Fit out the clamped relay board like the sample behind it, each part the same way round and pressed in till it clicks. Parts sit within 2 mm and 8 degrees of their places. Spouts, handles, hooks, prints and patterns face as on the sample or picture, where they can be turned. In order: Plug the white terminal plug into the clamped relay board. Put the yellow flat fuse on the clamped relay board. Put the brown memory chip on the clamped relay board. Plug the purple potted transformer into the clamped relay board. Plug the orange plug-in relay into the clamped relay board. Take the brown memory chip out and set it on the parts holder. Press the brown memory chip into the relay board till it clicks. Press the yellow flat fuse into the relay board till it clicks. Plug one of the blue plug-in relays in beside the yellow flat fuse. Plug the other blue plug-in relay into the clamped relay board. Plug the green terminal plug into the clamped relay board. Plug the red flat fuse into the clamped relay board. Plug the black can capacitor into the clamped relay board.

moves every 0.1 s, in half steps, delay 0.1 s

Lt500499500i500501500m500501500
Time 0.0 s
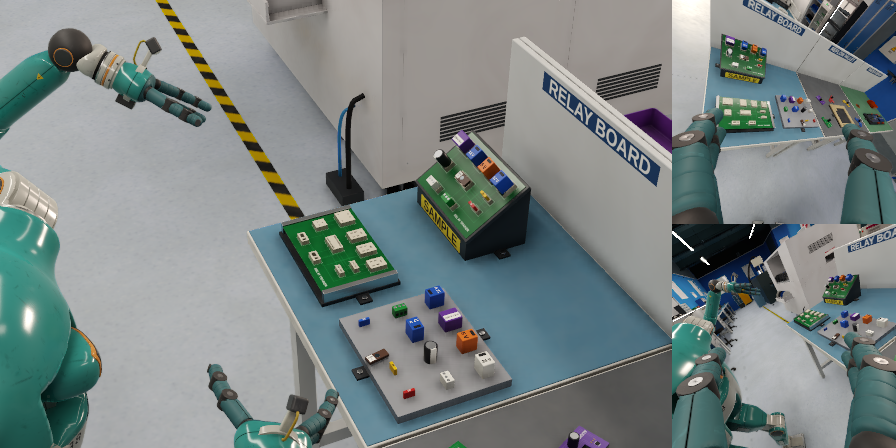C537 R473723465494518598592538498126t500425646i512574647m488574647e426760384 L434715616587548484507457410126t500575645i512426647m488426647e325734621

L500498500t500491500i500509500m500509500
L500496500t500488500i500512500m500512500
L500496500t500489500i500511500m500511500
Lt500492500i500511500m500511500
Lt500493500i500511500m500511500
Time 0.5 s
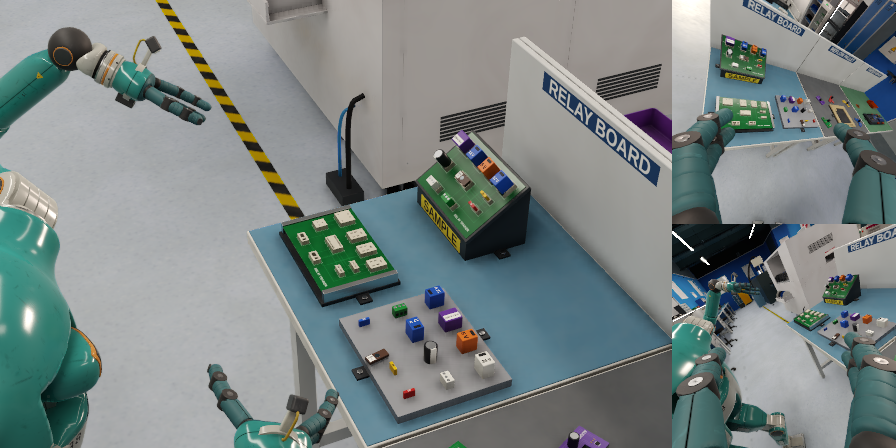C537 R473723465494518598592538498126t500425646i512574647m488574647e426760384 L434715616587548484507457410109t500564646i512438647m488438647e325733621

Lt500494500i500511500m500511500
Lt500494500i500511500m500511500
R497490500 L498490499t500494500i500511500m500511500e508508506
R496468499500500497500e494468498 L496472499500500497500t500493500i500511500m500511500e523512513
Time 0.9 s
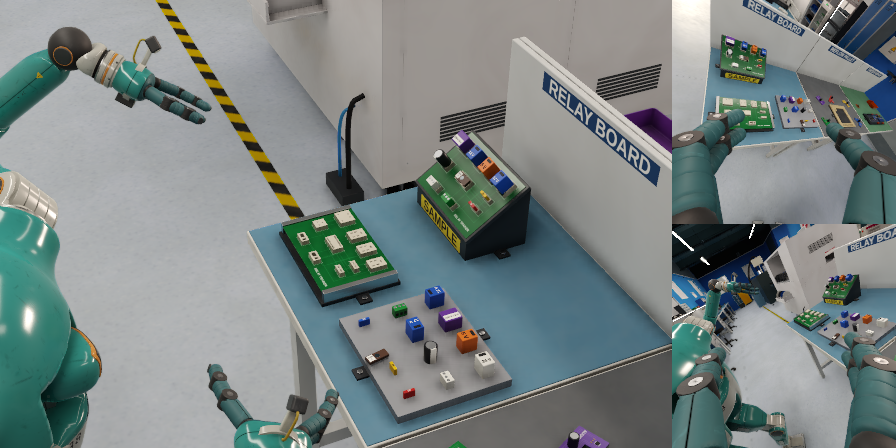C537 R473723465494518598592538498126t500425646i512574647m488574647e426760384 L434715616587548484507457410088t500556646i512451647m488451647e325733621

R496450499e490446500 L494456501t500492500i500511500m500511500e531506519
R497448500500500497500e486438505 L494450501500500497500t500491500i500512500m500512500e533496523
R499454502e483442509 L497454500t500491500i500512500m500512500e533488523
R503476502500500503500e480456515 L504472501500500503500t500491500i500512500m500512500e531488519
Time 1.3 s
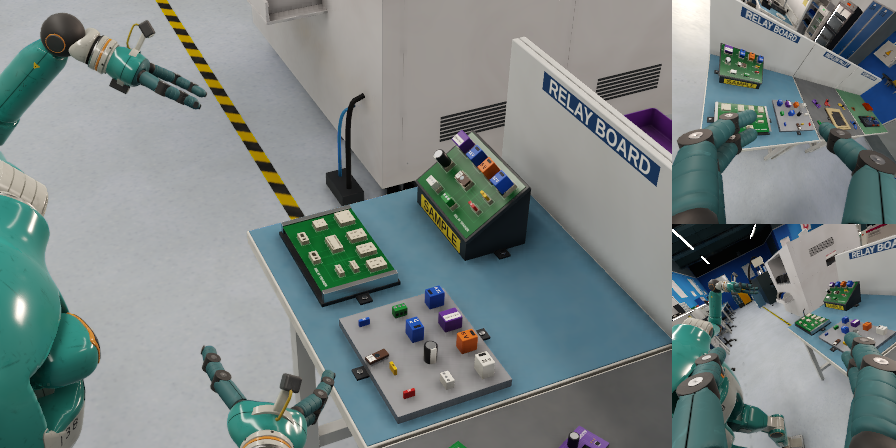C537 R472713465495519598593536498126t500425646i512574647m488574647e424750384 L433706616588545484506457410066t500547646i512464647m488464647e331734625

R507502501499500504500e485480513 L510494500501500506500t500490500i500506500m500506500e533498516
R507514501499500504500 L508506499501500506500t500489500i500506500m500506500e527508508
R506514499 Lt500488500e513506503
Lt500498499i500503499m500503499
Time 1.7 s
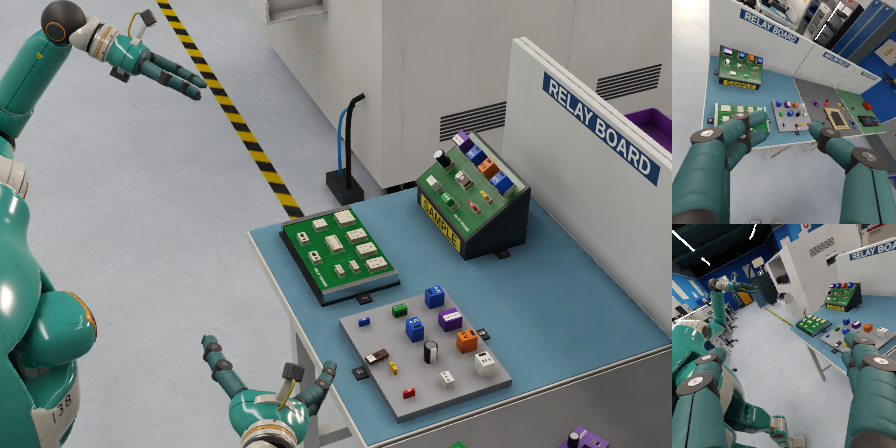C537 R474712465494518598592539499126t500425646i512574647m488574647e421745386 L434704616586548484507457410041t500533646i512475647m488475647e338734628

Lt500491497i500508498m500508498
L499498502t500495500i500501500m500501500
Lt500492499i500504499m500504499 B505499503
Lt500501501i500497501m500497501 B516496509
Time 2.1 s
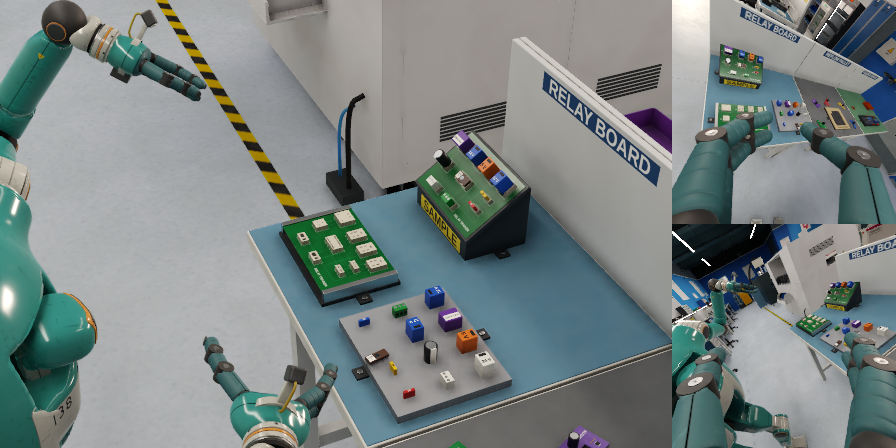C537 R473711465494518598592538498126t500425646i512574647m488574647e421745386 L434703616586548484507457410028t500525645i512480646m488480646e338734628

Lt500500501 B530492517
Lt500501501 B543489525
B553487530
B558487533
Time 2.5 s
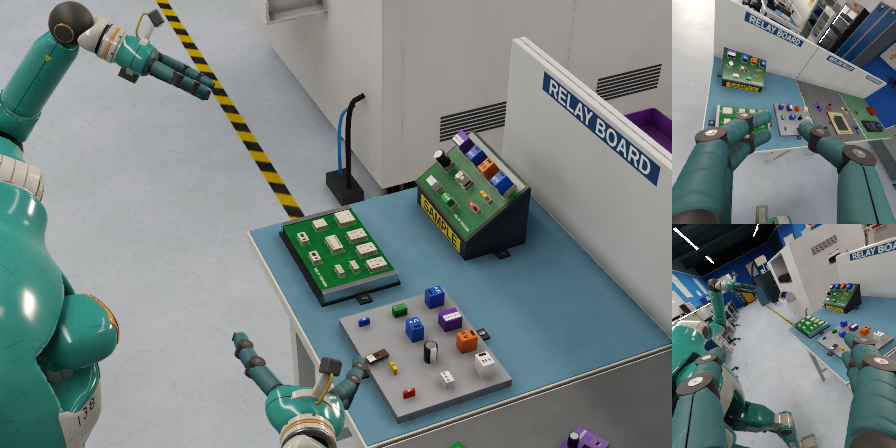C537 R489711467489518598592538504126t500425646i512574647m488574647e446745386 L441703616587547489512457410030t500524646i512478647m488478647e346734622

B558487533
B554487532
B547489527
B536492521
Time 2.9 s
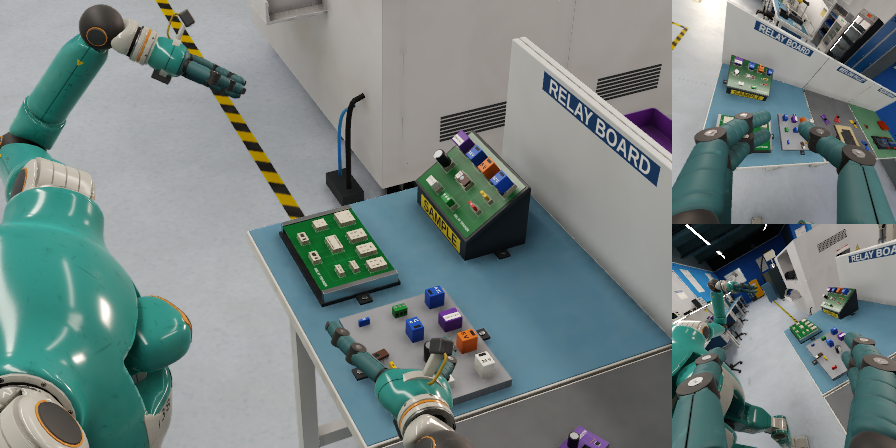C537 R516711475479518596591538513126t500425646i512574647m488574647e480745389 L454703618588548498521457412030t500524646i512477647m488477647e358734614

B522495513
hold
hold
hold
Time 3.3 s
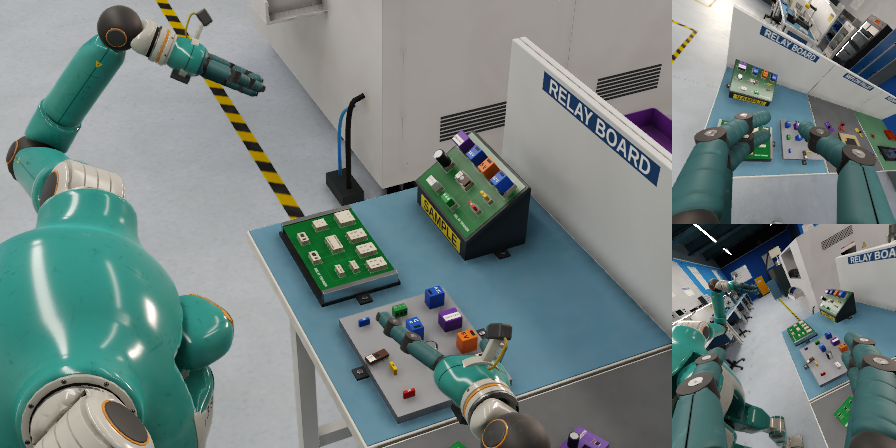C537 R526711478476518595591539516126t500425646i512574647m488574647e488745391 L459703619588548501524457413030t500524646i512477647m488477647e361734613

hold
hold
hold
hold
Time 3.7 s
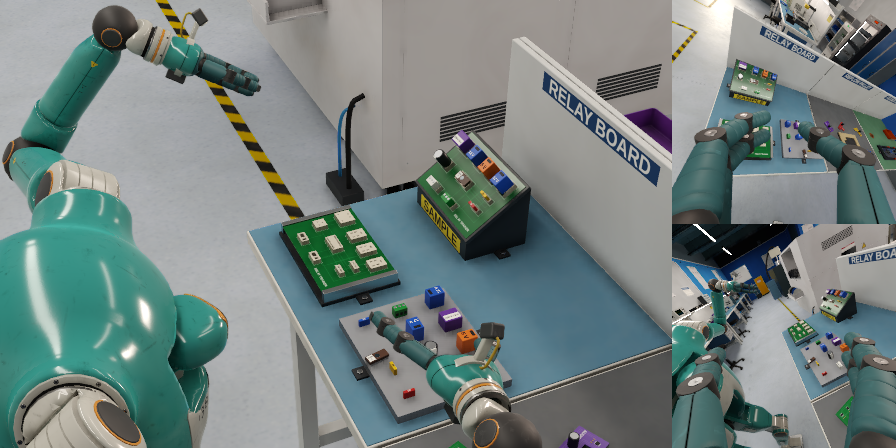C537 R524711478476518595591538516126t500425646i512574647m488574647e487745391 L458703619588548500524457413030t500524646i512477647m488477647e361734613

hold
R500500500 E497510
E492532
E485556
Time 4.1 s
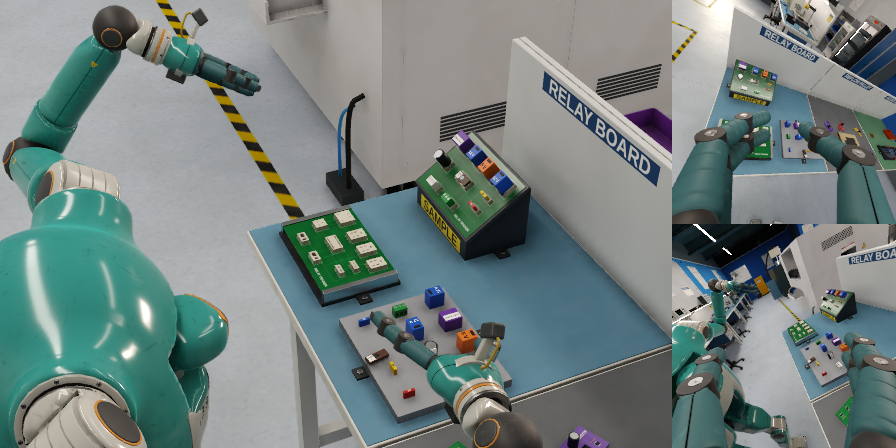C537 R524711477476518595591538516126t500425646i512574647m488574647e488745391 L457703619588548500523457413030t500524646i512477647m488477647e361734613

E483566
E486555
hold
hold
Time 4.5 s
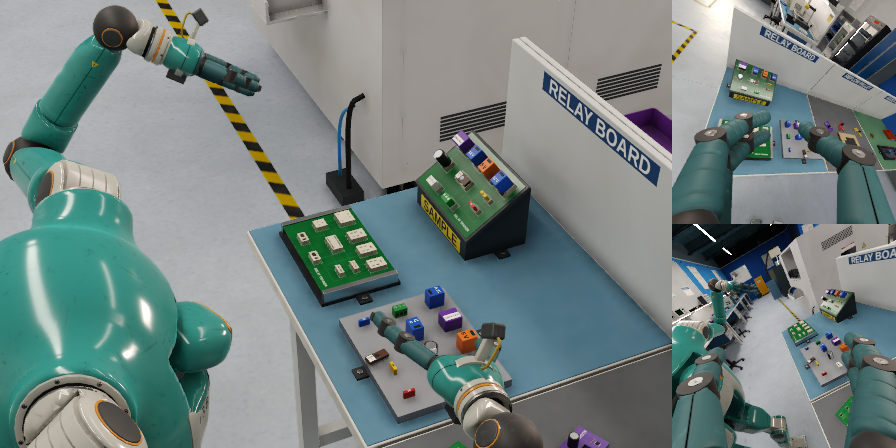C537 R524711477476518595591538516126t500425646i512574647m488574647e488745391 L457703619588548500523457413030t500524646i512477647m488477647e361734613

hold
hold
hold
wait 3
L504504499
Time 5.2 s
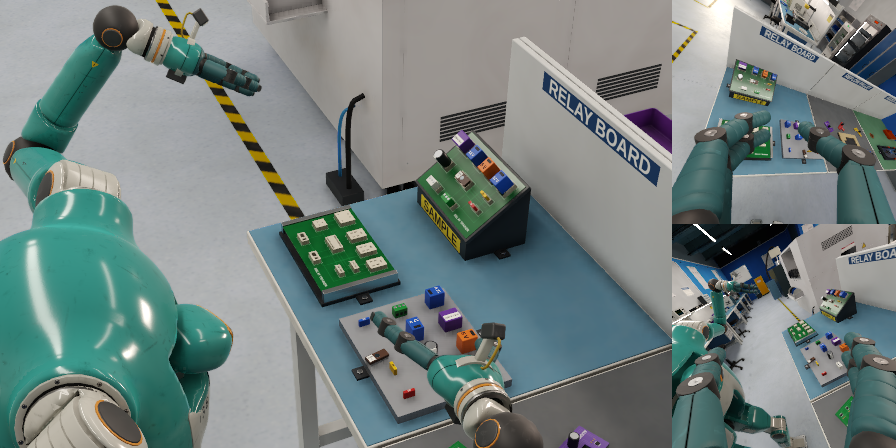C537 R524711477476518595591538516126t500425646i512574647m488574647e488745391 L457703619588548500524457413030t500524646i512477647m488477647e361734613

L508508494496502501500
L514512491494502503500e514506506
L520516489494504503500e526510508
L527520484493506504500e524510510
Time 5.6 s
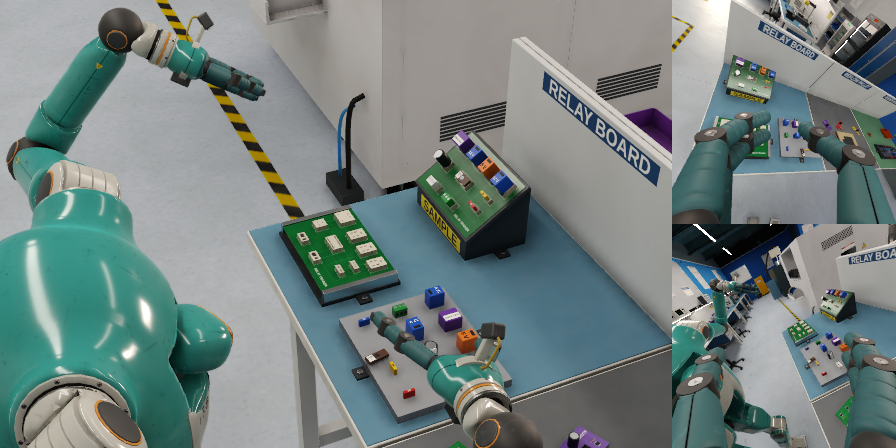C537 R524711477476518595591538516126t500425646i512574647m488574647e487745391 L460706617587549497523455414030t500524646i512477647m488477647e363735614

L529522479490506504500e527510510
L534528474489506506500e537514511
L538526470489508506500e541512512
L544532464489508509500e545510514
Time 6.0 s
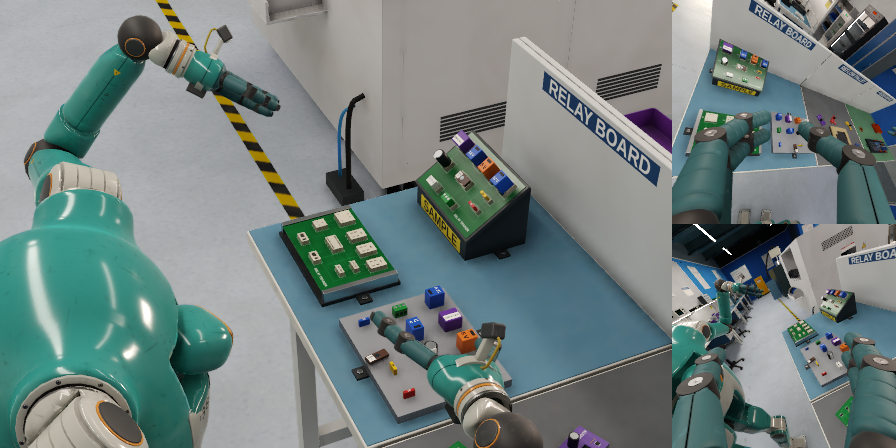C537 R524711477476518595591538516126t500425646i512574647m488574647e488745390 L466710613585551490521450416030t500524646i512477647m488477647e368737615

L545534457487510510500e547516512
L548534451489510511500e554510514
L549534447489510511500e558510512
L549536442490512513500e561510512
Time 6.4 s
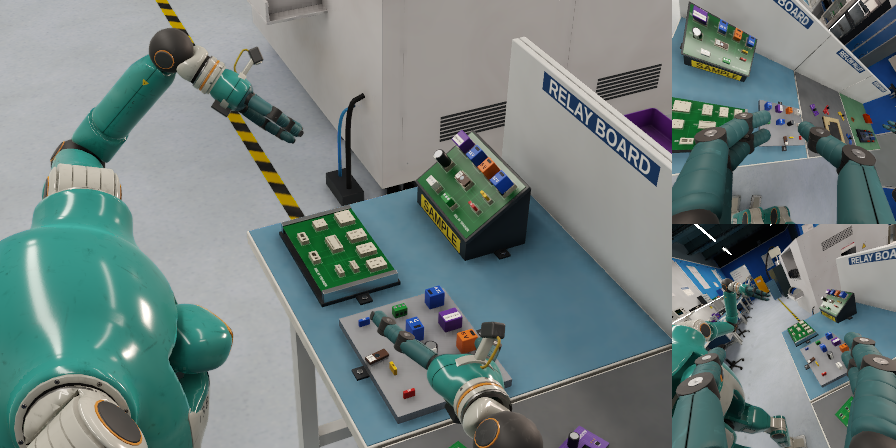C537 R524711477476518595591538516126t500425646i512574647m488574647e488745390 L476718603580557480519444419030t500524646i512477647m488477647e379740618

L548534437492512514500e565506511
L545534432493512516500e568500511
L543530427496512516500e569496509
L540534427497512517500e571496508
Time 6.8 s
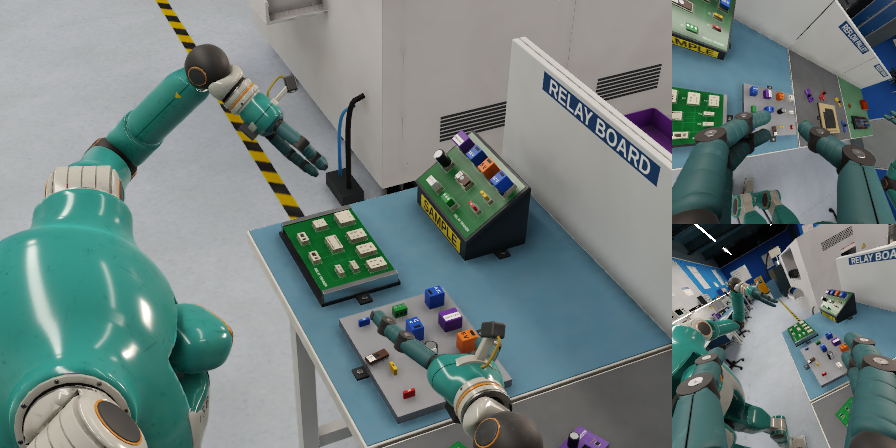C537 R524711478476518595591538516126t500425646i512574647m488574647e488745391 L486725588571563469518441421030t500524646i512477647m488477647e392741621

L535528428500512517500e572490506
L530532429503510517500e571486505
L526528430506508517500e569480504
L521530433509508517500e569478501
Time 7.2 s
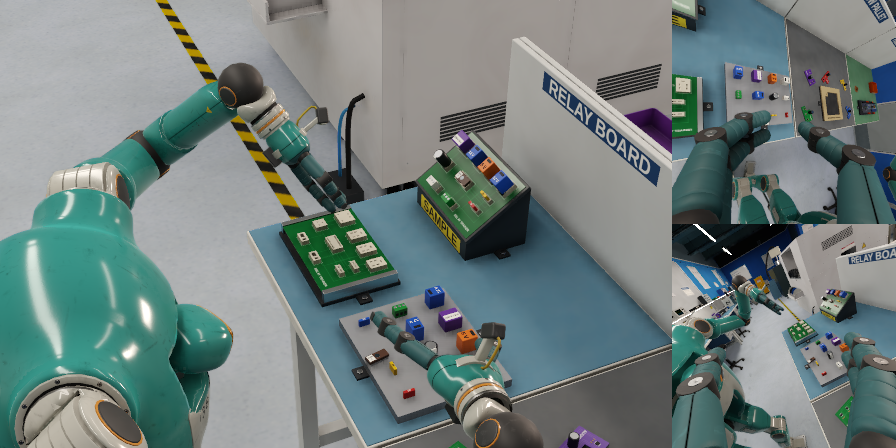C537 R524711478476518595591538516126t500425646i512574647m488574647e488745391 L494733571558573465520446418030t500524646i512477647m488477647e412738622

L516528438510506515500e565474499
L514530443513504515500
L509526450514504514500
R500500500 L505526458514502514500e554466497
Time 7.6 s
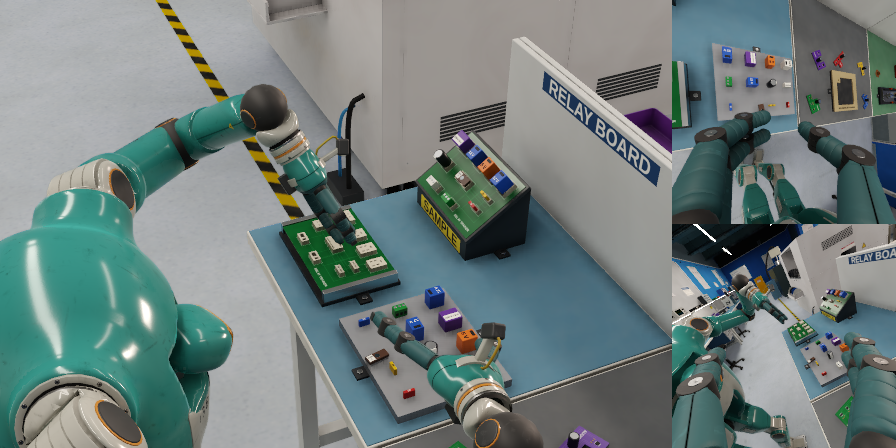C537 R524711477476518595591538516126t500425646i512574647m488574647e488745391 L496739560549582470522455414030t500524646i512477647m488477647e423733622

L502528463516500513500e548460497
L501526470518498510500e544460495
L500522480518498507500e540460494
L500520486518496507500e537460494
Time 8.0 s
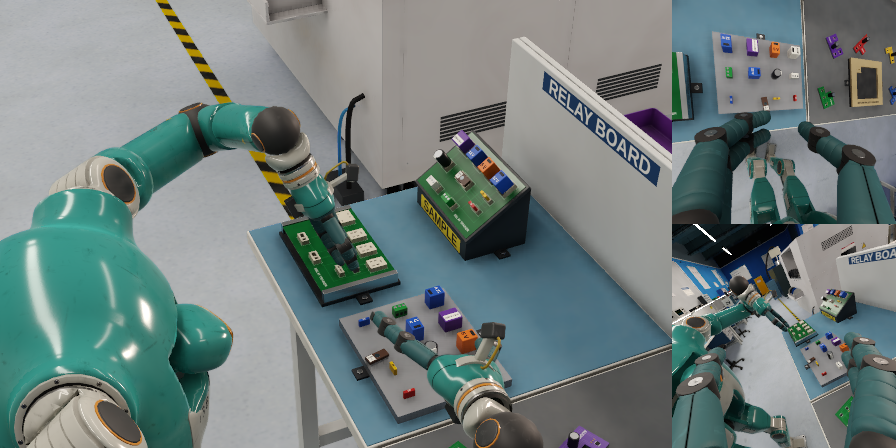C537 R524711478476518595591538516126t500425646i512574647m488574647e487745391 L497744553542589481525468409030t500524646i512477647m488477647e434725621

L498520490518496507500e534462494
L499514496517496506500e528460494
L497516503516494504500e523464494
L497514506517492503500e520466494
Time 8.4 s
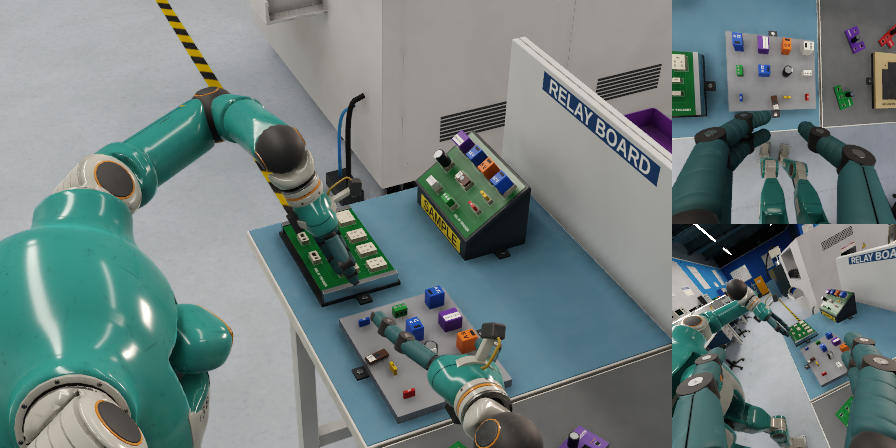C537 R524711477476518595591538516126t500425646i512574647m488574647e488745391 L496749552538592494529482406030t500524646i512477647m488477647e441716619

L499510507516494501500e518466493
L499506507513494501500e514468494
L497510509513494501500e513474496
L499504510511494500500e510474496
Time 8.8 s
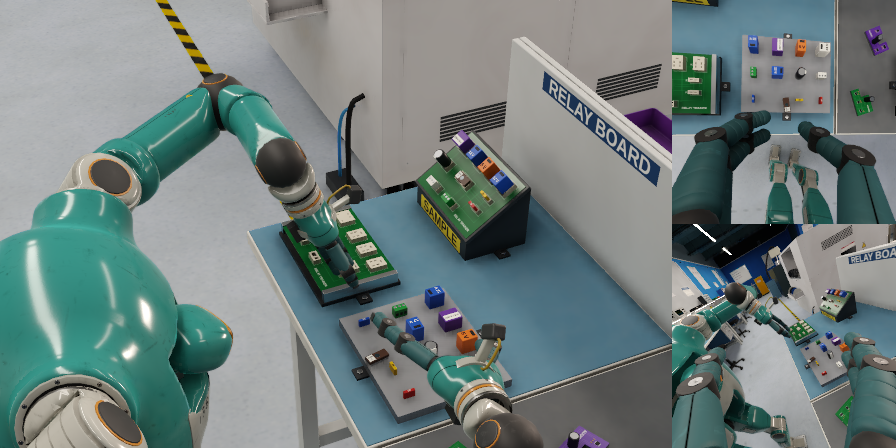C537 R524711477476518595591538516126t500425646i512574647m488574647e488745391 L496751554538592506534493406030t500524646i512477647m488477647e445710618

L499504510508496500500e507480496
L500502508507496499500e506486497
L500500506506496500500
L500500503504498501500e504490499
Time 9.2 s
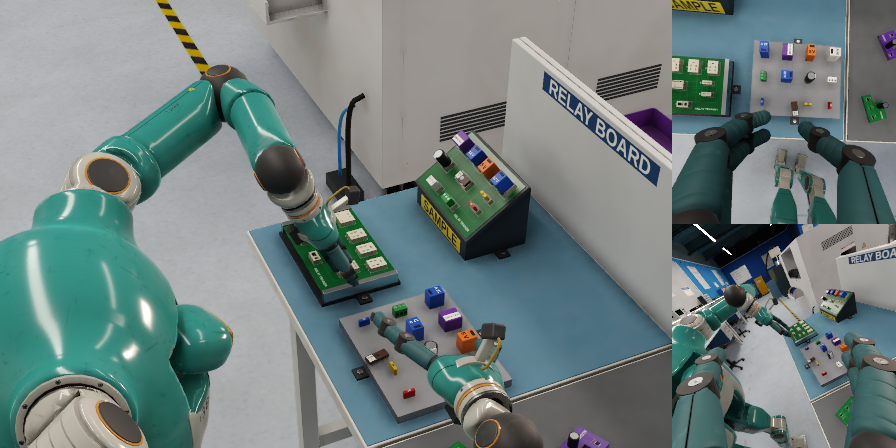C537 R524711478476518595591538516126t500425646i512574647m488574647e488745391 L496751556538592514537499407030t500524646i512477647m488477647e447705617

L499502501503500500500
hold
hold
hold
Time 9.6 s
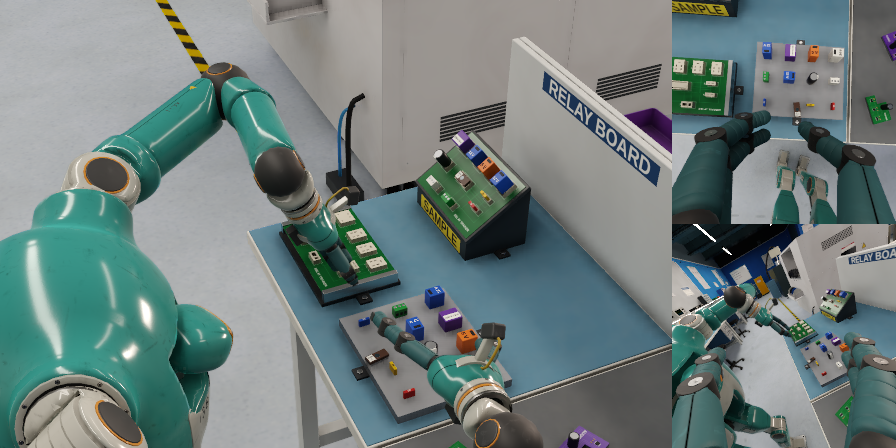C537 R524711478476518595591538516126t500425646i512574647m488574647e488745391 L496752556538591516538500407030t500524646i512477647m488477647e447704617

L513504496497512509500t500499500i500501500m500501500
L527510490497526514500t500495499i500504499m500504499
L548518480500550517500t500497500i500502500m500502500
L562528471506570514500t500495498i500504499m500504499
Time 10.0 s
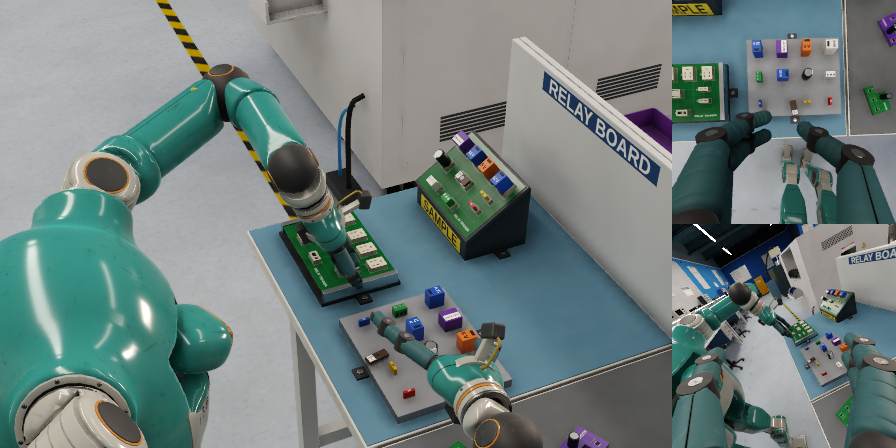C537 R524711478476518595591538516126t500425646i512574647m488574647e488745391 L501754554532595508518502402025t500521645i512480646m488480646e449705616

L573536465514582508500t500500501i500500501m500500501
L579542462520588503500t500501500
L582546460524590498500i500499500m500499500
L580550461525590500500
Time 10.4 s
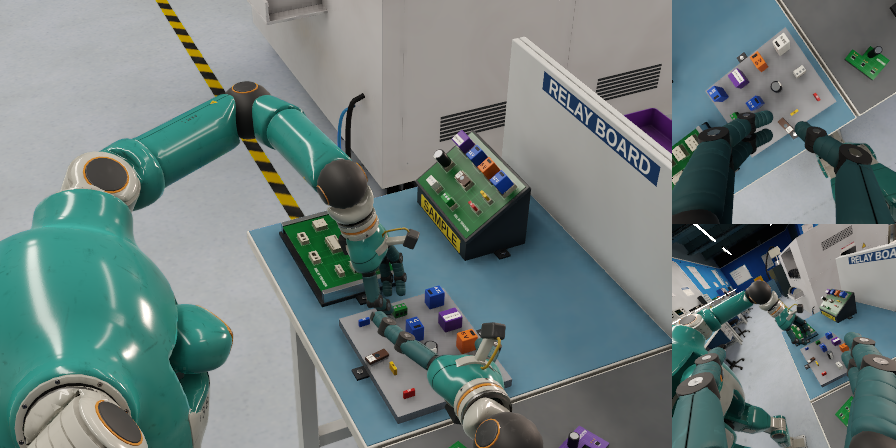C537 R524711478476518595591538516126t500425646i512574647m488574647e488745391 L515761547529596501464512407024t500521645i512480647m488480647e457709610

L579556463523586511500
L576562465520580522500
L562564471516566532500
L544562481509548537500
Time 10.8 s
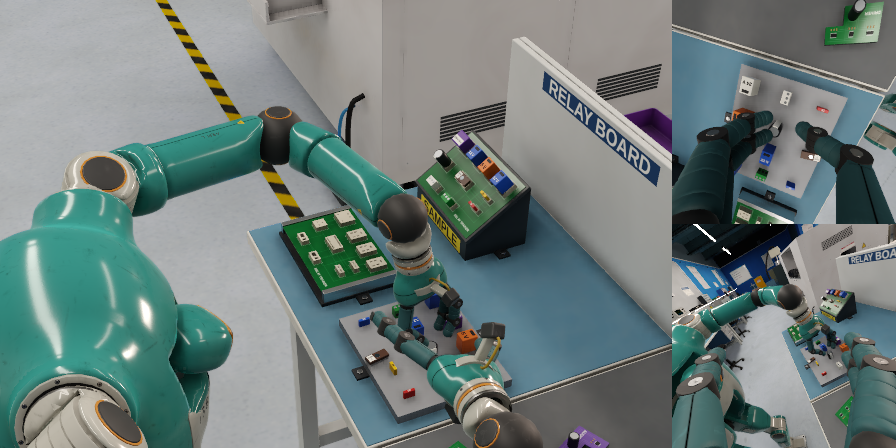C537 R524711478476519595591538516126t500425646i512574647m488574647e488745391 L533776538514599501413513452025t500521645i512480646m488480646e473715592

L524552490503526525500
L508540497502510510500
L501522501
hold
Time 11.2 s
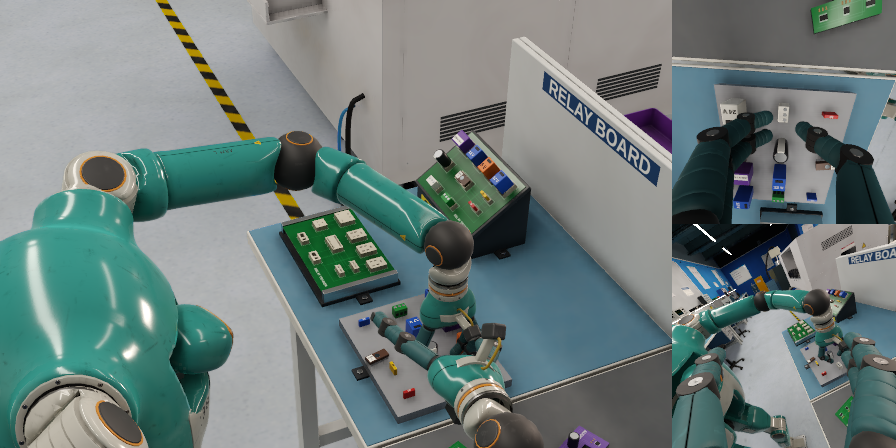C537 R524711478476518595591538516126t500425646i512574647m488574647e488745391 L535784536502600501407502463025t500521645i512480646m488480646e478718585

hold
hold
L503508500
L504516499
L503526497
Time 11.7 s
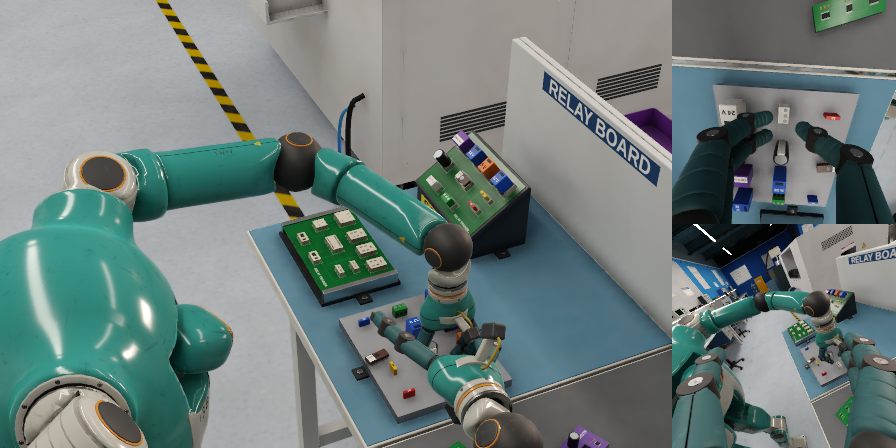C537 R524711477476518595591538516126t500425646i512574647m488574647e488745391 L536785537503600501407503463025t500521645i512480646m488480646e478719584

L501530499
L500530500500502500500
L500524500t500498500i500502500m500502500
L500518500t500497499
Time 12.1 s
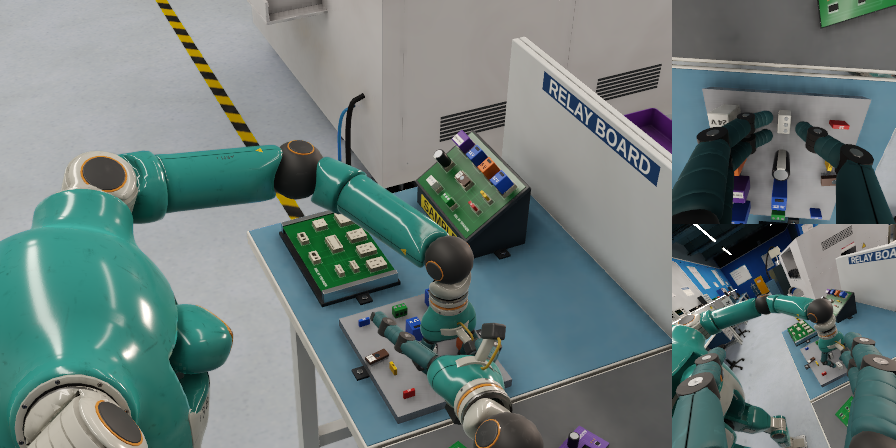C537 R524711478476518595591538516126t500425646i512574647m488574647e488745391 L536792536502600501407503463025t500521645i512480646m488480646e478722583

L500512500t500498500
Lt500496499i500503499m500503499
Lt500500501i500501500m500501500
Lt500498499i500503499m500503499
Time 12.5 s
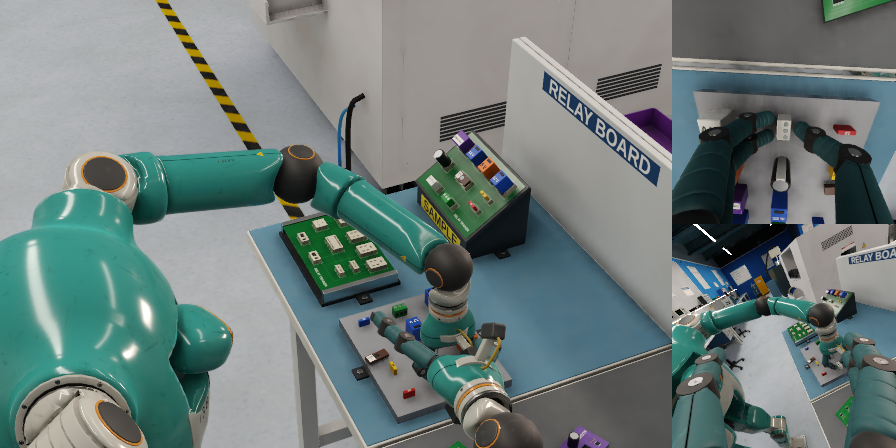C537 R524711478476518595591538516126t500425646i512574647m488574647e488745391 L536794536502600501407503463018t500518645i512483646m488483646e478723583

Lt500499501i500502501m500502501
Lt500496501i500503501m500503501
Lt500497501i500503501m500503501
Lt500495500i500505500m500505500
Lt500499500i500506500m500506500
Lt500495498i500504498m500504498
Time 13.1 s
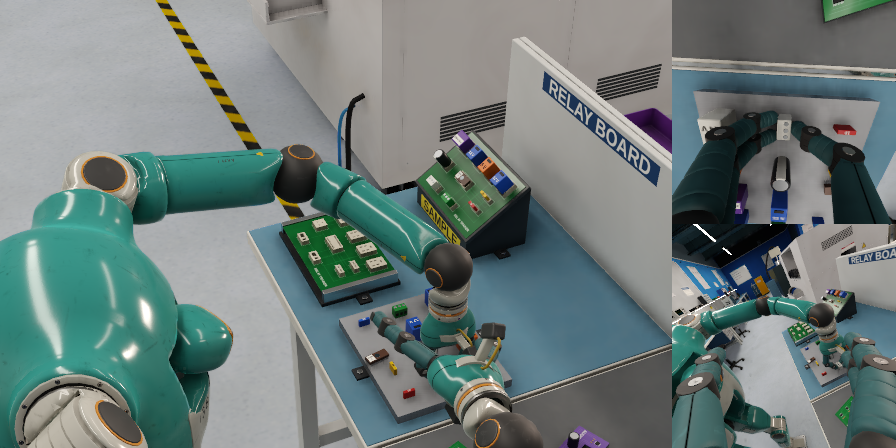C537 R524711478476518595591538516126t500425646i512574647m488574647e488745391 L536794536503600501407503463012t500515646i512486647m488486647e478723583

Lt500489495i500507496m500507496
Lt500483492i500511495m500510495
hold
Lm500511496
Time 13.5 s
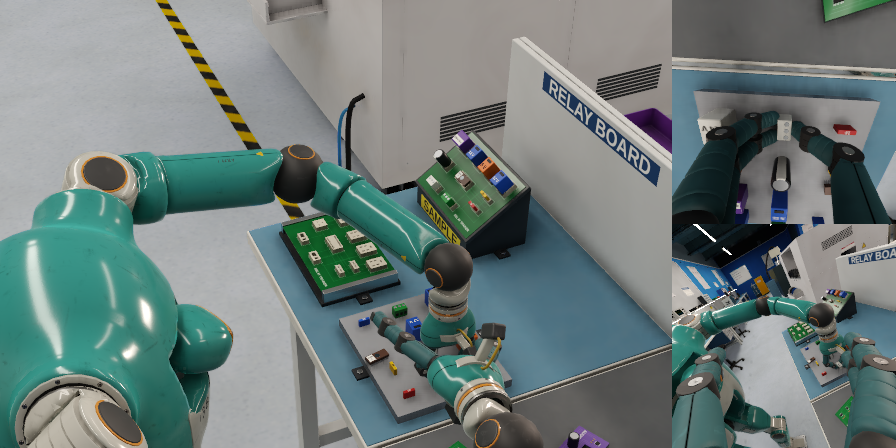C537 R524711478476518595591538516126t500425646i512574647m488574647e488745391 L536794536502600501407503463010t500514645i512487646m488487646e477723583

hold
hold
L499478501501498499500
L494456509500492494500
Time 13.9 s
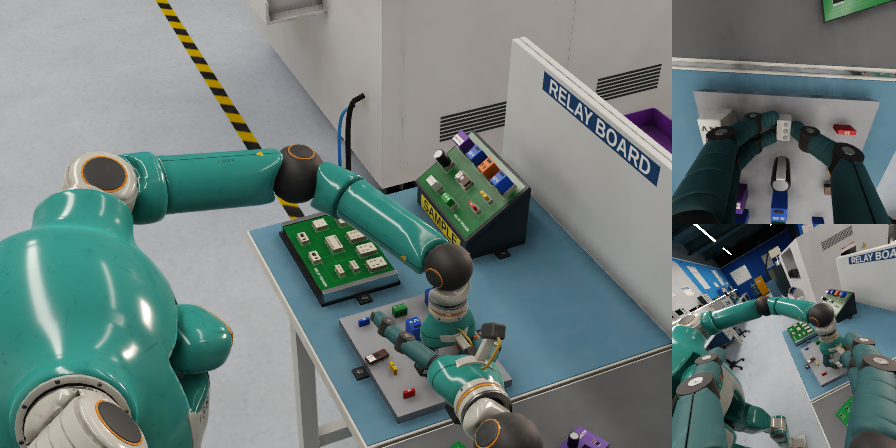C537 R524711478476518595591538516126t500425646i512574647m488574647e488745391 L536793536503600502407503463010t500514645i512487646m488487646e477722583

L480442531496472482500
L462444556491448472500
L447452574488430466500
L440462584484420468500
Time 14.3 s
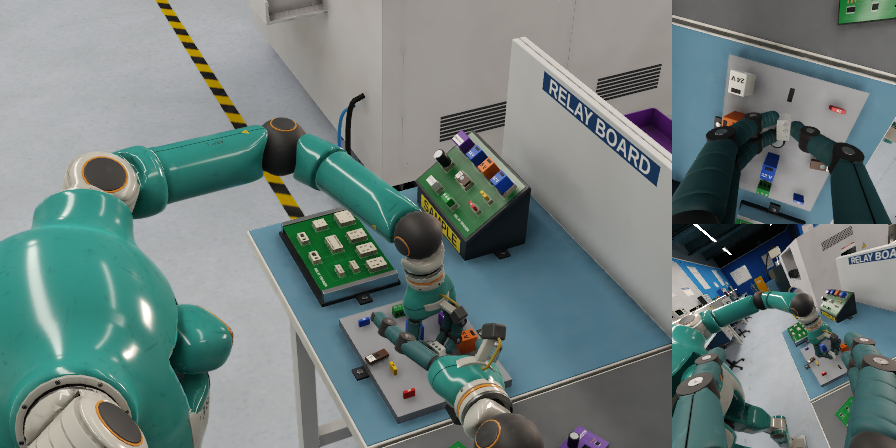C537 R524711477476518595591538516126t500425646i512574647m488574647e488745391 L531782545518598501422515440010t500514645i512487646m488487646e471718595

L437470590483414475500
L437474590480412483500
L437480593479410490500
L437484595479410496500
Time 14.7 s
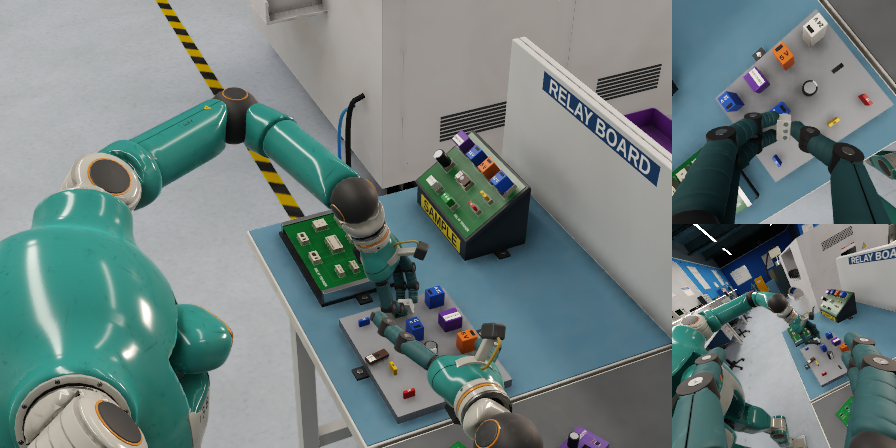C537 R524711477476518595591538516126t500425646i512574647m488574647e488745391 L516775567534594506485512402010t500514645i512487646m488487646e445713618

L437488595479410496500
L439490594479410496500
L439492594480410495500
L439494594480410495500
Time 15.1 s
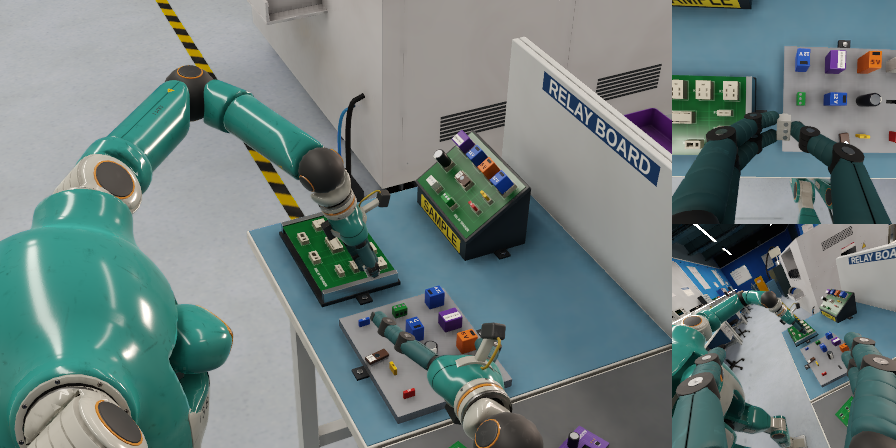C537 R524711477476518595591538516126t500425646i512574647m488574647e488745391 L504773585531594513542498409010t500514645i512487646m488487646e431708624

L439498594482410493500
L439502594482410493500
L440504592480410497500
L441506594477412503500
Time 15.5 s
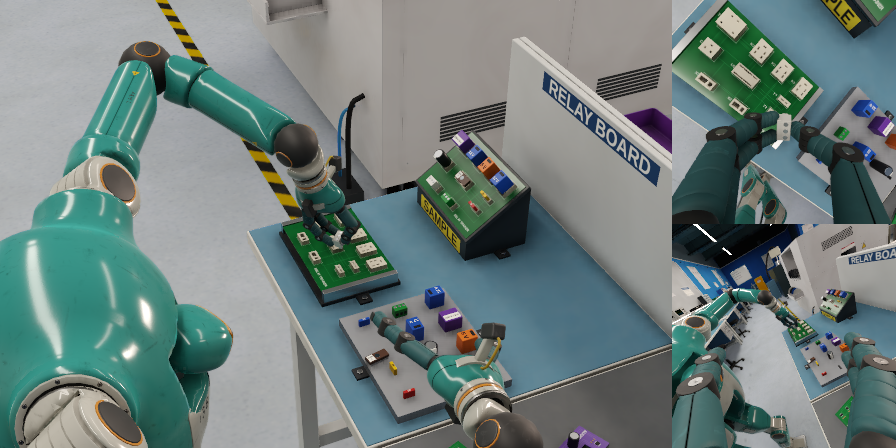C537 R524711477476518595591538516126t500425646i512574647m488574647e488745391 L491772605525595518589486456010t500514645i512487646m488487646e414698627

L446512592473414513500
L448518587470420519500
L460526573470432521500
L467534557476446521500
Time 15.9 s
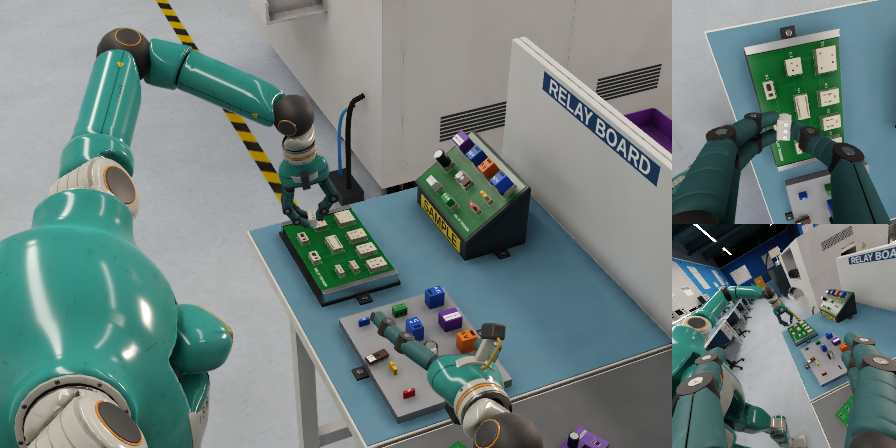C537 R524711477476518595591538516126t500425646i512574647m488574647e488745391 L479775624505599509598493519010t500514645i512487646m488487646e406691626

L482538533486468514500
L493534513496488507500e513514504
L497522503
L500506500500500500500
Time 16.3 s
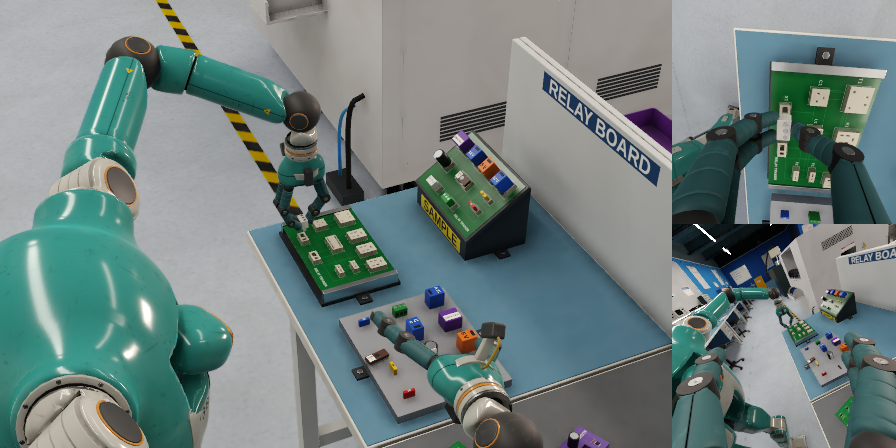C537 R524711478476519595591538516126t500425646i512574647m488574647e488745390 L475783630495600499592505539010t500514645i512487646m488487646e408695627

hold
Lt500486494i500512495
hold
hold
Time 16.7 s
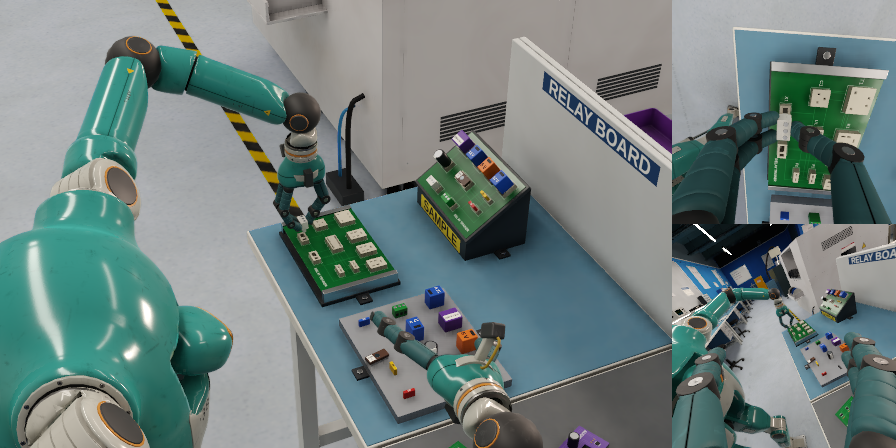C537 R524711478476518595591538516126t500425646i512574647m488574647e488745390 L475783630495600499592504539010t500514645i512487646m488487646e408695627

L500508500t500481491i500515493m500515493
L500514500499500501500t500480491i500516493m500516493
L500518500
L500516500
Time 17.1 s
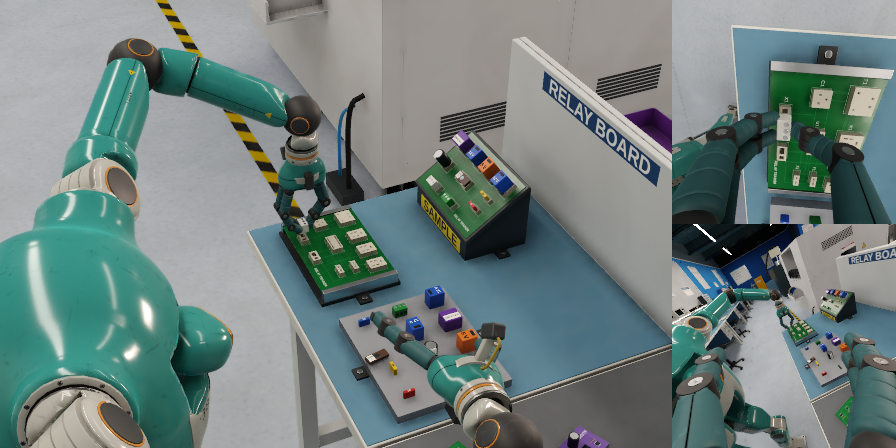C537 R524711477476518595591538516126t500425646i512574647m488574647e488745390 L475785630495600499592505539009t500513645i512487646m488487646e409696627

L500514500
L500512500
L500514500
L499518499
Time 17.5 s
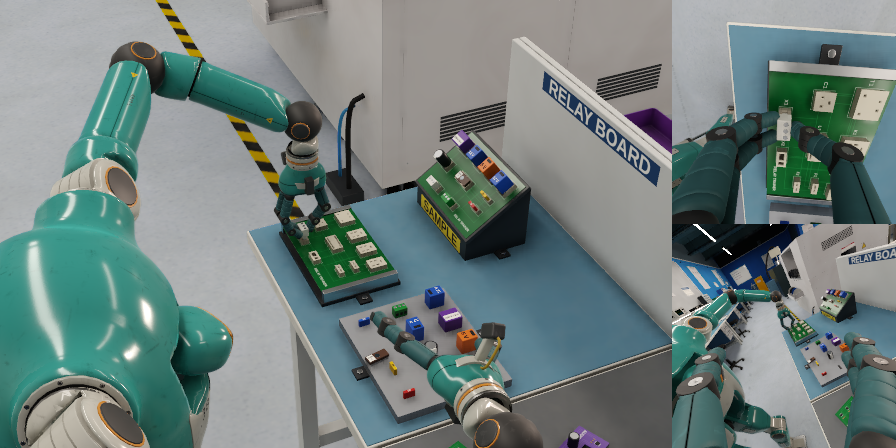C537 R524711477476518595591538516126t500425646i512574647m488574647e488745390 L475788630495600499592505539009t500513645i512487646m488487646e410698627

L499520499
L497522497
L497520497
hold
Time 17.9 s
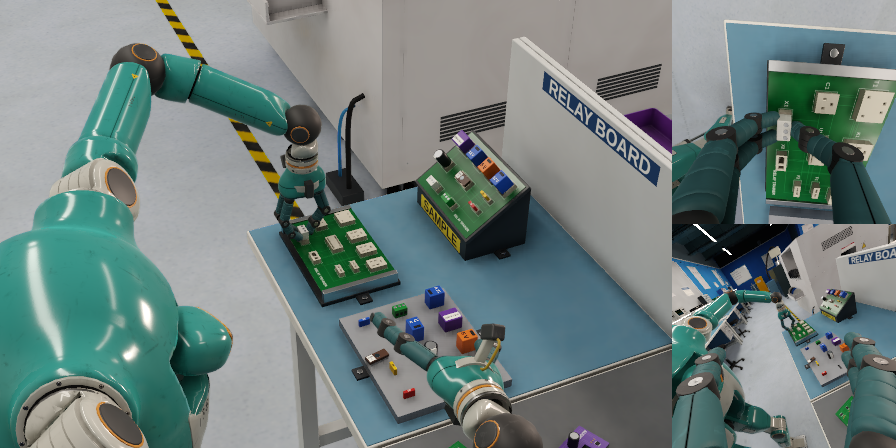C537 R524711477476518595591538516126t500425646i512574647m488574647e488745390 L475790630495600499592505539009t500513645i512487646m488487646e410699627

hold
L499516496t500478488i500518492m500518492
L499520496t500475487i500520491m500520491
L497522497
L496524496t500475486
hold
L496526496
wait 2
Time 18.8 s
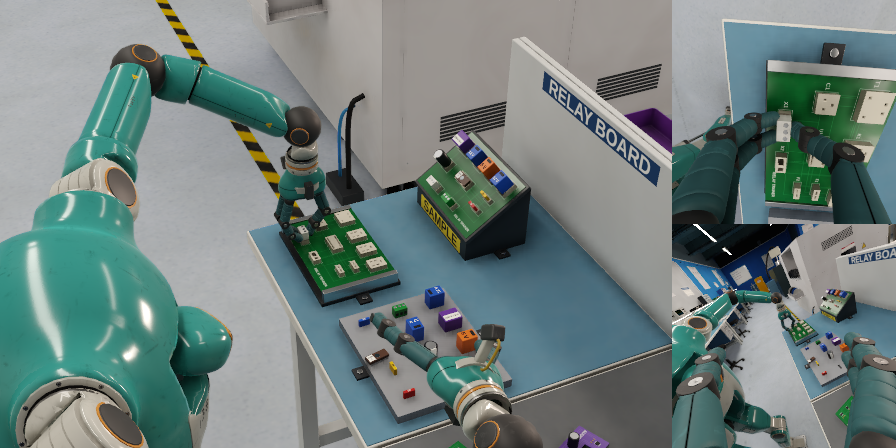C537 R524711477476518595591538516126t500425646i512574647m488574647e488745390 L475790630496600499592504539008t500513644i512488646m488487646e410699627

L497516497
L499508499t500481491i500515494m500515494
L499504499t500493497i500505498m500505498
L500500500t500501500i500499500m500499500
L500500500t500502500i500498500m500498500
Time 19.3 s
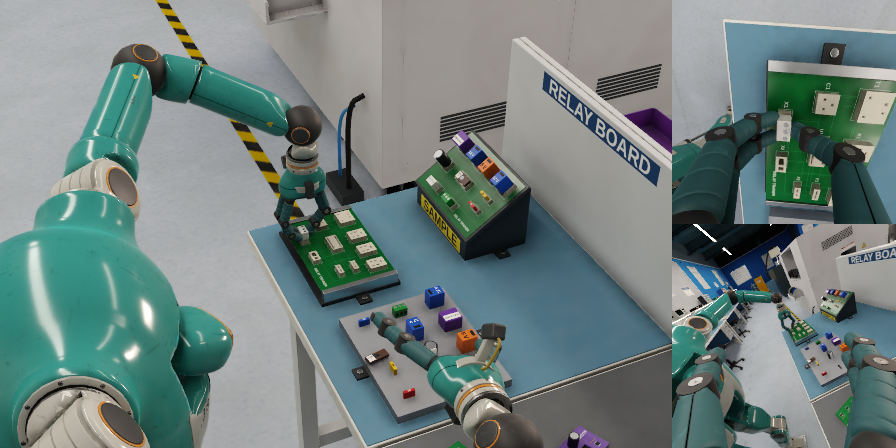C537 R524711477476518595591538516126t500425646i512574647m488574647e488746390 L475790630495600499592505539010t500514644i512487646m488487646e410699627

L501500499t500502500i500498500m500498500
hold
Li500499500m500499500
L500496500t500502501m500499501
L499482499t500496499i500503499m500503499
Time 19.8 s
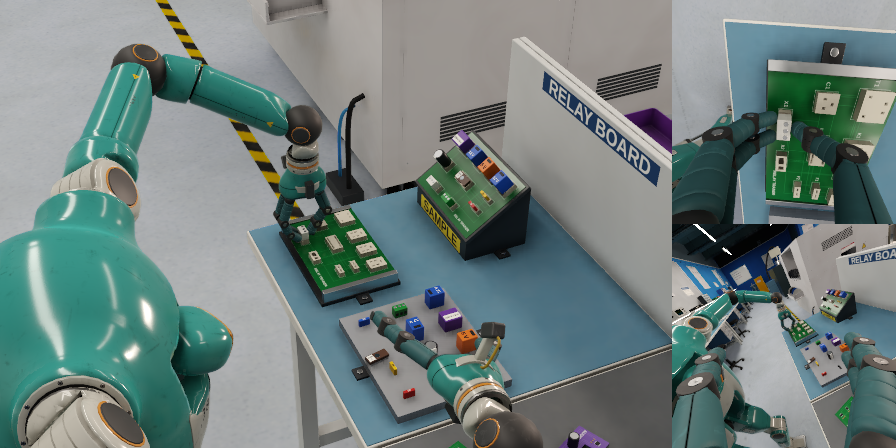C537 R524711478476518595591538516126t500425646i512574647m488574647e488745390 L475789630495600499592505539015t500516645i512484646m488484646e410699627

L501466493504498496500t500499501i500501501m500501501
L514462469515492484500t500496499i500503500m500503499
L526468436524486470500t500491497i500507498m500507498
L537478408522480463500t500501500i500499500m500500501
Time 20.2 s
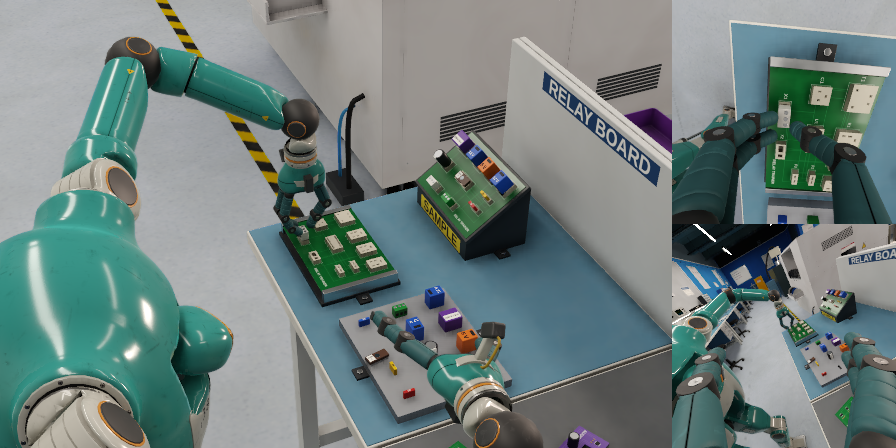C537 R524711478476518595591538516126t500425646i512574647m488574647e488745390 L477783626503600506591495542010t500514645i512486646m488486646e407693627

L544484392515476462500i500498501m500498501
L553490386503476469500
L554494388493476479500
L554500388484474487500t500501501e571566499
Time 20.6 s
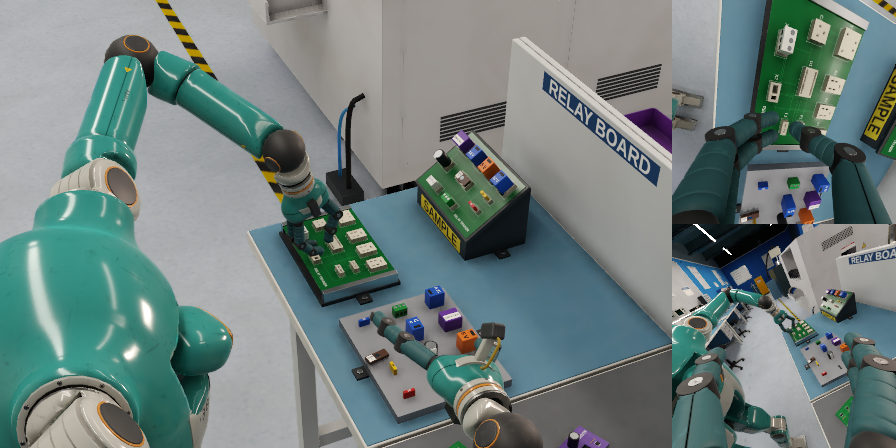C537 R524711477476518595591538516126t500425646i512574647m488574647e488745390 L486779606524596517580470553011t500515645i512486646m488486646e410696627

L554500388482474490500
L554502388480476492500
L553510386480476495500
L554508388479476499500
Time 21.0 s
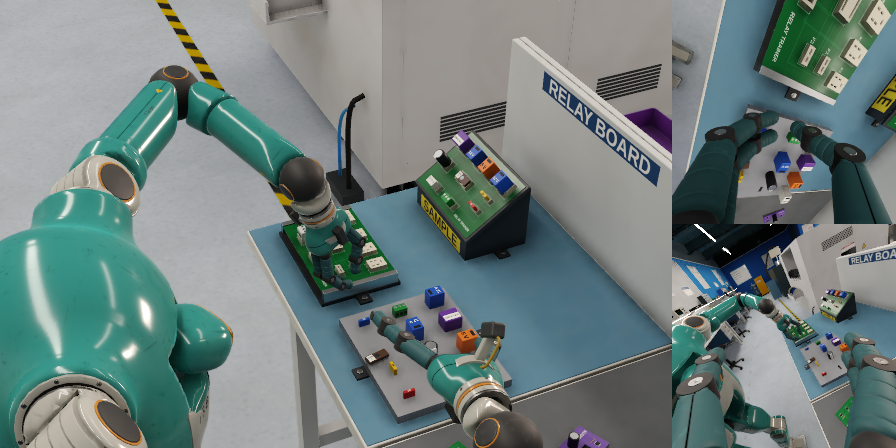C537 R524711477476518595591538516126t500425646i512574647m488574647e488745391 L499779578529595510564473572013t500516646i512486647m488486647e431716623

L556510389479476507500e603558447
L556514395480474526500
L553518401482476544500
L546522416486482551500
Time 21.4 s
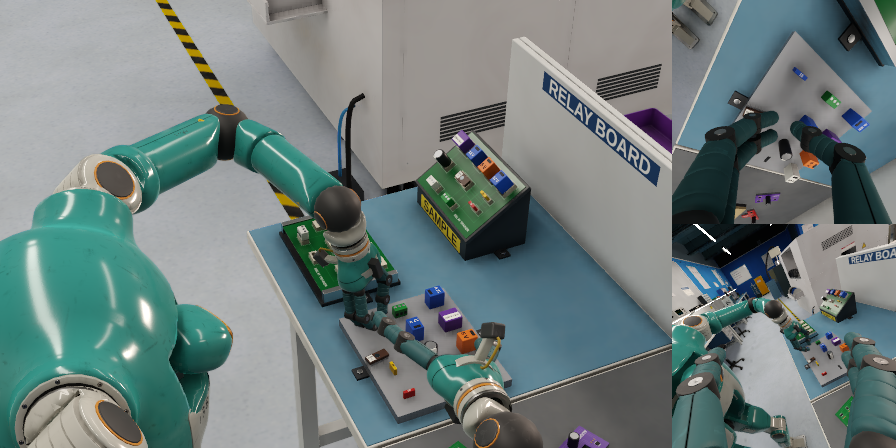C537 R524711478476518595591538516126t500425646i512574647m488574647e488745391 L509781558521598502553487584013t500516646i512486647m488486647e449725614

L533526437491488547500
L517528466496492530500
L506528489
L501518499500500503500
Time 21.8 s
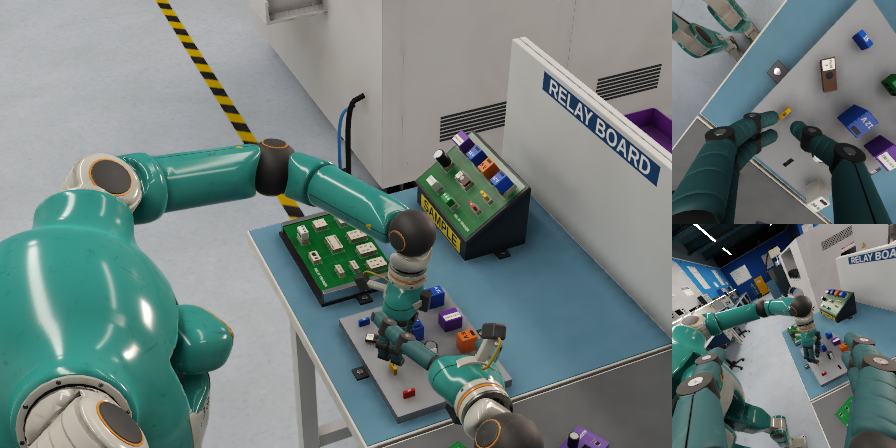C537 R524711477476518595591538516126t500425646i512574647m488574647e488745390 L516787544489599496544509589013t500516646i512486647m488486647e467730596

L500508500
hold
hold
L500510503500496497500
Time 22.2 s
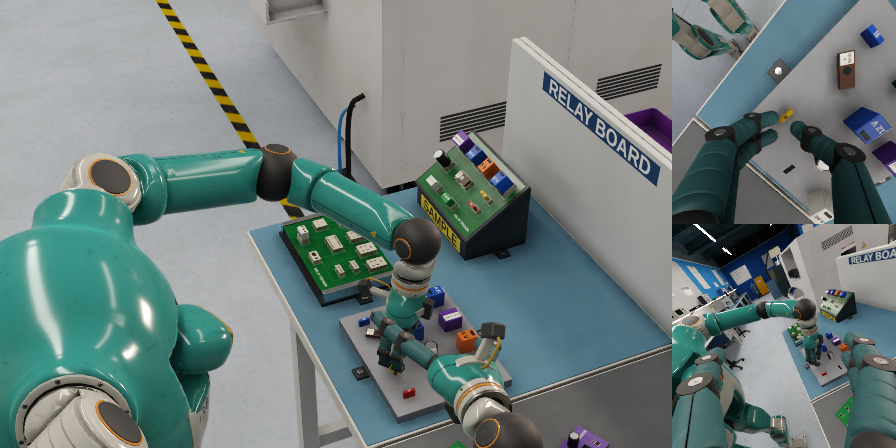C537 R524711477476518595591538516126t500425646i512574647m488574647e488745391 L516789543487599496544509589013t500516646i512486647m488486647e467731595

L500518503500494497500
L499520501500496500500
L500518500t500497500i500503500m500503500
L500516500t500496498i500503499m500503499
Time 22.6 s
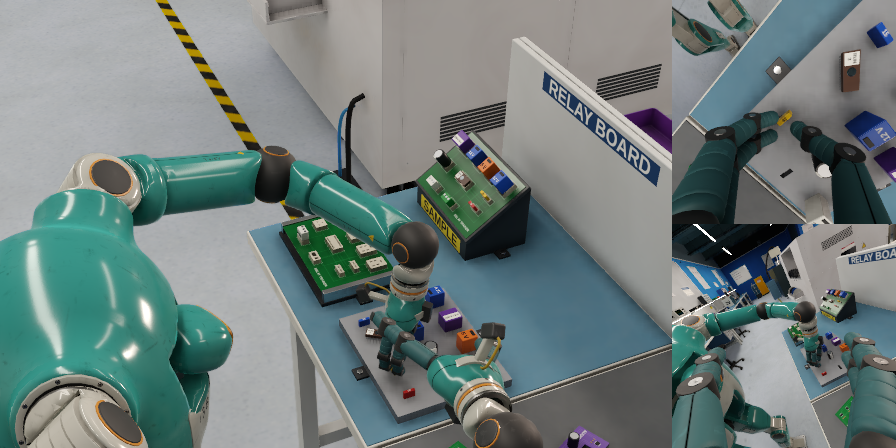C537 R524711478476518595591538516126t500425646i512574647m488574647e488745391 L516792544489599495541509591013t500516646i512486647m488486647e466732595

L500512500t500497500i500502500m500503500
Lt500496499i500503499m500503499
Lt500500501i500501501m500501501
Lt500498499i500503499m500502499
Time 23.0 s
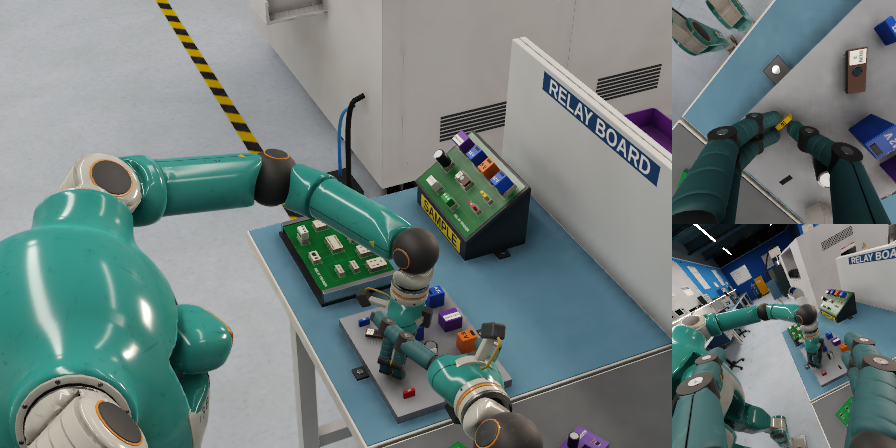C537 R524711478476518595591538516126t500425646i512574647m488574647e488745391 L516794544488599495541509591005t500511645i512489646m488489646e466733595

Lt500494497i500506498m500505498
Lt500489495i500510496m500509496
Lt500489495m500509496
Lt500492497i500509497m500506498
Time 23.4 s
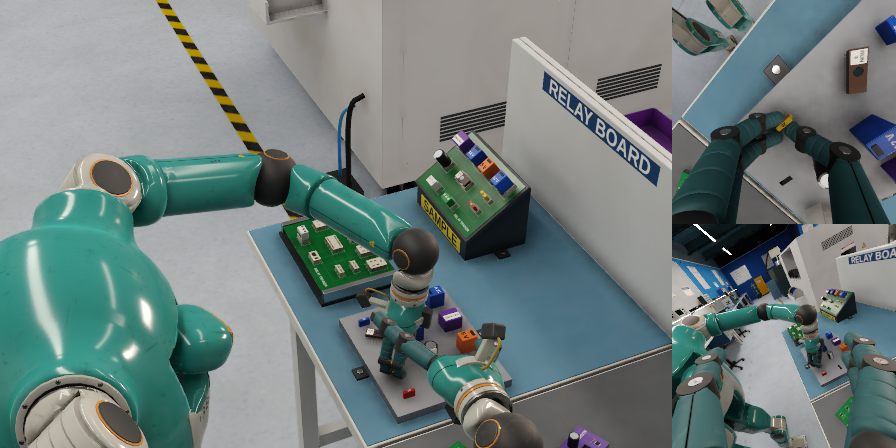C537 R524711478476518595591538516126t500425646i512574647m488574647e488745391 L516794544488599495541509591000t500507643i512492646m488494644e466733595

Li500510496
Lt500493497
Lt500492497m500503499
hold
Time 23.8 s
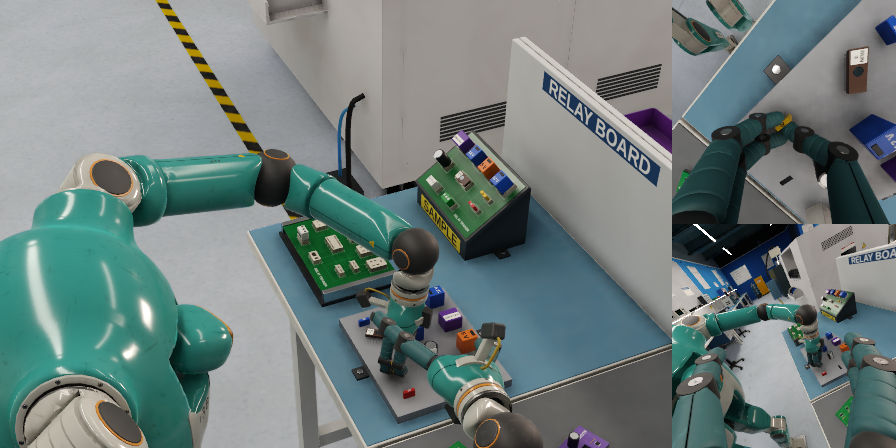C537 R524711478476518595591538516126t500425646i512574647m488574647e488745391 L516794544488599495541509591000t500506643i512492646m488497643e466733595

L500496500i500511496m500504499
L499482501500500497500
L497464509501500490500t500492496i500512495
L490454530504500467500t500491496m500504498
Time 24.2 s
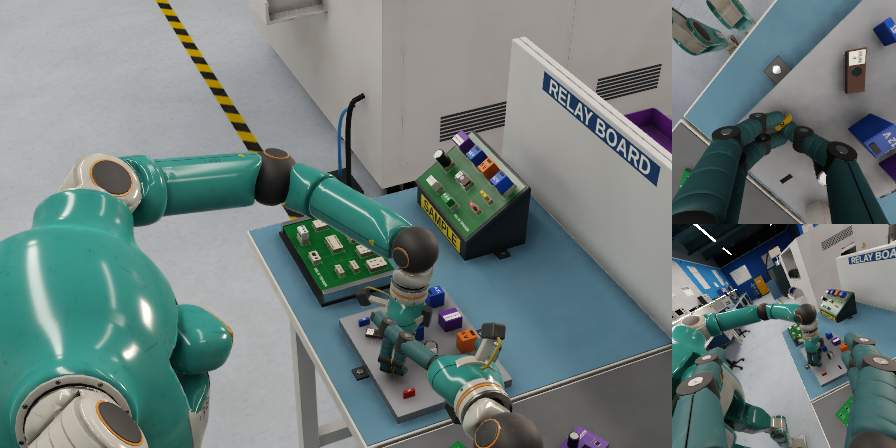C537 R524711477476518595591538516126t500425646i512574647m488574647e488745391 L516793544489599495541509591000t500506644i512492646m488497644e466733596

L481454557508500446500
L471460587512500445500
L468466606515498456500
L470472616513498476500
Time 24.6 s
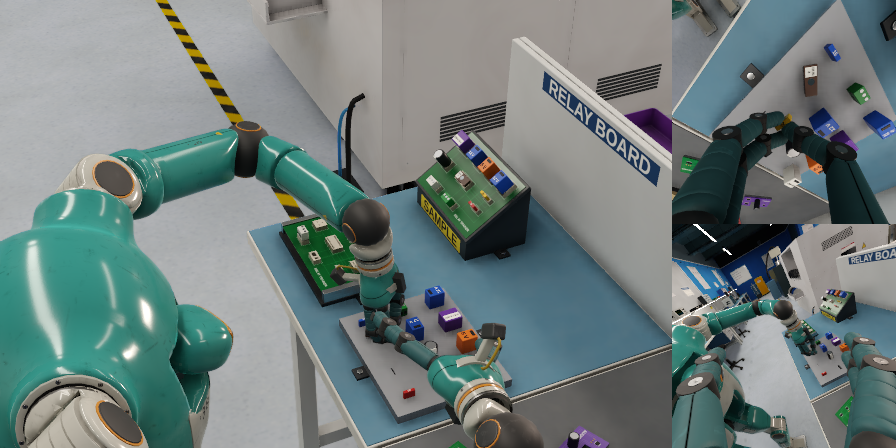C537 R524711478476518595591538516126t500425646i512574647m488574647e488745391 L513783555521598501541490591000t500506644i512492646m488498644e452727611

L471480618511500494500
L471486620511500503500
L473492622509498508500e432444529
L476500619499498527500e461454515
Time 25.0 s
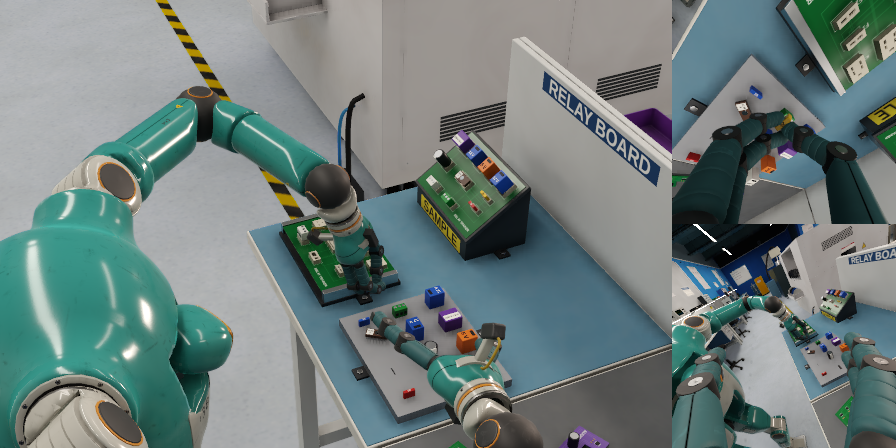C537 R524711477476518595591538516126t500425646i512574647m488574647e488745390 L507778581531595510539478589000t500506644i512492646m488498644e432716623

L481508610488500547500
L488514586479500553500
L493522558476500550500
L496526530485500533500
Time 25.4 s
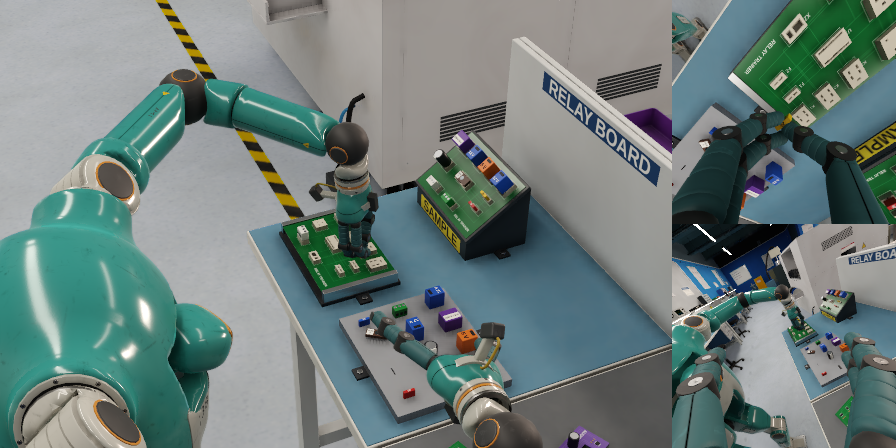C537 R524711477476518595591538516126t500425646i512574647m488574647e487745391 L502780604503600503542496591000t500506644i512492646m488498644e430711624

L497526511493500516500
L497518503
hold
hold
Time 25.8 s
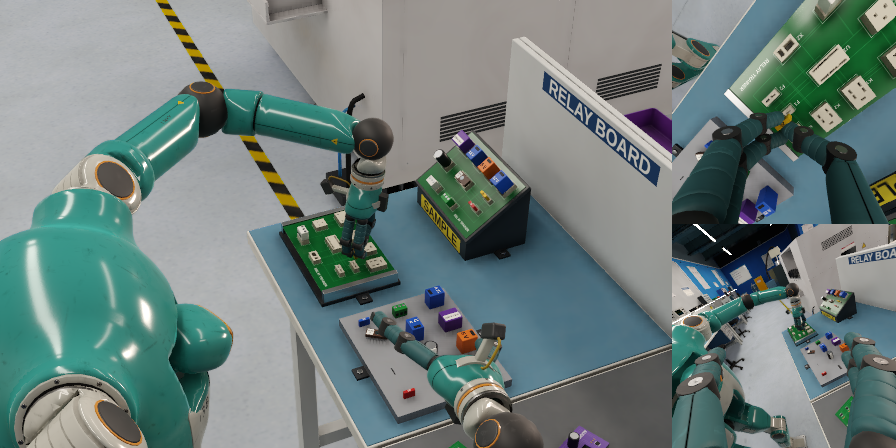C537 R524711477476518595591538516126t500425646i512574647m488574647e487745391 L501785608487599495542510590000t500506644i512492646m488498644e436715622

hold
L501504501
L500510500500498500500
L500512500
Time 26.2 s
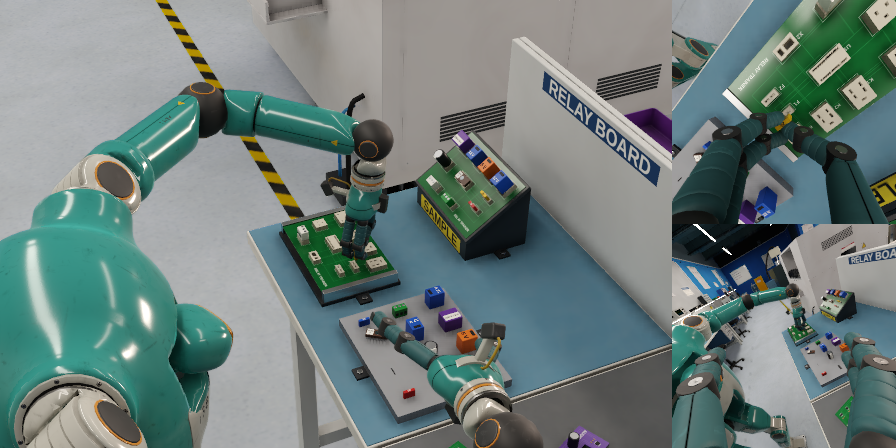C537 R524711477476518595591538516126t500425646i512574647m488574647e487745391 L501786608487599495541510591000t500506644i512492646m488498644e436716622

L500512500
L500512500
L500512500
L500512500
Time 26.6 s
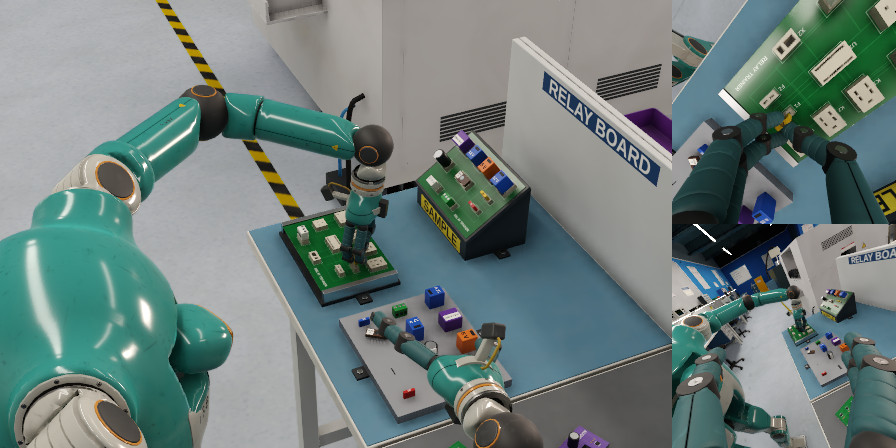C537 R524711477476518595591538516126t500425646i512574647m488574647e487745391 L501788608487599495541510591000t500506644i512492646m488498644e436717622

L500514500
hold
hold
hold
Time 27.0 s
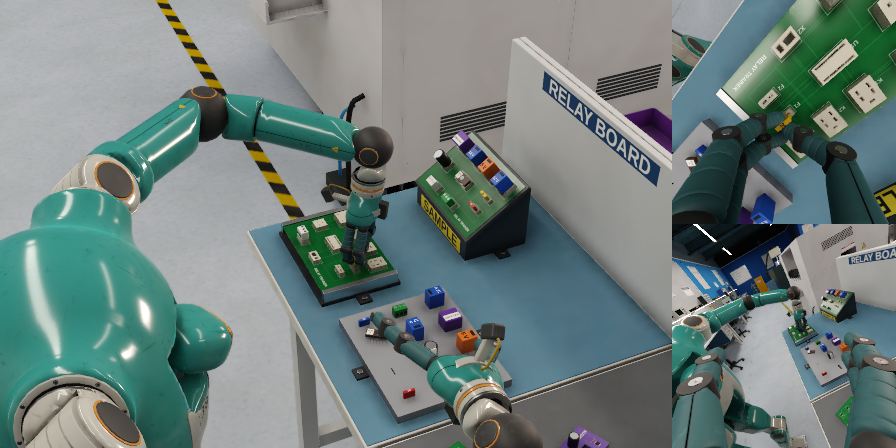C537 R524711477476518595591538516126t500425646i512574647m488574647e487745391 L501789608487599495541510591000t500506643i512492646m488498644e436717621

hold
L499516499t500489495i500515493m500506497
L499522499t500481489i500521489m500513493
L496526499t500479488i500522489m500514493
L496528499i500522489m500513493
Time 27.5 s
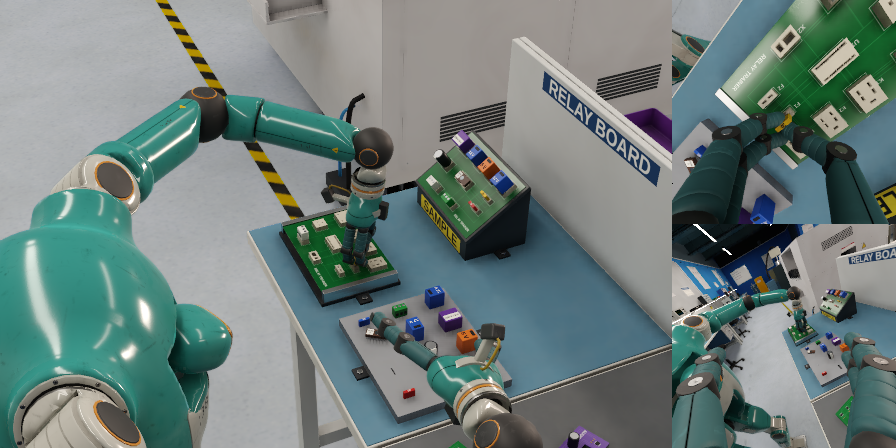C537 R524711477476518595591538516126t500425646i512574647m488574647e487745391 L501789608488599495541510591000t500505643i512493645m488499643e436718621

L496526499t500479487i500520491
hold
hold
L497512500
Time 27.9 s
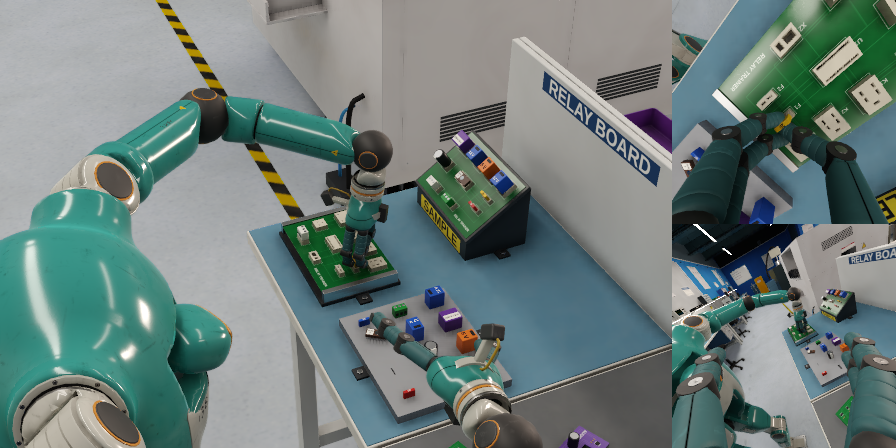C537 R524711477476518595591538516126t500425646i512574647m488574647e487745391 L501790608488599495541509591000t500504642i512493645m488500643e436718621

L500504500t500484491i500516493m500509495
L500500500t500494497i500506498m500503498
L500498500t500501500i500500499m500499500
L500498500t500502500i500499500m500498500
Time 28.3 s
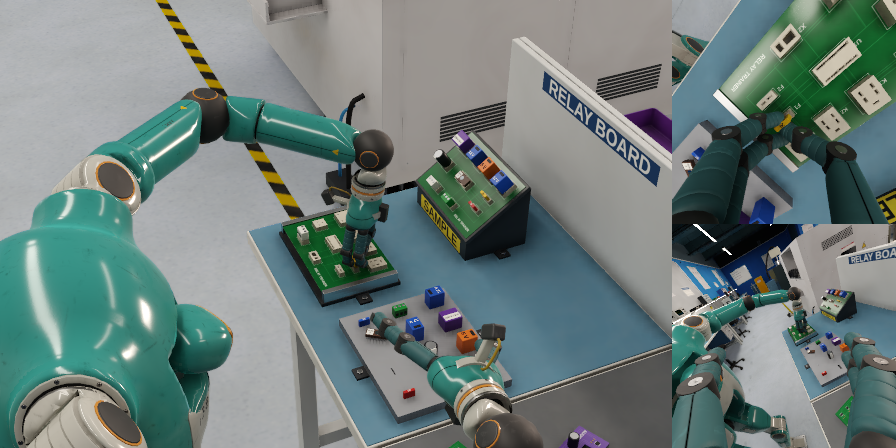C537 R524711478476518595591538516126t500425646i512574647m488574647e488745391 L501790608487599495541510591000t500505643i512492646m488499643e436718621

Lt500503500i500498500m500497500
hold
hold
Li500499499
hold
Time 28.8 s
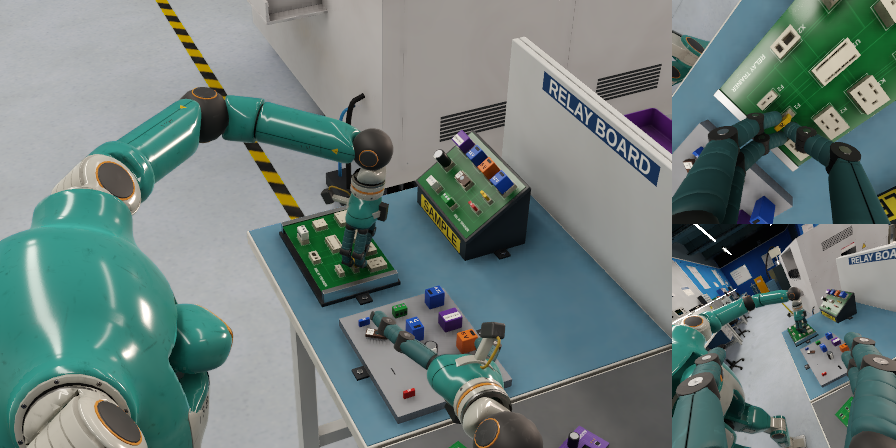C537 R524711477476518595591538516126t500425646i512574647m488574647e488745391 L501790608487599495541510591000t500509643i512489645m488496643e436718621

hold
Lt500499500
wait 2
Lt500504501i500498501m500494502
Lt500506501i500497501m500492502
Lt500507501i500497501m500491502
L500500500t500505502m500494502
Lt500503501m500496501
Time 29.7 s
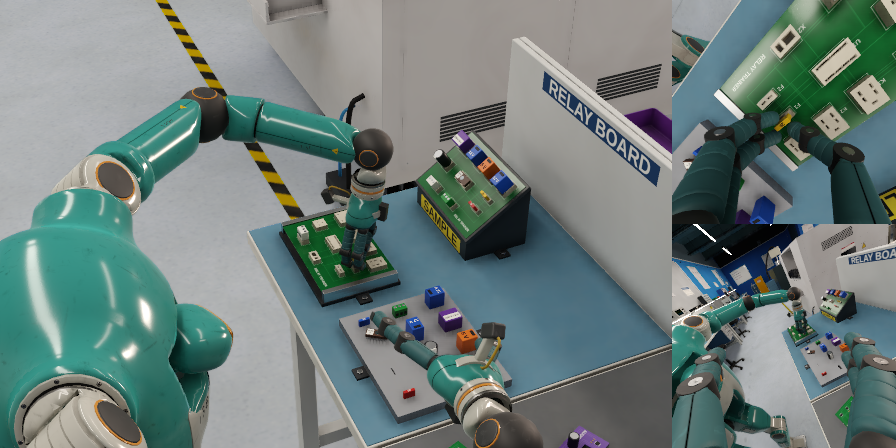C537 R524711477476518595591538516126t500425646i512574647m488574647e487745391 L501790608487599495541510591009t500513644i512486646m488489645e436718621

Lm500498501
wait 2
L500484497504500496500t500506500i500494500m500494500
L501468490507498487500
L501468473517496466500
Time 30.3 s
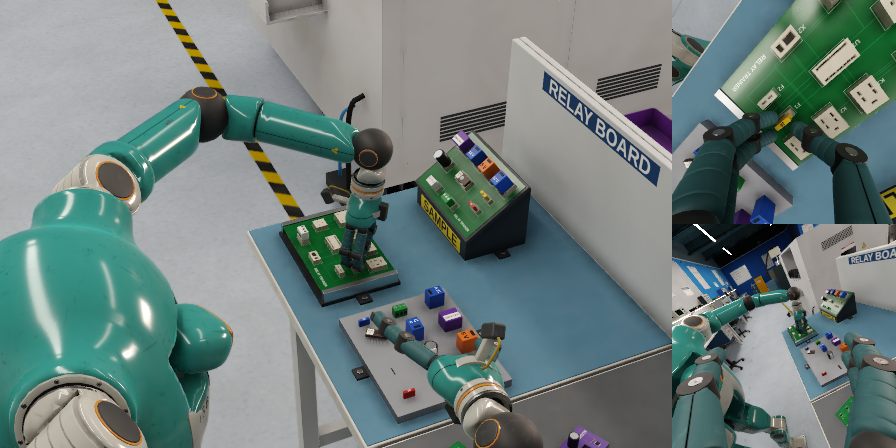C537 R524711478476518595591538516126t500425646i512574647m488574647e487745391 L501787607490599497541507591019t500519645i512483646m488483647e434715622

L501480453525494449500
L505486421518492453500
L515488394504488467500
L523498377493486485500
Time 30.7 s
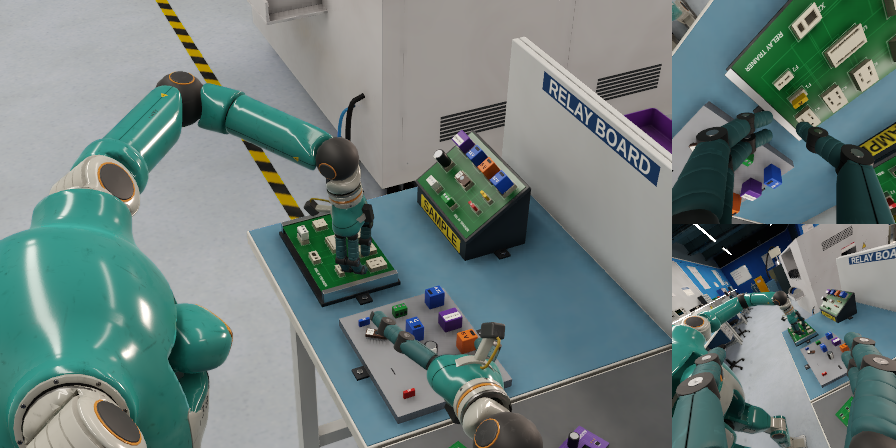C537 R524711478476518595591538516126t500425646i512574647m488574647e487745391 L503783595521597510535483592025t500522645i512480646m488480646e428714625

L524506372486486497500
L522514389482486519500
L519520415482490541500
L514524446485494541500
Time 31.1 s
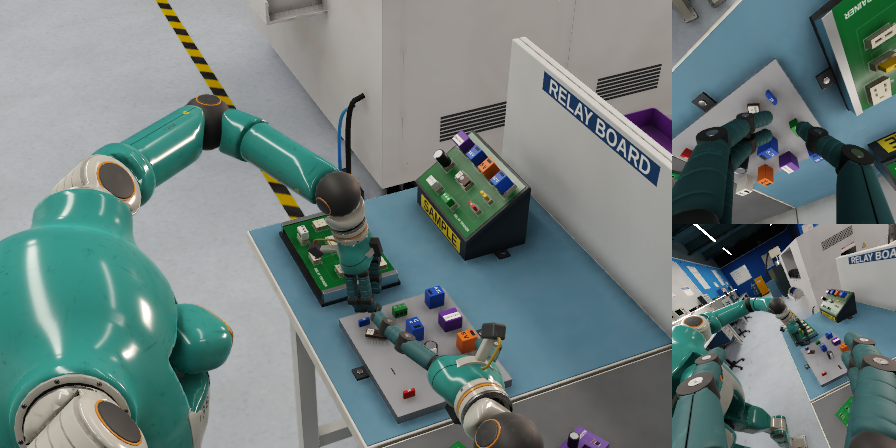C537 R524711478476518595591538516126t500425646i512574647m488574647e487745391 L508784570515599503525494597025t500522645i512480646m488480646e445724616

L508528474490498524500e538514473
L501522493
L497510500499500501500
hold
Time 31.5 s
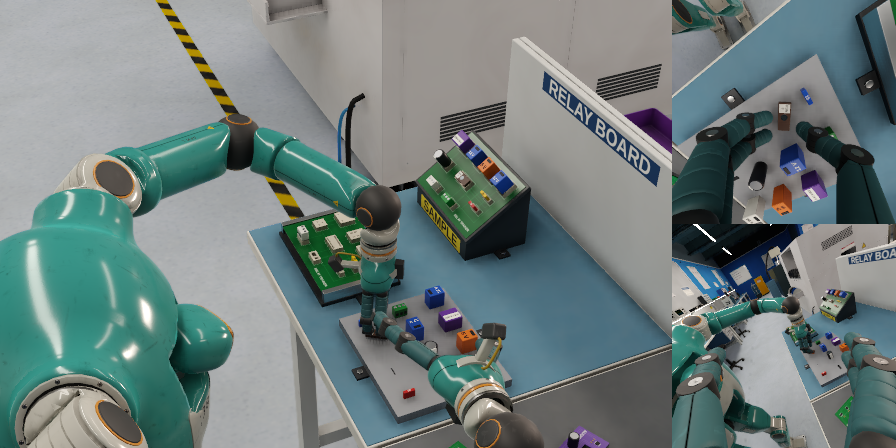C537 R524711478476518595591538516126t500425646i512574647m488574647e487745391 L509789564499600497524503597025t500522645i512480646m488479646e450726612

hold
L500510500
L500518500
L500522500
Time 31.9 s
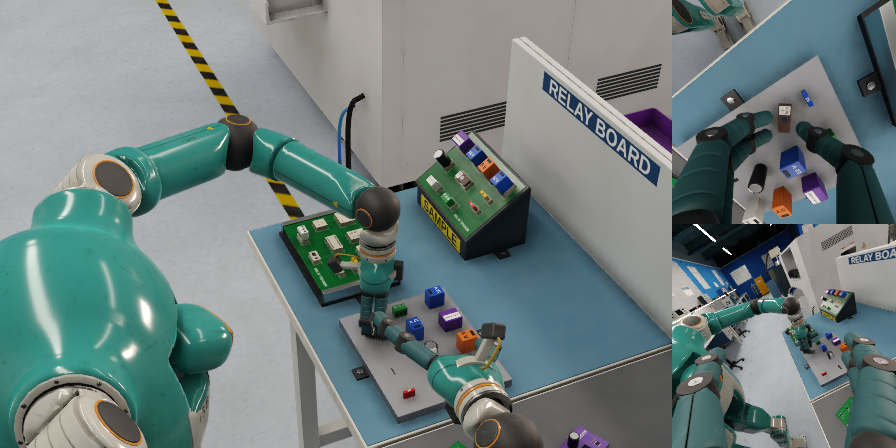C537 R524711477476518595591538516126t500425646i512574647m488574647e487745391 L509790565499600497524503597025t500522645i512480646m488479646e450727612

L500518500t500498500i500502500m500502500
L499514501t500497499m500503499
L500510500t500498500m500502500
L500506500t500496499i500502499m500503499
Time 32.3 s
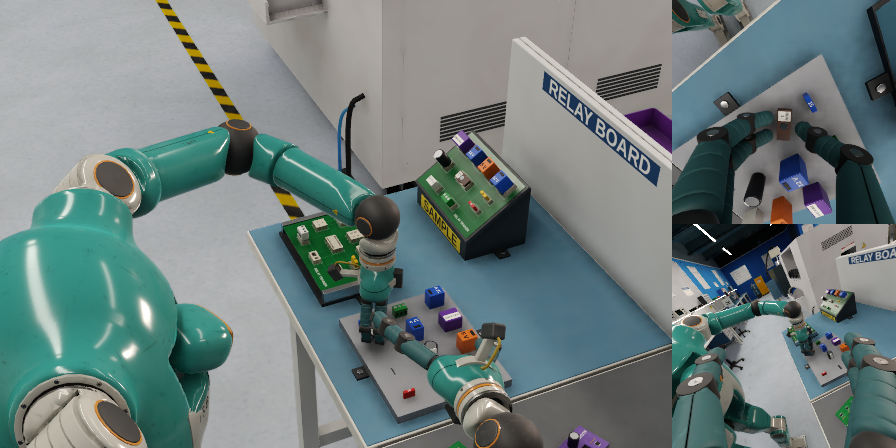C537 R524711477476518595591538516126t500425646i512574647m488574647e487745391 L508794565499600497524503597023t500521645i512481646m488481646e450728612

Lt500500501i500500501m500500501
Lt500498500i500502500m500502500
Lt500493498i500506499m500505499
Lt500487495i500511496m500511496
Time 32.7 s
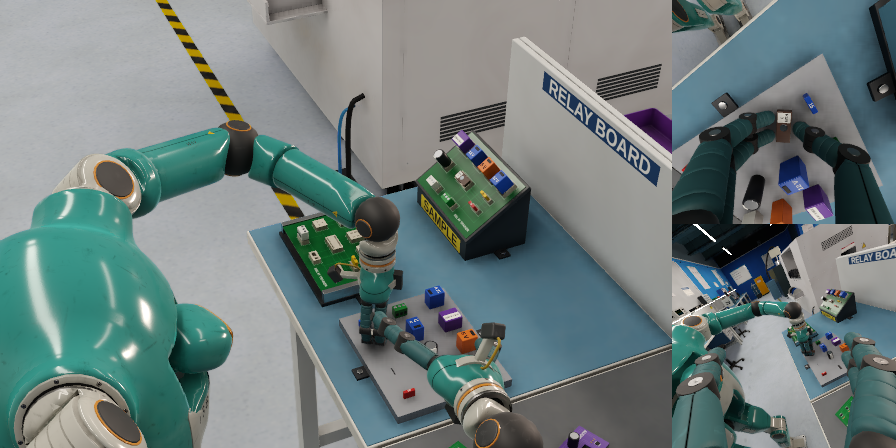C537 R524711477476518595591538516126t500425646i512574647m488574647e487745391 L508794565499600497524503597018t500518645i512482646m488483646e450729612

Lt500487495i500511496m500511496
hold
Li500509497
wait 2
L499484501501502499500
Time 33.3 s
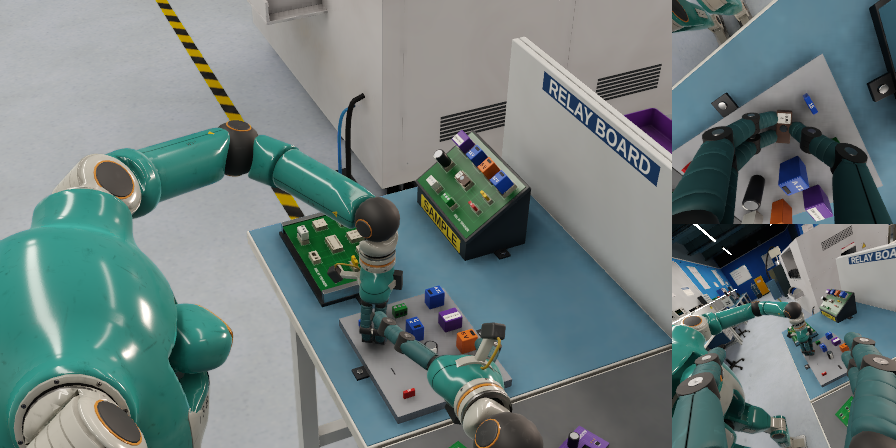C537 R524711478476518595591538516126t500425646i512574647m488574647e487745391 L508794565499600497524503597011t500514644i512486645m488486645e450729612

L497466509504506493500
L489456531510514476500
L478458557517524460500
L468464581524536462500
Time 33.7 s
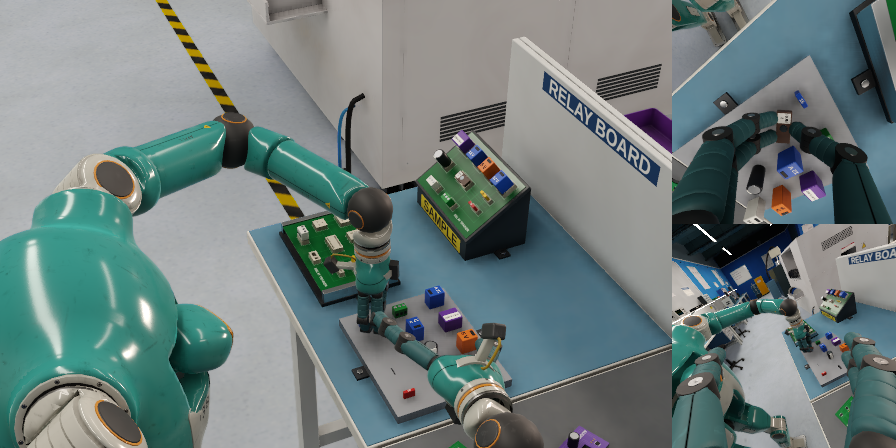C537 R524711477476518595591538516126t500425646i512574647m488574647e487745391 L508789568507600500529498596011t500514644i512486645m488486645e446725615

L464470599528544474500
L464476611528546491500
L466482615527548504500
L466488615524548513500
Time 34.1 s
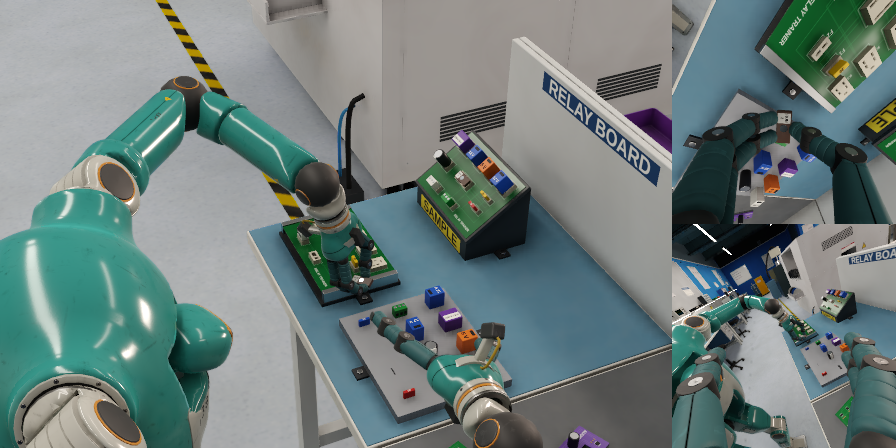C537 R524711478476518595591538516126t500425646i512574647m488574647e487745391 L501782588529595512553473580011t500514644i512486645m488486645e426712625

L466494615520548517500
L469500612509546528500
L474506603495542540500
L482514581481534543500
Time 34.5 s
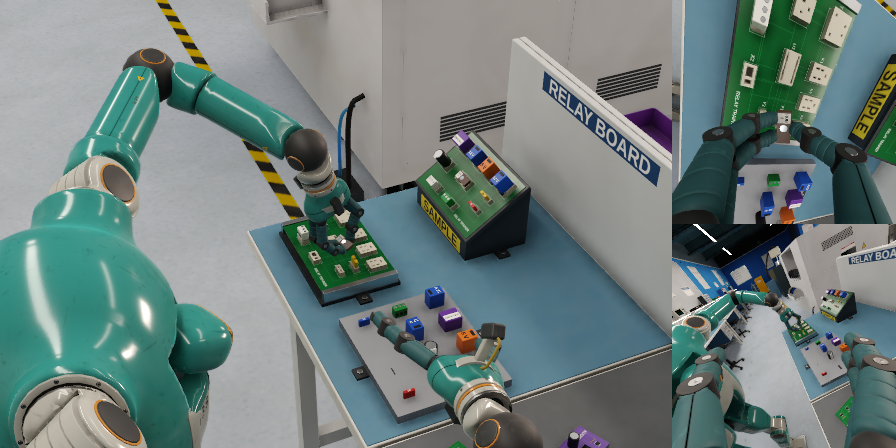C537 R524711477476518595591538516126t500425646i512574647m488574647e487745391 L493780616518597514584478550011t500514644i512486645m488486645e415701627

L488520555475526537500e540524497
L493526527482516524500
L499526510493506510500
L499516501
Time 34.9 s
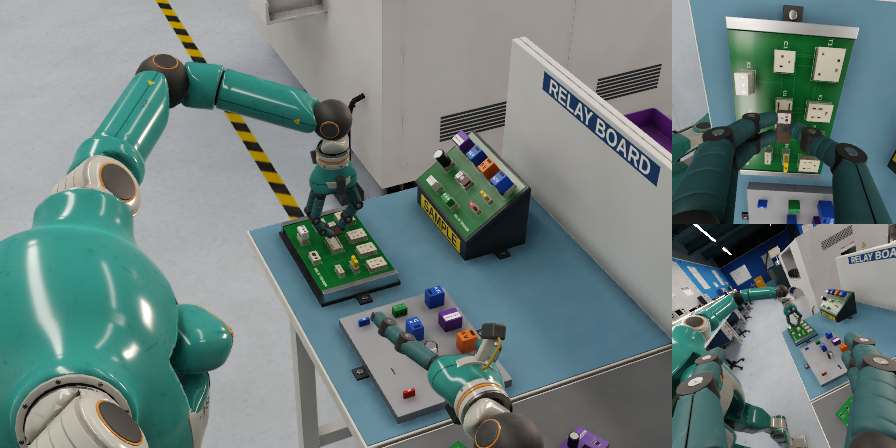C537 R524711478476518595591538516126t500425646i512574647m488574647e488745391 L490785625497600499593504538011t500514644i512486645m488486645e420705627

hold
hold
hold
L501504499
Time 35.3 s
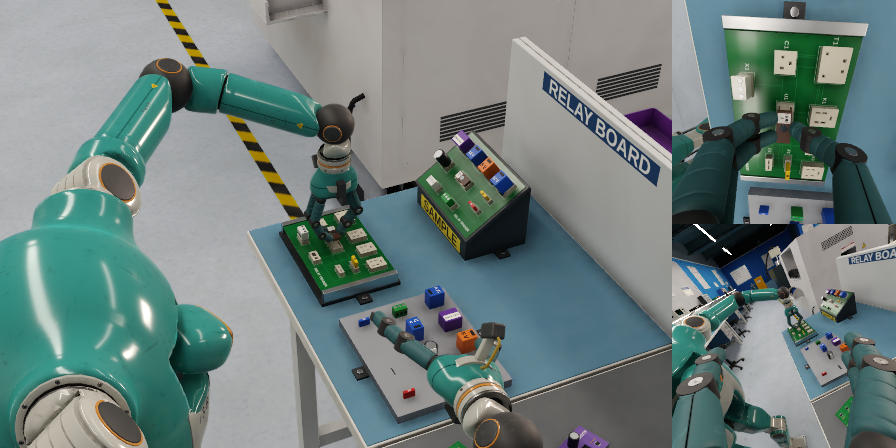C537 R524711477476518595591538516126t500425646i512574647m488574647e488745391 L490787626496600499593505537011t500514644i512486645m488486645e421706627

L501510499500502500500
L501514499
L500514500
L500512500
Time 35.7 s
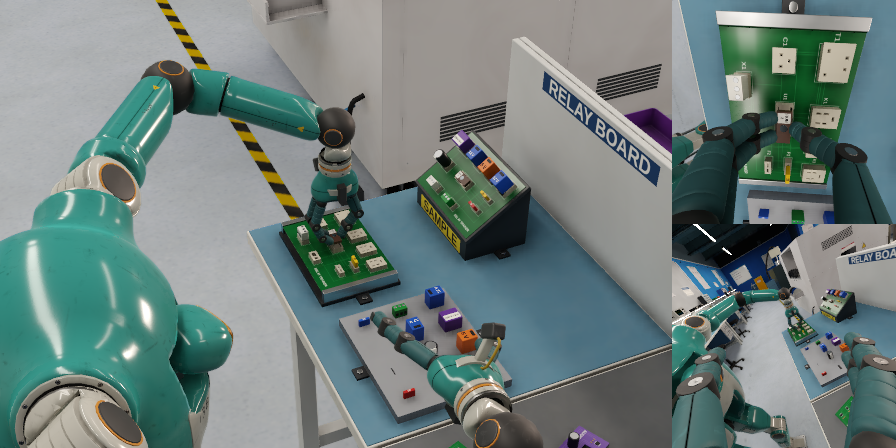C537 R524711478476518595591538516126t500425646i512574647m488574647e488745391 L490789625496600498593505537011t500514644i512486645m488486645e421707627

L499512501
hold
L500506500
L500506500
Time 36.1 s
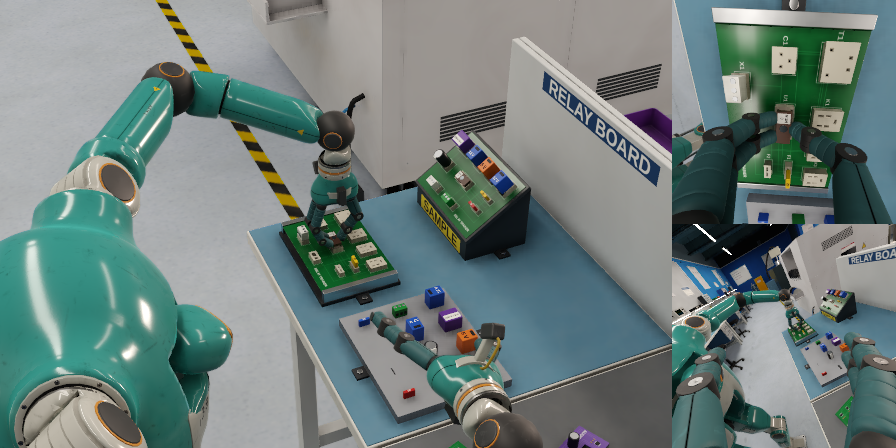C537 R524711477476518595591538516126t500425646i512574647m488574647e488745391 L490790625496600499593504537011t500514644i512486645m488486645e421708626

hold
hold
L500502503
hold
L500504503
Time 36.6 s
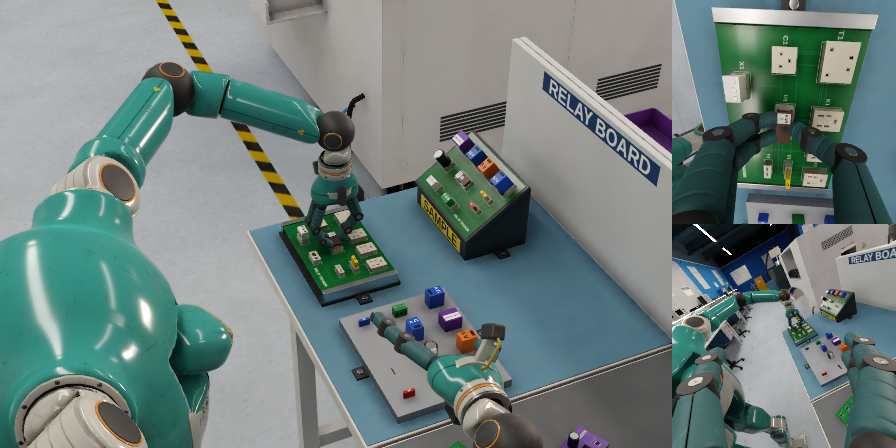C537 R524711477476518595591538516126t500425646i512574647m488574647e488745391 L490790625496600499593504537011t500514644i512486645m488486645e421708626

L500506503
hold
hold
L499504504
L499502504
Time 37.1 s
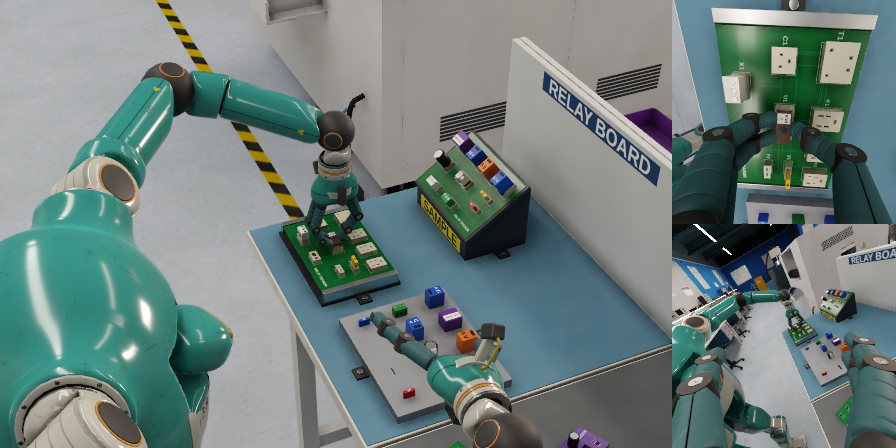C537 R524711477476518595591538516126t500425646i512574647m488574647e488745391 L490790625496600498593504537011t500514644i512486645m488486645e421708626

L499504504
L499506504
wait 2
L499502504
L497502506
hold
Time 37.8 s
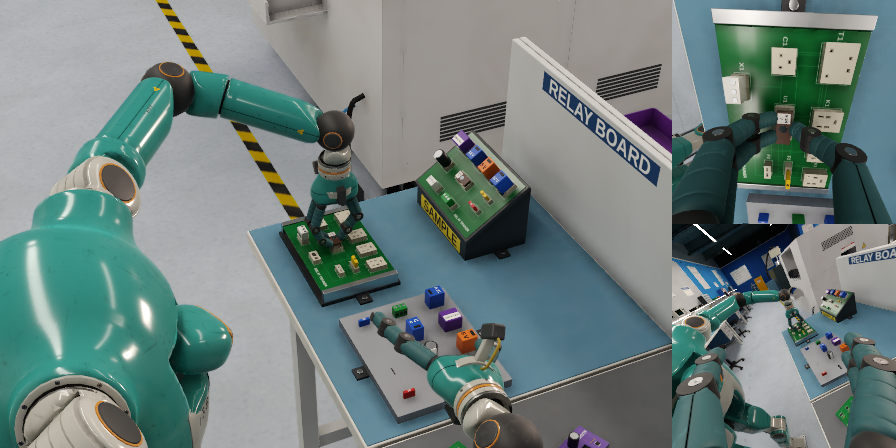C537 R524711477476518595591538516126t500425646i512574647m488574647e488745391 L490790626496600498593504536011t500514644i512486645m488486645e421708627

L499506504
hold
hold
hold
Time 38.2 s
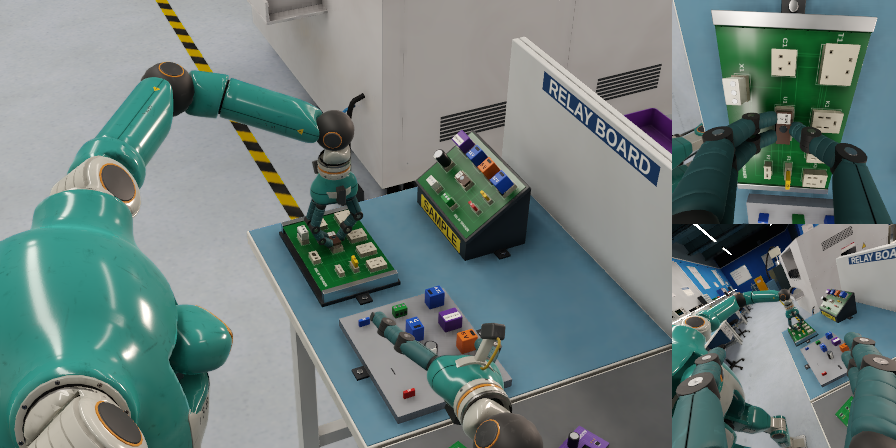C537 R524711477476518595591538516126t500425646i512574647m488574647e488745391 L490790626496600498593504536012t500515644i512485646m488485646e421708627

L499504504t500495498i500505499m500505499
L499502504t500501500i500501500m500501500
Lt500502500i500499500m500499500
Li500499500m500499500
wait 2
L504488501501500496500
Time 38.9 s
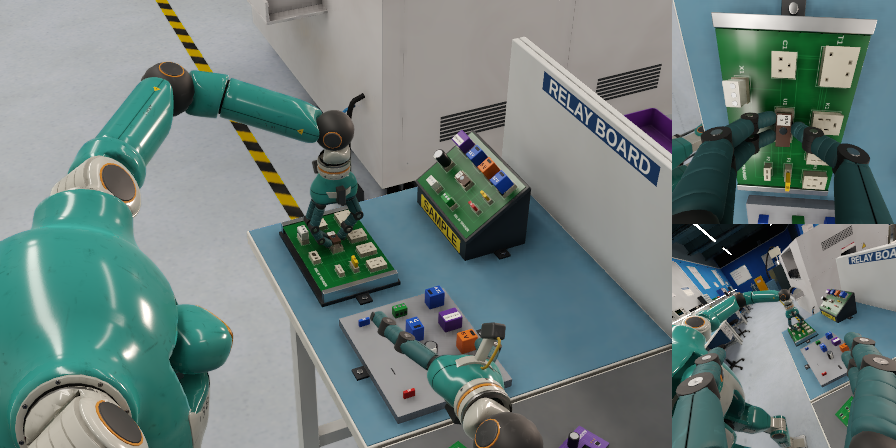C537 R524711478476518595591538516126t500425646i512574647m488574647e488745391 L490790626496600498593505537015t500516644i512484646m488484646e421708627

L511478503503500491500
L518480501506500489500
L521490501504500490500
L514498503501500493500t500499500
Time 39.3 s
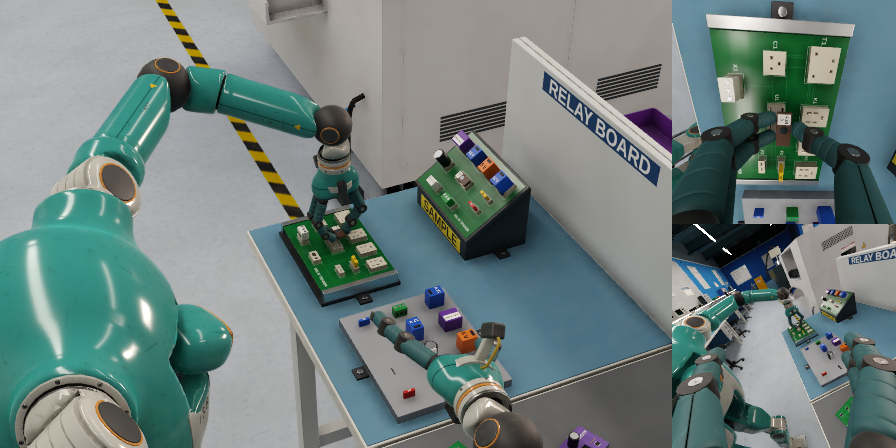C537 R524711477476518595591538516126t500425646i512574647m488574647e488745391 L492787627502600501593498537015t500516644i512484646m488484646e420706627

L506508500
L499514499
L497516497
L499516499
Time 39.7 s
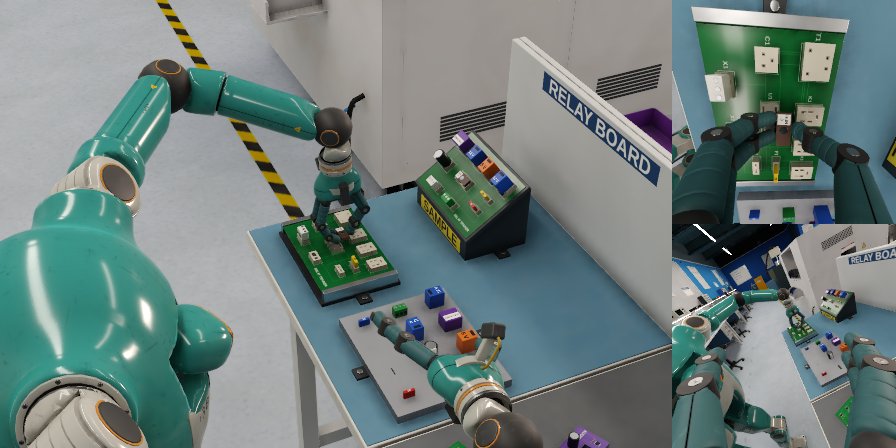C537 R524711478476518595591538516126t500425646i512574647m488574647e488745391 L493789627504600501593496537015t500516644i512484646m488484646e420707627

L499516499
L496514499
L496518499
L499520499m500499500
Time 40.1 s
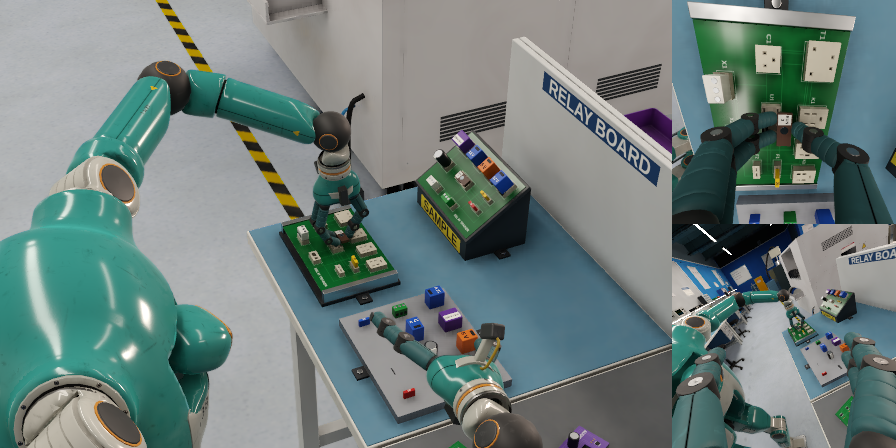C537 R524711477476518595591538516126t500425646i512574647m488574647e488745391 L493790626504600502593495537014t500516644i512485645m488485645e420707627

L499520499i500498501
L499520499t500498499m500498501
Li500497502
Lm500497503
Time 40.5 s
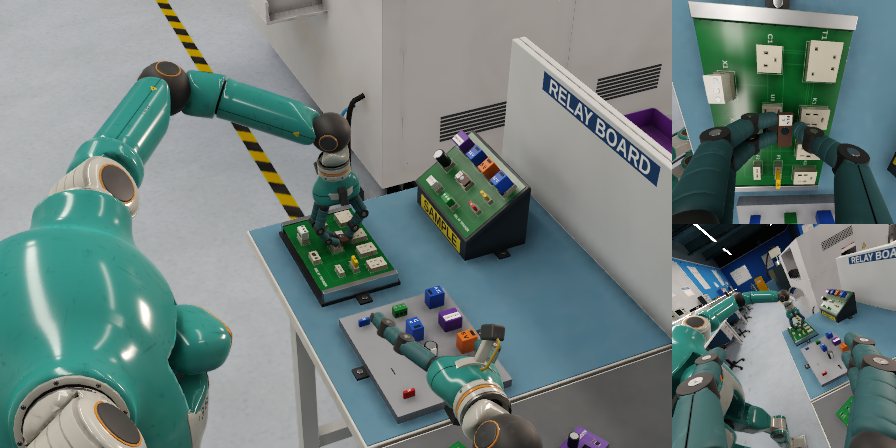C537 R524711477476518595591538516126t500425646i512574647m488574647e488745391 L493790626504600502593496537014t500517644i512486644m488486644e420708627

Li500496503
L499516499t500503499i500490503m500491503
L499500499t500512500i500481504m500481504
L501480496501500499500t500515501i500478504m500478504
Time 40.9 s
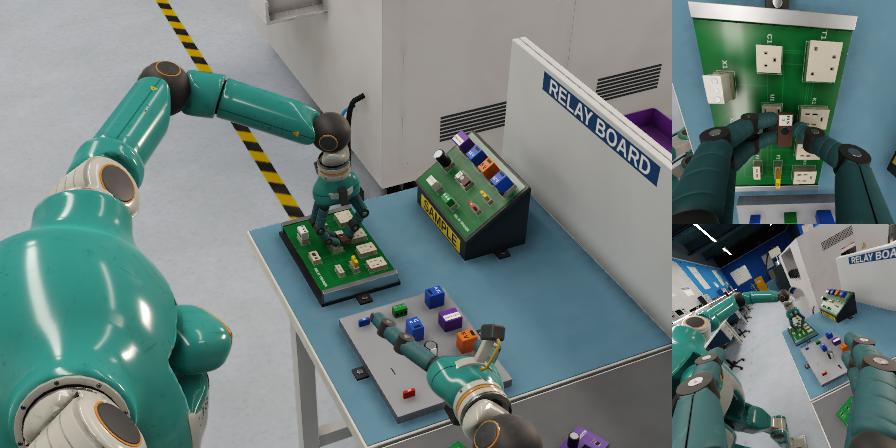C537 R524711477476518595591538516126t500425646i512574647m488574647e488745391 L493790626504600501593496536021t500520644i512482645m488482645e420707627

L508462483511500491500t500511502i500478503m500478503
L524452467520500480500t500504501i500493500m500493500
L543460442522500472500i500503499m500503499
L563472422519500466500i500507499m500507499
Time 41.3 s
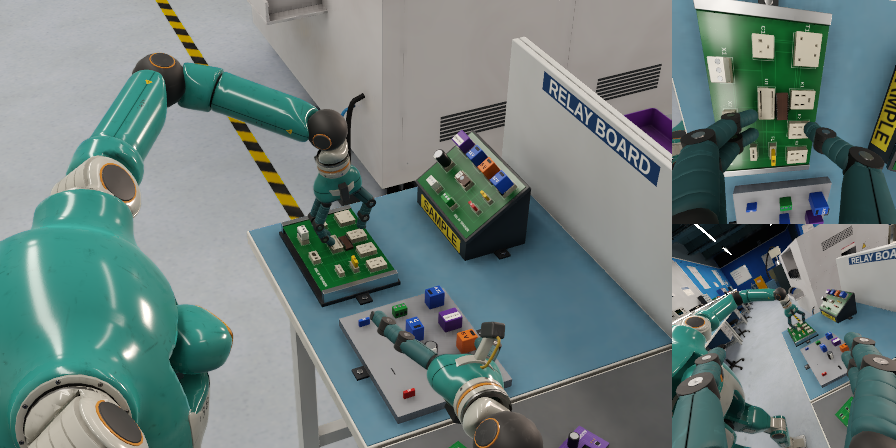C537 R524711477476518595591538516126t500425646i512574647m488574647e488745391 L497782622514598511592483536050t500531645i512464647m488464648e418704627

L576482409510500473500
L580488407498500484500
L583494407493502490500e579540477
L581498409493502493500i500501500
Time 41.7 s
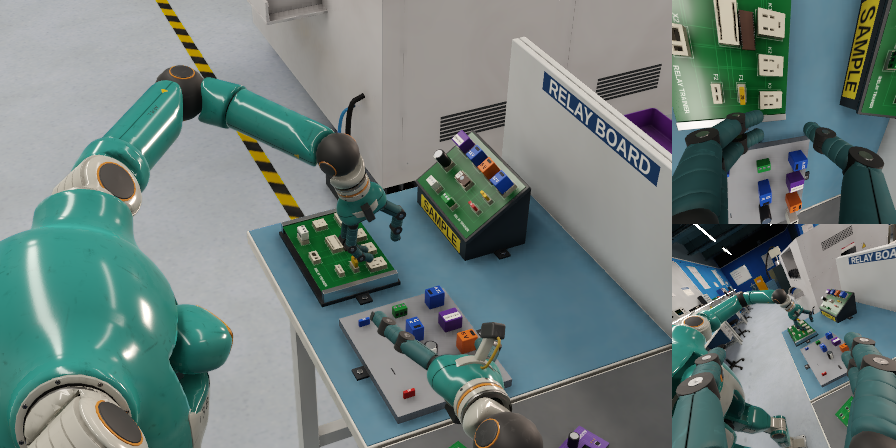C537 R524711478476518595591538516126t500425646i512574647m488574647e488745391 L513779602530594516588466534044t500530645i512470647m488470647e427709625

L580502407493502499500
L578510409494500506500
L573512420503498523500
L564514432510496541500
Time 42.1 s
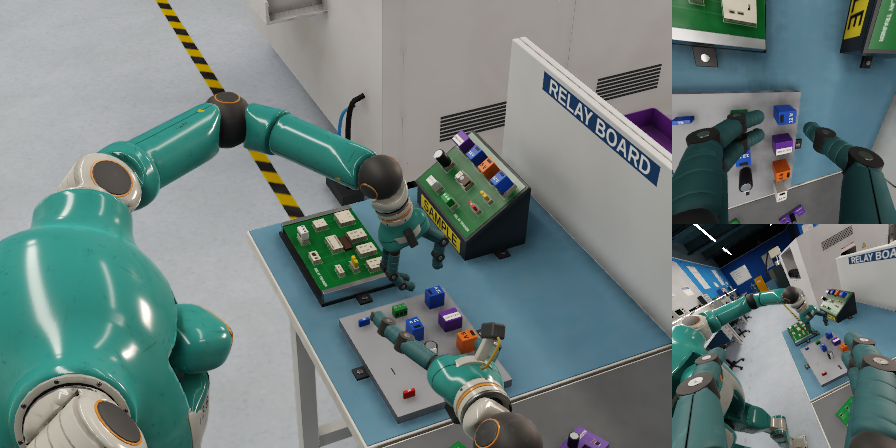C537 R524711478476519595591538516126t500425646i512574647m488574647e488745391 L532780581525596513589472535043t500530645i512470647m488470647e453719612

L552516442515494548500
L538518456517494545500
L527520470519496541500
L514524483513498527500
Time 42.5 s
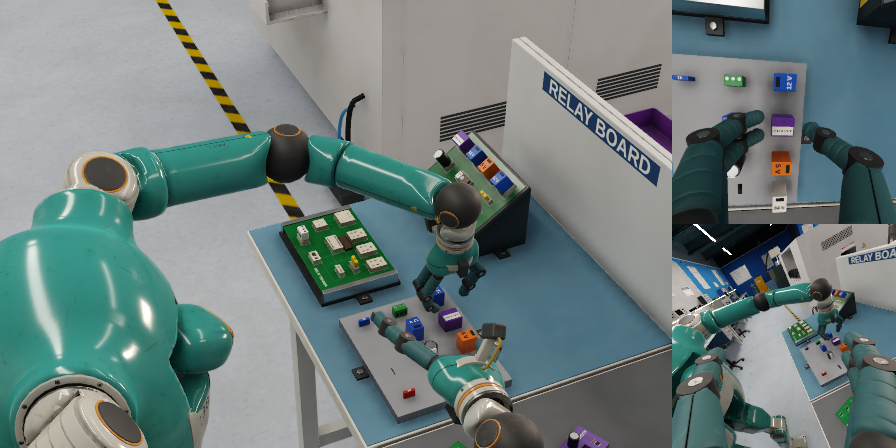C537 R524711477476518595591538516126t500425646i512574647m488574647e488745391 L540783572495597524593496536043t500530645i512470647m488470647e473719592

L506528494506498511500
L501520501
hold
L501502501501500499500
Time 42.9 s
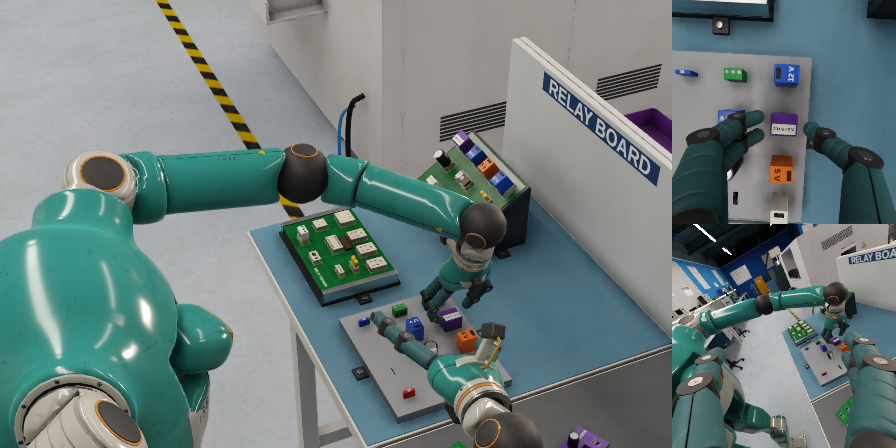C537 R524711478476518595591538516126t500425646i512574647m488574647e488745391 L541787571486595528593503537043t500530645i512470647m488470647e480721579

hold
L500502500
L499510501
L499520501
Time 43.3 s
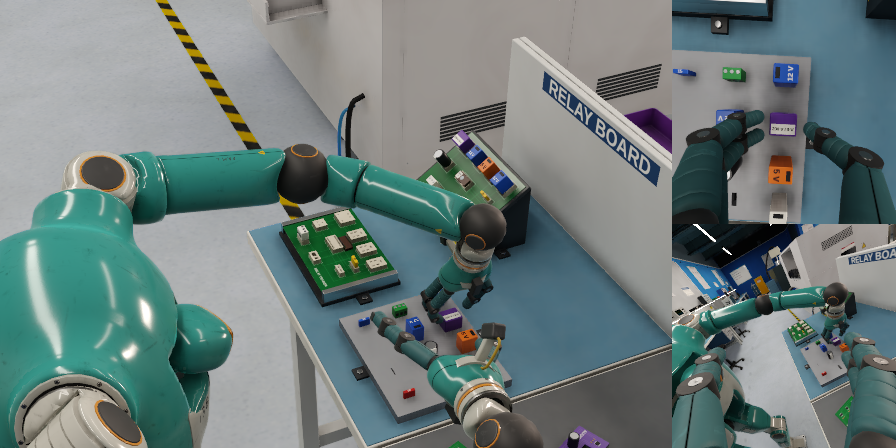C537 R524711477476518595591538516126t500425646i512574647m488574647e487745391 L541787571487595528593502537043t500530645i512470647m488470647e479721579

L499524501
L500520500t500498501i500503500m500503500
L500516500t500497499i500503499m500503499
L500512500t500498500i500502500m500502500
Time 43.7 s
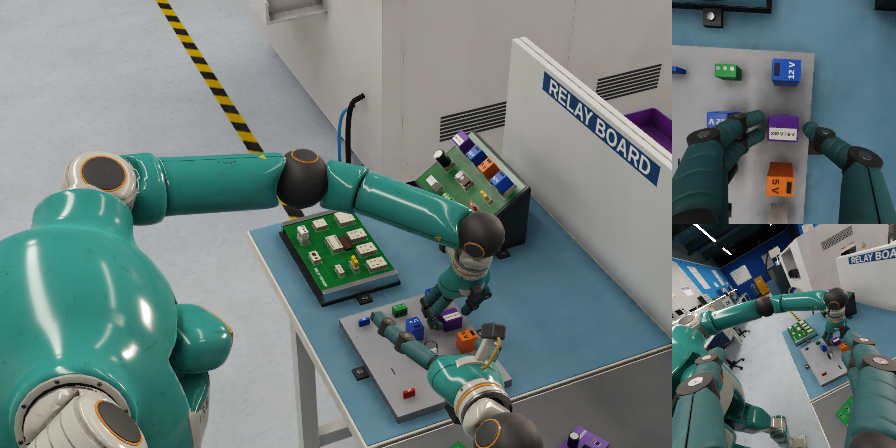C537 R524711478476518595591538516126t500425646i512574647m488574647e487745391 L541792571486595528593502537041t500529645i512472647m488471647e479723579

L500508500
hold
hold
Lt500497500i500503500m500504500
Lt500496500i500505500m500505500
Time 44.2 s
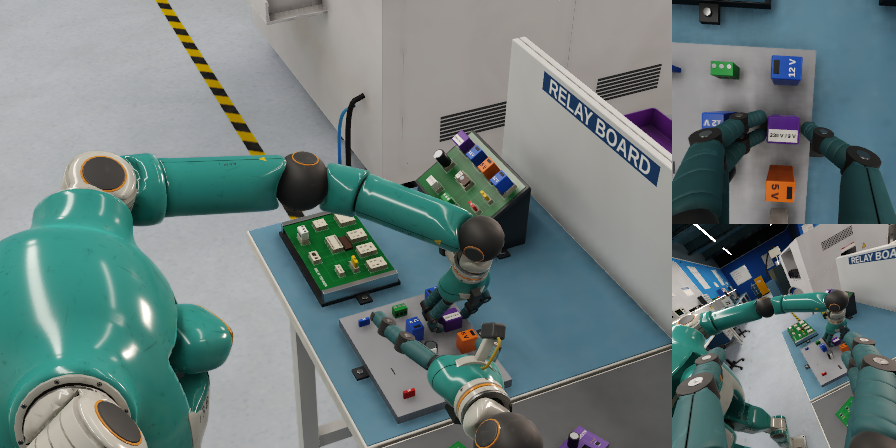C537 R524711478476518595591538516126t500425646i512574647m488574647e487745391 L541793571486595528593502537038t500528645i512473647m488473647e479724578

Lt500496500i500505500m500505500
Lt500496500i500505500m500505500
Lt500497499i500503499m500504499
Lt500486495i500511496m500512496
Lt500476490i500519493m500519493
Lt500472488i500522492m500522492
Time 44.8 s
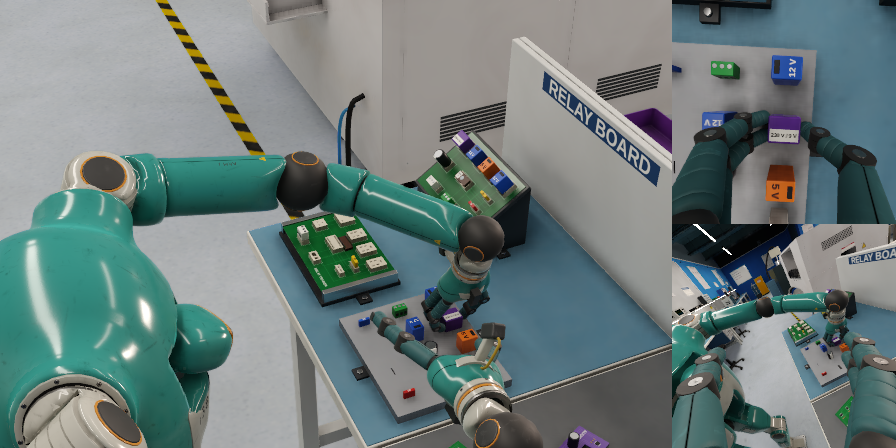C537 R524711477476518595591538516126t500425646i512574647m488574647e487745391 L541793571486595528593502537030t500524645i512477647m488477647e479724578

Lt500473488m500522492
Li500522492
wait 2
L499478501499502499500
L496458504496504493500
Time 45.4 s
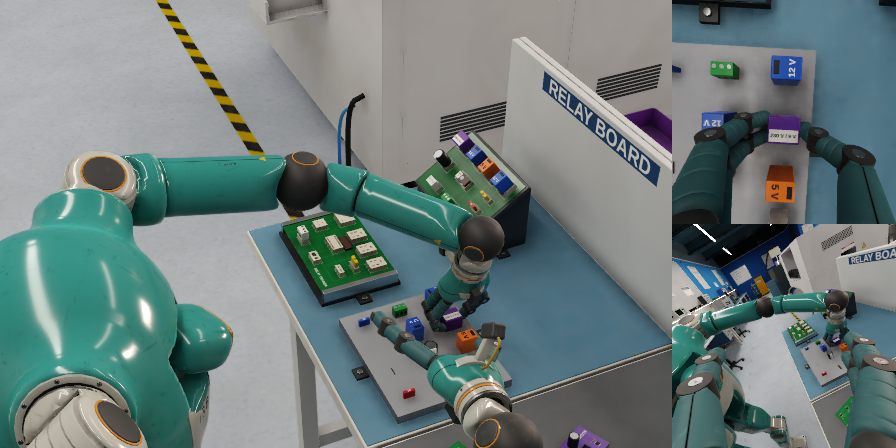C537 R524711477476518595591538516126t500425646i512574647m488574647e488745391 L541793571487595528593502537028t500522645i512478646m488478646e479723579

L487454519491512480500
L478464531488520472500
L473466538486524466500
L462466556487536465500
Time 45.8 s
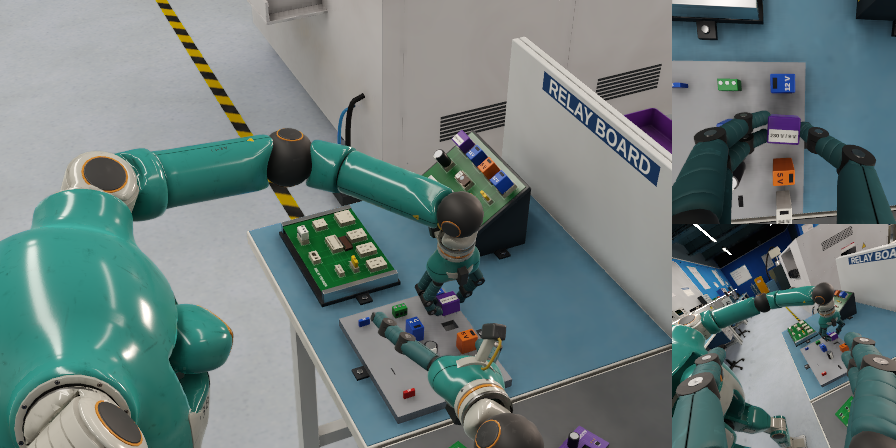C537 R524711478476518595591538516126t500425646i512574647m488574647e487745391 L538784575505597522596489527028t500522645i512478646m488478646e467719599

L443464584494554463500
L432464604507564473500
L429468610520564494500
L429478610528562508500
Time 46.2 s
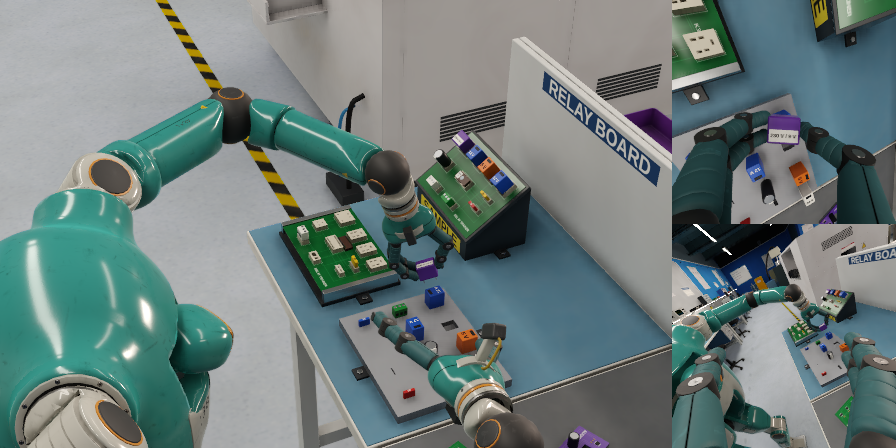C537 R524711478476518595591538516126t500425646i512574647m488574647e487745391 L529777591531594513595469495028t500522645i512478646m488478646e445714618

L430486611531562517500
L430492614531564520500
L430496614530564521500
L430502614526562522500
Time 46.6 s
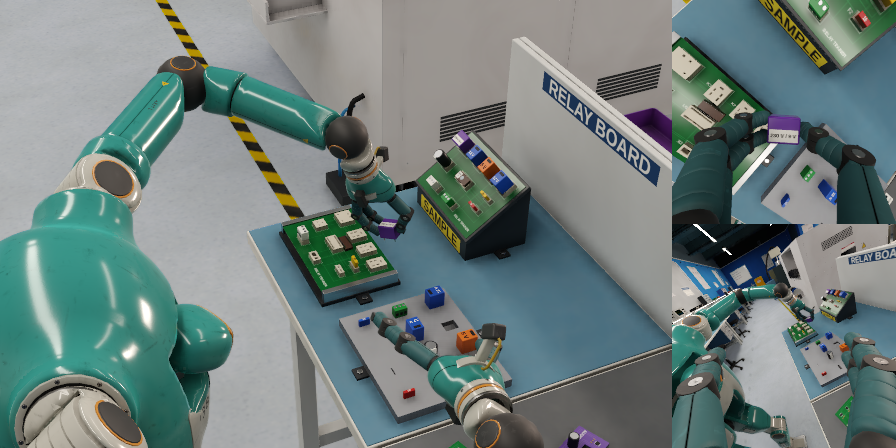C537 R524711477476518595591538516126t500425646i512574647m488574647e487745391 L514774615530594519583484447028t500522645i512478646m488478646e426703625

L432510612519562524500
L439520600507558518500
L450532582496550507500
L468536555494534500500
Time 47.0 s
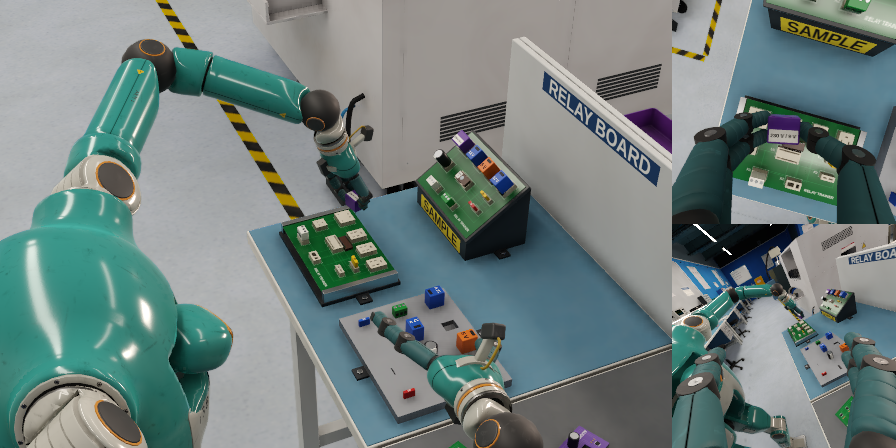C537 R524711477476518595591538516126t500425646i512574647m488574647e487745391 L498777640525596516549502413028t500522645i512478646m488478646e412696627

L485536527499518499500
L496526507
L500512500
L500502500500500500500
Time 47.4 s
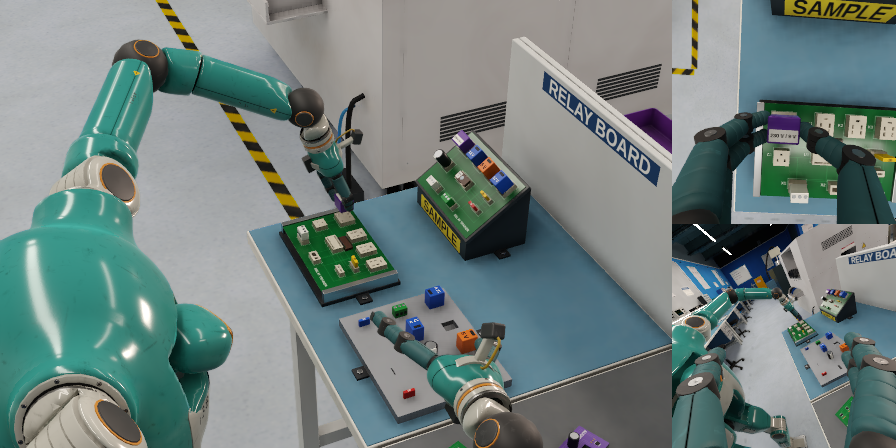C537 R524711478476518595591538516126t500425646i512574647m488574647e487745391 L495783646527596511538500407028t500522645i512478646m488478646e411697627

hold
hold
L500502497
L500506497499500501500
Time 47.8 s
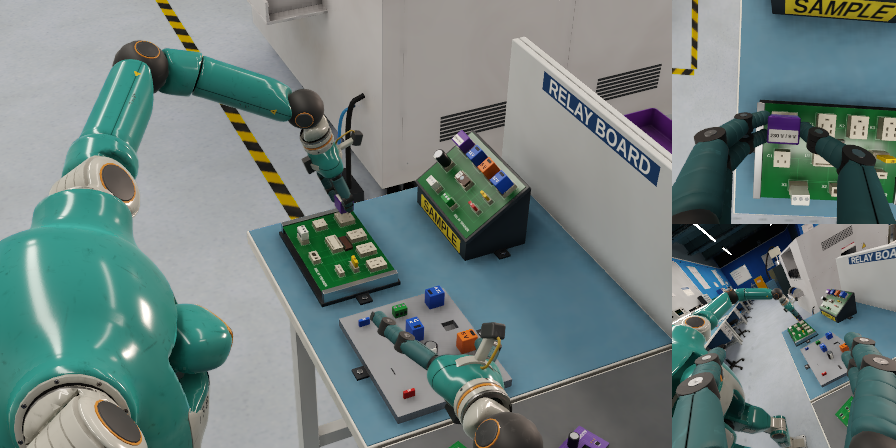C537 R524711478476518595591538516126t500425646i512574647m488574647e487745391 L495784646527596511538500407028t500522645i512478646m488478646e411698627

L500510497
L500512500
L500512500
L500508500
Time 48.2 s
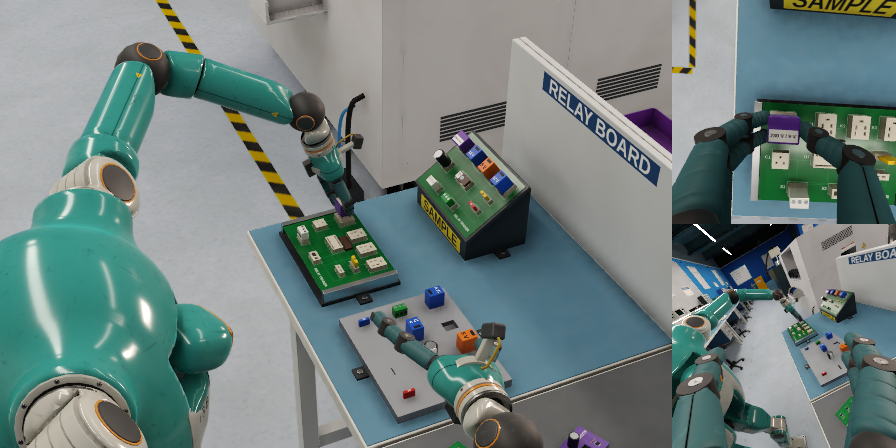C537 R524711478476518595591538516126t500425646i512574647m488574647e487745391 L495786645526596510538500407028t500522645i512478646m488478646e412699627

L500510500
L500516500
L499520499
L497524497
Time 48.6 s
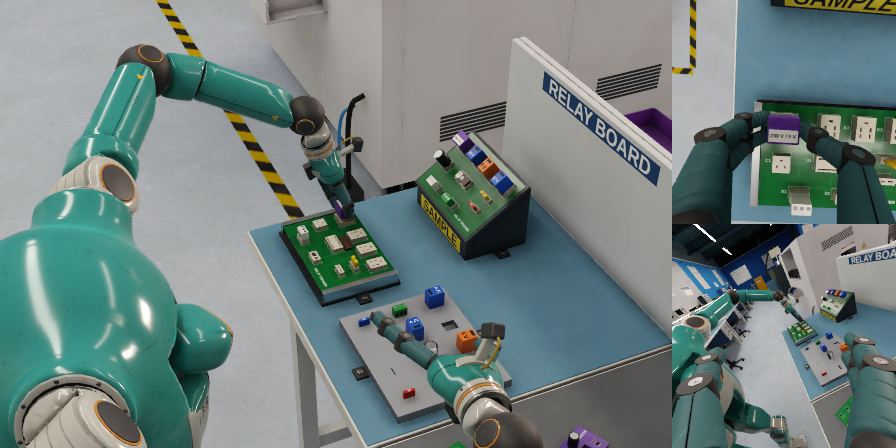C537 R524711477476518595591538516126t500425646i512574647m488574647e487745391 L495787646527596511538500407027t500522644i512478646m488478646e412700627

L497528497m500523491e508504500
L496528496
L497528494
L496526496
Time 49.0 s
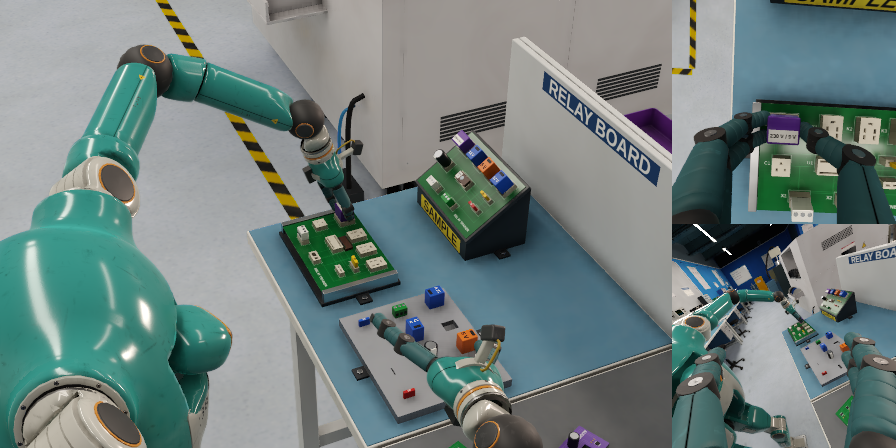C537 R524712477476518595591538516126t500425646i512574647m488574647e488745391 L495789645527596511538500407027t500522644i512478646m488478646e413700627

hold
hold
hold
hold
L497516497
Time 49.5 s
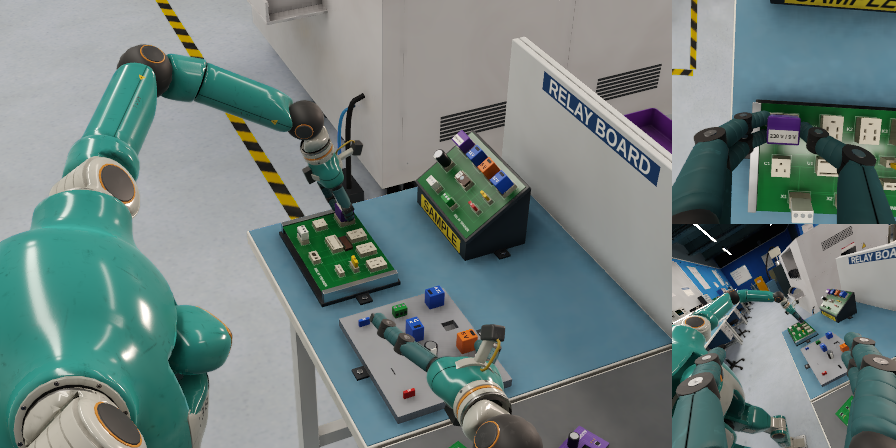C537 R524711477476518595591538516126t500425646i512574647m488574647e488745391 L495789645528595512538500407027t500522644i512478646m488478646e413700627

L499508499t500480492i500517495m500517495
L499504499t500493498i500506499m500506499
L499500499t500501500i500499500m500499500
Lt500502500i500498500m500498500
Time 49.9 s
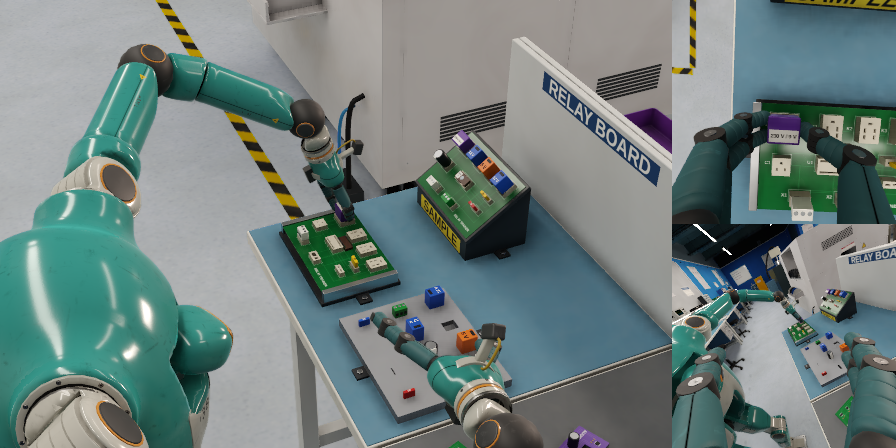C537 R524711477476518595591538516126t500425646i512574647m488574647e488745391 L495789645527596511538500407029t500523645i512477646m488477646e413699627

L500500500t500502500i500497500m500497500
hold
hold
L500480500t500501501
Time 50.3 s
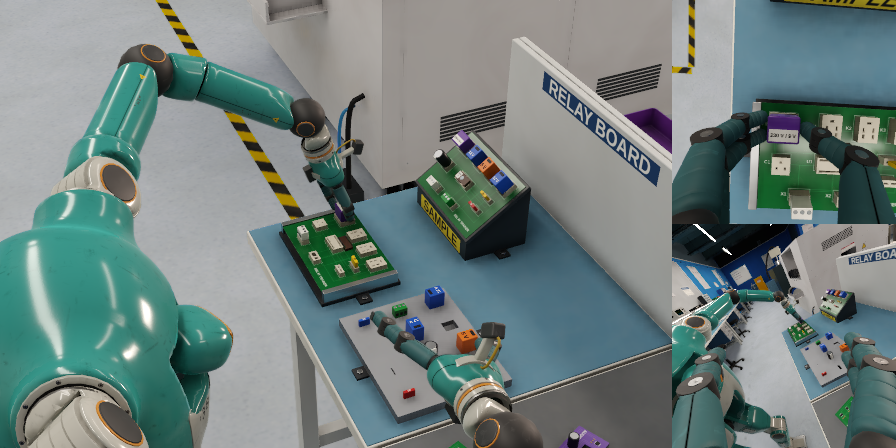C537 R524711477476518595591538516126t500425646i512574647m488574647e488745390 L495789645526596511538500407034t500525645i512474646m488474646e413699627

L504462493503500500500t500497500i500503500m500503500
L519456466508498500500t500499500i500502500
L536466432516498501500t500496499i500504499m500504499
L554474405516500498500t500495499i500504499m500508498
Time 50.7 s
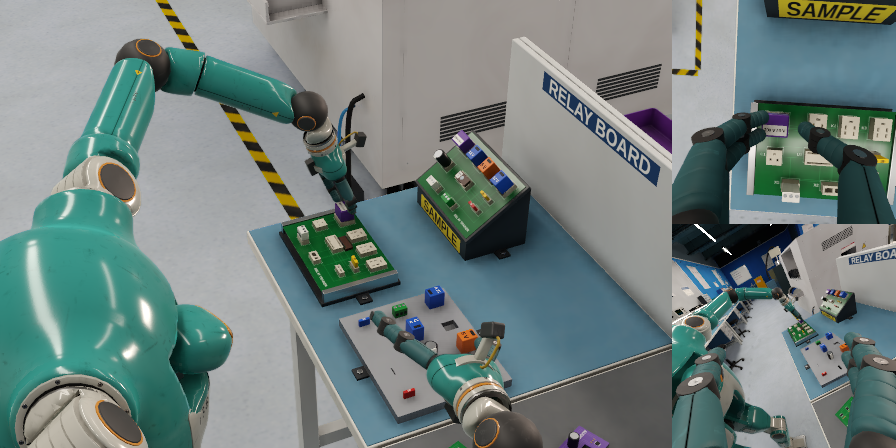C537 R524711478476518595591538516126t500425646i512574647m488574647e488745390 L498780639526595517539506408031t500524645i512476646m488475647e414697627

L561482392510500496500t500501501i500500501m500502500
L564488389503500494500i500499501m500499501
L563492391496502493500
L563496391491502494500e569528484
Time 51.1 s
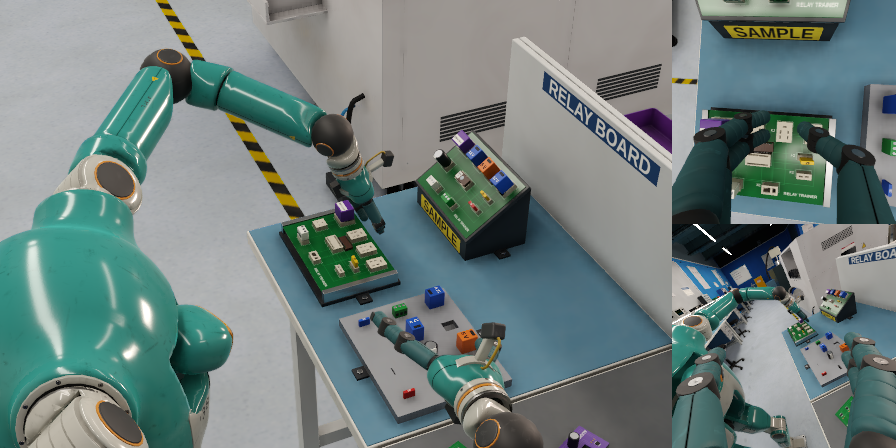C537 R524711477476518595591538516126t500425646i512574647m488574647e488745390 L510777618530593521539508408030t500524646i512477647m488477647e422701626

L563498391490502496500
L564500389490504496500
L563504391490504496500
L563504391490502496500
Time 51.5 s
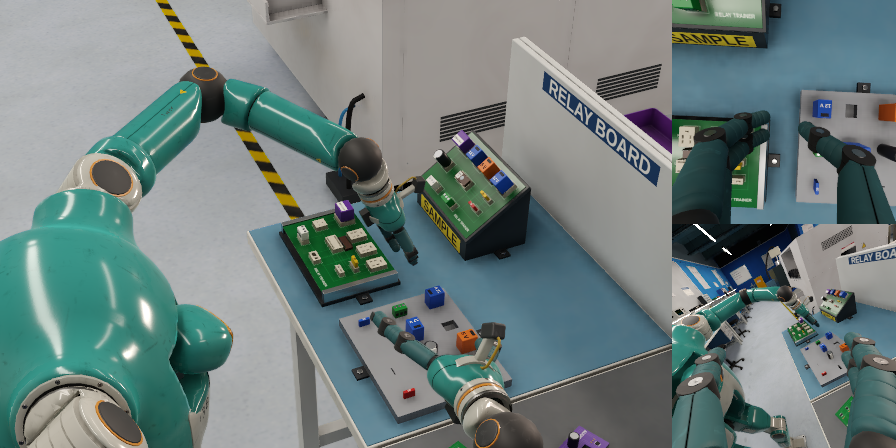C537 R524711478476518595591538516126t500425646i512574647m488574647e488745391 L526777591533593513536499407031t500525646i512477647m488476647e441710620

L564506392491502497500
L564510389496502501500
L561516392500500506500
L556522403504500510500
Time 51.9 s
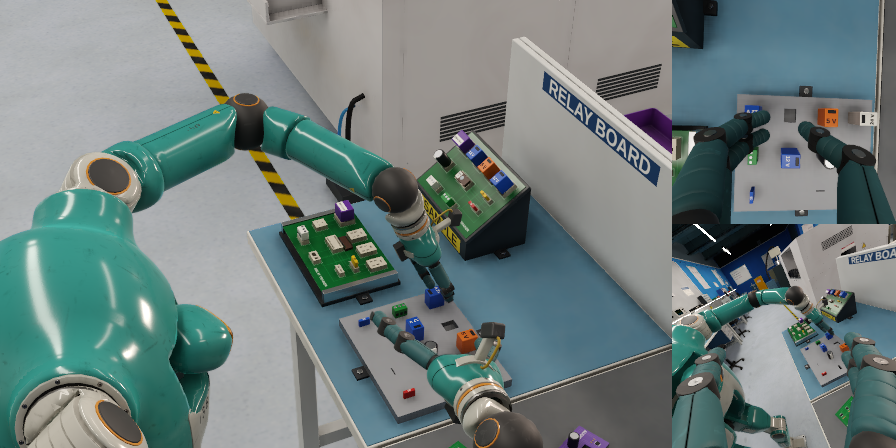C537 R524711478476518595591538516126t500425646i512574647m488574647e488745391 L539779568533594509536497407031t500525646i512477647m488476647e460717607

L546528422509498511500
L526530453507498507500
L510530482
L501520499
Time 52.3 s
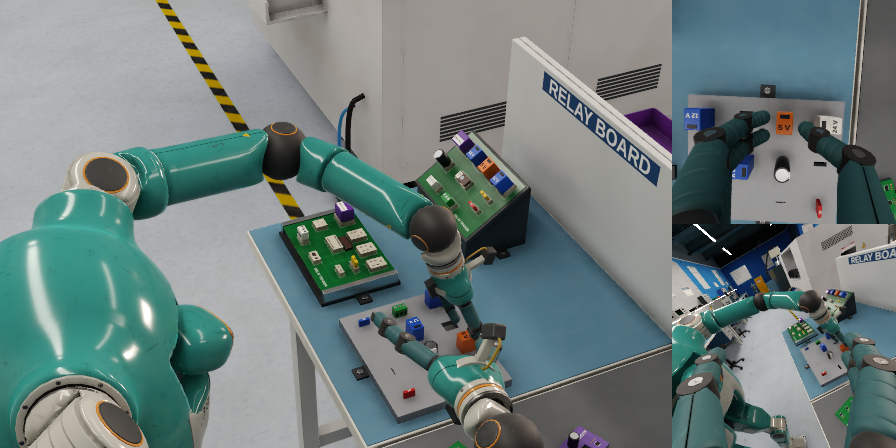C537 R524711477476518595591538516126t500425646i512574647m488574647e488745391 L546785556527595514537503407031t500525646i512477647m488476647e471721594

hold
hold
hold
L500512500
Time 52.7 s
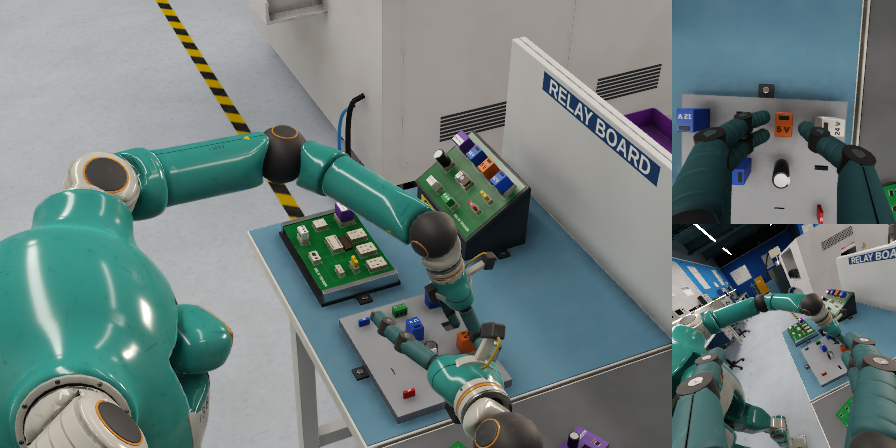C537 R524711477476518595591538516126t500425646i512574647m488574647e488745390 L546786556528595514537503407031t500525646i512477647m488476647e471721594

L501522501
L500526500
L500520500t500499500i500501500m500501500
L500516500t500495499i500503499m500503499
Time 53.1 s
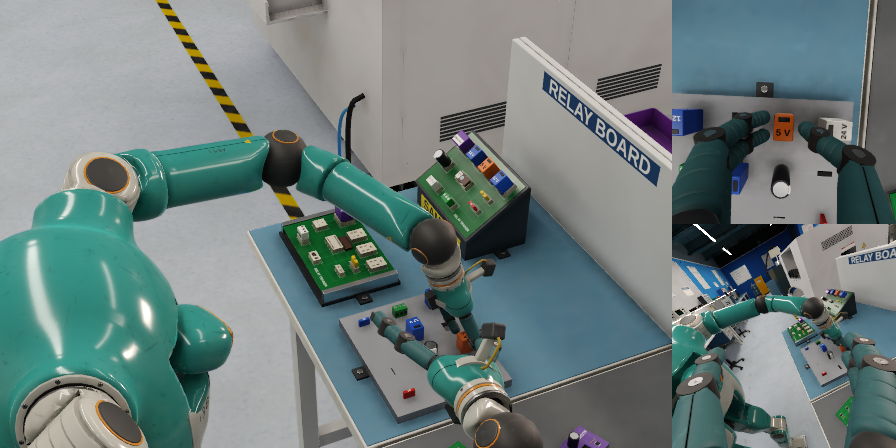C537 R524711478476518595591538516126t500425646i512574647m488574647e488745391 L546790557527595514537503407031t500525646i512477647m488476647e471723594

L500512500t500499500i500501500m500501500
Lt500496499i500503499m500503499
Lt500501500i500500501m500501500
Lt500496500i500503500m500504500
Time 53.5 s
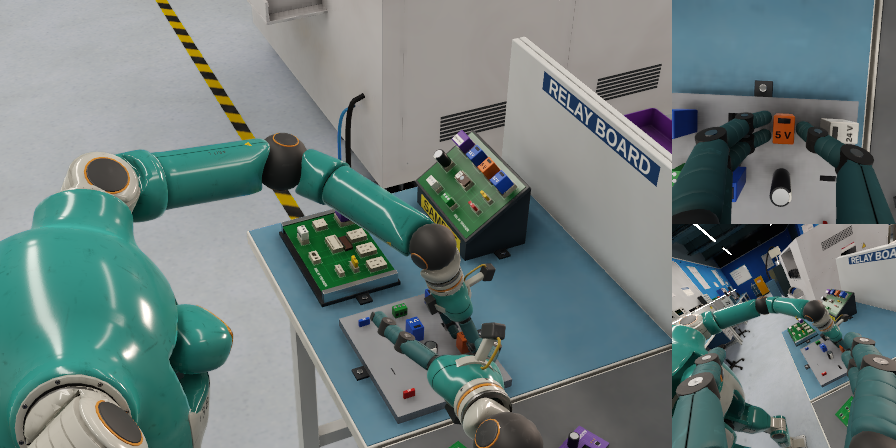C537 R524711478476518595591538516126t500425646i512574647m488574647e488745391 L546792557528595514537503407025t500521645i512479646m488479646e471724593

Lt500496500i500504500m500504500
Li500505500m500504500
Lt500498500i500505500m500504500
Lt500495498i500503499m500503499
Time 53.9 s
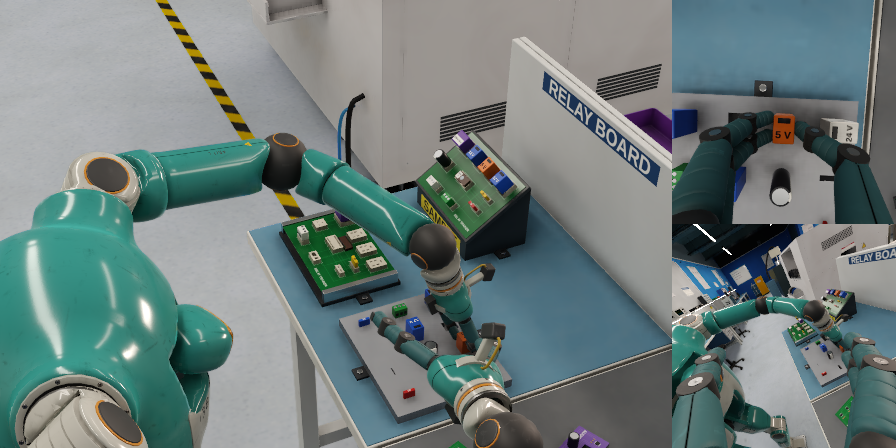C537 R524711478476518595591538516126t500425646i512574647m488574647e488745391 L546792557528595513537503407020t500519646i512482647m488482647e471724593

Lt500484494i500511496m500511496
Lt500474487i500518492m500518492
Lt500473486i500520491m500520491
Lt500473486i500522490m500521491
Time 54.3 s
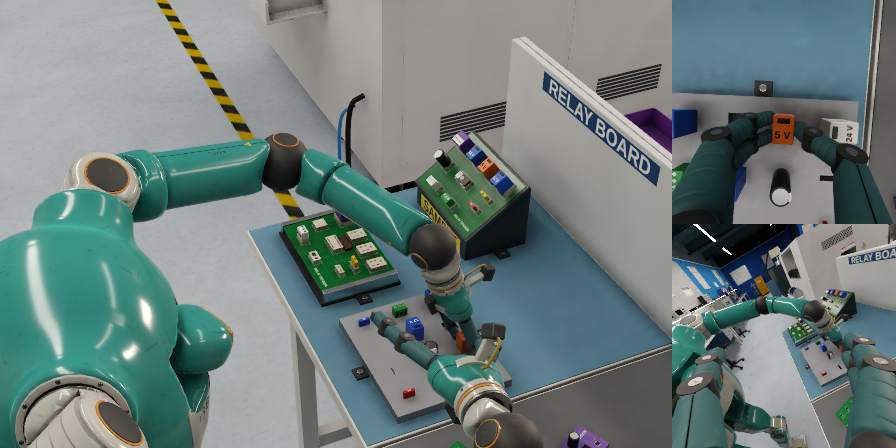C537 R524711478476518595591538516126t500425646i512574647m488574647e488745391 L546792557528595514537503407016t500516644i512483646m488483646e471724593

Lt500474487
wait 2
L499480501
L493460510499502499500
L476448538493502493500
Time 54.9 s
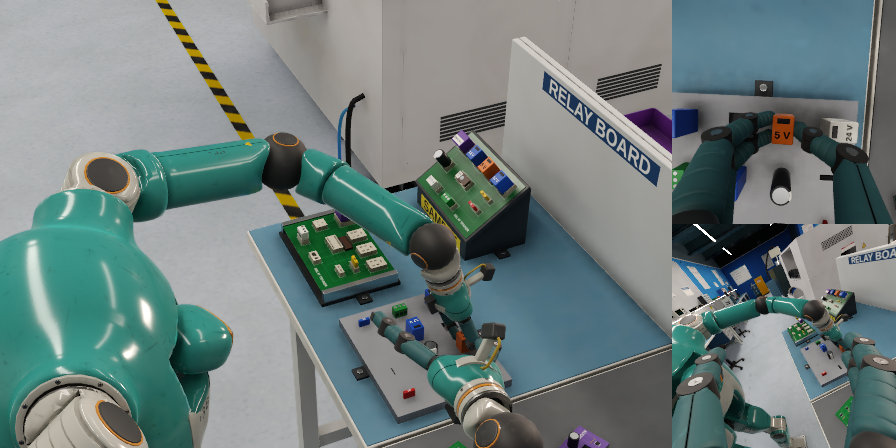C537 R524711478476518595591538516126t500425646i512574647m488574647e488745391 L546791557527595514537503407016t500516644i512483646m488483646e471723594

L455448571489502489500
L440456592493500490500
L434466601500500494500
L433476602506498500500
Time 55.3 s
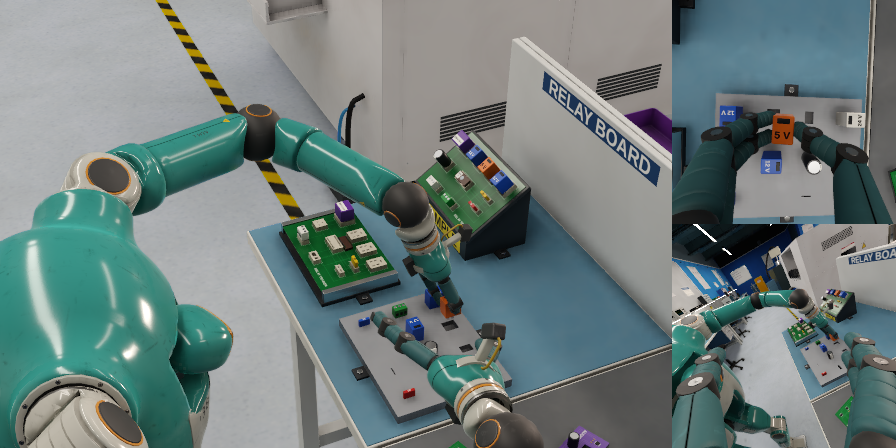C537 R524711478476518595591538516126t500425646i512574647m488574647e488745391 L536779572534594508536495407016t500516644i512483646m488483646e453715613

L432482604507498504500e418456552
L430488605509498506500
L432492607509498506500
L433498605507498507500
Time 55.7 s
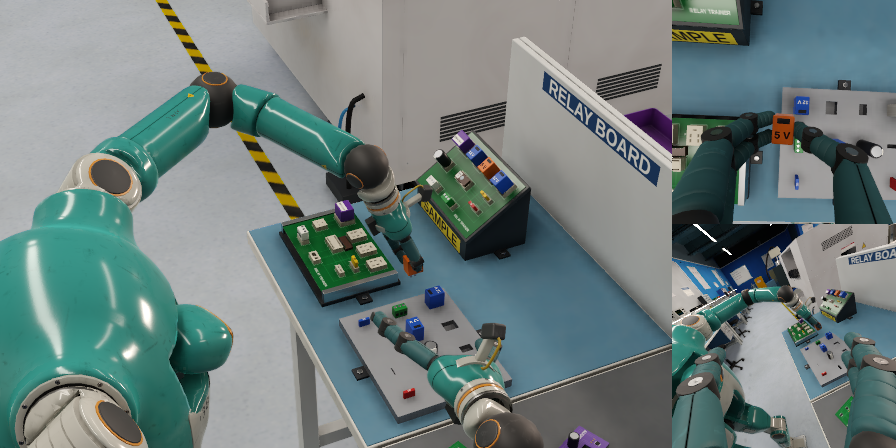C537 R524711477476518595591538516126t500425646i512574647m488574647e488745391 L521775595532594514537501407016t500516644i512483646m488483646e435707623

L434504604504498510500
L440514592502498510500
L453522577497498509500
L472528546
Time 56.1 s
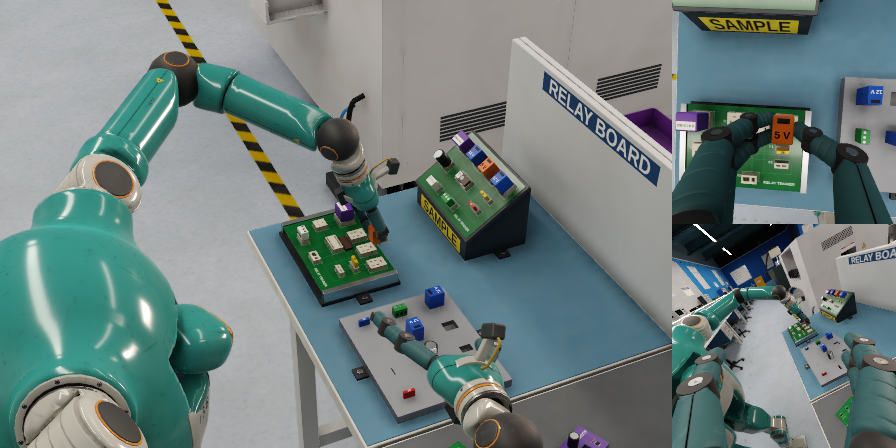C537 R524711478476518595591538516126t500425646i512574647m488574647e488745391 L507777616526595516538505408016t500516644i512483646m488483646e422701626

L489530517
L497520503
hold
hold
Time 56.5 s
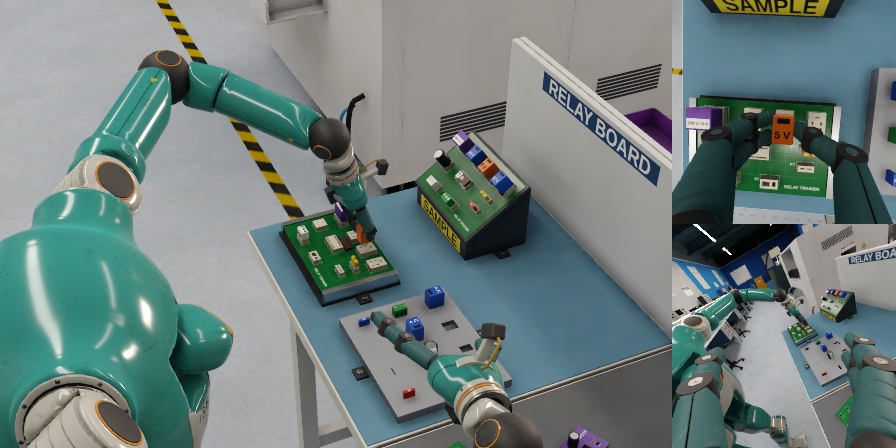C537 R524711478476518595591538516126t500425646i512574647m488574647e488745391 L505782620525596515538505408016t500516644i512483646m488483646e421702626

hold
L501504499
L501508499500502500500
L501512499
L500512500
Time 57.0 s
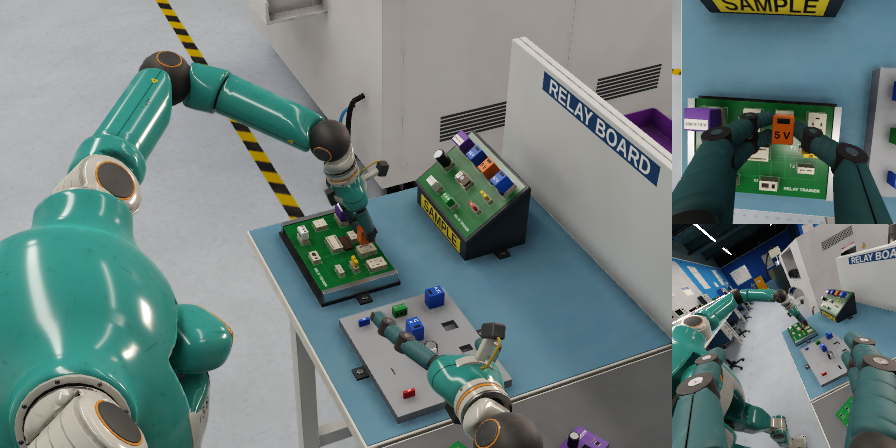C537 R524711478476518595591538516126t500425646i512574647m488574647e488745391 L505783620525596515538505407016t500516644i512483646m488483646e421703626

L500512500
L500510500
L500512500
L499516499
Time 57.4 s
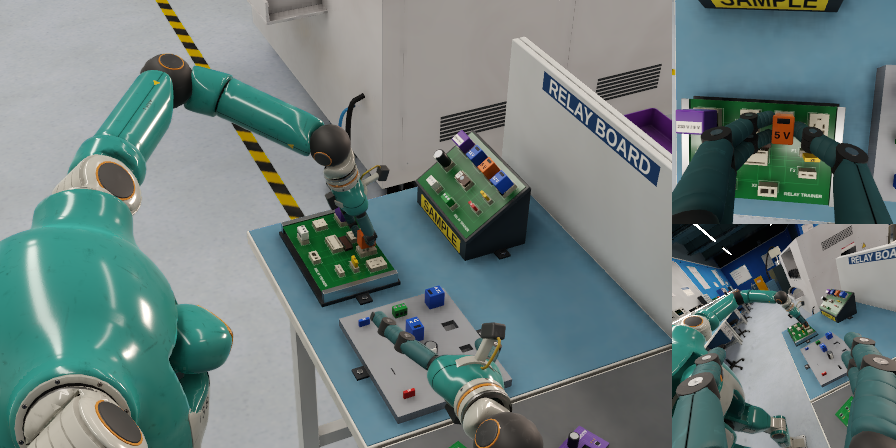C537 R524711478476518595591538516126t500425646i512574647m488574647e488745391 L505785620525596515537505407016t500516644i512483646m488483646e422704626

L499520499
L497524497
L497526497
L497524497
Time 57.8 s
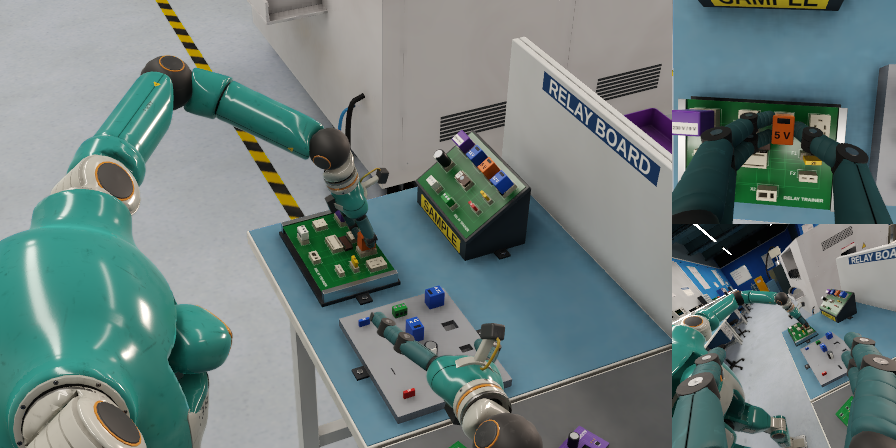C537 R524711477476518595591538516126t500425646i512574647m488574647e487745391 L505787620526595516538505407016t500516644i512483646m488483646e422705626

L497522497
L497524497
hold
L497524497
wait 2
L496526496
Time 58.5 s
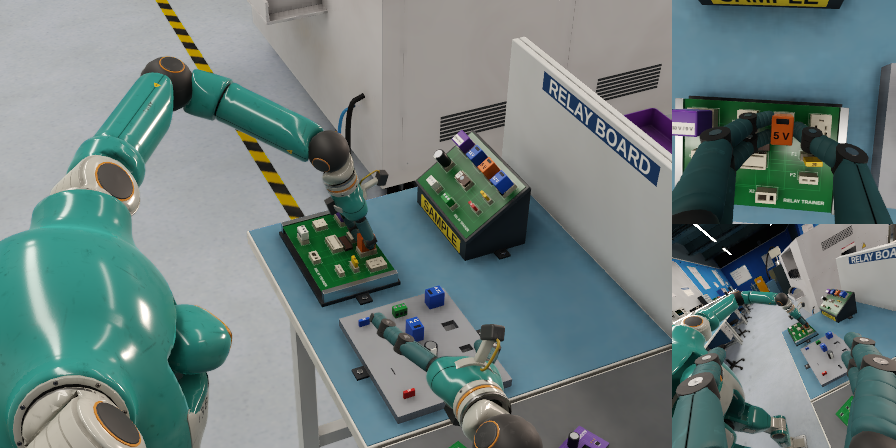C537 R524711477476518595591538516126t500425646i512574647m488574647e487745391 L505788620526595516538505407016t500515644i512483646m488483646e422705626

L496530496
L496532496
L494534497
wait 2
L497520497
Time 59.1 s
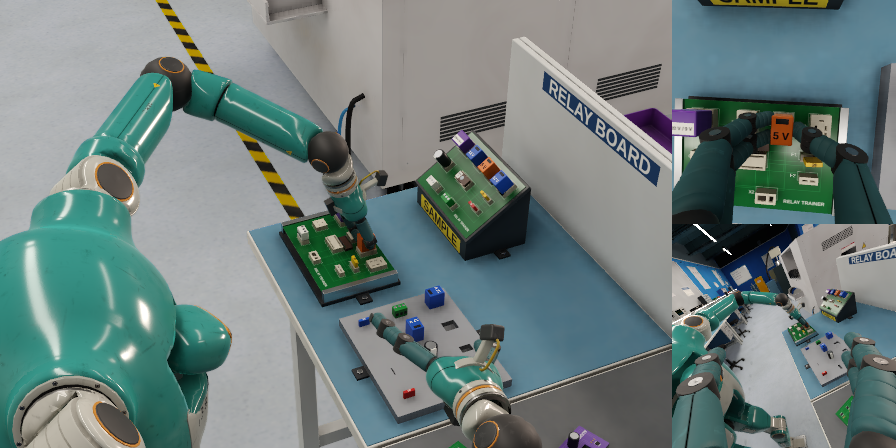C537 R524711477476518595591538516126t500425646i512574647m488574647e487745391 L505788620527595516538505407016t500515644i512482646m488482645e422705626

L499508499t500481491i500517494m500517494
L500502500t500493498i500506499m500506499
L500496500t500501500i500499500m500499500
Lt500502500i500498500m500498500
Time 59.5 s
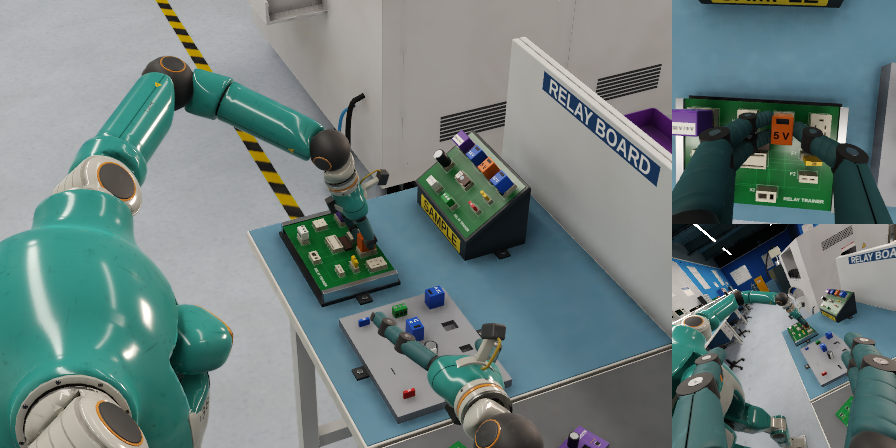C537 R524711478476518595591538516126t500425646i512574647m488574647e488745391 L505787620525596515537505407017t500516644i512482646m488482646e422705626

hold
hold
hold
L501492501496500510500
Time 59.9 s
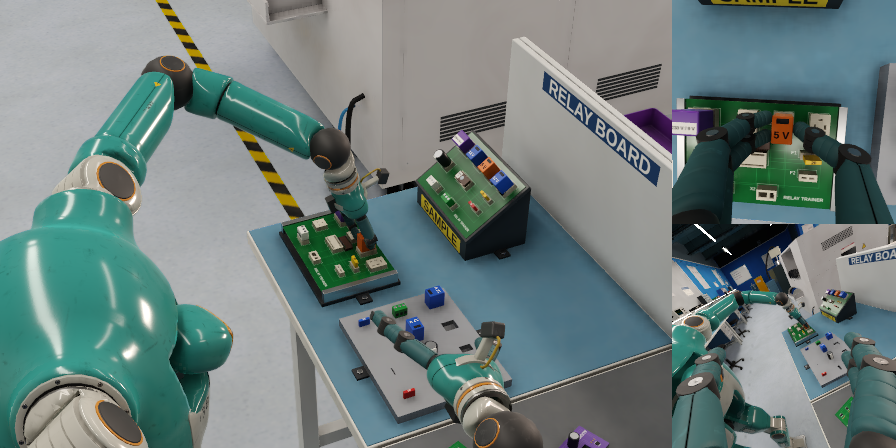C537 R524711477476518595591538516126t500425646i512574647m488574647e488745390 L505787620525596515537505407021t500518644i512480646m488480646e422705626

L504484501493500521500
L506480500492500526500e540500491
L503482500490498527500
L503482500490498527500
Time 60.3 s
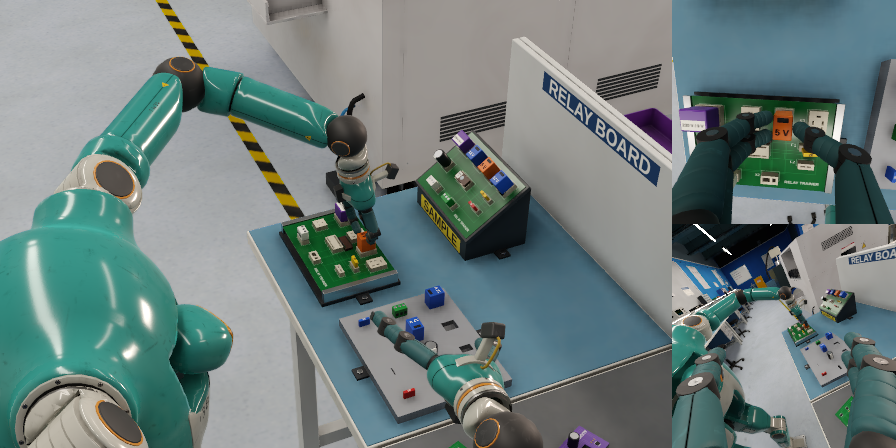C537 R524711478476518595591538516126t500425646i512574647m488574647e488745391 L505783620511599510537506407021t500518644i512480646m488480646e427705625

L503482500492500523500t500502500
L501490501494500514500t500503500i500499500m500499500
Lt500504501
hold
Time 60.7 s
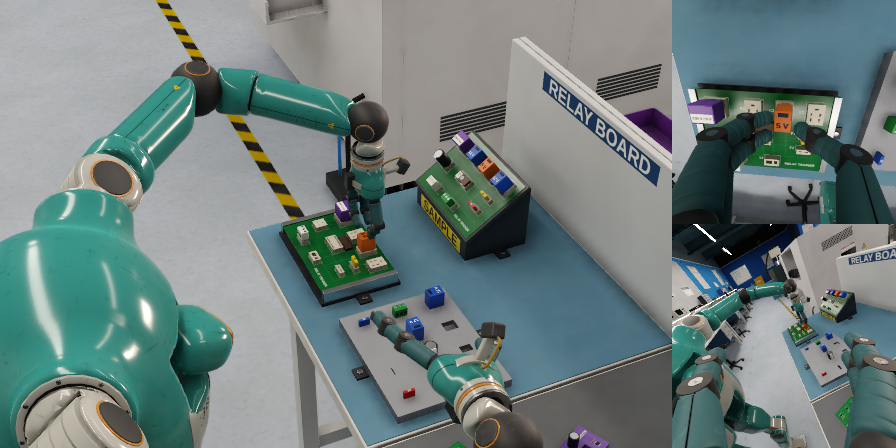C537 R524711477476518595591538516126t500425646i512574647m488574647e488745390 L506780620497600505537506407024t500520644i512479646m488480646e434706623

Lt500498501i500503500m500503500
Li500504501
Lt500496500m500504500
Lt500495500i500505500m500504500
Li500506499
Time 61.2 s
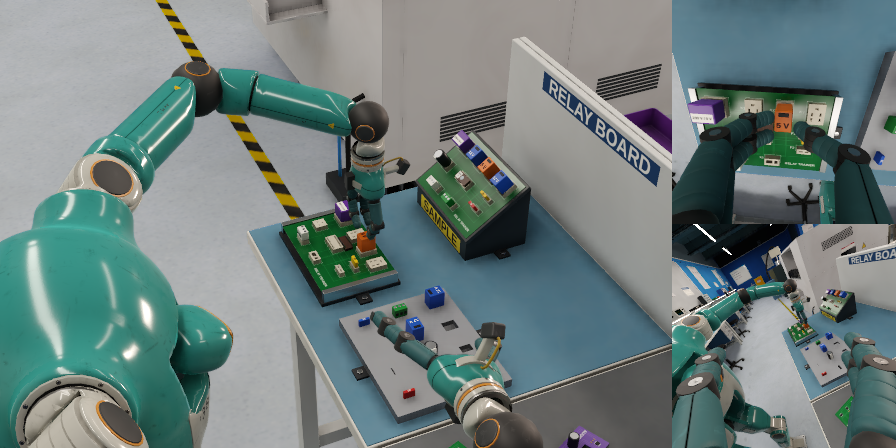C537 R524711477476518595591538516126t500425646i512574647m488574647e488745390 L506780620497600505537506407020t500519645i512482647m488482646e434706623

Lt500496500i500506499m500504500
Lt500496500i500505500m500504500
Lt500496500i500504500
Lt500496500i500504500m500504500
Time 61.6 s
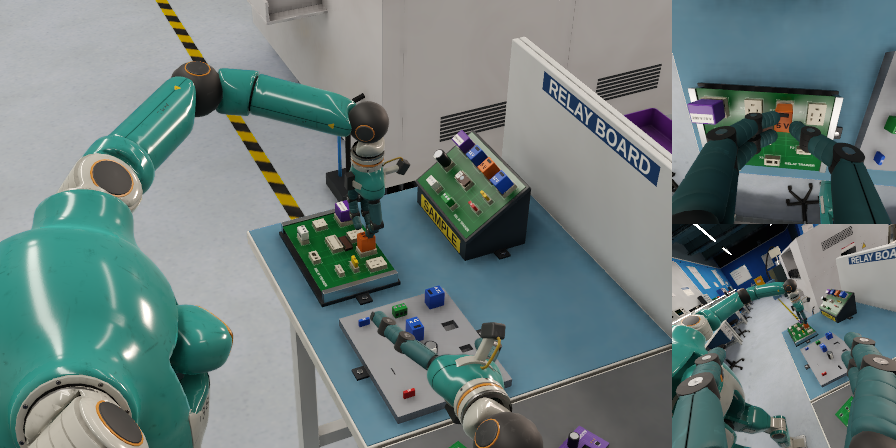C537 R524711477476518595591538516126t500425646i512574647m488574647e488745390 L506780620497600505537506407008t500513645i512489646m488487646e434706623

Lt500496500i500505500m500504500
Lt500496500m500504500
Lt500496500i500504500m500504500
Lt500496500i500503500m500504500
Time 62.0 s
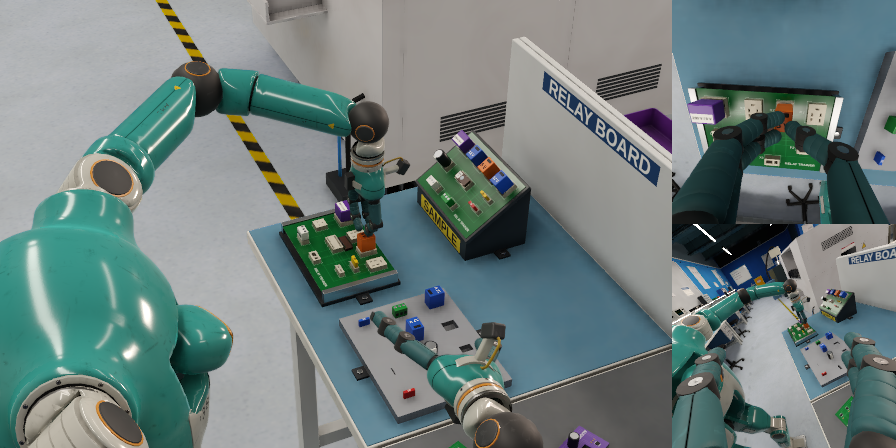C537 R524711478476518595591538516126t500425646i512574647m488574647e488745390 L506780620497600505537506407000t500509645i512493647m488491646e434706623

L500504500m500504500
L500508500t500497499i500503499m500502499
L500512500t500489494i500510495m500508496
L499514499t500480488i500517491m500515492
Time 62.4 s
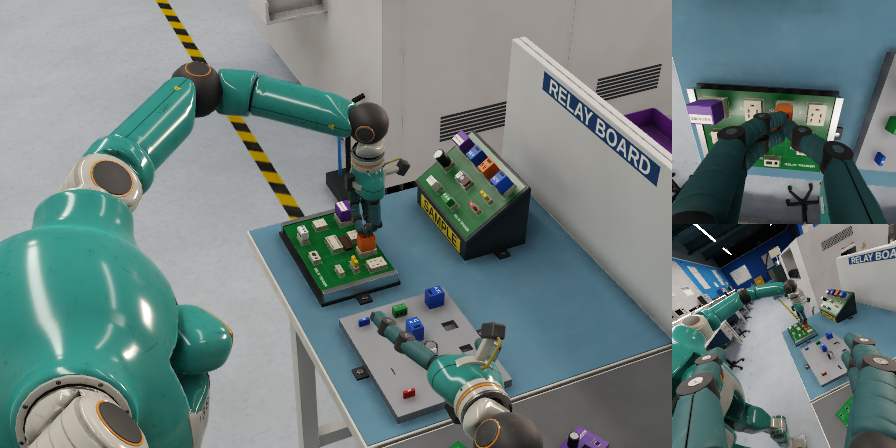C537 R524711477476518595591538516126t500425646i512574647m488574647e488745390 L506781620497600505537506407000t500506645i512495647m488494646e434706623

L499514499t500478487i500518491m500516492
L497518500t500477485i500520489m500517491
L496520499i500519490
L496522499
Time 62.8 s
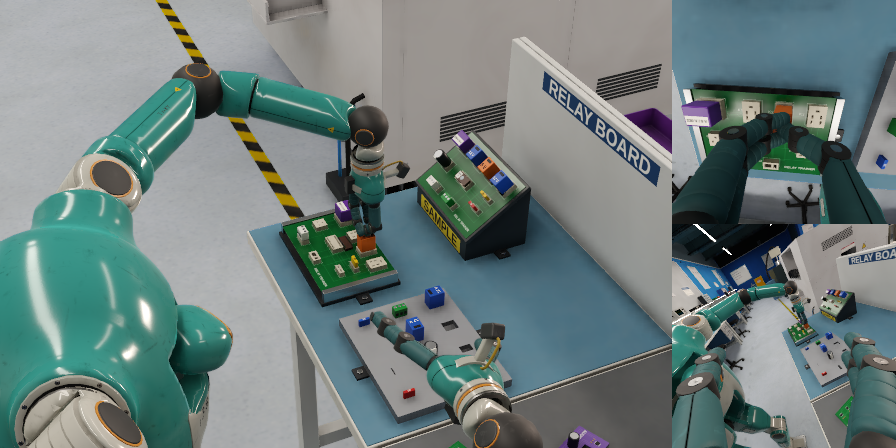C537 R524711477476518595591538516126t500425646i512574647m488574647e488745391 L506782620498600506537506407000t500501643i512498645m488498644e434707623

L496524499
L497526497
hold
hold
L496504496t500480487i500517491m500515492
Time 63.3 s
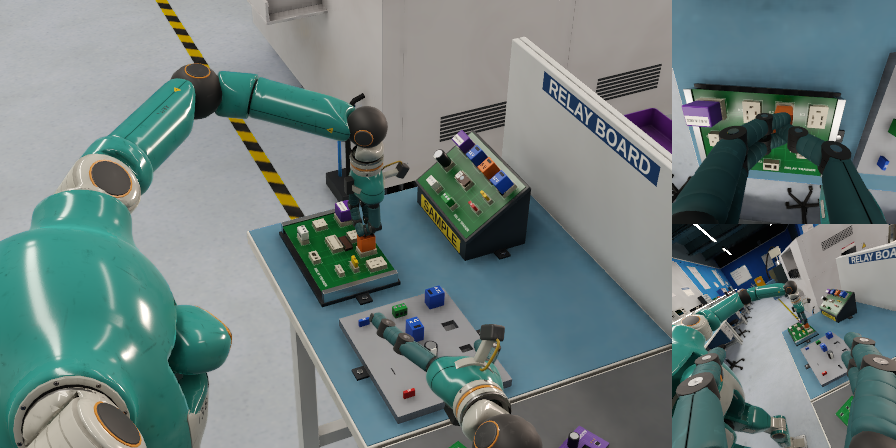C537 R524711477476518595591538516126t500425646i512574647m488574647e488745391 L506782620498600506537506407000t500500642i512499644m488498644e434707623

L493484499500504500500t500491494i500507496m500505497
L482474510505512483500t500514501i500486501m500486501
L469472520514520463500t500529503i500477502m500480502
L455498526521528453500m500474502
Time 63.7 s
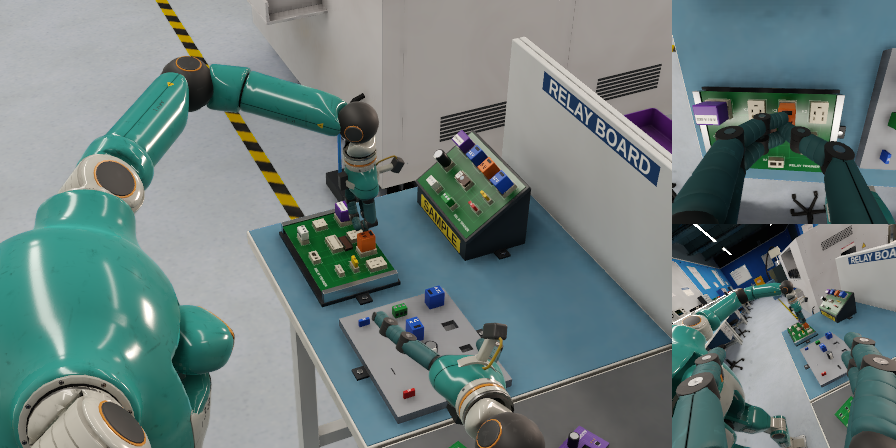C537 R524711477476518595591538516126t500425646i512574647m488574647e488745390 L502779622511599510530507405006t500512643i512489645m488488645e424701626

L455520526522530452500t500520502i500480502m500481502
L469534514515522467500
L487534504507510484500
L499524501
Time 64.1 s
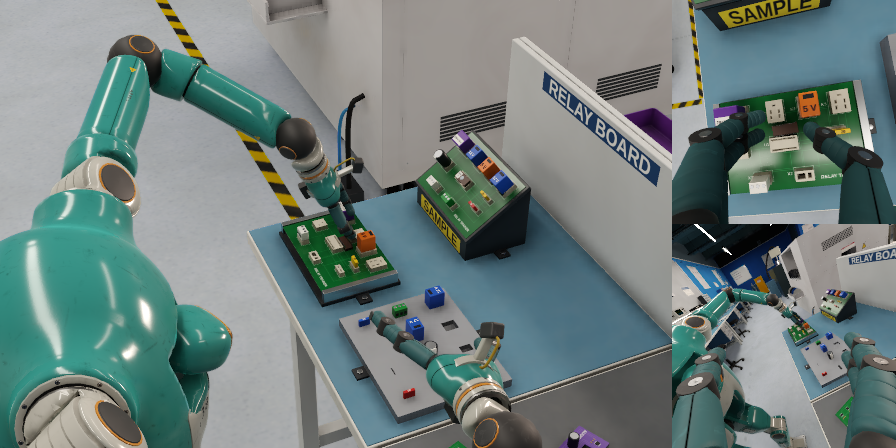C537 R524711477476518595591538516126t500425646i512574647m488574647e488745390 L496783625536592517517512402043t500531645i512471647m488470647e410695627

L501508501499500499500
hold
hold
L497510500504500493500
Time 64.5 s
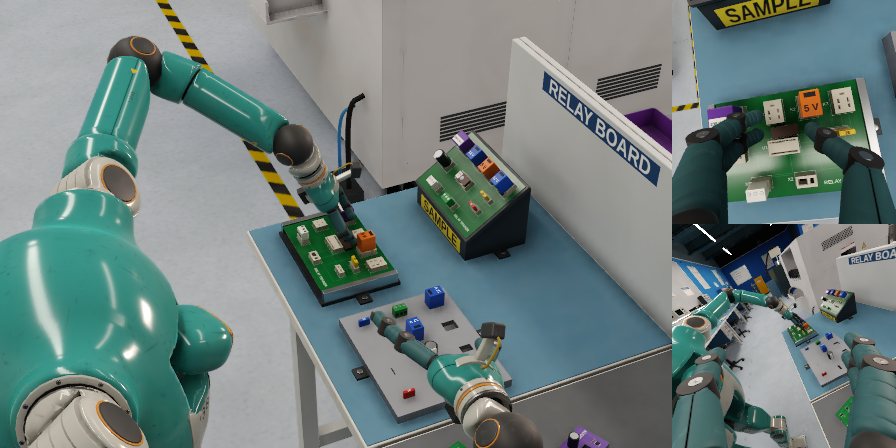C537 R524711477476518595591538516126t500425646i512574647m488574647e488745390 L496785626538591517517511402045t500532646i512469647m488470647e409695627

L496520501506498486500
L493524501506498486500
L497522500504498487500i500501500m500501500
L499520499503500491500t500496499i500504499m500503499
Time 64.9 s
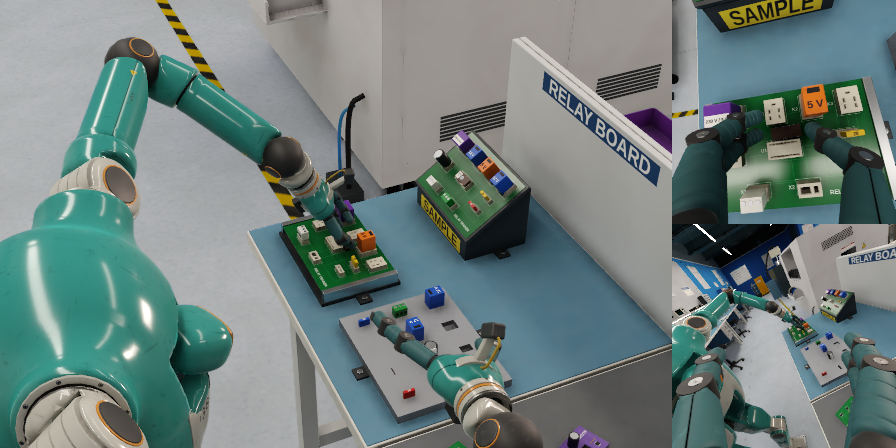C537 R524711478476518595591538516126t500425646i512574647m488574647e488745390 L495788626545587521519513403045t500532646i512469647m488470647e408696627

L501518499t500498500i500502500m500502500
L500514500t500496499i500503499m500503499
L500510500t500500501i500499500m500500501
Li500499500
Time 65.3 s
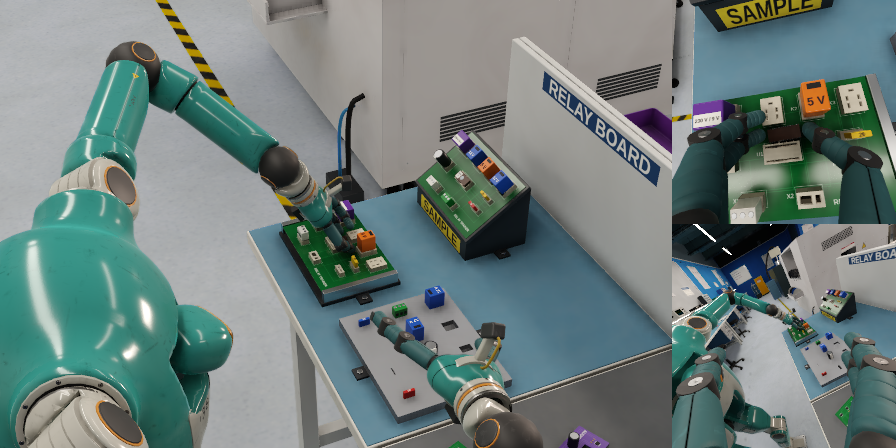C537 R524711477476518595591538516126t500425646i512574647m488574647e488745390 L496791626548585521519513403039t500528645i512472646m488472646e408698627

Li500499500m500499500
Lt500502501
Lt500497500i500504500m500505499
Lt500496500i500505500m500505500
Lt500496500
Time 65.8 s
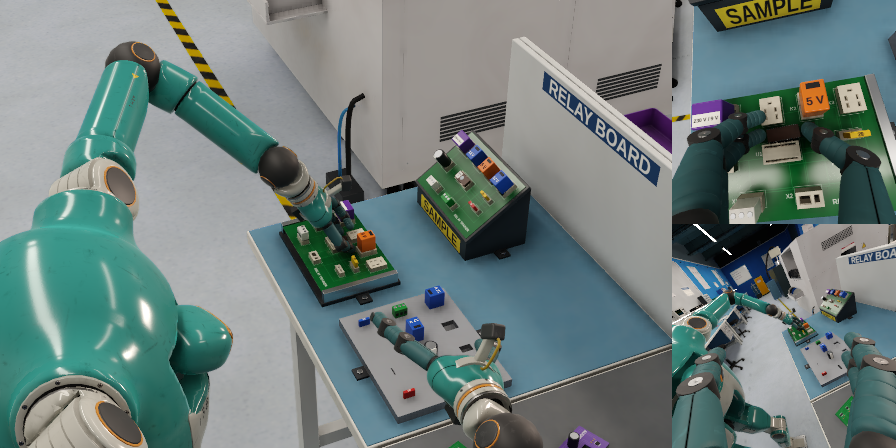C537 R524711477476518595591538516126t500425646i512574647m488574647e488745390 L496791626548585521519513403036t500527645i512474646m488475646e408698627

Lt500495500i500505500m500504500
Lt500498500i500501500m500501500
Lt500495499i500503499m500503499
Lm500503499
Lt500494498i500503499m500504499
Lt500495499
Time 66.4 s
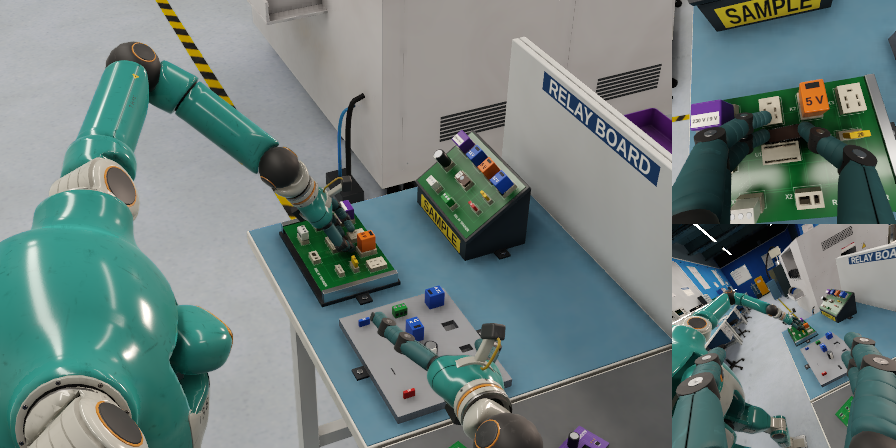C537 R524711477476518595591538516126t500425646i512574647m488574647e488745390 L496791626548585521519513403029t500524645i512479646m488477646e408698627

Lt500496499
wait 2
Lt500499500i500498501m500502500
Lt500503500i500494501m500498500
Lt500506501i500492501m500495500
Lt500507501i500493501m500495500
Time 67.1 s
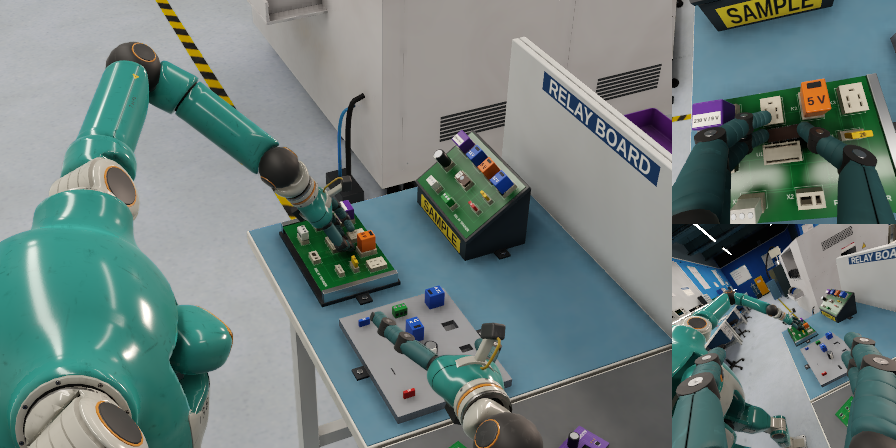C537 R524711477476518595591538516126t500425646i512574647m488574647e488745390 L496791626548585521520513403030t500524644i512477646m488475646e408698627

Lt500508501
Lt500508501i500498500
Lt500509502
hold
Lt500509502
L500510497
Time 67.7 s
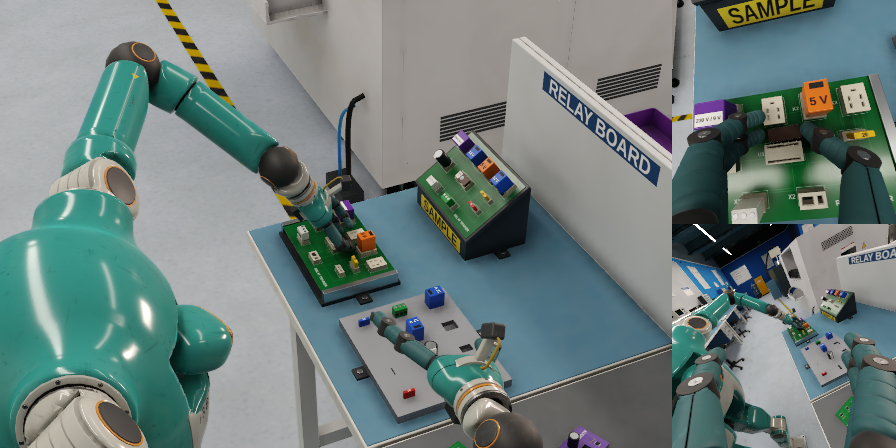C537 R524711477476518595591538516126t500425646i512574647m488574647e488745390 L495791626548585521520513403039t500528645i512472647m488471646e408698627

Lt500509502
L500512497
Lt500510502
hold
Lt500511503
hold
L499510496t500516502i500495500m500496500
L499492496t500519501i500494500m500494500
L500468497499498504500t500520501
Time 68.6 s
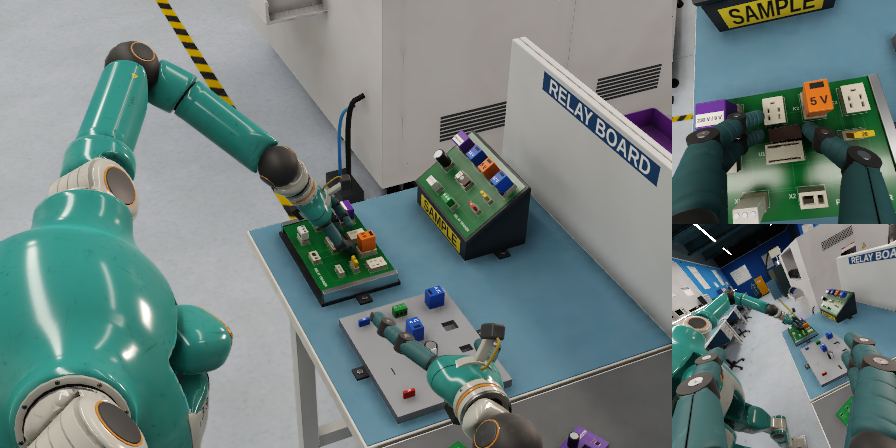C537 R524711477476518595591538516126t500425646i512574647m488574647e488745391 L495791626548585521520513403045t500531646i512470647m488470646e408698627

L501436501492490511500t500511500
L499416504482480521500t500495499
L494436506469466537500t500490499
L494474503462456550500t500490499
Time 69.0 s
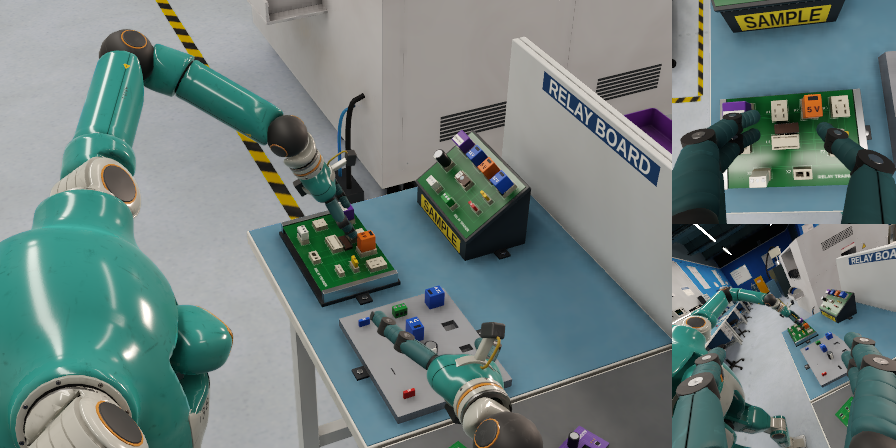C537 R524711477476518595591538516126t500425646i512574647m488574647e488745390 L495778627536592517529507405060t500543646i512466646m488466646e407692626

L496520499465460547500
L497554500475468537500e566550498
L496560501487480524500
L499546501496492510500
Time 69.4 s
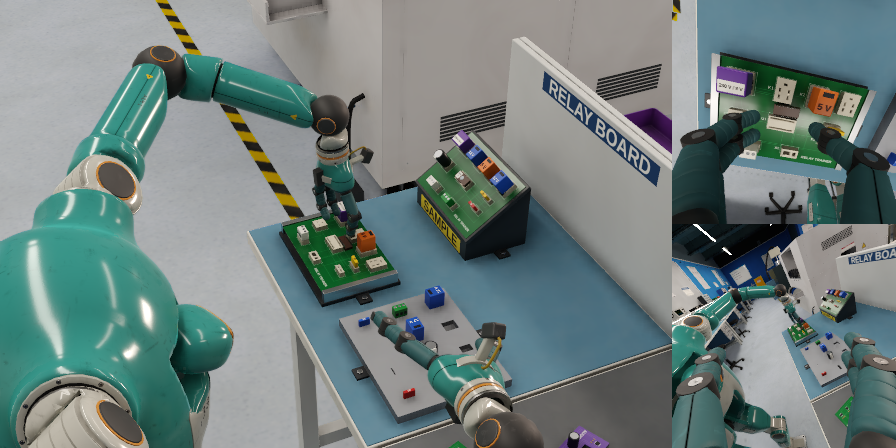C537 R524711478476518595591538516126t500425646i512574647m488574647e488745391 L493783627503600501553499415053t500536645i512466646m488466646e419700627

L497530500500498503500
hold
hold
hold
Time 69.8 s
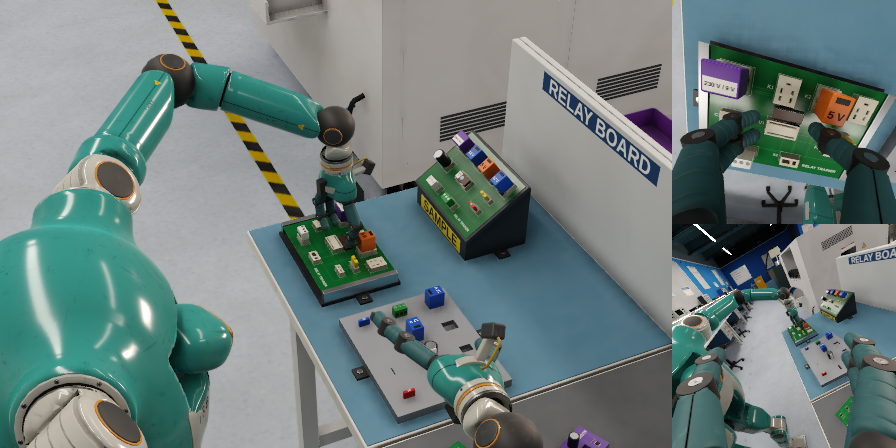C537 R524711477476518595591538516126t500425646i512574647m488574647e487745391 L493788627500600501555500416053t500536645i512466646m488466646e422704626

L500508500
L501514501
L501518501
L500516500
L499512501
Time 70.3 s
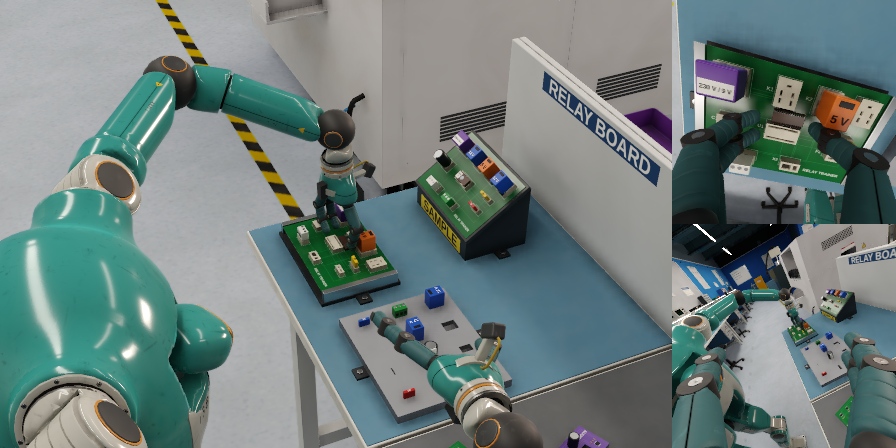C537 R524711478476518595591538516126t500425646i512574647m488574647e487745391 L493790627501600501555500416053t500536645i512466646m488466646e423705626

L499508504t500497500i500502500m500502500
L499504504
L499502507i500503500m500503500
L497500509t500498500i500502500m500502500
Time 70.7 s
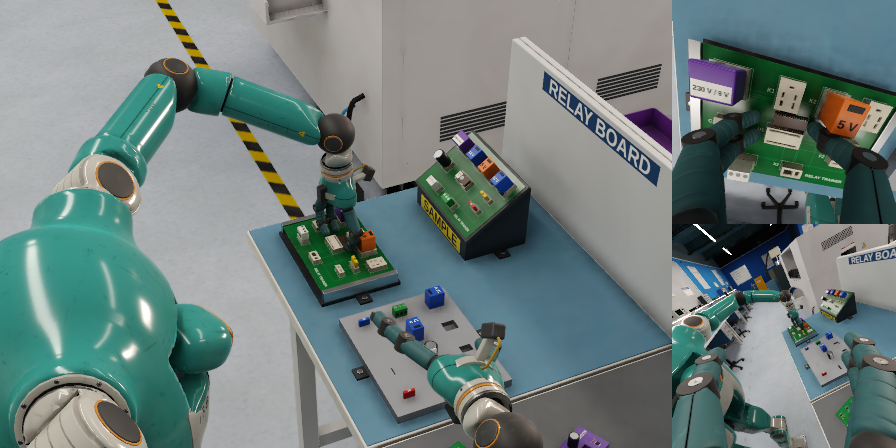C537 R524711478476518595591538516126t500425646i512574647m488574647e487745391 L493792627501600501555500416050t500534645i512467647m488466646e423706626

L497500511t500494499i500504499m500504499
L497500511t500490498i500507499m500507499
L496500510t500490498i500508499m500507499
L497500506t500503501i500499501m500499501
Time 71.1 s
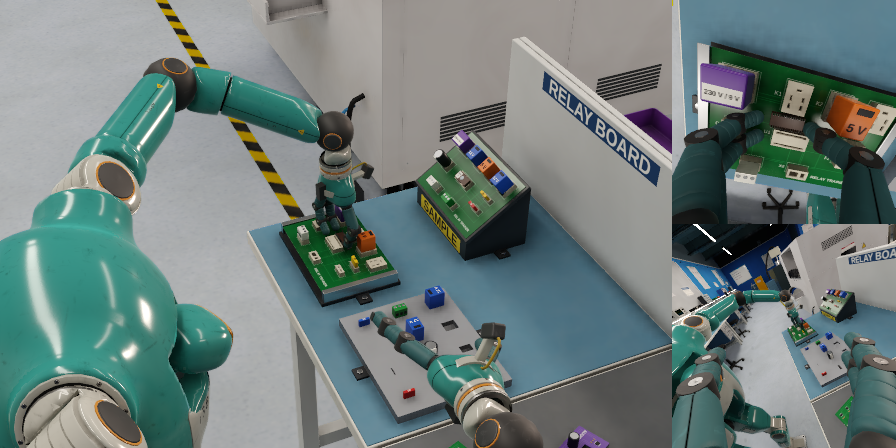C537 R524711478476518595591538516126t500425646i512574647m488574647e487745391 L492792630501600501555500416040t500528644i512471646m488471646e422706626

hold
hold
L500500500
hold
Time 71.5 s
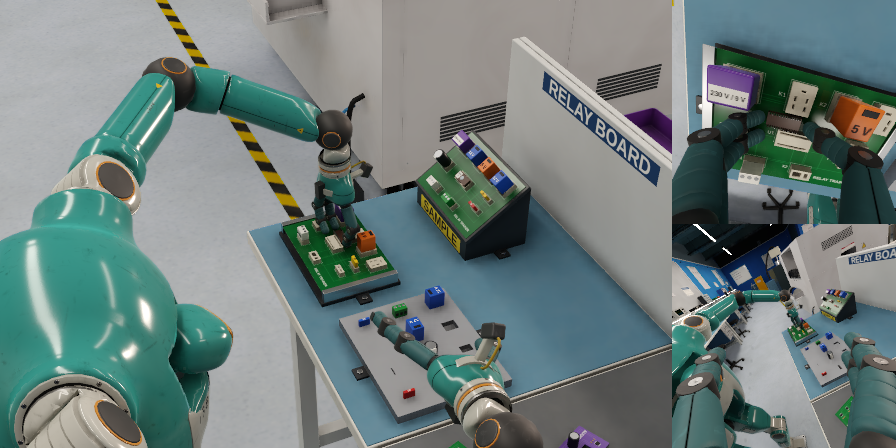C537 R524711477476518595591538516126t500425646i512574647m488574647e487745391 L492792630501600501555500416043t500531645i512471647m488471646e422705626

L500504500499498501500
L500506500499496504500t500496500i500505500m500504500
Lt500495500
Li500505500m500505500
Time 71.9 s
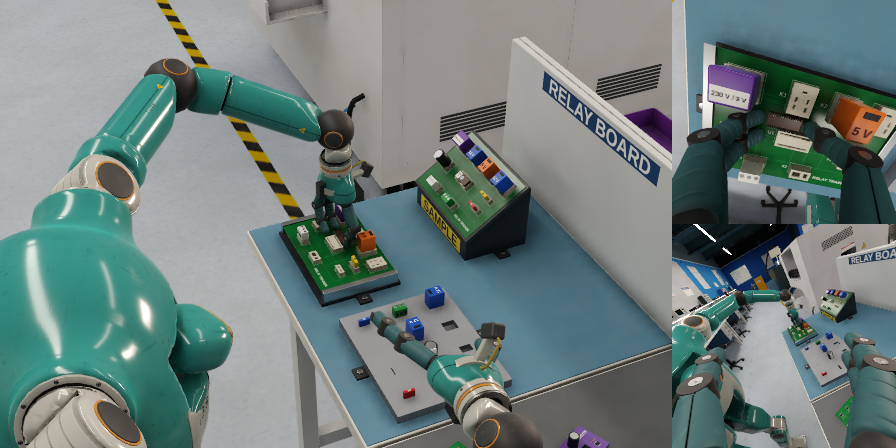C537 R524711477476518595591538516126t500425646i512574647m488574647e487745391 L492792631499600500556501417040t500529645i512471647m488472646e423706626

Lt500496500i500505500m500505500
Lt500496500i500505500
Li500503500m500502500
Lt500495499i500505499m500503499
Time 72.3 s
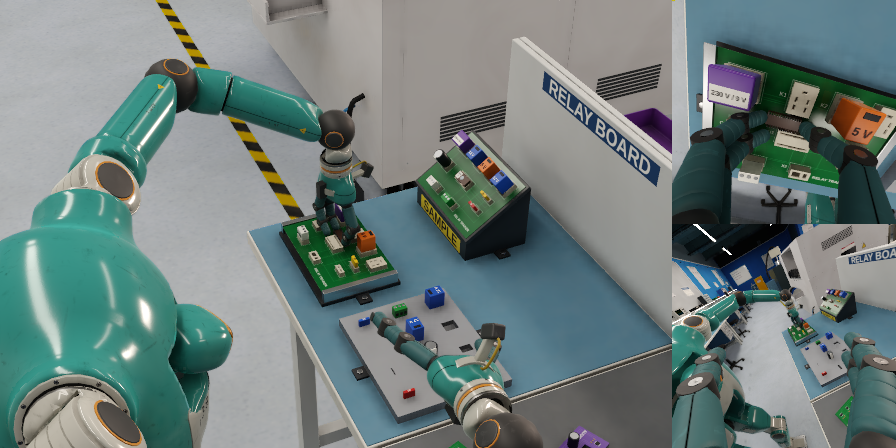C537 R524711477476518595591538516126t500425646i512574647m488574647e487745391 L492792631499600500556501417032t500525645i512474647m488477646e423706626

hold
Lt500495499i500507499
Lm500502500
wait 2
L500502500
L500500500
L500496500
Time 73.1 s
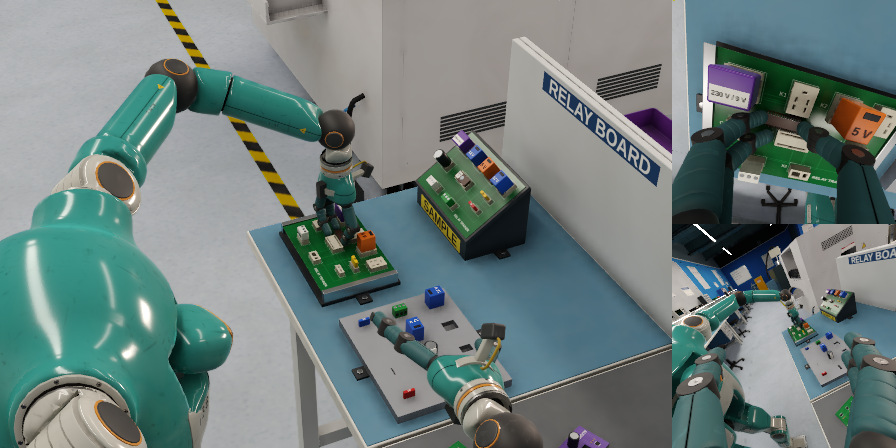C537 R524711477476518595591538516126t500425646i512574647m488574647e487745391 L492792631499600500556501417028t500523645i512474647m488481646e423706626

L500490500t500495499i500507499m500501500
L500488500
L500488500
L500492500
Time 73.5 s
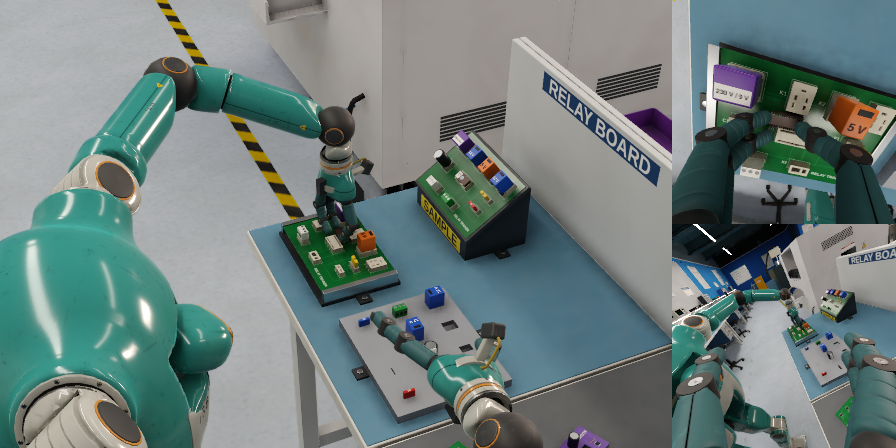C537 R524711477476518595591538516126t500425646i512574647m488574647e488745391 L492790631499600500556501417023t500520645i512478647m488482646e423705626

L500494500t500499500i500502500
Lm500499501
hold
Lt500499500
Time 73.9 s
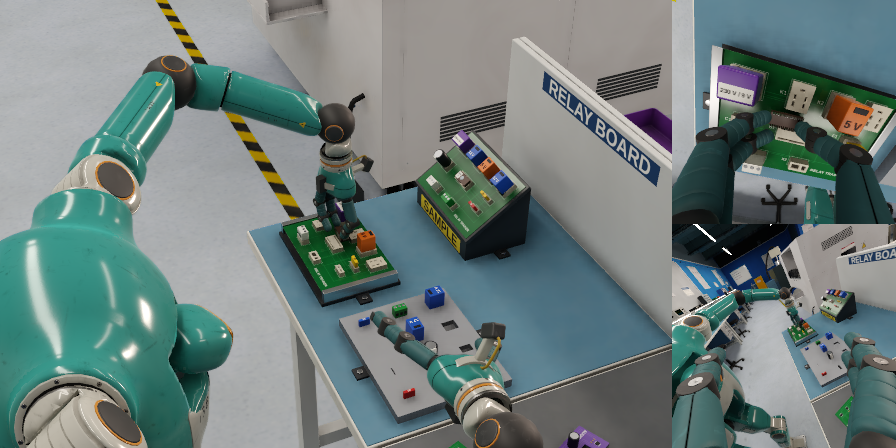C537 R524711477476518595591538516126t500425646i512574647m488574647e488745391 L492789631499600500556501417024t500521645i512478647m488480647e422704626

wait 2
L500498500i500501500
L500496500
L500492500
L499492499497500500500t500499500
L496494496494498500500
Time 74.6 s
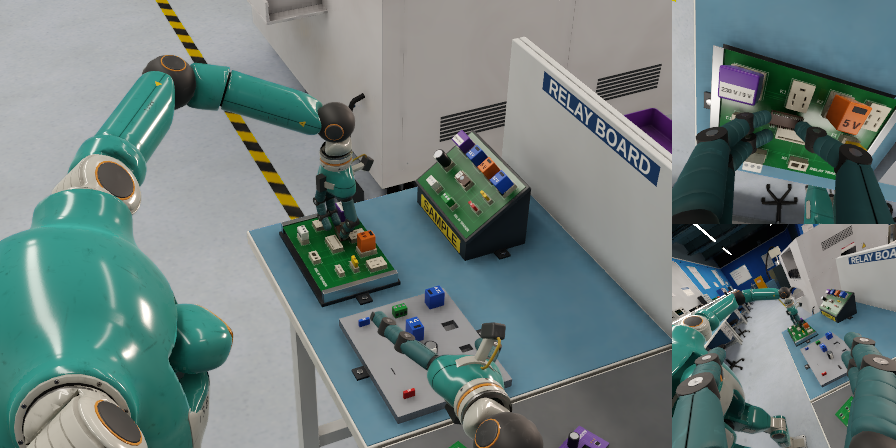C537 R524711478476518595591538516126t500425646i512574647m488574647e487745391 L492788631499600500556501417024t500521645i512478647m488480647e422704626

L493498493492498500500
L490500490489498500500t500503500i500499499m500498500
L490502487487496502500
L490502487486496503500i500499500m500498500
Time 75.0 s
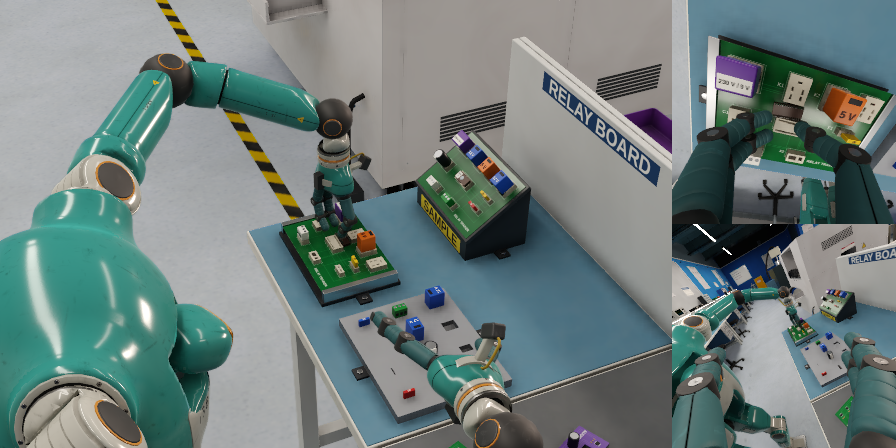C537 R524711478476518595591538516126t500425646i512574647m488574647e487745391 L490787629499600493557495418025t500521645i512479646m488480647e421704626

L490504487486496500500
L491506492489496500500
L496506496
L500504497
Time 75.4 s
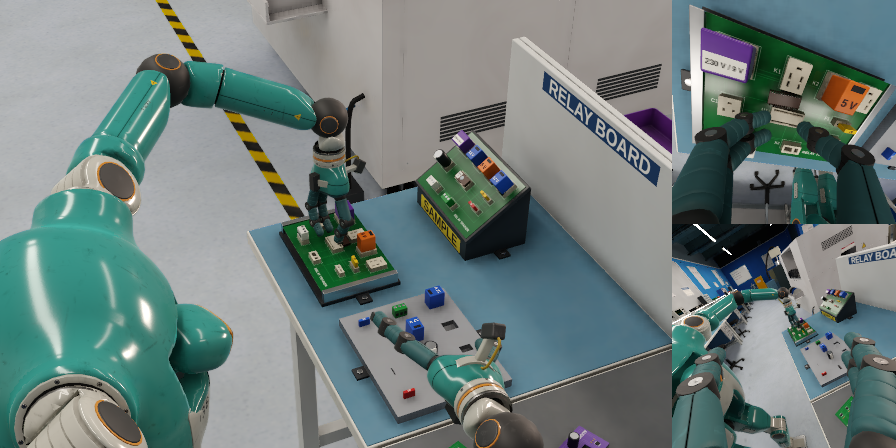C537 R524711478476518595591538516126t500425646i512574647m488574647e487745391 L488788626498599484560488421028t500523645i512478647m488478647e420704627

hold
hold
hold
L500496506507502499500t500508500i500492500m500492500
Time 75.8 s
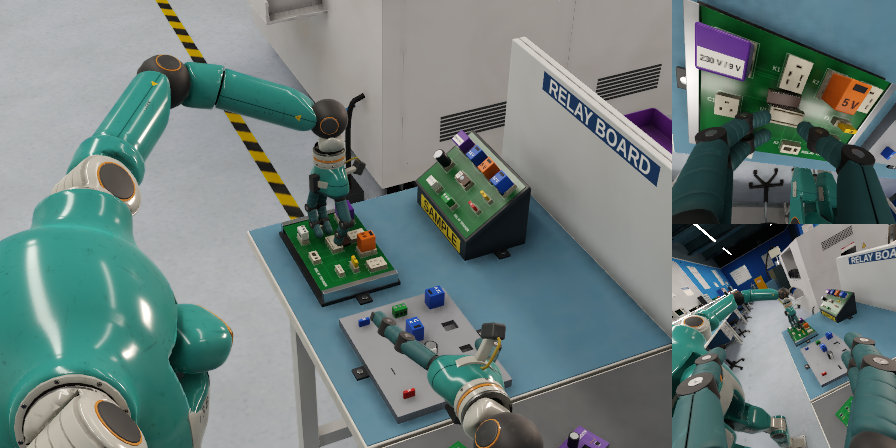C537 R524711478476518595591538516126t500425646i512574647m488574647e487745391 L488788626498599484560488421028t500523645i512478647m488478647e420704627

L503492511517504497500
L510494510524506498500m500493500
L517498503524506498500
L518504501521506498500
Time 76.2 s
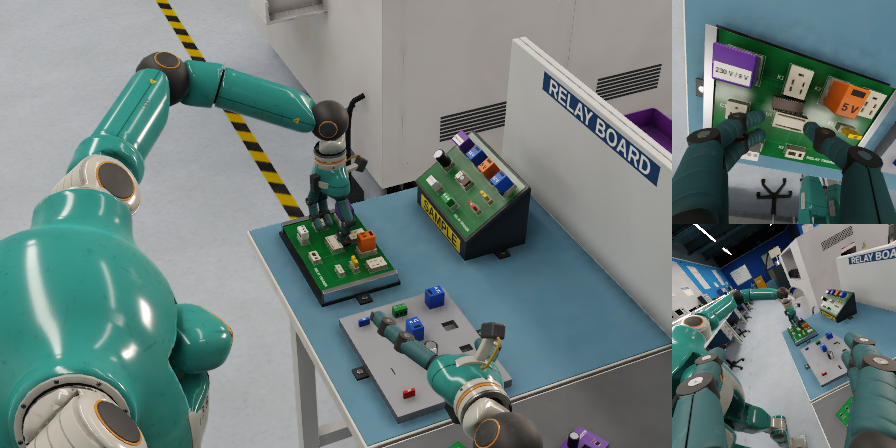C537 R524711477476518595591538516126t500425646i512574647m488574647e487745391 L490787628499600499557500418043t500531645i512470647m488471647e420703626

L516508501517506497500
L508514500
L503516500503500500500
L500516503
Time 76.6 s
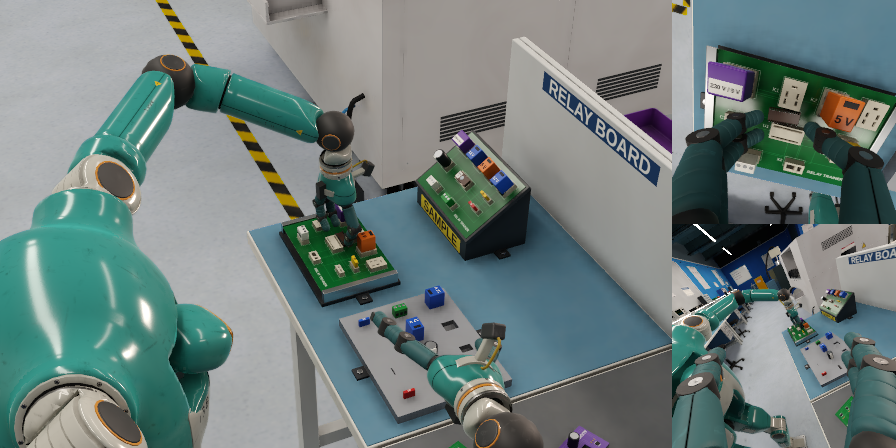C537 R524711477476518595591538516126t500425646i512574647m488574647e487745391 L492789628500600506554505416044t500531645i512470647m488470647e422704626

L500512503
L499506504
L499502507
L499500510
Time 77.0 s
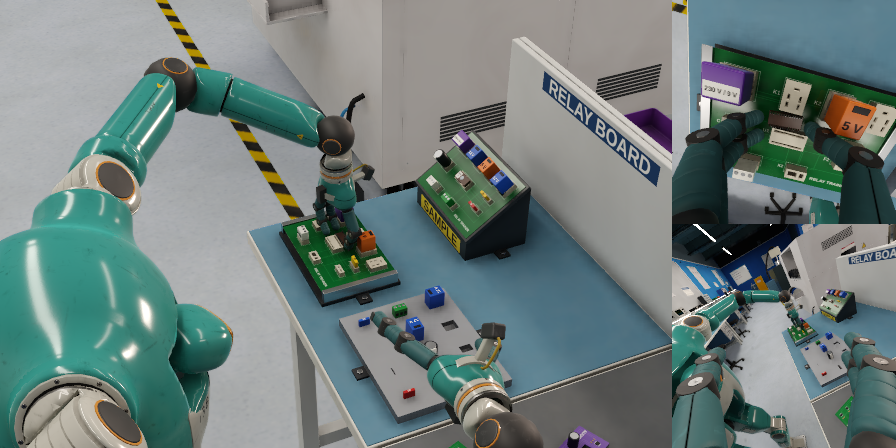C537 R524711477476518595591538516126t500425646i512574647m488574647e487745391 L492792629500600507555505416044t500531645i512470647m488470647e423705626

L499500510
L499500507
L500500506
hold
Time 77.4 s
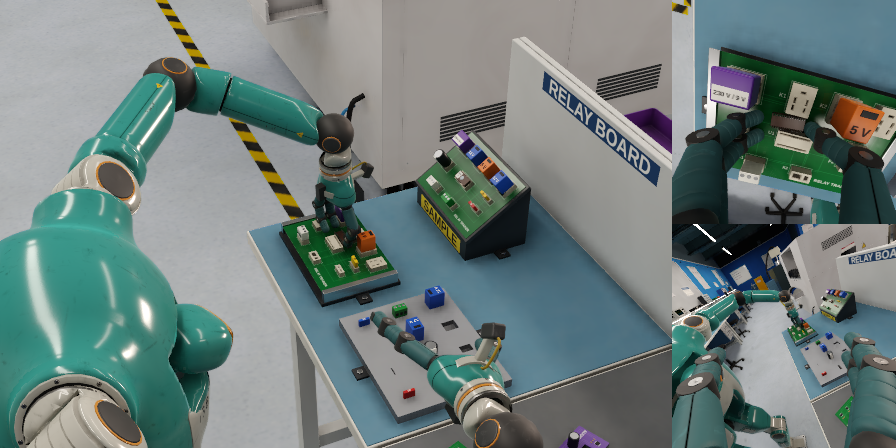C537 R524711478476518595591538516126t500425646i512574647m488574647e487745391 L492792631500600507555505416044t500531645i512470647m488470647e422705626

hold
L500500500
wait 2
L499498499
L499498496501500499500
hold
L496500499
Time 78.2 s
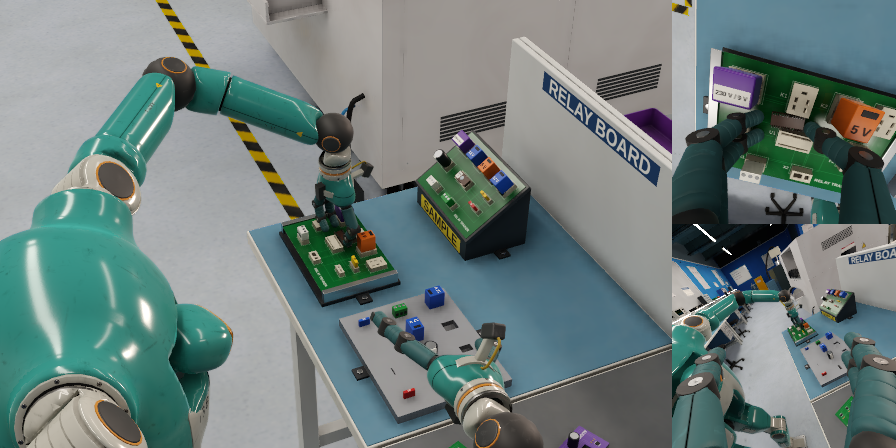C537 R524711478476518595591538516126t500425646i512574647m488574647e487745391 L492791630501600507555506416044t500531645i512470647m488470647e422705626

hold
L499500501
L503500506
L503500508
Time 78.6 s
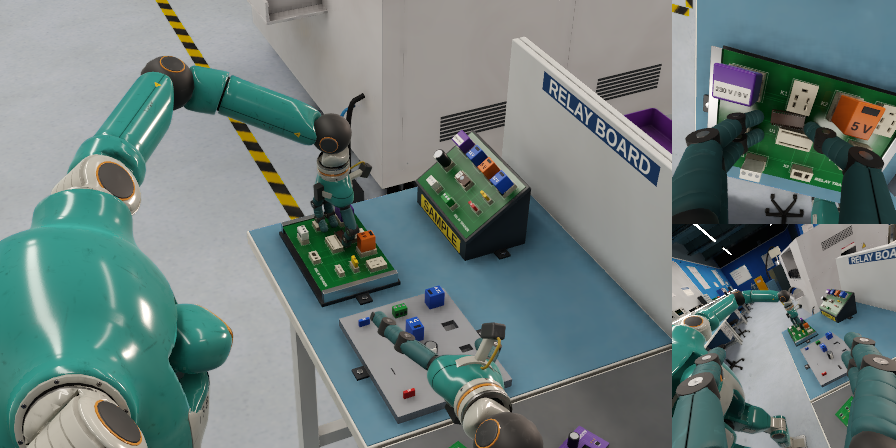C537 R524711478476518595591538516126t500425646i512574647m488574647e487745391 L491791631501600507555506416044t500531645i512470647m488470647e421705626

L503500506
L501500501500498500500
L497500494499488499500
L493502493497478500500
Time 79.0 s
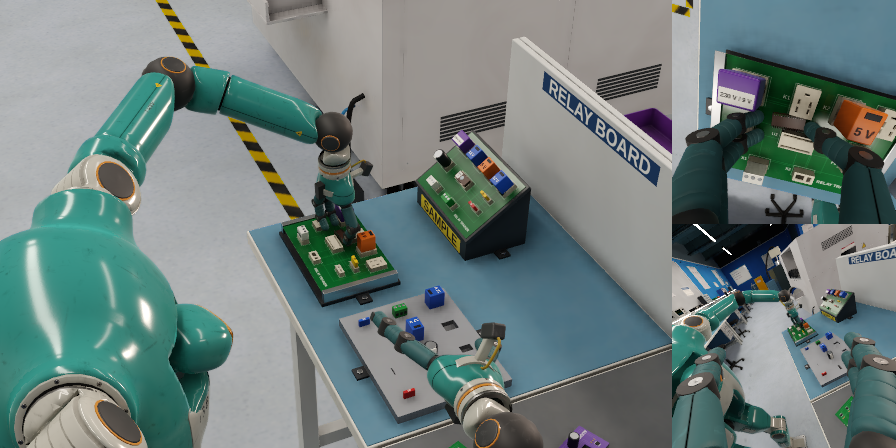C537 R524711478476518595591538516126t500425646i512574647m488574647e487745391 L492791632501600507556505417044t500531645i512470647m488470647e422705626

L491502492497474500500
L493502493497474497500
L496500496499484499500
hold
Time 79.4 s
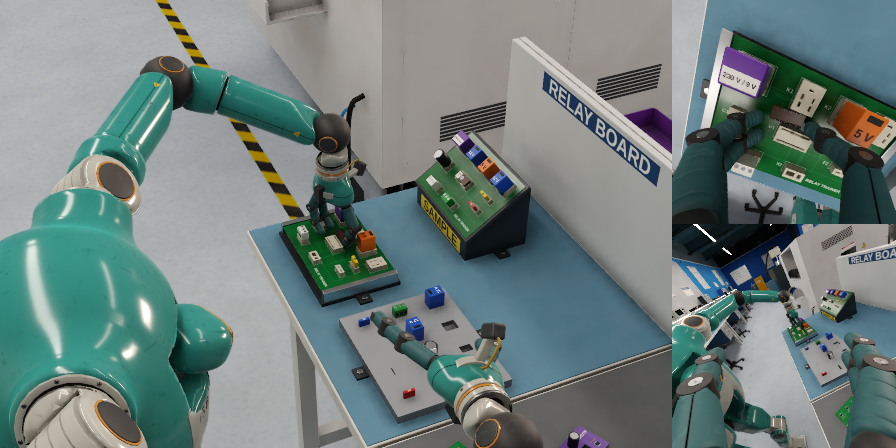C537 R524711478476518595591538516126t500425646i512574647m488574647e487745391 L490792630501600505570503429044t500531645i512470647m488470647e421705627

hold
L500500500
hold
L503502500494504500500t500496499i500503499m500503499
L506504500490508502500t500493499i500506499m500506499
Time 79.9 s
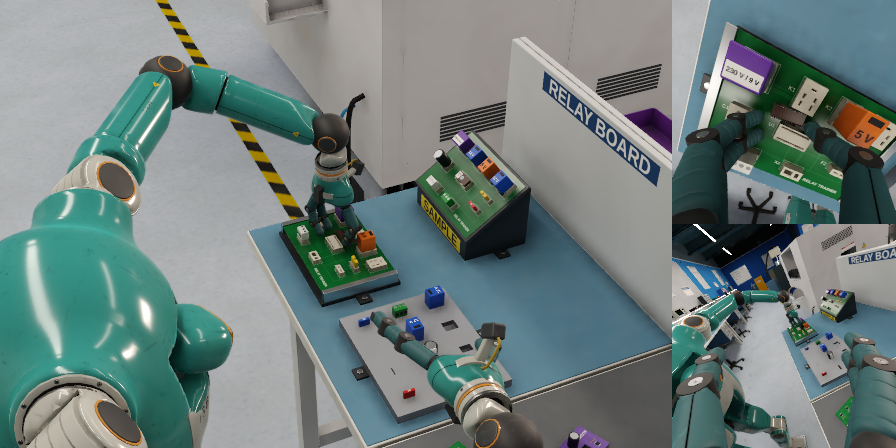C537 R524711477476518595591538516126t500425646i512574647m488574647e487745391 L490792630500600505570503429044t500531645i512470647m488470647e421705627

L504504499t500499500i500502500m500502500
L501504499t500498500i500502500m500502500
Lt500503501i500498501m500498501
Lt500503501
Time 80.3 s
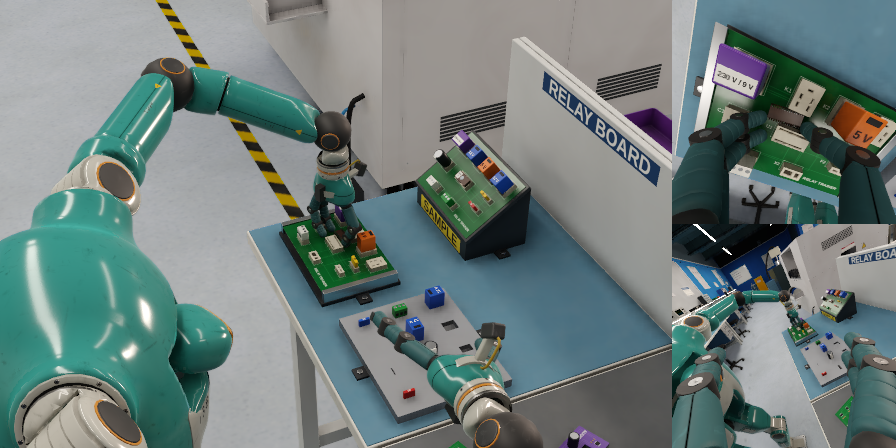C537 R524711477476518595591538516126t500425646i512574647m488574647e487745391 L491792630500600501568501427036t500527645i512473646m488474646e421706626

Lt500498501i500504501m500503501
Lt500498500i500502500m500501500
Lt500496499i500503499m500503499
Lt500494499i500505499m500505499
L500504500t500494499i500505499
hold
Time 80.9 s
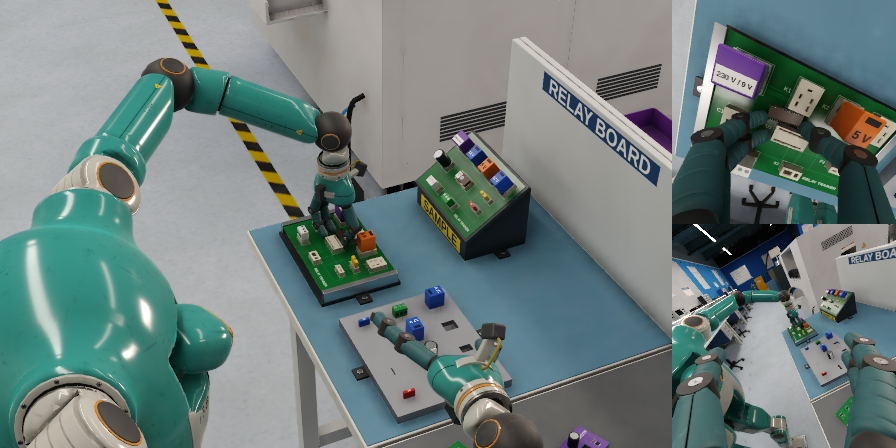C537 R524711477476518595591538516126t500425646i512574647m488574647e487745391 L491792629500600501568501427031t500524645i512475647m488477646e422706626

Li500506499m500502500
Lm500502500
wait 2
L500500500
L500494500
L500488500t500495499i500507499
L500482500m500502500
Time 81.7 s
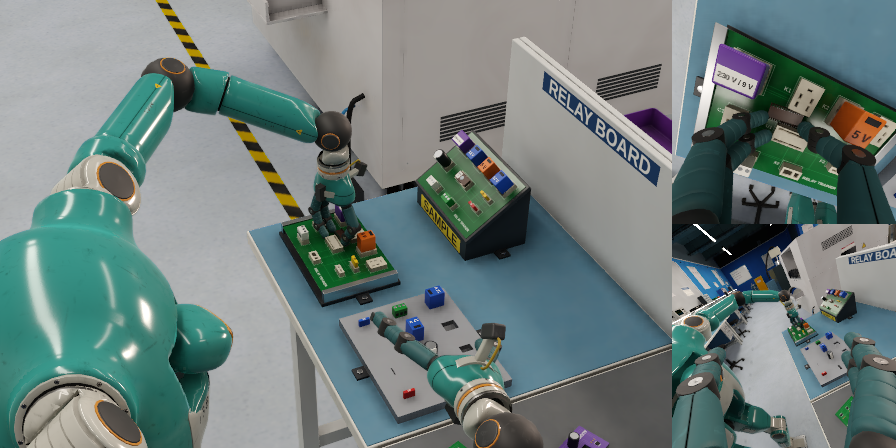C537 R524711478476518595591538516126t500425646i512574647m488574647e488745391 L491791629500600501568501427029t500524645i512475647m488480646e421705626

L497484497500502500500t500498499i500505499m500499500
L494486494m500499500
L491492489500506500500i500504499
L490496485500508500500t500497500i500505499
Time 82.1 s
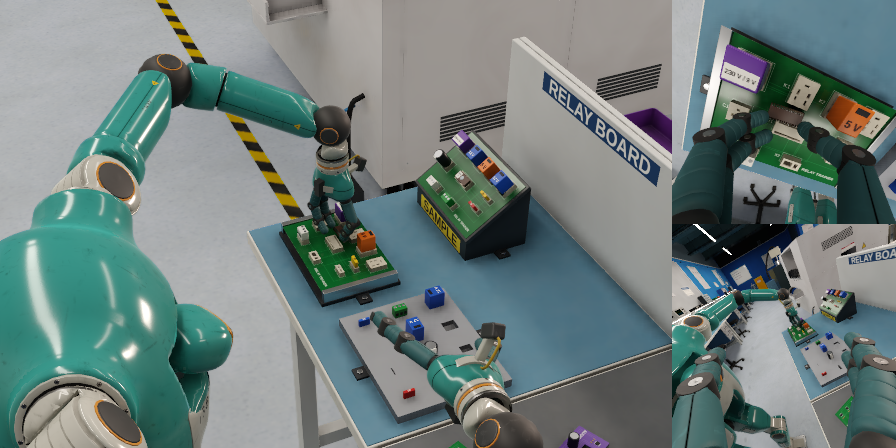C537 R524711477476518595591538516126t500425646i512574647m488574647e487745391 L490788629500600501567501426029t500524645i512476647m488480646e420704627

L487500482500508500500
L487502482500508500500
L490502487500508500500
L493504493
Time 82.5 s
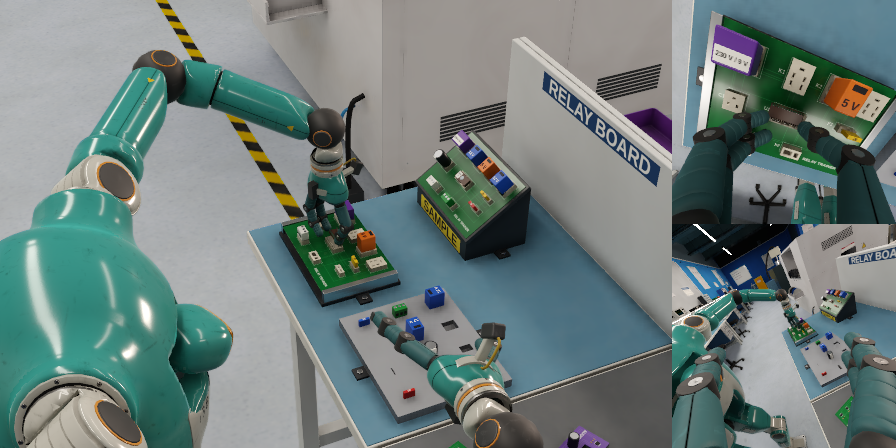C537 R524711477476518595591538516126t500425646i512574647m488574647e487745391 L488788625500600501562501422029t500524646i512476647m488479646e418702627

hold
Lt500496499m500501500
Lt500501500i500499500m500499501
Lt500502500
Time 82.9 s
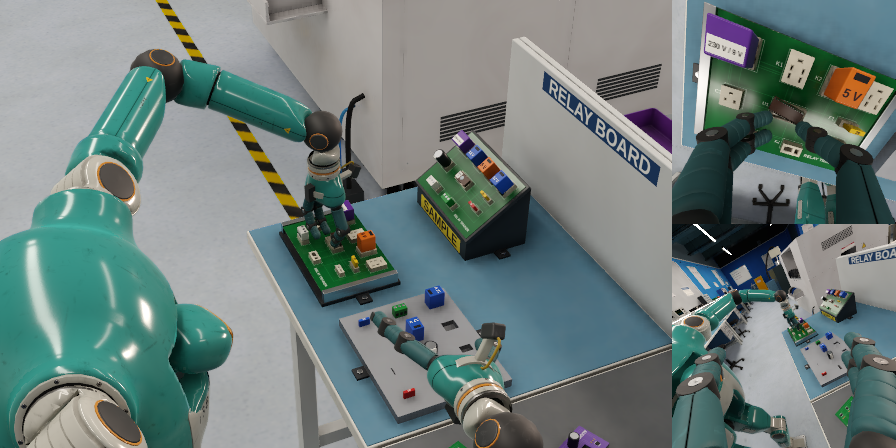C537 R524711477476518595591538516126t500425646i512574647m488574647e487745391 L487788624500600501561501421024t500521645i512480646m488479646e417702627

L501498499
L501486499500496500500
L501474501499486501500
L504476504499462504500
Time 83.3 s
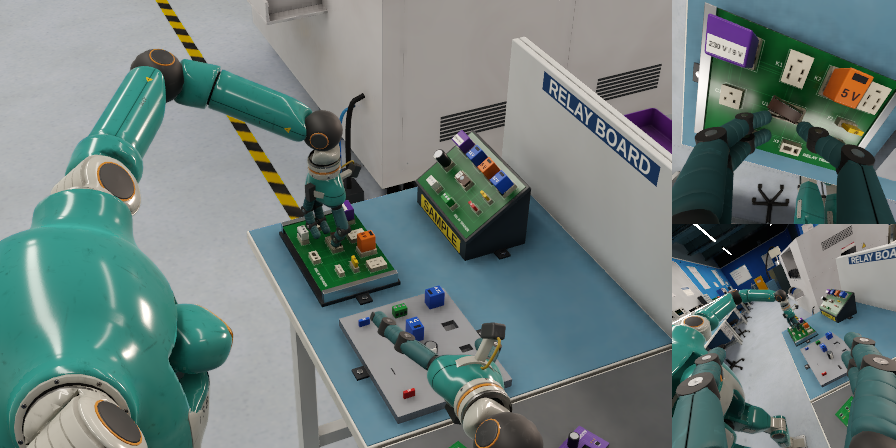C537 R524711478476518595591538516126t500425646i512574647m488574647e487745391 L487787624500600501563501422027t500523645i512478646m488478647e417701627

L509486506500436506500e517496497
L511494506499420507500
L511496506500414508500
L509502506503414508500
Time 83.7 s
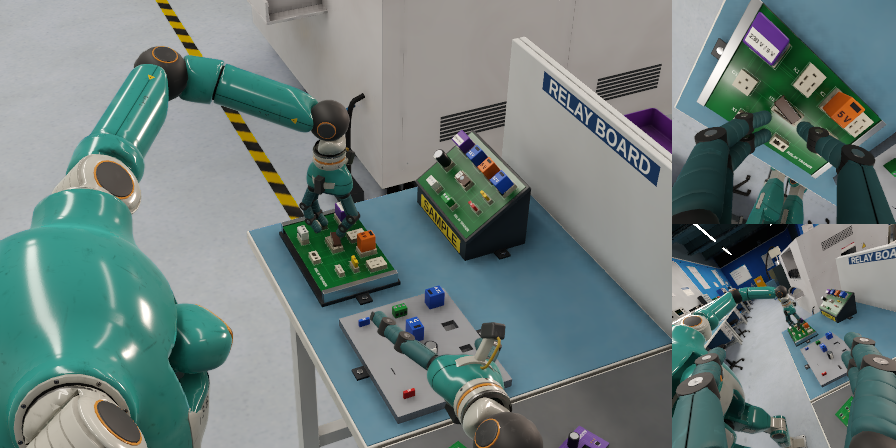C537 R524711477476518595591538516126t500425646i512574647m488574647e487745391 L489784625495600499592504461027t500523645i512478646m488478647e421701626

L509504506504422507500
L507508504503444506500
L506510503501466504500
L501508501501484501500
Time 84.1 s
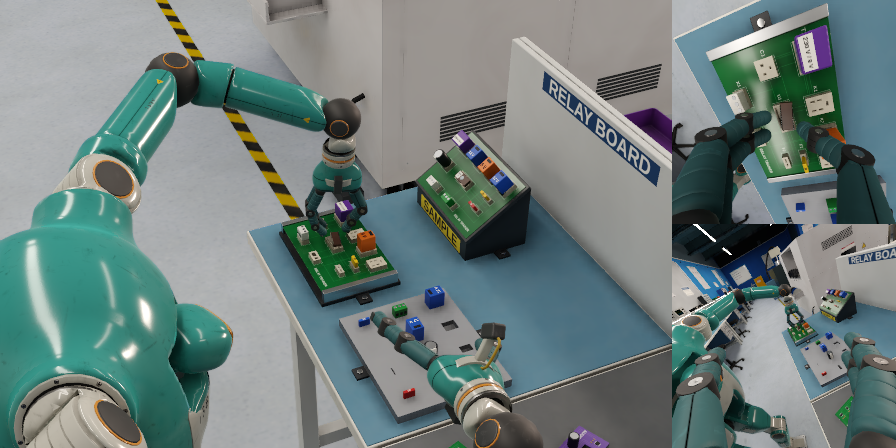C537 R524711477476518595591538516126t500425646i512574647m488574647e487745391 L490784626491600499599509507027t500523645i512478646m488478647e424703626

hold
L500502500500500500500
L500500500
L500502500
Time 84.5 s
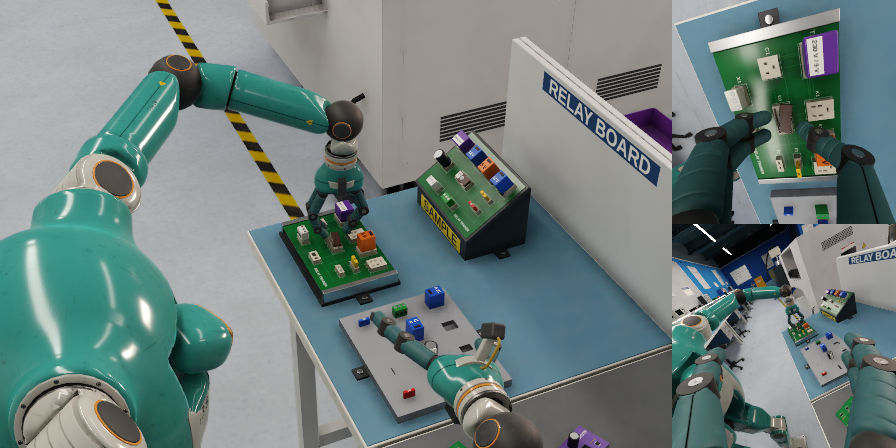C537 R524711477476518595591538516126t500425646i512574647m488574647e487745391 L491785626490600499599510514027t500523645i512478646m488478647e425704626

L500506497500496497500
L501514496500492497500t500497500i500503500m500503500
L501516499500494497500t500497499i500502500m500503499
L501516499t500498500i500502500m500502500
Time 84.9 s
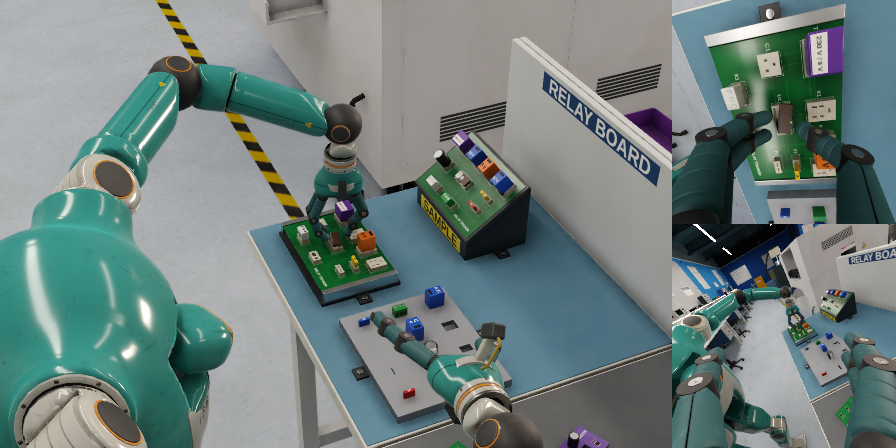C537 R524711477476518595591538516126t500425646i512574647m488574647e487745391 L491787626492600498598508517025t500521645i512479646m488480647e425704626

L500514500t500497499i500502499m500504499
L500510500t500500501i500501500m500501500
L500506500t500497499i500502499m500503499
Lt500501501i500500501m500499501
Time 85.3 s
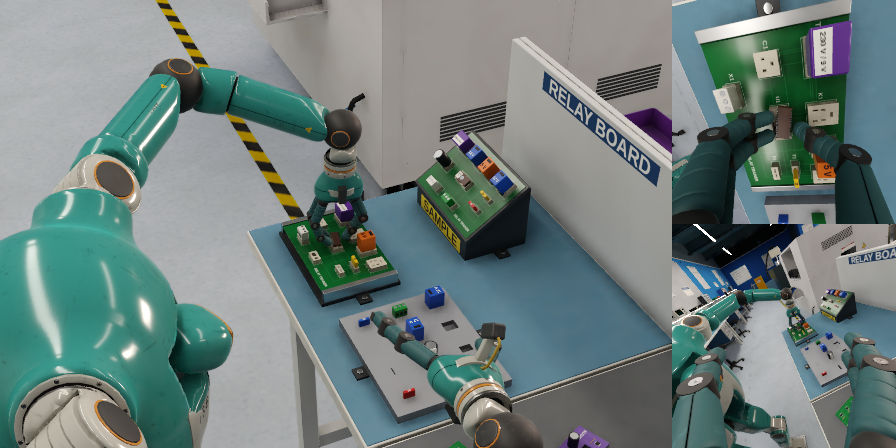C537 R524711478476518595591538516126t500425646i512574647m488574647e487745391 L491790626492600498598508517021t500520645i512481646m488482646e425706626

L500502500
Lt500498501i500502501m500503501
Lt500495500i500504500m500506500
Lt500495500i500505500m500506499
L500502500t500495500i500505500m500506499
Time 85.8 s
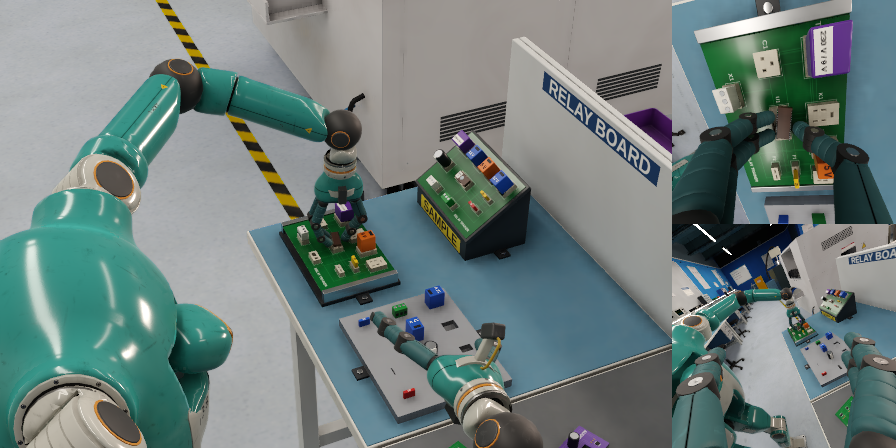C537 R524711477476518595591538516126t500425646i512574647m488574647e487745391 L491790626492600498598508518015t500516646i512483647m488485647e425706626

Lt500499500i500501500m500502500
Lt500494497i500504498m500505498
Lt500490495i500508497m500509496
Lt500487494i500510496m500511495
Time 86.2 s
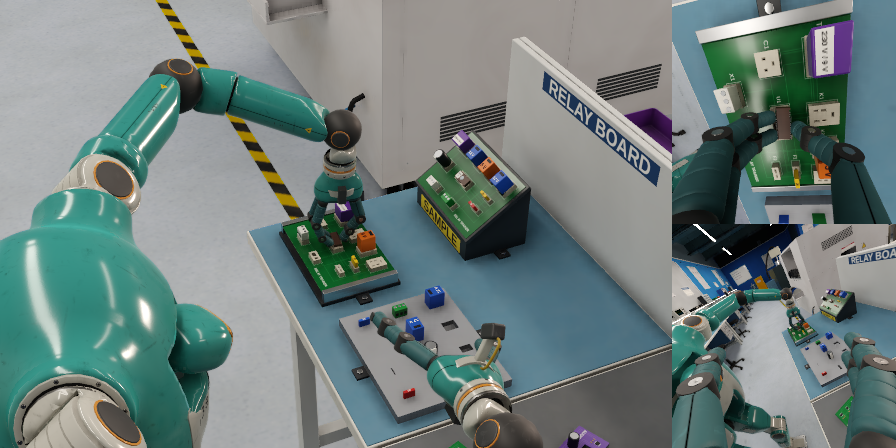C537 R524711477476518595591538516126t500425646i512574647m488574647e487745391 L491790626492600498598508518013t500515646i512483647m488486647e425706626

Lt500489495
Lm500512496
hold
Lm500512495
hold
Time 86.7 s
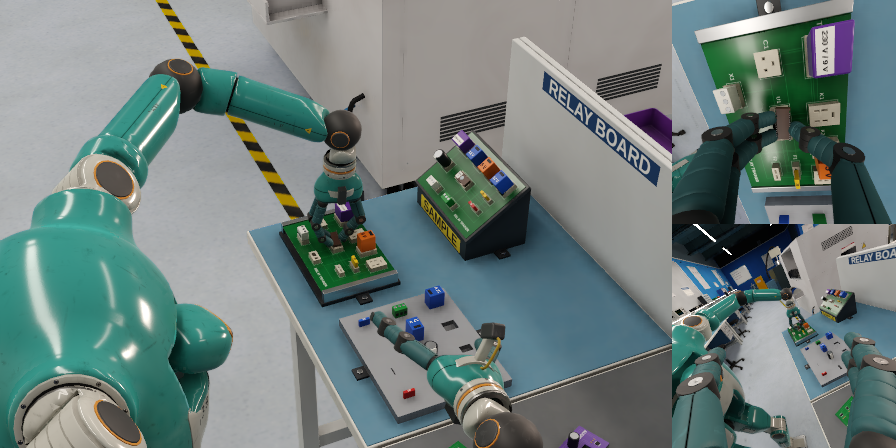C537 R524711477476518595591538516126t500425646i512574647m488574647e487745391 L491790626492600498598508517011t500513645i512484646m488486647e425706626

hold
L501498501
L501496501
L503492500
L501490499
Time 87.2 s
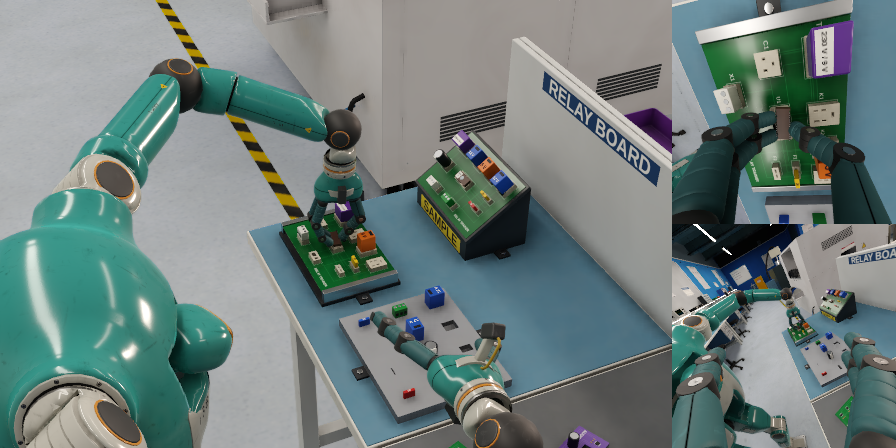C537 R524711477476518595591538516126t500425646i512574647m488574647e487745391 L491789626492600498598508517011t500514645i512484646m488487647e425706626

L499494499
hold
hold
hold
R500504503t500508500i500492500m500492500 L500494500
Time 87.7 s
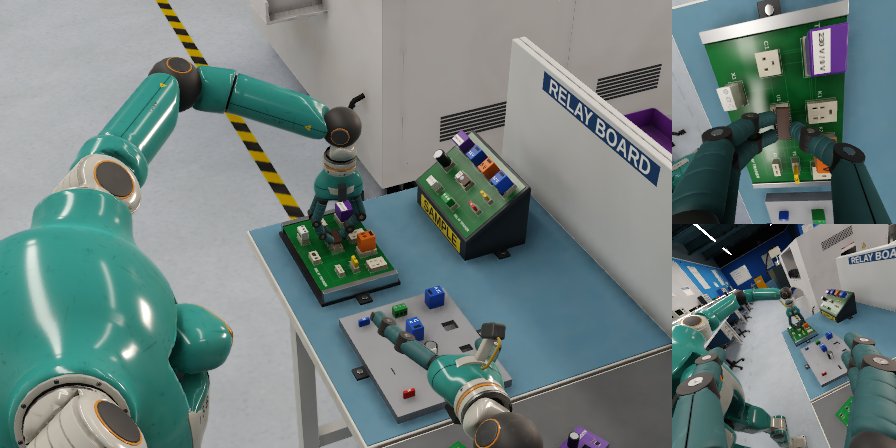C537 R524711478476518595591538516126t500425646i512574647m488574647e487745391 L491788626492600498598508517011t500514645i512485646m488487646e425705626

R499512510t500512500i500488500m500488500 L501486499
R499522518501500501500t500511500i500489500m500489500 L501476493
R499532527t500509499i500490499m500490499 L504466484
R498544537504500501500t500507500i500489500m500489500 L510458470496504496500
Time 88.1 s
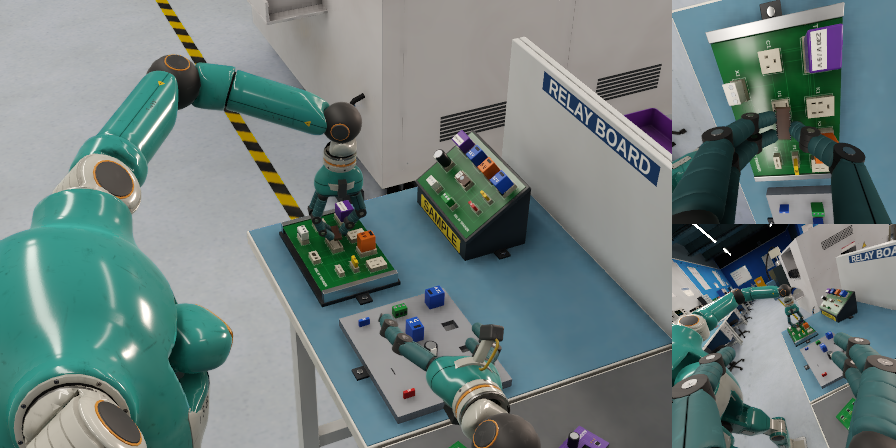C537 R524715481476518595591539516105t500438646i512560647m488560647e487748392 L491784624492600498598508517011t500514645i512485646m488487646e424703626

R498552545t500506500i500489500m500489500 L515458456490508490500
R498560554504500501500t500506500i500488500m500488500 L518464442483514483500
R499564558506502503500t500507500i500489500m500489500 L522468432477520475500
R498568559t500507500i500489500m500489500 L522476426470524468500
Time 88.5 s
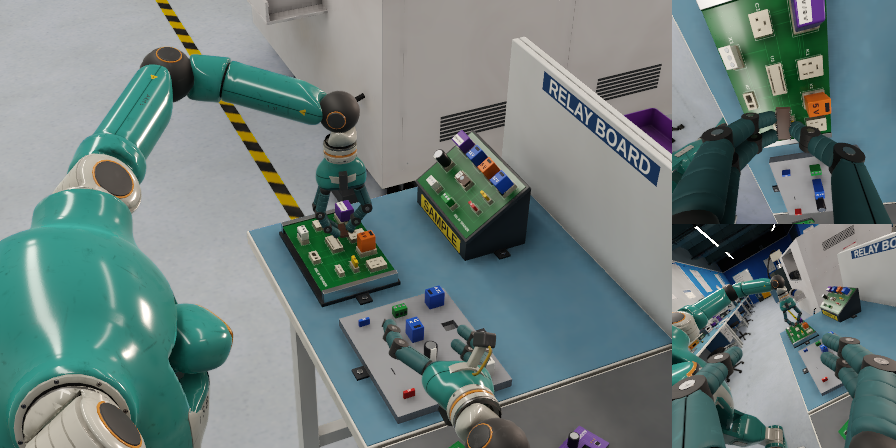C537 R524726491476514596590539517086t500445646i512548647m488548647e485753397 L495776614501599490600500509011t500514645i512485646m488487646e422700626

R498566559504502501500t500508500i500488500m500488500 L522482426464528462500
R498564562504500501500t500509500i500490500m500490500 L522486426461530459500
R498566562506500503500t500509500i500495500m500495500 L525490426460532458500
R499562564t500509500i500497500m500497500 L526494425460532458500e492518503
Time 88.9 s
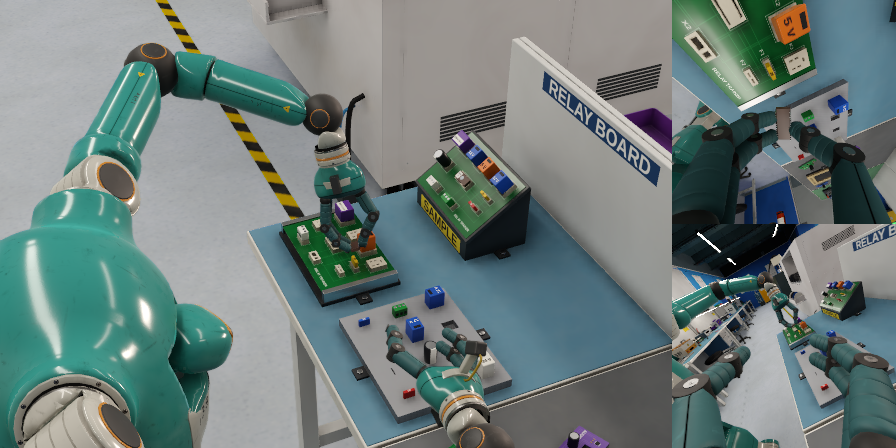C537 R523742505476509597590540518061t500456646i512535647m488535647e482763408 L501772595525587458594468491011t500514645i512485646m488487646e415699627

R498564562503502503500i500499500m500499500 L526498425460532458500
R498560565504502501500t500506499i500493499m500493499 L528498426460532458500
R496558567504502501500t500503500i500499500m500499500 L528498426460532458500
R495558568504500501500t500505499i500497499m500497499 L529500425461532459500
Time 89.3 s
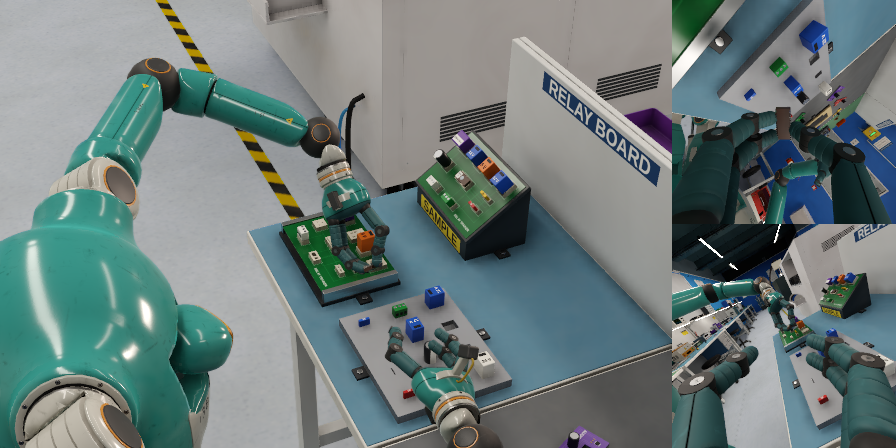C537 R523753518477506597589541519051t500463645i512531646m488531646e480768416 L506771580534564432579441485011t500514645i512485646m488487646e416706627

R494556567506500503500t500502500i500502500m500502500 L529502425461532459500
R492548565i500502500m500502500 L528502429461530459500
R492542562503502503500 L525502435463528461500
R492532551 L522500446469524466500
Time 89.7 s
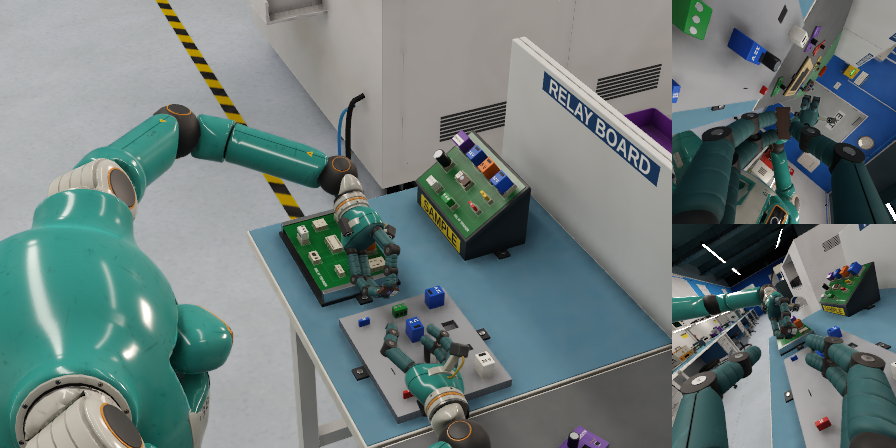C537 R522764532477503597589542520050t500466645i512532646m488532646e477771428 L512770564530531410555417490011t500514645i512485646m488487646e422727624

R493524541501502501500 L518500456476520473500
R496512527 L512500470484514482500
R497508517 L507502482491508489500
R497504509
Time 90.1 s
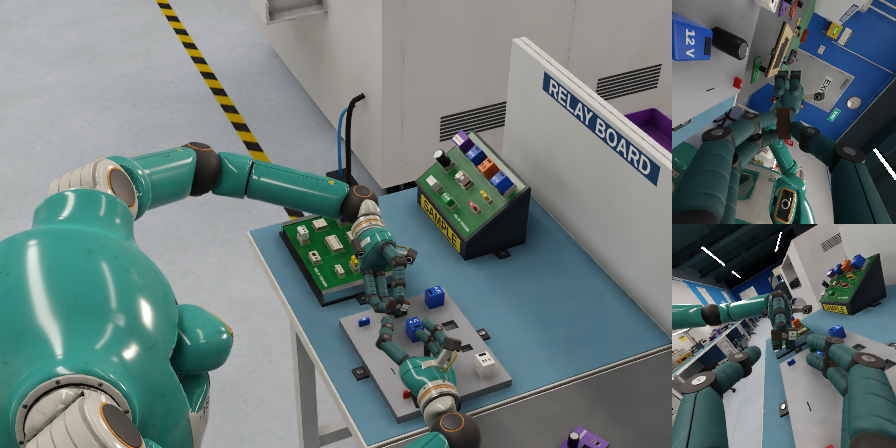C537 R521769540478501597588543520050t500466645i512533646m488533646e476771436 L516769555521510403538407499011t500514645i512485646m488487646e431743615

L501500499499500499500
hold
hold
R500498506501500501500
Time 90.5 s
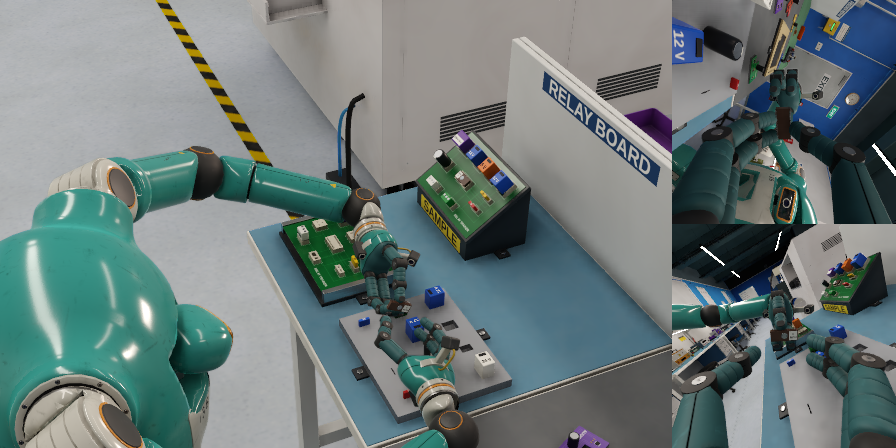C537 R521769541478501597588543520050t500466645i512533646m488533646e476772437 L516769555521509403537407499011t500514645i512485646m488487646e431744615

R497496514501500504500
R496494524
R495496528
R493498530
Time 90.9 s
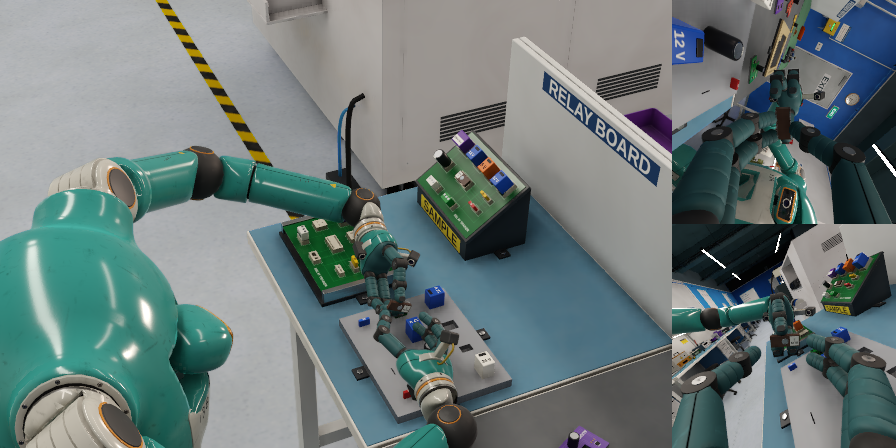C537 R520768544478500597587544520050t500466645i512533646m488533646e476771439 L516769555522509403537407499011t500514645i512485646m488487646e431744615

R493500527
R495500523
R496500516
R499500507
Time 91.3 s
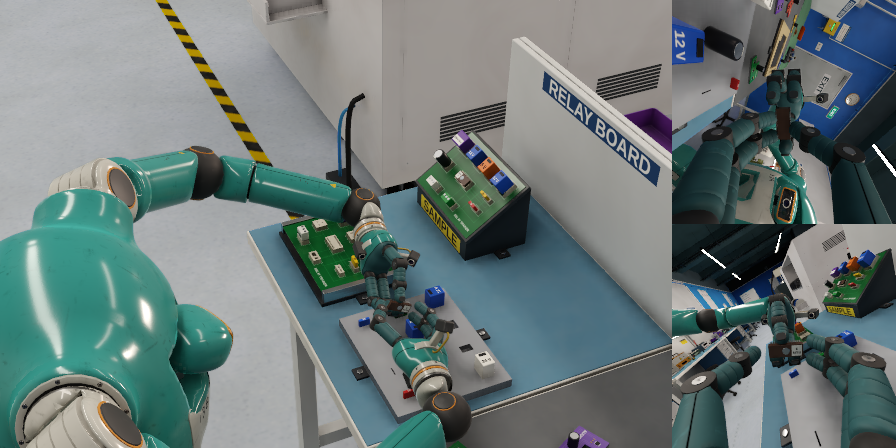C537 R519768550478500597587544520050t500466645i512533646m488533646e476770443 L516769555522509403537407499011t500514645i512485646m488487646e431744615

R500500503
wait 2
R501500501t500503500i500497500m500497500
Ri500498500m500498500
Rt500503500i500497500m500497500
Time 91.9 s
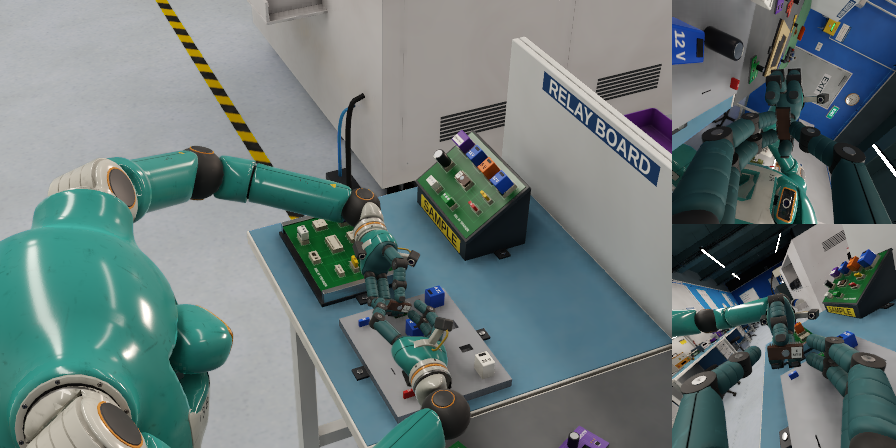C537 R519768550478500597587544520049t500466645i512532646m488532646e476770444 L516769555522509403537407499011t500514645i512485646m488487646e431744615

Rt500505500i500495500m500495500
Rt500505500
Rt500505500i500495500m500495500
Rt500505500i500495500m500495500
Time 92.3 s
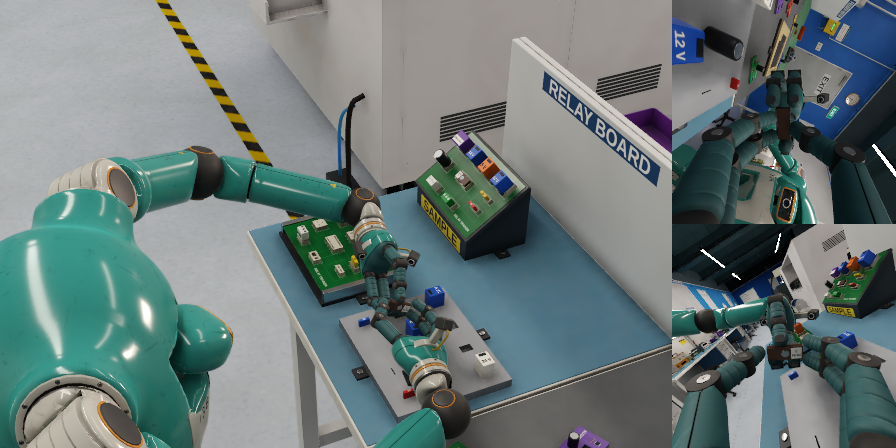C537 R519768551478500597587544520039t500471645i512528646m488528646e476770444 L516769555522509403537407499011t500514645i512485646m488487646e431744615

Rt500505500i500495500m500501500
Rt500503499i500498499m500498499
R500500500t500507498i500496499m500494499
Rt500509497i500493498m500491498
Rt500507498i500494499m500494499
Rt500508498i500493499m500493499
hold
Rm500493498
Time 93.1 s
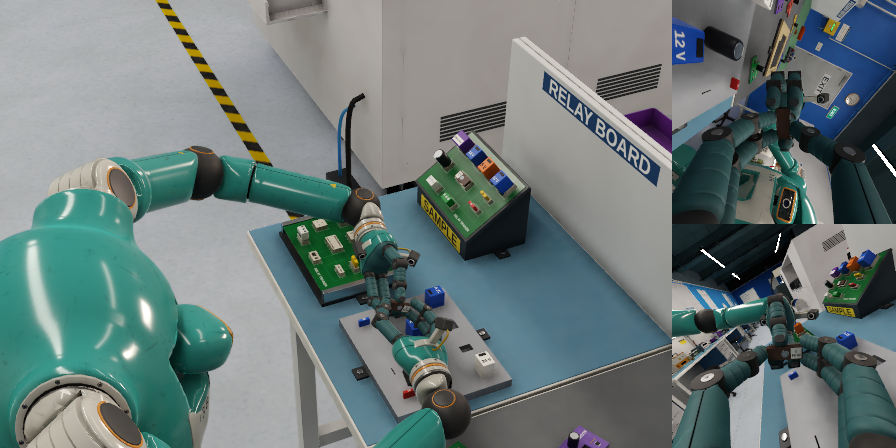C537 R519768551478500597587544520034t500475645i512525647m488526647e476770444 L516769555522509403537407499011t500514645i512485646m488487646e431744615

hold
Rt500509498i500493498m500492498 Lt500492497i500507498m500509497
Lt500497499i500502499m500503499
Lt500501500i500499500m500499500
Rt500510497 Lt500502500i500498500m500498500
Lt500503500i500497500m500497500
Ri500493498 Lt500504500i500496500m500496500
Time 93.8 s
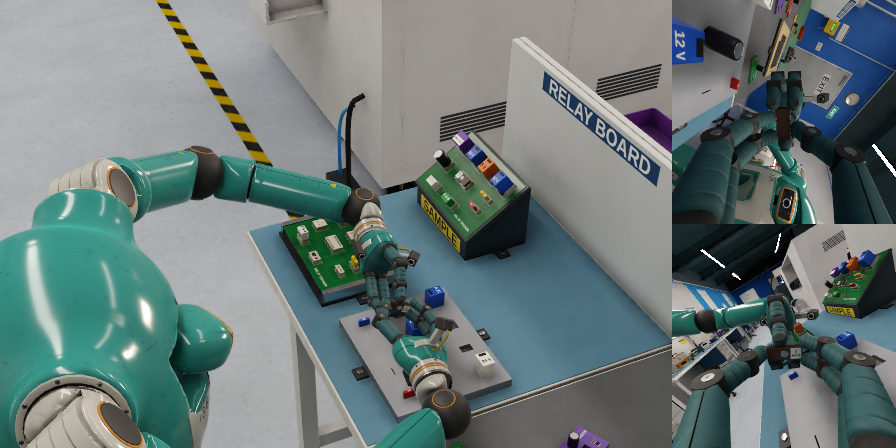C537 R519768550478500597587544520034t500475646i512525647m488526647e476770444 L516769555522509403537407499015t500516645i512483646m488485647e431744615

Lt500506500i500494500m500493500
Lt500505500i500497500
Rt500511497i500492498m500491498 Lt500504500
hold
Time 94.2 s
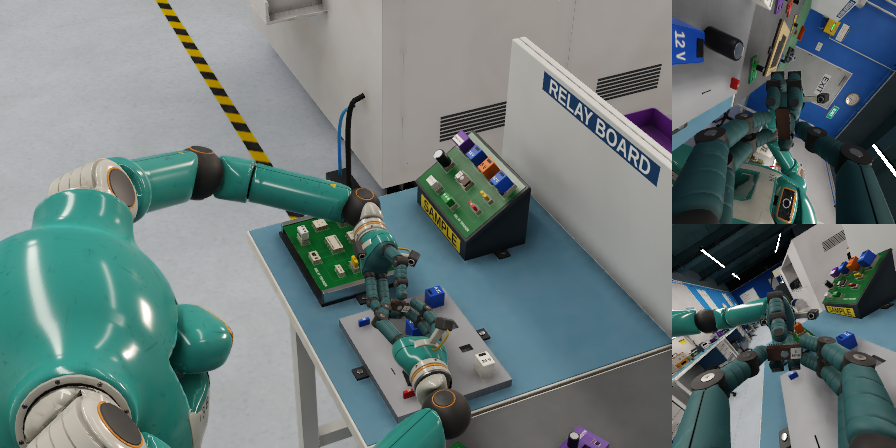C537 R519768550478500597587544520034t500475645i512525647m488526647e476770444 L516769555522509403537407499027t500522645i512478646m488479647e431744615

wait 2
L499500501
L499500507
R501500499 L497498514
R501500496 L495498520
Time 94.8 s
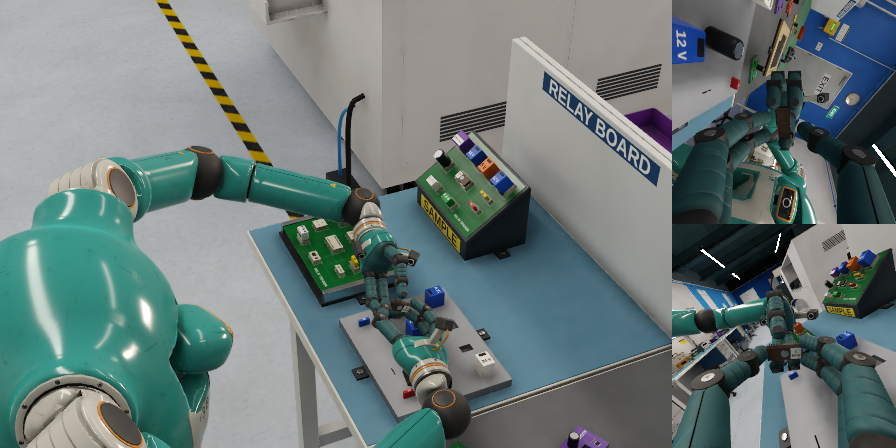C537 R519768550478500597587544520033t500475645i512524647m488525646e476770444 L516769556521509403537407499028t500523645i512478646m488478647e431743615

R503500491 L490498527
R501500490 L488498533
R503500491499498496500 L486498534504498501500
R503500491496492490500 L483498534510492507500
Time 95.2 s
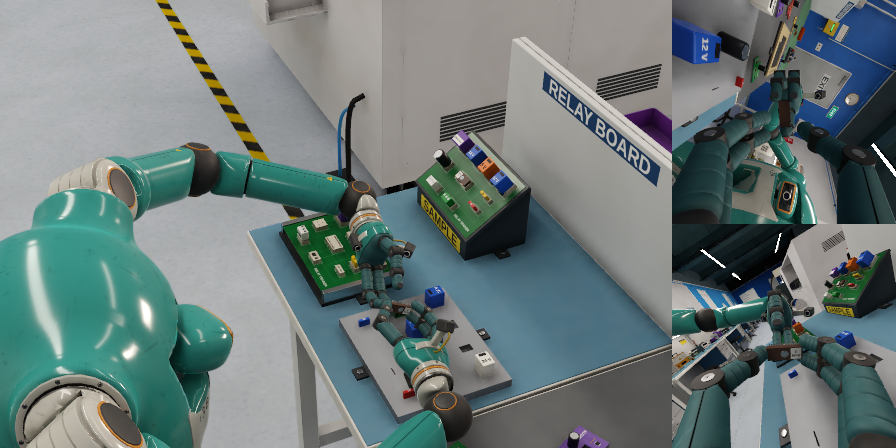C537 R519768549478500597587544520033t500475645i512524647m488525646e476770443 L514769561522510403537407499028t500523645i512478646m488478647e429742616

R504498490490484482500 L481496534521482513500
R506498486486476472500 L476496533531474520500e438416543
R505500480481468462500 L473496530543466525500
R503504477477462455500 L473498527550460529500
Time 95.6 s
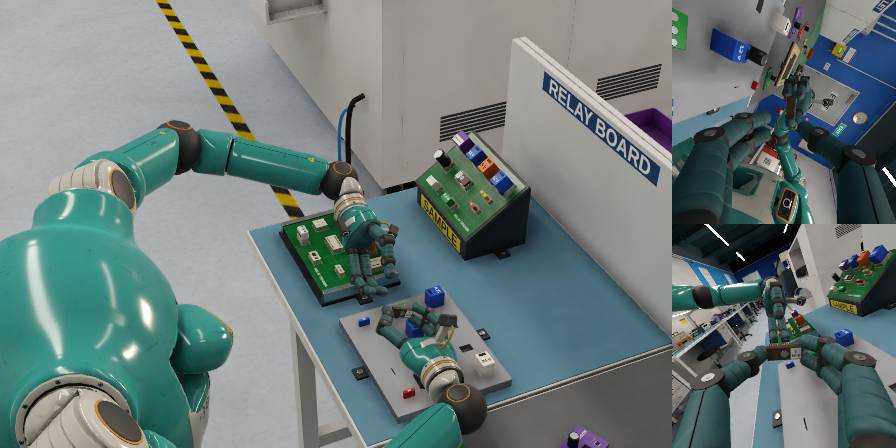C537 R520768547468510594590534527033t500475645i512524647m488525646e482765443 L510769569531526409546412491028t500523645i512478646m488478647e420731623

R497510483474460452500 L473502524548460531500
R494514492474460452500 L475500523546462528500
R492516500477462455500 L478500520541464524500
R490514504480466461500 L480500517536468521500
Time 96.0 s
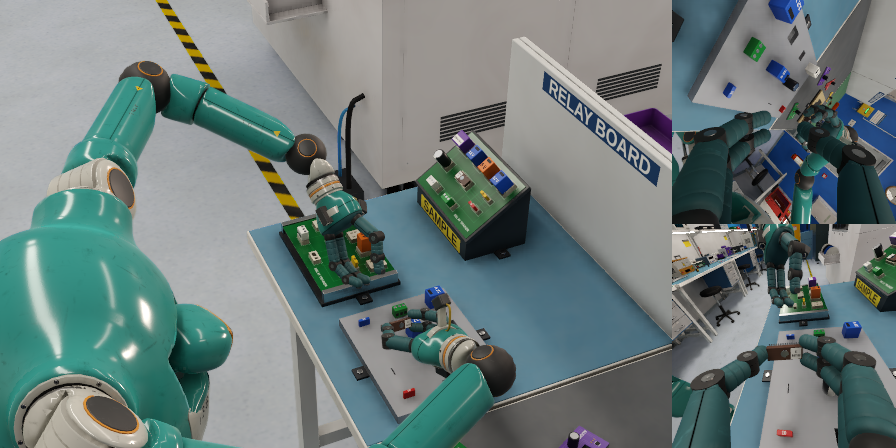C537 R519771543452540578587509549033t500475645i512524647m488525646e493750447 L504770575544563436568430478028t500523645i512478646m488478647e411705628

R492514506480470463500 L483502514533470521500
R492514509478468462500 L485502516536470524500
R493516510478466459500 L487504519540468525500
R492516511478462456500 L489504520540464525500
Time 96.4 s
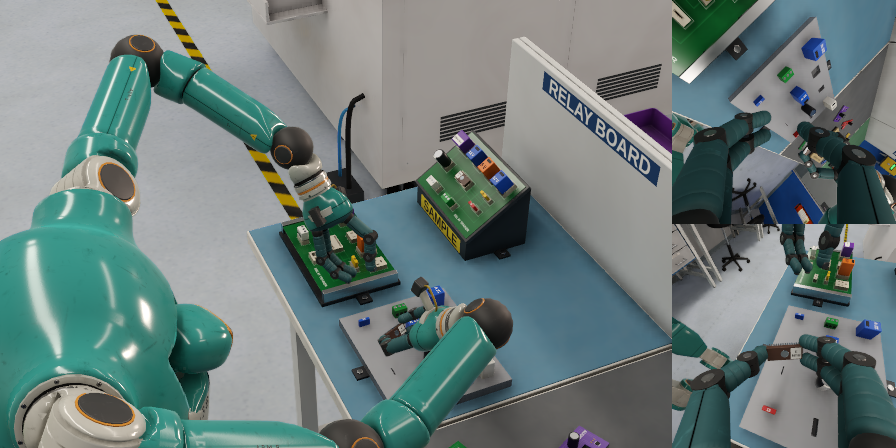C537 R517775544450565558573495569033t500475645i512524647m488525646e497740455 L500771579543583466583448479028t500523645i512478646m488478647e411694627

R490520513476460451500 L492506520541464524500
R489522514474456446500 L496504516538468521500
R489522514473456445500 L496502510527476515500
R490522513473458448500e488464547 L497500506516486510500e534506494
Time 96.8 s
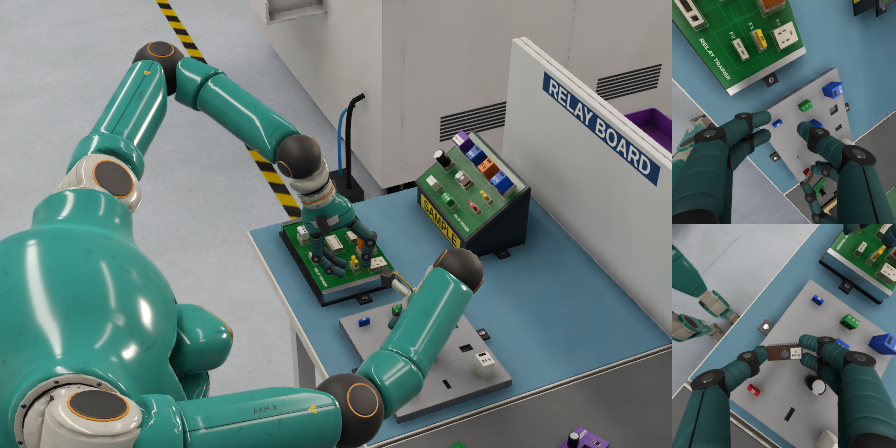C537 R515781546468591527541488591033t500475645i512524647m488525646e495729468 L498772584531595505595470489028t500523645i512478646m488478647e423700626

R490522513476460454500
R493522510480466461500 L500500503501498501500
R494520509486476469500
R494516506490484479500
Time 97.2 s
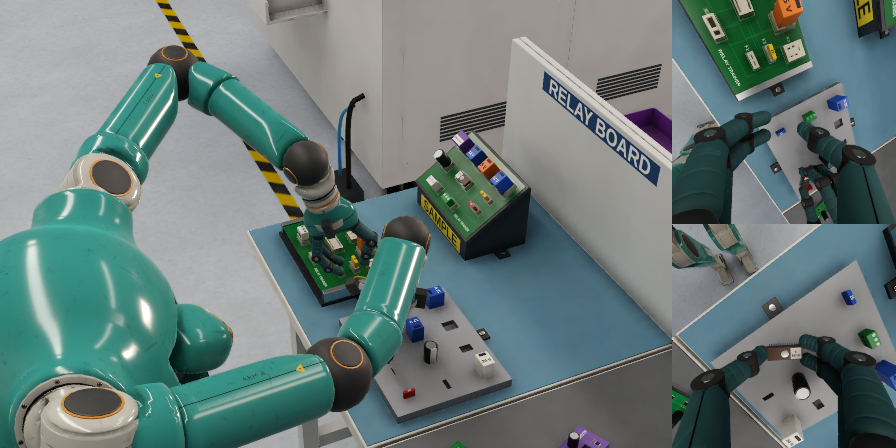C537 R513785548492599507514494599033t500475645i512524647m488525646e493725474 L498772585528595511596473492028t500523645i512478646m488478647e425699625

R497510503494490489500
R499506501
R500502500499500499500
hold
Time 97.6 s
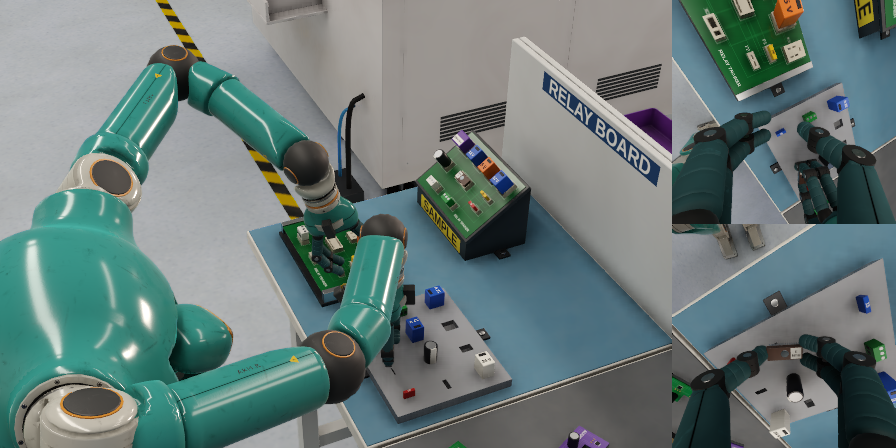C537 R513788549503600502505498600033t500475645i512524647m488525646e491725476 L498772585528595511596473492028t500523645i512478646m488478647e425699625

R500500500
hold
R499502501
R497508503500500503500
R497514506501500504500
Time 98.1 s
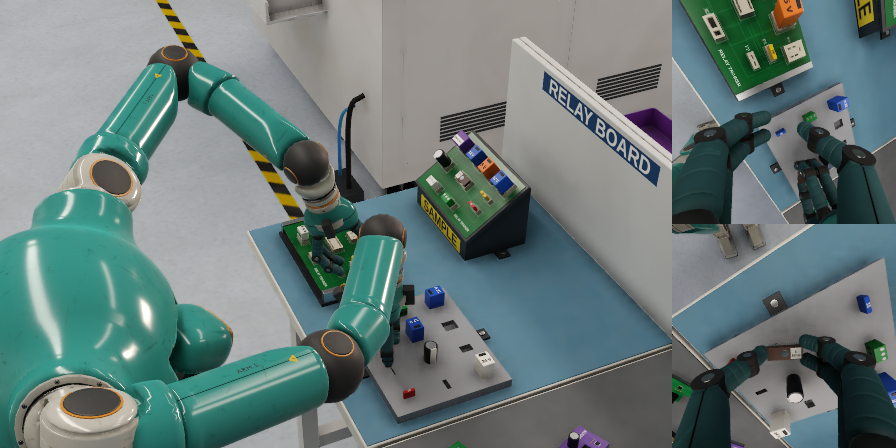C537 R513788549503600501505499600033t500475645i512524647m488525646e491725477 L498772585528595511596473492028t500523645i512478646m488478647e425699625

R496516507
R497518506
R497516503
R500512500
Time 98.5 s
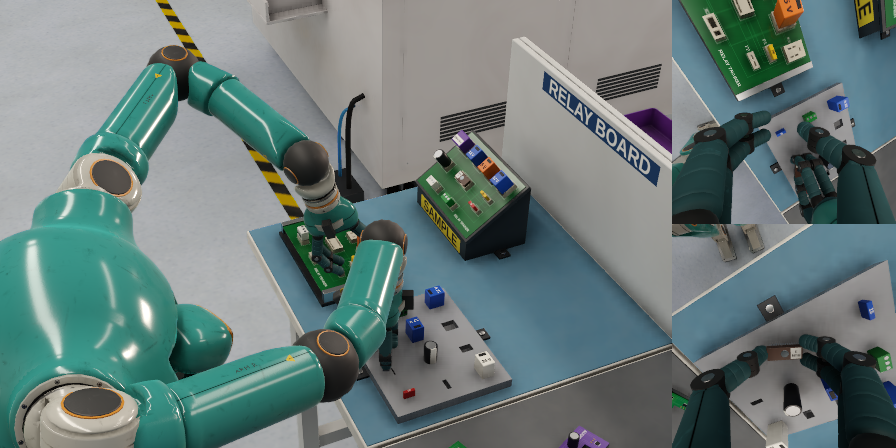C537 R512792550501600502505498600033t500475645i512524647m488525646e489726478 L498772585528595511596473492028t500523645i512478646m488478647e425699625

R500508500
Rt500507498i500495499m500494499
Rt500502500i500499500m500499500
Rt500499500i500501500m500501500
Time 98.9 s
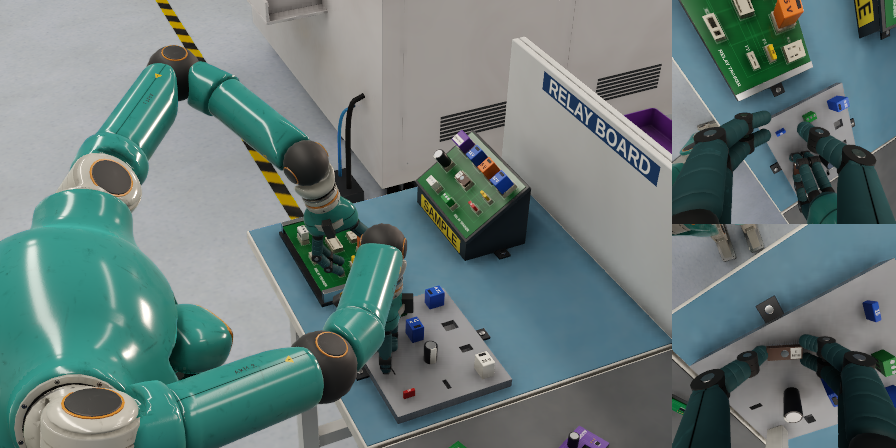C537 R512793550501600502505498600034t500474646i512525647m488526647e488727479 L498772585528595511596473492028t500523645i512478646m488478647e425699625

Rt500498500i500502500m500502500
R500502500t500496500i500503500m500503500
Rt500494500i500505500m500505500
Rt500493500i500507500
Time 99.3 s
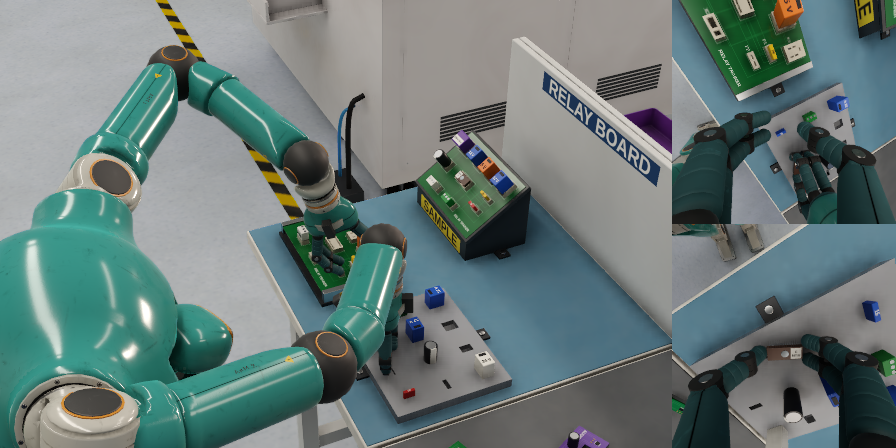C537 R512793550501600502505498600039t500472646i512527647m488529647e488727479 L498772585528595511596473492028t500523645i512478646m488478647e425699625

Rt500494500
Rt500495500i500505500
hold
hold
hold
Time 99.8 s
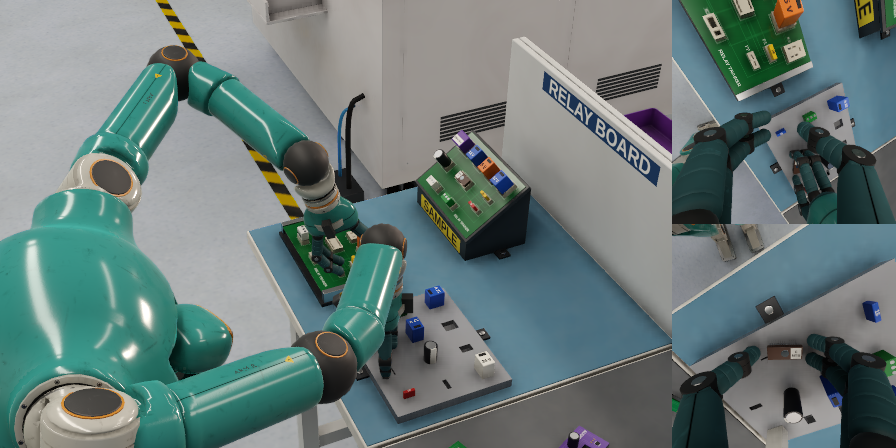C537 R512793550501600502505498600051t500464645i512533647m488532647e488727479 L498772585528596511596473492028t500523645i512478646m488478647e425699625

R500490500t500503499i500498499m500497499
R500478500t500507499i500494499m500495499
R501456499t500510499i500492499m500493499
R503438491t500500501i500500501m500502501
R501416482i500503501m500504501
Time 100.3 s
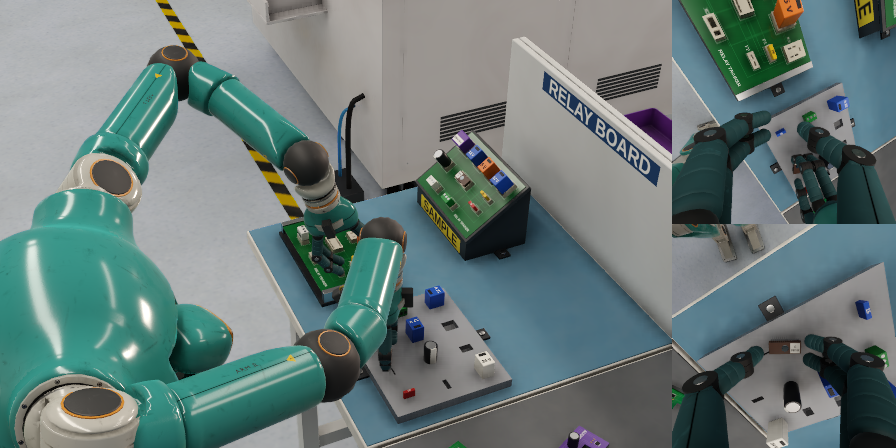C537 R512787550501600502505498600039t500472645i512528646m488527646e491724477 L498772585528595511596473492028t500523645i512478646m488478647e425699625

R500404469
R501400453500502500500t500498500e543458447
R504404439501502499500e545460435
R504414425504500496500
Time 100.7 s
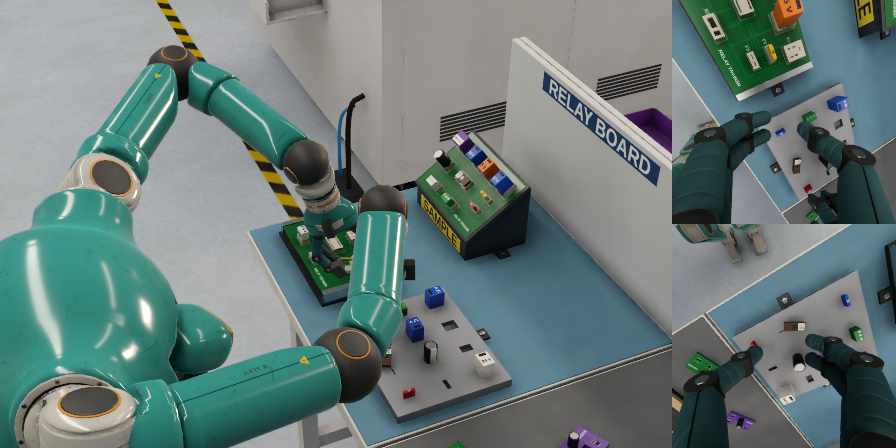C537 R512769544502600502506498600047t500467646i512531647m488531647e497718469 L498772585528595511596473492028t500523645i512478646m488478647e425699625

R503422414506500491500e542466403
R505438404506500489500e537462391
R506448397507500487500e527470387
R507458392507500487500e519466378
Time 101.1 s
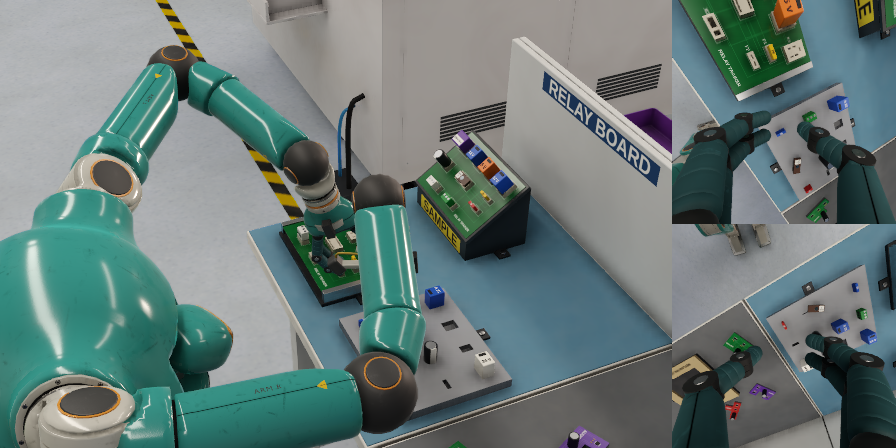C537 R513750523510599507505492600048t500467646i512532647m488531647e508709443 L498772585528595511596473492028t500523645i512478646m488478647e425699625

R509468388508500489500e510466373
R510476387508500489500e499480373
R510484392507500490500e486494380
R509490408506500489500
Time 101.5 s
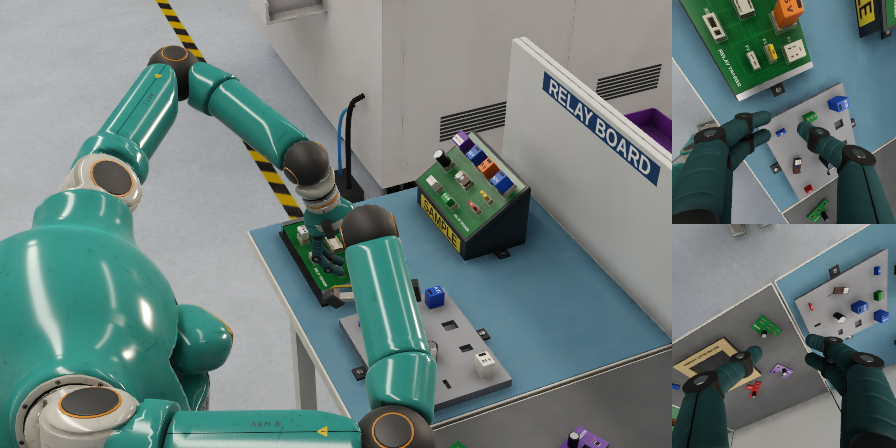C537 R515744502519597513504486599048t500467646i512532647m488531647e509705422 L498772585528596511596473492028t500523645i512478646m488478647e425699625

R508496426506500489500
R507500450504500493500
R507498470501500496500
R503500486 L500500500
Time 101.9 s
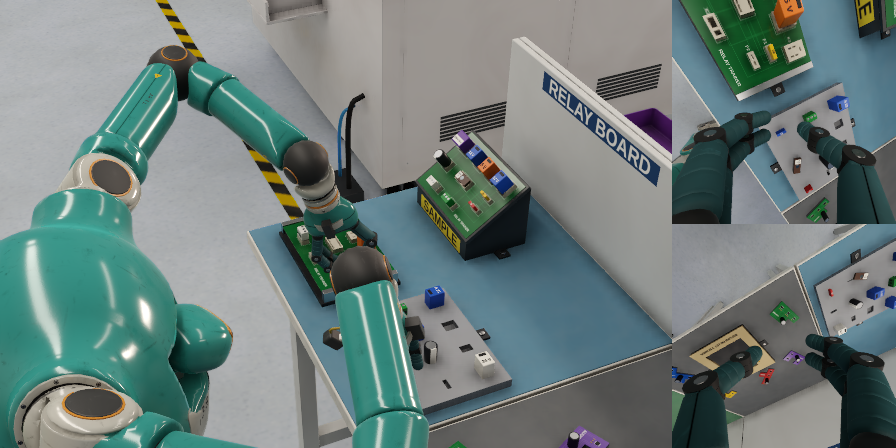C537 R517743485527595518503481598048t500467646i512532647m488531647e504705403 L498772585528596511596473492028t500523645i512478646m488478647e425699625

R501500496500500500500
hold
hold
L508506480500500503500i500499500
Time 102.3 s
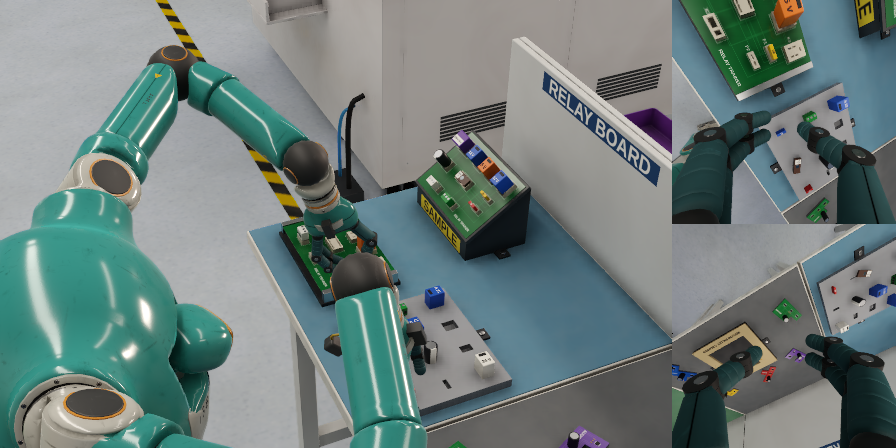C537 R518743484527595518503481598048t500467646i512532647m488531647e503705401 L498772585528595511596473492028t500523645i512478646m488478647e425699625

L518512459497502506500t500497499i500502500m500503499
R500502500 L530522429494504506500t500499500i500501500m500501500
L540530408493504504500t500497499i500502499m500503499
L546538394492504509500t500493498i500505499m500506499
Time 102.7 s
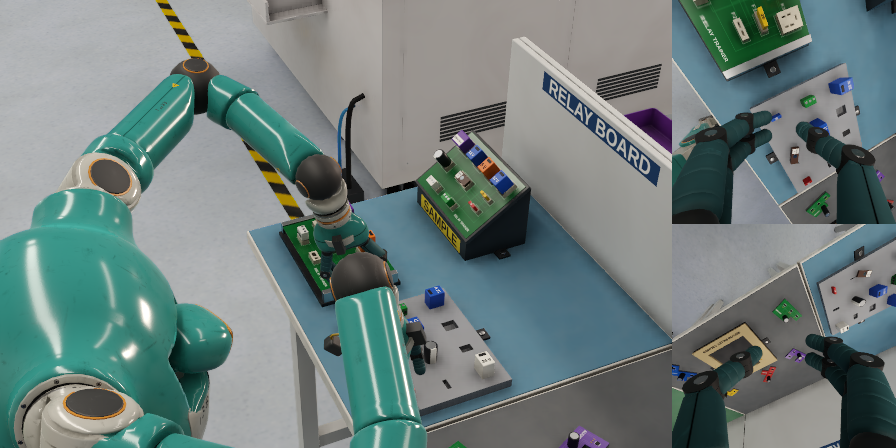C537 R517743484527595518503481598048t500467646i512532647m488531647e503705401 L503776571524597507597476491025t500522645i512479646m488479646e439708621

L546542394490504516500t500499500i500501500m500501500
L539542412492502531500t500497500i500503500m500503500
L531538437493502541500t500504502i500498501m500497501
L518532464496502533500i500498501
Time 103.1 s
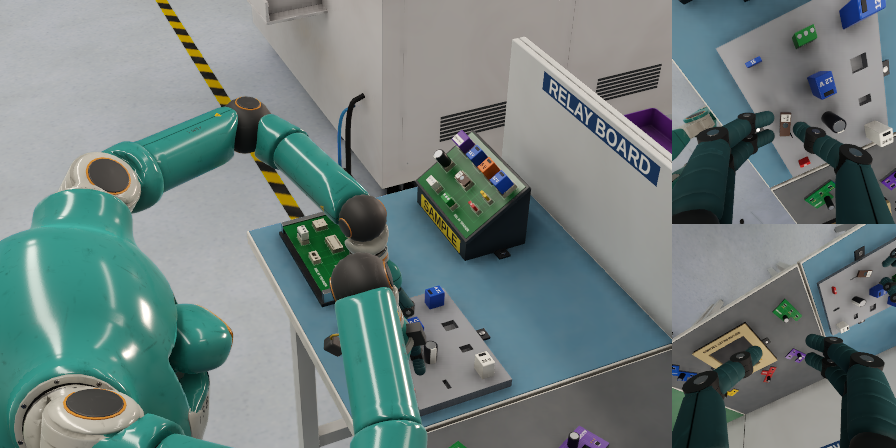C537 R518743484527595518503481598048t500467646i512532647m488531647e503705401 L511785552503600501599497490020t500519644i512482646m488482646e460718607

L506530486499500516500e525510474
L500518497499500504500m500498500
L499506501
L499500501500500500500
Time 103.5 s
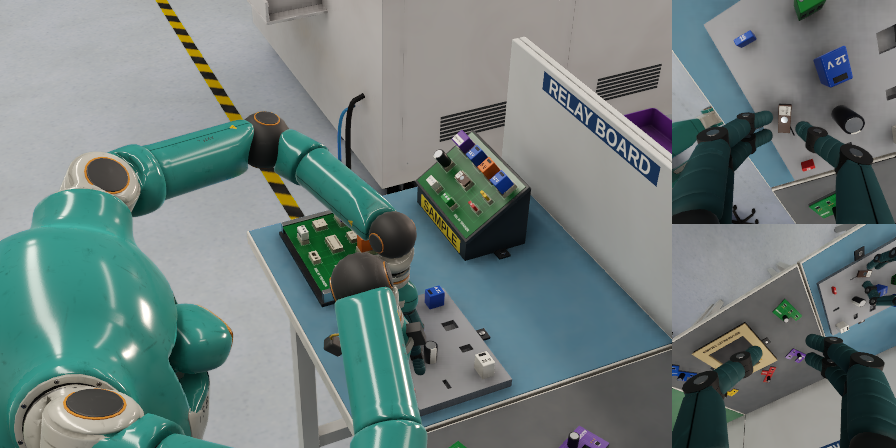C537 R517743484527595518503481598048t500467646i512532647m488531647e503705401 L512789550496600500599504489025t500522646i512480646m488479646e463720603

L500500500
L500502500
L501510501
L501518501
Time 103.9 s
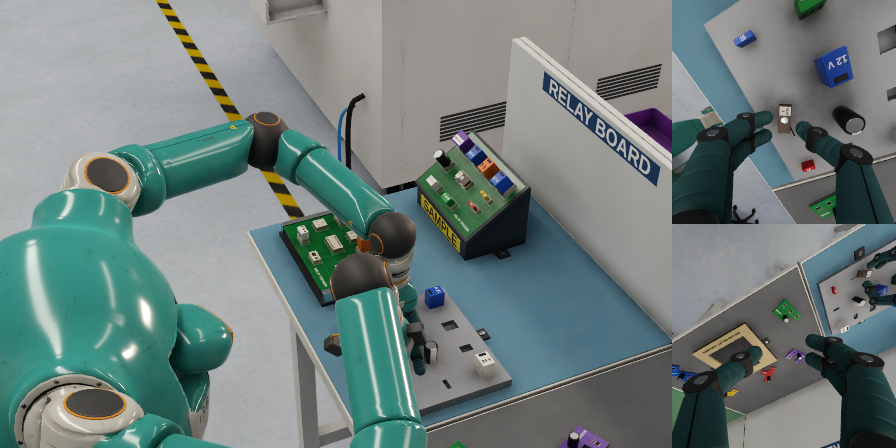C537 R517743484527595518503481598048t500467646i512532647m488531647e503705401 L512790550496600500599504489025t500522646i512480646m488479646e463720603

L500520500
L500518500501498499500t500498500i500502500m500502500
L500514500t500496499
L500510500500500500500t500498500m500502500
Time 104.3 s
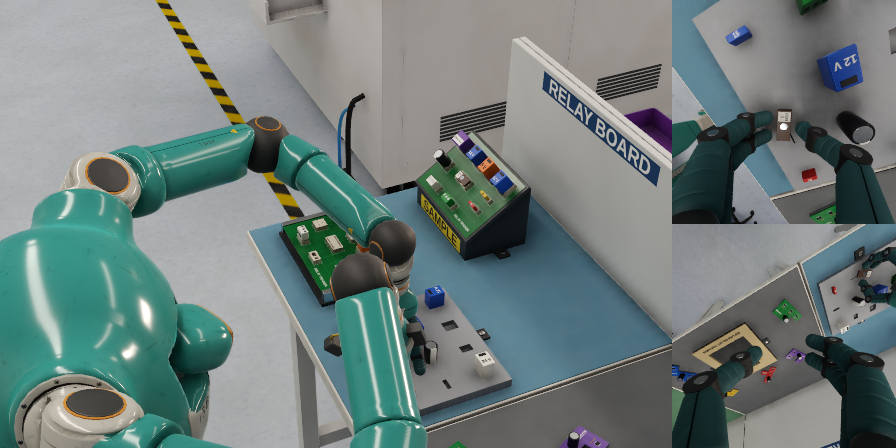C537 R517743484527595518503481598048t500467646i512532647m488531647e503705401 L512794550496600501599504490024t500521646i512480646m488480646e463722603

Lt500496499i500503499m500503499
Lt500501500i500501500m500501500
Lt500497500i500503500m500503500
Lt500497501i500504501m500504501
hold
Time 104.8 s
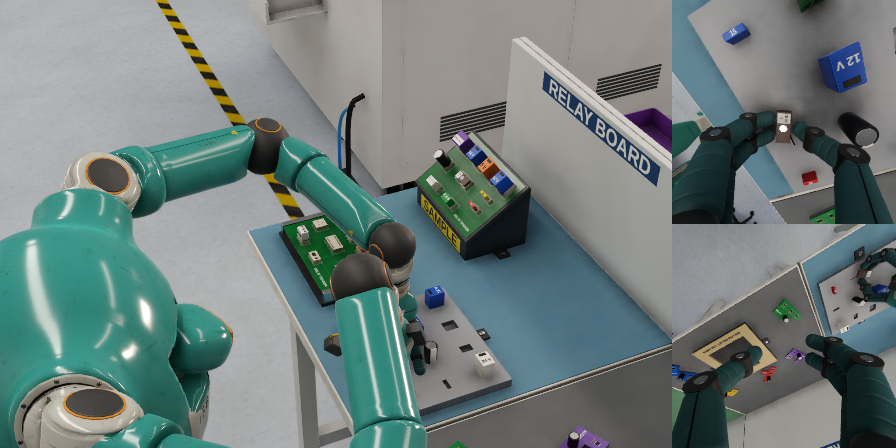C537 R517743484527595518503481598048t500467646i512532647m488531647e503705401 L512794550496600500599504490018t500518645i512483646m488482646e463722603

Lt500496500i500505500m500505500
Lt500500499i500501500m500506500
Lt500494498i500505498m500504498
Lt500488495i500508496m500507496
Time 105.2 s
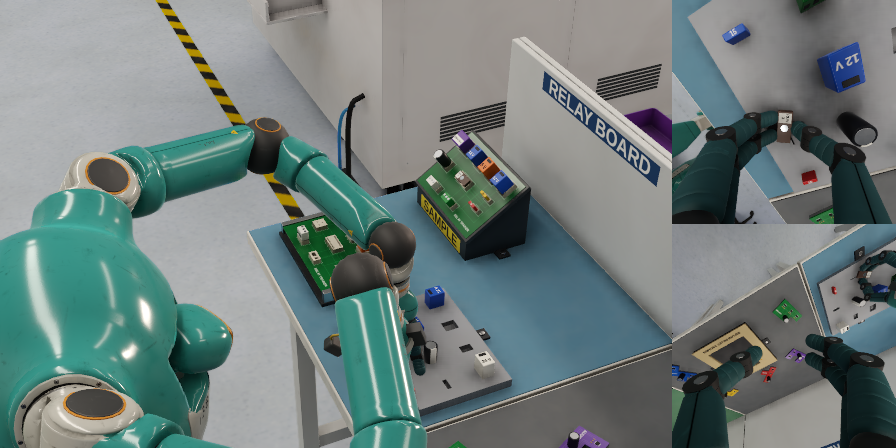C537 R517743484527595518503481598048t500467646i512532647m488531647e503705401 L512794550496600500599504490013t500517646i512486647m488486647e463722603

Lt500483493i500512495m500510495
hold
Lt500485494
Lt500486494
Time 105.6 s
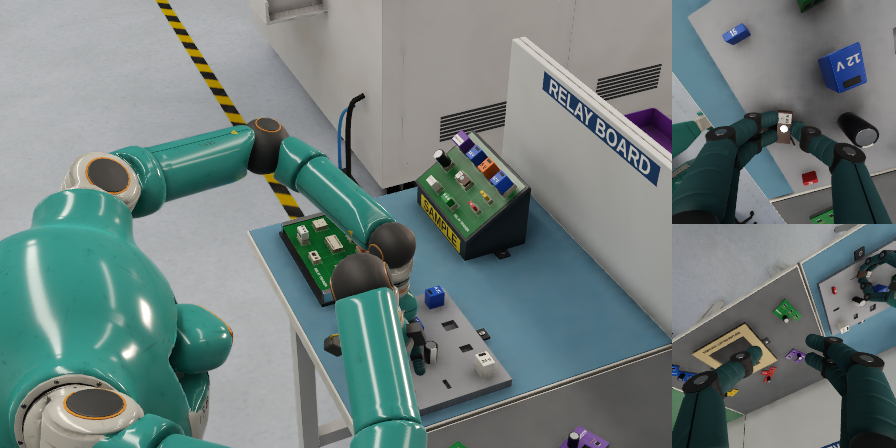C537 R517743484527595518503481598048t500467646i512532647m488531647e503705401 L512794550496600500599504490011t500514645i512487646m488486646e463722603

Lm500511496
hold
L499498501
L497482506501500496500
L496462516501498487500
L485454547503490469500
L472456579504484453500
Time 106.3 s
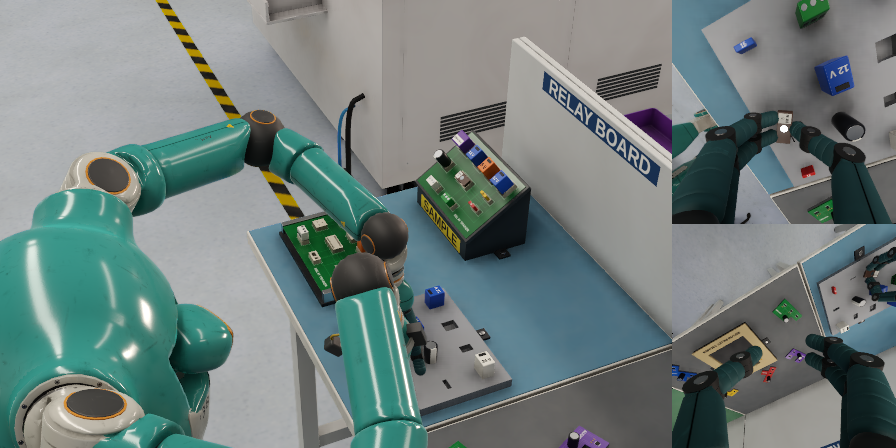C537 R518743484527595518503481598048t500467646i512532647m488531647e503705401 L511789553503600501600497491011t500514645i512487646m488486646e461720605

L461462605507482456500
L460470618507478470500
L462478625507476487500
L463484629506476497500
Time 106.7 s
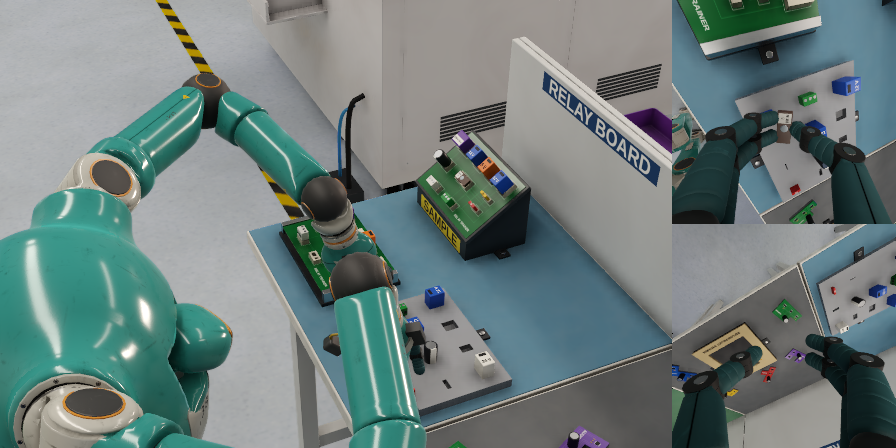C537 R517743484527595518503481598048t500467646i512532647m488531647e503705401 L504782576530595509595470506011t500514645i512487646m488486646e438711621

L463488629504476501500
L463492629503476506500e428446513
L463498629496476516500
L467506625488476527500
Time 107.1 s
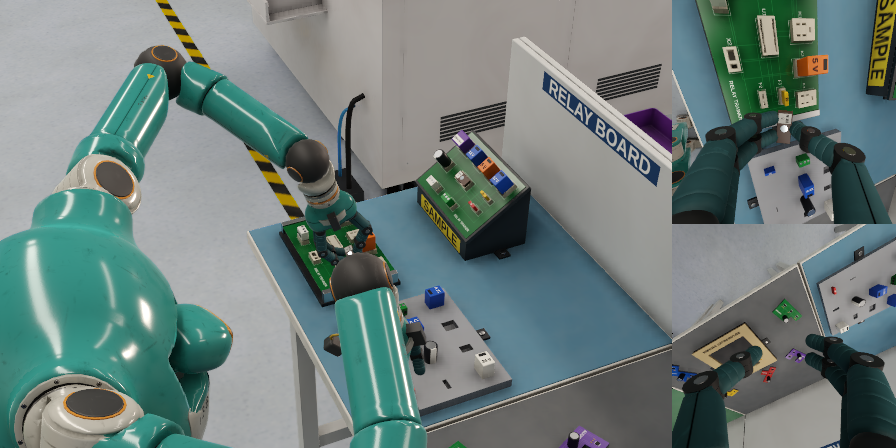C537 R517743484527595518503481598048t500467646i512532647m488531647e504705401 L496779604525596516594472522011t500514645i512487646m488486646e420700626

L476514608479478536500
L482522581473484538500
L491528544479492527500
L496530518489498511500
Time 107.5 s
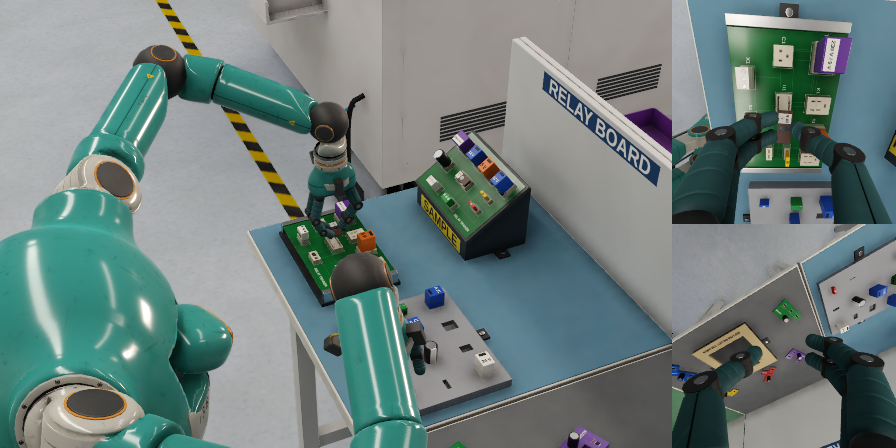C537 R517743484527595518503481598048t500467646i512532647m488531647e504705401 L490783624499600502593501537011t500514645i512487646m488486646e419700627

L497520506
hold
hold
hold
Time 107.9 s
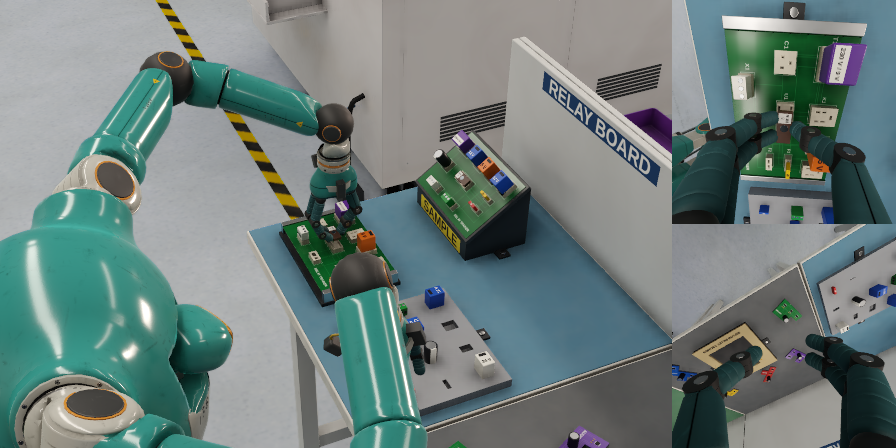C537 R517743484527595518503481598048t500467646i512532647m488531647e504705401 L490786625496600499593504537011t500514645i512487646m488486646e421703626

L501504499
L499510499501502501500
L499514499501504501500
L500512500500502500500
L501512501
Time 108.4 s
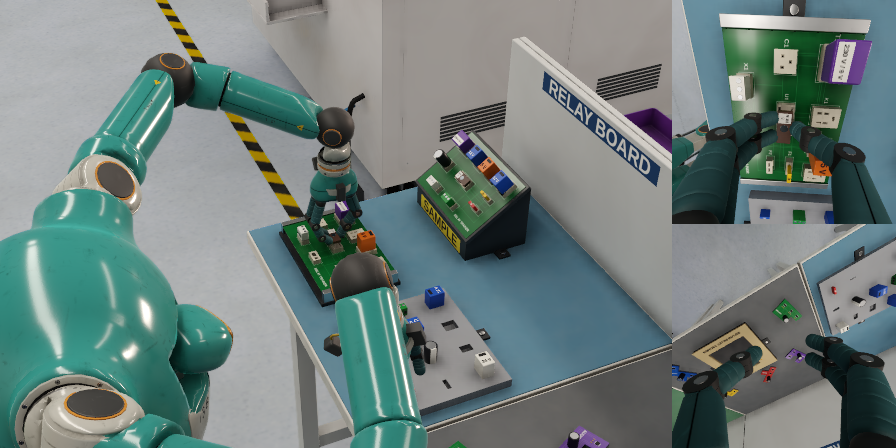C537 R517743484527595518503481598048t500467646i512532647m488531647e504705401 L490789625496600500593504536011t500514645i512487646m488486646e422704626

L500512500
L500510500
hold
hold
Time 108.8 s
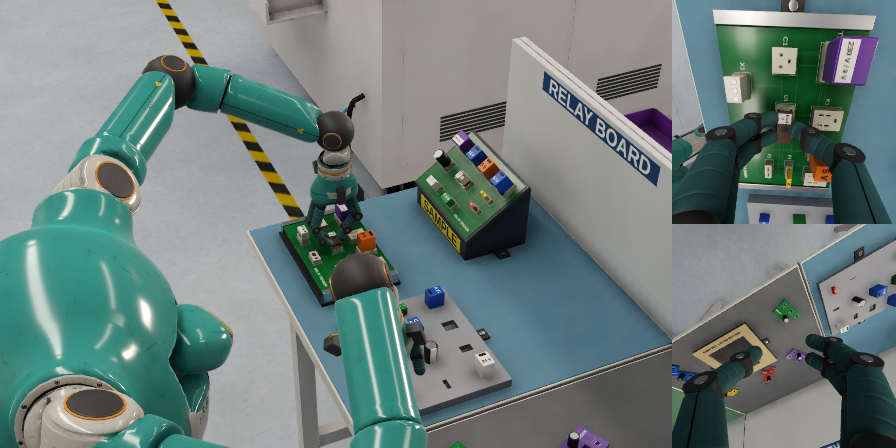C537 R517743484527595518503481598048t500467646i512532647m488531647e504705401 L490790625496600499593504536011t500514645i512487646m488486646e422704626

hold
L499502501
L497500503
L497502503
L499506501
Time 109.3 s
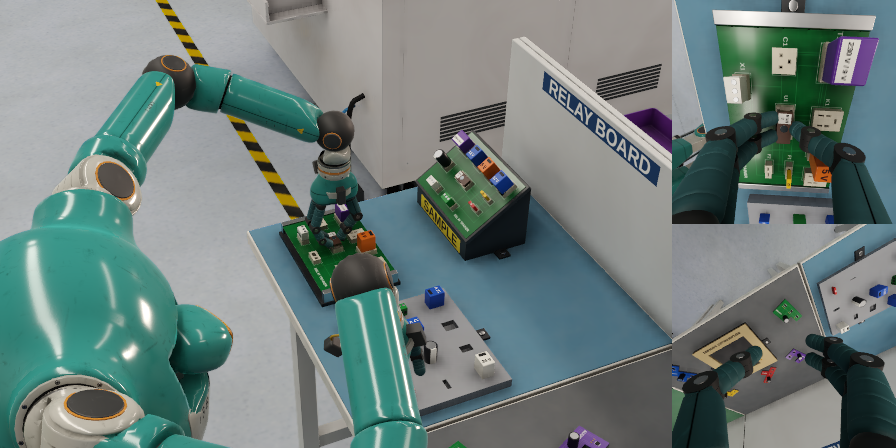C537 R517743484527595518503481598048t500467646i512532647m488531647e504705401 L490790625496600499593504536011t500514645i512487646m488486646e422704626

hold
hold
hold
L499500501
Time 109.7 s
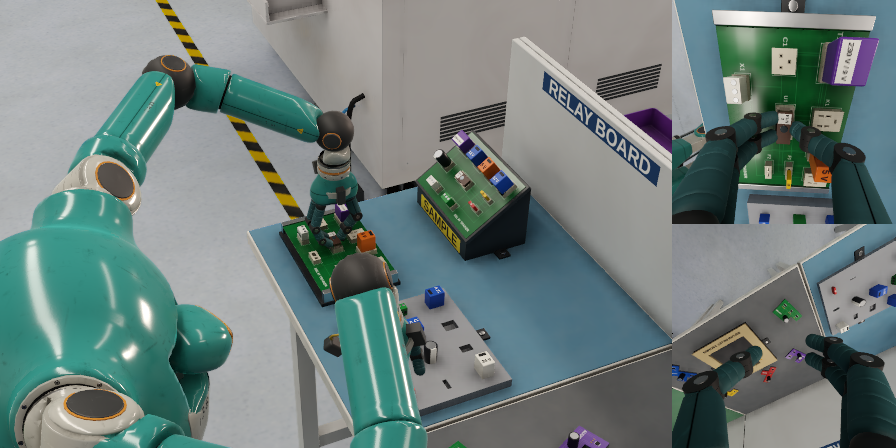C537 R517743484527595518503481598048t500467646i512532647m488531647e504705401 L490790625496600499593504536011t500514645i512487646m488486646e422704626

L499496501
hold
L499498501
hold
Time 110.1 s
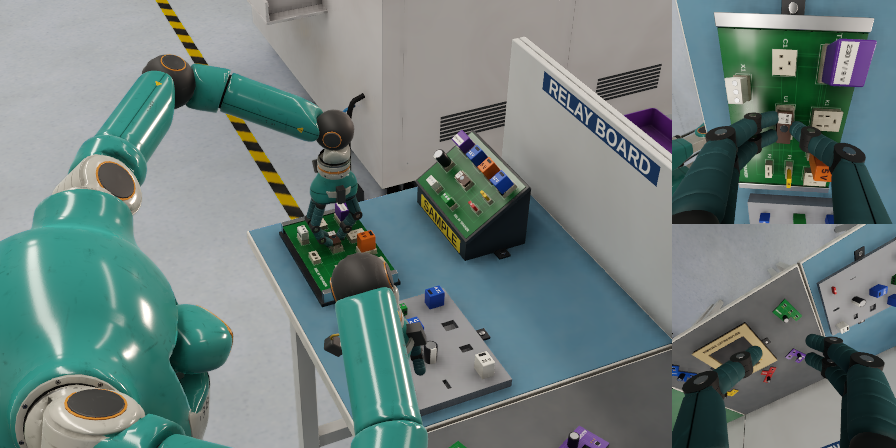C537 R517743484527595518503481598048t500467646i512532647m488531647e504705401 L490789626496600499593504536011t500514645i512487646m488486646e422704626

hold
L500502500
L500506500
L500508500
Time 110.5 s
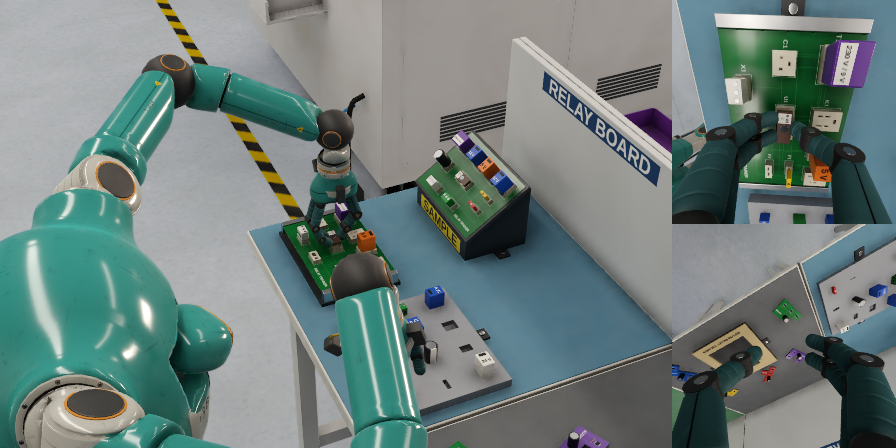C537 R517743484527595518503481598048t500467646i512532647m488531647e504705401 L490789626496600499593504536011t500514645i512487646m488486646e422704626

L500508500
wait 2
L500504500
L500500500
hold
L500502497500498500500
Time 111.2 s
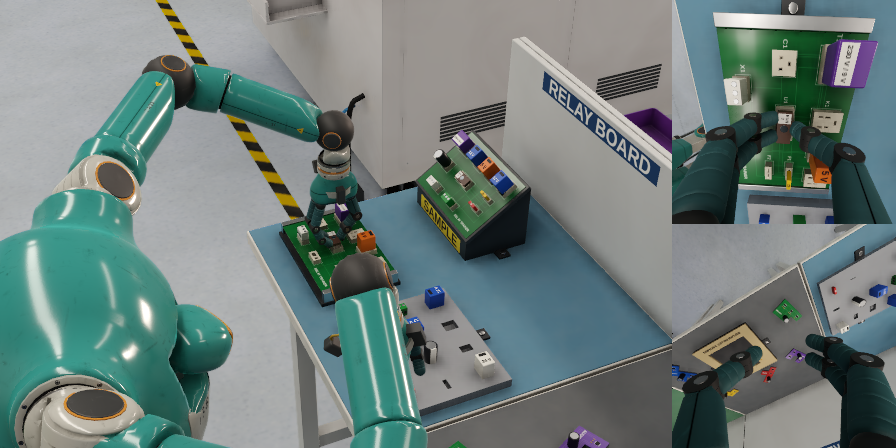C537 R517743484527595518503481598048t500467646i512532647m488531647e504705401 L490790626496600499593504536011t500514645i512487646m488486646e422704626

hold
hold
L501504499
L500506500
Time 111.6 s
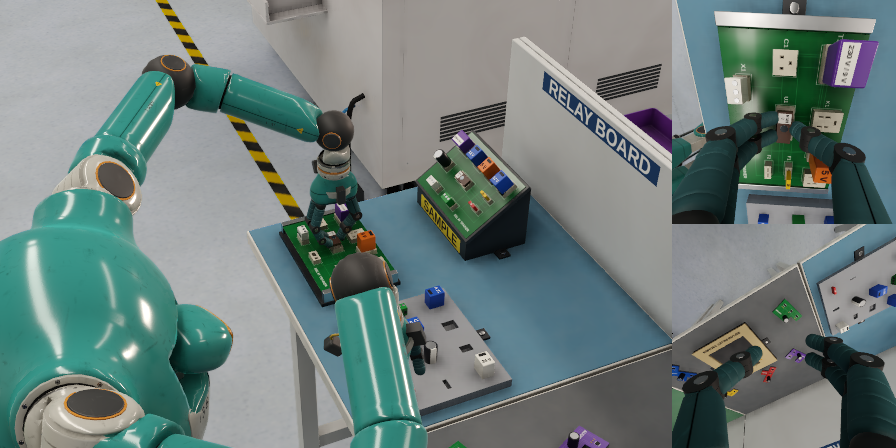C537 R517743484527595518503481598048t500467646i512532647m488531647e504705401 L490790626496600500593504537011t500514645i512487646m488486646e422704626

L500506500
hold
hold
L500502500
L500500500
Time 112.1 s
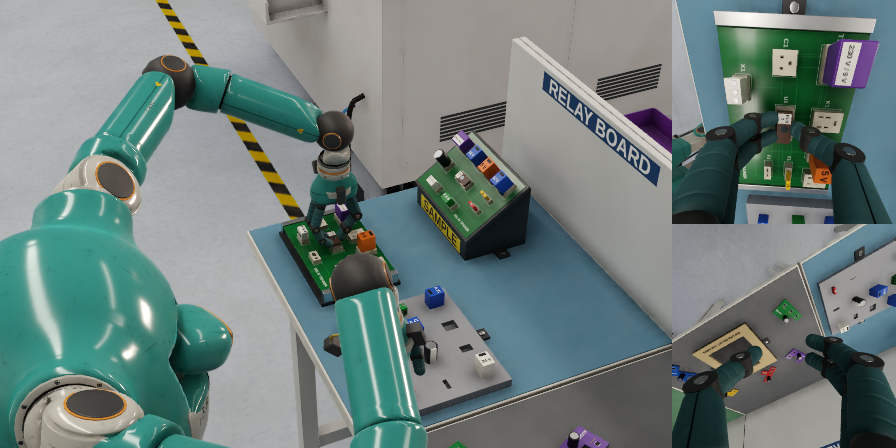C537 R517743484527595518503481598048t500467646i512532647m488531647e504705401 L490790626496600500593504537011t500514645i512487646m488486646e422704626

L501500499
hold
L500500500
hold
L500500500
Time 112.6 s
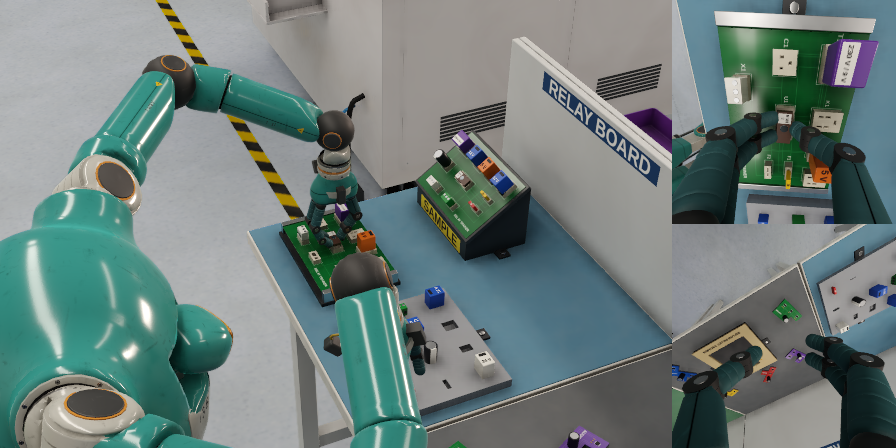C537 R517743484527595518503481598048t500467646i512532647m488531647e504705401 L490790626496600499593504537011t500514645i512487646m488486646e422704626

hold
L500500497
hold
L501502499
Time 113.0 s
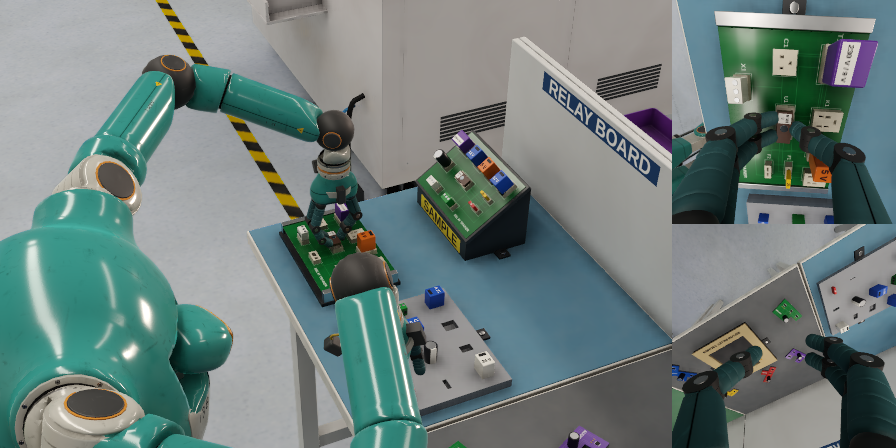C537 R517743484527595518503481598048t500467646i512532647m488531647e504705401 L490789625496600499593504537011t500514645i512487646m488486646e422704626

hold
L500502500
hold
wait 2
L499504501
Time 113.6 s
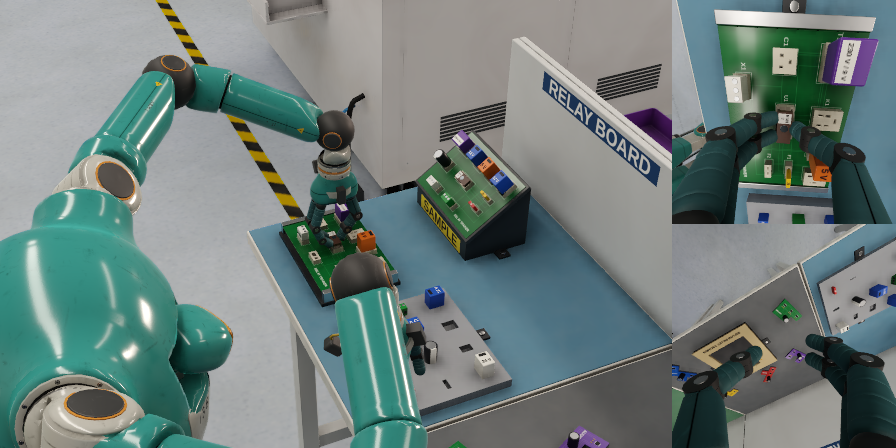C537 R517743484527595518503481598048t500467646i512532647m488531647e504705401 L490790625496600499593504537011t500514645i512487646m488486646e422704626

hold
L499504501
hold
L499506501
hold
L497506503
L499506501
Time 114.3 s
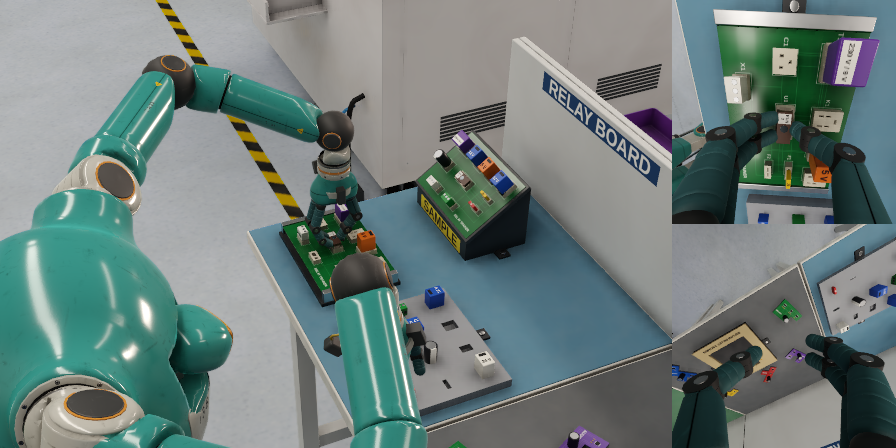C537 R517743484527595518503481598048t500467646i512532647m488531647e504705401 L490790625496600499593504537011t500514645i512487646m488486646e422704626

hold
hold
L499504501t500493497i500506498m500506498
L499500501t500501500i500501500m500501500
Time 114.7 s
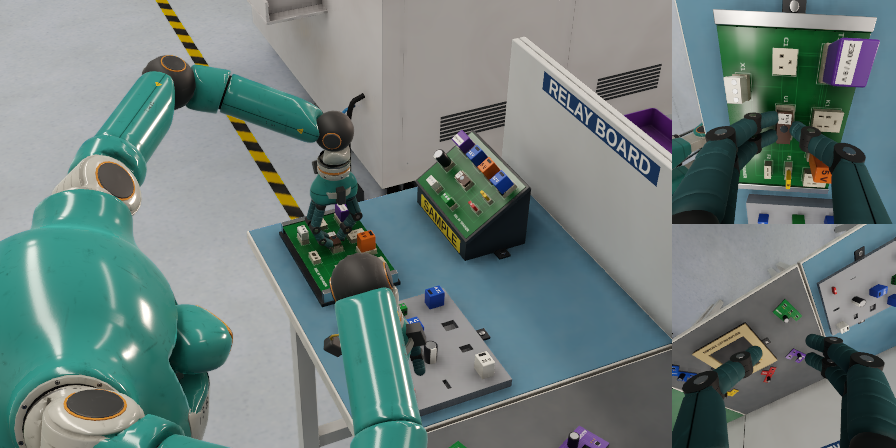C537 R517743484527595518503481598048t500467646i512532647m488531647e504705401 L490790625496600499593504537011t500514645i512487646m488486646e422704626

Lt500501500i500498500m500498500
Lt500502500i500497500m500497500
Lt500502500i500497500m500496500
hold
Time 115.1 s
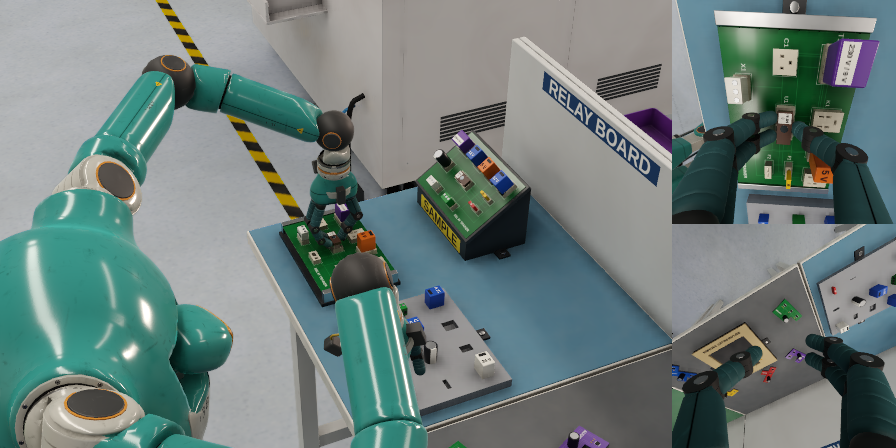C537 R517743484527595518503481598048t500467646i512532647m488531647e504705401 L490790626496600499593504537016t500517645i512484647m488484646e422704626

hold
Lt500501500i500498500
Lt500502500i500498500m500499500
L501500499t500503500i500497500m500498500
hold
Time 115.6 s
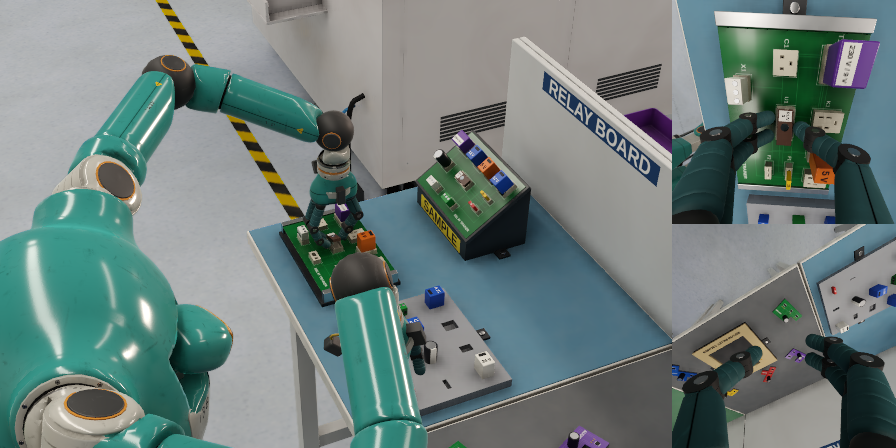C537 R517743484527595518503481598048t500467646i512532647m488531647e504705401 L489790626496600499593504537021t500519645i512482647m488481647e422704626

hold
hold
L501498501
L501496501
L500488500
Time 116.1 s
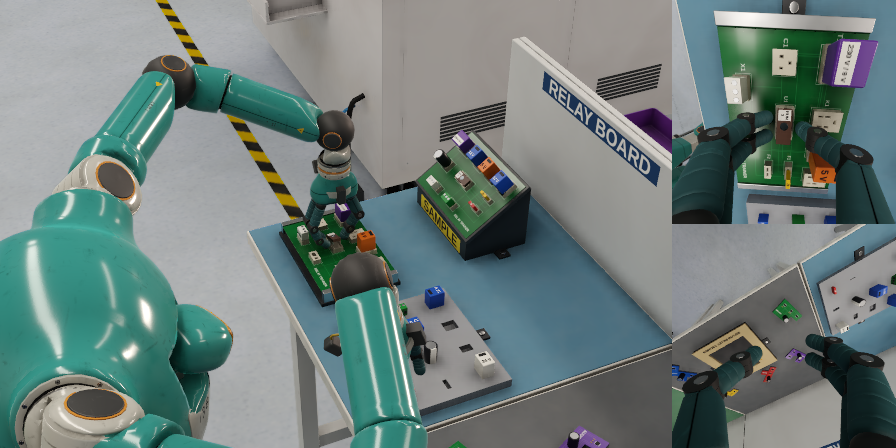C537 R517743484527595518503481598048t500467646i512532647m488531647e504705401 L490790626496600499593504537024t500521645i512480647m488480647e422704626

L500480500
L504478501500500497500
L509482503501500493500
L516490504503500491500
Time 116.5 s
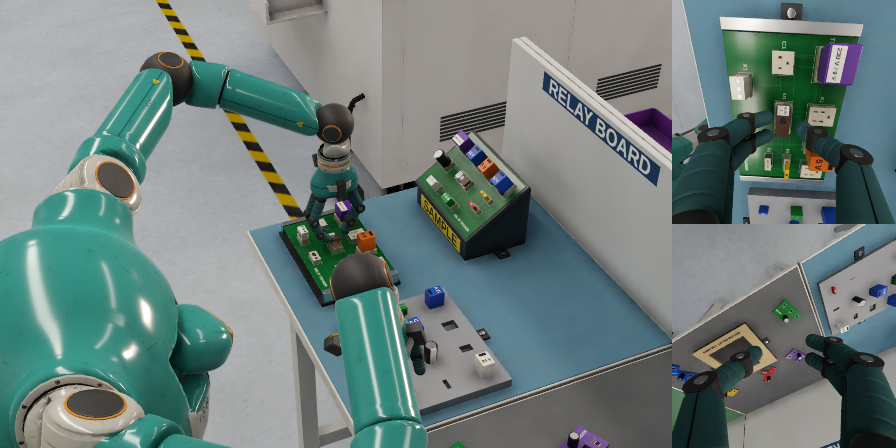C537 R517743484527595518503481598048t500467646i512532647m488531647e504705401 L490786626497600500593503537024t500521645i512480647m488480647e421703626

L521496507504500490500
L517500506
L506500503500500497500
hold
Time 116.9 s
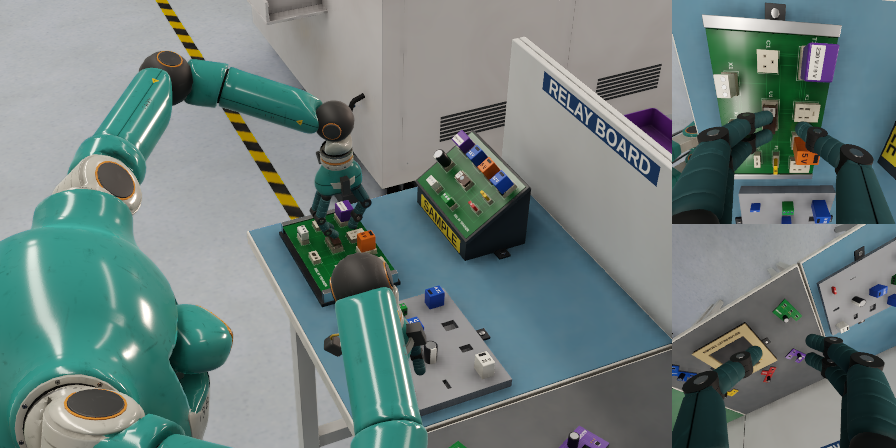C537 R517743484527595518503481598048t500467646i512532647m488531647e504705401 L494785627503600502593497537024t500521645i512480647m488480647e421702626

L500500500
hold
hold
hold
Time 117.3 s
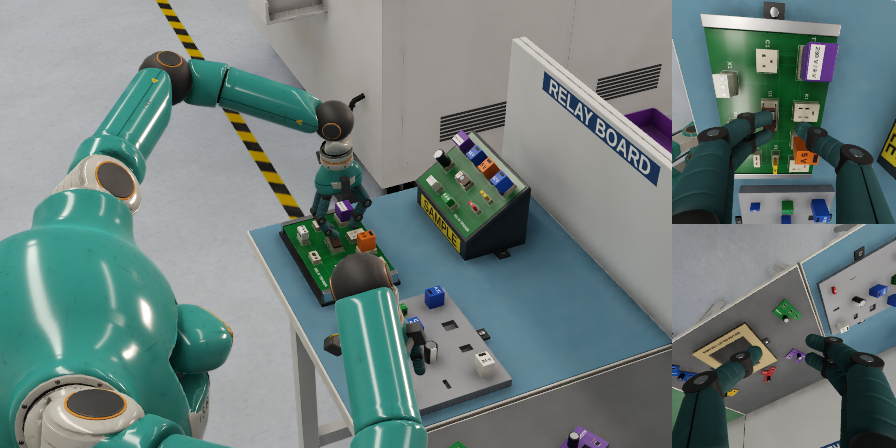C537 R517743484527595518503481598048t500467646i512532647m488531647e504705401 L494785627503600501593497537024t500521645i512480647m488480647e421702626

L501504501
L504506501
L503508503
L501508501
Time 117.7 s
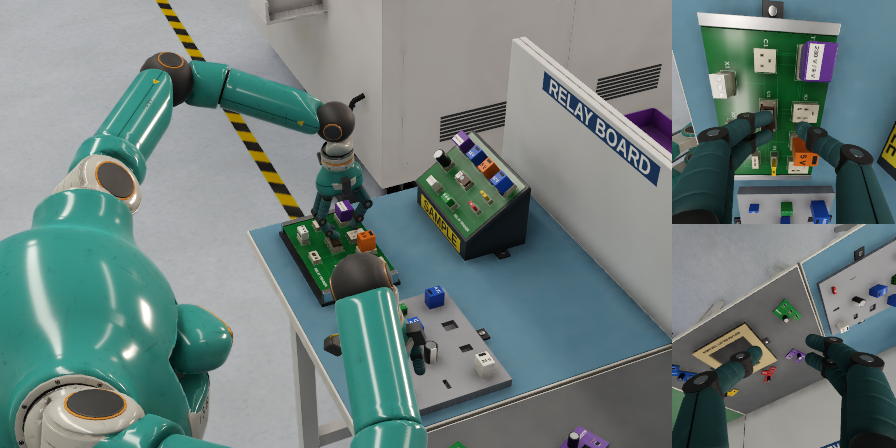C537 R517743484527595518503481598048t500467646i512532647m488531647e504705401 L495786627503600501593497537024t500521645i512480647m488480647e422703626

L500508500
L499508499
L499510499
L500510500i500499500
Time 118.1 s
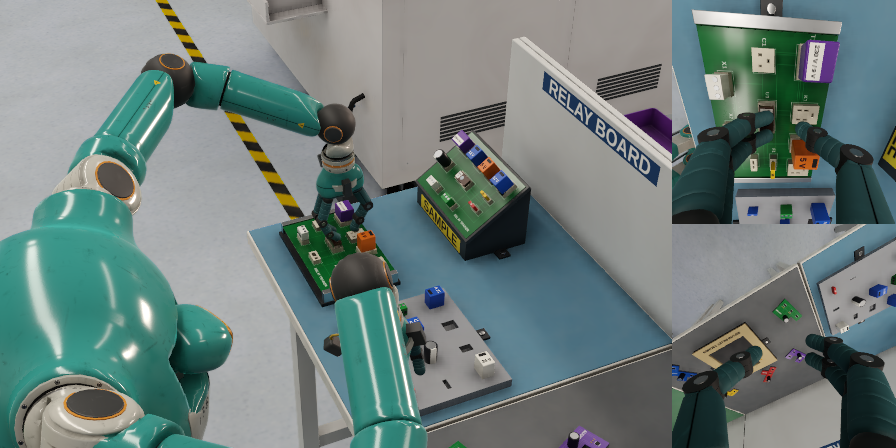C537 R517743484527595518503481598048t500467646i512532647m488531647e504705401 L495787627503600501593496537024t500521645i512481646m488481646e422704626

L499510501m500498501
Li500498501
hold
Li500497501
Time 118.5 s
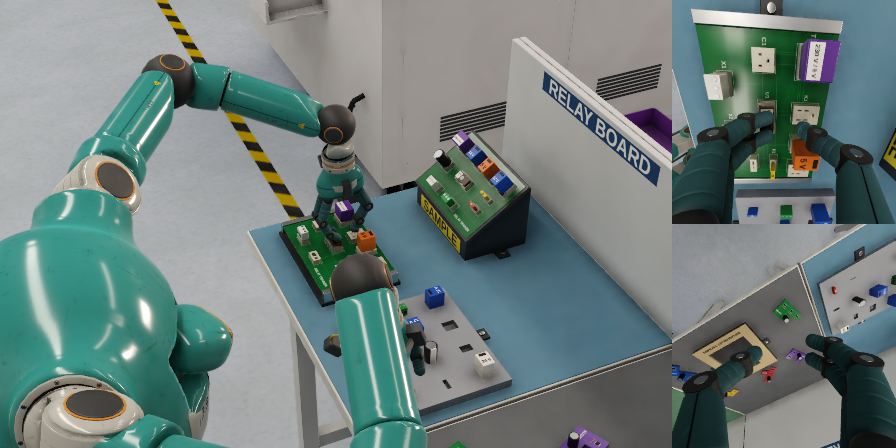C537 R517743484527595518503481598048t500467646i512532647m488531647e504705401 L495787627503600501593497537023t500521645i512481646m488481646e422704626

Lm500497501
hold
Li500497502m500497502
L497508500
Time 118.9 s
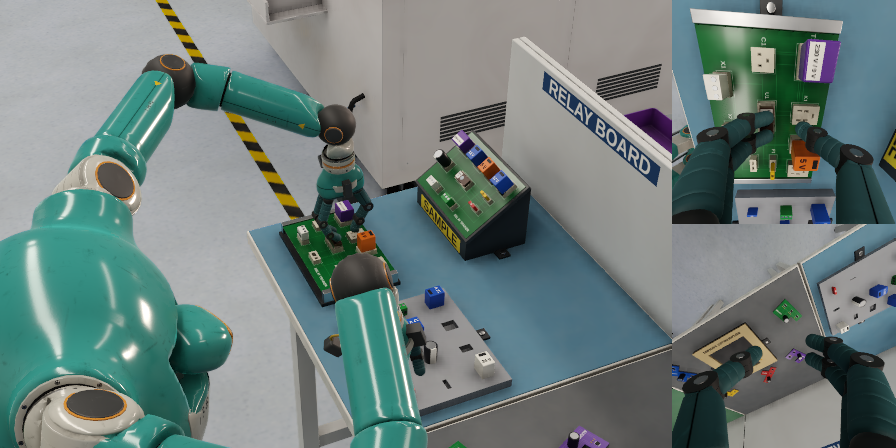C537 R517743484527595518503481598048t500467646i512532647m488531647e504705401 L495787627503600501593497537024t500521645i512480646m488481646e422704626

L494508500i500496502m500497502
L494512500m500496501
L494516500
L496518499m500495502
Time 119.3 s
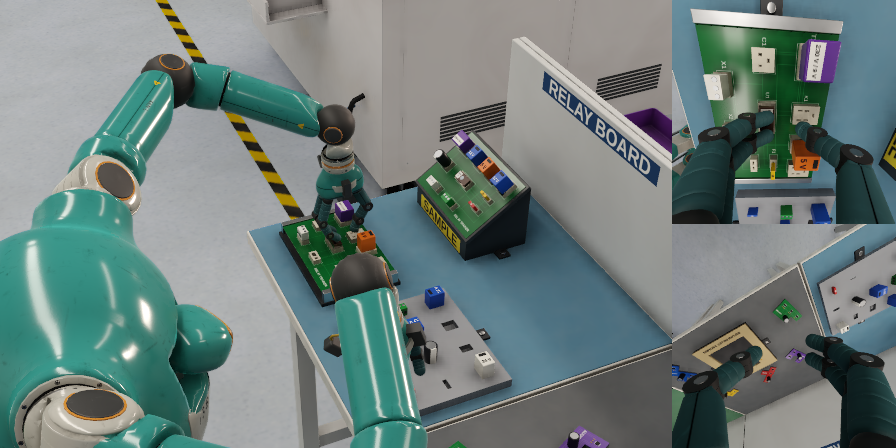C537 R517743484527595518503481598048t500467646i512532647m488531647e504705401 L495787627503600501593496537023t500521645i512481646m488481646e422704626

L496520499i500495502
Li500494502m500494502
hold
Li500493502m500492502
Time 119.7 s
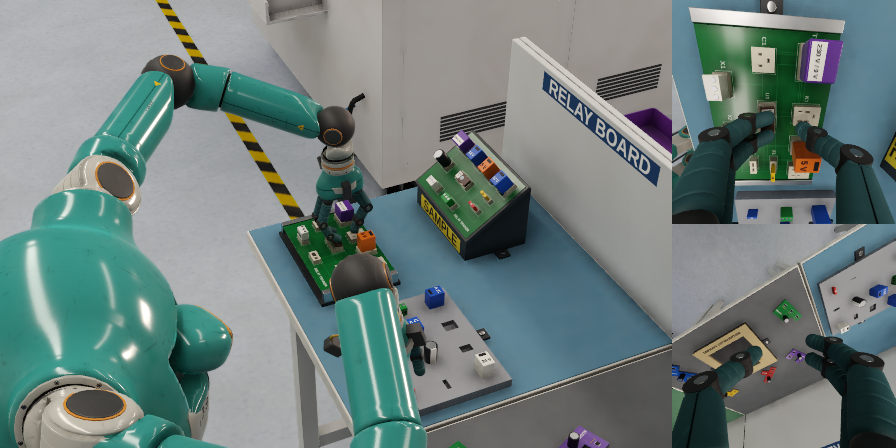C537 R517743484527595518503481598048t500467646i512532647m488531647e504705401 L495788627503600501593496537022t500521645i512482646m488482646e422704626

Li500492503m500492503
L493514499m500491503
L491512497i500492503
Li500491503m500490503
L489514497
L487516496i500490503m500489503
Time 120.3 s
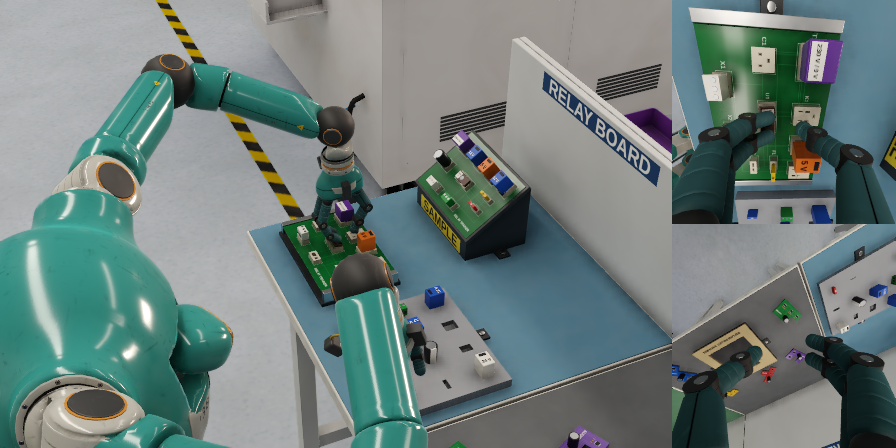C537 R518743484527595518503481598048t500467646i512532647m488531647e504705401 L494788627504600502593496537022t500521645i512482646m488482646e422704626

Li500489503m500488503
Li500488504
Li500487504m500486504
hold
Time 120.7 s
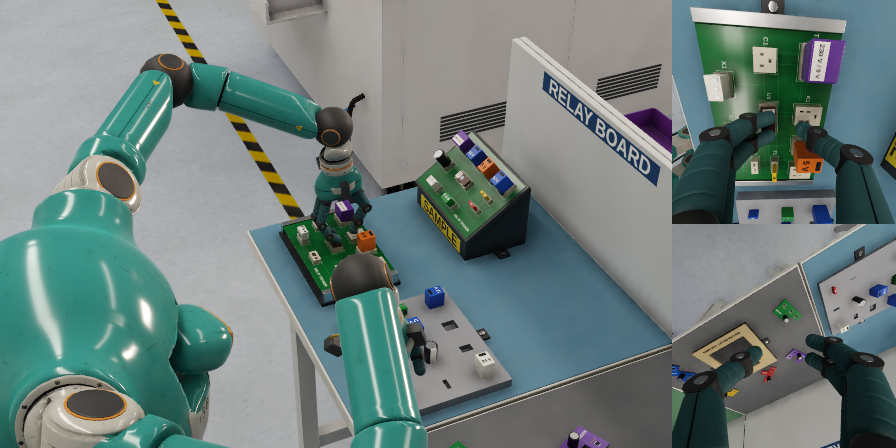C537 R517743484527595518503481598048t500467646i512532647m488531647e504705401 L494788627504600502593496537022t500521645i512483646m488483646e421704626

Li500486504m500485504
L487518496i500485504
L486522494m500484503
L486524494i500486503
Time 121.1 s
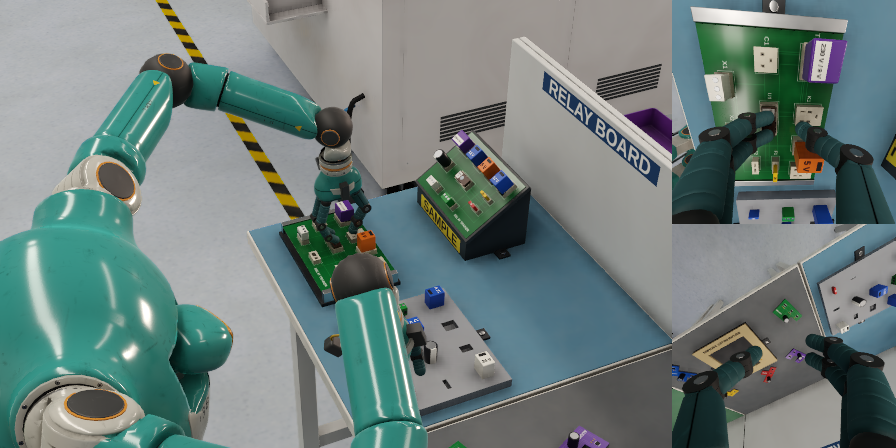C537 R517743484527595518503481598048t500467646i512532647m488531647e504705401 L494788627504600502593496537023t500521645i512481647m488481647e421704626

L486528494i500485503
L487530496
L487532496m500485504
L487534496i500483504m500484504
L487534496i500482504
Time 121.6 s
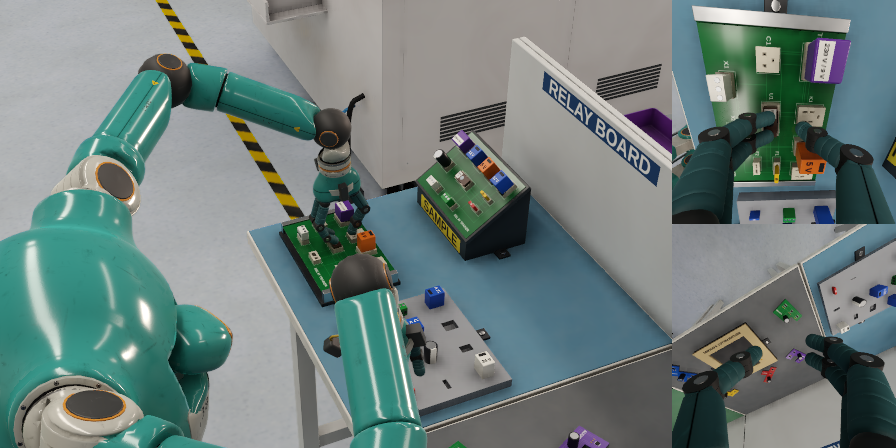C537 R517743483527595518503481598048t500467646i512532647m488531647e504705401 L493788627504600502593496537022t500521645i512483645m488481645e421704626

Li500481505m500483505
hold
L489534494i500480505m500482505
Li500479505
Li500478505m500481505
L491532497m500480506
L494532497i500477506
L496534499
L494538497i500478505m500481505
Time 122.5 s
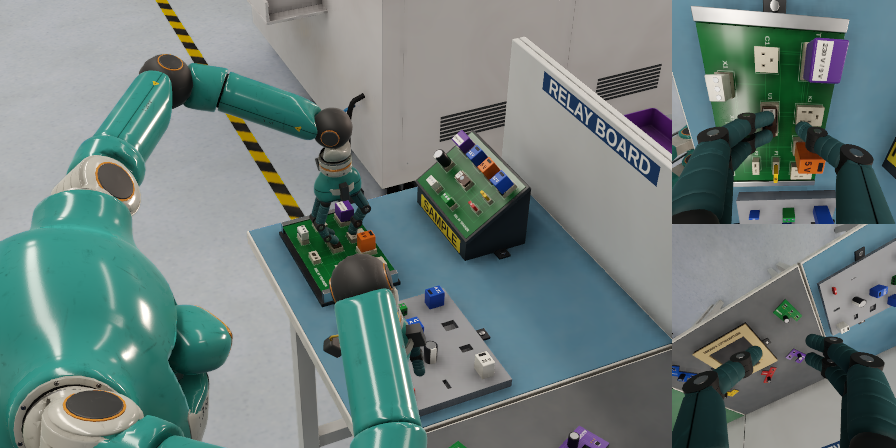C537 R517743483527595518503481598048t500467646i512532647m488531647e504705401 L494788627504600502593496537025t500521645i512480646m488479646e422704626

hold
Lm500483504
Lm500484504
hold
L490534496m500485504
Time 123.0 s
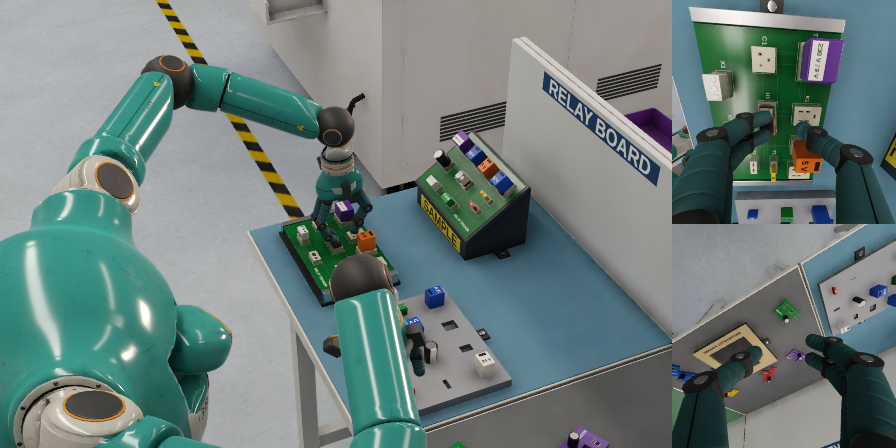C537 R517743483527595518503481598048t500467646i512532647m488531647e504705401 L494788627503600502593496537026t500521645i512478647m488477647e422704626

L493524499i500481504
L496512499m500486504
L497504500
L496498499i500486502m500490502e499486499
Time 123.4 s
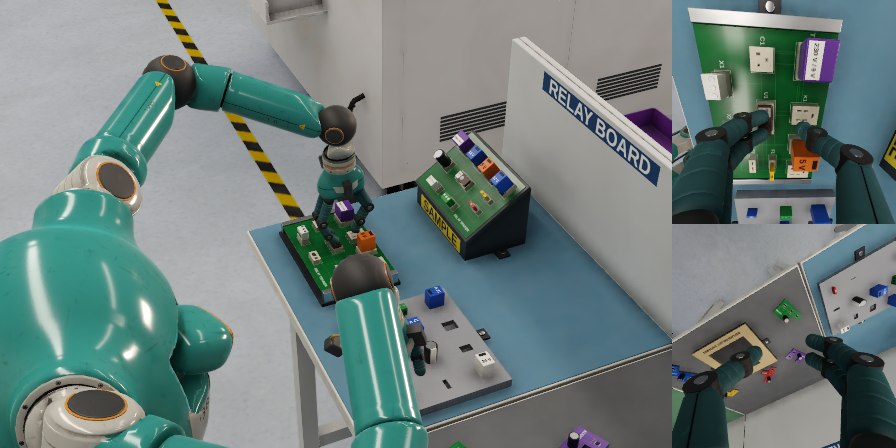C537 R518743484527595518503481598048t500467646i512532647m488531647e504705401 L495787627503600501593497537033t500521645i512470650m488471650e422704626

L497492500i500492500m500495501e499484499
L499486501i500511497m500504499e494490500
Li500516497m500511497
L500500500i500514497m500512496
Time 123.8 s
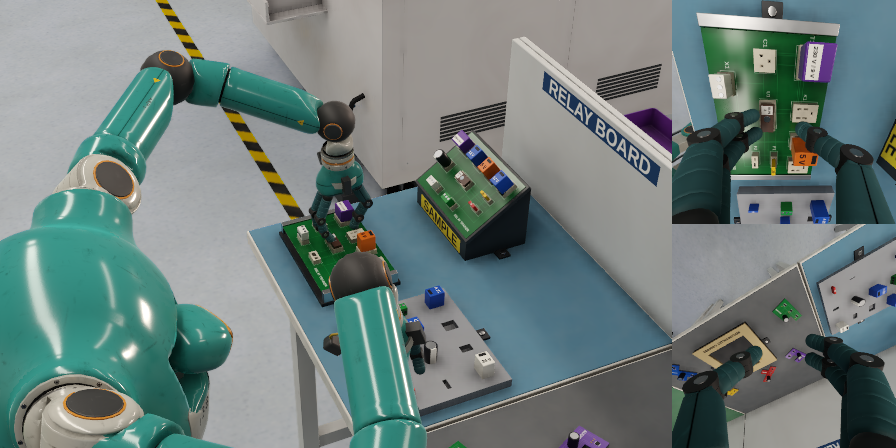C537 R517742484527595518503481598048t500467646i512532647m488531647e504705401 L494785627503600501593496537033t500521645i512471648m488472649e422702626

Li500508498
hold
hold
hold
L499506499
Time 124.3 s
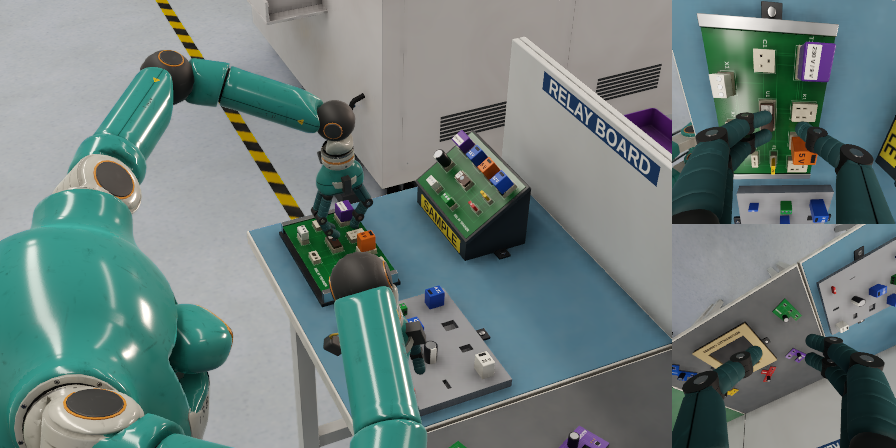C537 R517742484528594518503481598048t500467646i512532647m488531647e504704401 L495785627503600501593496537025t500521645i512479647m488479646e422702626

hold
hold
hold
L500512503
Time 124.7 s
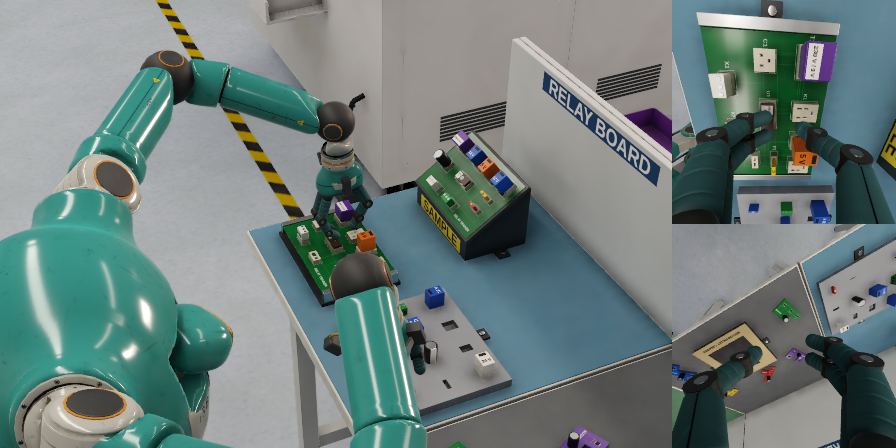C537 R517742484527595518503481598048t500467646i512532647m488531647e504704401 L495785627503600501593496537025t500521645i512479647m488479646e422702626

L500522503
L499524501
L497520500
L496520499
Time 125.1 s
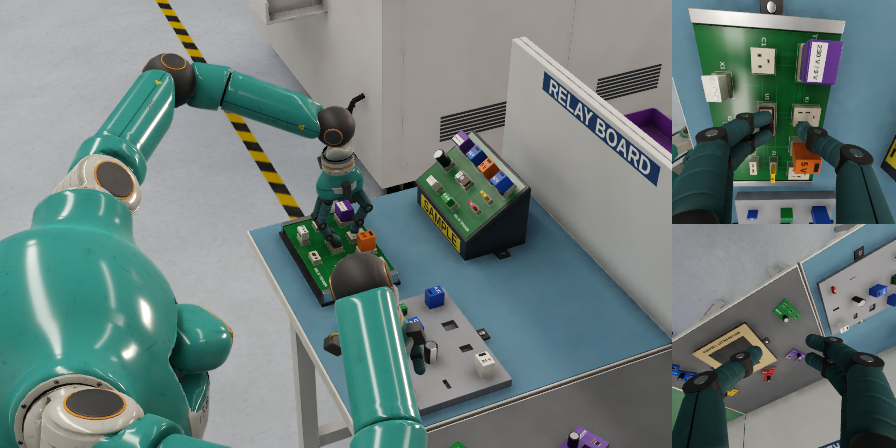C537 R517742484528594518503481598048t500467646i512532647m488531647e503704401 L494788627503600501593497537025t500521645i512479646m488479646e422703626

L497526497i500500501
L499530499m500499502
L499532499m500498502
L499534499i500497503m500497503
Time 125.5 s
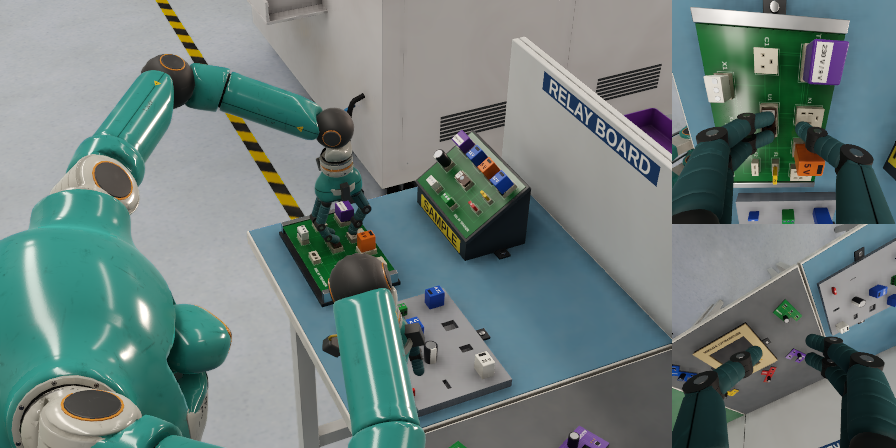C537 R517743483527595518503481598048t500467646i512532647m488531647e503705401 L494789627503600501593497537022t500521645i512482644m488482645e422704626

L499536499m500496503
Li500495504m500494504
Li500494505m500493505
Li500492505m500492505
Lm500491505
L501532499t500496500i500497504m500497504
L501514499i500500502m500500502
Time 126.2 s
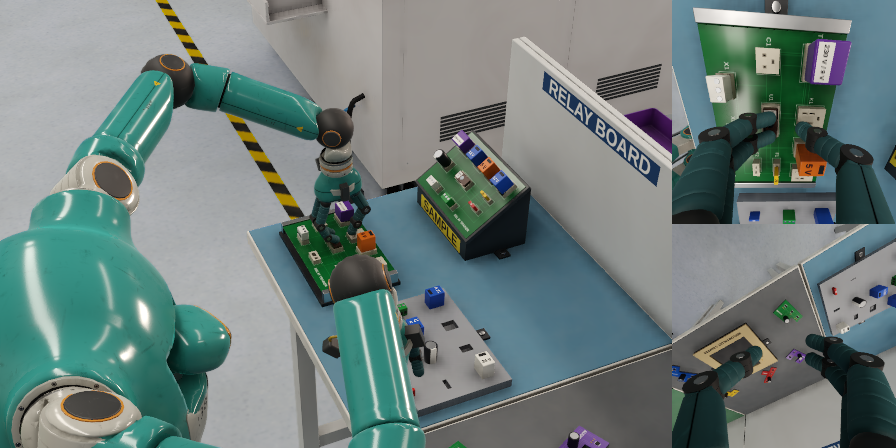C537 R517743483527595518503481598048t500467646i512532647m488531647e503705401 L493789627502600501593497537021t500521645i512483645m488483645e422704626

L503490494t500496500i500501502m500501502
L511460472503500497500t500496500i500502501m500502501
L521438445503500500500t500496500i500504500m500504500
L525456423499500507500t500496500i500505500m500505500
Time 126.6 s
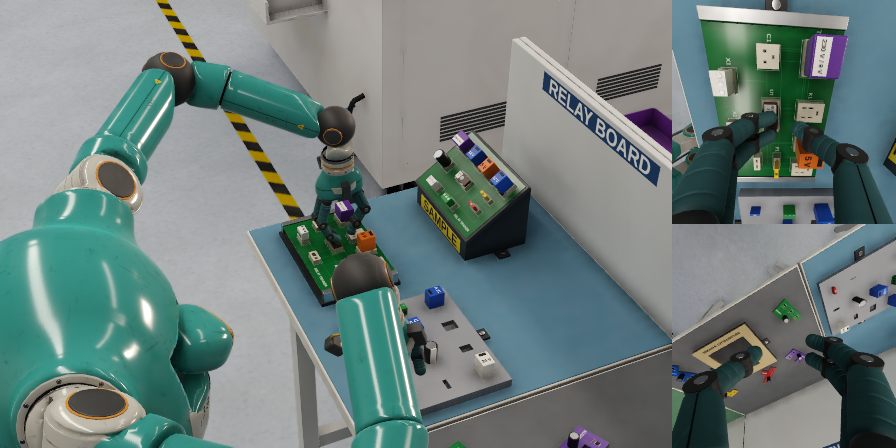C537 R518743484527595518503481598048t500467646i512532647m488531647e504705401 L495785625502600502593497537015t500517645i512484647m488484647e422702626

L528490418492500514500t500497499i500502499m500502499
L521518442492500514500t500491496i500507497m500507497
L511528474496500510500t500498499i500502499m500502499
L501520493t500494498i500505499m500505499
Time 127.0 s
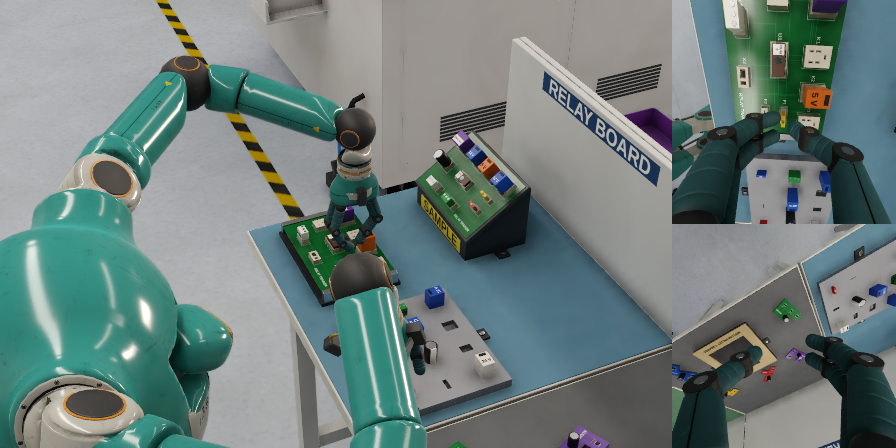C537 R518743484527595518503481598048t500467646i512532647m488531647e504705401 L499781609495600499593505536005t500511644i512489645m488489645e431704624

L499508499499500501500t500492497i500507498m500507498
Lt500491496
Lt500506503i500495502m500495502
Lt500504504i500498503m500498503
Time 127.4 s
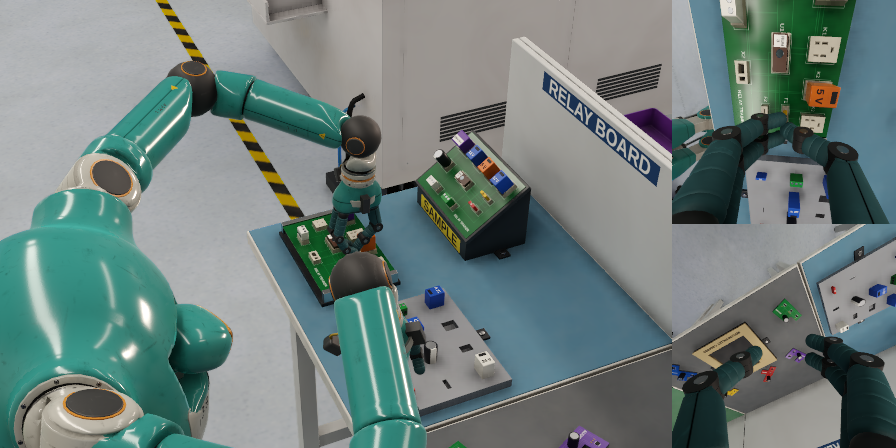C537 R517742484528594518503481598048t500467646i512532647m488531647e504704401 L500783609493600498593507536000t500504641i512495644m488495644e432706624

Lt500502503i500500502m500500502
Li500503501m500503501
Lt500501500i500501500m500501500
L500504500t500493498i500505498m500505498
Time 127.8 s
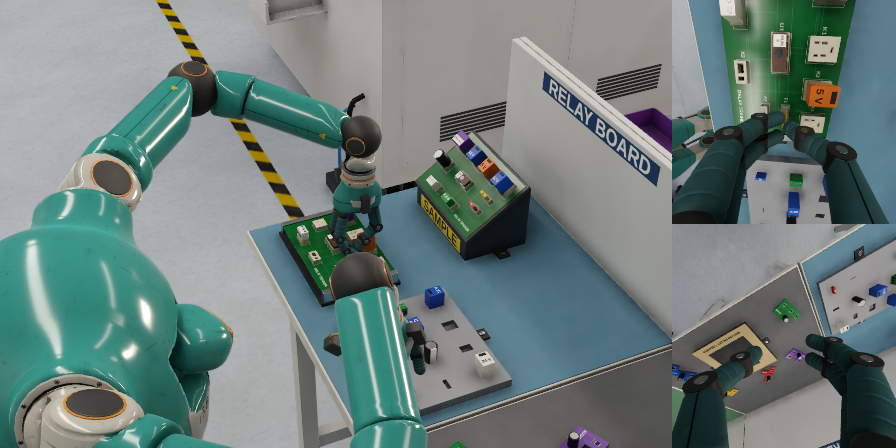C537 R517743484527595518503481598048t500467646i512532647m488531647e504705401 L500783609493600498593507536000t500507645i512494647m488494647e432706624

L500508500t500484492i500512494m500512494
L500514500t500476486i500519490m500519490
L500516500m500517491
L499514499t500487492i500511494m500511494
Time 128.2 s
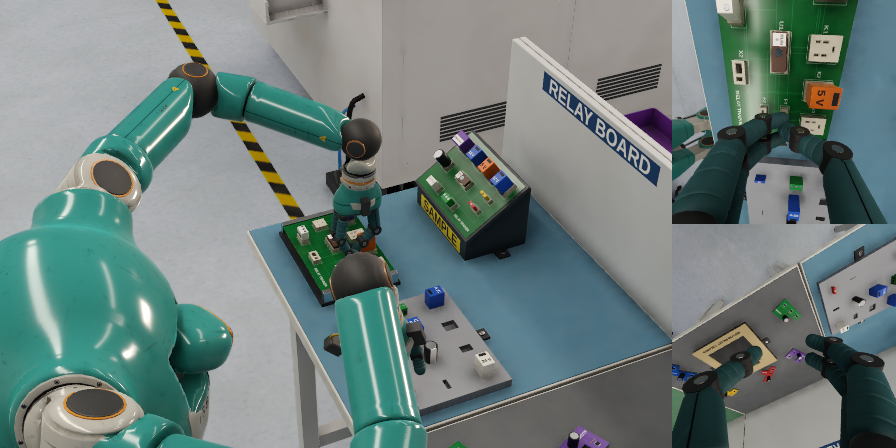C537 R517743484527595518503481598048t500467646i512532647m488531647e504705401 L500785609493600498593507537000t500501643i512498645m488498645e432707624

L499514499t500494496i500506497m500506497
L500514497t500500499i500501500m500501500
L499518499t500499499
L499520499t500487493i500509496m500509495
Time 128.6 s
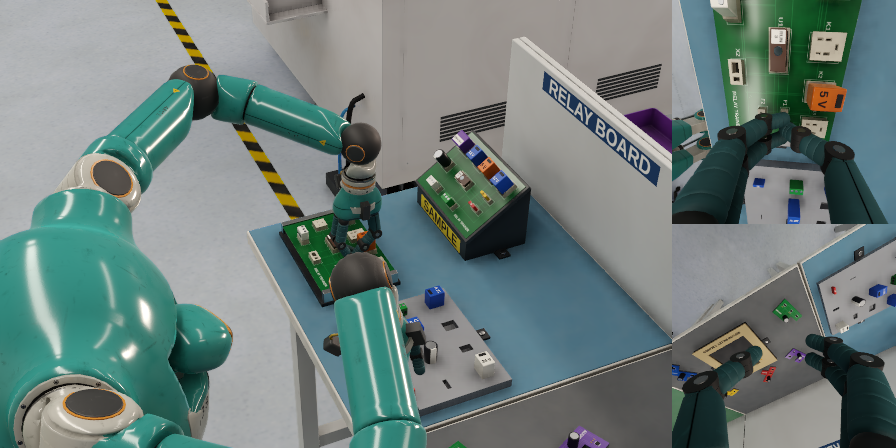C537 R517743484527595518503481598048t500467646i512532647m488531647e503705401 L500786608494600498593507537000t500504643i512498644m488498645e433708623

L496522499t500478486i500516491m500516491
L496524499t500477486i500516492m500516492
L494526497
hold
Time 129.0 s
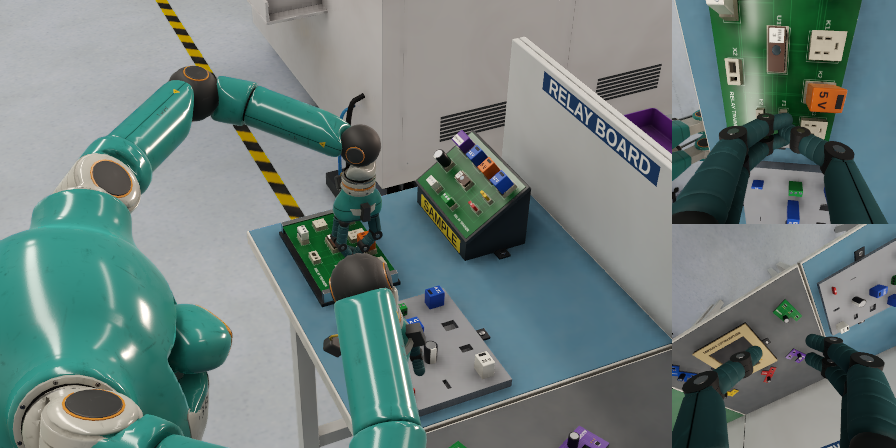C537 R517743483527595518503481598048t500467646i512532647m488531647e503705401 L500787609494600498593506537000t500502642i512501643m488501643e433708623

hold
L493504496t500483490i500510495m500510495
L494484494501502499500t500498498i500496500m500497500
L504470482510502479500t500516503i500483503m500483503
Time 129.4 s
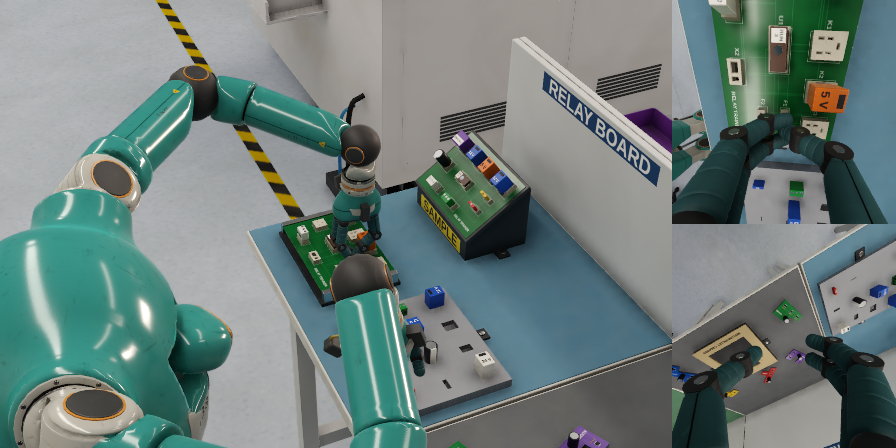C537 R518743484527595518503481598048t500467646i512532647m488531647e504705401 L499786608494600499593506536000t500502642i512499644m488499644e432707624

L515464462519500457500t500521503i500483502m500479503
L530470432522500452500t500521503i500481503m500481503
L547480406517500457500i500487501m500488501
L561490392504502473500e559526482
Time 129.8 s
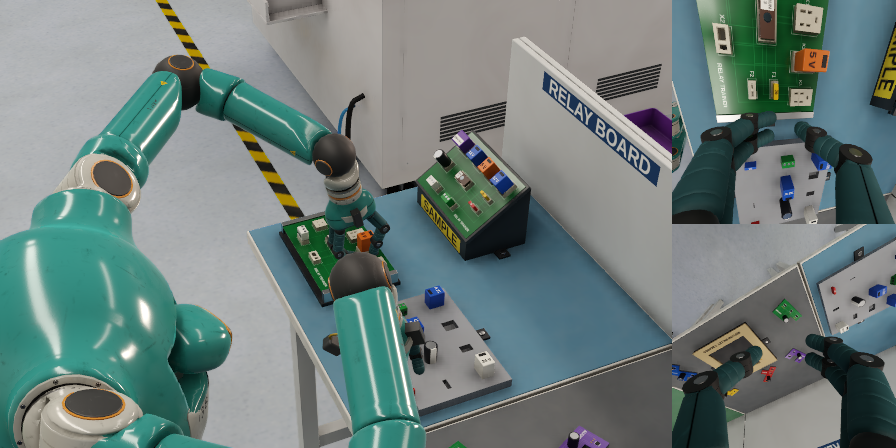C537 R517742484528594518503481598048t500467646i512532647m488531647e504705401 L505780598522597511590475535025t500522645i512481646m488480647e427704625

L567498389493502490500i500497500e582532471
L567504395477502506500
R500498500 L560508408463504517500
L546518433454506527500
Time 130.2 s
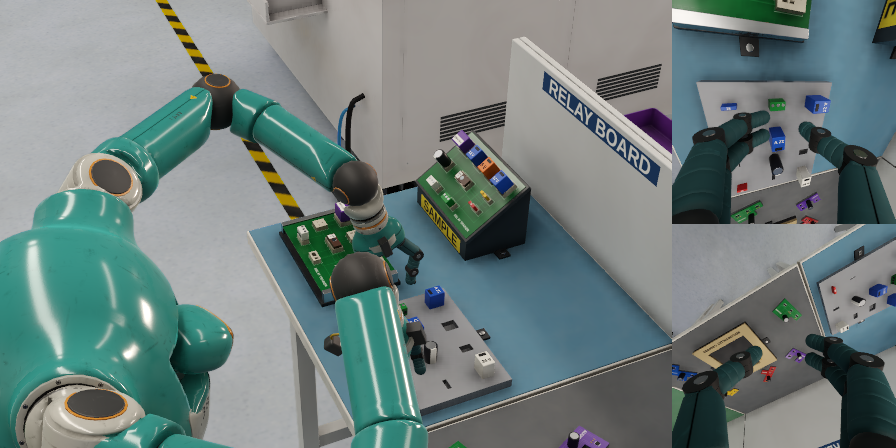C537 R518742484528595518503481598048t500467646i512532647m488531647e504705401 L520780572524597498591478537032t500525645i512477646m488476647e446712617

L534522454448508530500
L520526477462506522500
L508528491482502510500
L501518499
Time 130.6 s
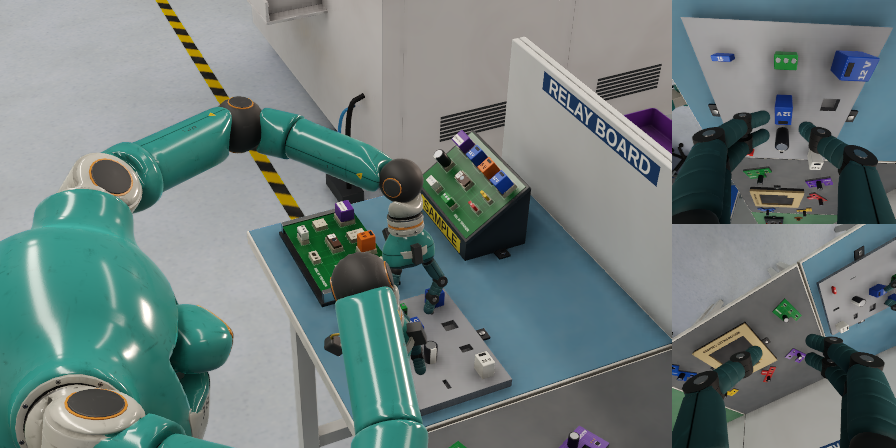C537 R518743484527595518503481598048t500467646i512532647m488531647e504705401 L525785565508595471593503536032t500525645i512477646m488476647e452719613

L497508500499500499500
hold
hold
hold
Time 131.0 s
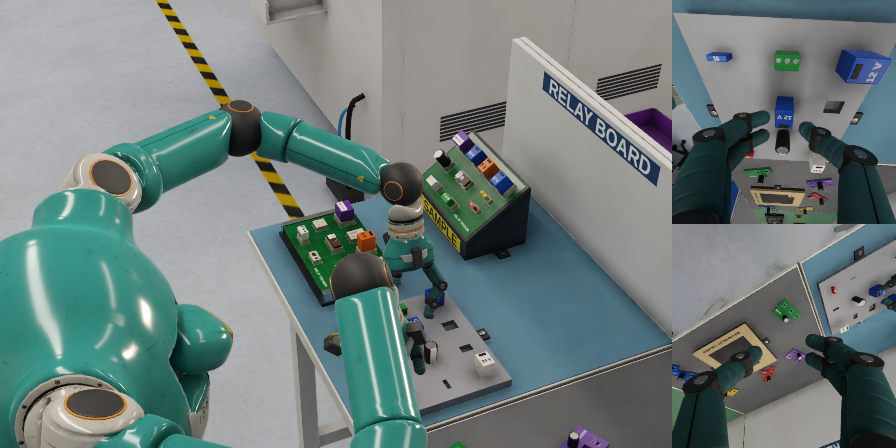C537 R517743484527595518503481598048t500467646i512532647m488531647e504705401 L524786565508595470593503536032t500525645i512477646m488476647e452720613

hold
L500500500
L500498500
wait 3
L500510500
L500518500
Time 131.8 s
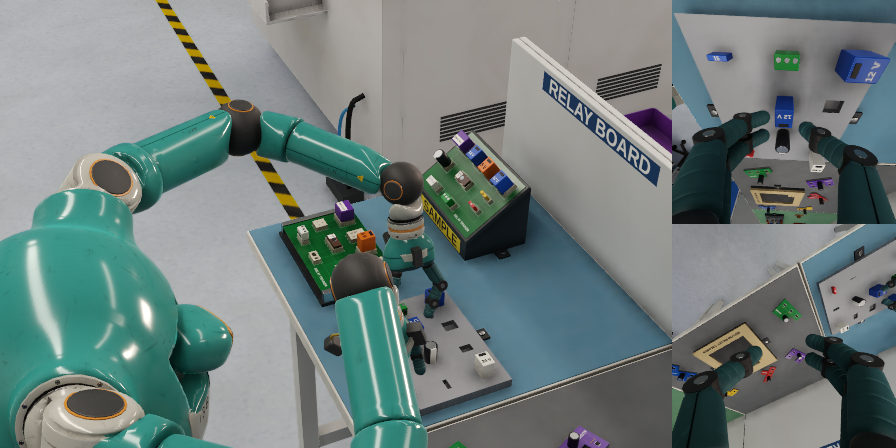C537 R518743484527595518503481598048t500467646i512532647m488531647e504705401 L524786565508595470593503536032t500525645i512477646m488476647e452719613

L500520500
L500518500t500497500i500502500m500502500
L500514500t500496499i500503499m500503499
L500510500t500498500i500502500m500502500
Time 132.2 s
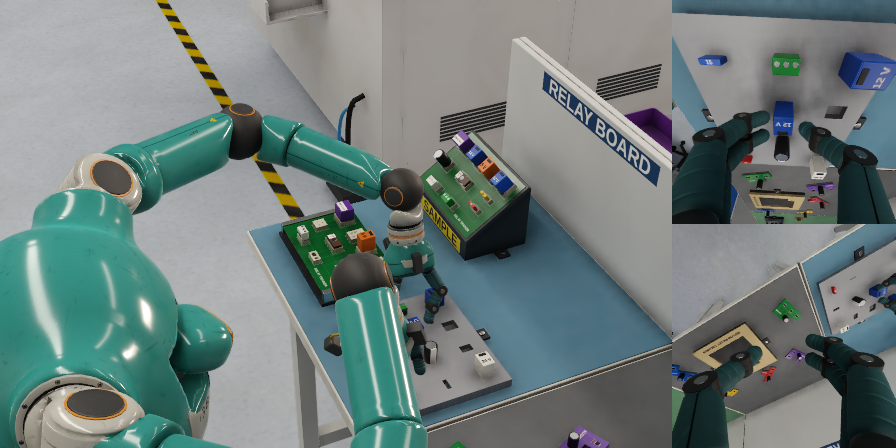C537 R518743484527595518503481598048t500467646i512532647m488531647e504705401 L524790565508595471593503536030t500524645i512477646m488477646e452722612

L500506500t500496499i500503499m500504499
Lt500501501i500499501m500499501
Lt500496499i500503499m500503499
Lt500498501i500502501m500503501
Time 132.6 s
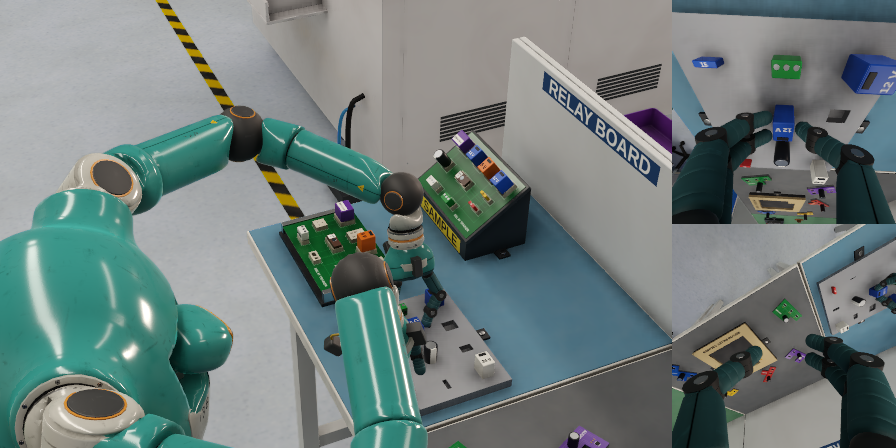C537 R518743484527595518503481598048t500467646i512532647m488531647e504705401 L524791565508595470593503536025t500522645i512479646m488479646e452722612

Lt500496500i500504500m500504500
Lt500497501i500503501m500504501
Lt500501500i500504500m500505500
Lt500495498i500503499m500504499
Lt500484493i500511495m500512495
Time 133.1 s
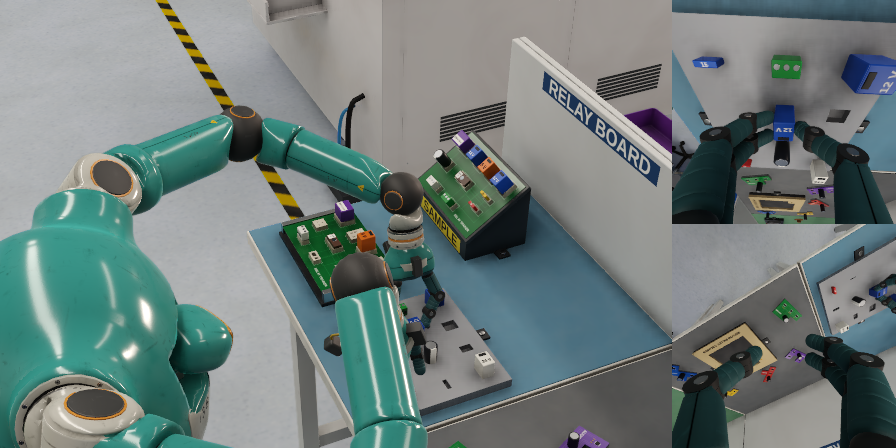C537 R517743484527595518503481598048t500467646i512532647m488531647e504705401 L524791565508595470593503536020t500520646i512482647m488483647e452722612

Lt500474487i500518492m500518491
L500500500t500473486i500520492m500520491
Li500520492m500521491
hold
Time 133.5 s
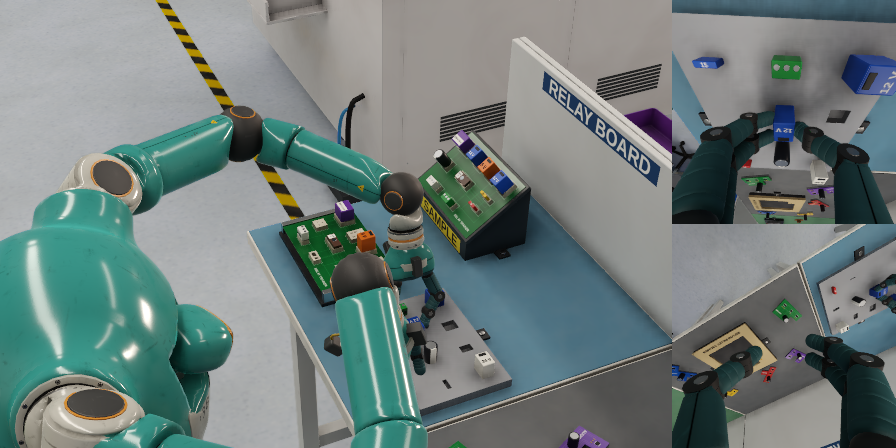C537 R518743484527595518503481598048t500467646i512532647m488531647e504705401 L524791565508595470593503536016t500517644i512483646m488484646e452722612

hold
L499482501503498500500
L497464506508494497500
L493456516524480487500
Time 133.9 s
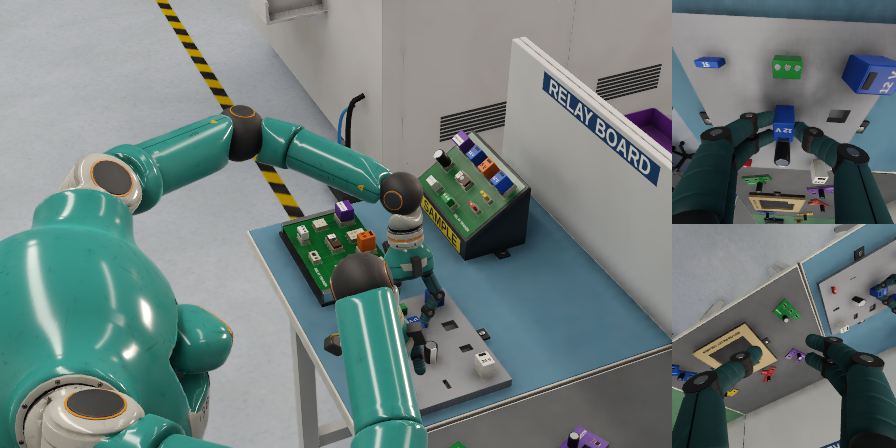C537 R518743484527595518503481598048t500467646i512532647m488531647e504705401 L524790565508595471593503536016t500517644i512483646m488484646e452721612

L485460527535462478500
L479462544534444474500
L475468560525430477500
L474476572506422486500
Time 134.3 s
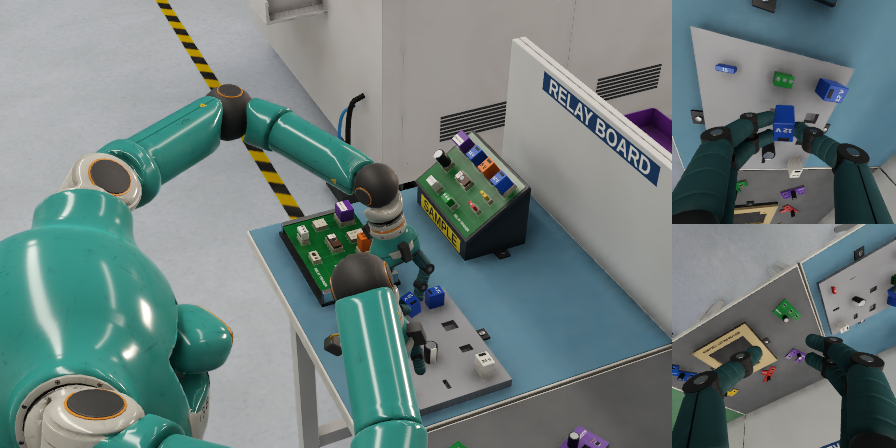C537 R517743484527595518503481598048t500467646i512532647m488531647e504705401 L522781572526597497580481557016t500517644i512483646m488484646e447713617

L472482579489420492500
L471486584482418493500
L471490584479418493500
L472496582477420495500
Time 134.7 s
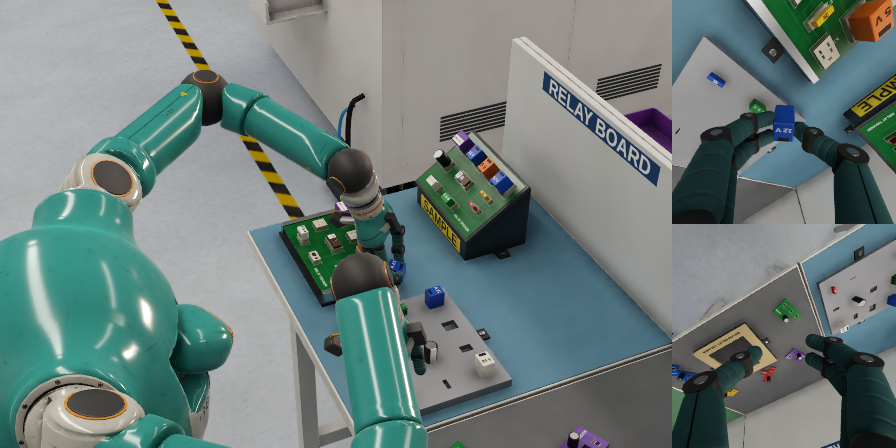C537 R518743484527595518503481598048t500467646i512532647m488531647e504705401 L515776591531594512526479594016t500517644i512483646m488484646e433708623

L475500579476426496500e456478513
L479508567475436497500
L482514552477450497500
L489524531486470497500
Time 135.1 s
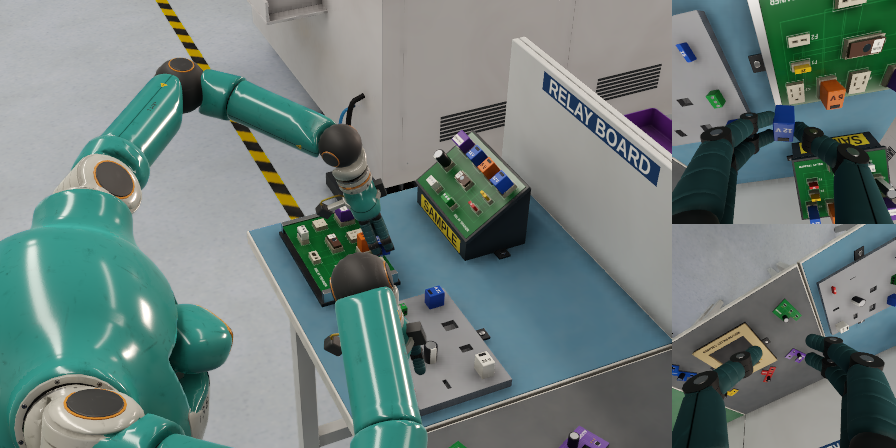C537 R518742484527595518503481598048t500467646i512532647m488531647e504705401 L511777605527596511479495598016t500517644i512483646m488484646e426705625

L496526513494488500500
L500518503
hold
hold
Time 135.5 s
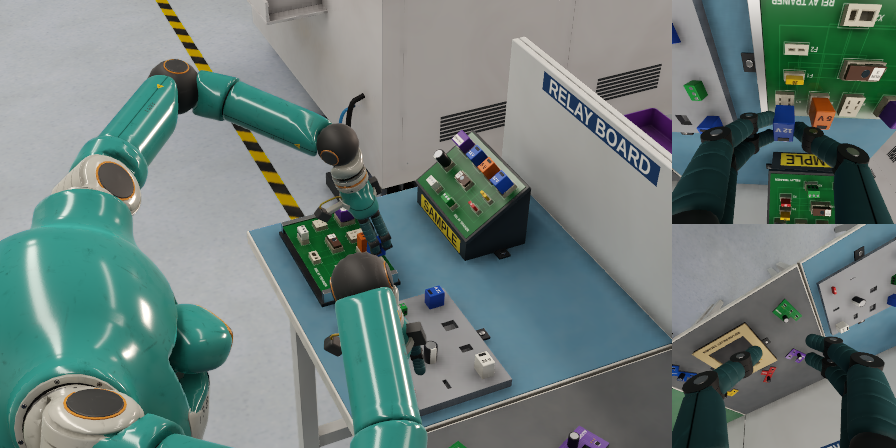C537 R518743484527595518503481598048t500467646i512532647m488531647e504705401 L509781610526596509465501594016t500517644i512483646m488484646e425706626

hold
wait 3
L501498499
hold
hold
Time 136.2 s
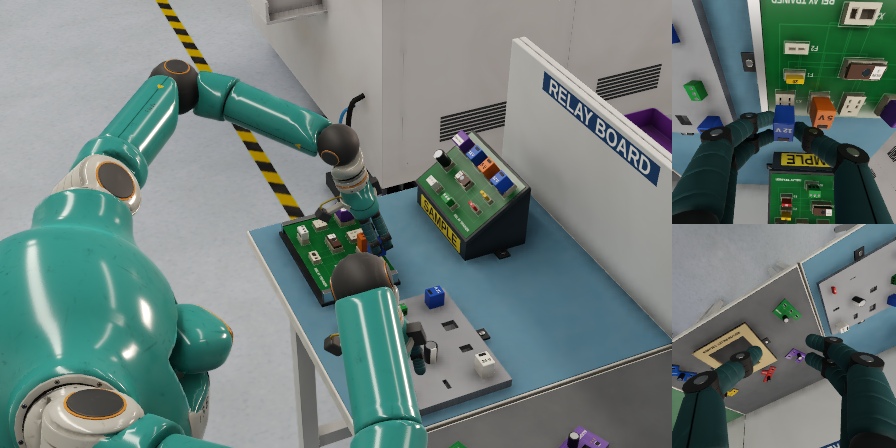C537 R518743484527595518503481598048t500467646i512532647m488531647e504705401 L510781609526596509466501594016t500517644i512483646m488484646e425706626

hold
L497506500500500497500
L497510500
L497512500499502499500
L500514500
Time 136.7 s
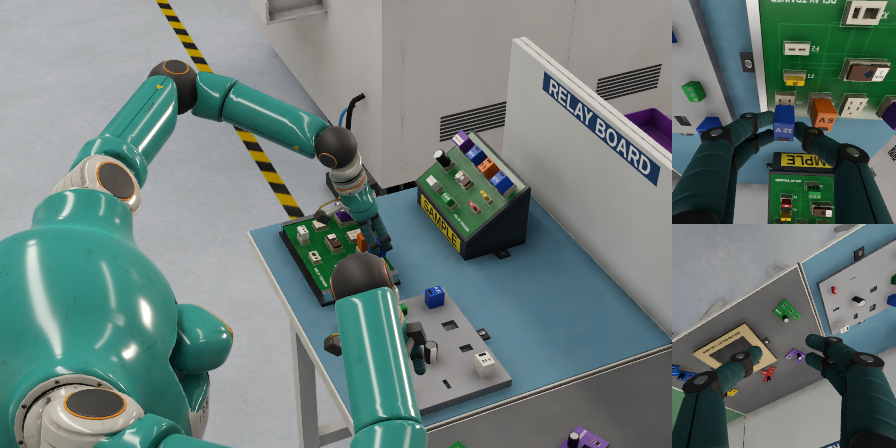C537 R517743484527595518503481598048t500467646i512532647m488531647e504705401 L509782609528596509466502594016t500517644i512483646m488484646e424706626

L500512500
L501510499
L500512500
L499518499
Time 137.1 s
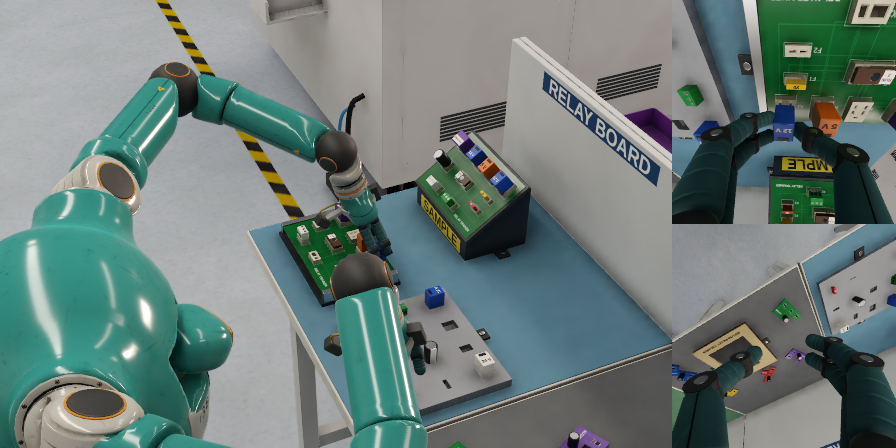C537 R517743484527595518503481598048t500467646i512532647m488531647e504705401 L509785609528596508466502594016t500516644i512483646m488484646e424708626

L497520500
L496524499t500475488i500521491m500522490
L496526499
L496526499
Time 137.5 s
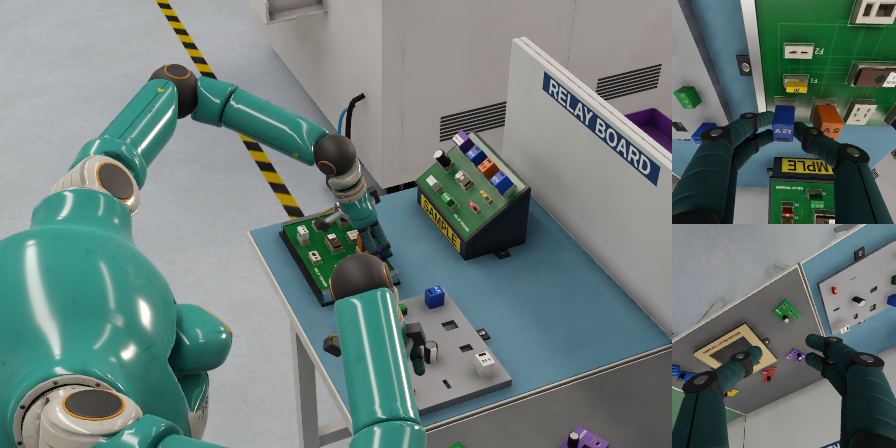C537 R517743484527595518503481598048t500467646i512532647m488531647e503705401 L509786609529595508466502594016t500516644i512483646m488484646e424708626

L496524499t500474487i500520492m500521491
hold
hold
L499514499
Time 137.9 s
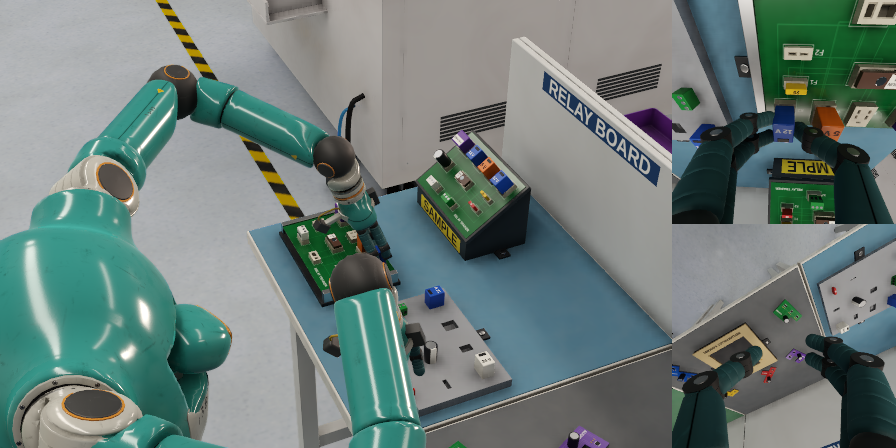C537 R517743483527595518503481598048t500467646i512532647m488531647e503705401 L509787609529595508466502594016t500516644i512483646m488484646e424709626

L499506499t500480491i500515494m500516494
L500500500t500493497i500505498m500506498
L500496500t500501500i500499500m500499500
Lt500502500i500498500m500498500
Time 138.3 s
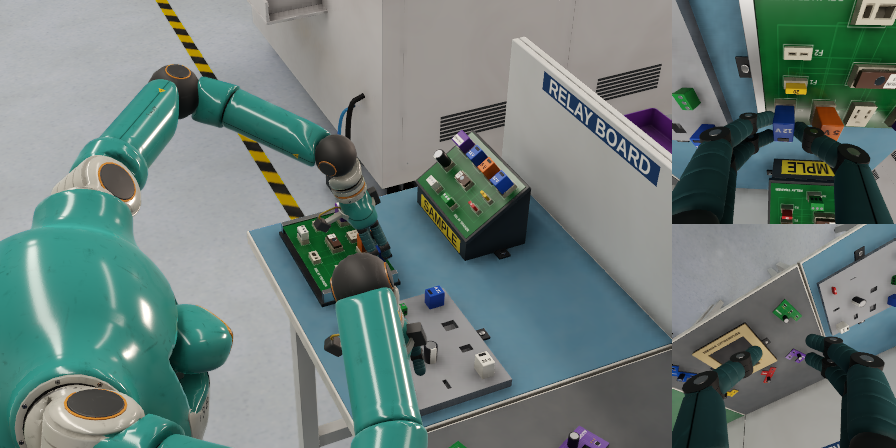C537 R518743484527595518503481598048t500467646i512532647m488531647e504705401 L509786609528596508466502594018t500517644i512482646m488483646e424709626

Lt500502500i500498500m500498500
hold
hold
L501480499t500502500i500498500m500498500
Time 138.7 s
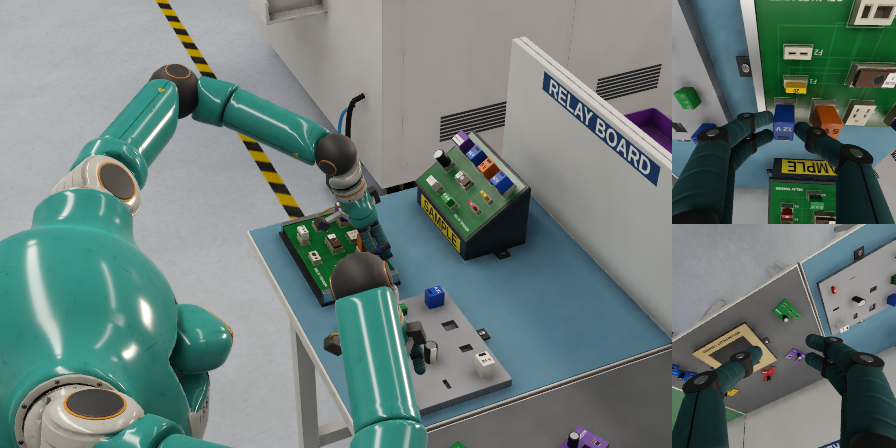C537 R517742484527595518503481598048t500467646i512532647m488531647e504705401 L509786609528596508466502594022t500520644i512480646m488481646e424708626

L508462491501498501500
L534464469504498501500
L560480441504498504500t500502500i500498500m500497500
L586494421499498507500e604534462
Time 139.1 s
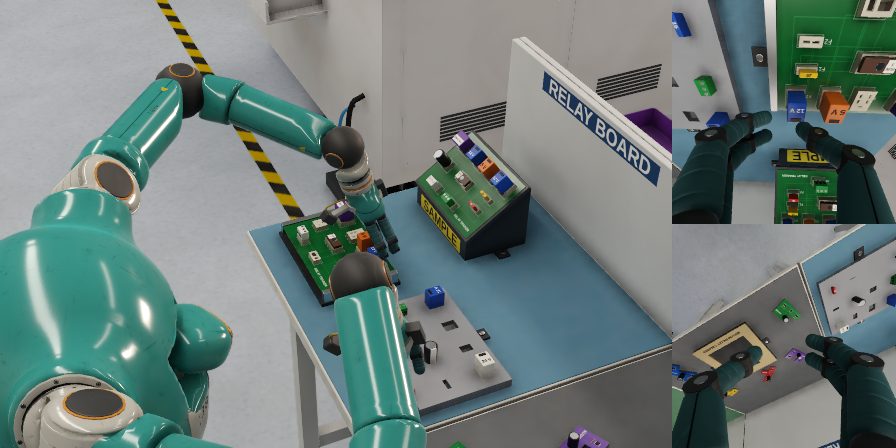C537 R517743484527595518503481598048t500467646i512532647m488531647e504705401 L516779603526596510465500594026t500522644i512478646m488479646e432710624

L595506414492496511500t500502501
L581516429486496526500t500502501i500499500
L562520449483498537500
L538524467486500531500
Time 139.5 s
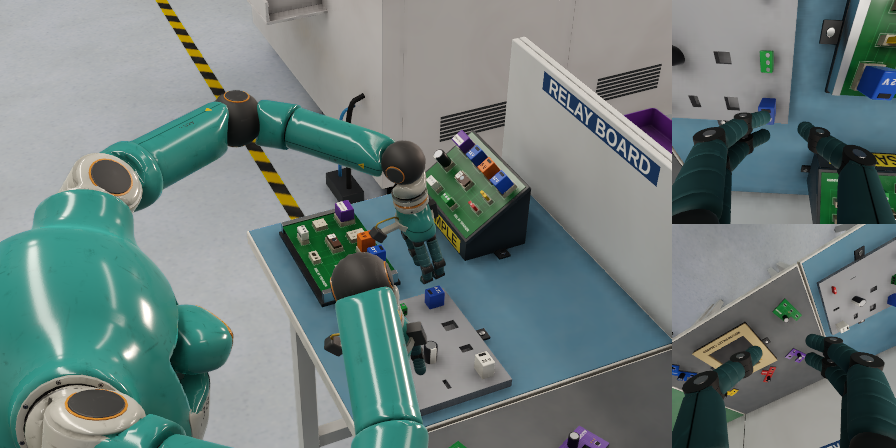C537 R518742484527595518503481598048t500467646i512532647m488531647e504705401 L533782588509600502463501593030t500524645i512477646m488477646e457717610

L518528484490500518500
L504522499496500507500
hold
hold
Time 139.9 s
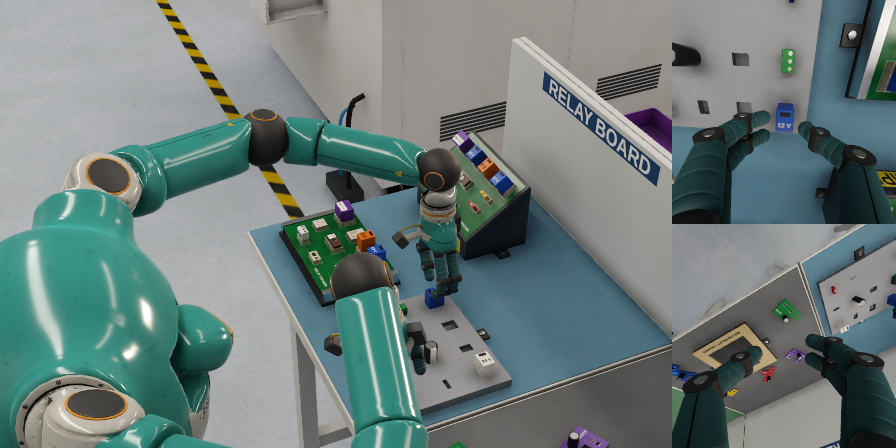C537 R517743484527595518503481598048t500467646i512532647m488531647e504705401 L535786585500600497463502593030t500524645i512477646m488477646e463719604

hold
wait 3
L499502501
hold
hold
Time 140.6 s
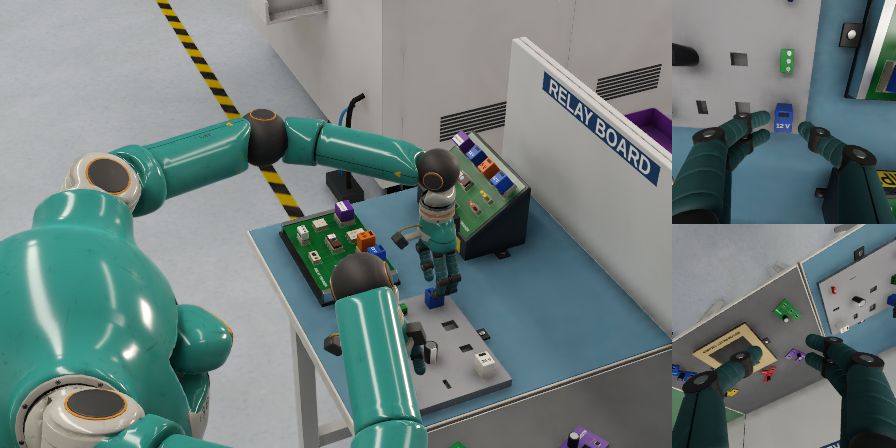C537 R518743484527595518503481598048t500467646i512532647m488531647e504705401 L535786586500600498463502593030t500524645i512477646m488477646e462719605

hold
L501510499
L501518499
L500520497
L501516499t500498500i500502500m500502500
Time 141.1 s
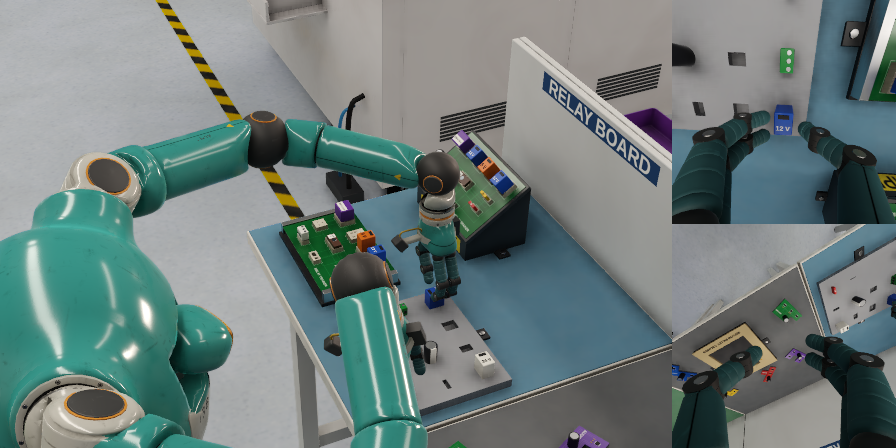C537 R517743484527595518503481598048t500467646i512532647m488531647e504705401 L535788586500600498463502593030t500524645i512477646m488477646e462720604

L500514500t500496499
L500510500t500498500
L500506500t500496499i500502500m500503500
Lt500501500i500500501m500500501
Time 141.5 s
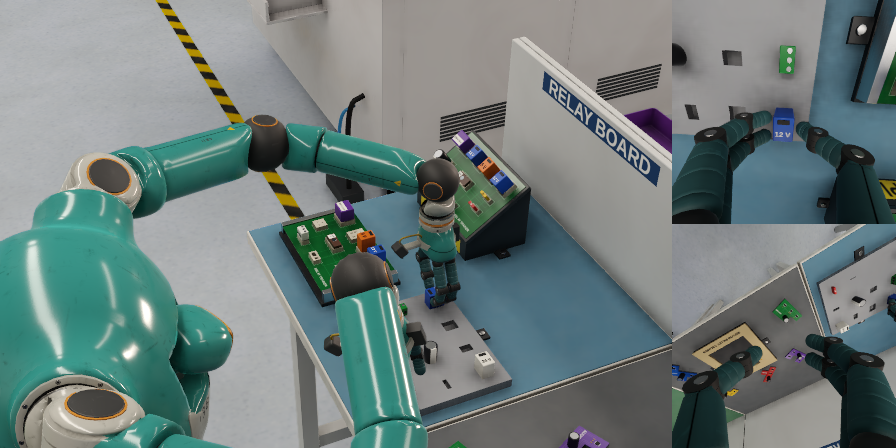C537 R518743484527595518503481598048t500467646i512532647m488531647e504705401 L535791586500600498463502593026t500522645i512479646m488479646e463722604

hold
Lt500498501i500503500m500504500
Li500505500m500506500
Lt500496501i500506500m500506500
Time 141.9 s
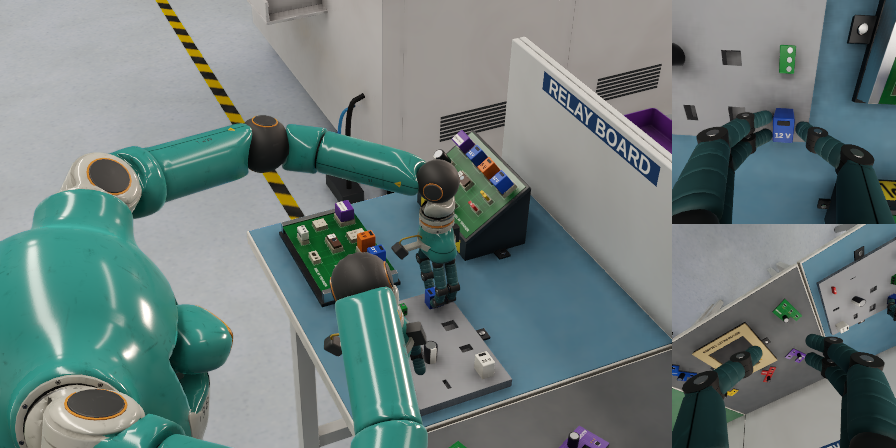C537 R518743484527595518503481598048t500467646i512532647m488531647e504705401 L535791586500600498463502593023t500521645i512480647m488481647e463722604

Lt500495500i500505500m500503500
Lt500495498i500504499m500505498
Lt500484493i500511495m500513495
Lt500475487i500519491m500521491
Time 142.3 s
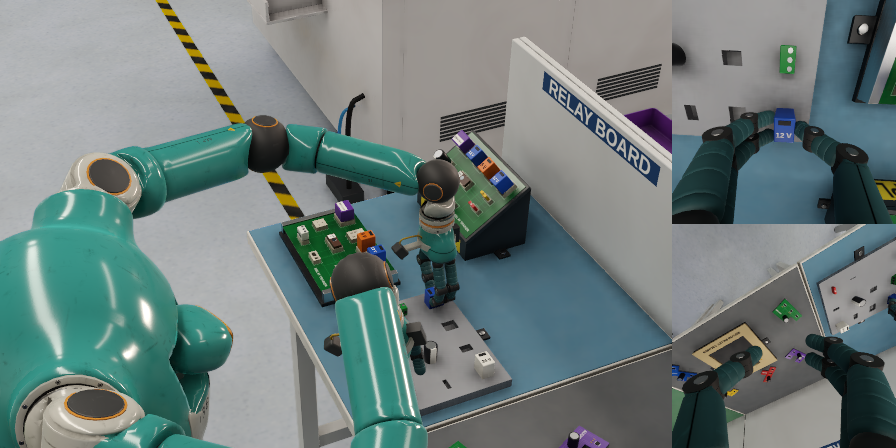C537 R518743484527595518503481598048t500467646i512532647m488531647e504705401 L535791585500600498463502593018t500519646i512483647m488483647e463722604

Lt500473485i500521490m500523489
Lt500473486i500521491
Lm500523490
hold
hold
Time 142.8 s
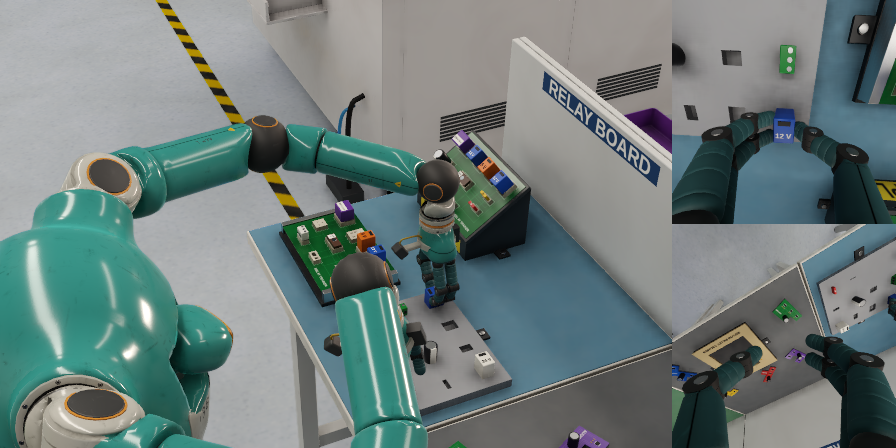C537 R518743484527595518503481598048t500467646i512532647m488531647e504705401 L535791585500600498463502593016t500517645i512484646m488484647e463722604

L499478501501502499500
L496458504503510494500
L485446516511532480500
L473450527521554470500
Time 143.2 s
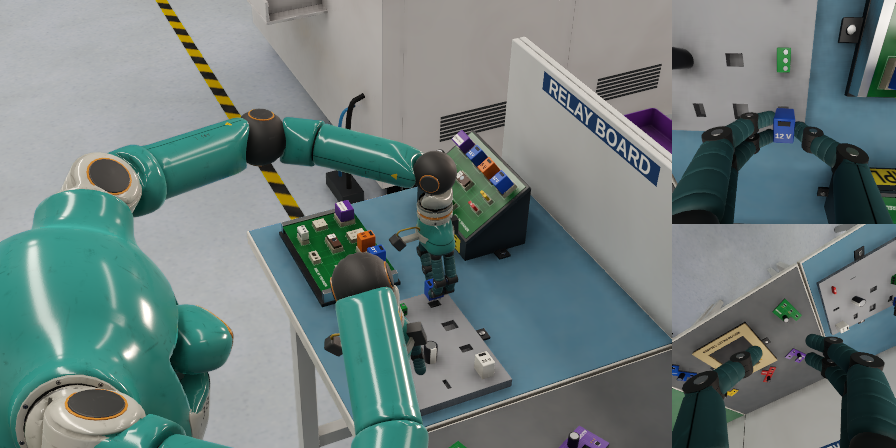C537 R518743484527595518503481598048t500467646i512532647m488531647e504705401 L534785586504600499469502595016t500517645i512484646m488484647e461720605

L468458536528570469500
L466468540532578476500
L465476541534582486500
L466480543534584497500
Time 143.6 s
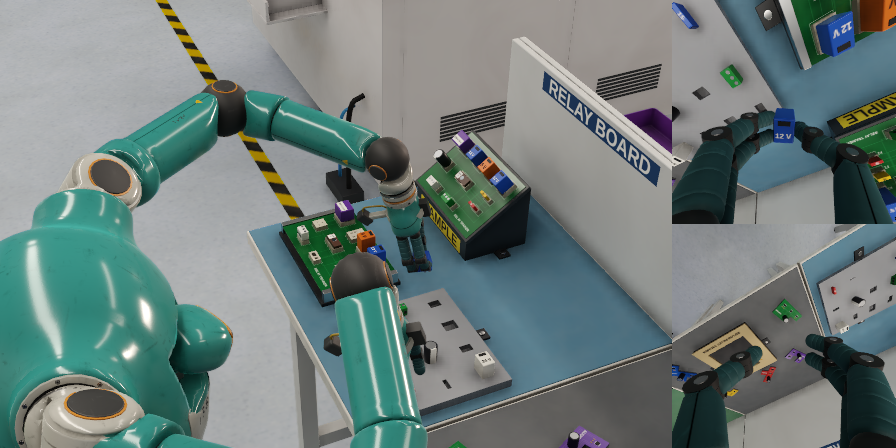C537 R517743484527595518503481598048t500467646i512532647m488531647e504705401 L528777594528595511520483596016t500517645i512484646m488484647e446712617

L465482544534584508500
L466486546534584514500
L466488546533584515500e466466512
L466490546533584518500
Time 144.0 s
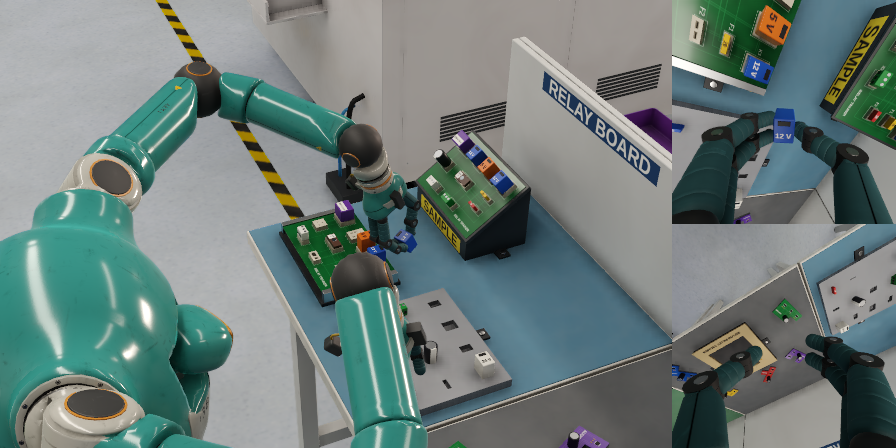C537 R518743484527595518503481598048t500467646i512532647m488531647e504705401 L521774604531594516573466559016t500517645i512484646m488484647e435706623

L466492546533584518500
L466496546531584520500
L466498546530584521500
L466500546530584521500
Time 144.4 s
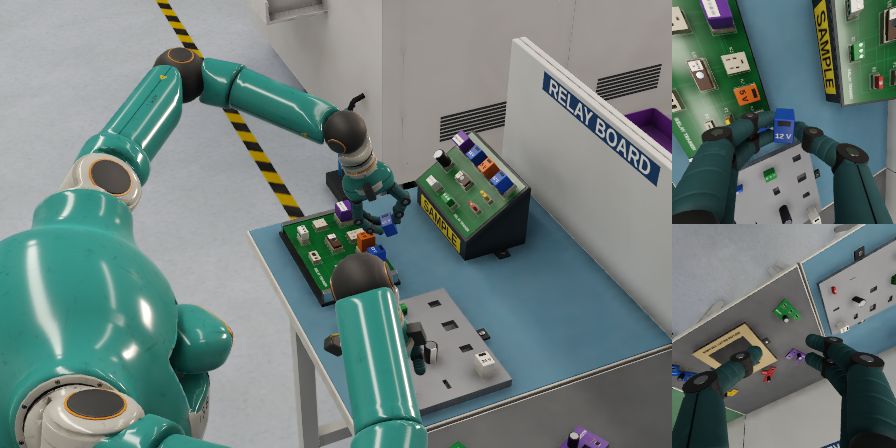C537 R518743484527595518503481598048t500467646i512532647m488531647e504705401 L514772614529594518596471497016t500517645i512484646m488484647e428700625

L466502546526586525500
L468502544517584531500
L472506546507582535500
L475512543499578538500
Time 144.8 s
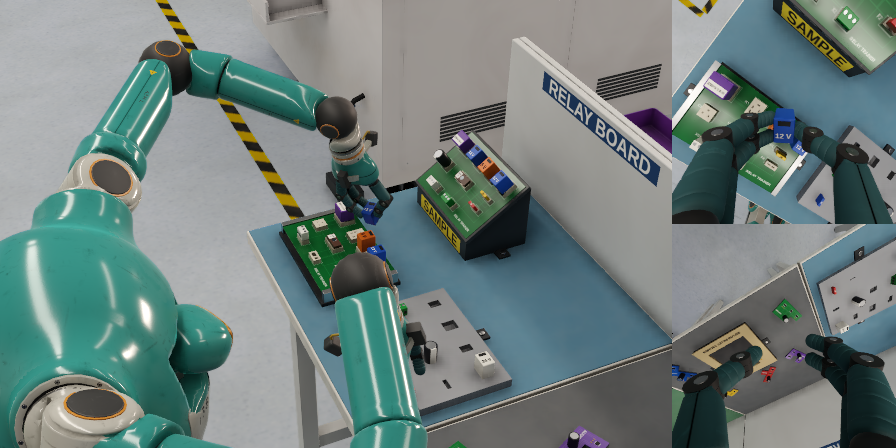C537 R517743484527595518503481598048t500467646i512532647m488531647e504705401 L505773625519597515574496432016t500517645i512484646m488484647e422697626

L478520537490572538500
L480526531485562535500
L487532521486540523500e535520493
L494532509493518510500
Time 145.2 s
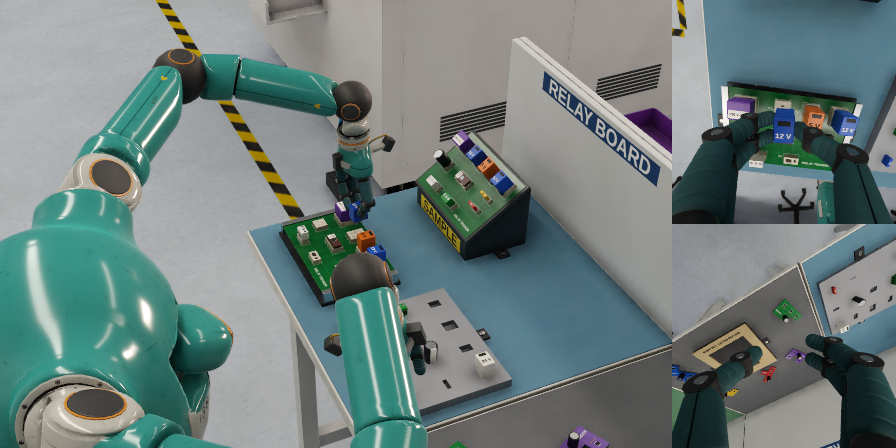C537 R518743484527595518503481598048t500467646i512532647m488531647e504705401 L501778631499600501539502408016t500517645i512484646m488484647e429702624

L500520503500506503500
hold
L500502500
L500500500500500500500
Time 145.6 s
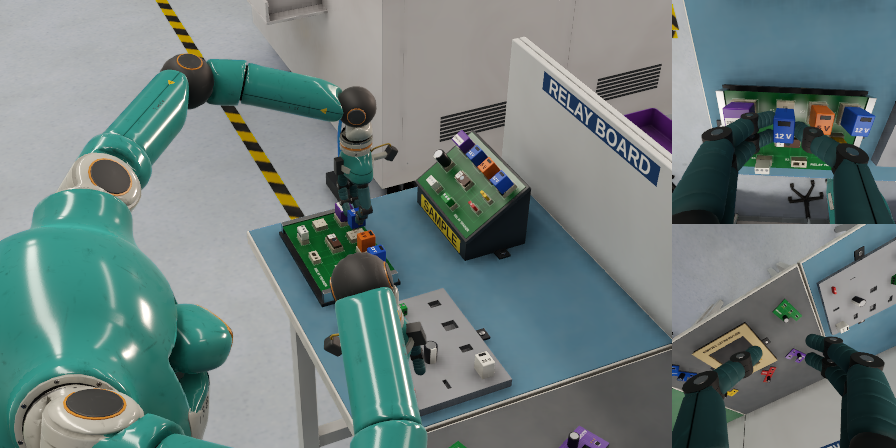C537 R518743484527595518503481598048t500467646i512532647m488531647e503705401 L501781632497600501536502407016t500517645i512484646m488484647e430703624

hold
hold
L500504497
L500508497503498500500
L499512499
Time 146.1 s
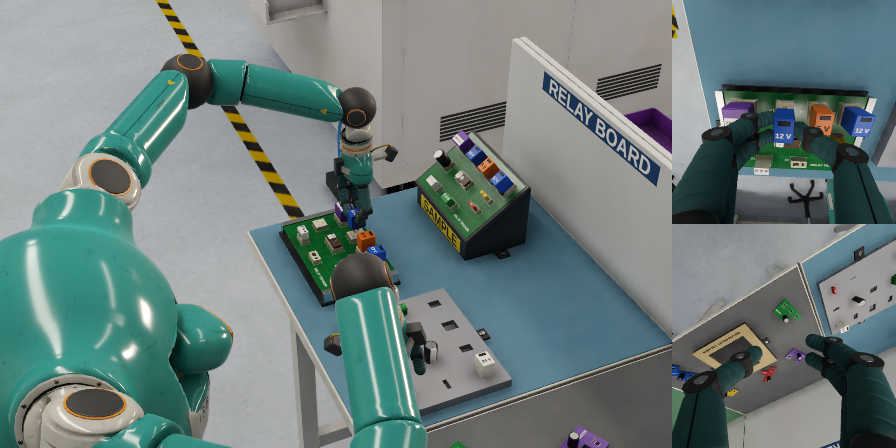C537 R518743484527595518503481598048t500467646i512532647m488531647e503705401 L501782632497600501536502407016t500517645i512484646m488484647e430703624

L500512500
L500512500
L500510500
L500512500
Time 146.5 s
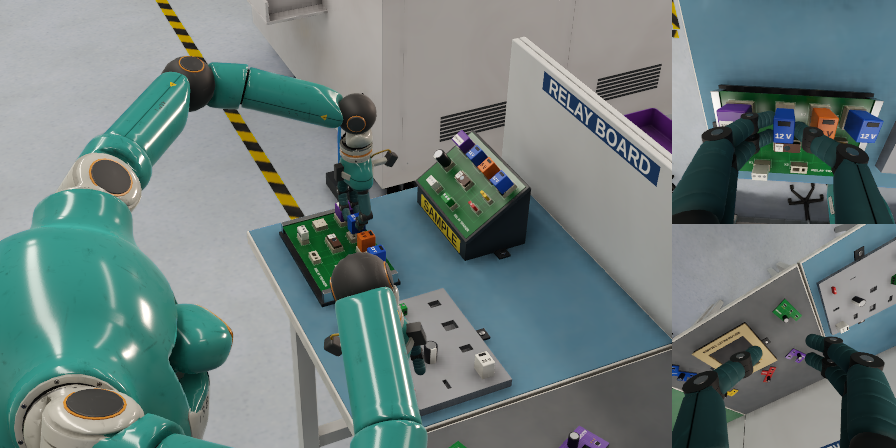C537 R518743484527595518503481598048t500467646i512532647m488531647e504705401 L501784631497600502537503407016t500517645i512484646m488484647e431704624

L499516499
L499520499
L497524497
L497524497
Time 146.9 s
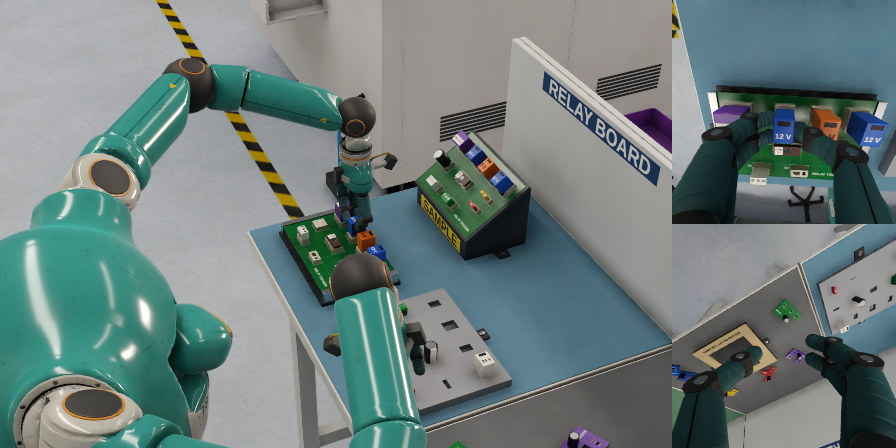C537 R517743483527595518503481598048t500467646i512532647m488531647e503705401 L501786631498600502537503407016t500517645i512484646m488484646e431705624

L497524497
L497522497
L497524497
hold
hold
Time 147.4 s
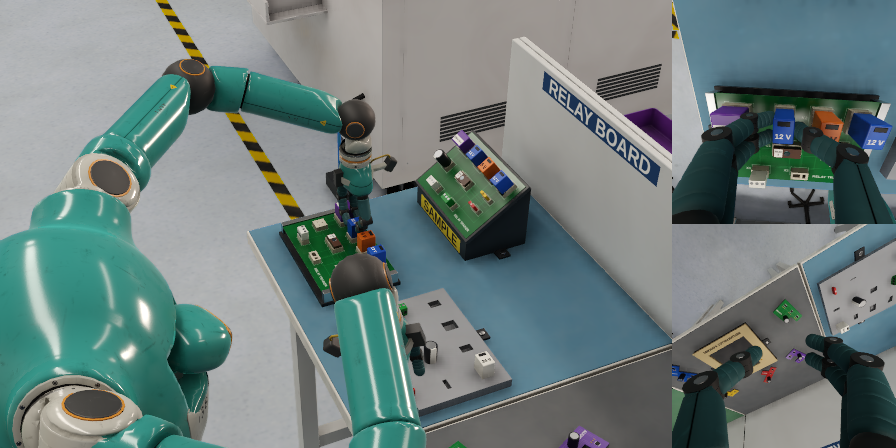C537 R517743483527595518503481598048t500467646i512532647m488531647e503705401 L501787631498600503537503407016t500516644i512483646m488484646e431705624

L499514499
L499506499t500480491i500517494m500518493
L500502500t500493497i500506498m500506498
L500498500t500501500i500499500m500499500
L500498500t500502500i500498500m500498500
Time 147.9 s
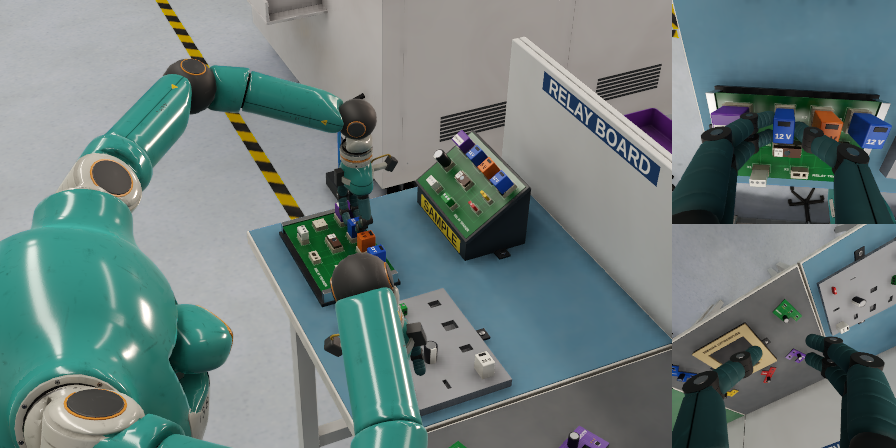C537 R518743484527595518503481598048t500467646i512532647m488531647e504705401 L501787631497600502537503407017t500518645i512483646m488483647e431705624

Lt500502500i500497500m500497500
hold
Lt500501500
L500498500t500499500i500501500
L500480500501498499500t500500501i500501500
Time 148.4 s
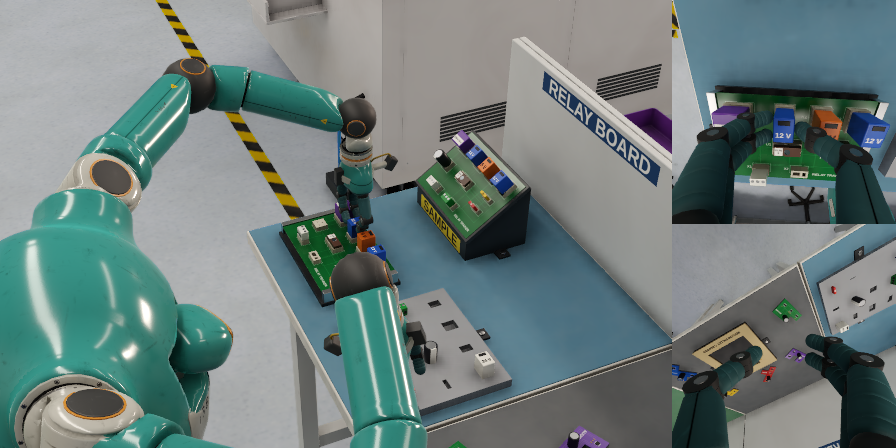C537 R517742484527595518503481598048t500467646i512532647m488531647e504704401 L501786631497600502537503407023t500520645i512480646m488480647e431705624

L501462493503500494500t500501500i500501500
L507462473515500479500t500501500i500499500
L514470446527500462500t500501500i500499500
L523480414522502460500
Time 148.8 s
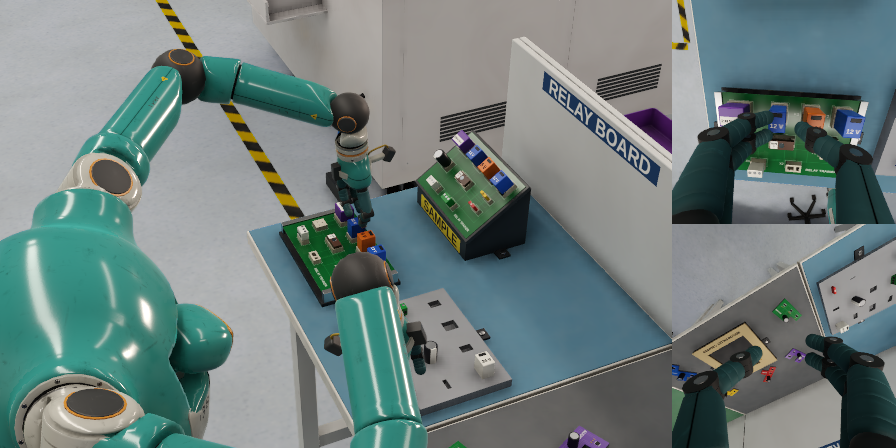C537 R518743484527595518503481598048t500467646i512532647m488531647e503705401 L503779626513598513538507408024t500521645i512480646m488480647e424699626

L534490388511502469500
L541504378500502480500
L543510377491502492500e558526487
L543518379487502507500e583532475
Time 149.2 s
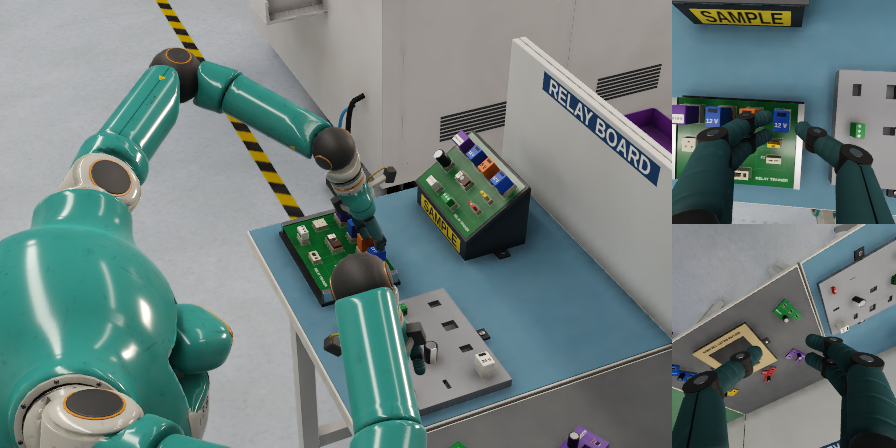C537 R518743484527595518503481598048t500467646i512532647m488531647e503705401 L510778604529594516537504407024t500521645i512480646m488480647e426700625

L544524386485500521500
L539532409483500537500
L529534433485500547500
L515534462490500535500
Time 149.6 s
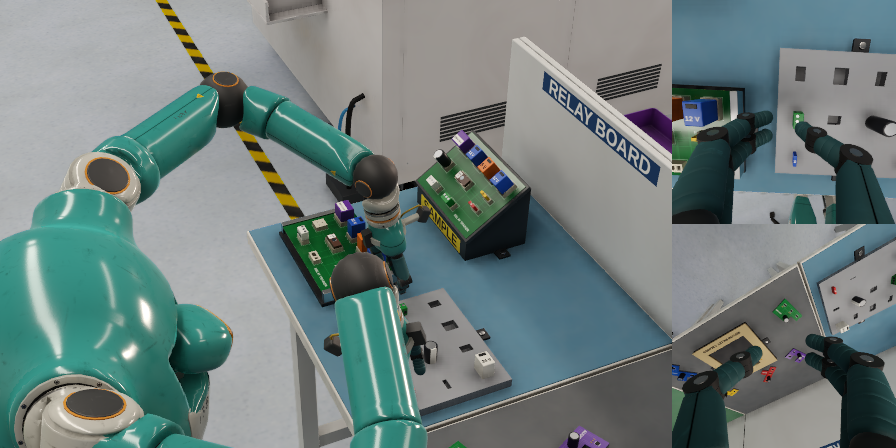C537 R518743484527595518503481598048t500467646i512532647m488531647e504705401 L518784581505600505537502407024t500521645i512480646m488480647e452710614

L506532483496500516500
L500522497499500504500
L499510501
hold
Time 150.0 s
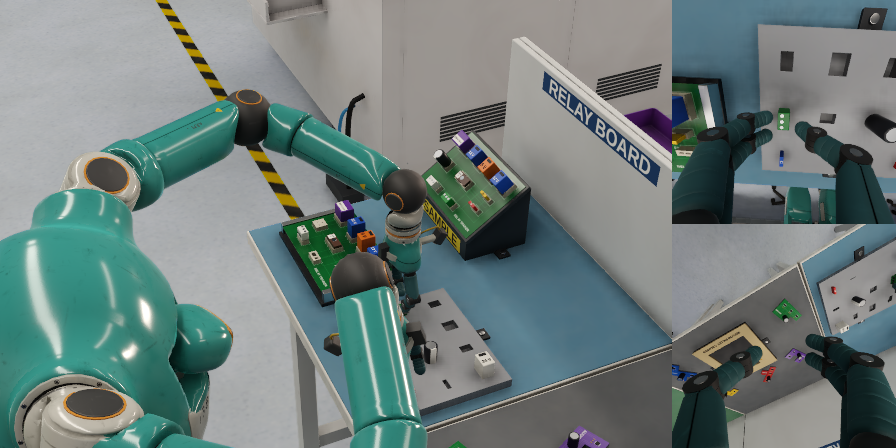C537 R517743484527595518503481598048t500467646i512532647m488531647e504705401 L519789579497600503536503407024t500521645i512480646m488480647e456713611

hold
L500510500
L499518501
L499520501
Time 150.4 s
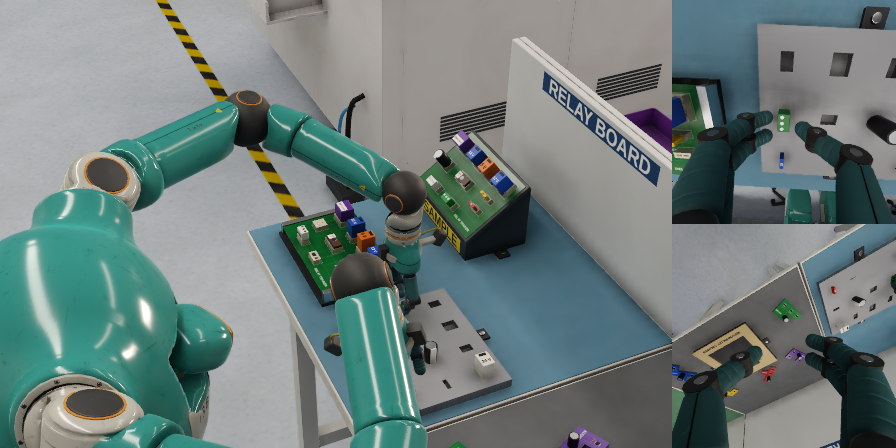C537 R517743484527595518503481598048t500467646i512532647m488531647e504705401 L519791579498600503536503407024t500521645i512480646m488480647e456714611

L501518501t500498500i500502500m500502500
L500516500t500497499i500503499m500503499
L500510500t500498500i500502500m500502500
L500504500t500496499i500503499m500504499
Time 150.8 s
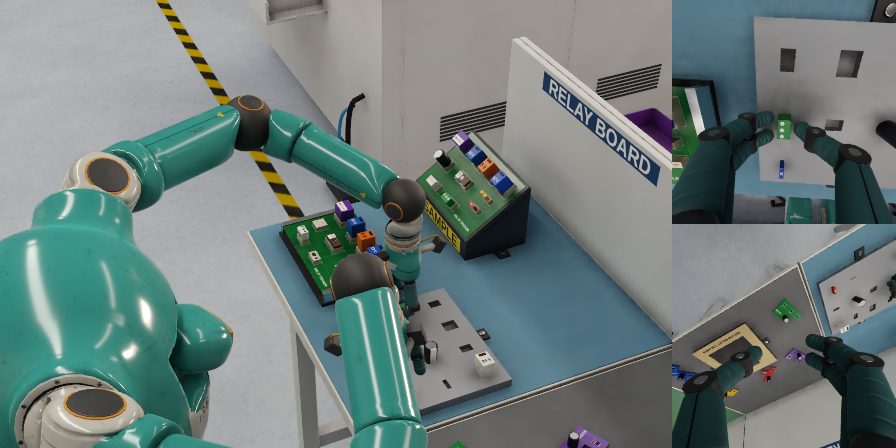C537 R518743484527595518503481598048t500467646i512532647m488531647e504705401 L519794579498600503536503407020t500519645i512482646m488482646e456716610

L500502500t500501500i500499500m500499500
Lt500497499i500502499m500503499
Lt500499501i500502501m500502501
Lt500497501i500503501m500504501
Lt500497501i500503501m500504501
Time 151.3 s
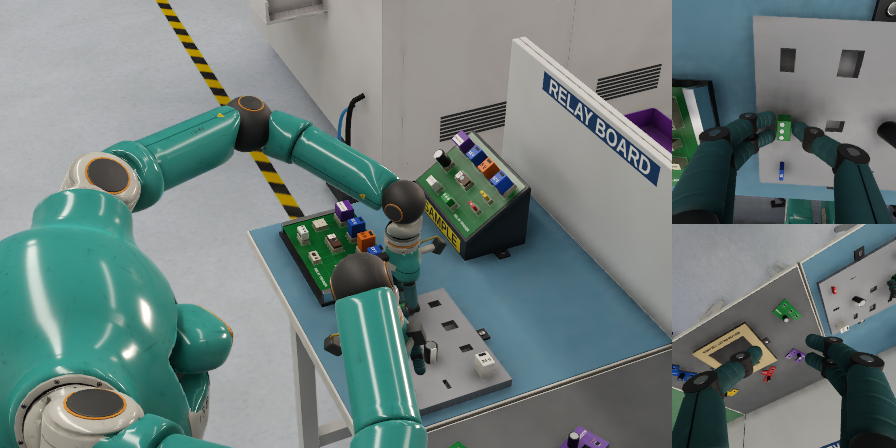C537 R518743484527595518503481598048t500467646i512532647m488531647e504705401 L519794579498600503536503407015t500516645i512484646m488484646e456716610

Lt500496500i500505500m500505500
Lt500501500i500505500m500501500
Lt500496498i500503498m500504498
Lt500489496i500506497m500508497
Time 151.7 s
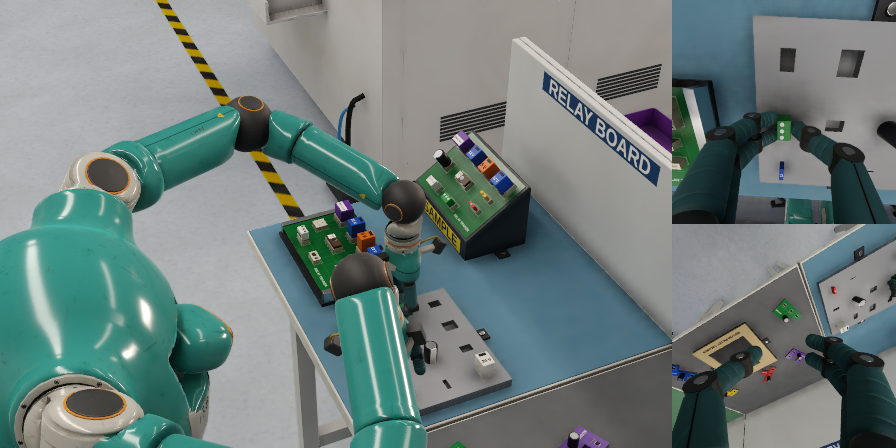C537 R517743484527595518503481598048t500467646i512532647m488531647e504705401 L519794579498600503536503407012t500515646i512486647m488486647e456716610

Lt500483493i500509496m500512495
Li500510496
Li500511496m500512495
hold
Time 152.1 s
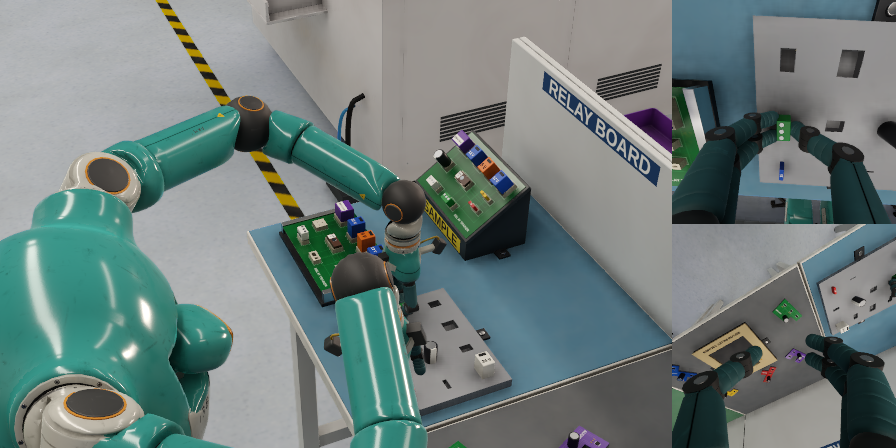C537 R517743484527595518503481598048t500467646i512532647m488531647e504705401 L519794579498600503536503407010t500513645i512486646m488487647e456716610

hold
L499480501501502499500
L494462506503506491500
L480452517508522474500
L461456531514540463500
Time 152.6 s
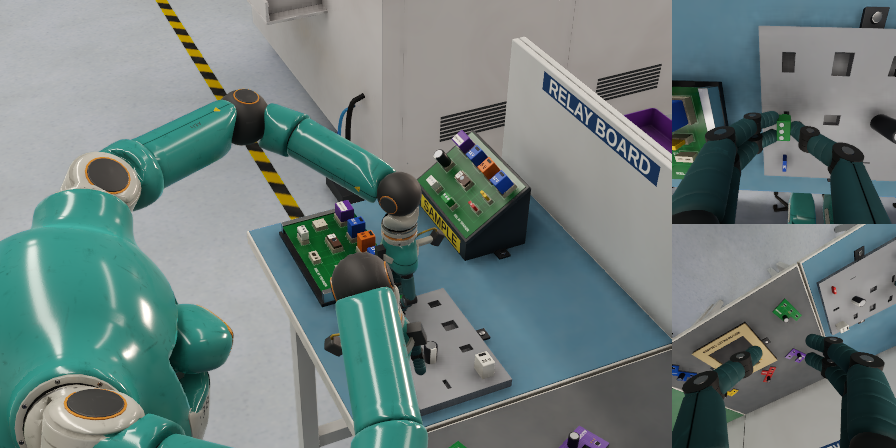C537 R518743484527595518503481598048t500467646i512532647m488531647e504705401 L518789580503600504533503406010t500513645i512487646m488487647e454714612

L444462546522558466500
L434468556528570477500
L431476561530578495500
L431482564530580512500
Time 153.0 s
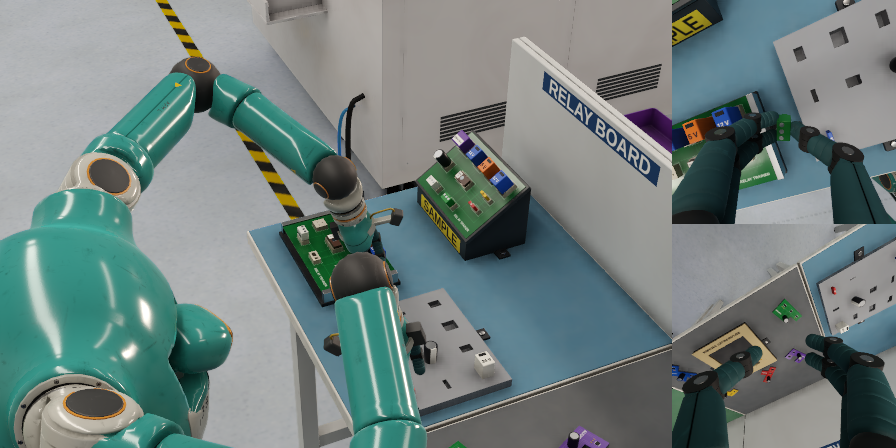C537 R517743484527595518503481598048t500467646i512532647m488531647e503705401 L505780592529595514482519403010t500513645i512487646m488487647e429701624

L431486567530580518500
L431492567527578521500
L433498566517578528500
L438502563507574535500
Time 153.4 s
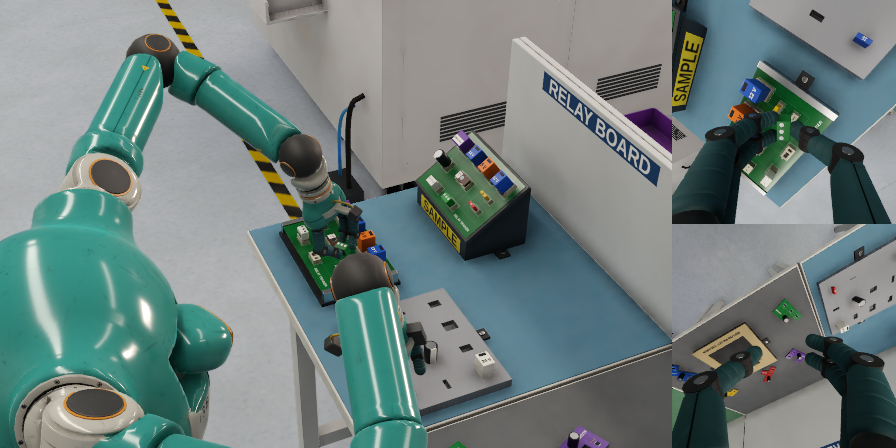C537 R517743484527595518503481598048t500467646i512532647m488531647e504705401 L491778605524596516435528429010t500513645i512487646m488487647e417694626

L451508553493564535500
L464516540483550531500
L479524524485530521500
L493528510493514510500
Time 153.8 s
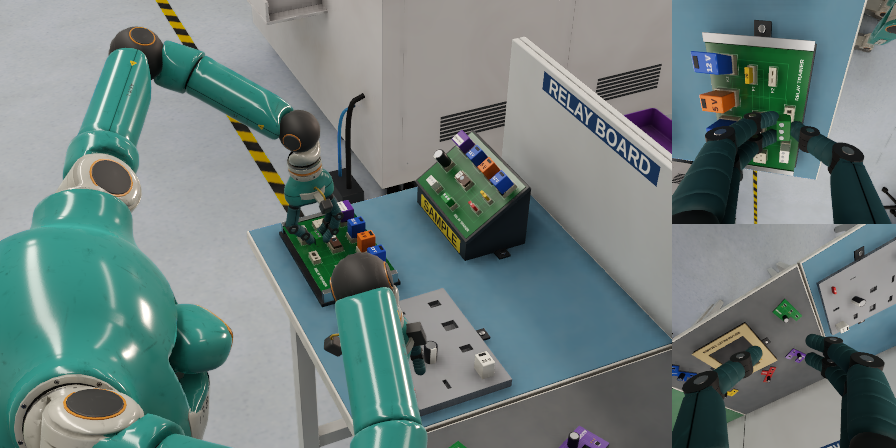C537 R518743484527595518503481598048t500467646i512532647m488531647e504705401 L481782615504600502407505464010t500513645i512487646m488487647e411691626

L499518501
L500506500
hold
hold
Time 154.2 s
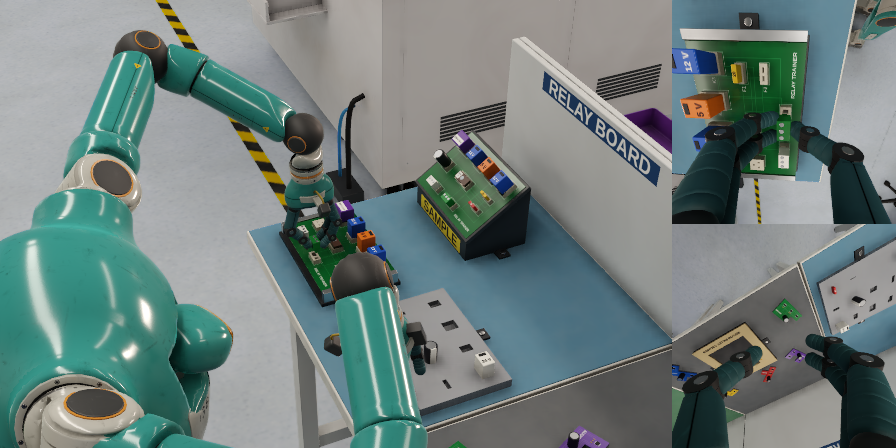C537 R517743484527595518503481598048t500467646i512532647m488531647e504705401 L481784615503600501406504466010t500513645i512487646m488487647e412692626

L500504500t500483492i500513495m500514494
L500510500t500481490i500515494m500517493
L497512500t500480490
L497512500
L500512500499500501500i500516493
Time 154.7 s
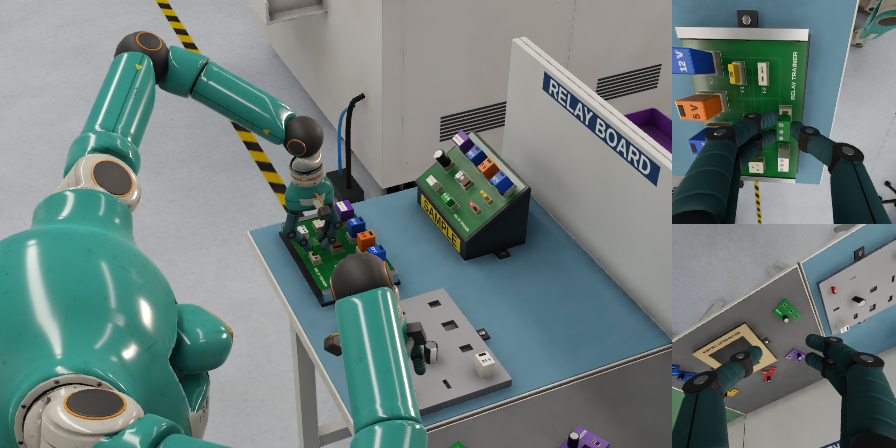C537 R518743484527595518503481598048t500467646i512532647m488531647e504705401 L480786615503600501406504465009t500513645i512487646m488487647e413693626

L501512499
L500514500
L500518500e506500500
L499518499
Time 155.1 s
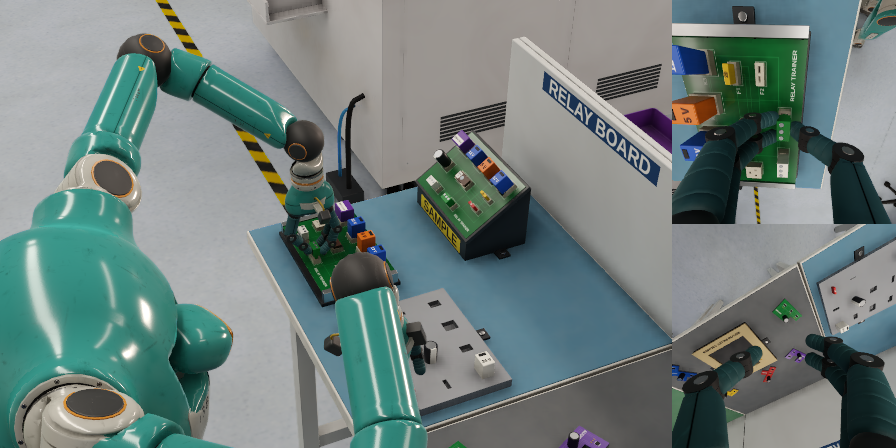C537 R517743484527595518503481598048t500467646i512532647m488531647e504705401 L480788615503600501406503466009t500513645i512487646m488487647e414694627

L499518499
L499514499
hold
hold
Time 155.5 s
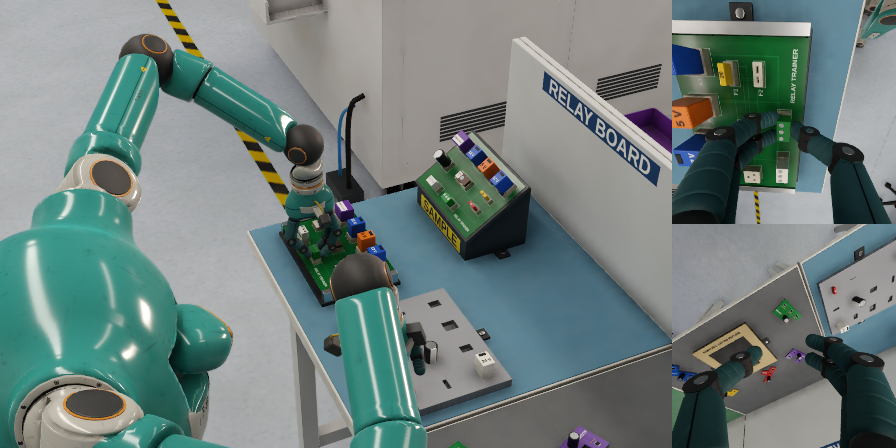C537 R517743484527595518503481598048t500467646i512532647m488531647e504705401 L480790615503600501406503465009t500513645i512487646m488487646e415694626

hold
L499514499t500478488i500518492m500520491
L497518497t500476487i500519492m500521490
L497520497
L497522497i500520491
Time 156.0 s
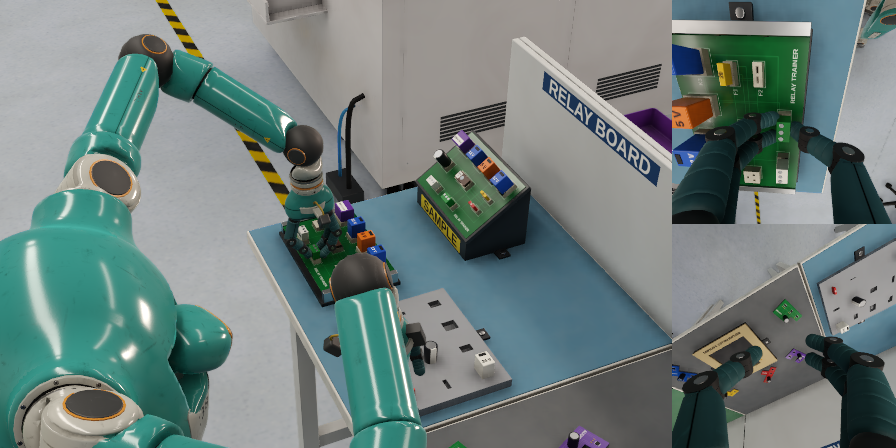C537 R517743483527595518503481598048t500467646i512532647m488531647e504705401 L480790615504600501406504465008t500512644i512487646m488487646e414694626

L497524497
Lt500476487
L497524497
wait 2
L499514499
L499506499t500481491i500515494m500516494
L500502500t500493497i500505498m500506498
L500498500t500501500i500499500m500499500
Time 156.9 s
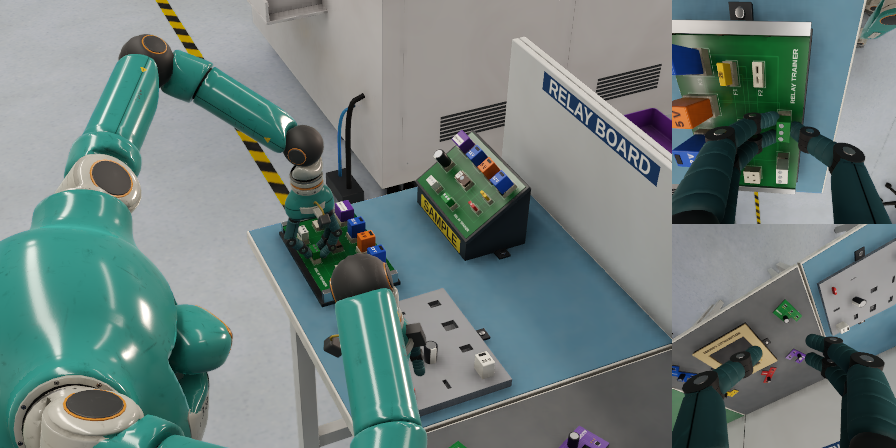C537 R517743484527595518503481598048t500467646i512532647m488531647e504705401 L480790615503600501406503465009t500513644i512487646m488487646e415694626

L500498500t500502500i500498500m500498500
Lt500502500i500498500m500498500
hold
hold
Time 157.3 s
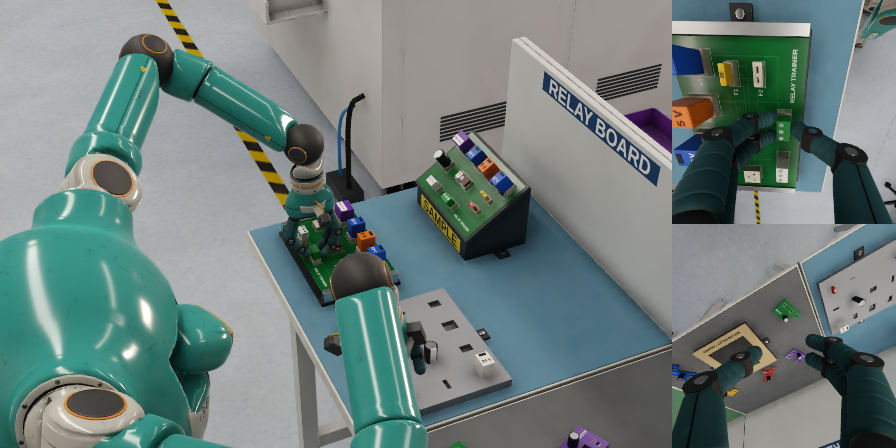C537 R517742484527595518503481598048t500467646i512532647m488531647e504705401 L480789615503600501406503466014t500516645i512484646m488485646e414694626

L501480499501498499500t500500501i500501501m500501500
L504462490504492496500t500497499i500503499m500504499
L514460466510474487500t500499501i500502500m500501500
L523472439514456477500t500497499i500503499m500503499
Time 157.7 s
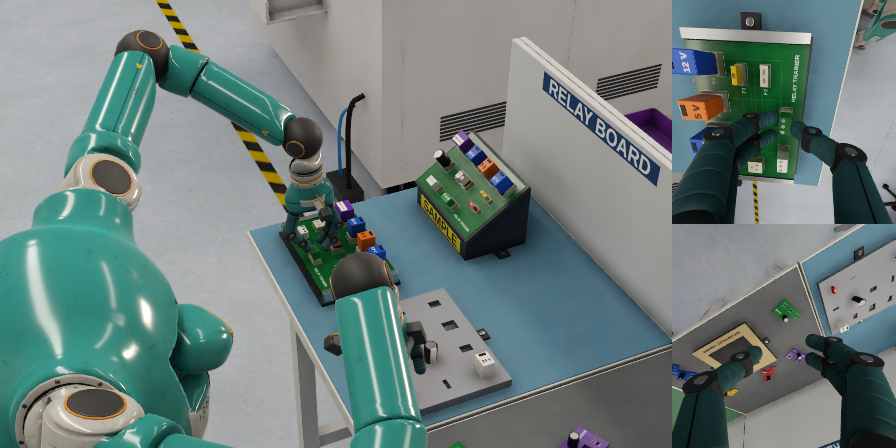C537 R517742484527595518503481598048t500467646i512532647m488531647e504705401 L482783612507600505410509458011t500515645i512486646m488487646e413692626

L530480421510444470500t500501501i500500501m500499501
L536486412500436466500
L540492405488428469500
L544496395477420475500e572534492
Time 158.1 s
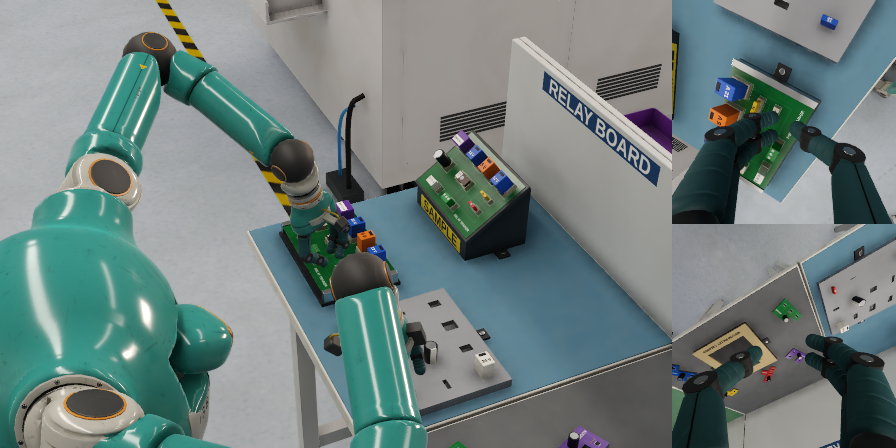C537 R517743484527595518503481598048t500467646i512532647m488531647e504705401 L489780597523596514436526428012t500515645i512486647m488486647e416693626

L550498389469416480500
L553500386463416483500
L550502386462416488500
L548506388462416490500
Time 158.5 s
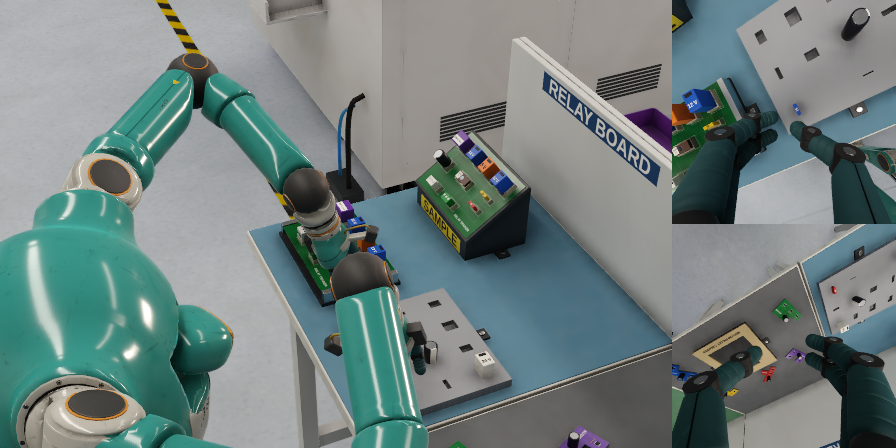C537 R518743484527595518503481598048t500467646i512532647m488531647e504705401 L500779573529595509493511401013t500515645i512486647m488486647e433702623

L551506388462416493500
L553508386465416499500e591556438
L553512389472416512500e600550418
L550516395483418526500e608542396
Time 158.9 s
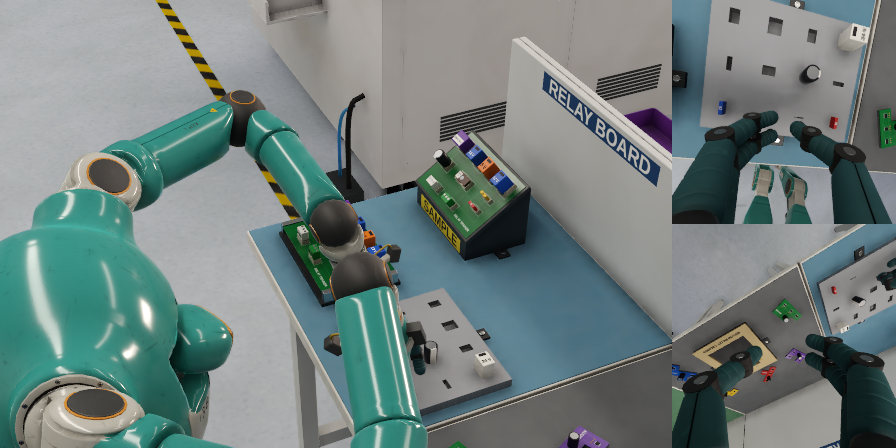C537 R517742484528595518503481598048t500467646i512532647m488531647e504705401 L511780548528596503553487416013t500515645i512486647m488486647e453715613

L544524406495428537500
L536524423506442537500
L525526449510460530500
L511530474507480518500
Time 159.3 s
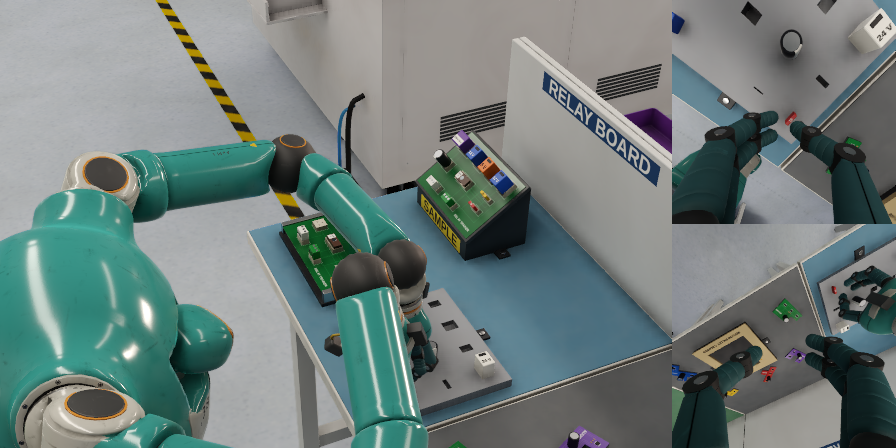C537 R518743484527595518503481598048t500467646i512532647m488531647e504705401 L519786529498599511589507454013t500515645i512486647m488486647e477723584

L504526493
L500514500
hold
hold
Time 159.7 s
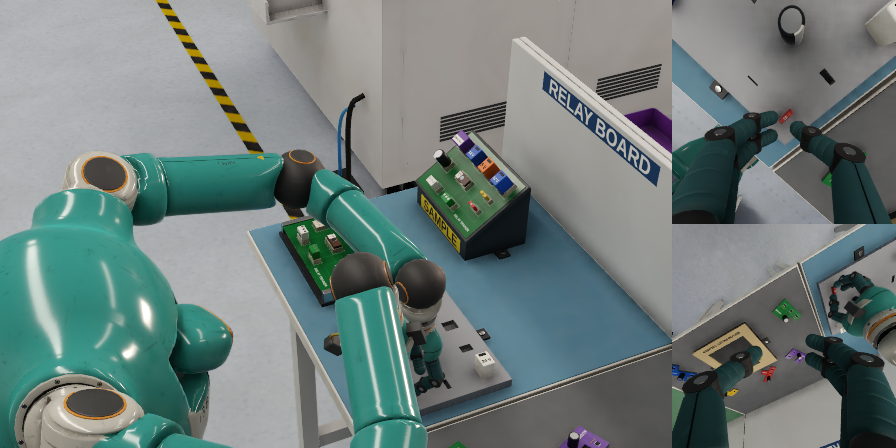C537 R517743484527595518503481598048t500467646i512532647m488531647e504705401 L519789528495599512589510456013t500515645i512486647m488486647e478725581

hold
L500508500500498500500
L501518499
L501520499
L500516500t500497500i500503500m500503500
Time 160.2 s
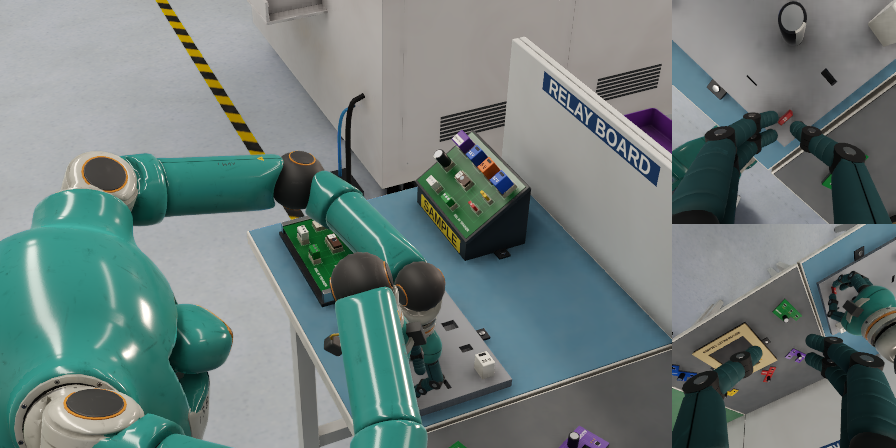C537 R517743484527595518503481598048t500467646i512532647m488531647e504705401 L519791528494599511590510457013t500515645i512486647m488486647e478726581

L500512500t500496499i500503499m500504499
L500510500t500498500i500503500m500503500
L501506501t500496499i500504499m500504499
Lt500501500i500499500m500501500
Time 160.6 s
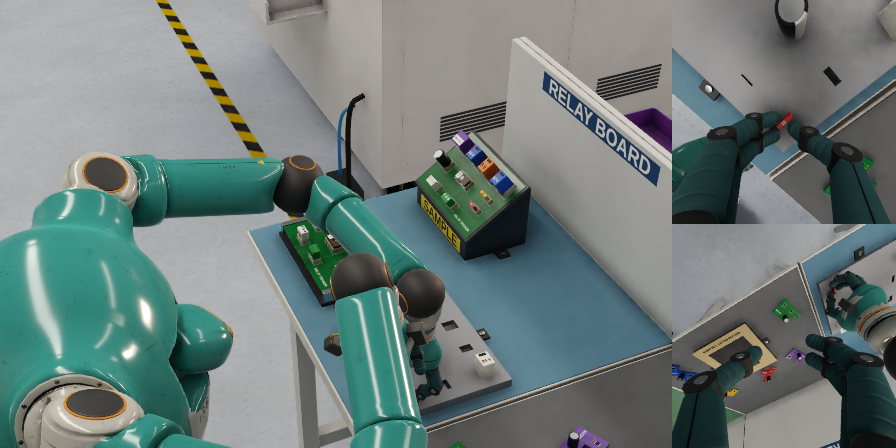C537 R517743484527595518503481598048t500467646i512532647m488531647e504705401 L520794528495599511590510457007t500512645i512488646m488489647e477727580

L500502500t500501501i500499500m500499500
Lt500498501i500503500m500504500
Lt500497501
Lt500496500i500504500m500505500
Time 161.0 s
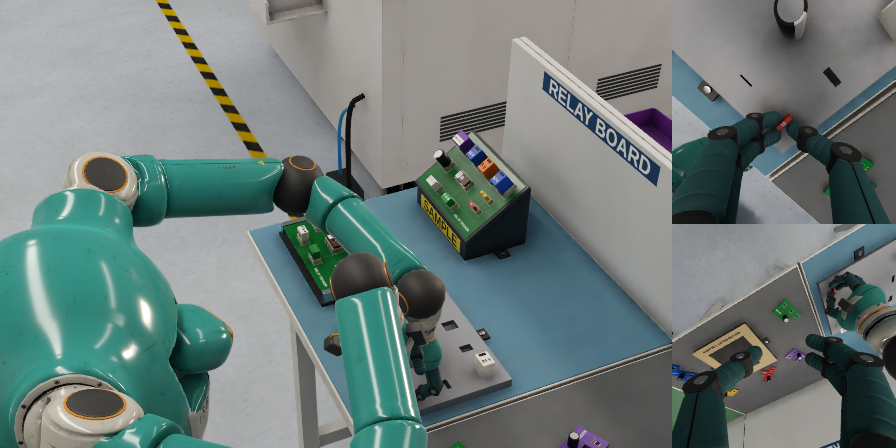C537 R517743484527595518503481598048t500467646i512532647m488531647e504705401 L520794528495599511590510457005t500511645i512489646m488490647e477727580

Lt500495500i500505500m500504500
Lt500497499i500502499m500502499
Lt500493496i500507496m500505497
Lt500489494i500510495m500508496
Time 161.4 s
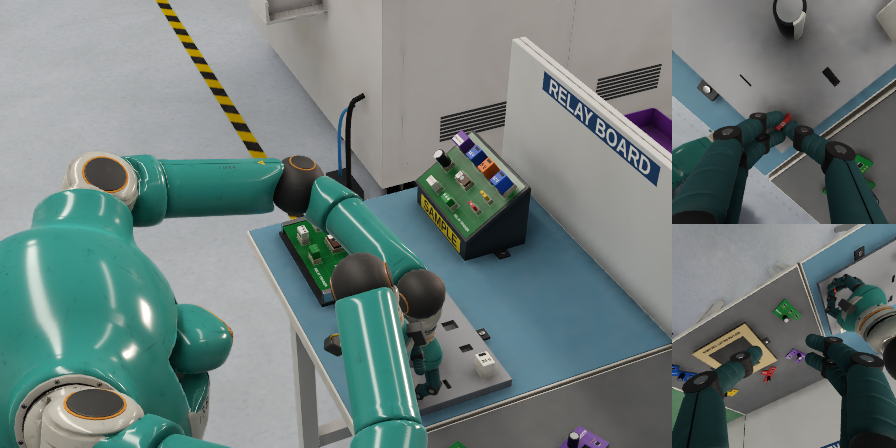C537 R517743484527595518503481598048t500467646i512532647m488531647e504705401 L520794528495599511590510457000t500508646i512491647m488495646e478727580

Lt500489494i500511495m500507496
Lt500489495i500511495m500506497
hold
hold
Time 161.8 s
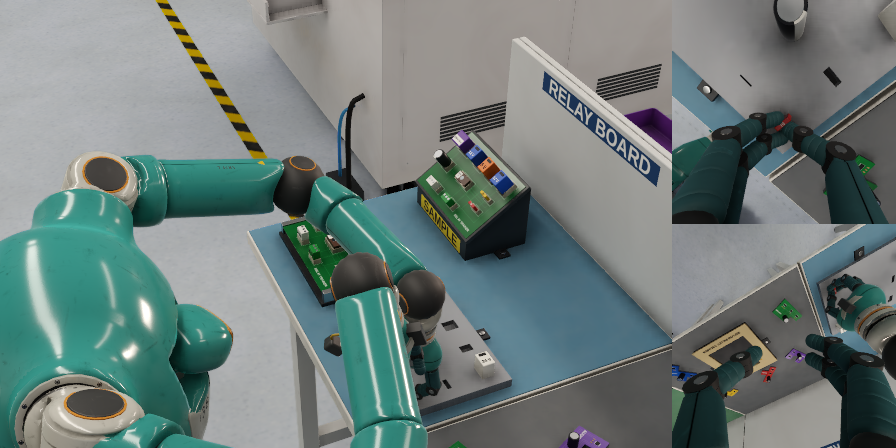C537 R517743484527595518503481598048t500467646i512532647m488531647e504705401 L520794528495599512590510457000t500506644i512492646m488498644e477727580

L497482503500502497500t500490495
L494462509497506492500
L488454533490518476500
L475456560485534461500
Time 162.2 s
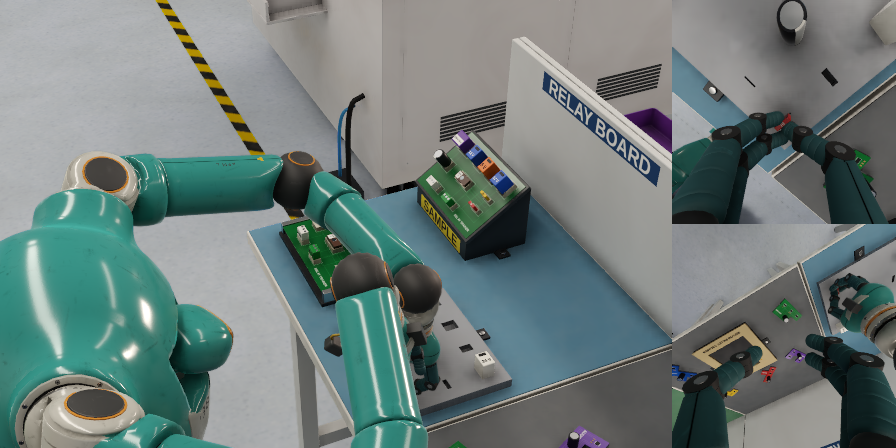C537 R518743484527595518503481598048t500467646i512532647m488531647e504705401 L519790529498599511589507455000t500506644i512492646m488498644e477725583

L463462589494550458500
L456466605505560463500
L454472612518564479500
L456478614527564496500
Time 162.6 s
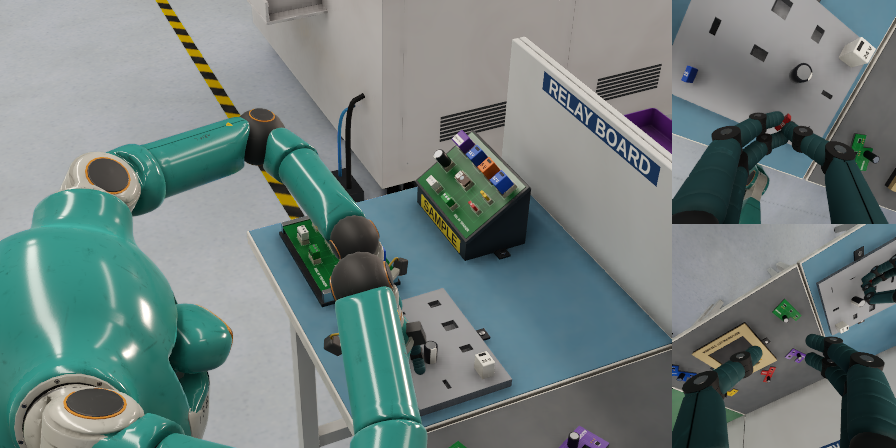C537 R517743484527595518503481598048t500467646i512532647m488531647e504705401 L513782546528596502567482428000t500506644i512492646m488498644e458718609

L456486616531564505500
L456490616531564508500
L454494618531564511500
L456496616531564514500e421444523
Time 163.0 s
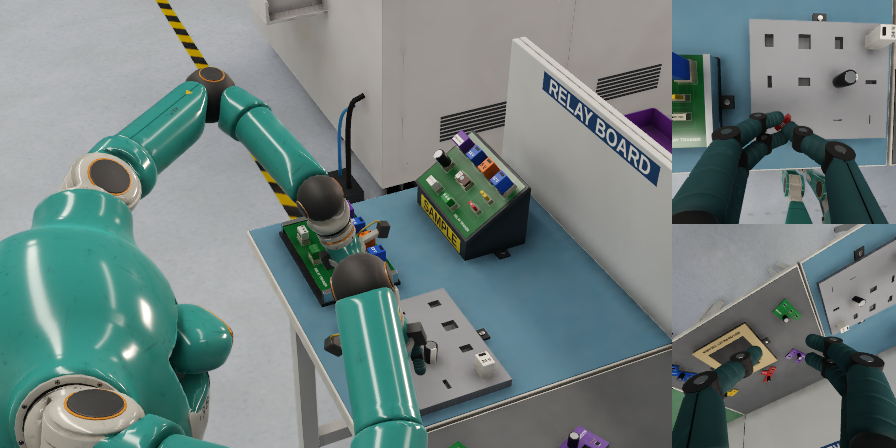C537 R518743484527595518503481598048t500467646i512532647m488531647e504705401 L503778571530595507526499403000t500506644i512492646m488498644e437706622

L460500615524562521500
L463506609516560527500
L468514592504552524500
L475522571495542520500
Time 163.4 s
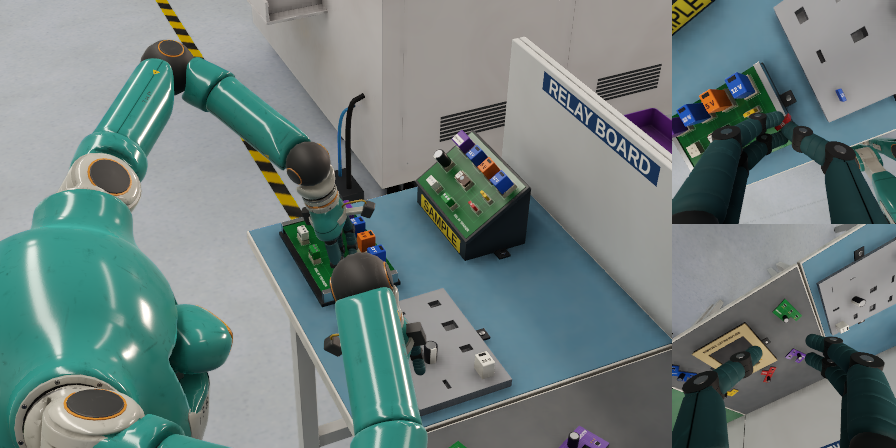C537 R517743484527595518503481598048t500467646i512532647m488531647e504705401 L494778596521597512479516403000t500506644i512492646m488498644e422696626

L486528543496526513500
L494528517
L501518501499504501500
hold
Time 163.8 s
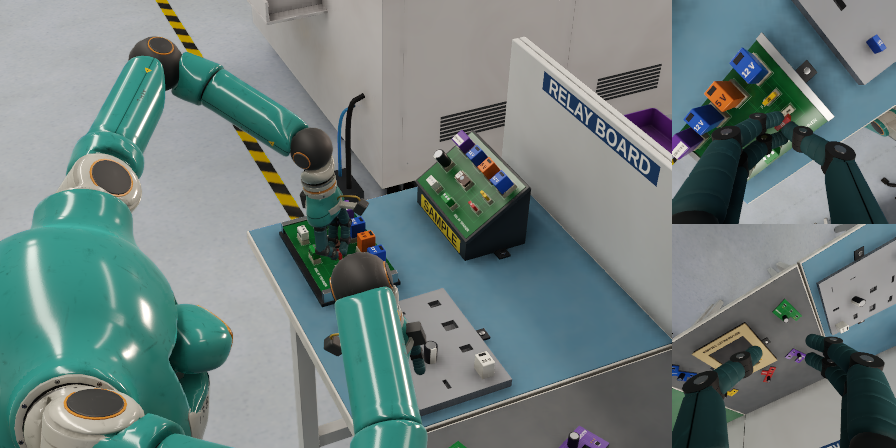C537 R518743484527595518503481598048t500467646i512532647m488531647e504705401 L490784606513599505459510409000t500506644i512492646m488498644e418696626

L500500500500500500500i500512495
hold
hold
L499506499
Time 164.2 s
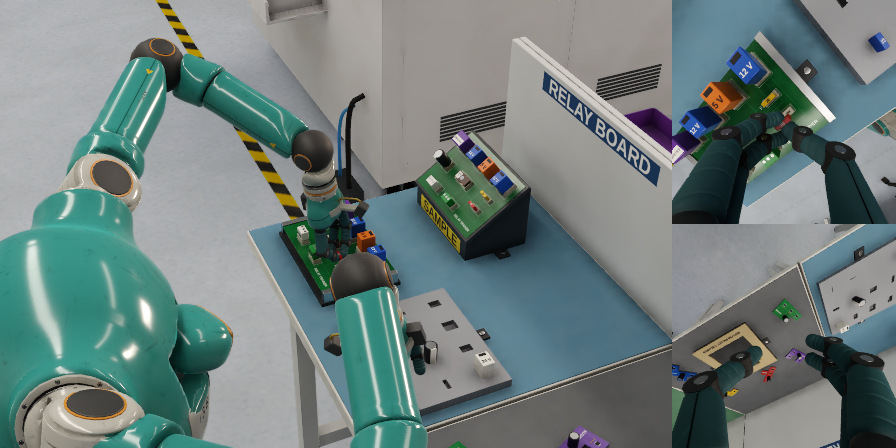C537 R517743484527595518503481598048t500467646i512532647m488531647e504705401 L491785606513599505459510410000t500506644i512492646m488498644e419696626

L499510499501498501500
L499512499
L500512500
L500512500
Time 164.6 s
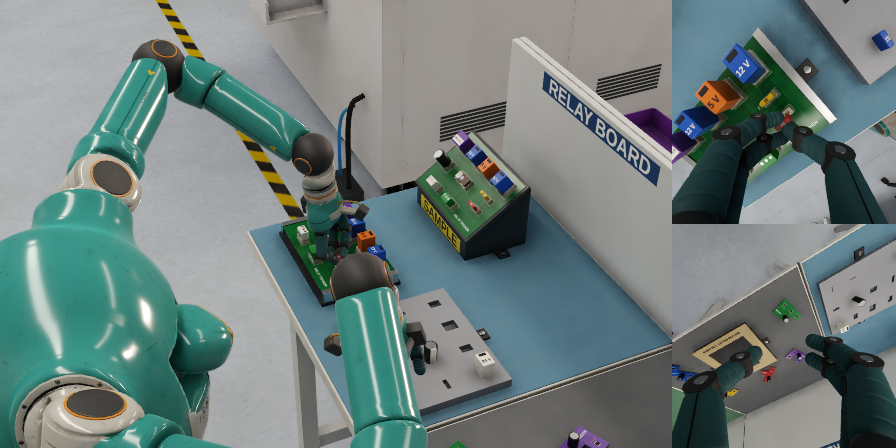C537 R518743484527595518503481598048t500467646i512532647m488531647e504705401 L490786606512599506459510409000t500506644i512492646m488498644e419697626

L500512500
L500512500
L500512500
L500510500500500500500
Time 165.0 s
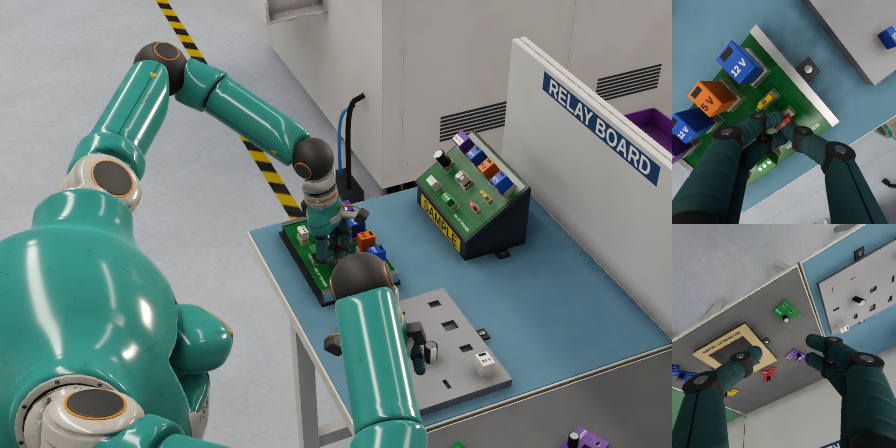C537 R517743484527595518503481598048t500467646i512532647m488531647e504705401 L490788606513599506459511409000t500506644i512492646m488498644e420698626

L499508501
hold
hold
L497506500t500492496i500512494
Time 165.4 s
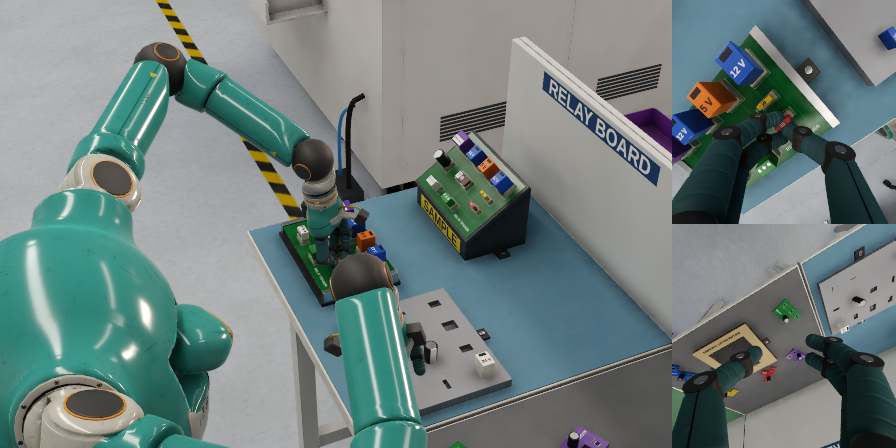C537 R517743484527595518503481598048t500467646i512532647m488531647e504705401 L491789606513599506459511409000t500505644i512492646m488498644e420698626

L494504500
L499504501
L503504503
L501504504
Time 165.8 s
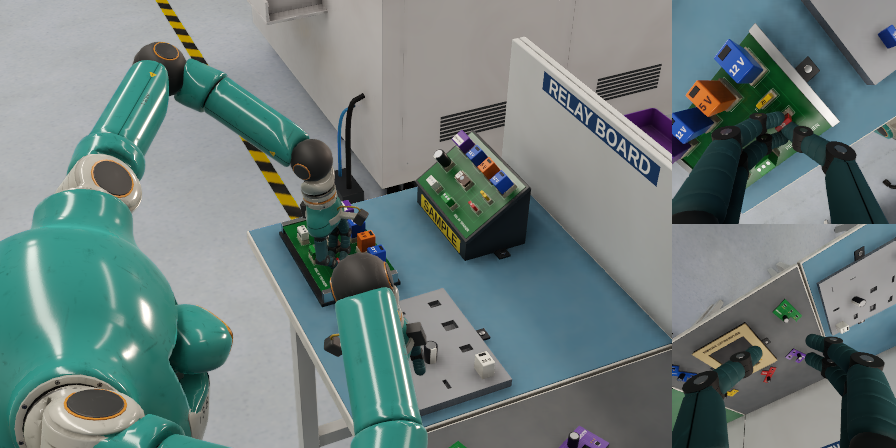C537 R517743484527595518503481598048t500467646i512532647m488531647e504705401 L490789606513599506459511409000t500506644i512493645m488498644e420698626

L497504503
L497504500
L500504497
L500506497
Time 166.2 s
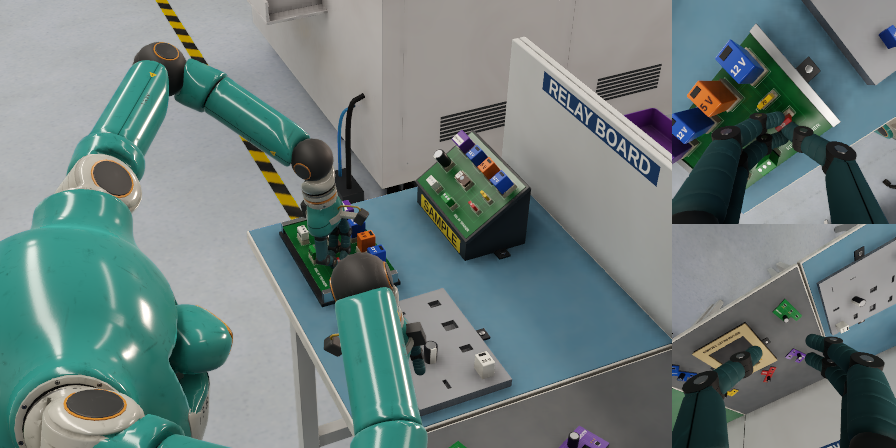C537 R517743484527595518503481598048t500467646i512532647m488531647e504705401 L490788606513599506459511409000t500506644i512493645m488499644e420698626

L500508500
L499508501
hold
hold
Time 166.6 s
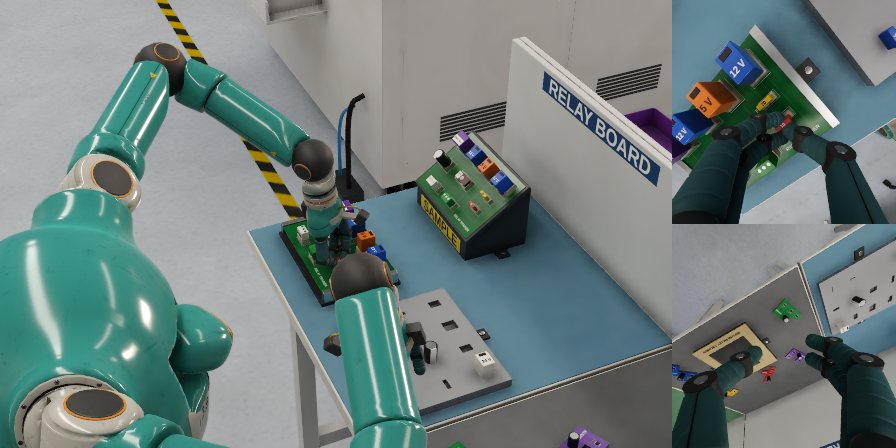C537 R517743484527595518503481598048t500467646i512532647m488531647e504705401 L491789606513599506459511409000t500506644i512493645m488499644e420698626

L499512501t500484492i500517492m500510495
L497518500t500479488i500522489m500515492
L496524499t500479488
L494526500i500522488m500514492
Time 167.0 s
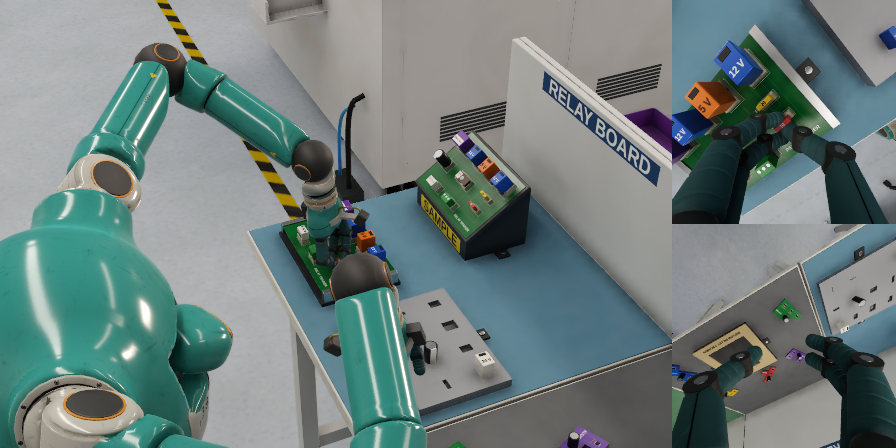C537 R517743483527595518503481598048t500467646i512532647m488531647e504705401 L491789605514599506459511409000t500504643i512493645m488500644e420699626

L494524500t500478486i500520490
hold
Li500520491
hold
hold
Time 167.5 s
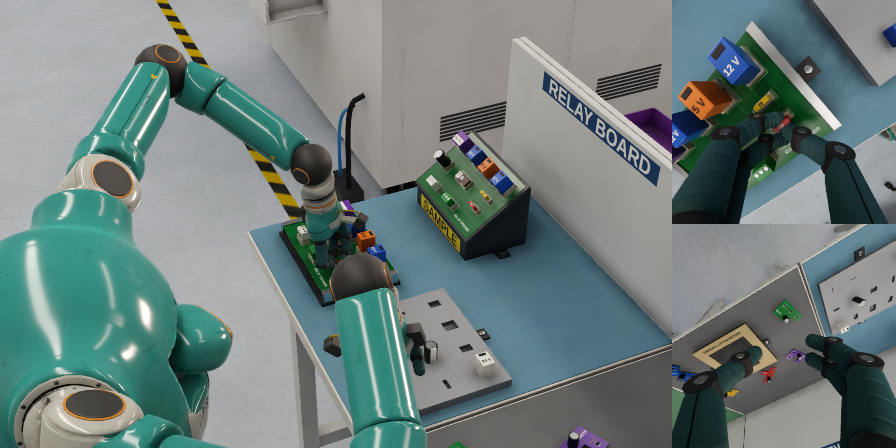C537 R517743483527595518503481598048t500467646i512532647m488531647e504705401 L490791605514599506459511409000t500504643i512492645m488500643e420699626

L499510501
L499502501t500483491i500516494m500510495
L500498503t500494497i500506498m500504498
L500496503t500501500i500500499m500499500
Lt500502500i500499500m500498500
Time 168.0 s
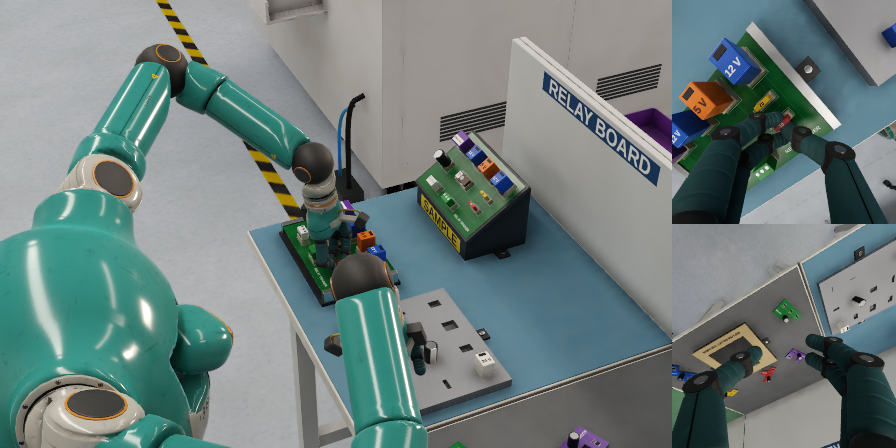C537 R518743484527595518503481598048t500467646i512532647m488531647e504705401 L490790605513599506459510409000t500506644i512491646m488499644e420699626

Lt500502499i500497499m500497499
Lt500502500m500497500
Lt500501499i500498499
Lt500501500i500498500
L500500500i500499500
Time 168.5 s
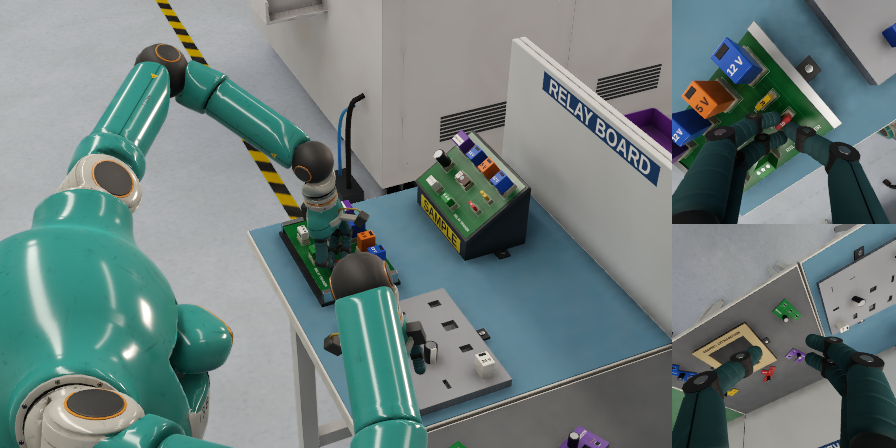C537 R518742484527595518503481598048t500467646i512532647m488531647e504705401 L490790606513599506459510409000t500509643i512487645m488496644e420699626

Lt500501501m500496501
Lt500503501i500501501m500493502
Lt500504501i500500501m500493502
Lt500504501i500500501m500494501
L500498500t500507501i500496501m500493501
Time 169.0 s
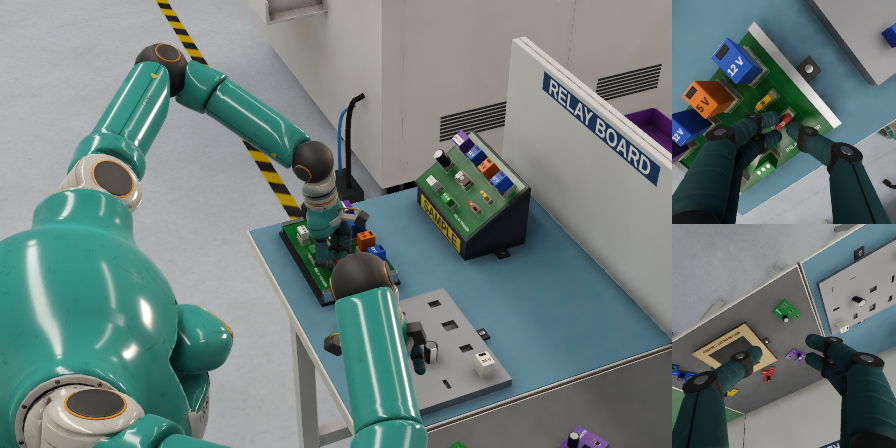C537 R518743484527595518503481598048t500467646i512532647m488531647e504705401 L490790606513599506459511409006t500512644i512487646m488490646e420699626

L500482497501498499500t500512501i500490501m500488501
L506466491501494496500
L521462467504480487500i500493500
L538466442507464479500
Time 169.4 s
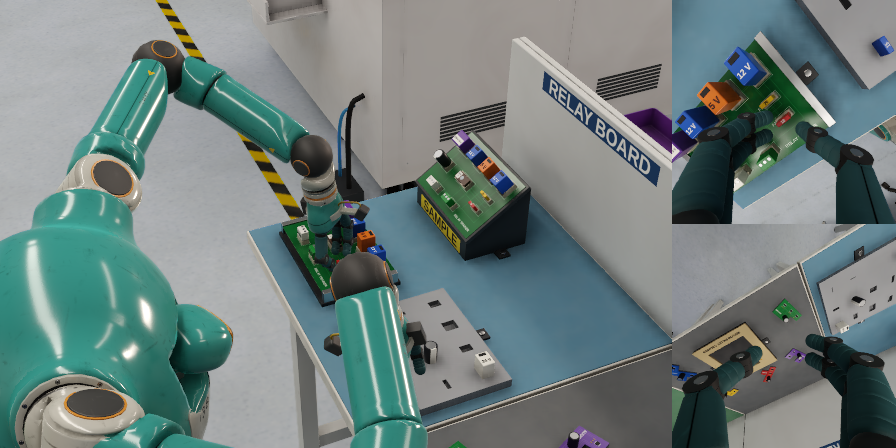C537 R517743484527595518503481598048t500467646i512532647m488531647e504705401 L491785604515599507463513408027t500523645i512479647m488479647e419697626

L554472419498450473500e551514491
L566476407486440475500m500499500
L570484400477436480500
L571490399470434485500
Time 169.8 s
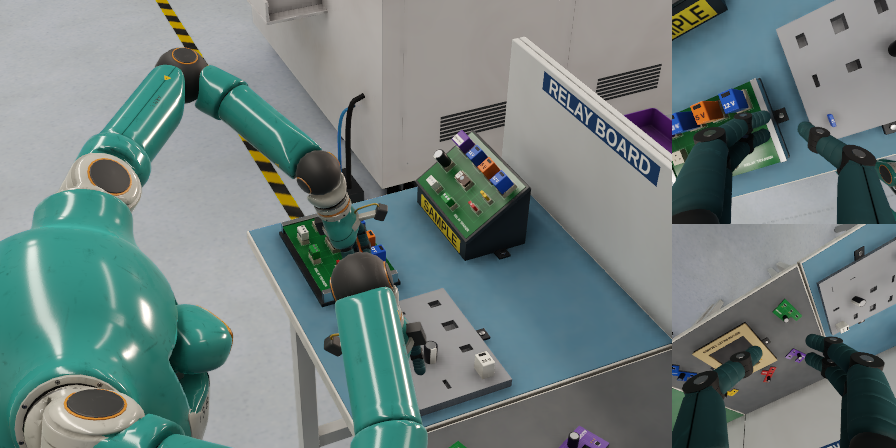C537 R517743484527595518503481598048t500467646i512532647m488531647e504705401 L504779587528595512503512401030t500524645i512477646m488477647e429700624

L574494399469434486500
L574498399470434490500
L571506402480436500500
L568512407492438509500e614534410
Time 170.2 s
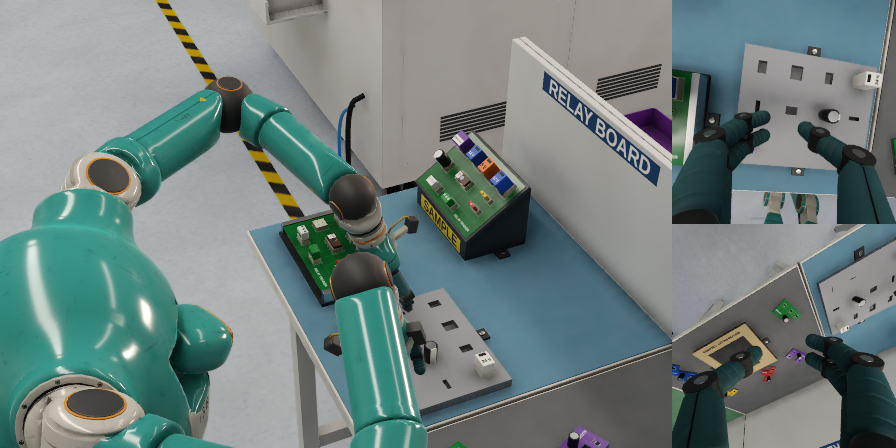C537 R517743484527595518503481598048t500467646i512532647m488531647e504705401 L520778565531595507549490414030t500524645i512477646m488477647e448710616

L556520423507446515500
L540524442516458518500
L519530466513476513500
L507528487507492504500
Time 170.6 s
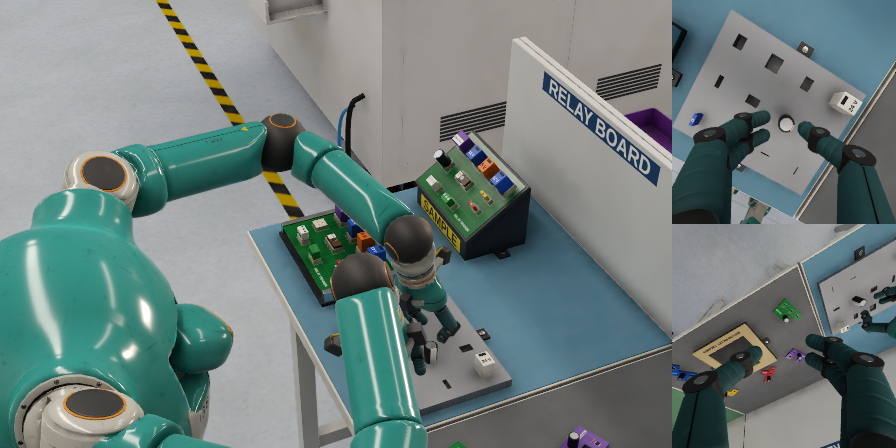C537 R518743483527595518503481598048t500467646i512532647m488531647e503705401 L530783550515596522578503437030t500524645i512477646m488477647e473717593

L500520500
L500508500
L501500499500500500500
hold
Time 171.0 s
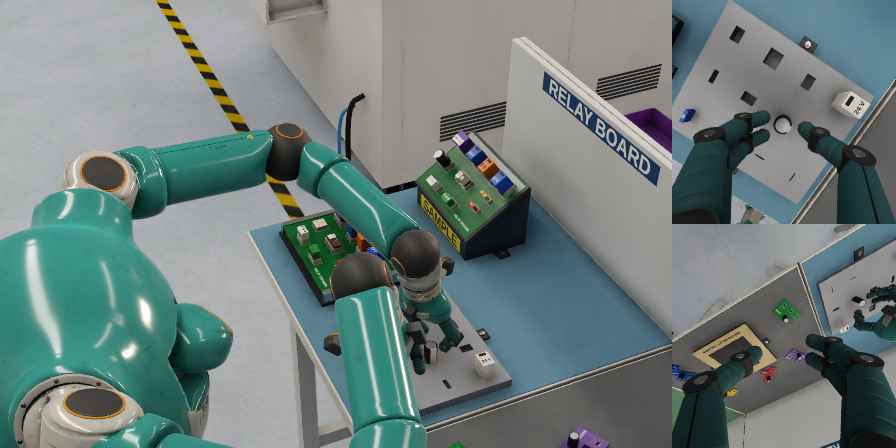C537 R517743484527595518503481598048t500467646i512532647m488531647e503705401 L531785550514596524578504438030t500524645i512477646m488477647e473718592

L500502500
L500510500
L500520500
L500522500
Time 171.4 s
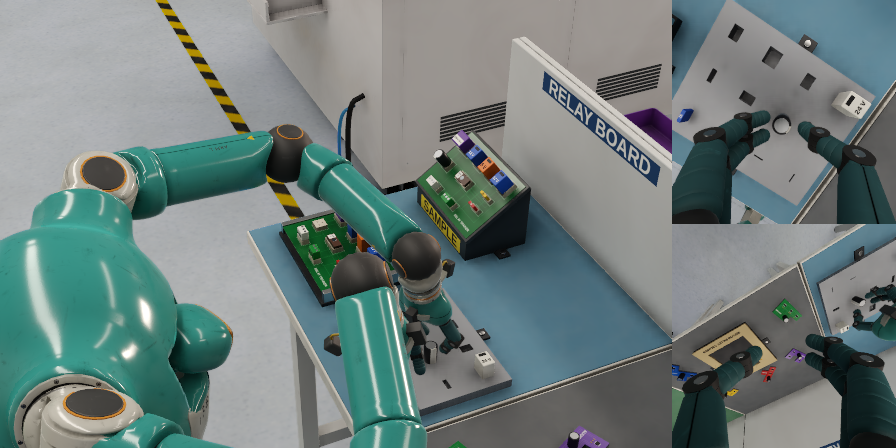C537 R517743484527595518503481598048t500467646i512532647m488531647e503705401 L531787550514596524578504438030t500524645i512477646m488477647e473719591

L501520501t500497500i500503500m500503500
L501516501t500495499i500503499m500504499
L500512500t500498500i500503500m500503500
L499506499t500495499i500504499m500504499
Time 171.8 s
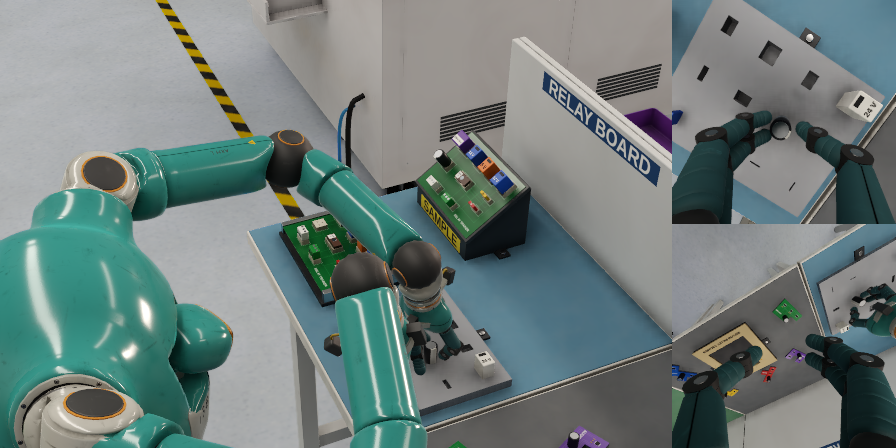C537 R518743484527595518503481598048t500467646i512532647m488531647e503705401 L531791550514596524578504438024t500521645i512479646m488480646e473721591

Lt500500501i500501500m500500501
hold
Lt500498501i500502501m500503501
Lt500495500i500503501m500506500
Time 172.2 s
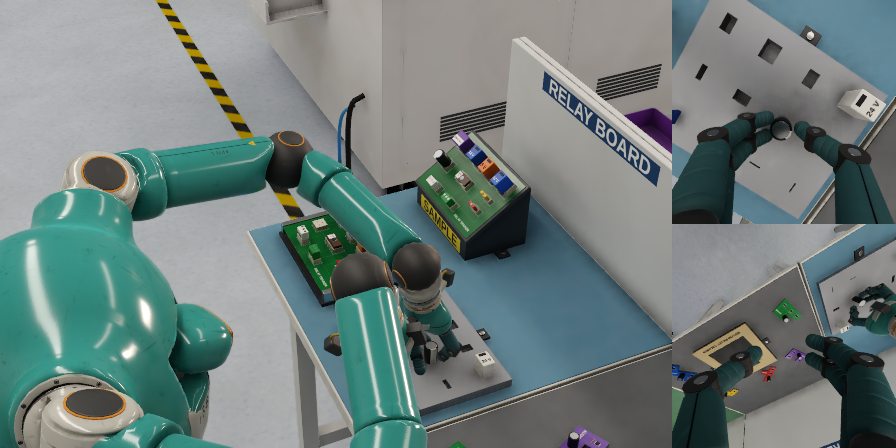C537 R518743484527595518503481598048t500467646i512532647m488531647e503705401 L531791550514596524578504438023t500520646i512481646m488480647e473721591

Lt500494499i500504500m500506499
Lt500494500i500505500m500502499
Lt500498499i500501499m500503499
Lt500489495i500509497m500511496
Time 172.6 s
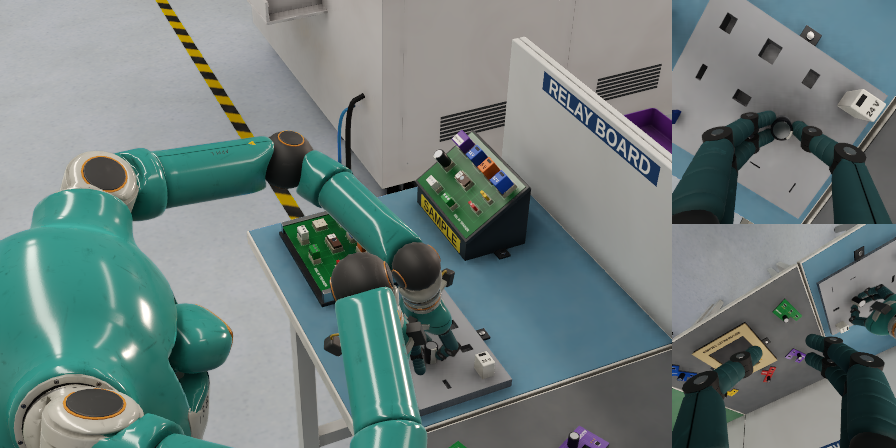C537 R517743484527595518503481598048t500467646i512532647m488531647e503705401 L531791550514596524578504438016t500516646i512483647m488483647e473721591

Lt500479489i500517493m500519492
Lt500472484i500522490m500524489
Lt500473486
Lt500474486
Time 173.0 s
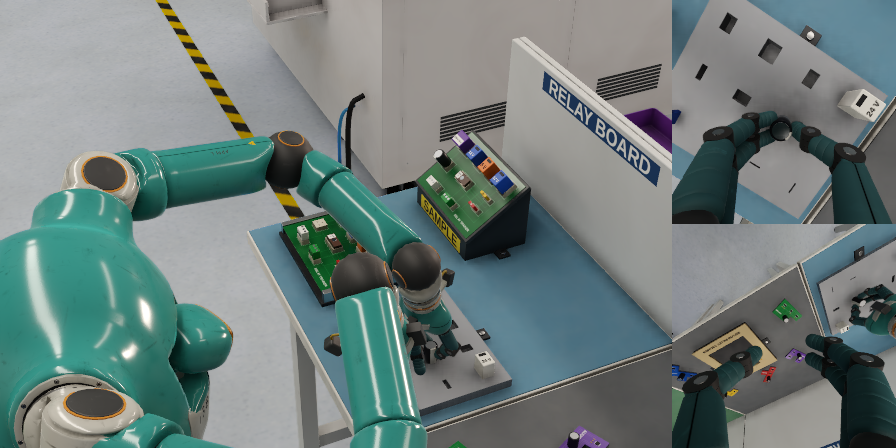C537 R517743484527595518503481598048t500467646i512532647m488531647e503705401 L531791550514596524578504438012t500514645i512485646m488484646e473721591

hold
hold
L499480504499502499500
L493462513496508496500
L476454544487522487500
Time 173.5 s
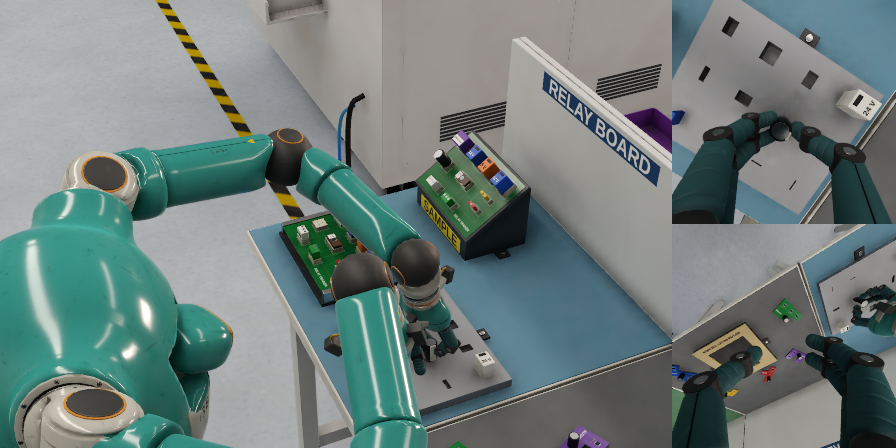C537 R518743484527595518503481598048t500467646i512532647m488531647e503705401 L531788550515596523577503437012t500514645i512485646m488484646e473721591

L460458575483538483500
L446462601493548485500
L439470608506554489500
L436478611517554497500
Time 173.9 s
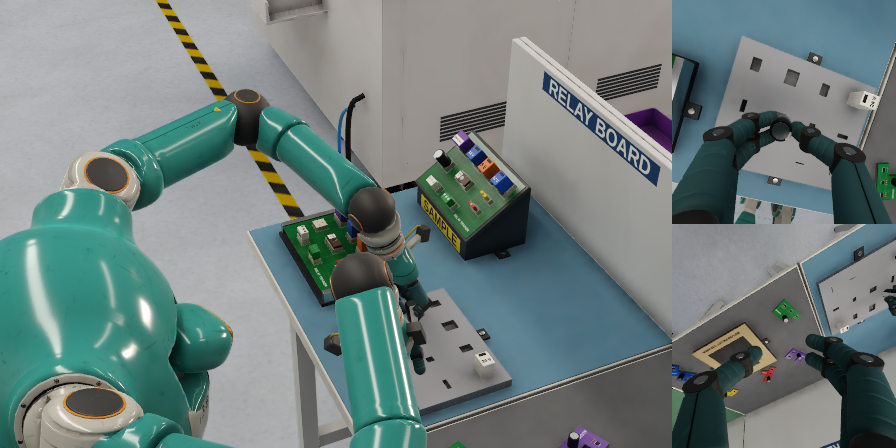C537 R517743484527595518503481598048t500467646i512532647m488531647e503705401 L522780567530595509556491417012t500514644i512485646m488484646e455713611

L437482612524552504500
L439486614528552511500
L439488614528552514500
L439490614527552515500
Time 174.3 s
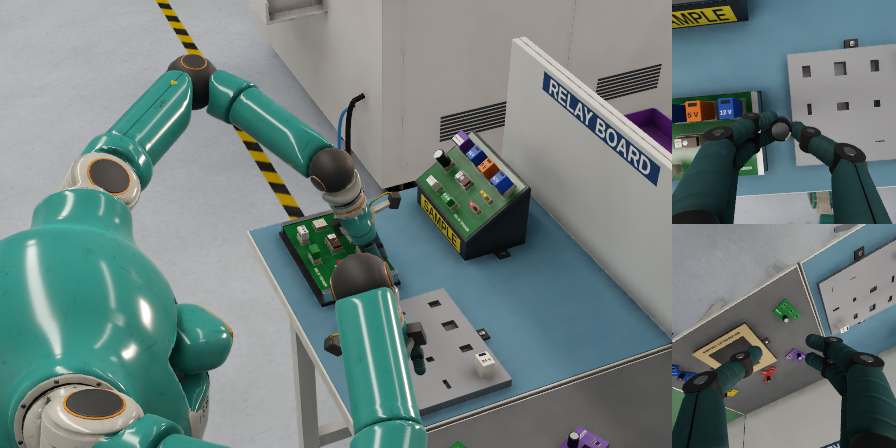C537 R518743484527595518503481598048t500467646i512532647m488531647e503705401 L508776591531594514519508402012t500514645i512485646m488484646e433703623

L439492614526552517500
L439498617524552518500
L440500615519552518500
L446504604503550517500
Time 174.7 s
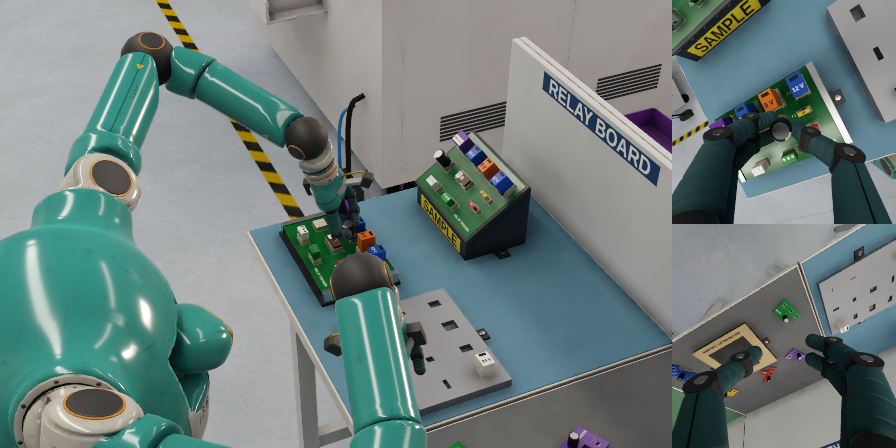C537 R517743484527595518503481598048t500467646i512532647m488531647e503705401 L493775619525595519475525407012t500514645i512485646m488484646e412691626

L451506592489546514500
L458508582477544509500
L464514571469540506500
L474520555469530500500
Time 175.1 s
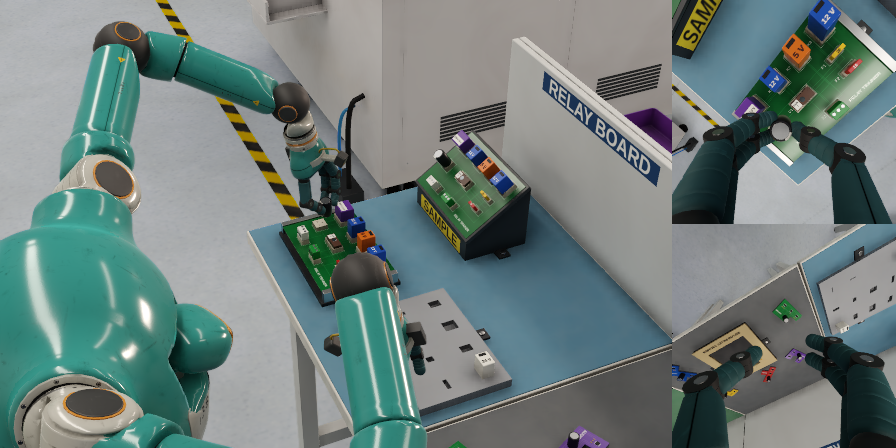C537 R517743484527595518503481598048t500467646i512532647m488531647e503705401 L484777636520598497445509417012t500514644i512485646m488484646e405688626

L488526530480518497500
L496526510491508497500
hold
hold
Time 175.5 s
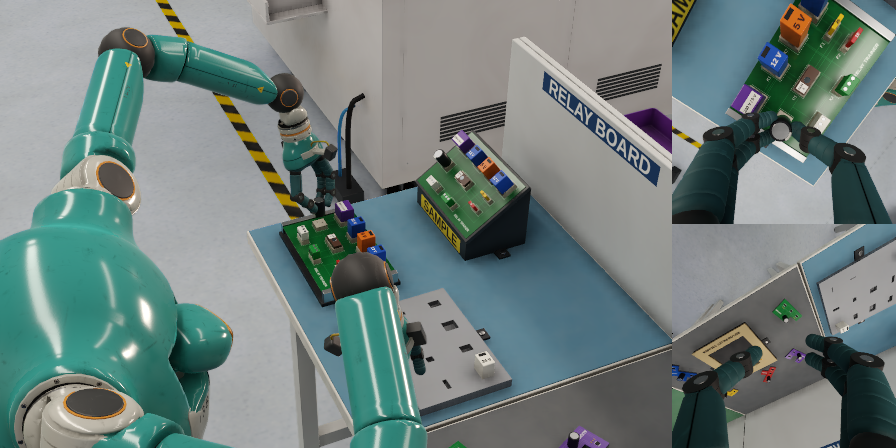C537 R518743484527595518503481598048t500467646i512532647m488531647e503705401 L482782640521597485439501421012t500514644i512485646m488484646e406691626

hold
L500500500
L500502500
L501506499501496501500
L501510499501494501500
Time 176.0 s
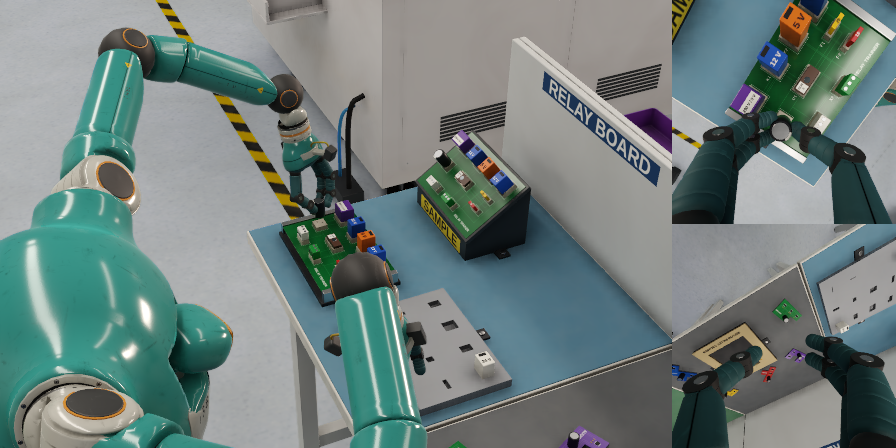C537 R518743484527595518503481598048t500467646i512532647m488531647e503705401 L482782640521597486439502421012t500514644i512485646m488484646e406691626

L501512499
L500514500500498500500
L500512500
L500510500
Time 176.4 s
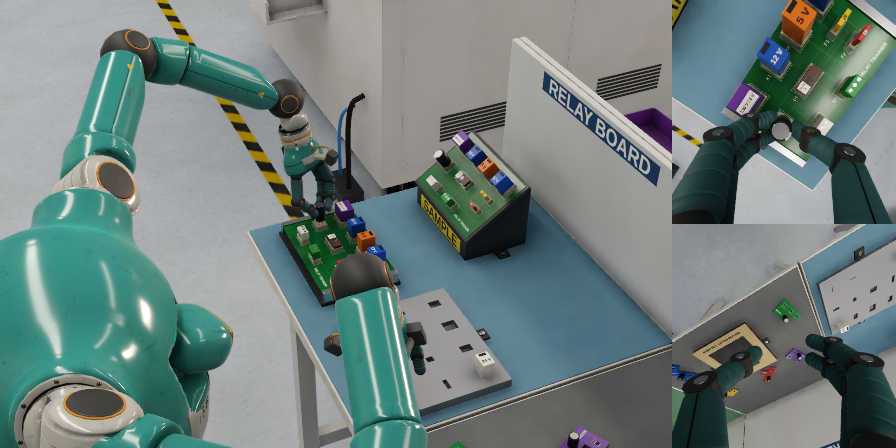C537 R518743484527595518503481598048t500467646i512532647m488531647e503705401 L482784640521597487441502419012t500514644i512485646m488484646e407692626

L500512500
L499516499
L496522499
L496528499t500475487e510504501
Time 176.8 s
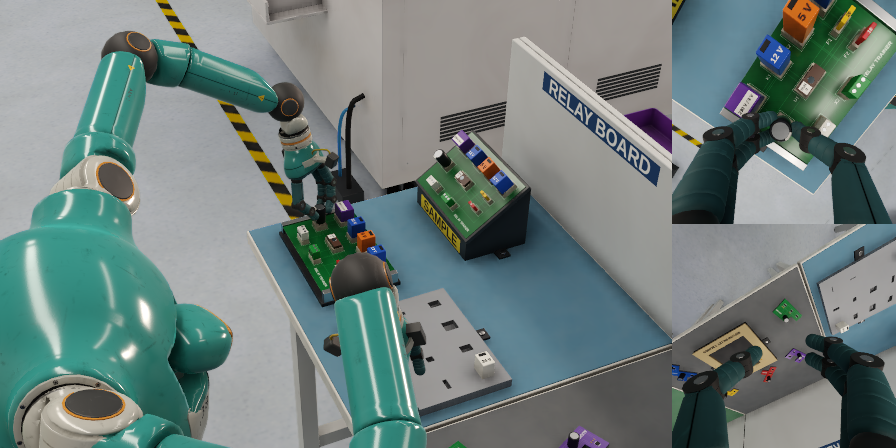C537 R517743483527595518503481598048t500467646i512532647m488531647e503705401 L482785640522597487441502419012t500514644i512485646m488485646e407693627

L496530499
L494532497
L496528496
L496530496
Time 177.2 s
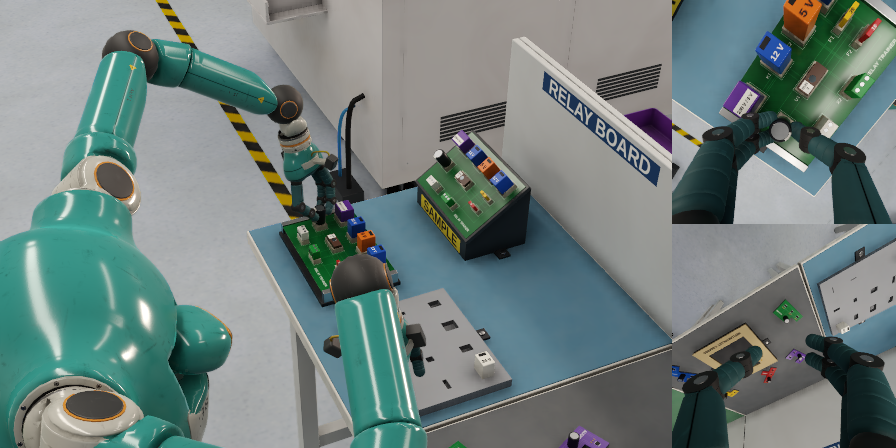C537 R517743483527595518503481598048t500467646i512532647m488531647e504705401 L482786640522597488442503419012t500513644i512485646m488484646e408692627

hold
hold
hold
hold
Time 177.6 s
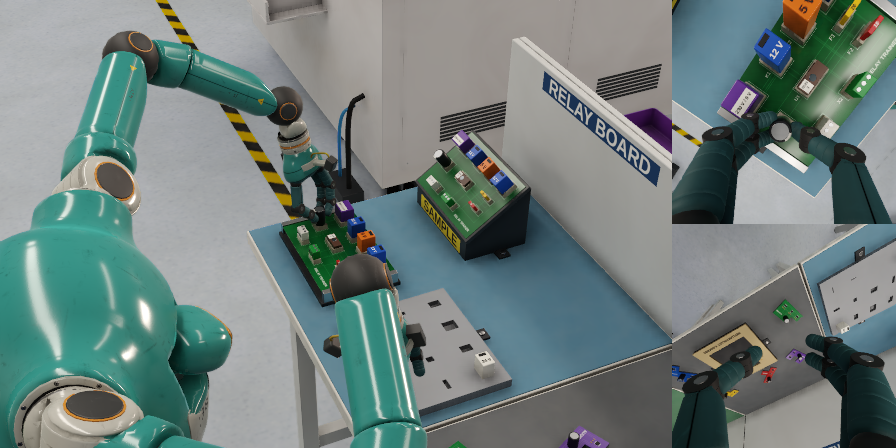C537 R517743483527595518503481598048t500467646i512532647m488531647e504705401 L482787640522597488442503419012t500513644i512485646m488484646e408693627

L499514496
L499506499t500481491i500516494m500517494
L500502500t500493497i500506498m500506498
L501498499t500501500i500499500m500499500
L501498499t500502500i500498500m500498500
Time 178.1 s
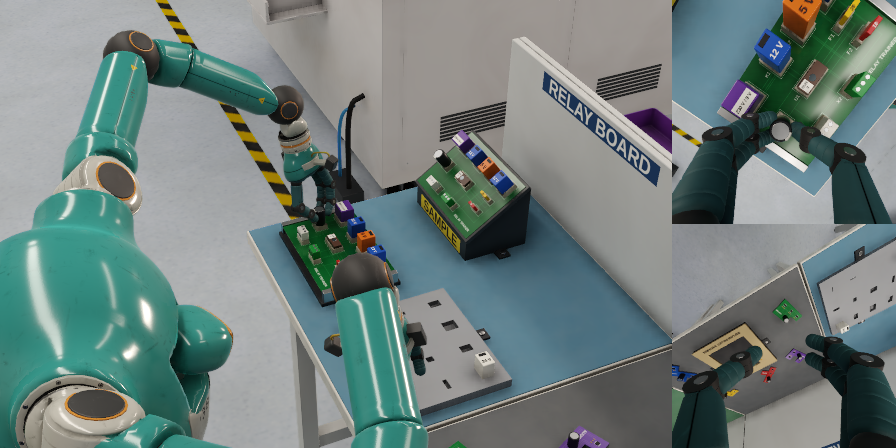C537 R518743484527595518503481598048t500467646i512532647m488531647e504705401 L482787640521597487441502419014t500515644i512484646m488484646e408692627

Lt500502500i500497500m500497500
Lt500502500
Li500498500
L500496500t500503500i500497500m500497500
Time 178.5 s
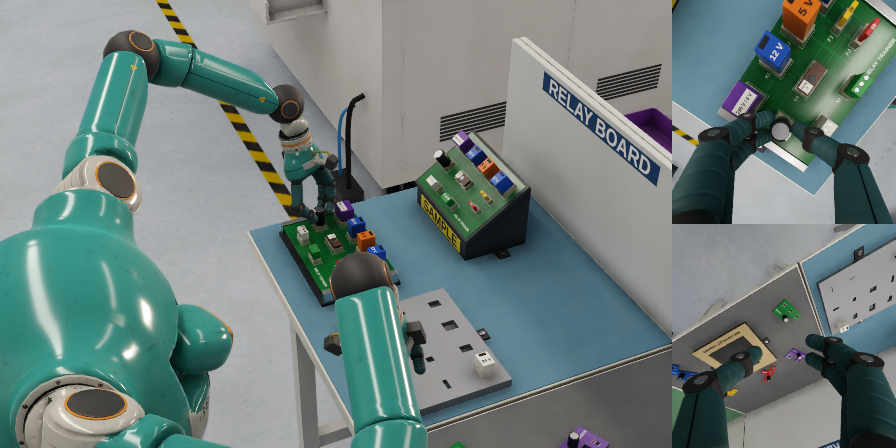C537 R517742484527595518503481598048t500467646i512532647m488531647e504705401 L482786640521597487441502419020t500518645i512481646m488480646e408692627

L500478500t500513500i500488500m500489500
L499454499501500501500t500521501i500481500m500482500
L497418492507500501500m500484500
L494390483514498500500t500511500i500490500
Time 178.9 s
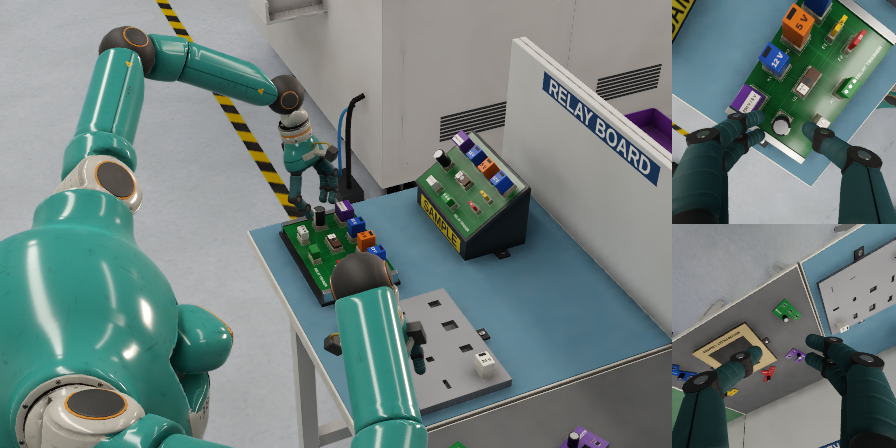C537 R518742484527595518503481598048t500467646i512532647m488531647e504705401 L482779640521597488441502419048t500533645i512468646m488468647e407690626

L491382460525498500500
L487392436533498501500t500502500
L484420420533498501500
L484450417527496501500
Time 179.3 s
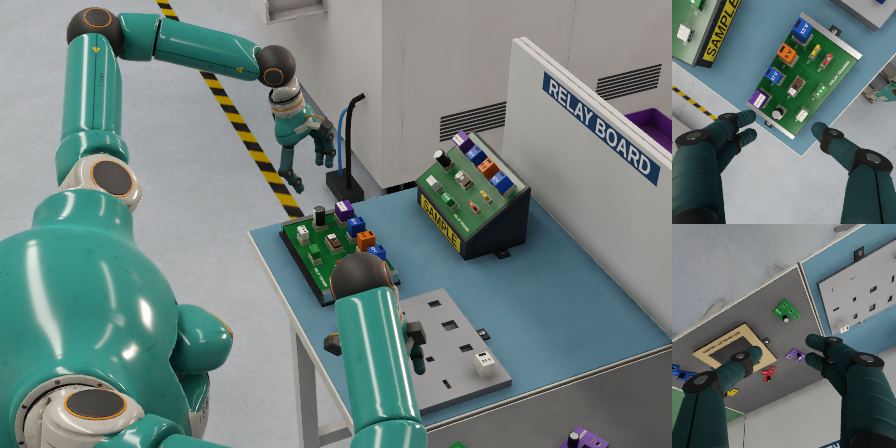C537 R517743484527595518503481598048t500467646i512532647m488531647e504705401 L480755630521597508442519421061t500540645i512461646m488461647e396680622

L488482435518498501500
L493502459513498501500
L497510480
L499506493500500500500
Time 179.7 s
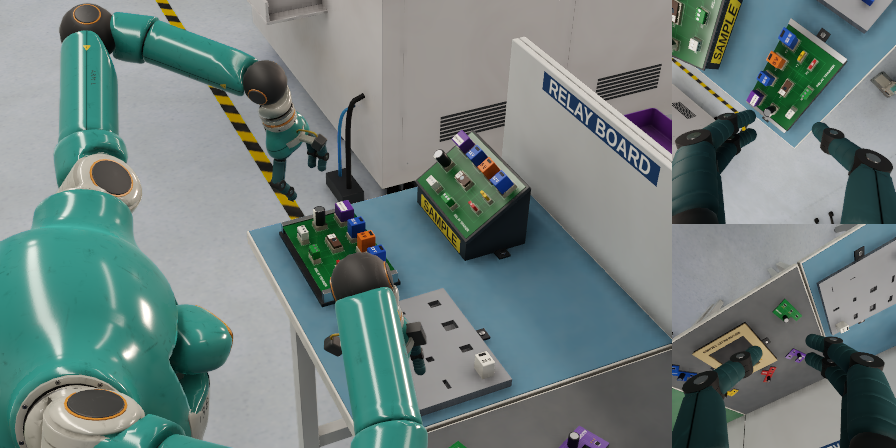C537 R517743484527595518503481598048t500467646i512532647m488531647e504705401 L477752618521595522443530423062t500540645i512461646m488461647e394678621

hold
L500500500
hold
hold
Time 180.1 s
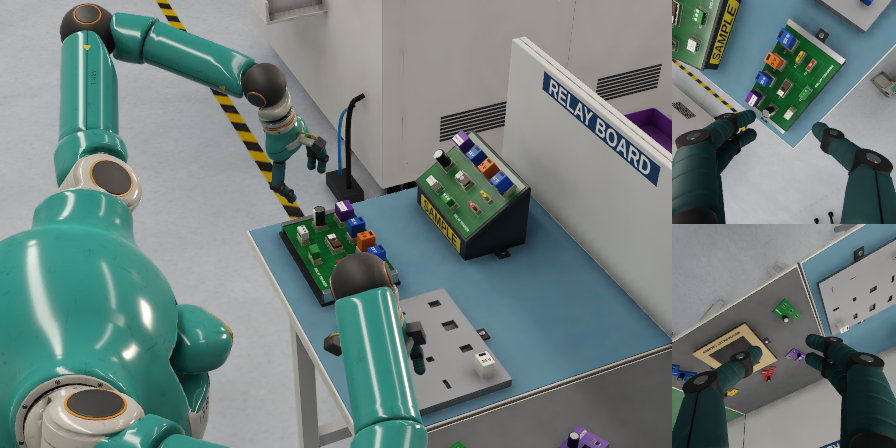C537 R517743484527595518503481598048t500467646i512532647m488531647e504705401 L477752618521595521443529423062t500540645i512461646m488461647e394678621

hold
hold
hold
hold
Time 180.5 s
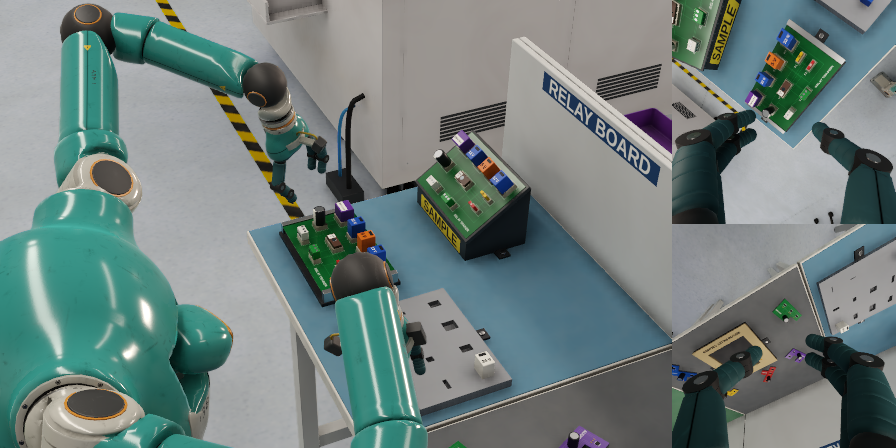C537 R517743484527595518503481598048t500467646i512532647m488531647e504705401 L477752618521596521443529423062t500540645i512461646m488461647e394678621

hold
hold
hold
hold
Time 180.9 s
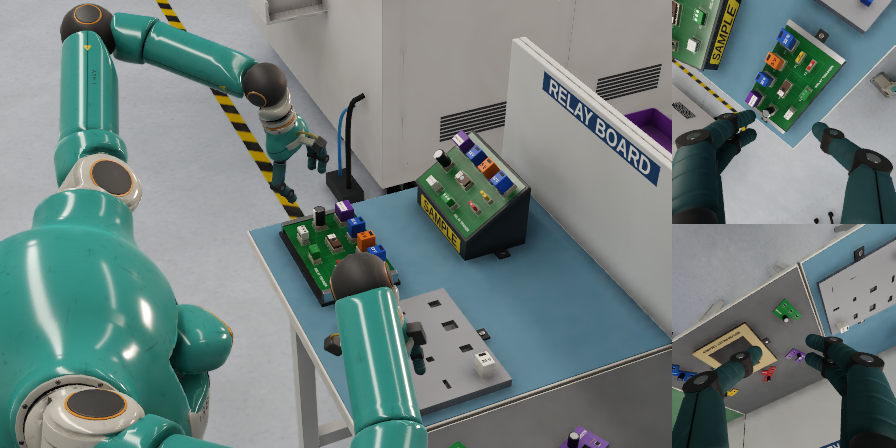C537 R518743484527595518503481598048t500467646i512532647m488531647e504705401 L477752618521596521443529423062t500540645i512461646m488461647e394678621

done
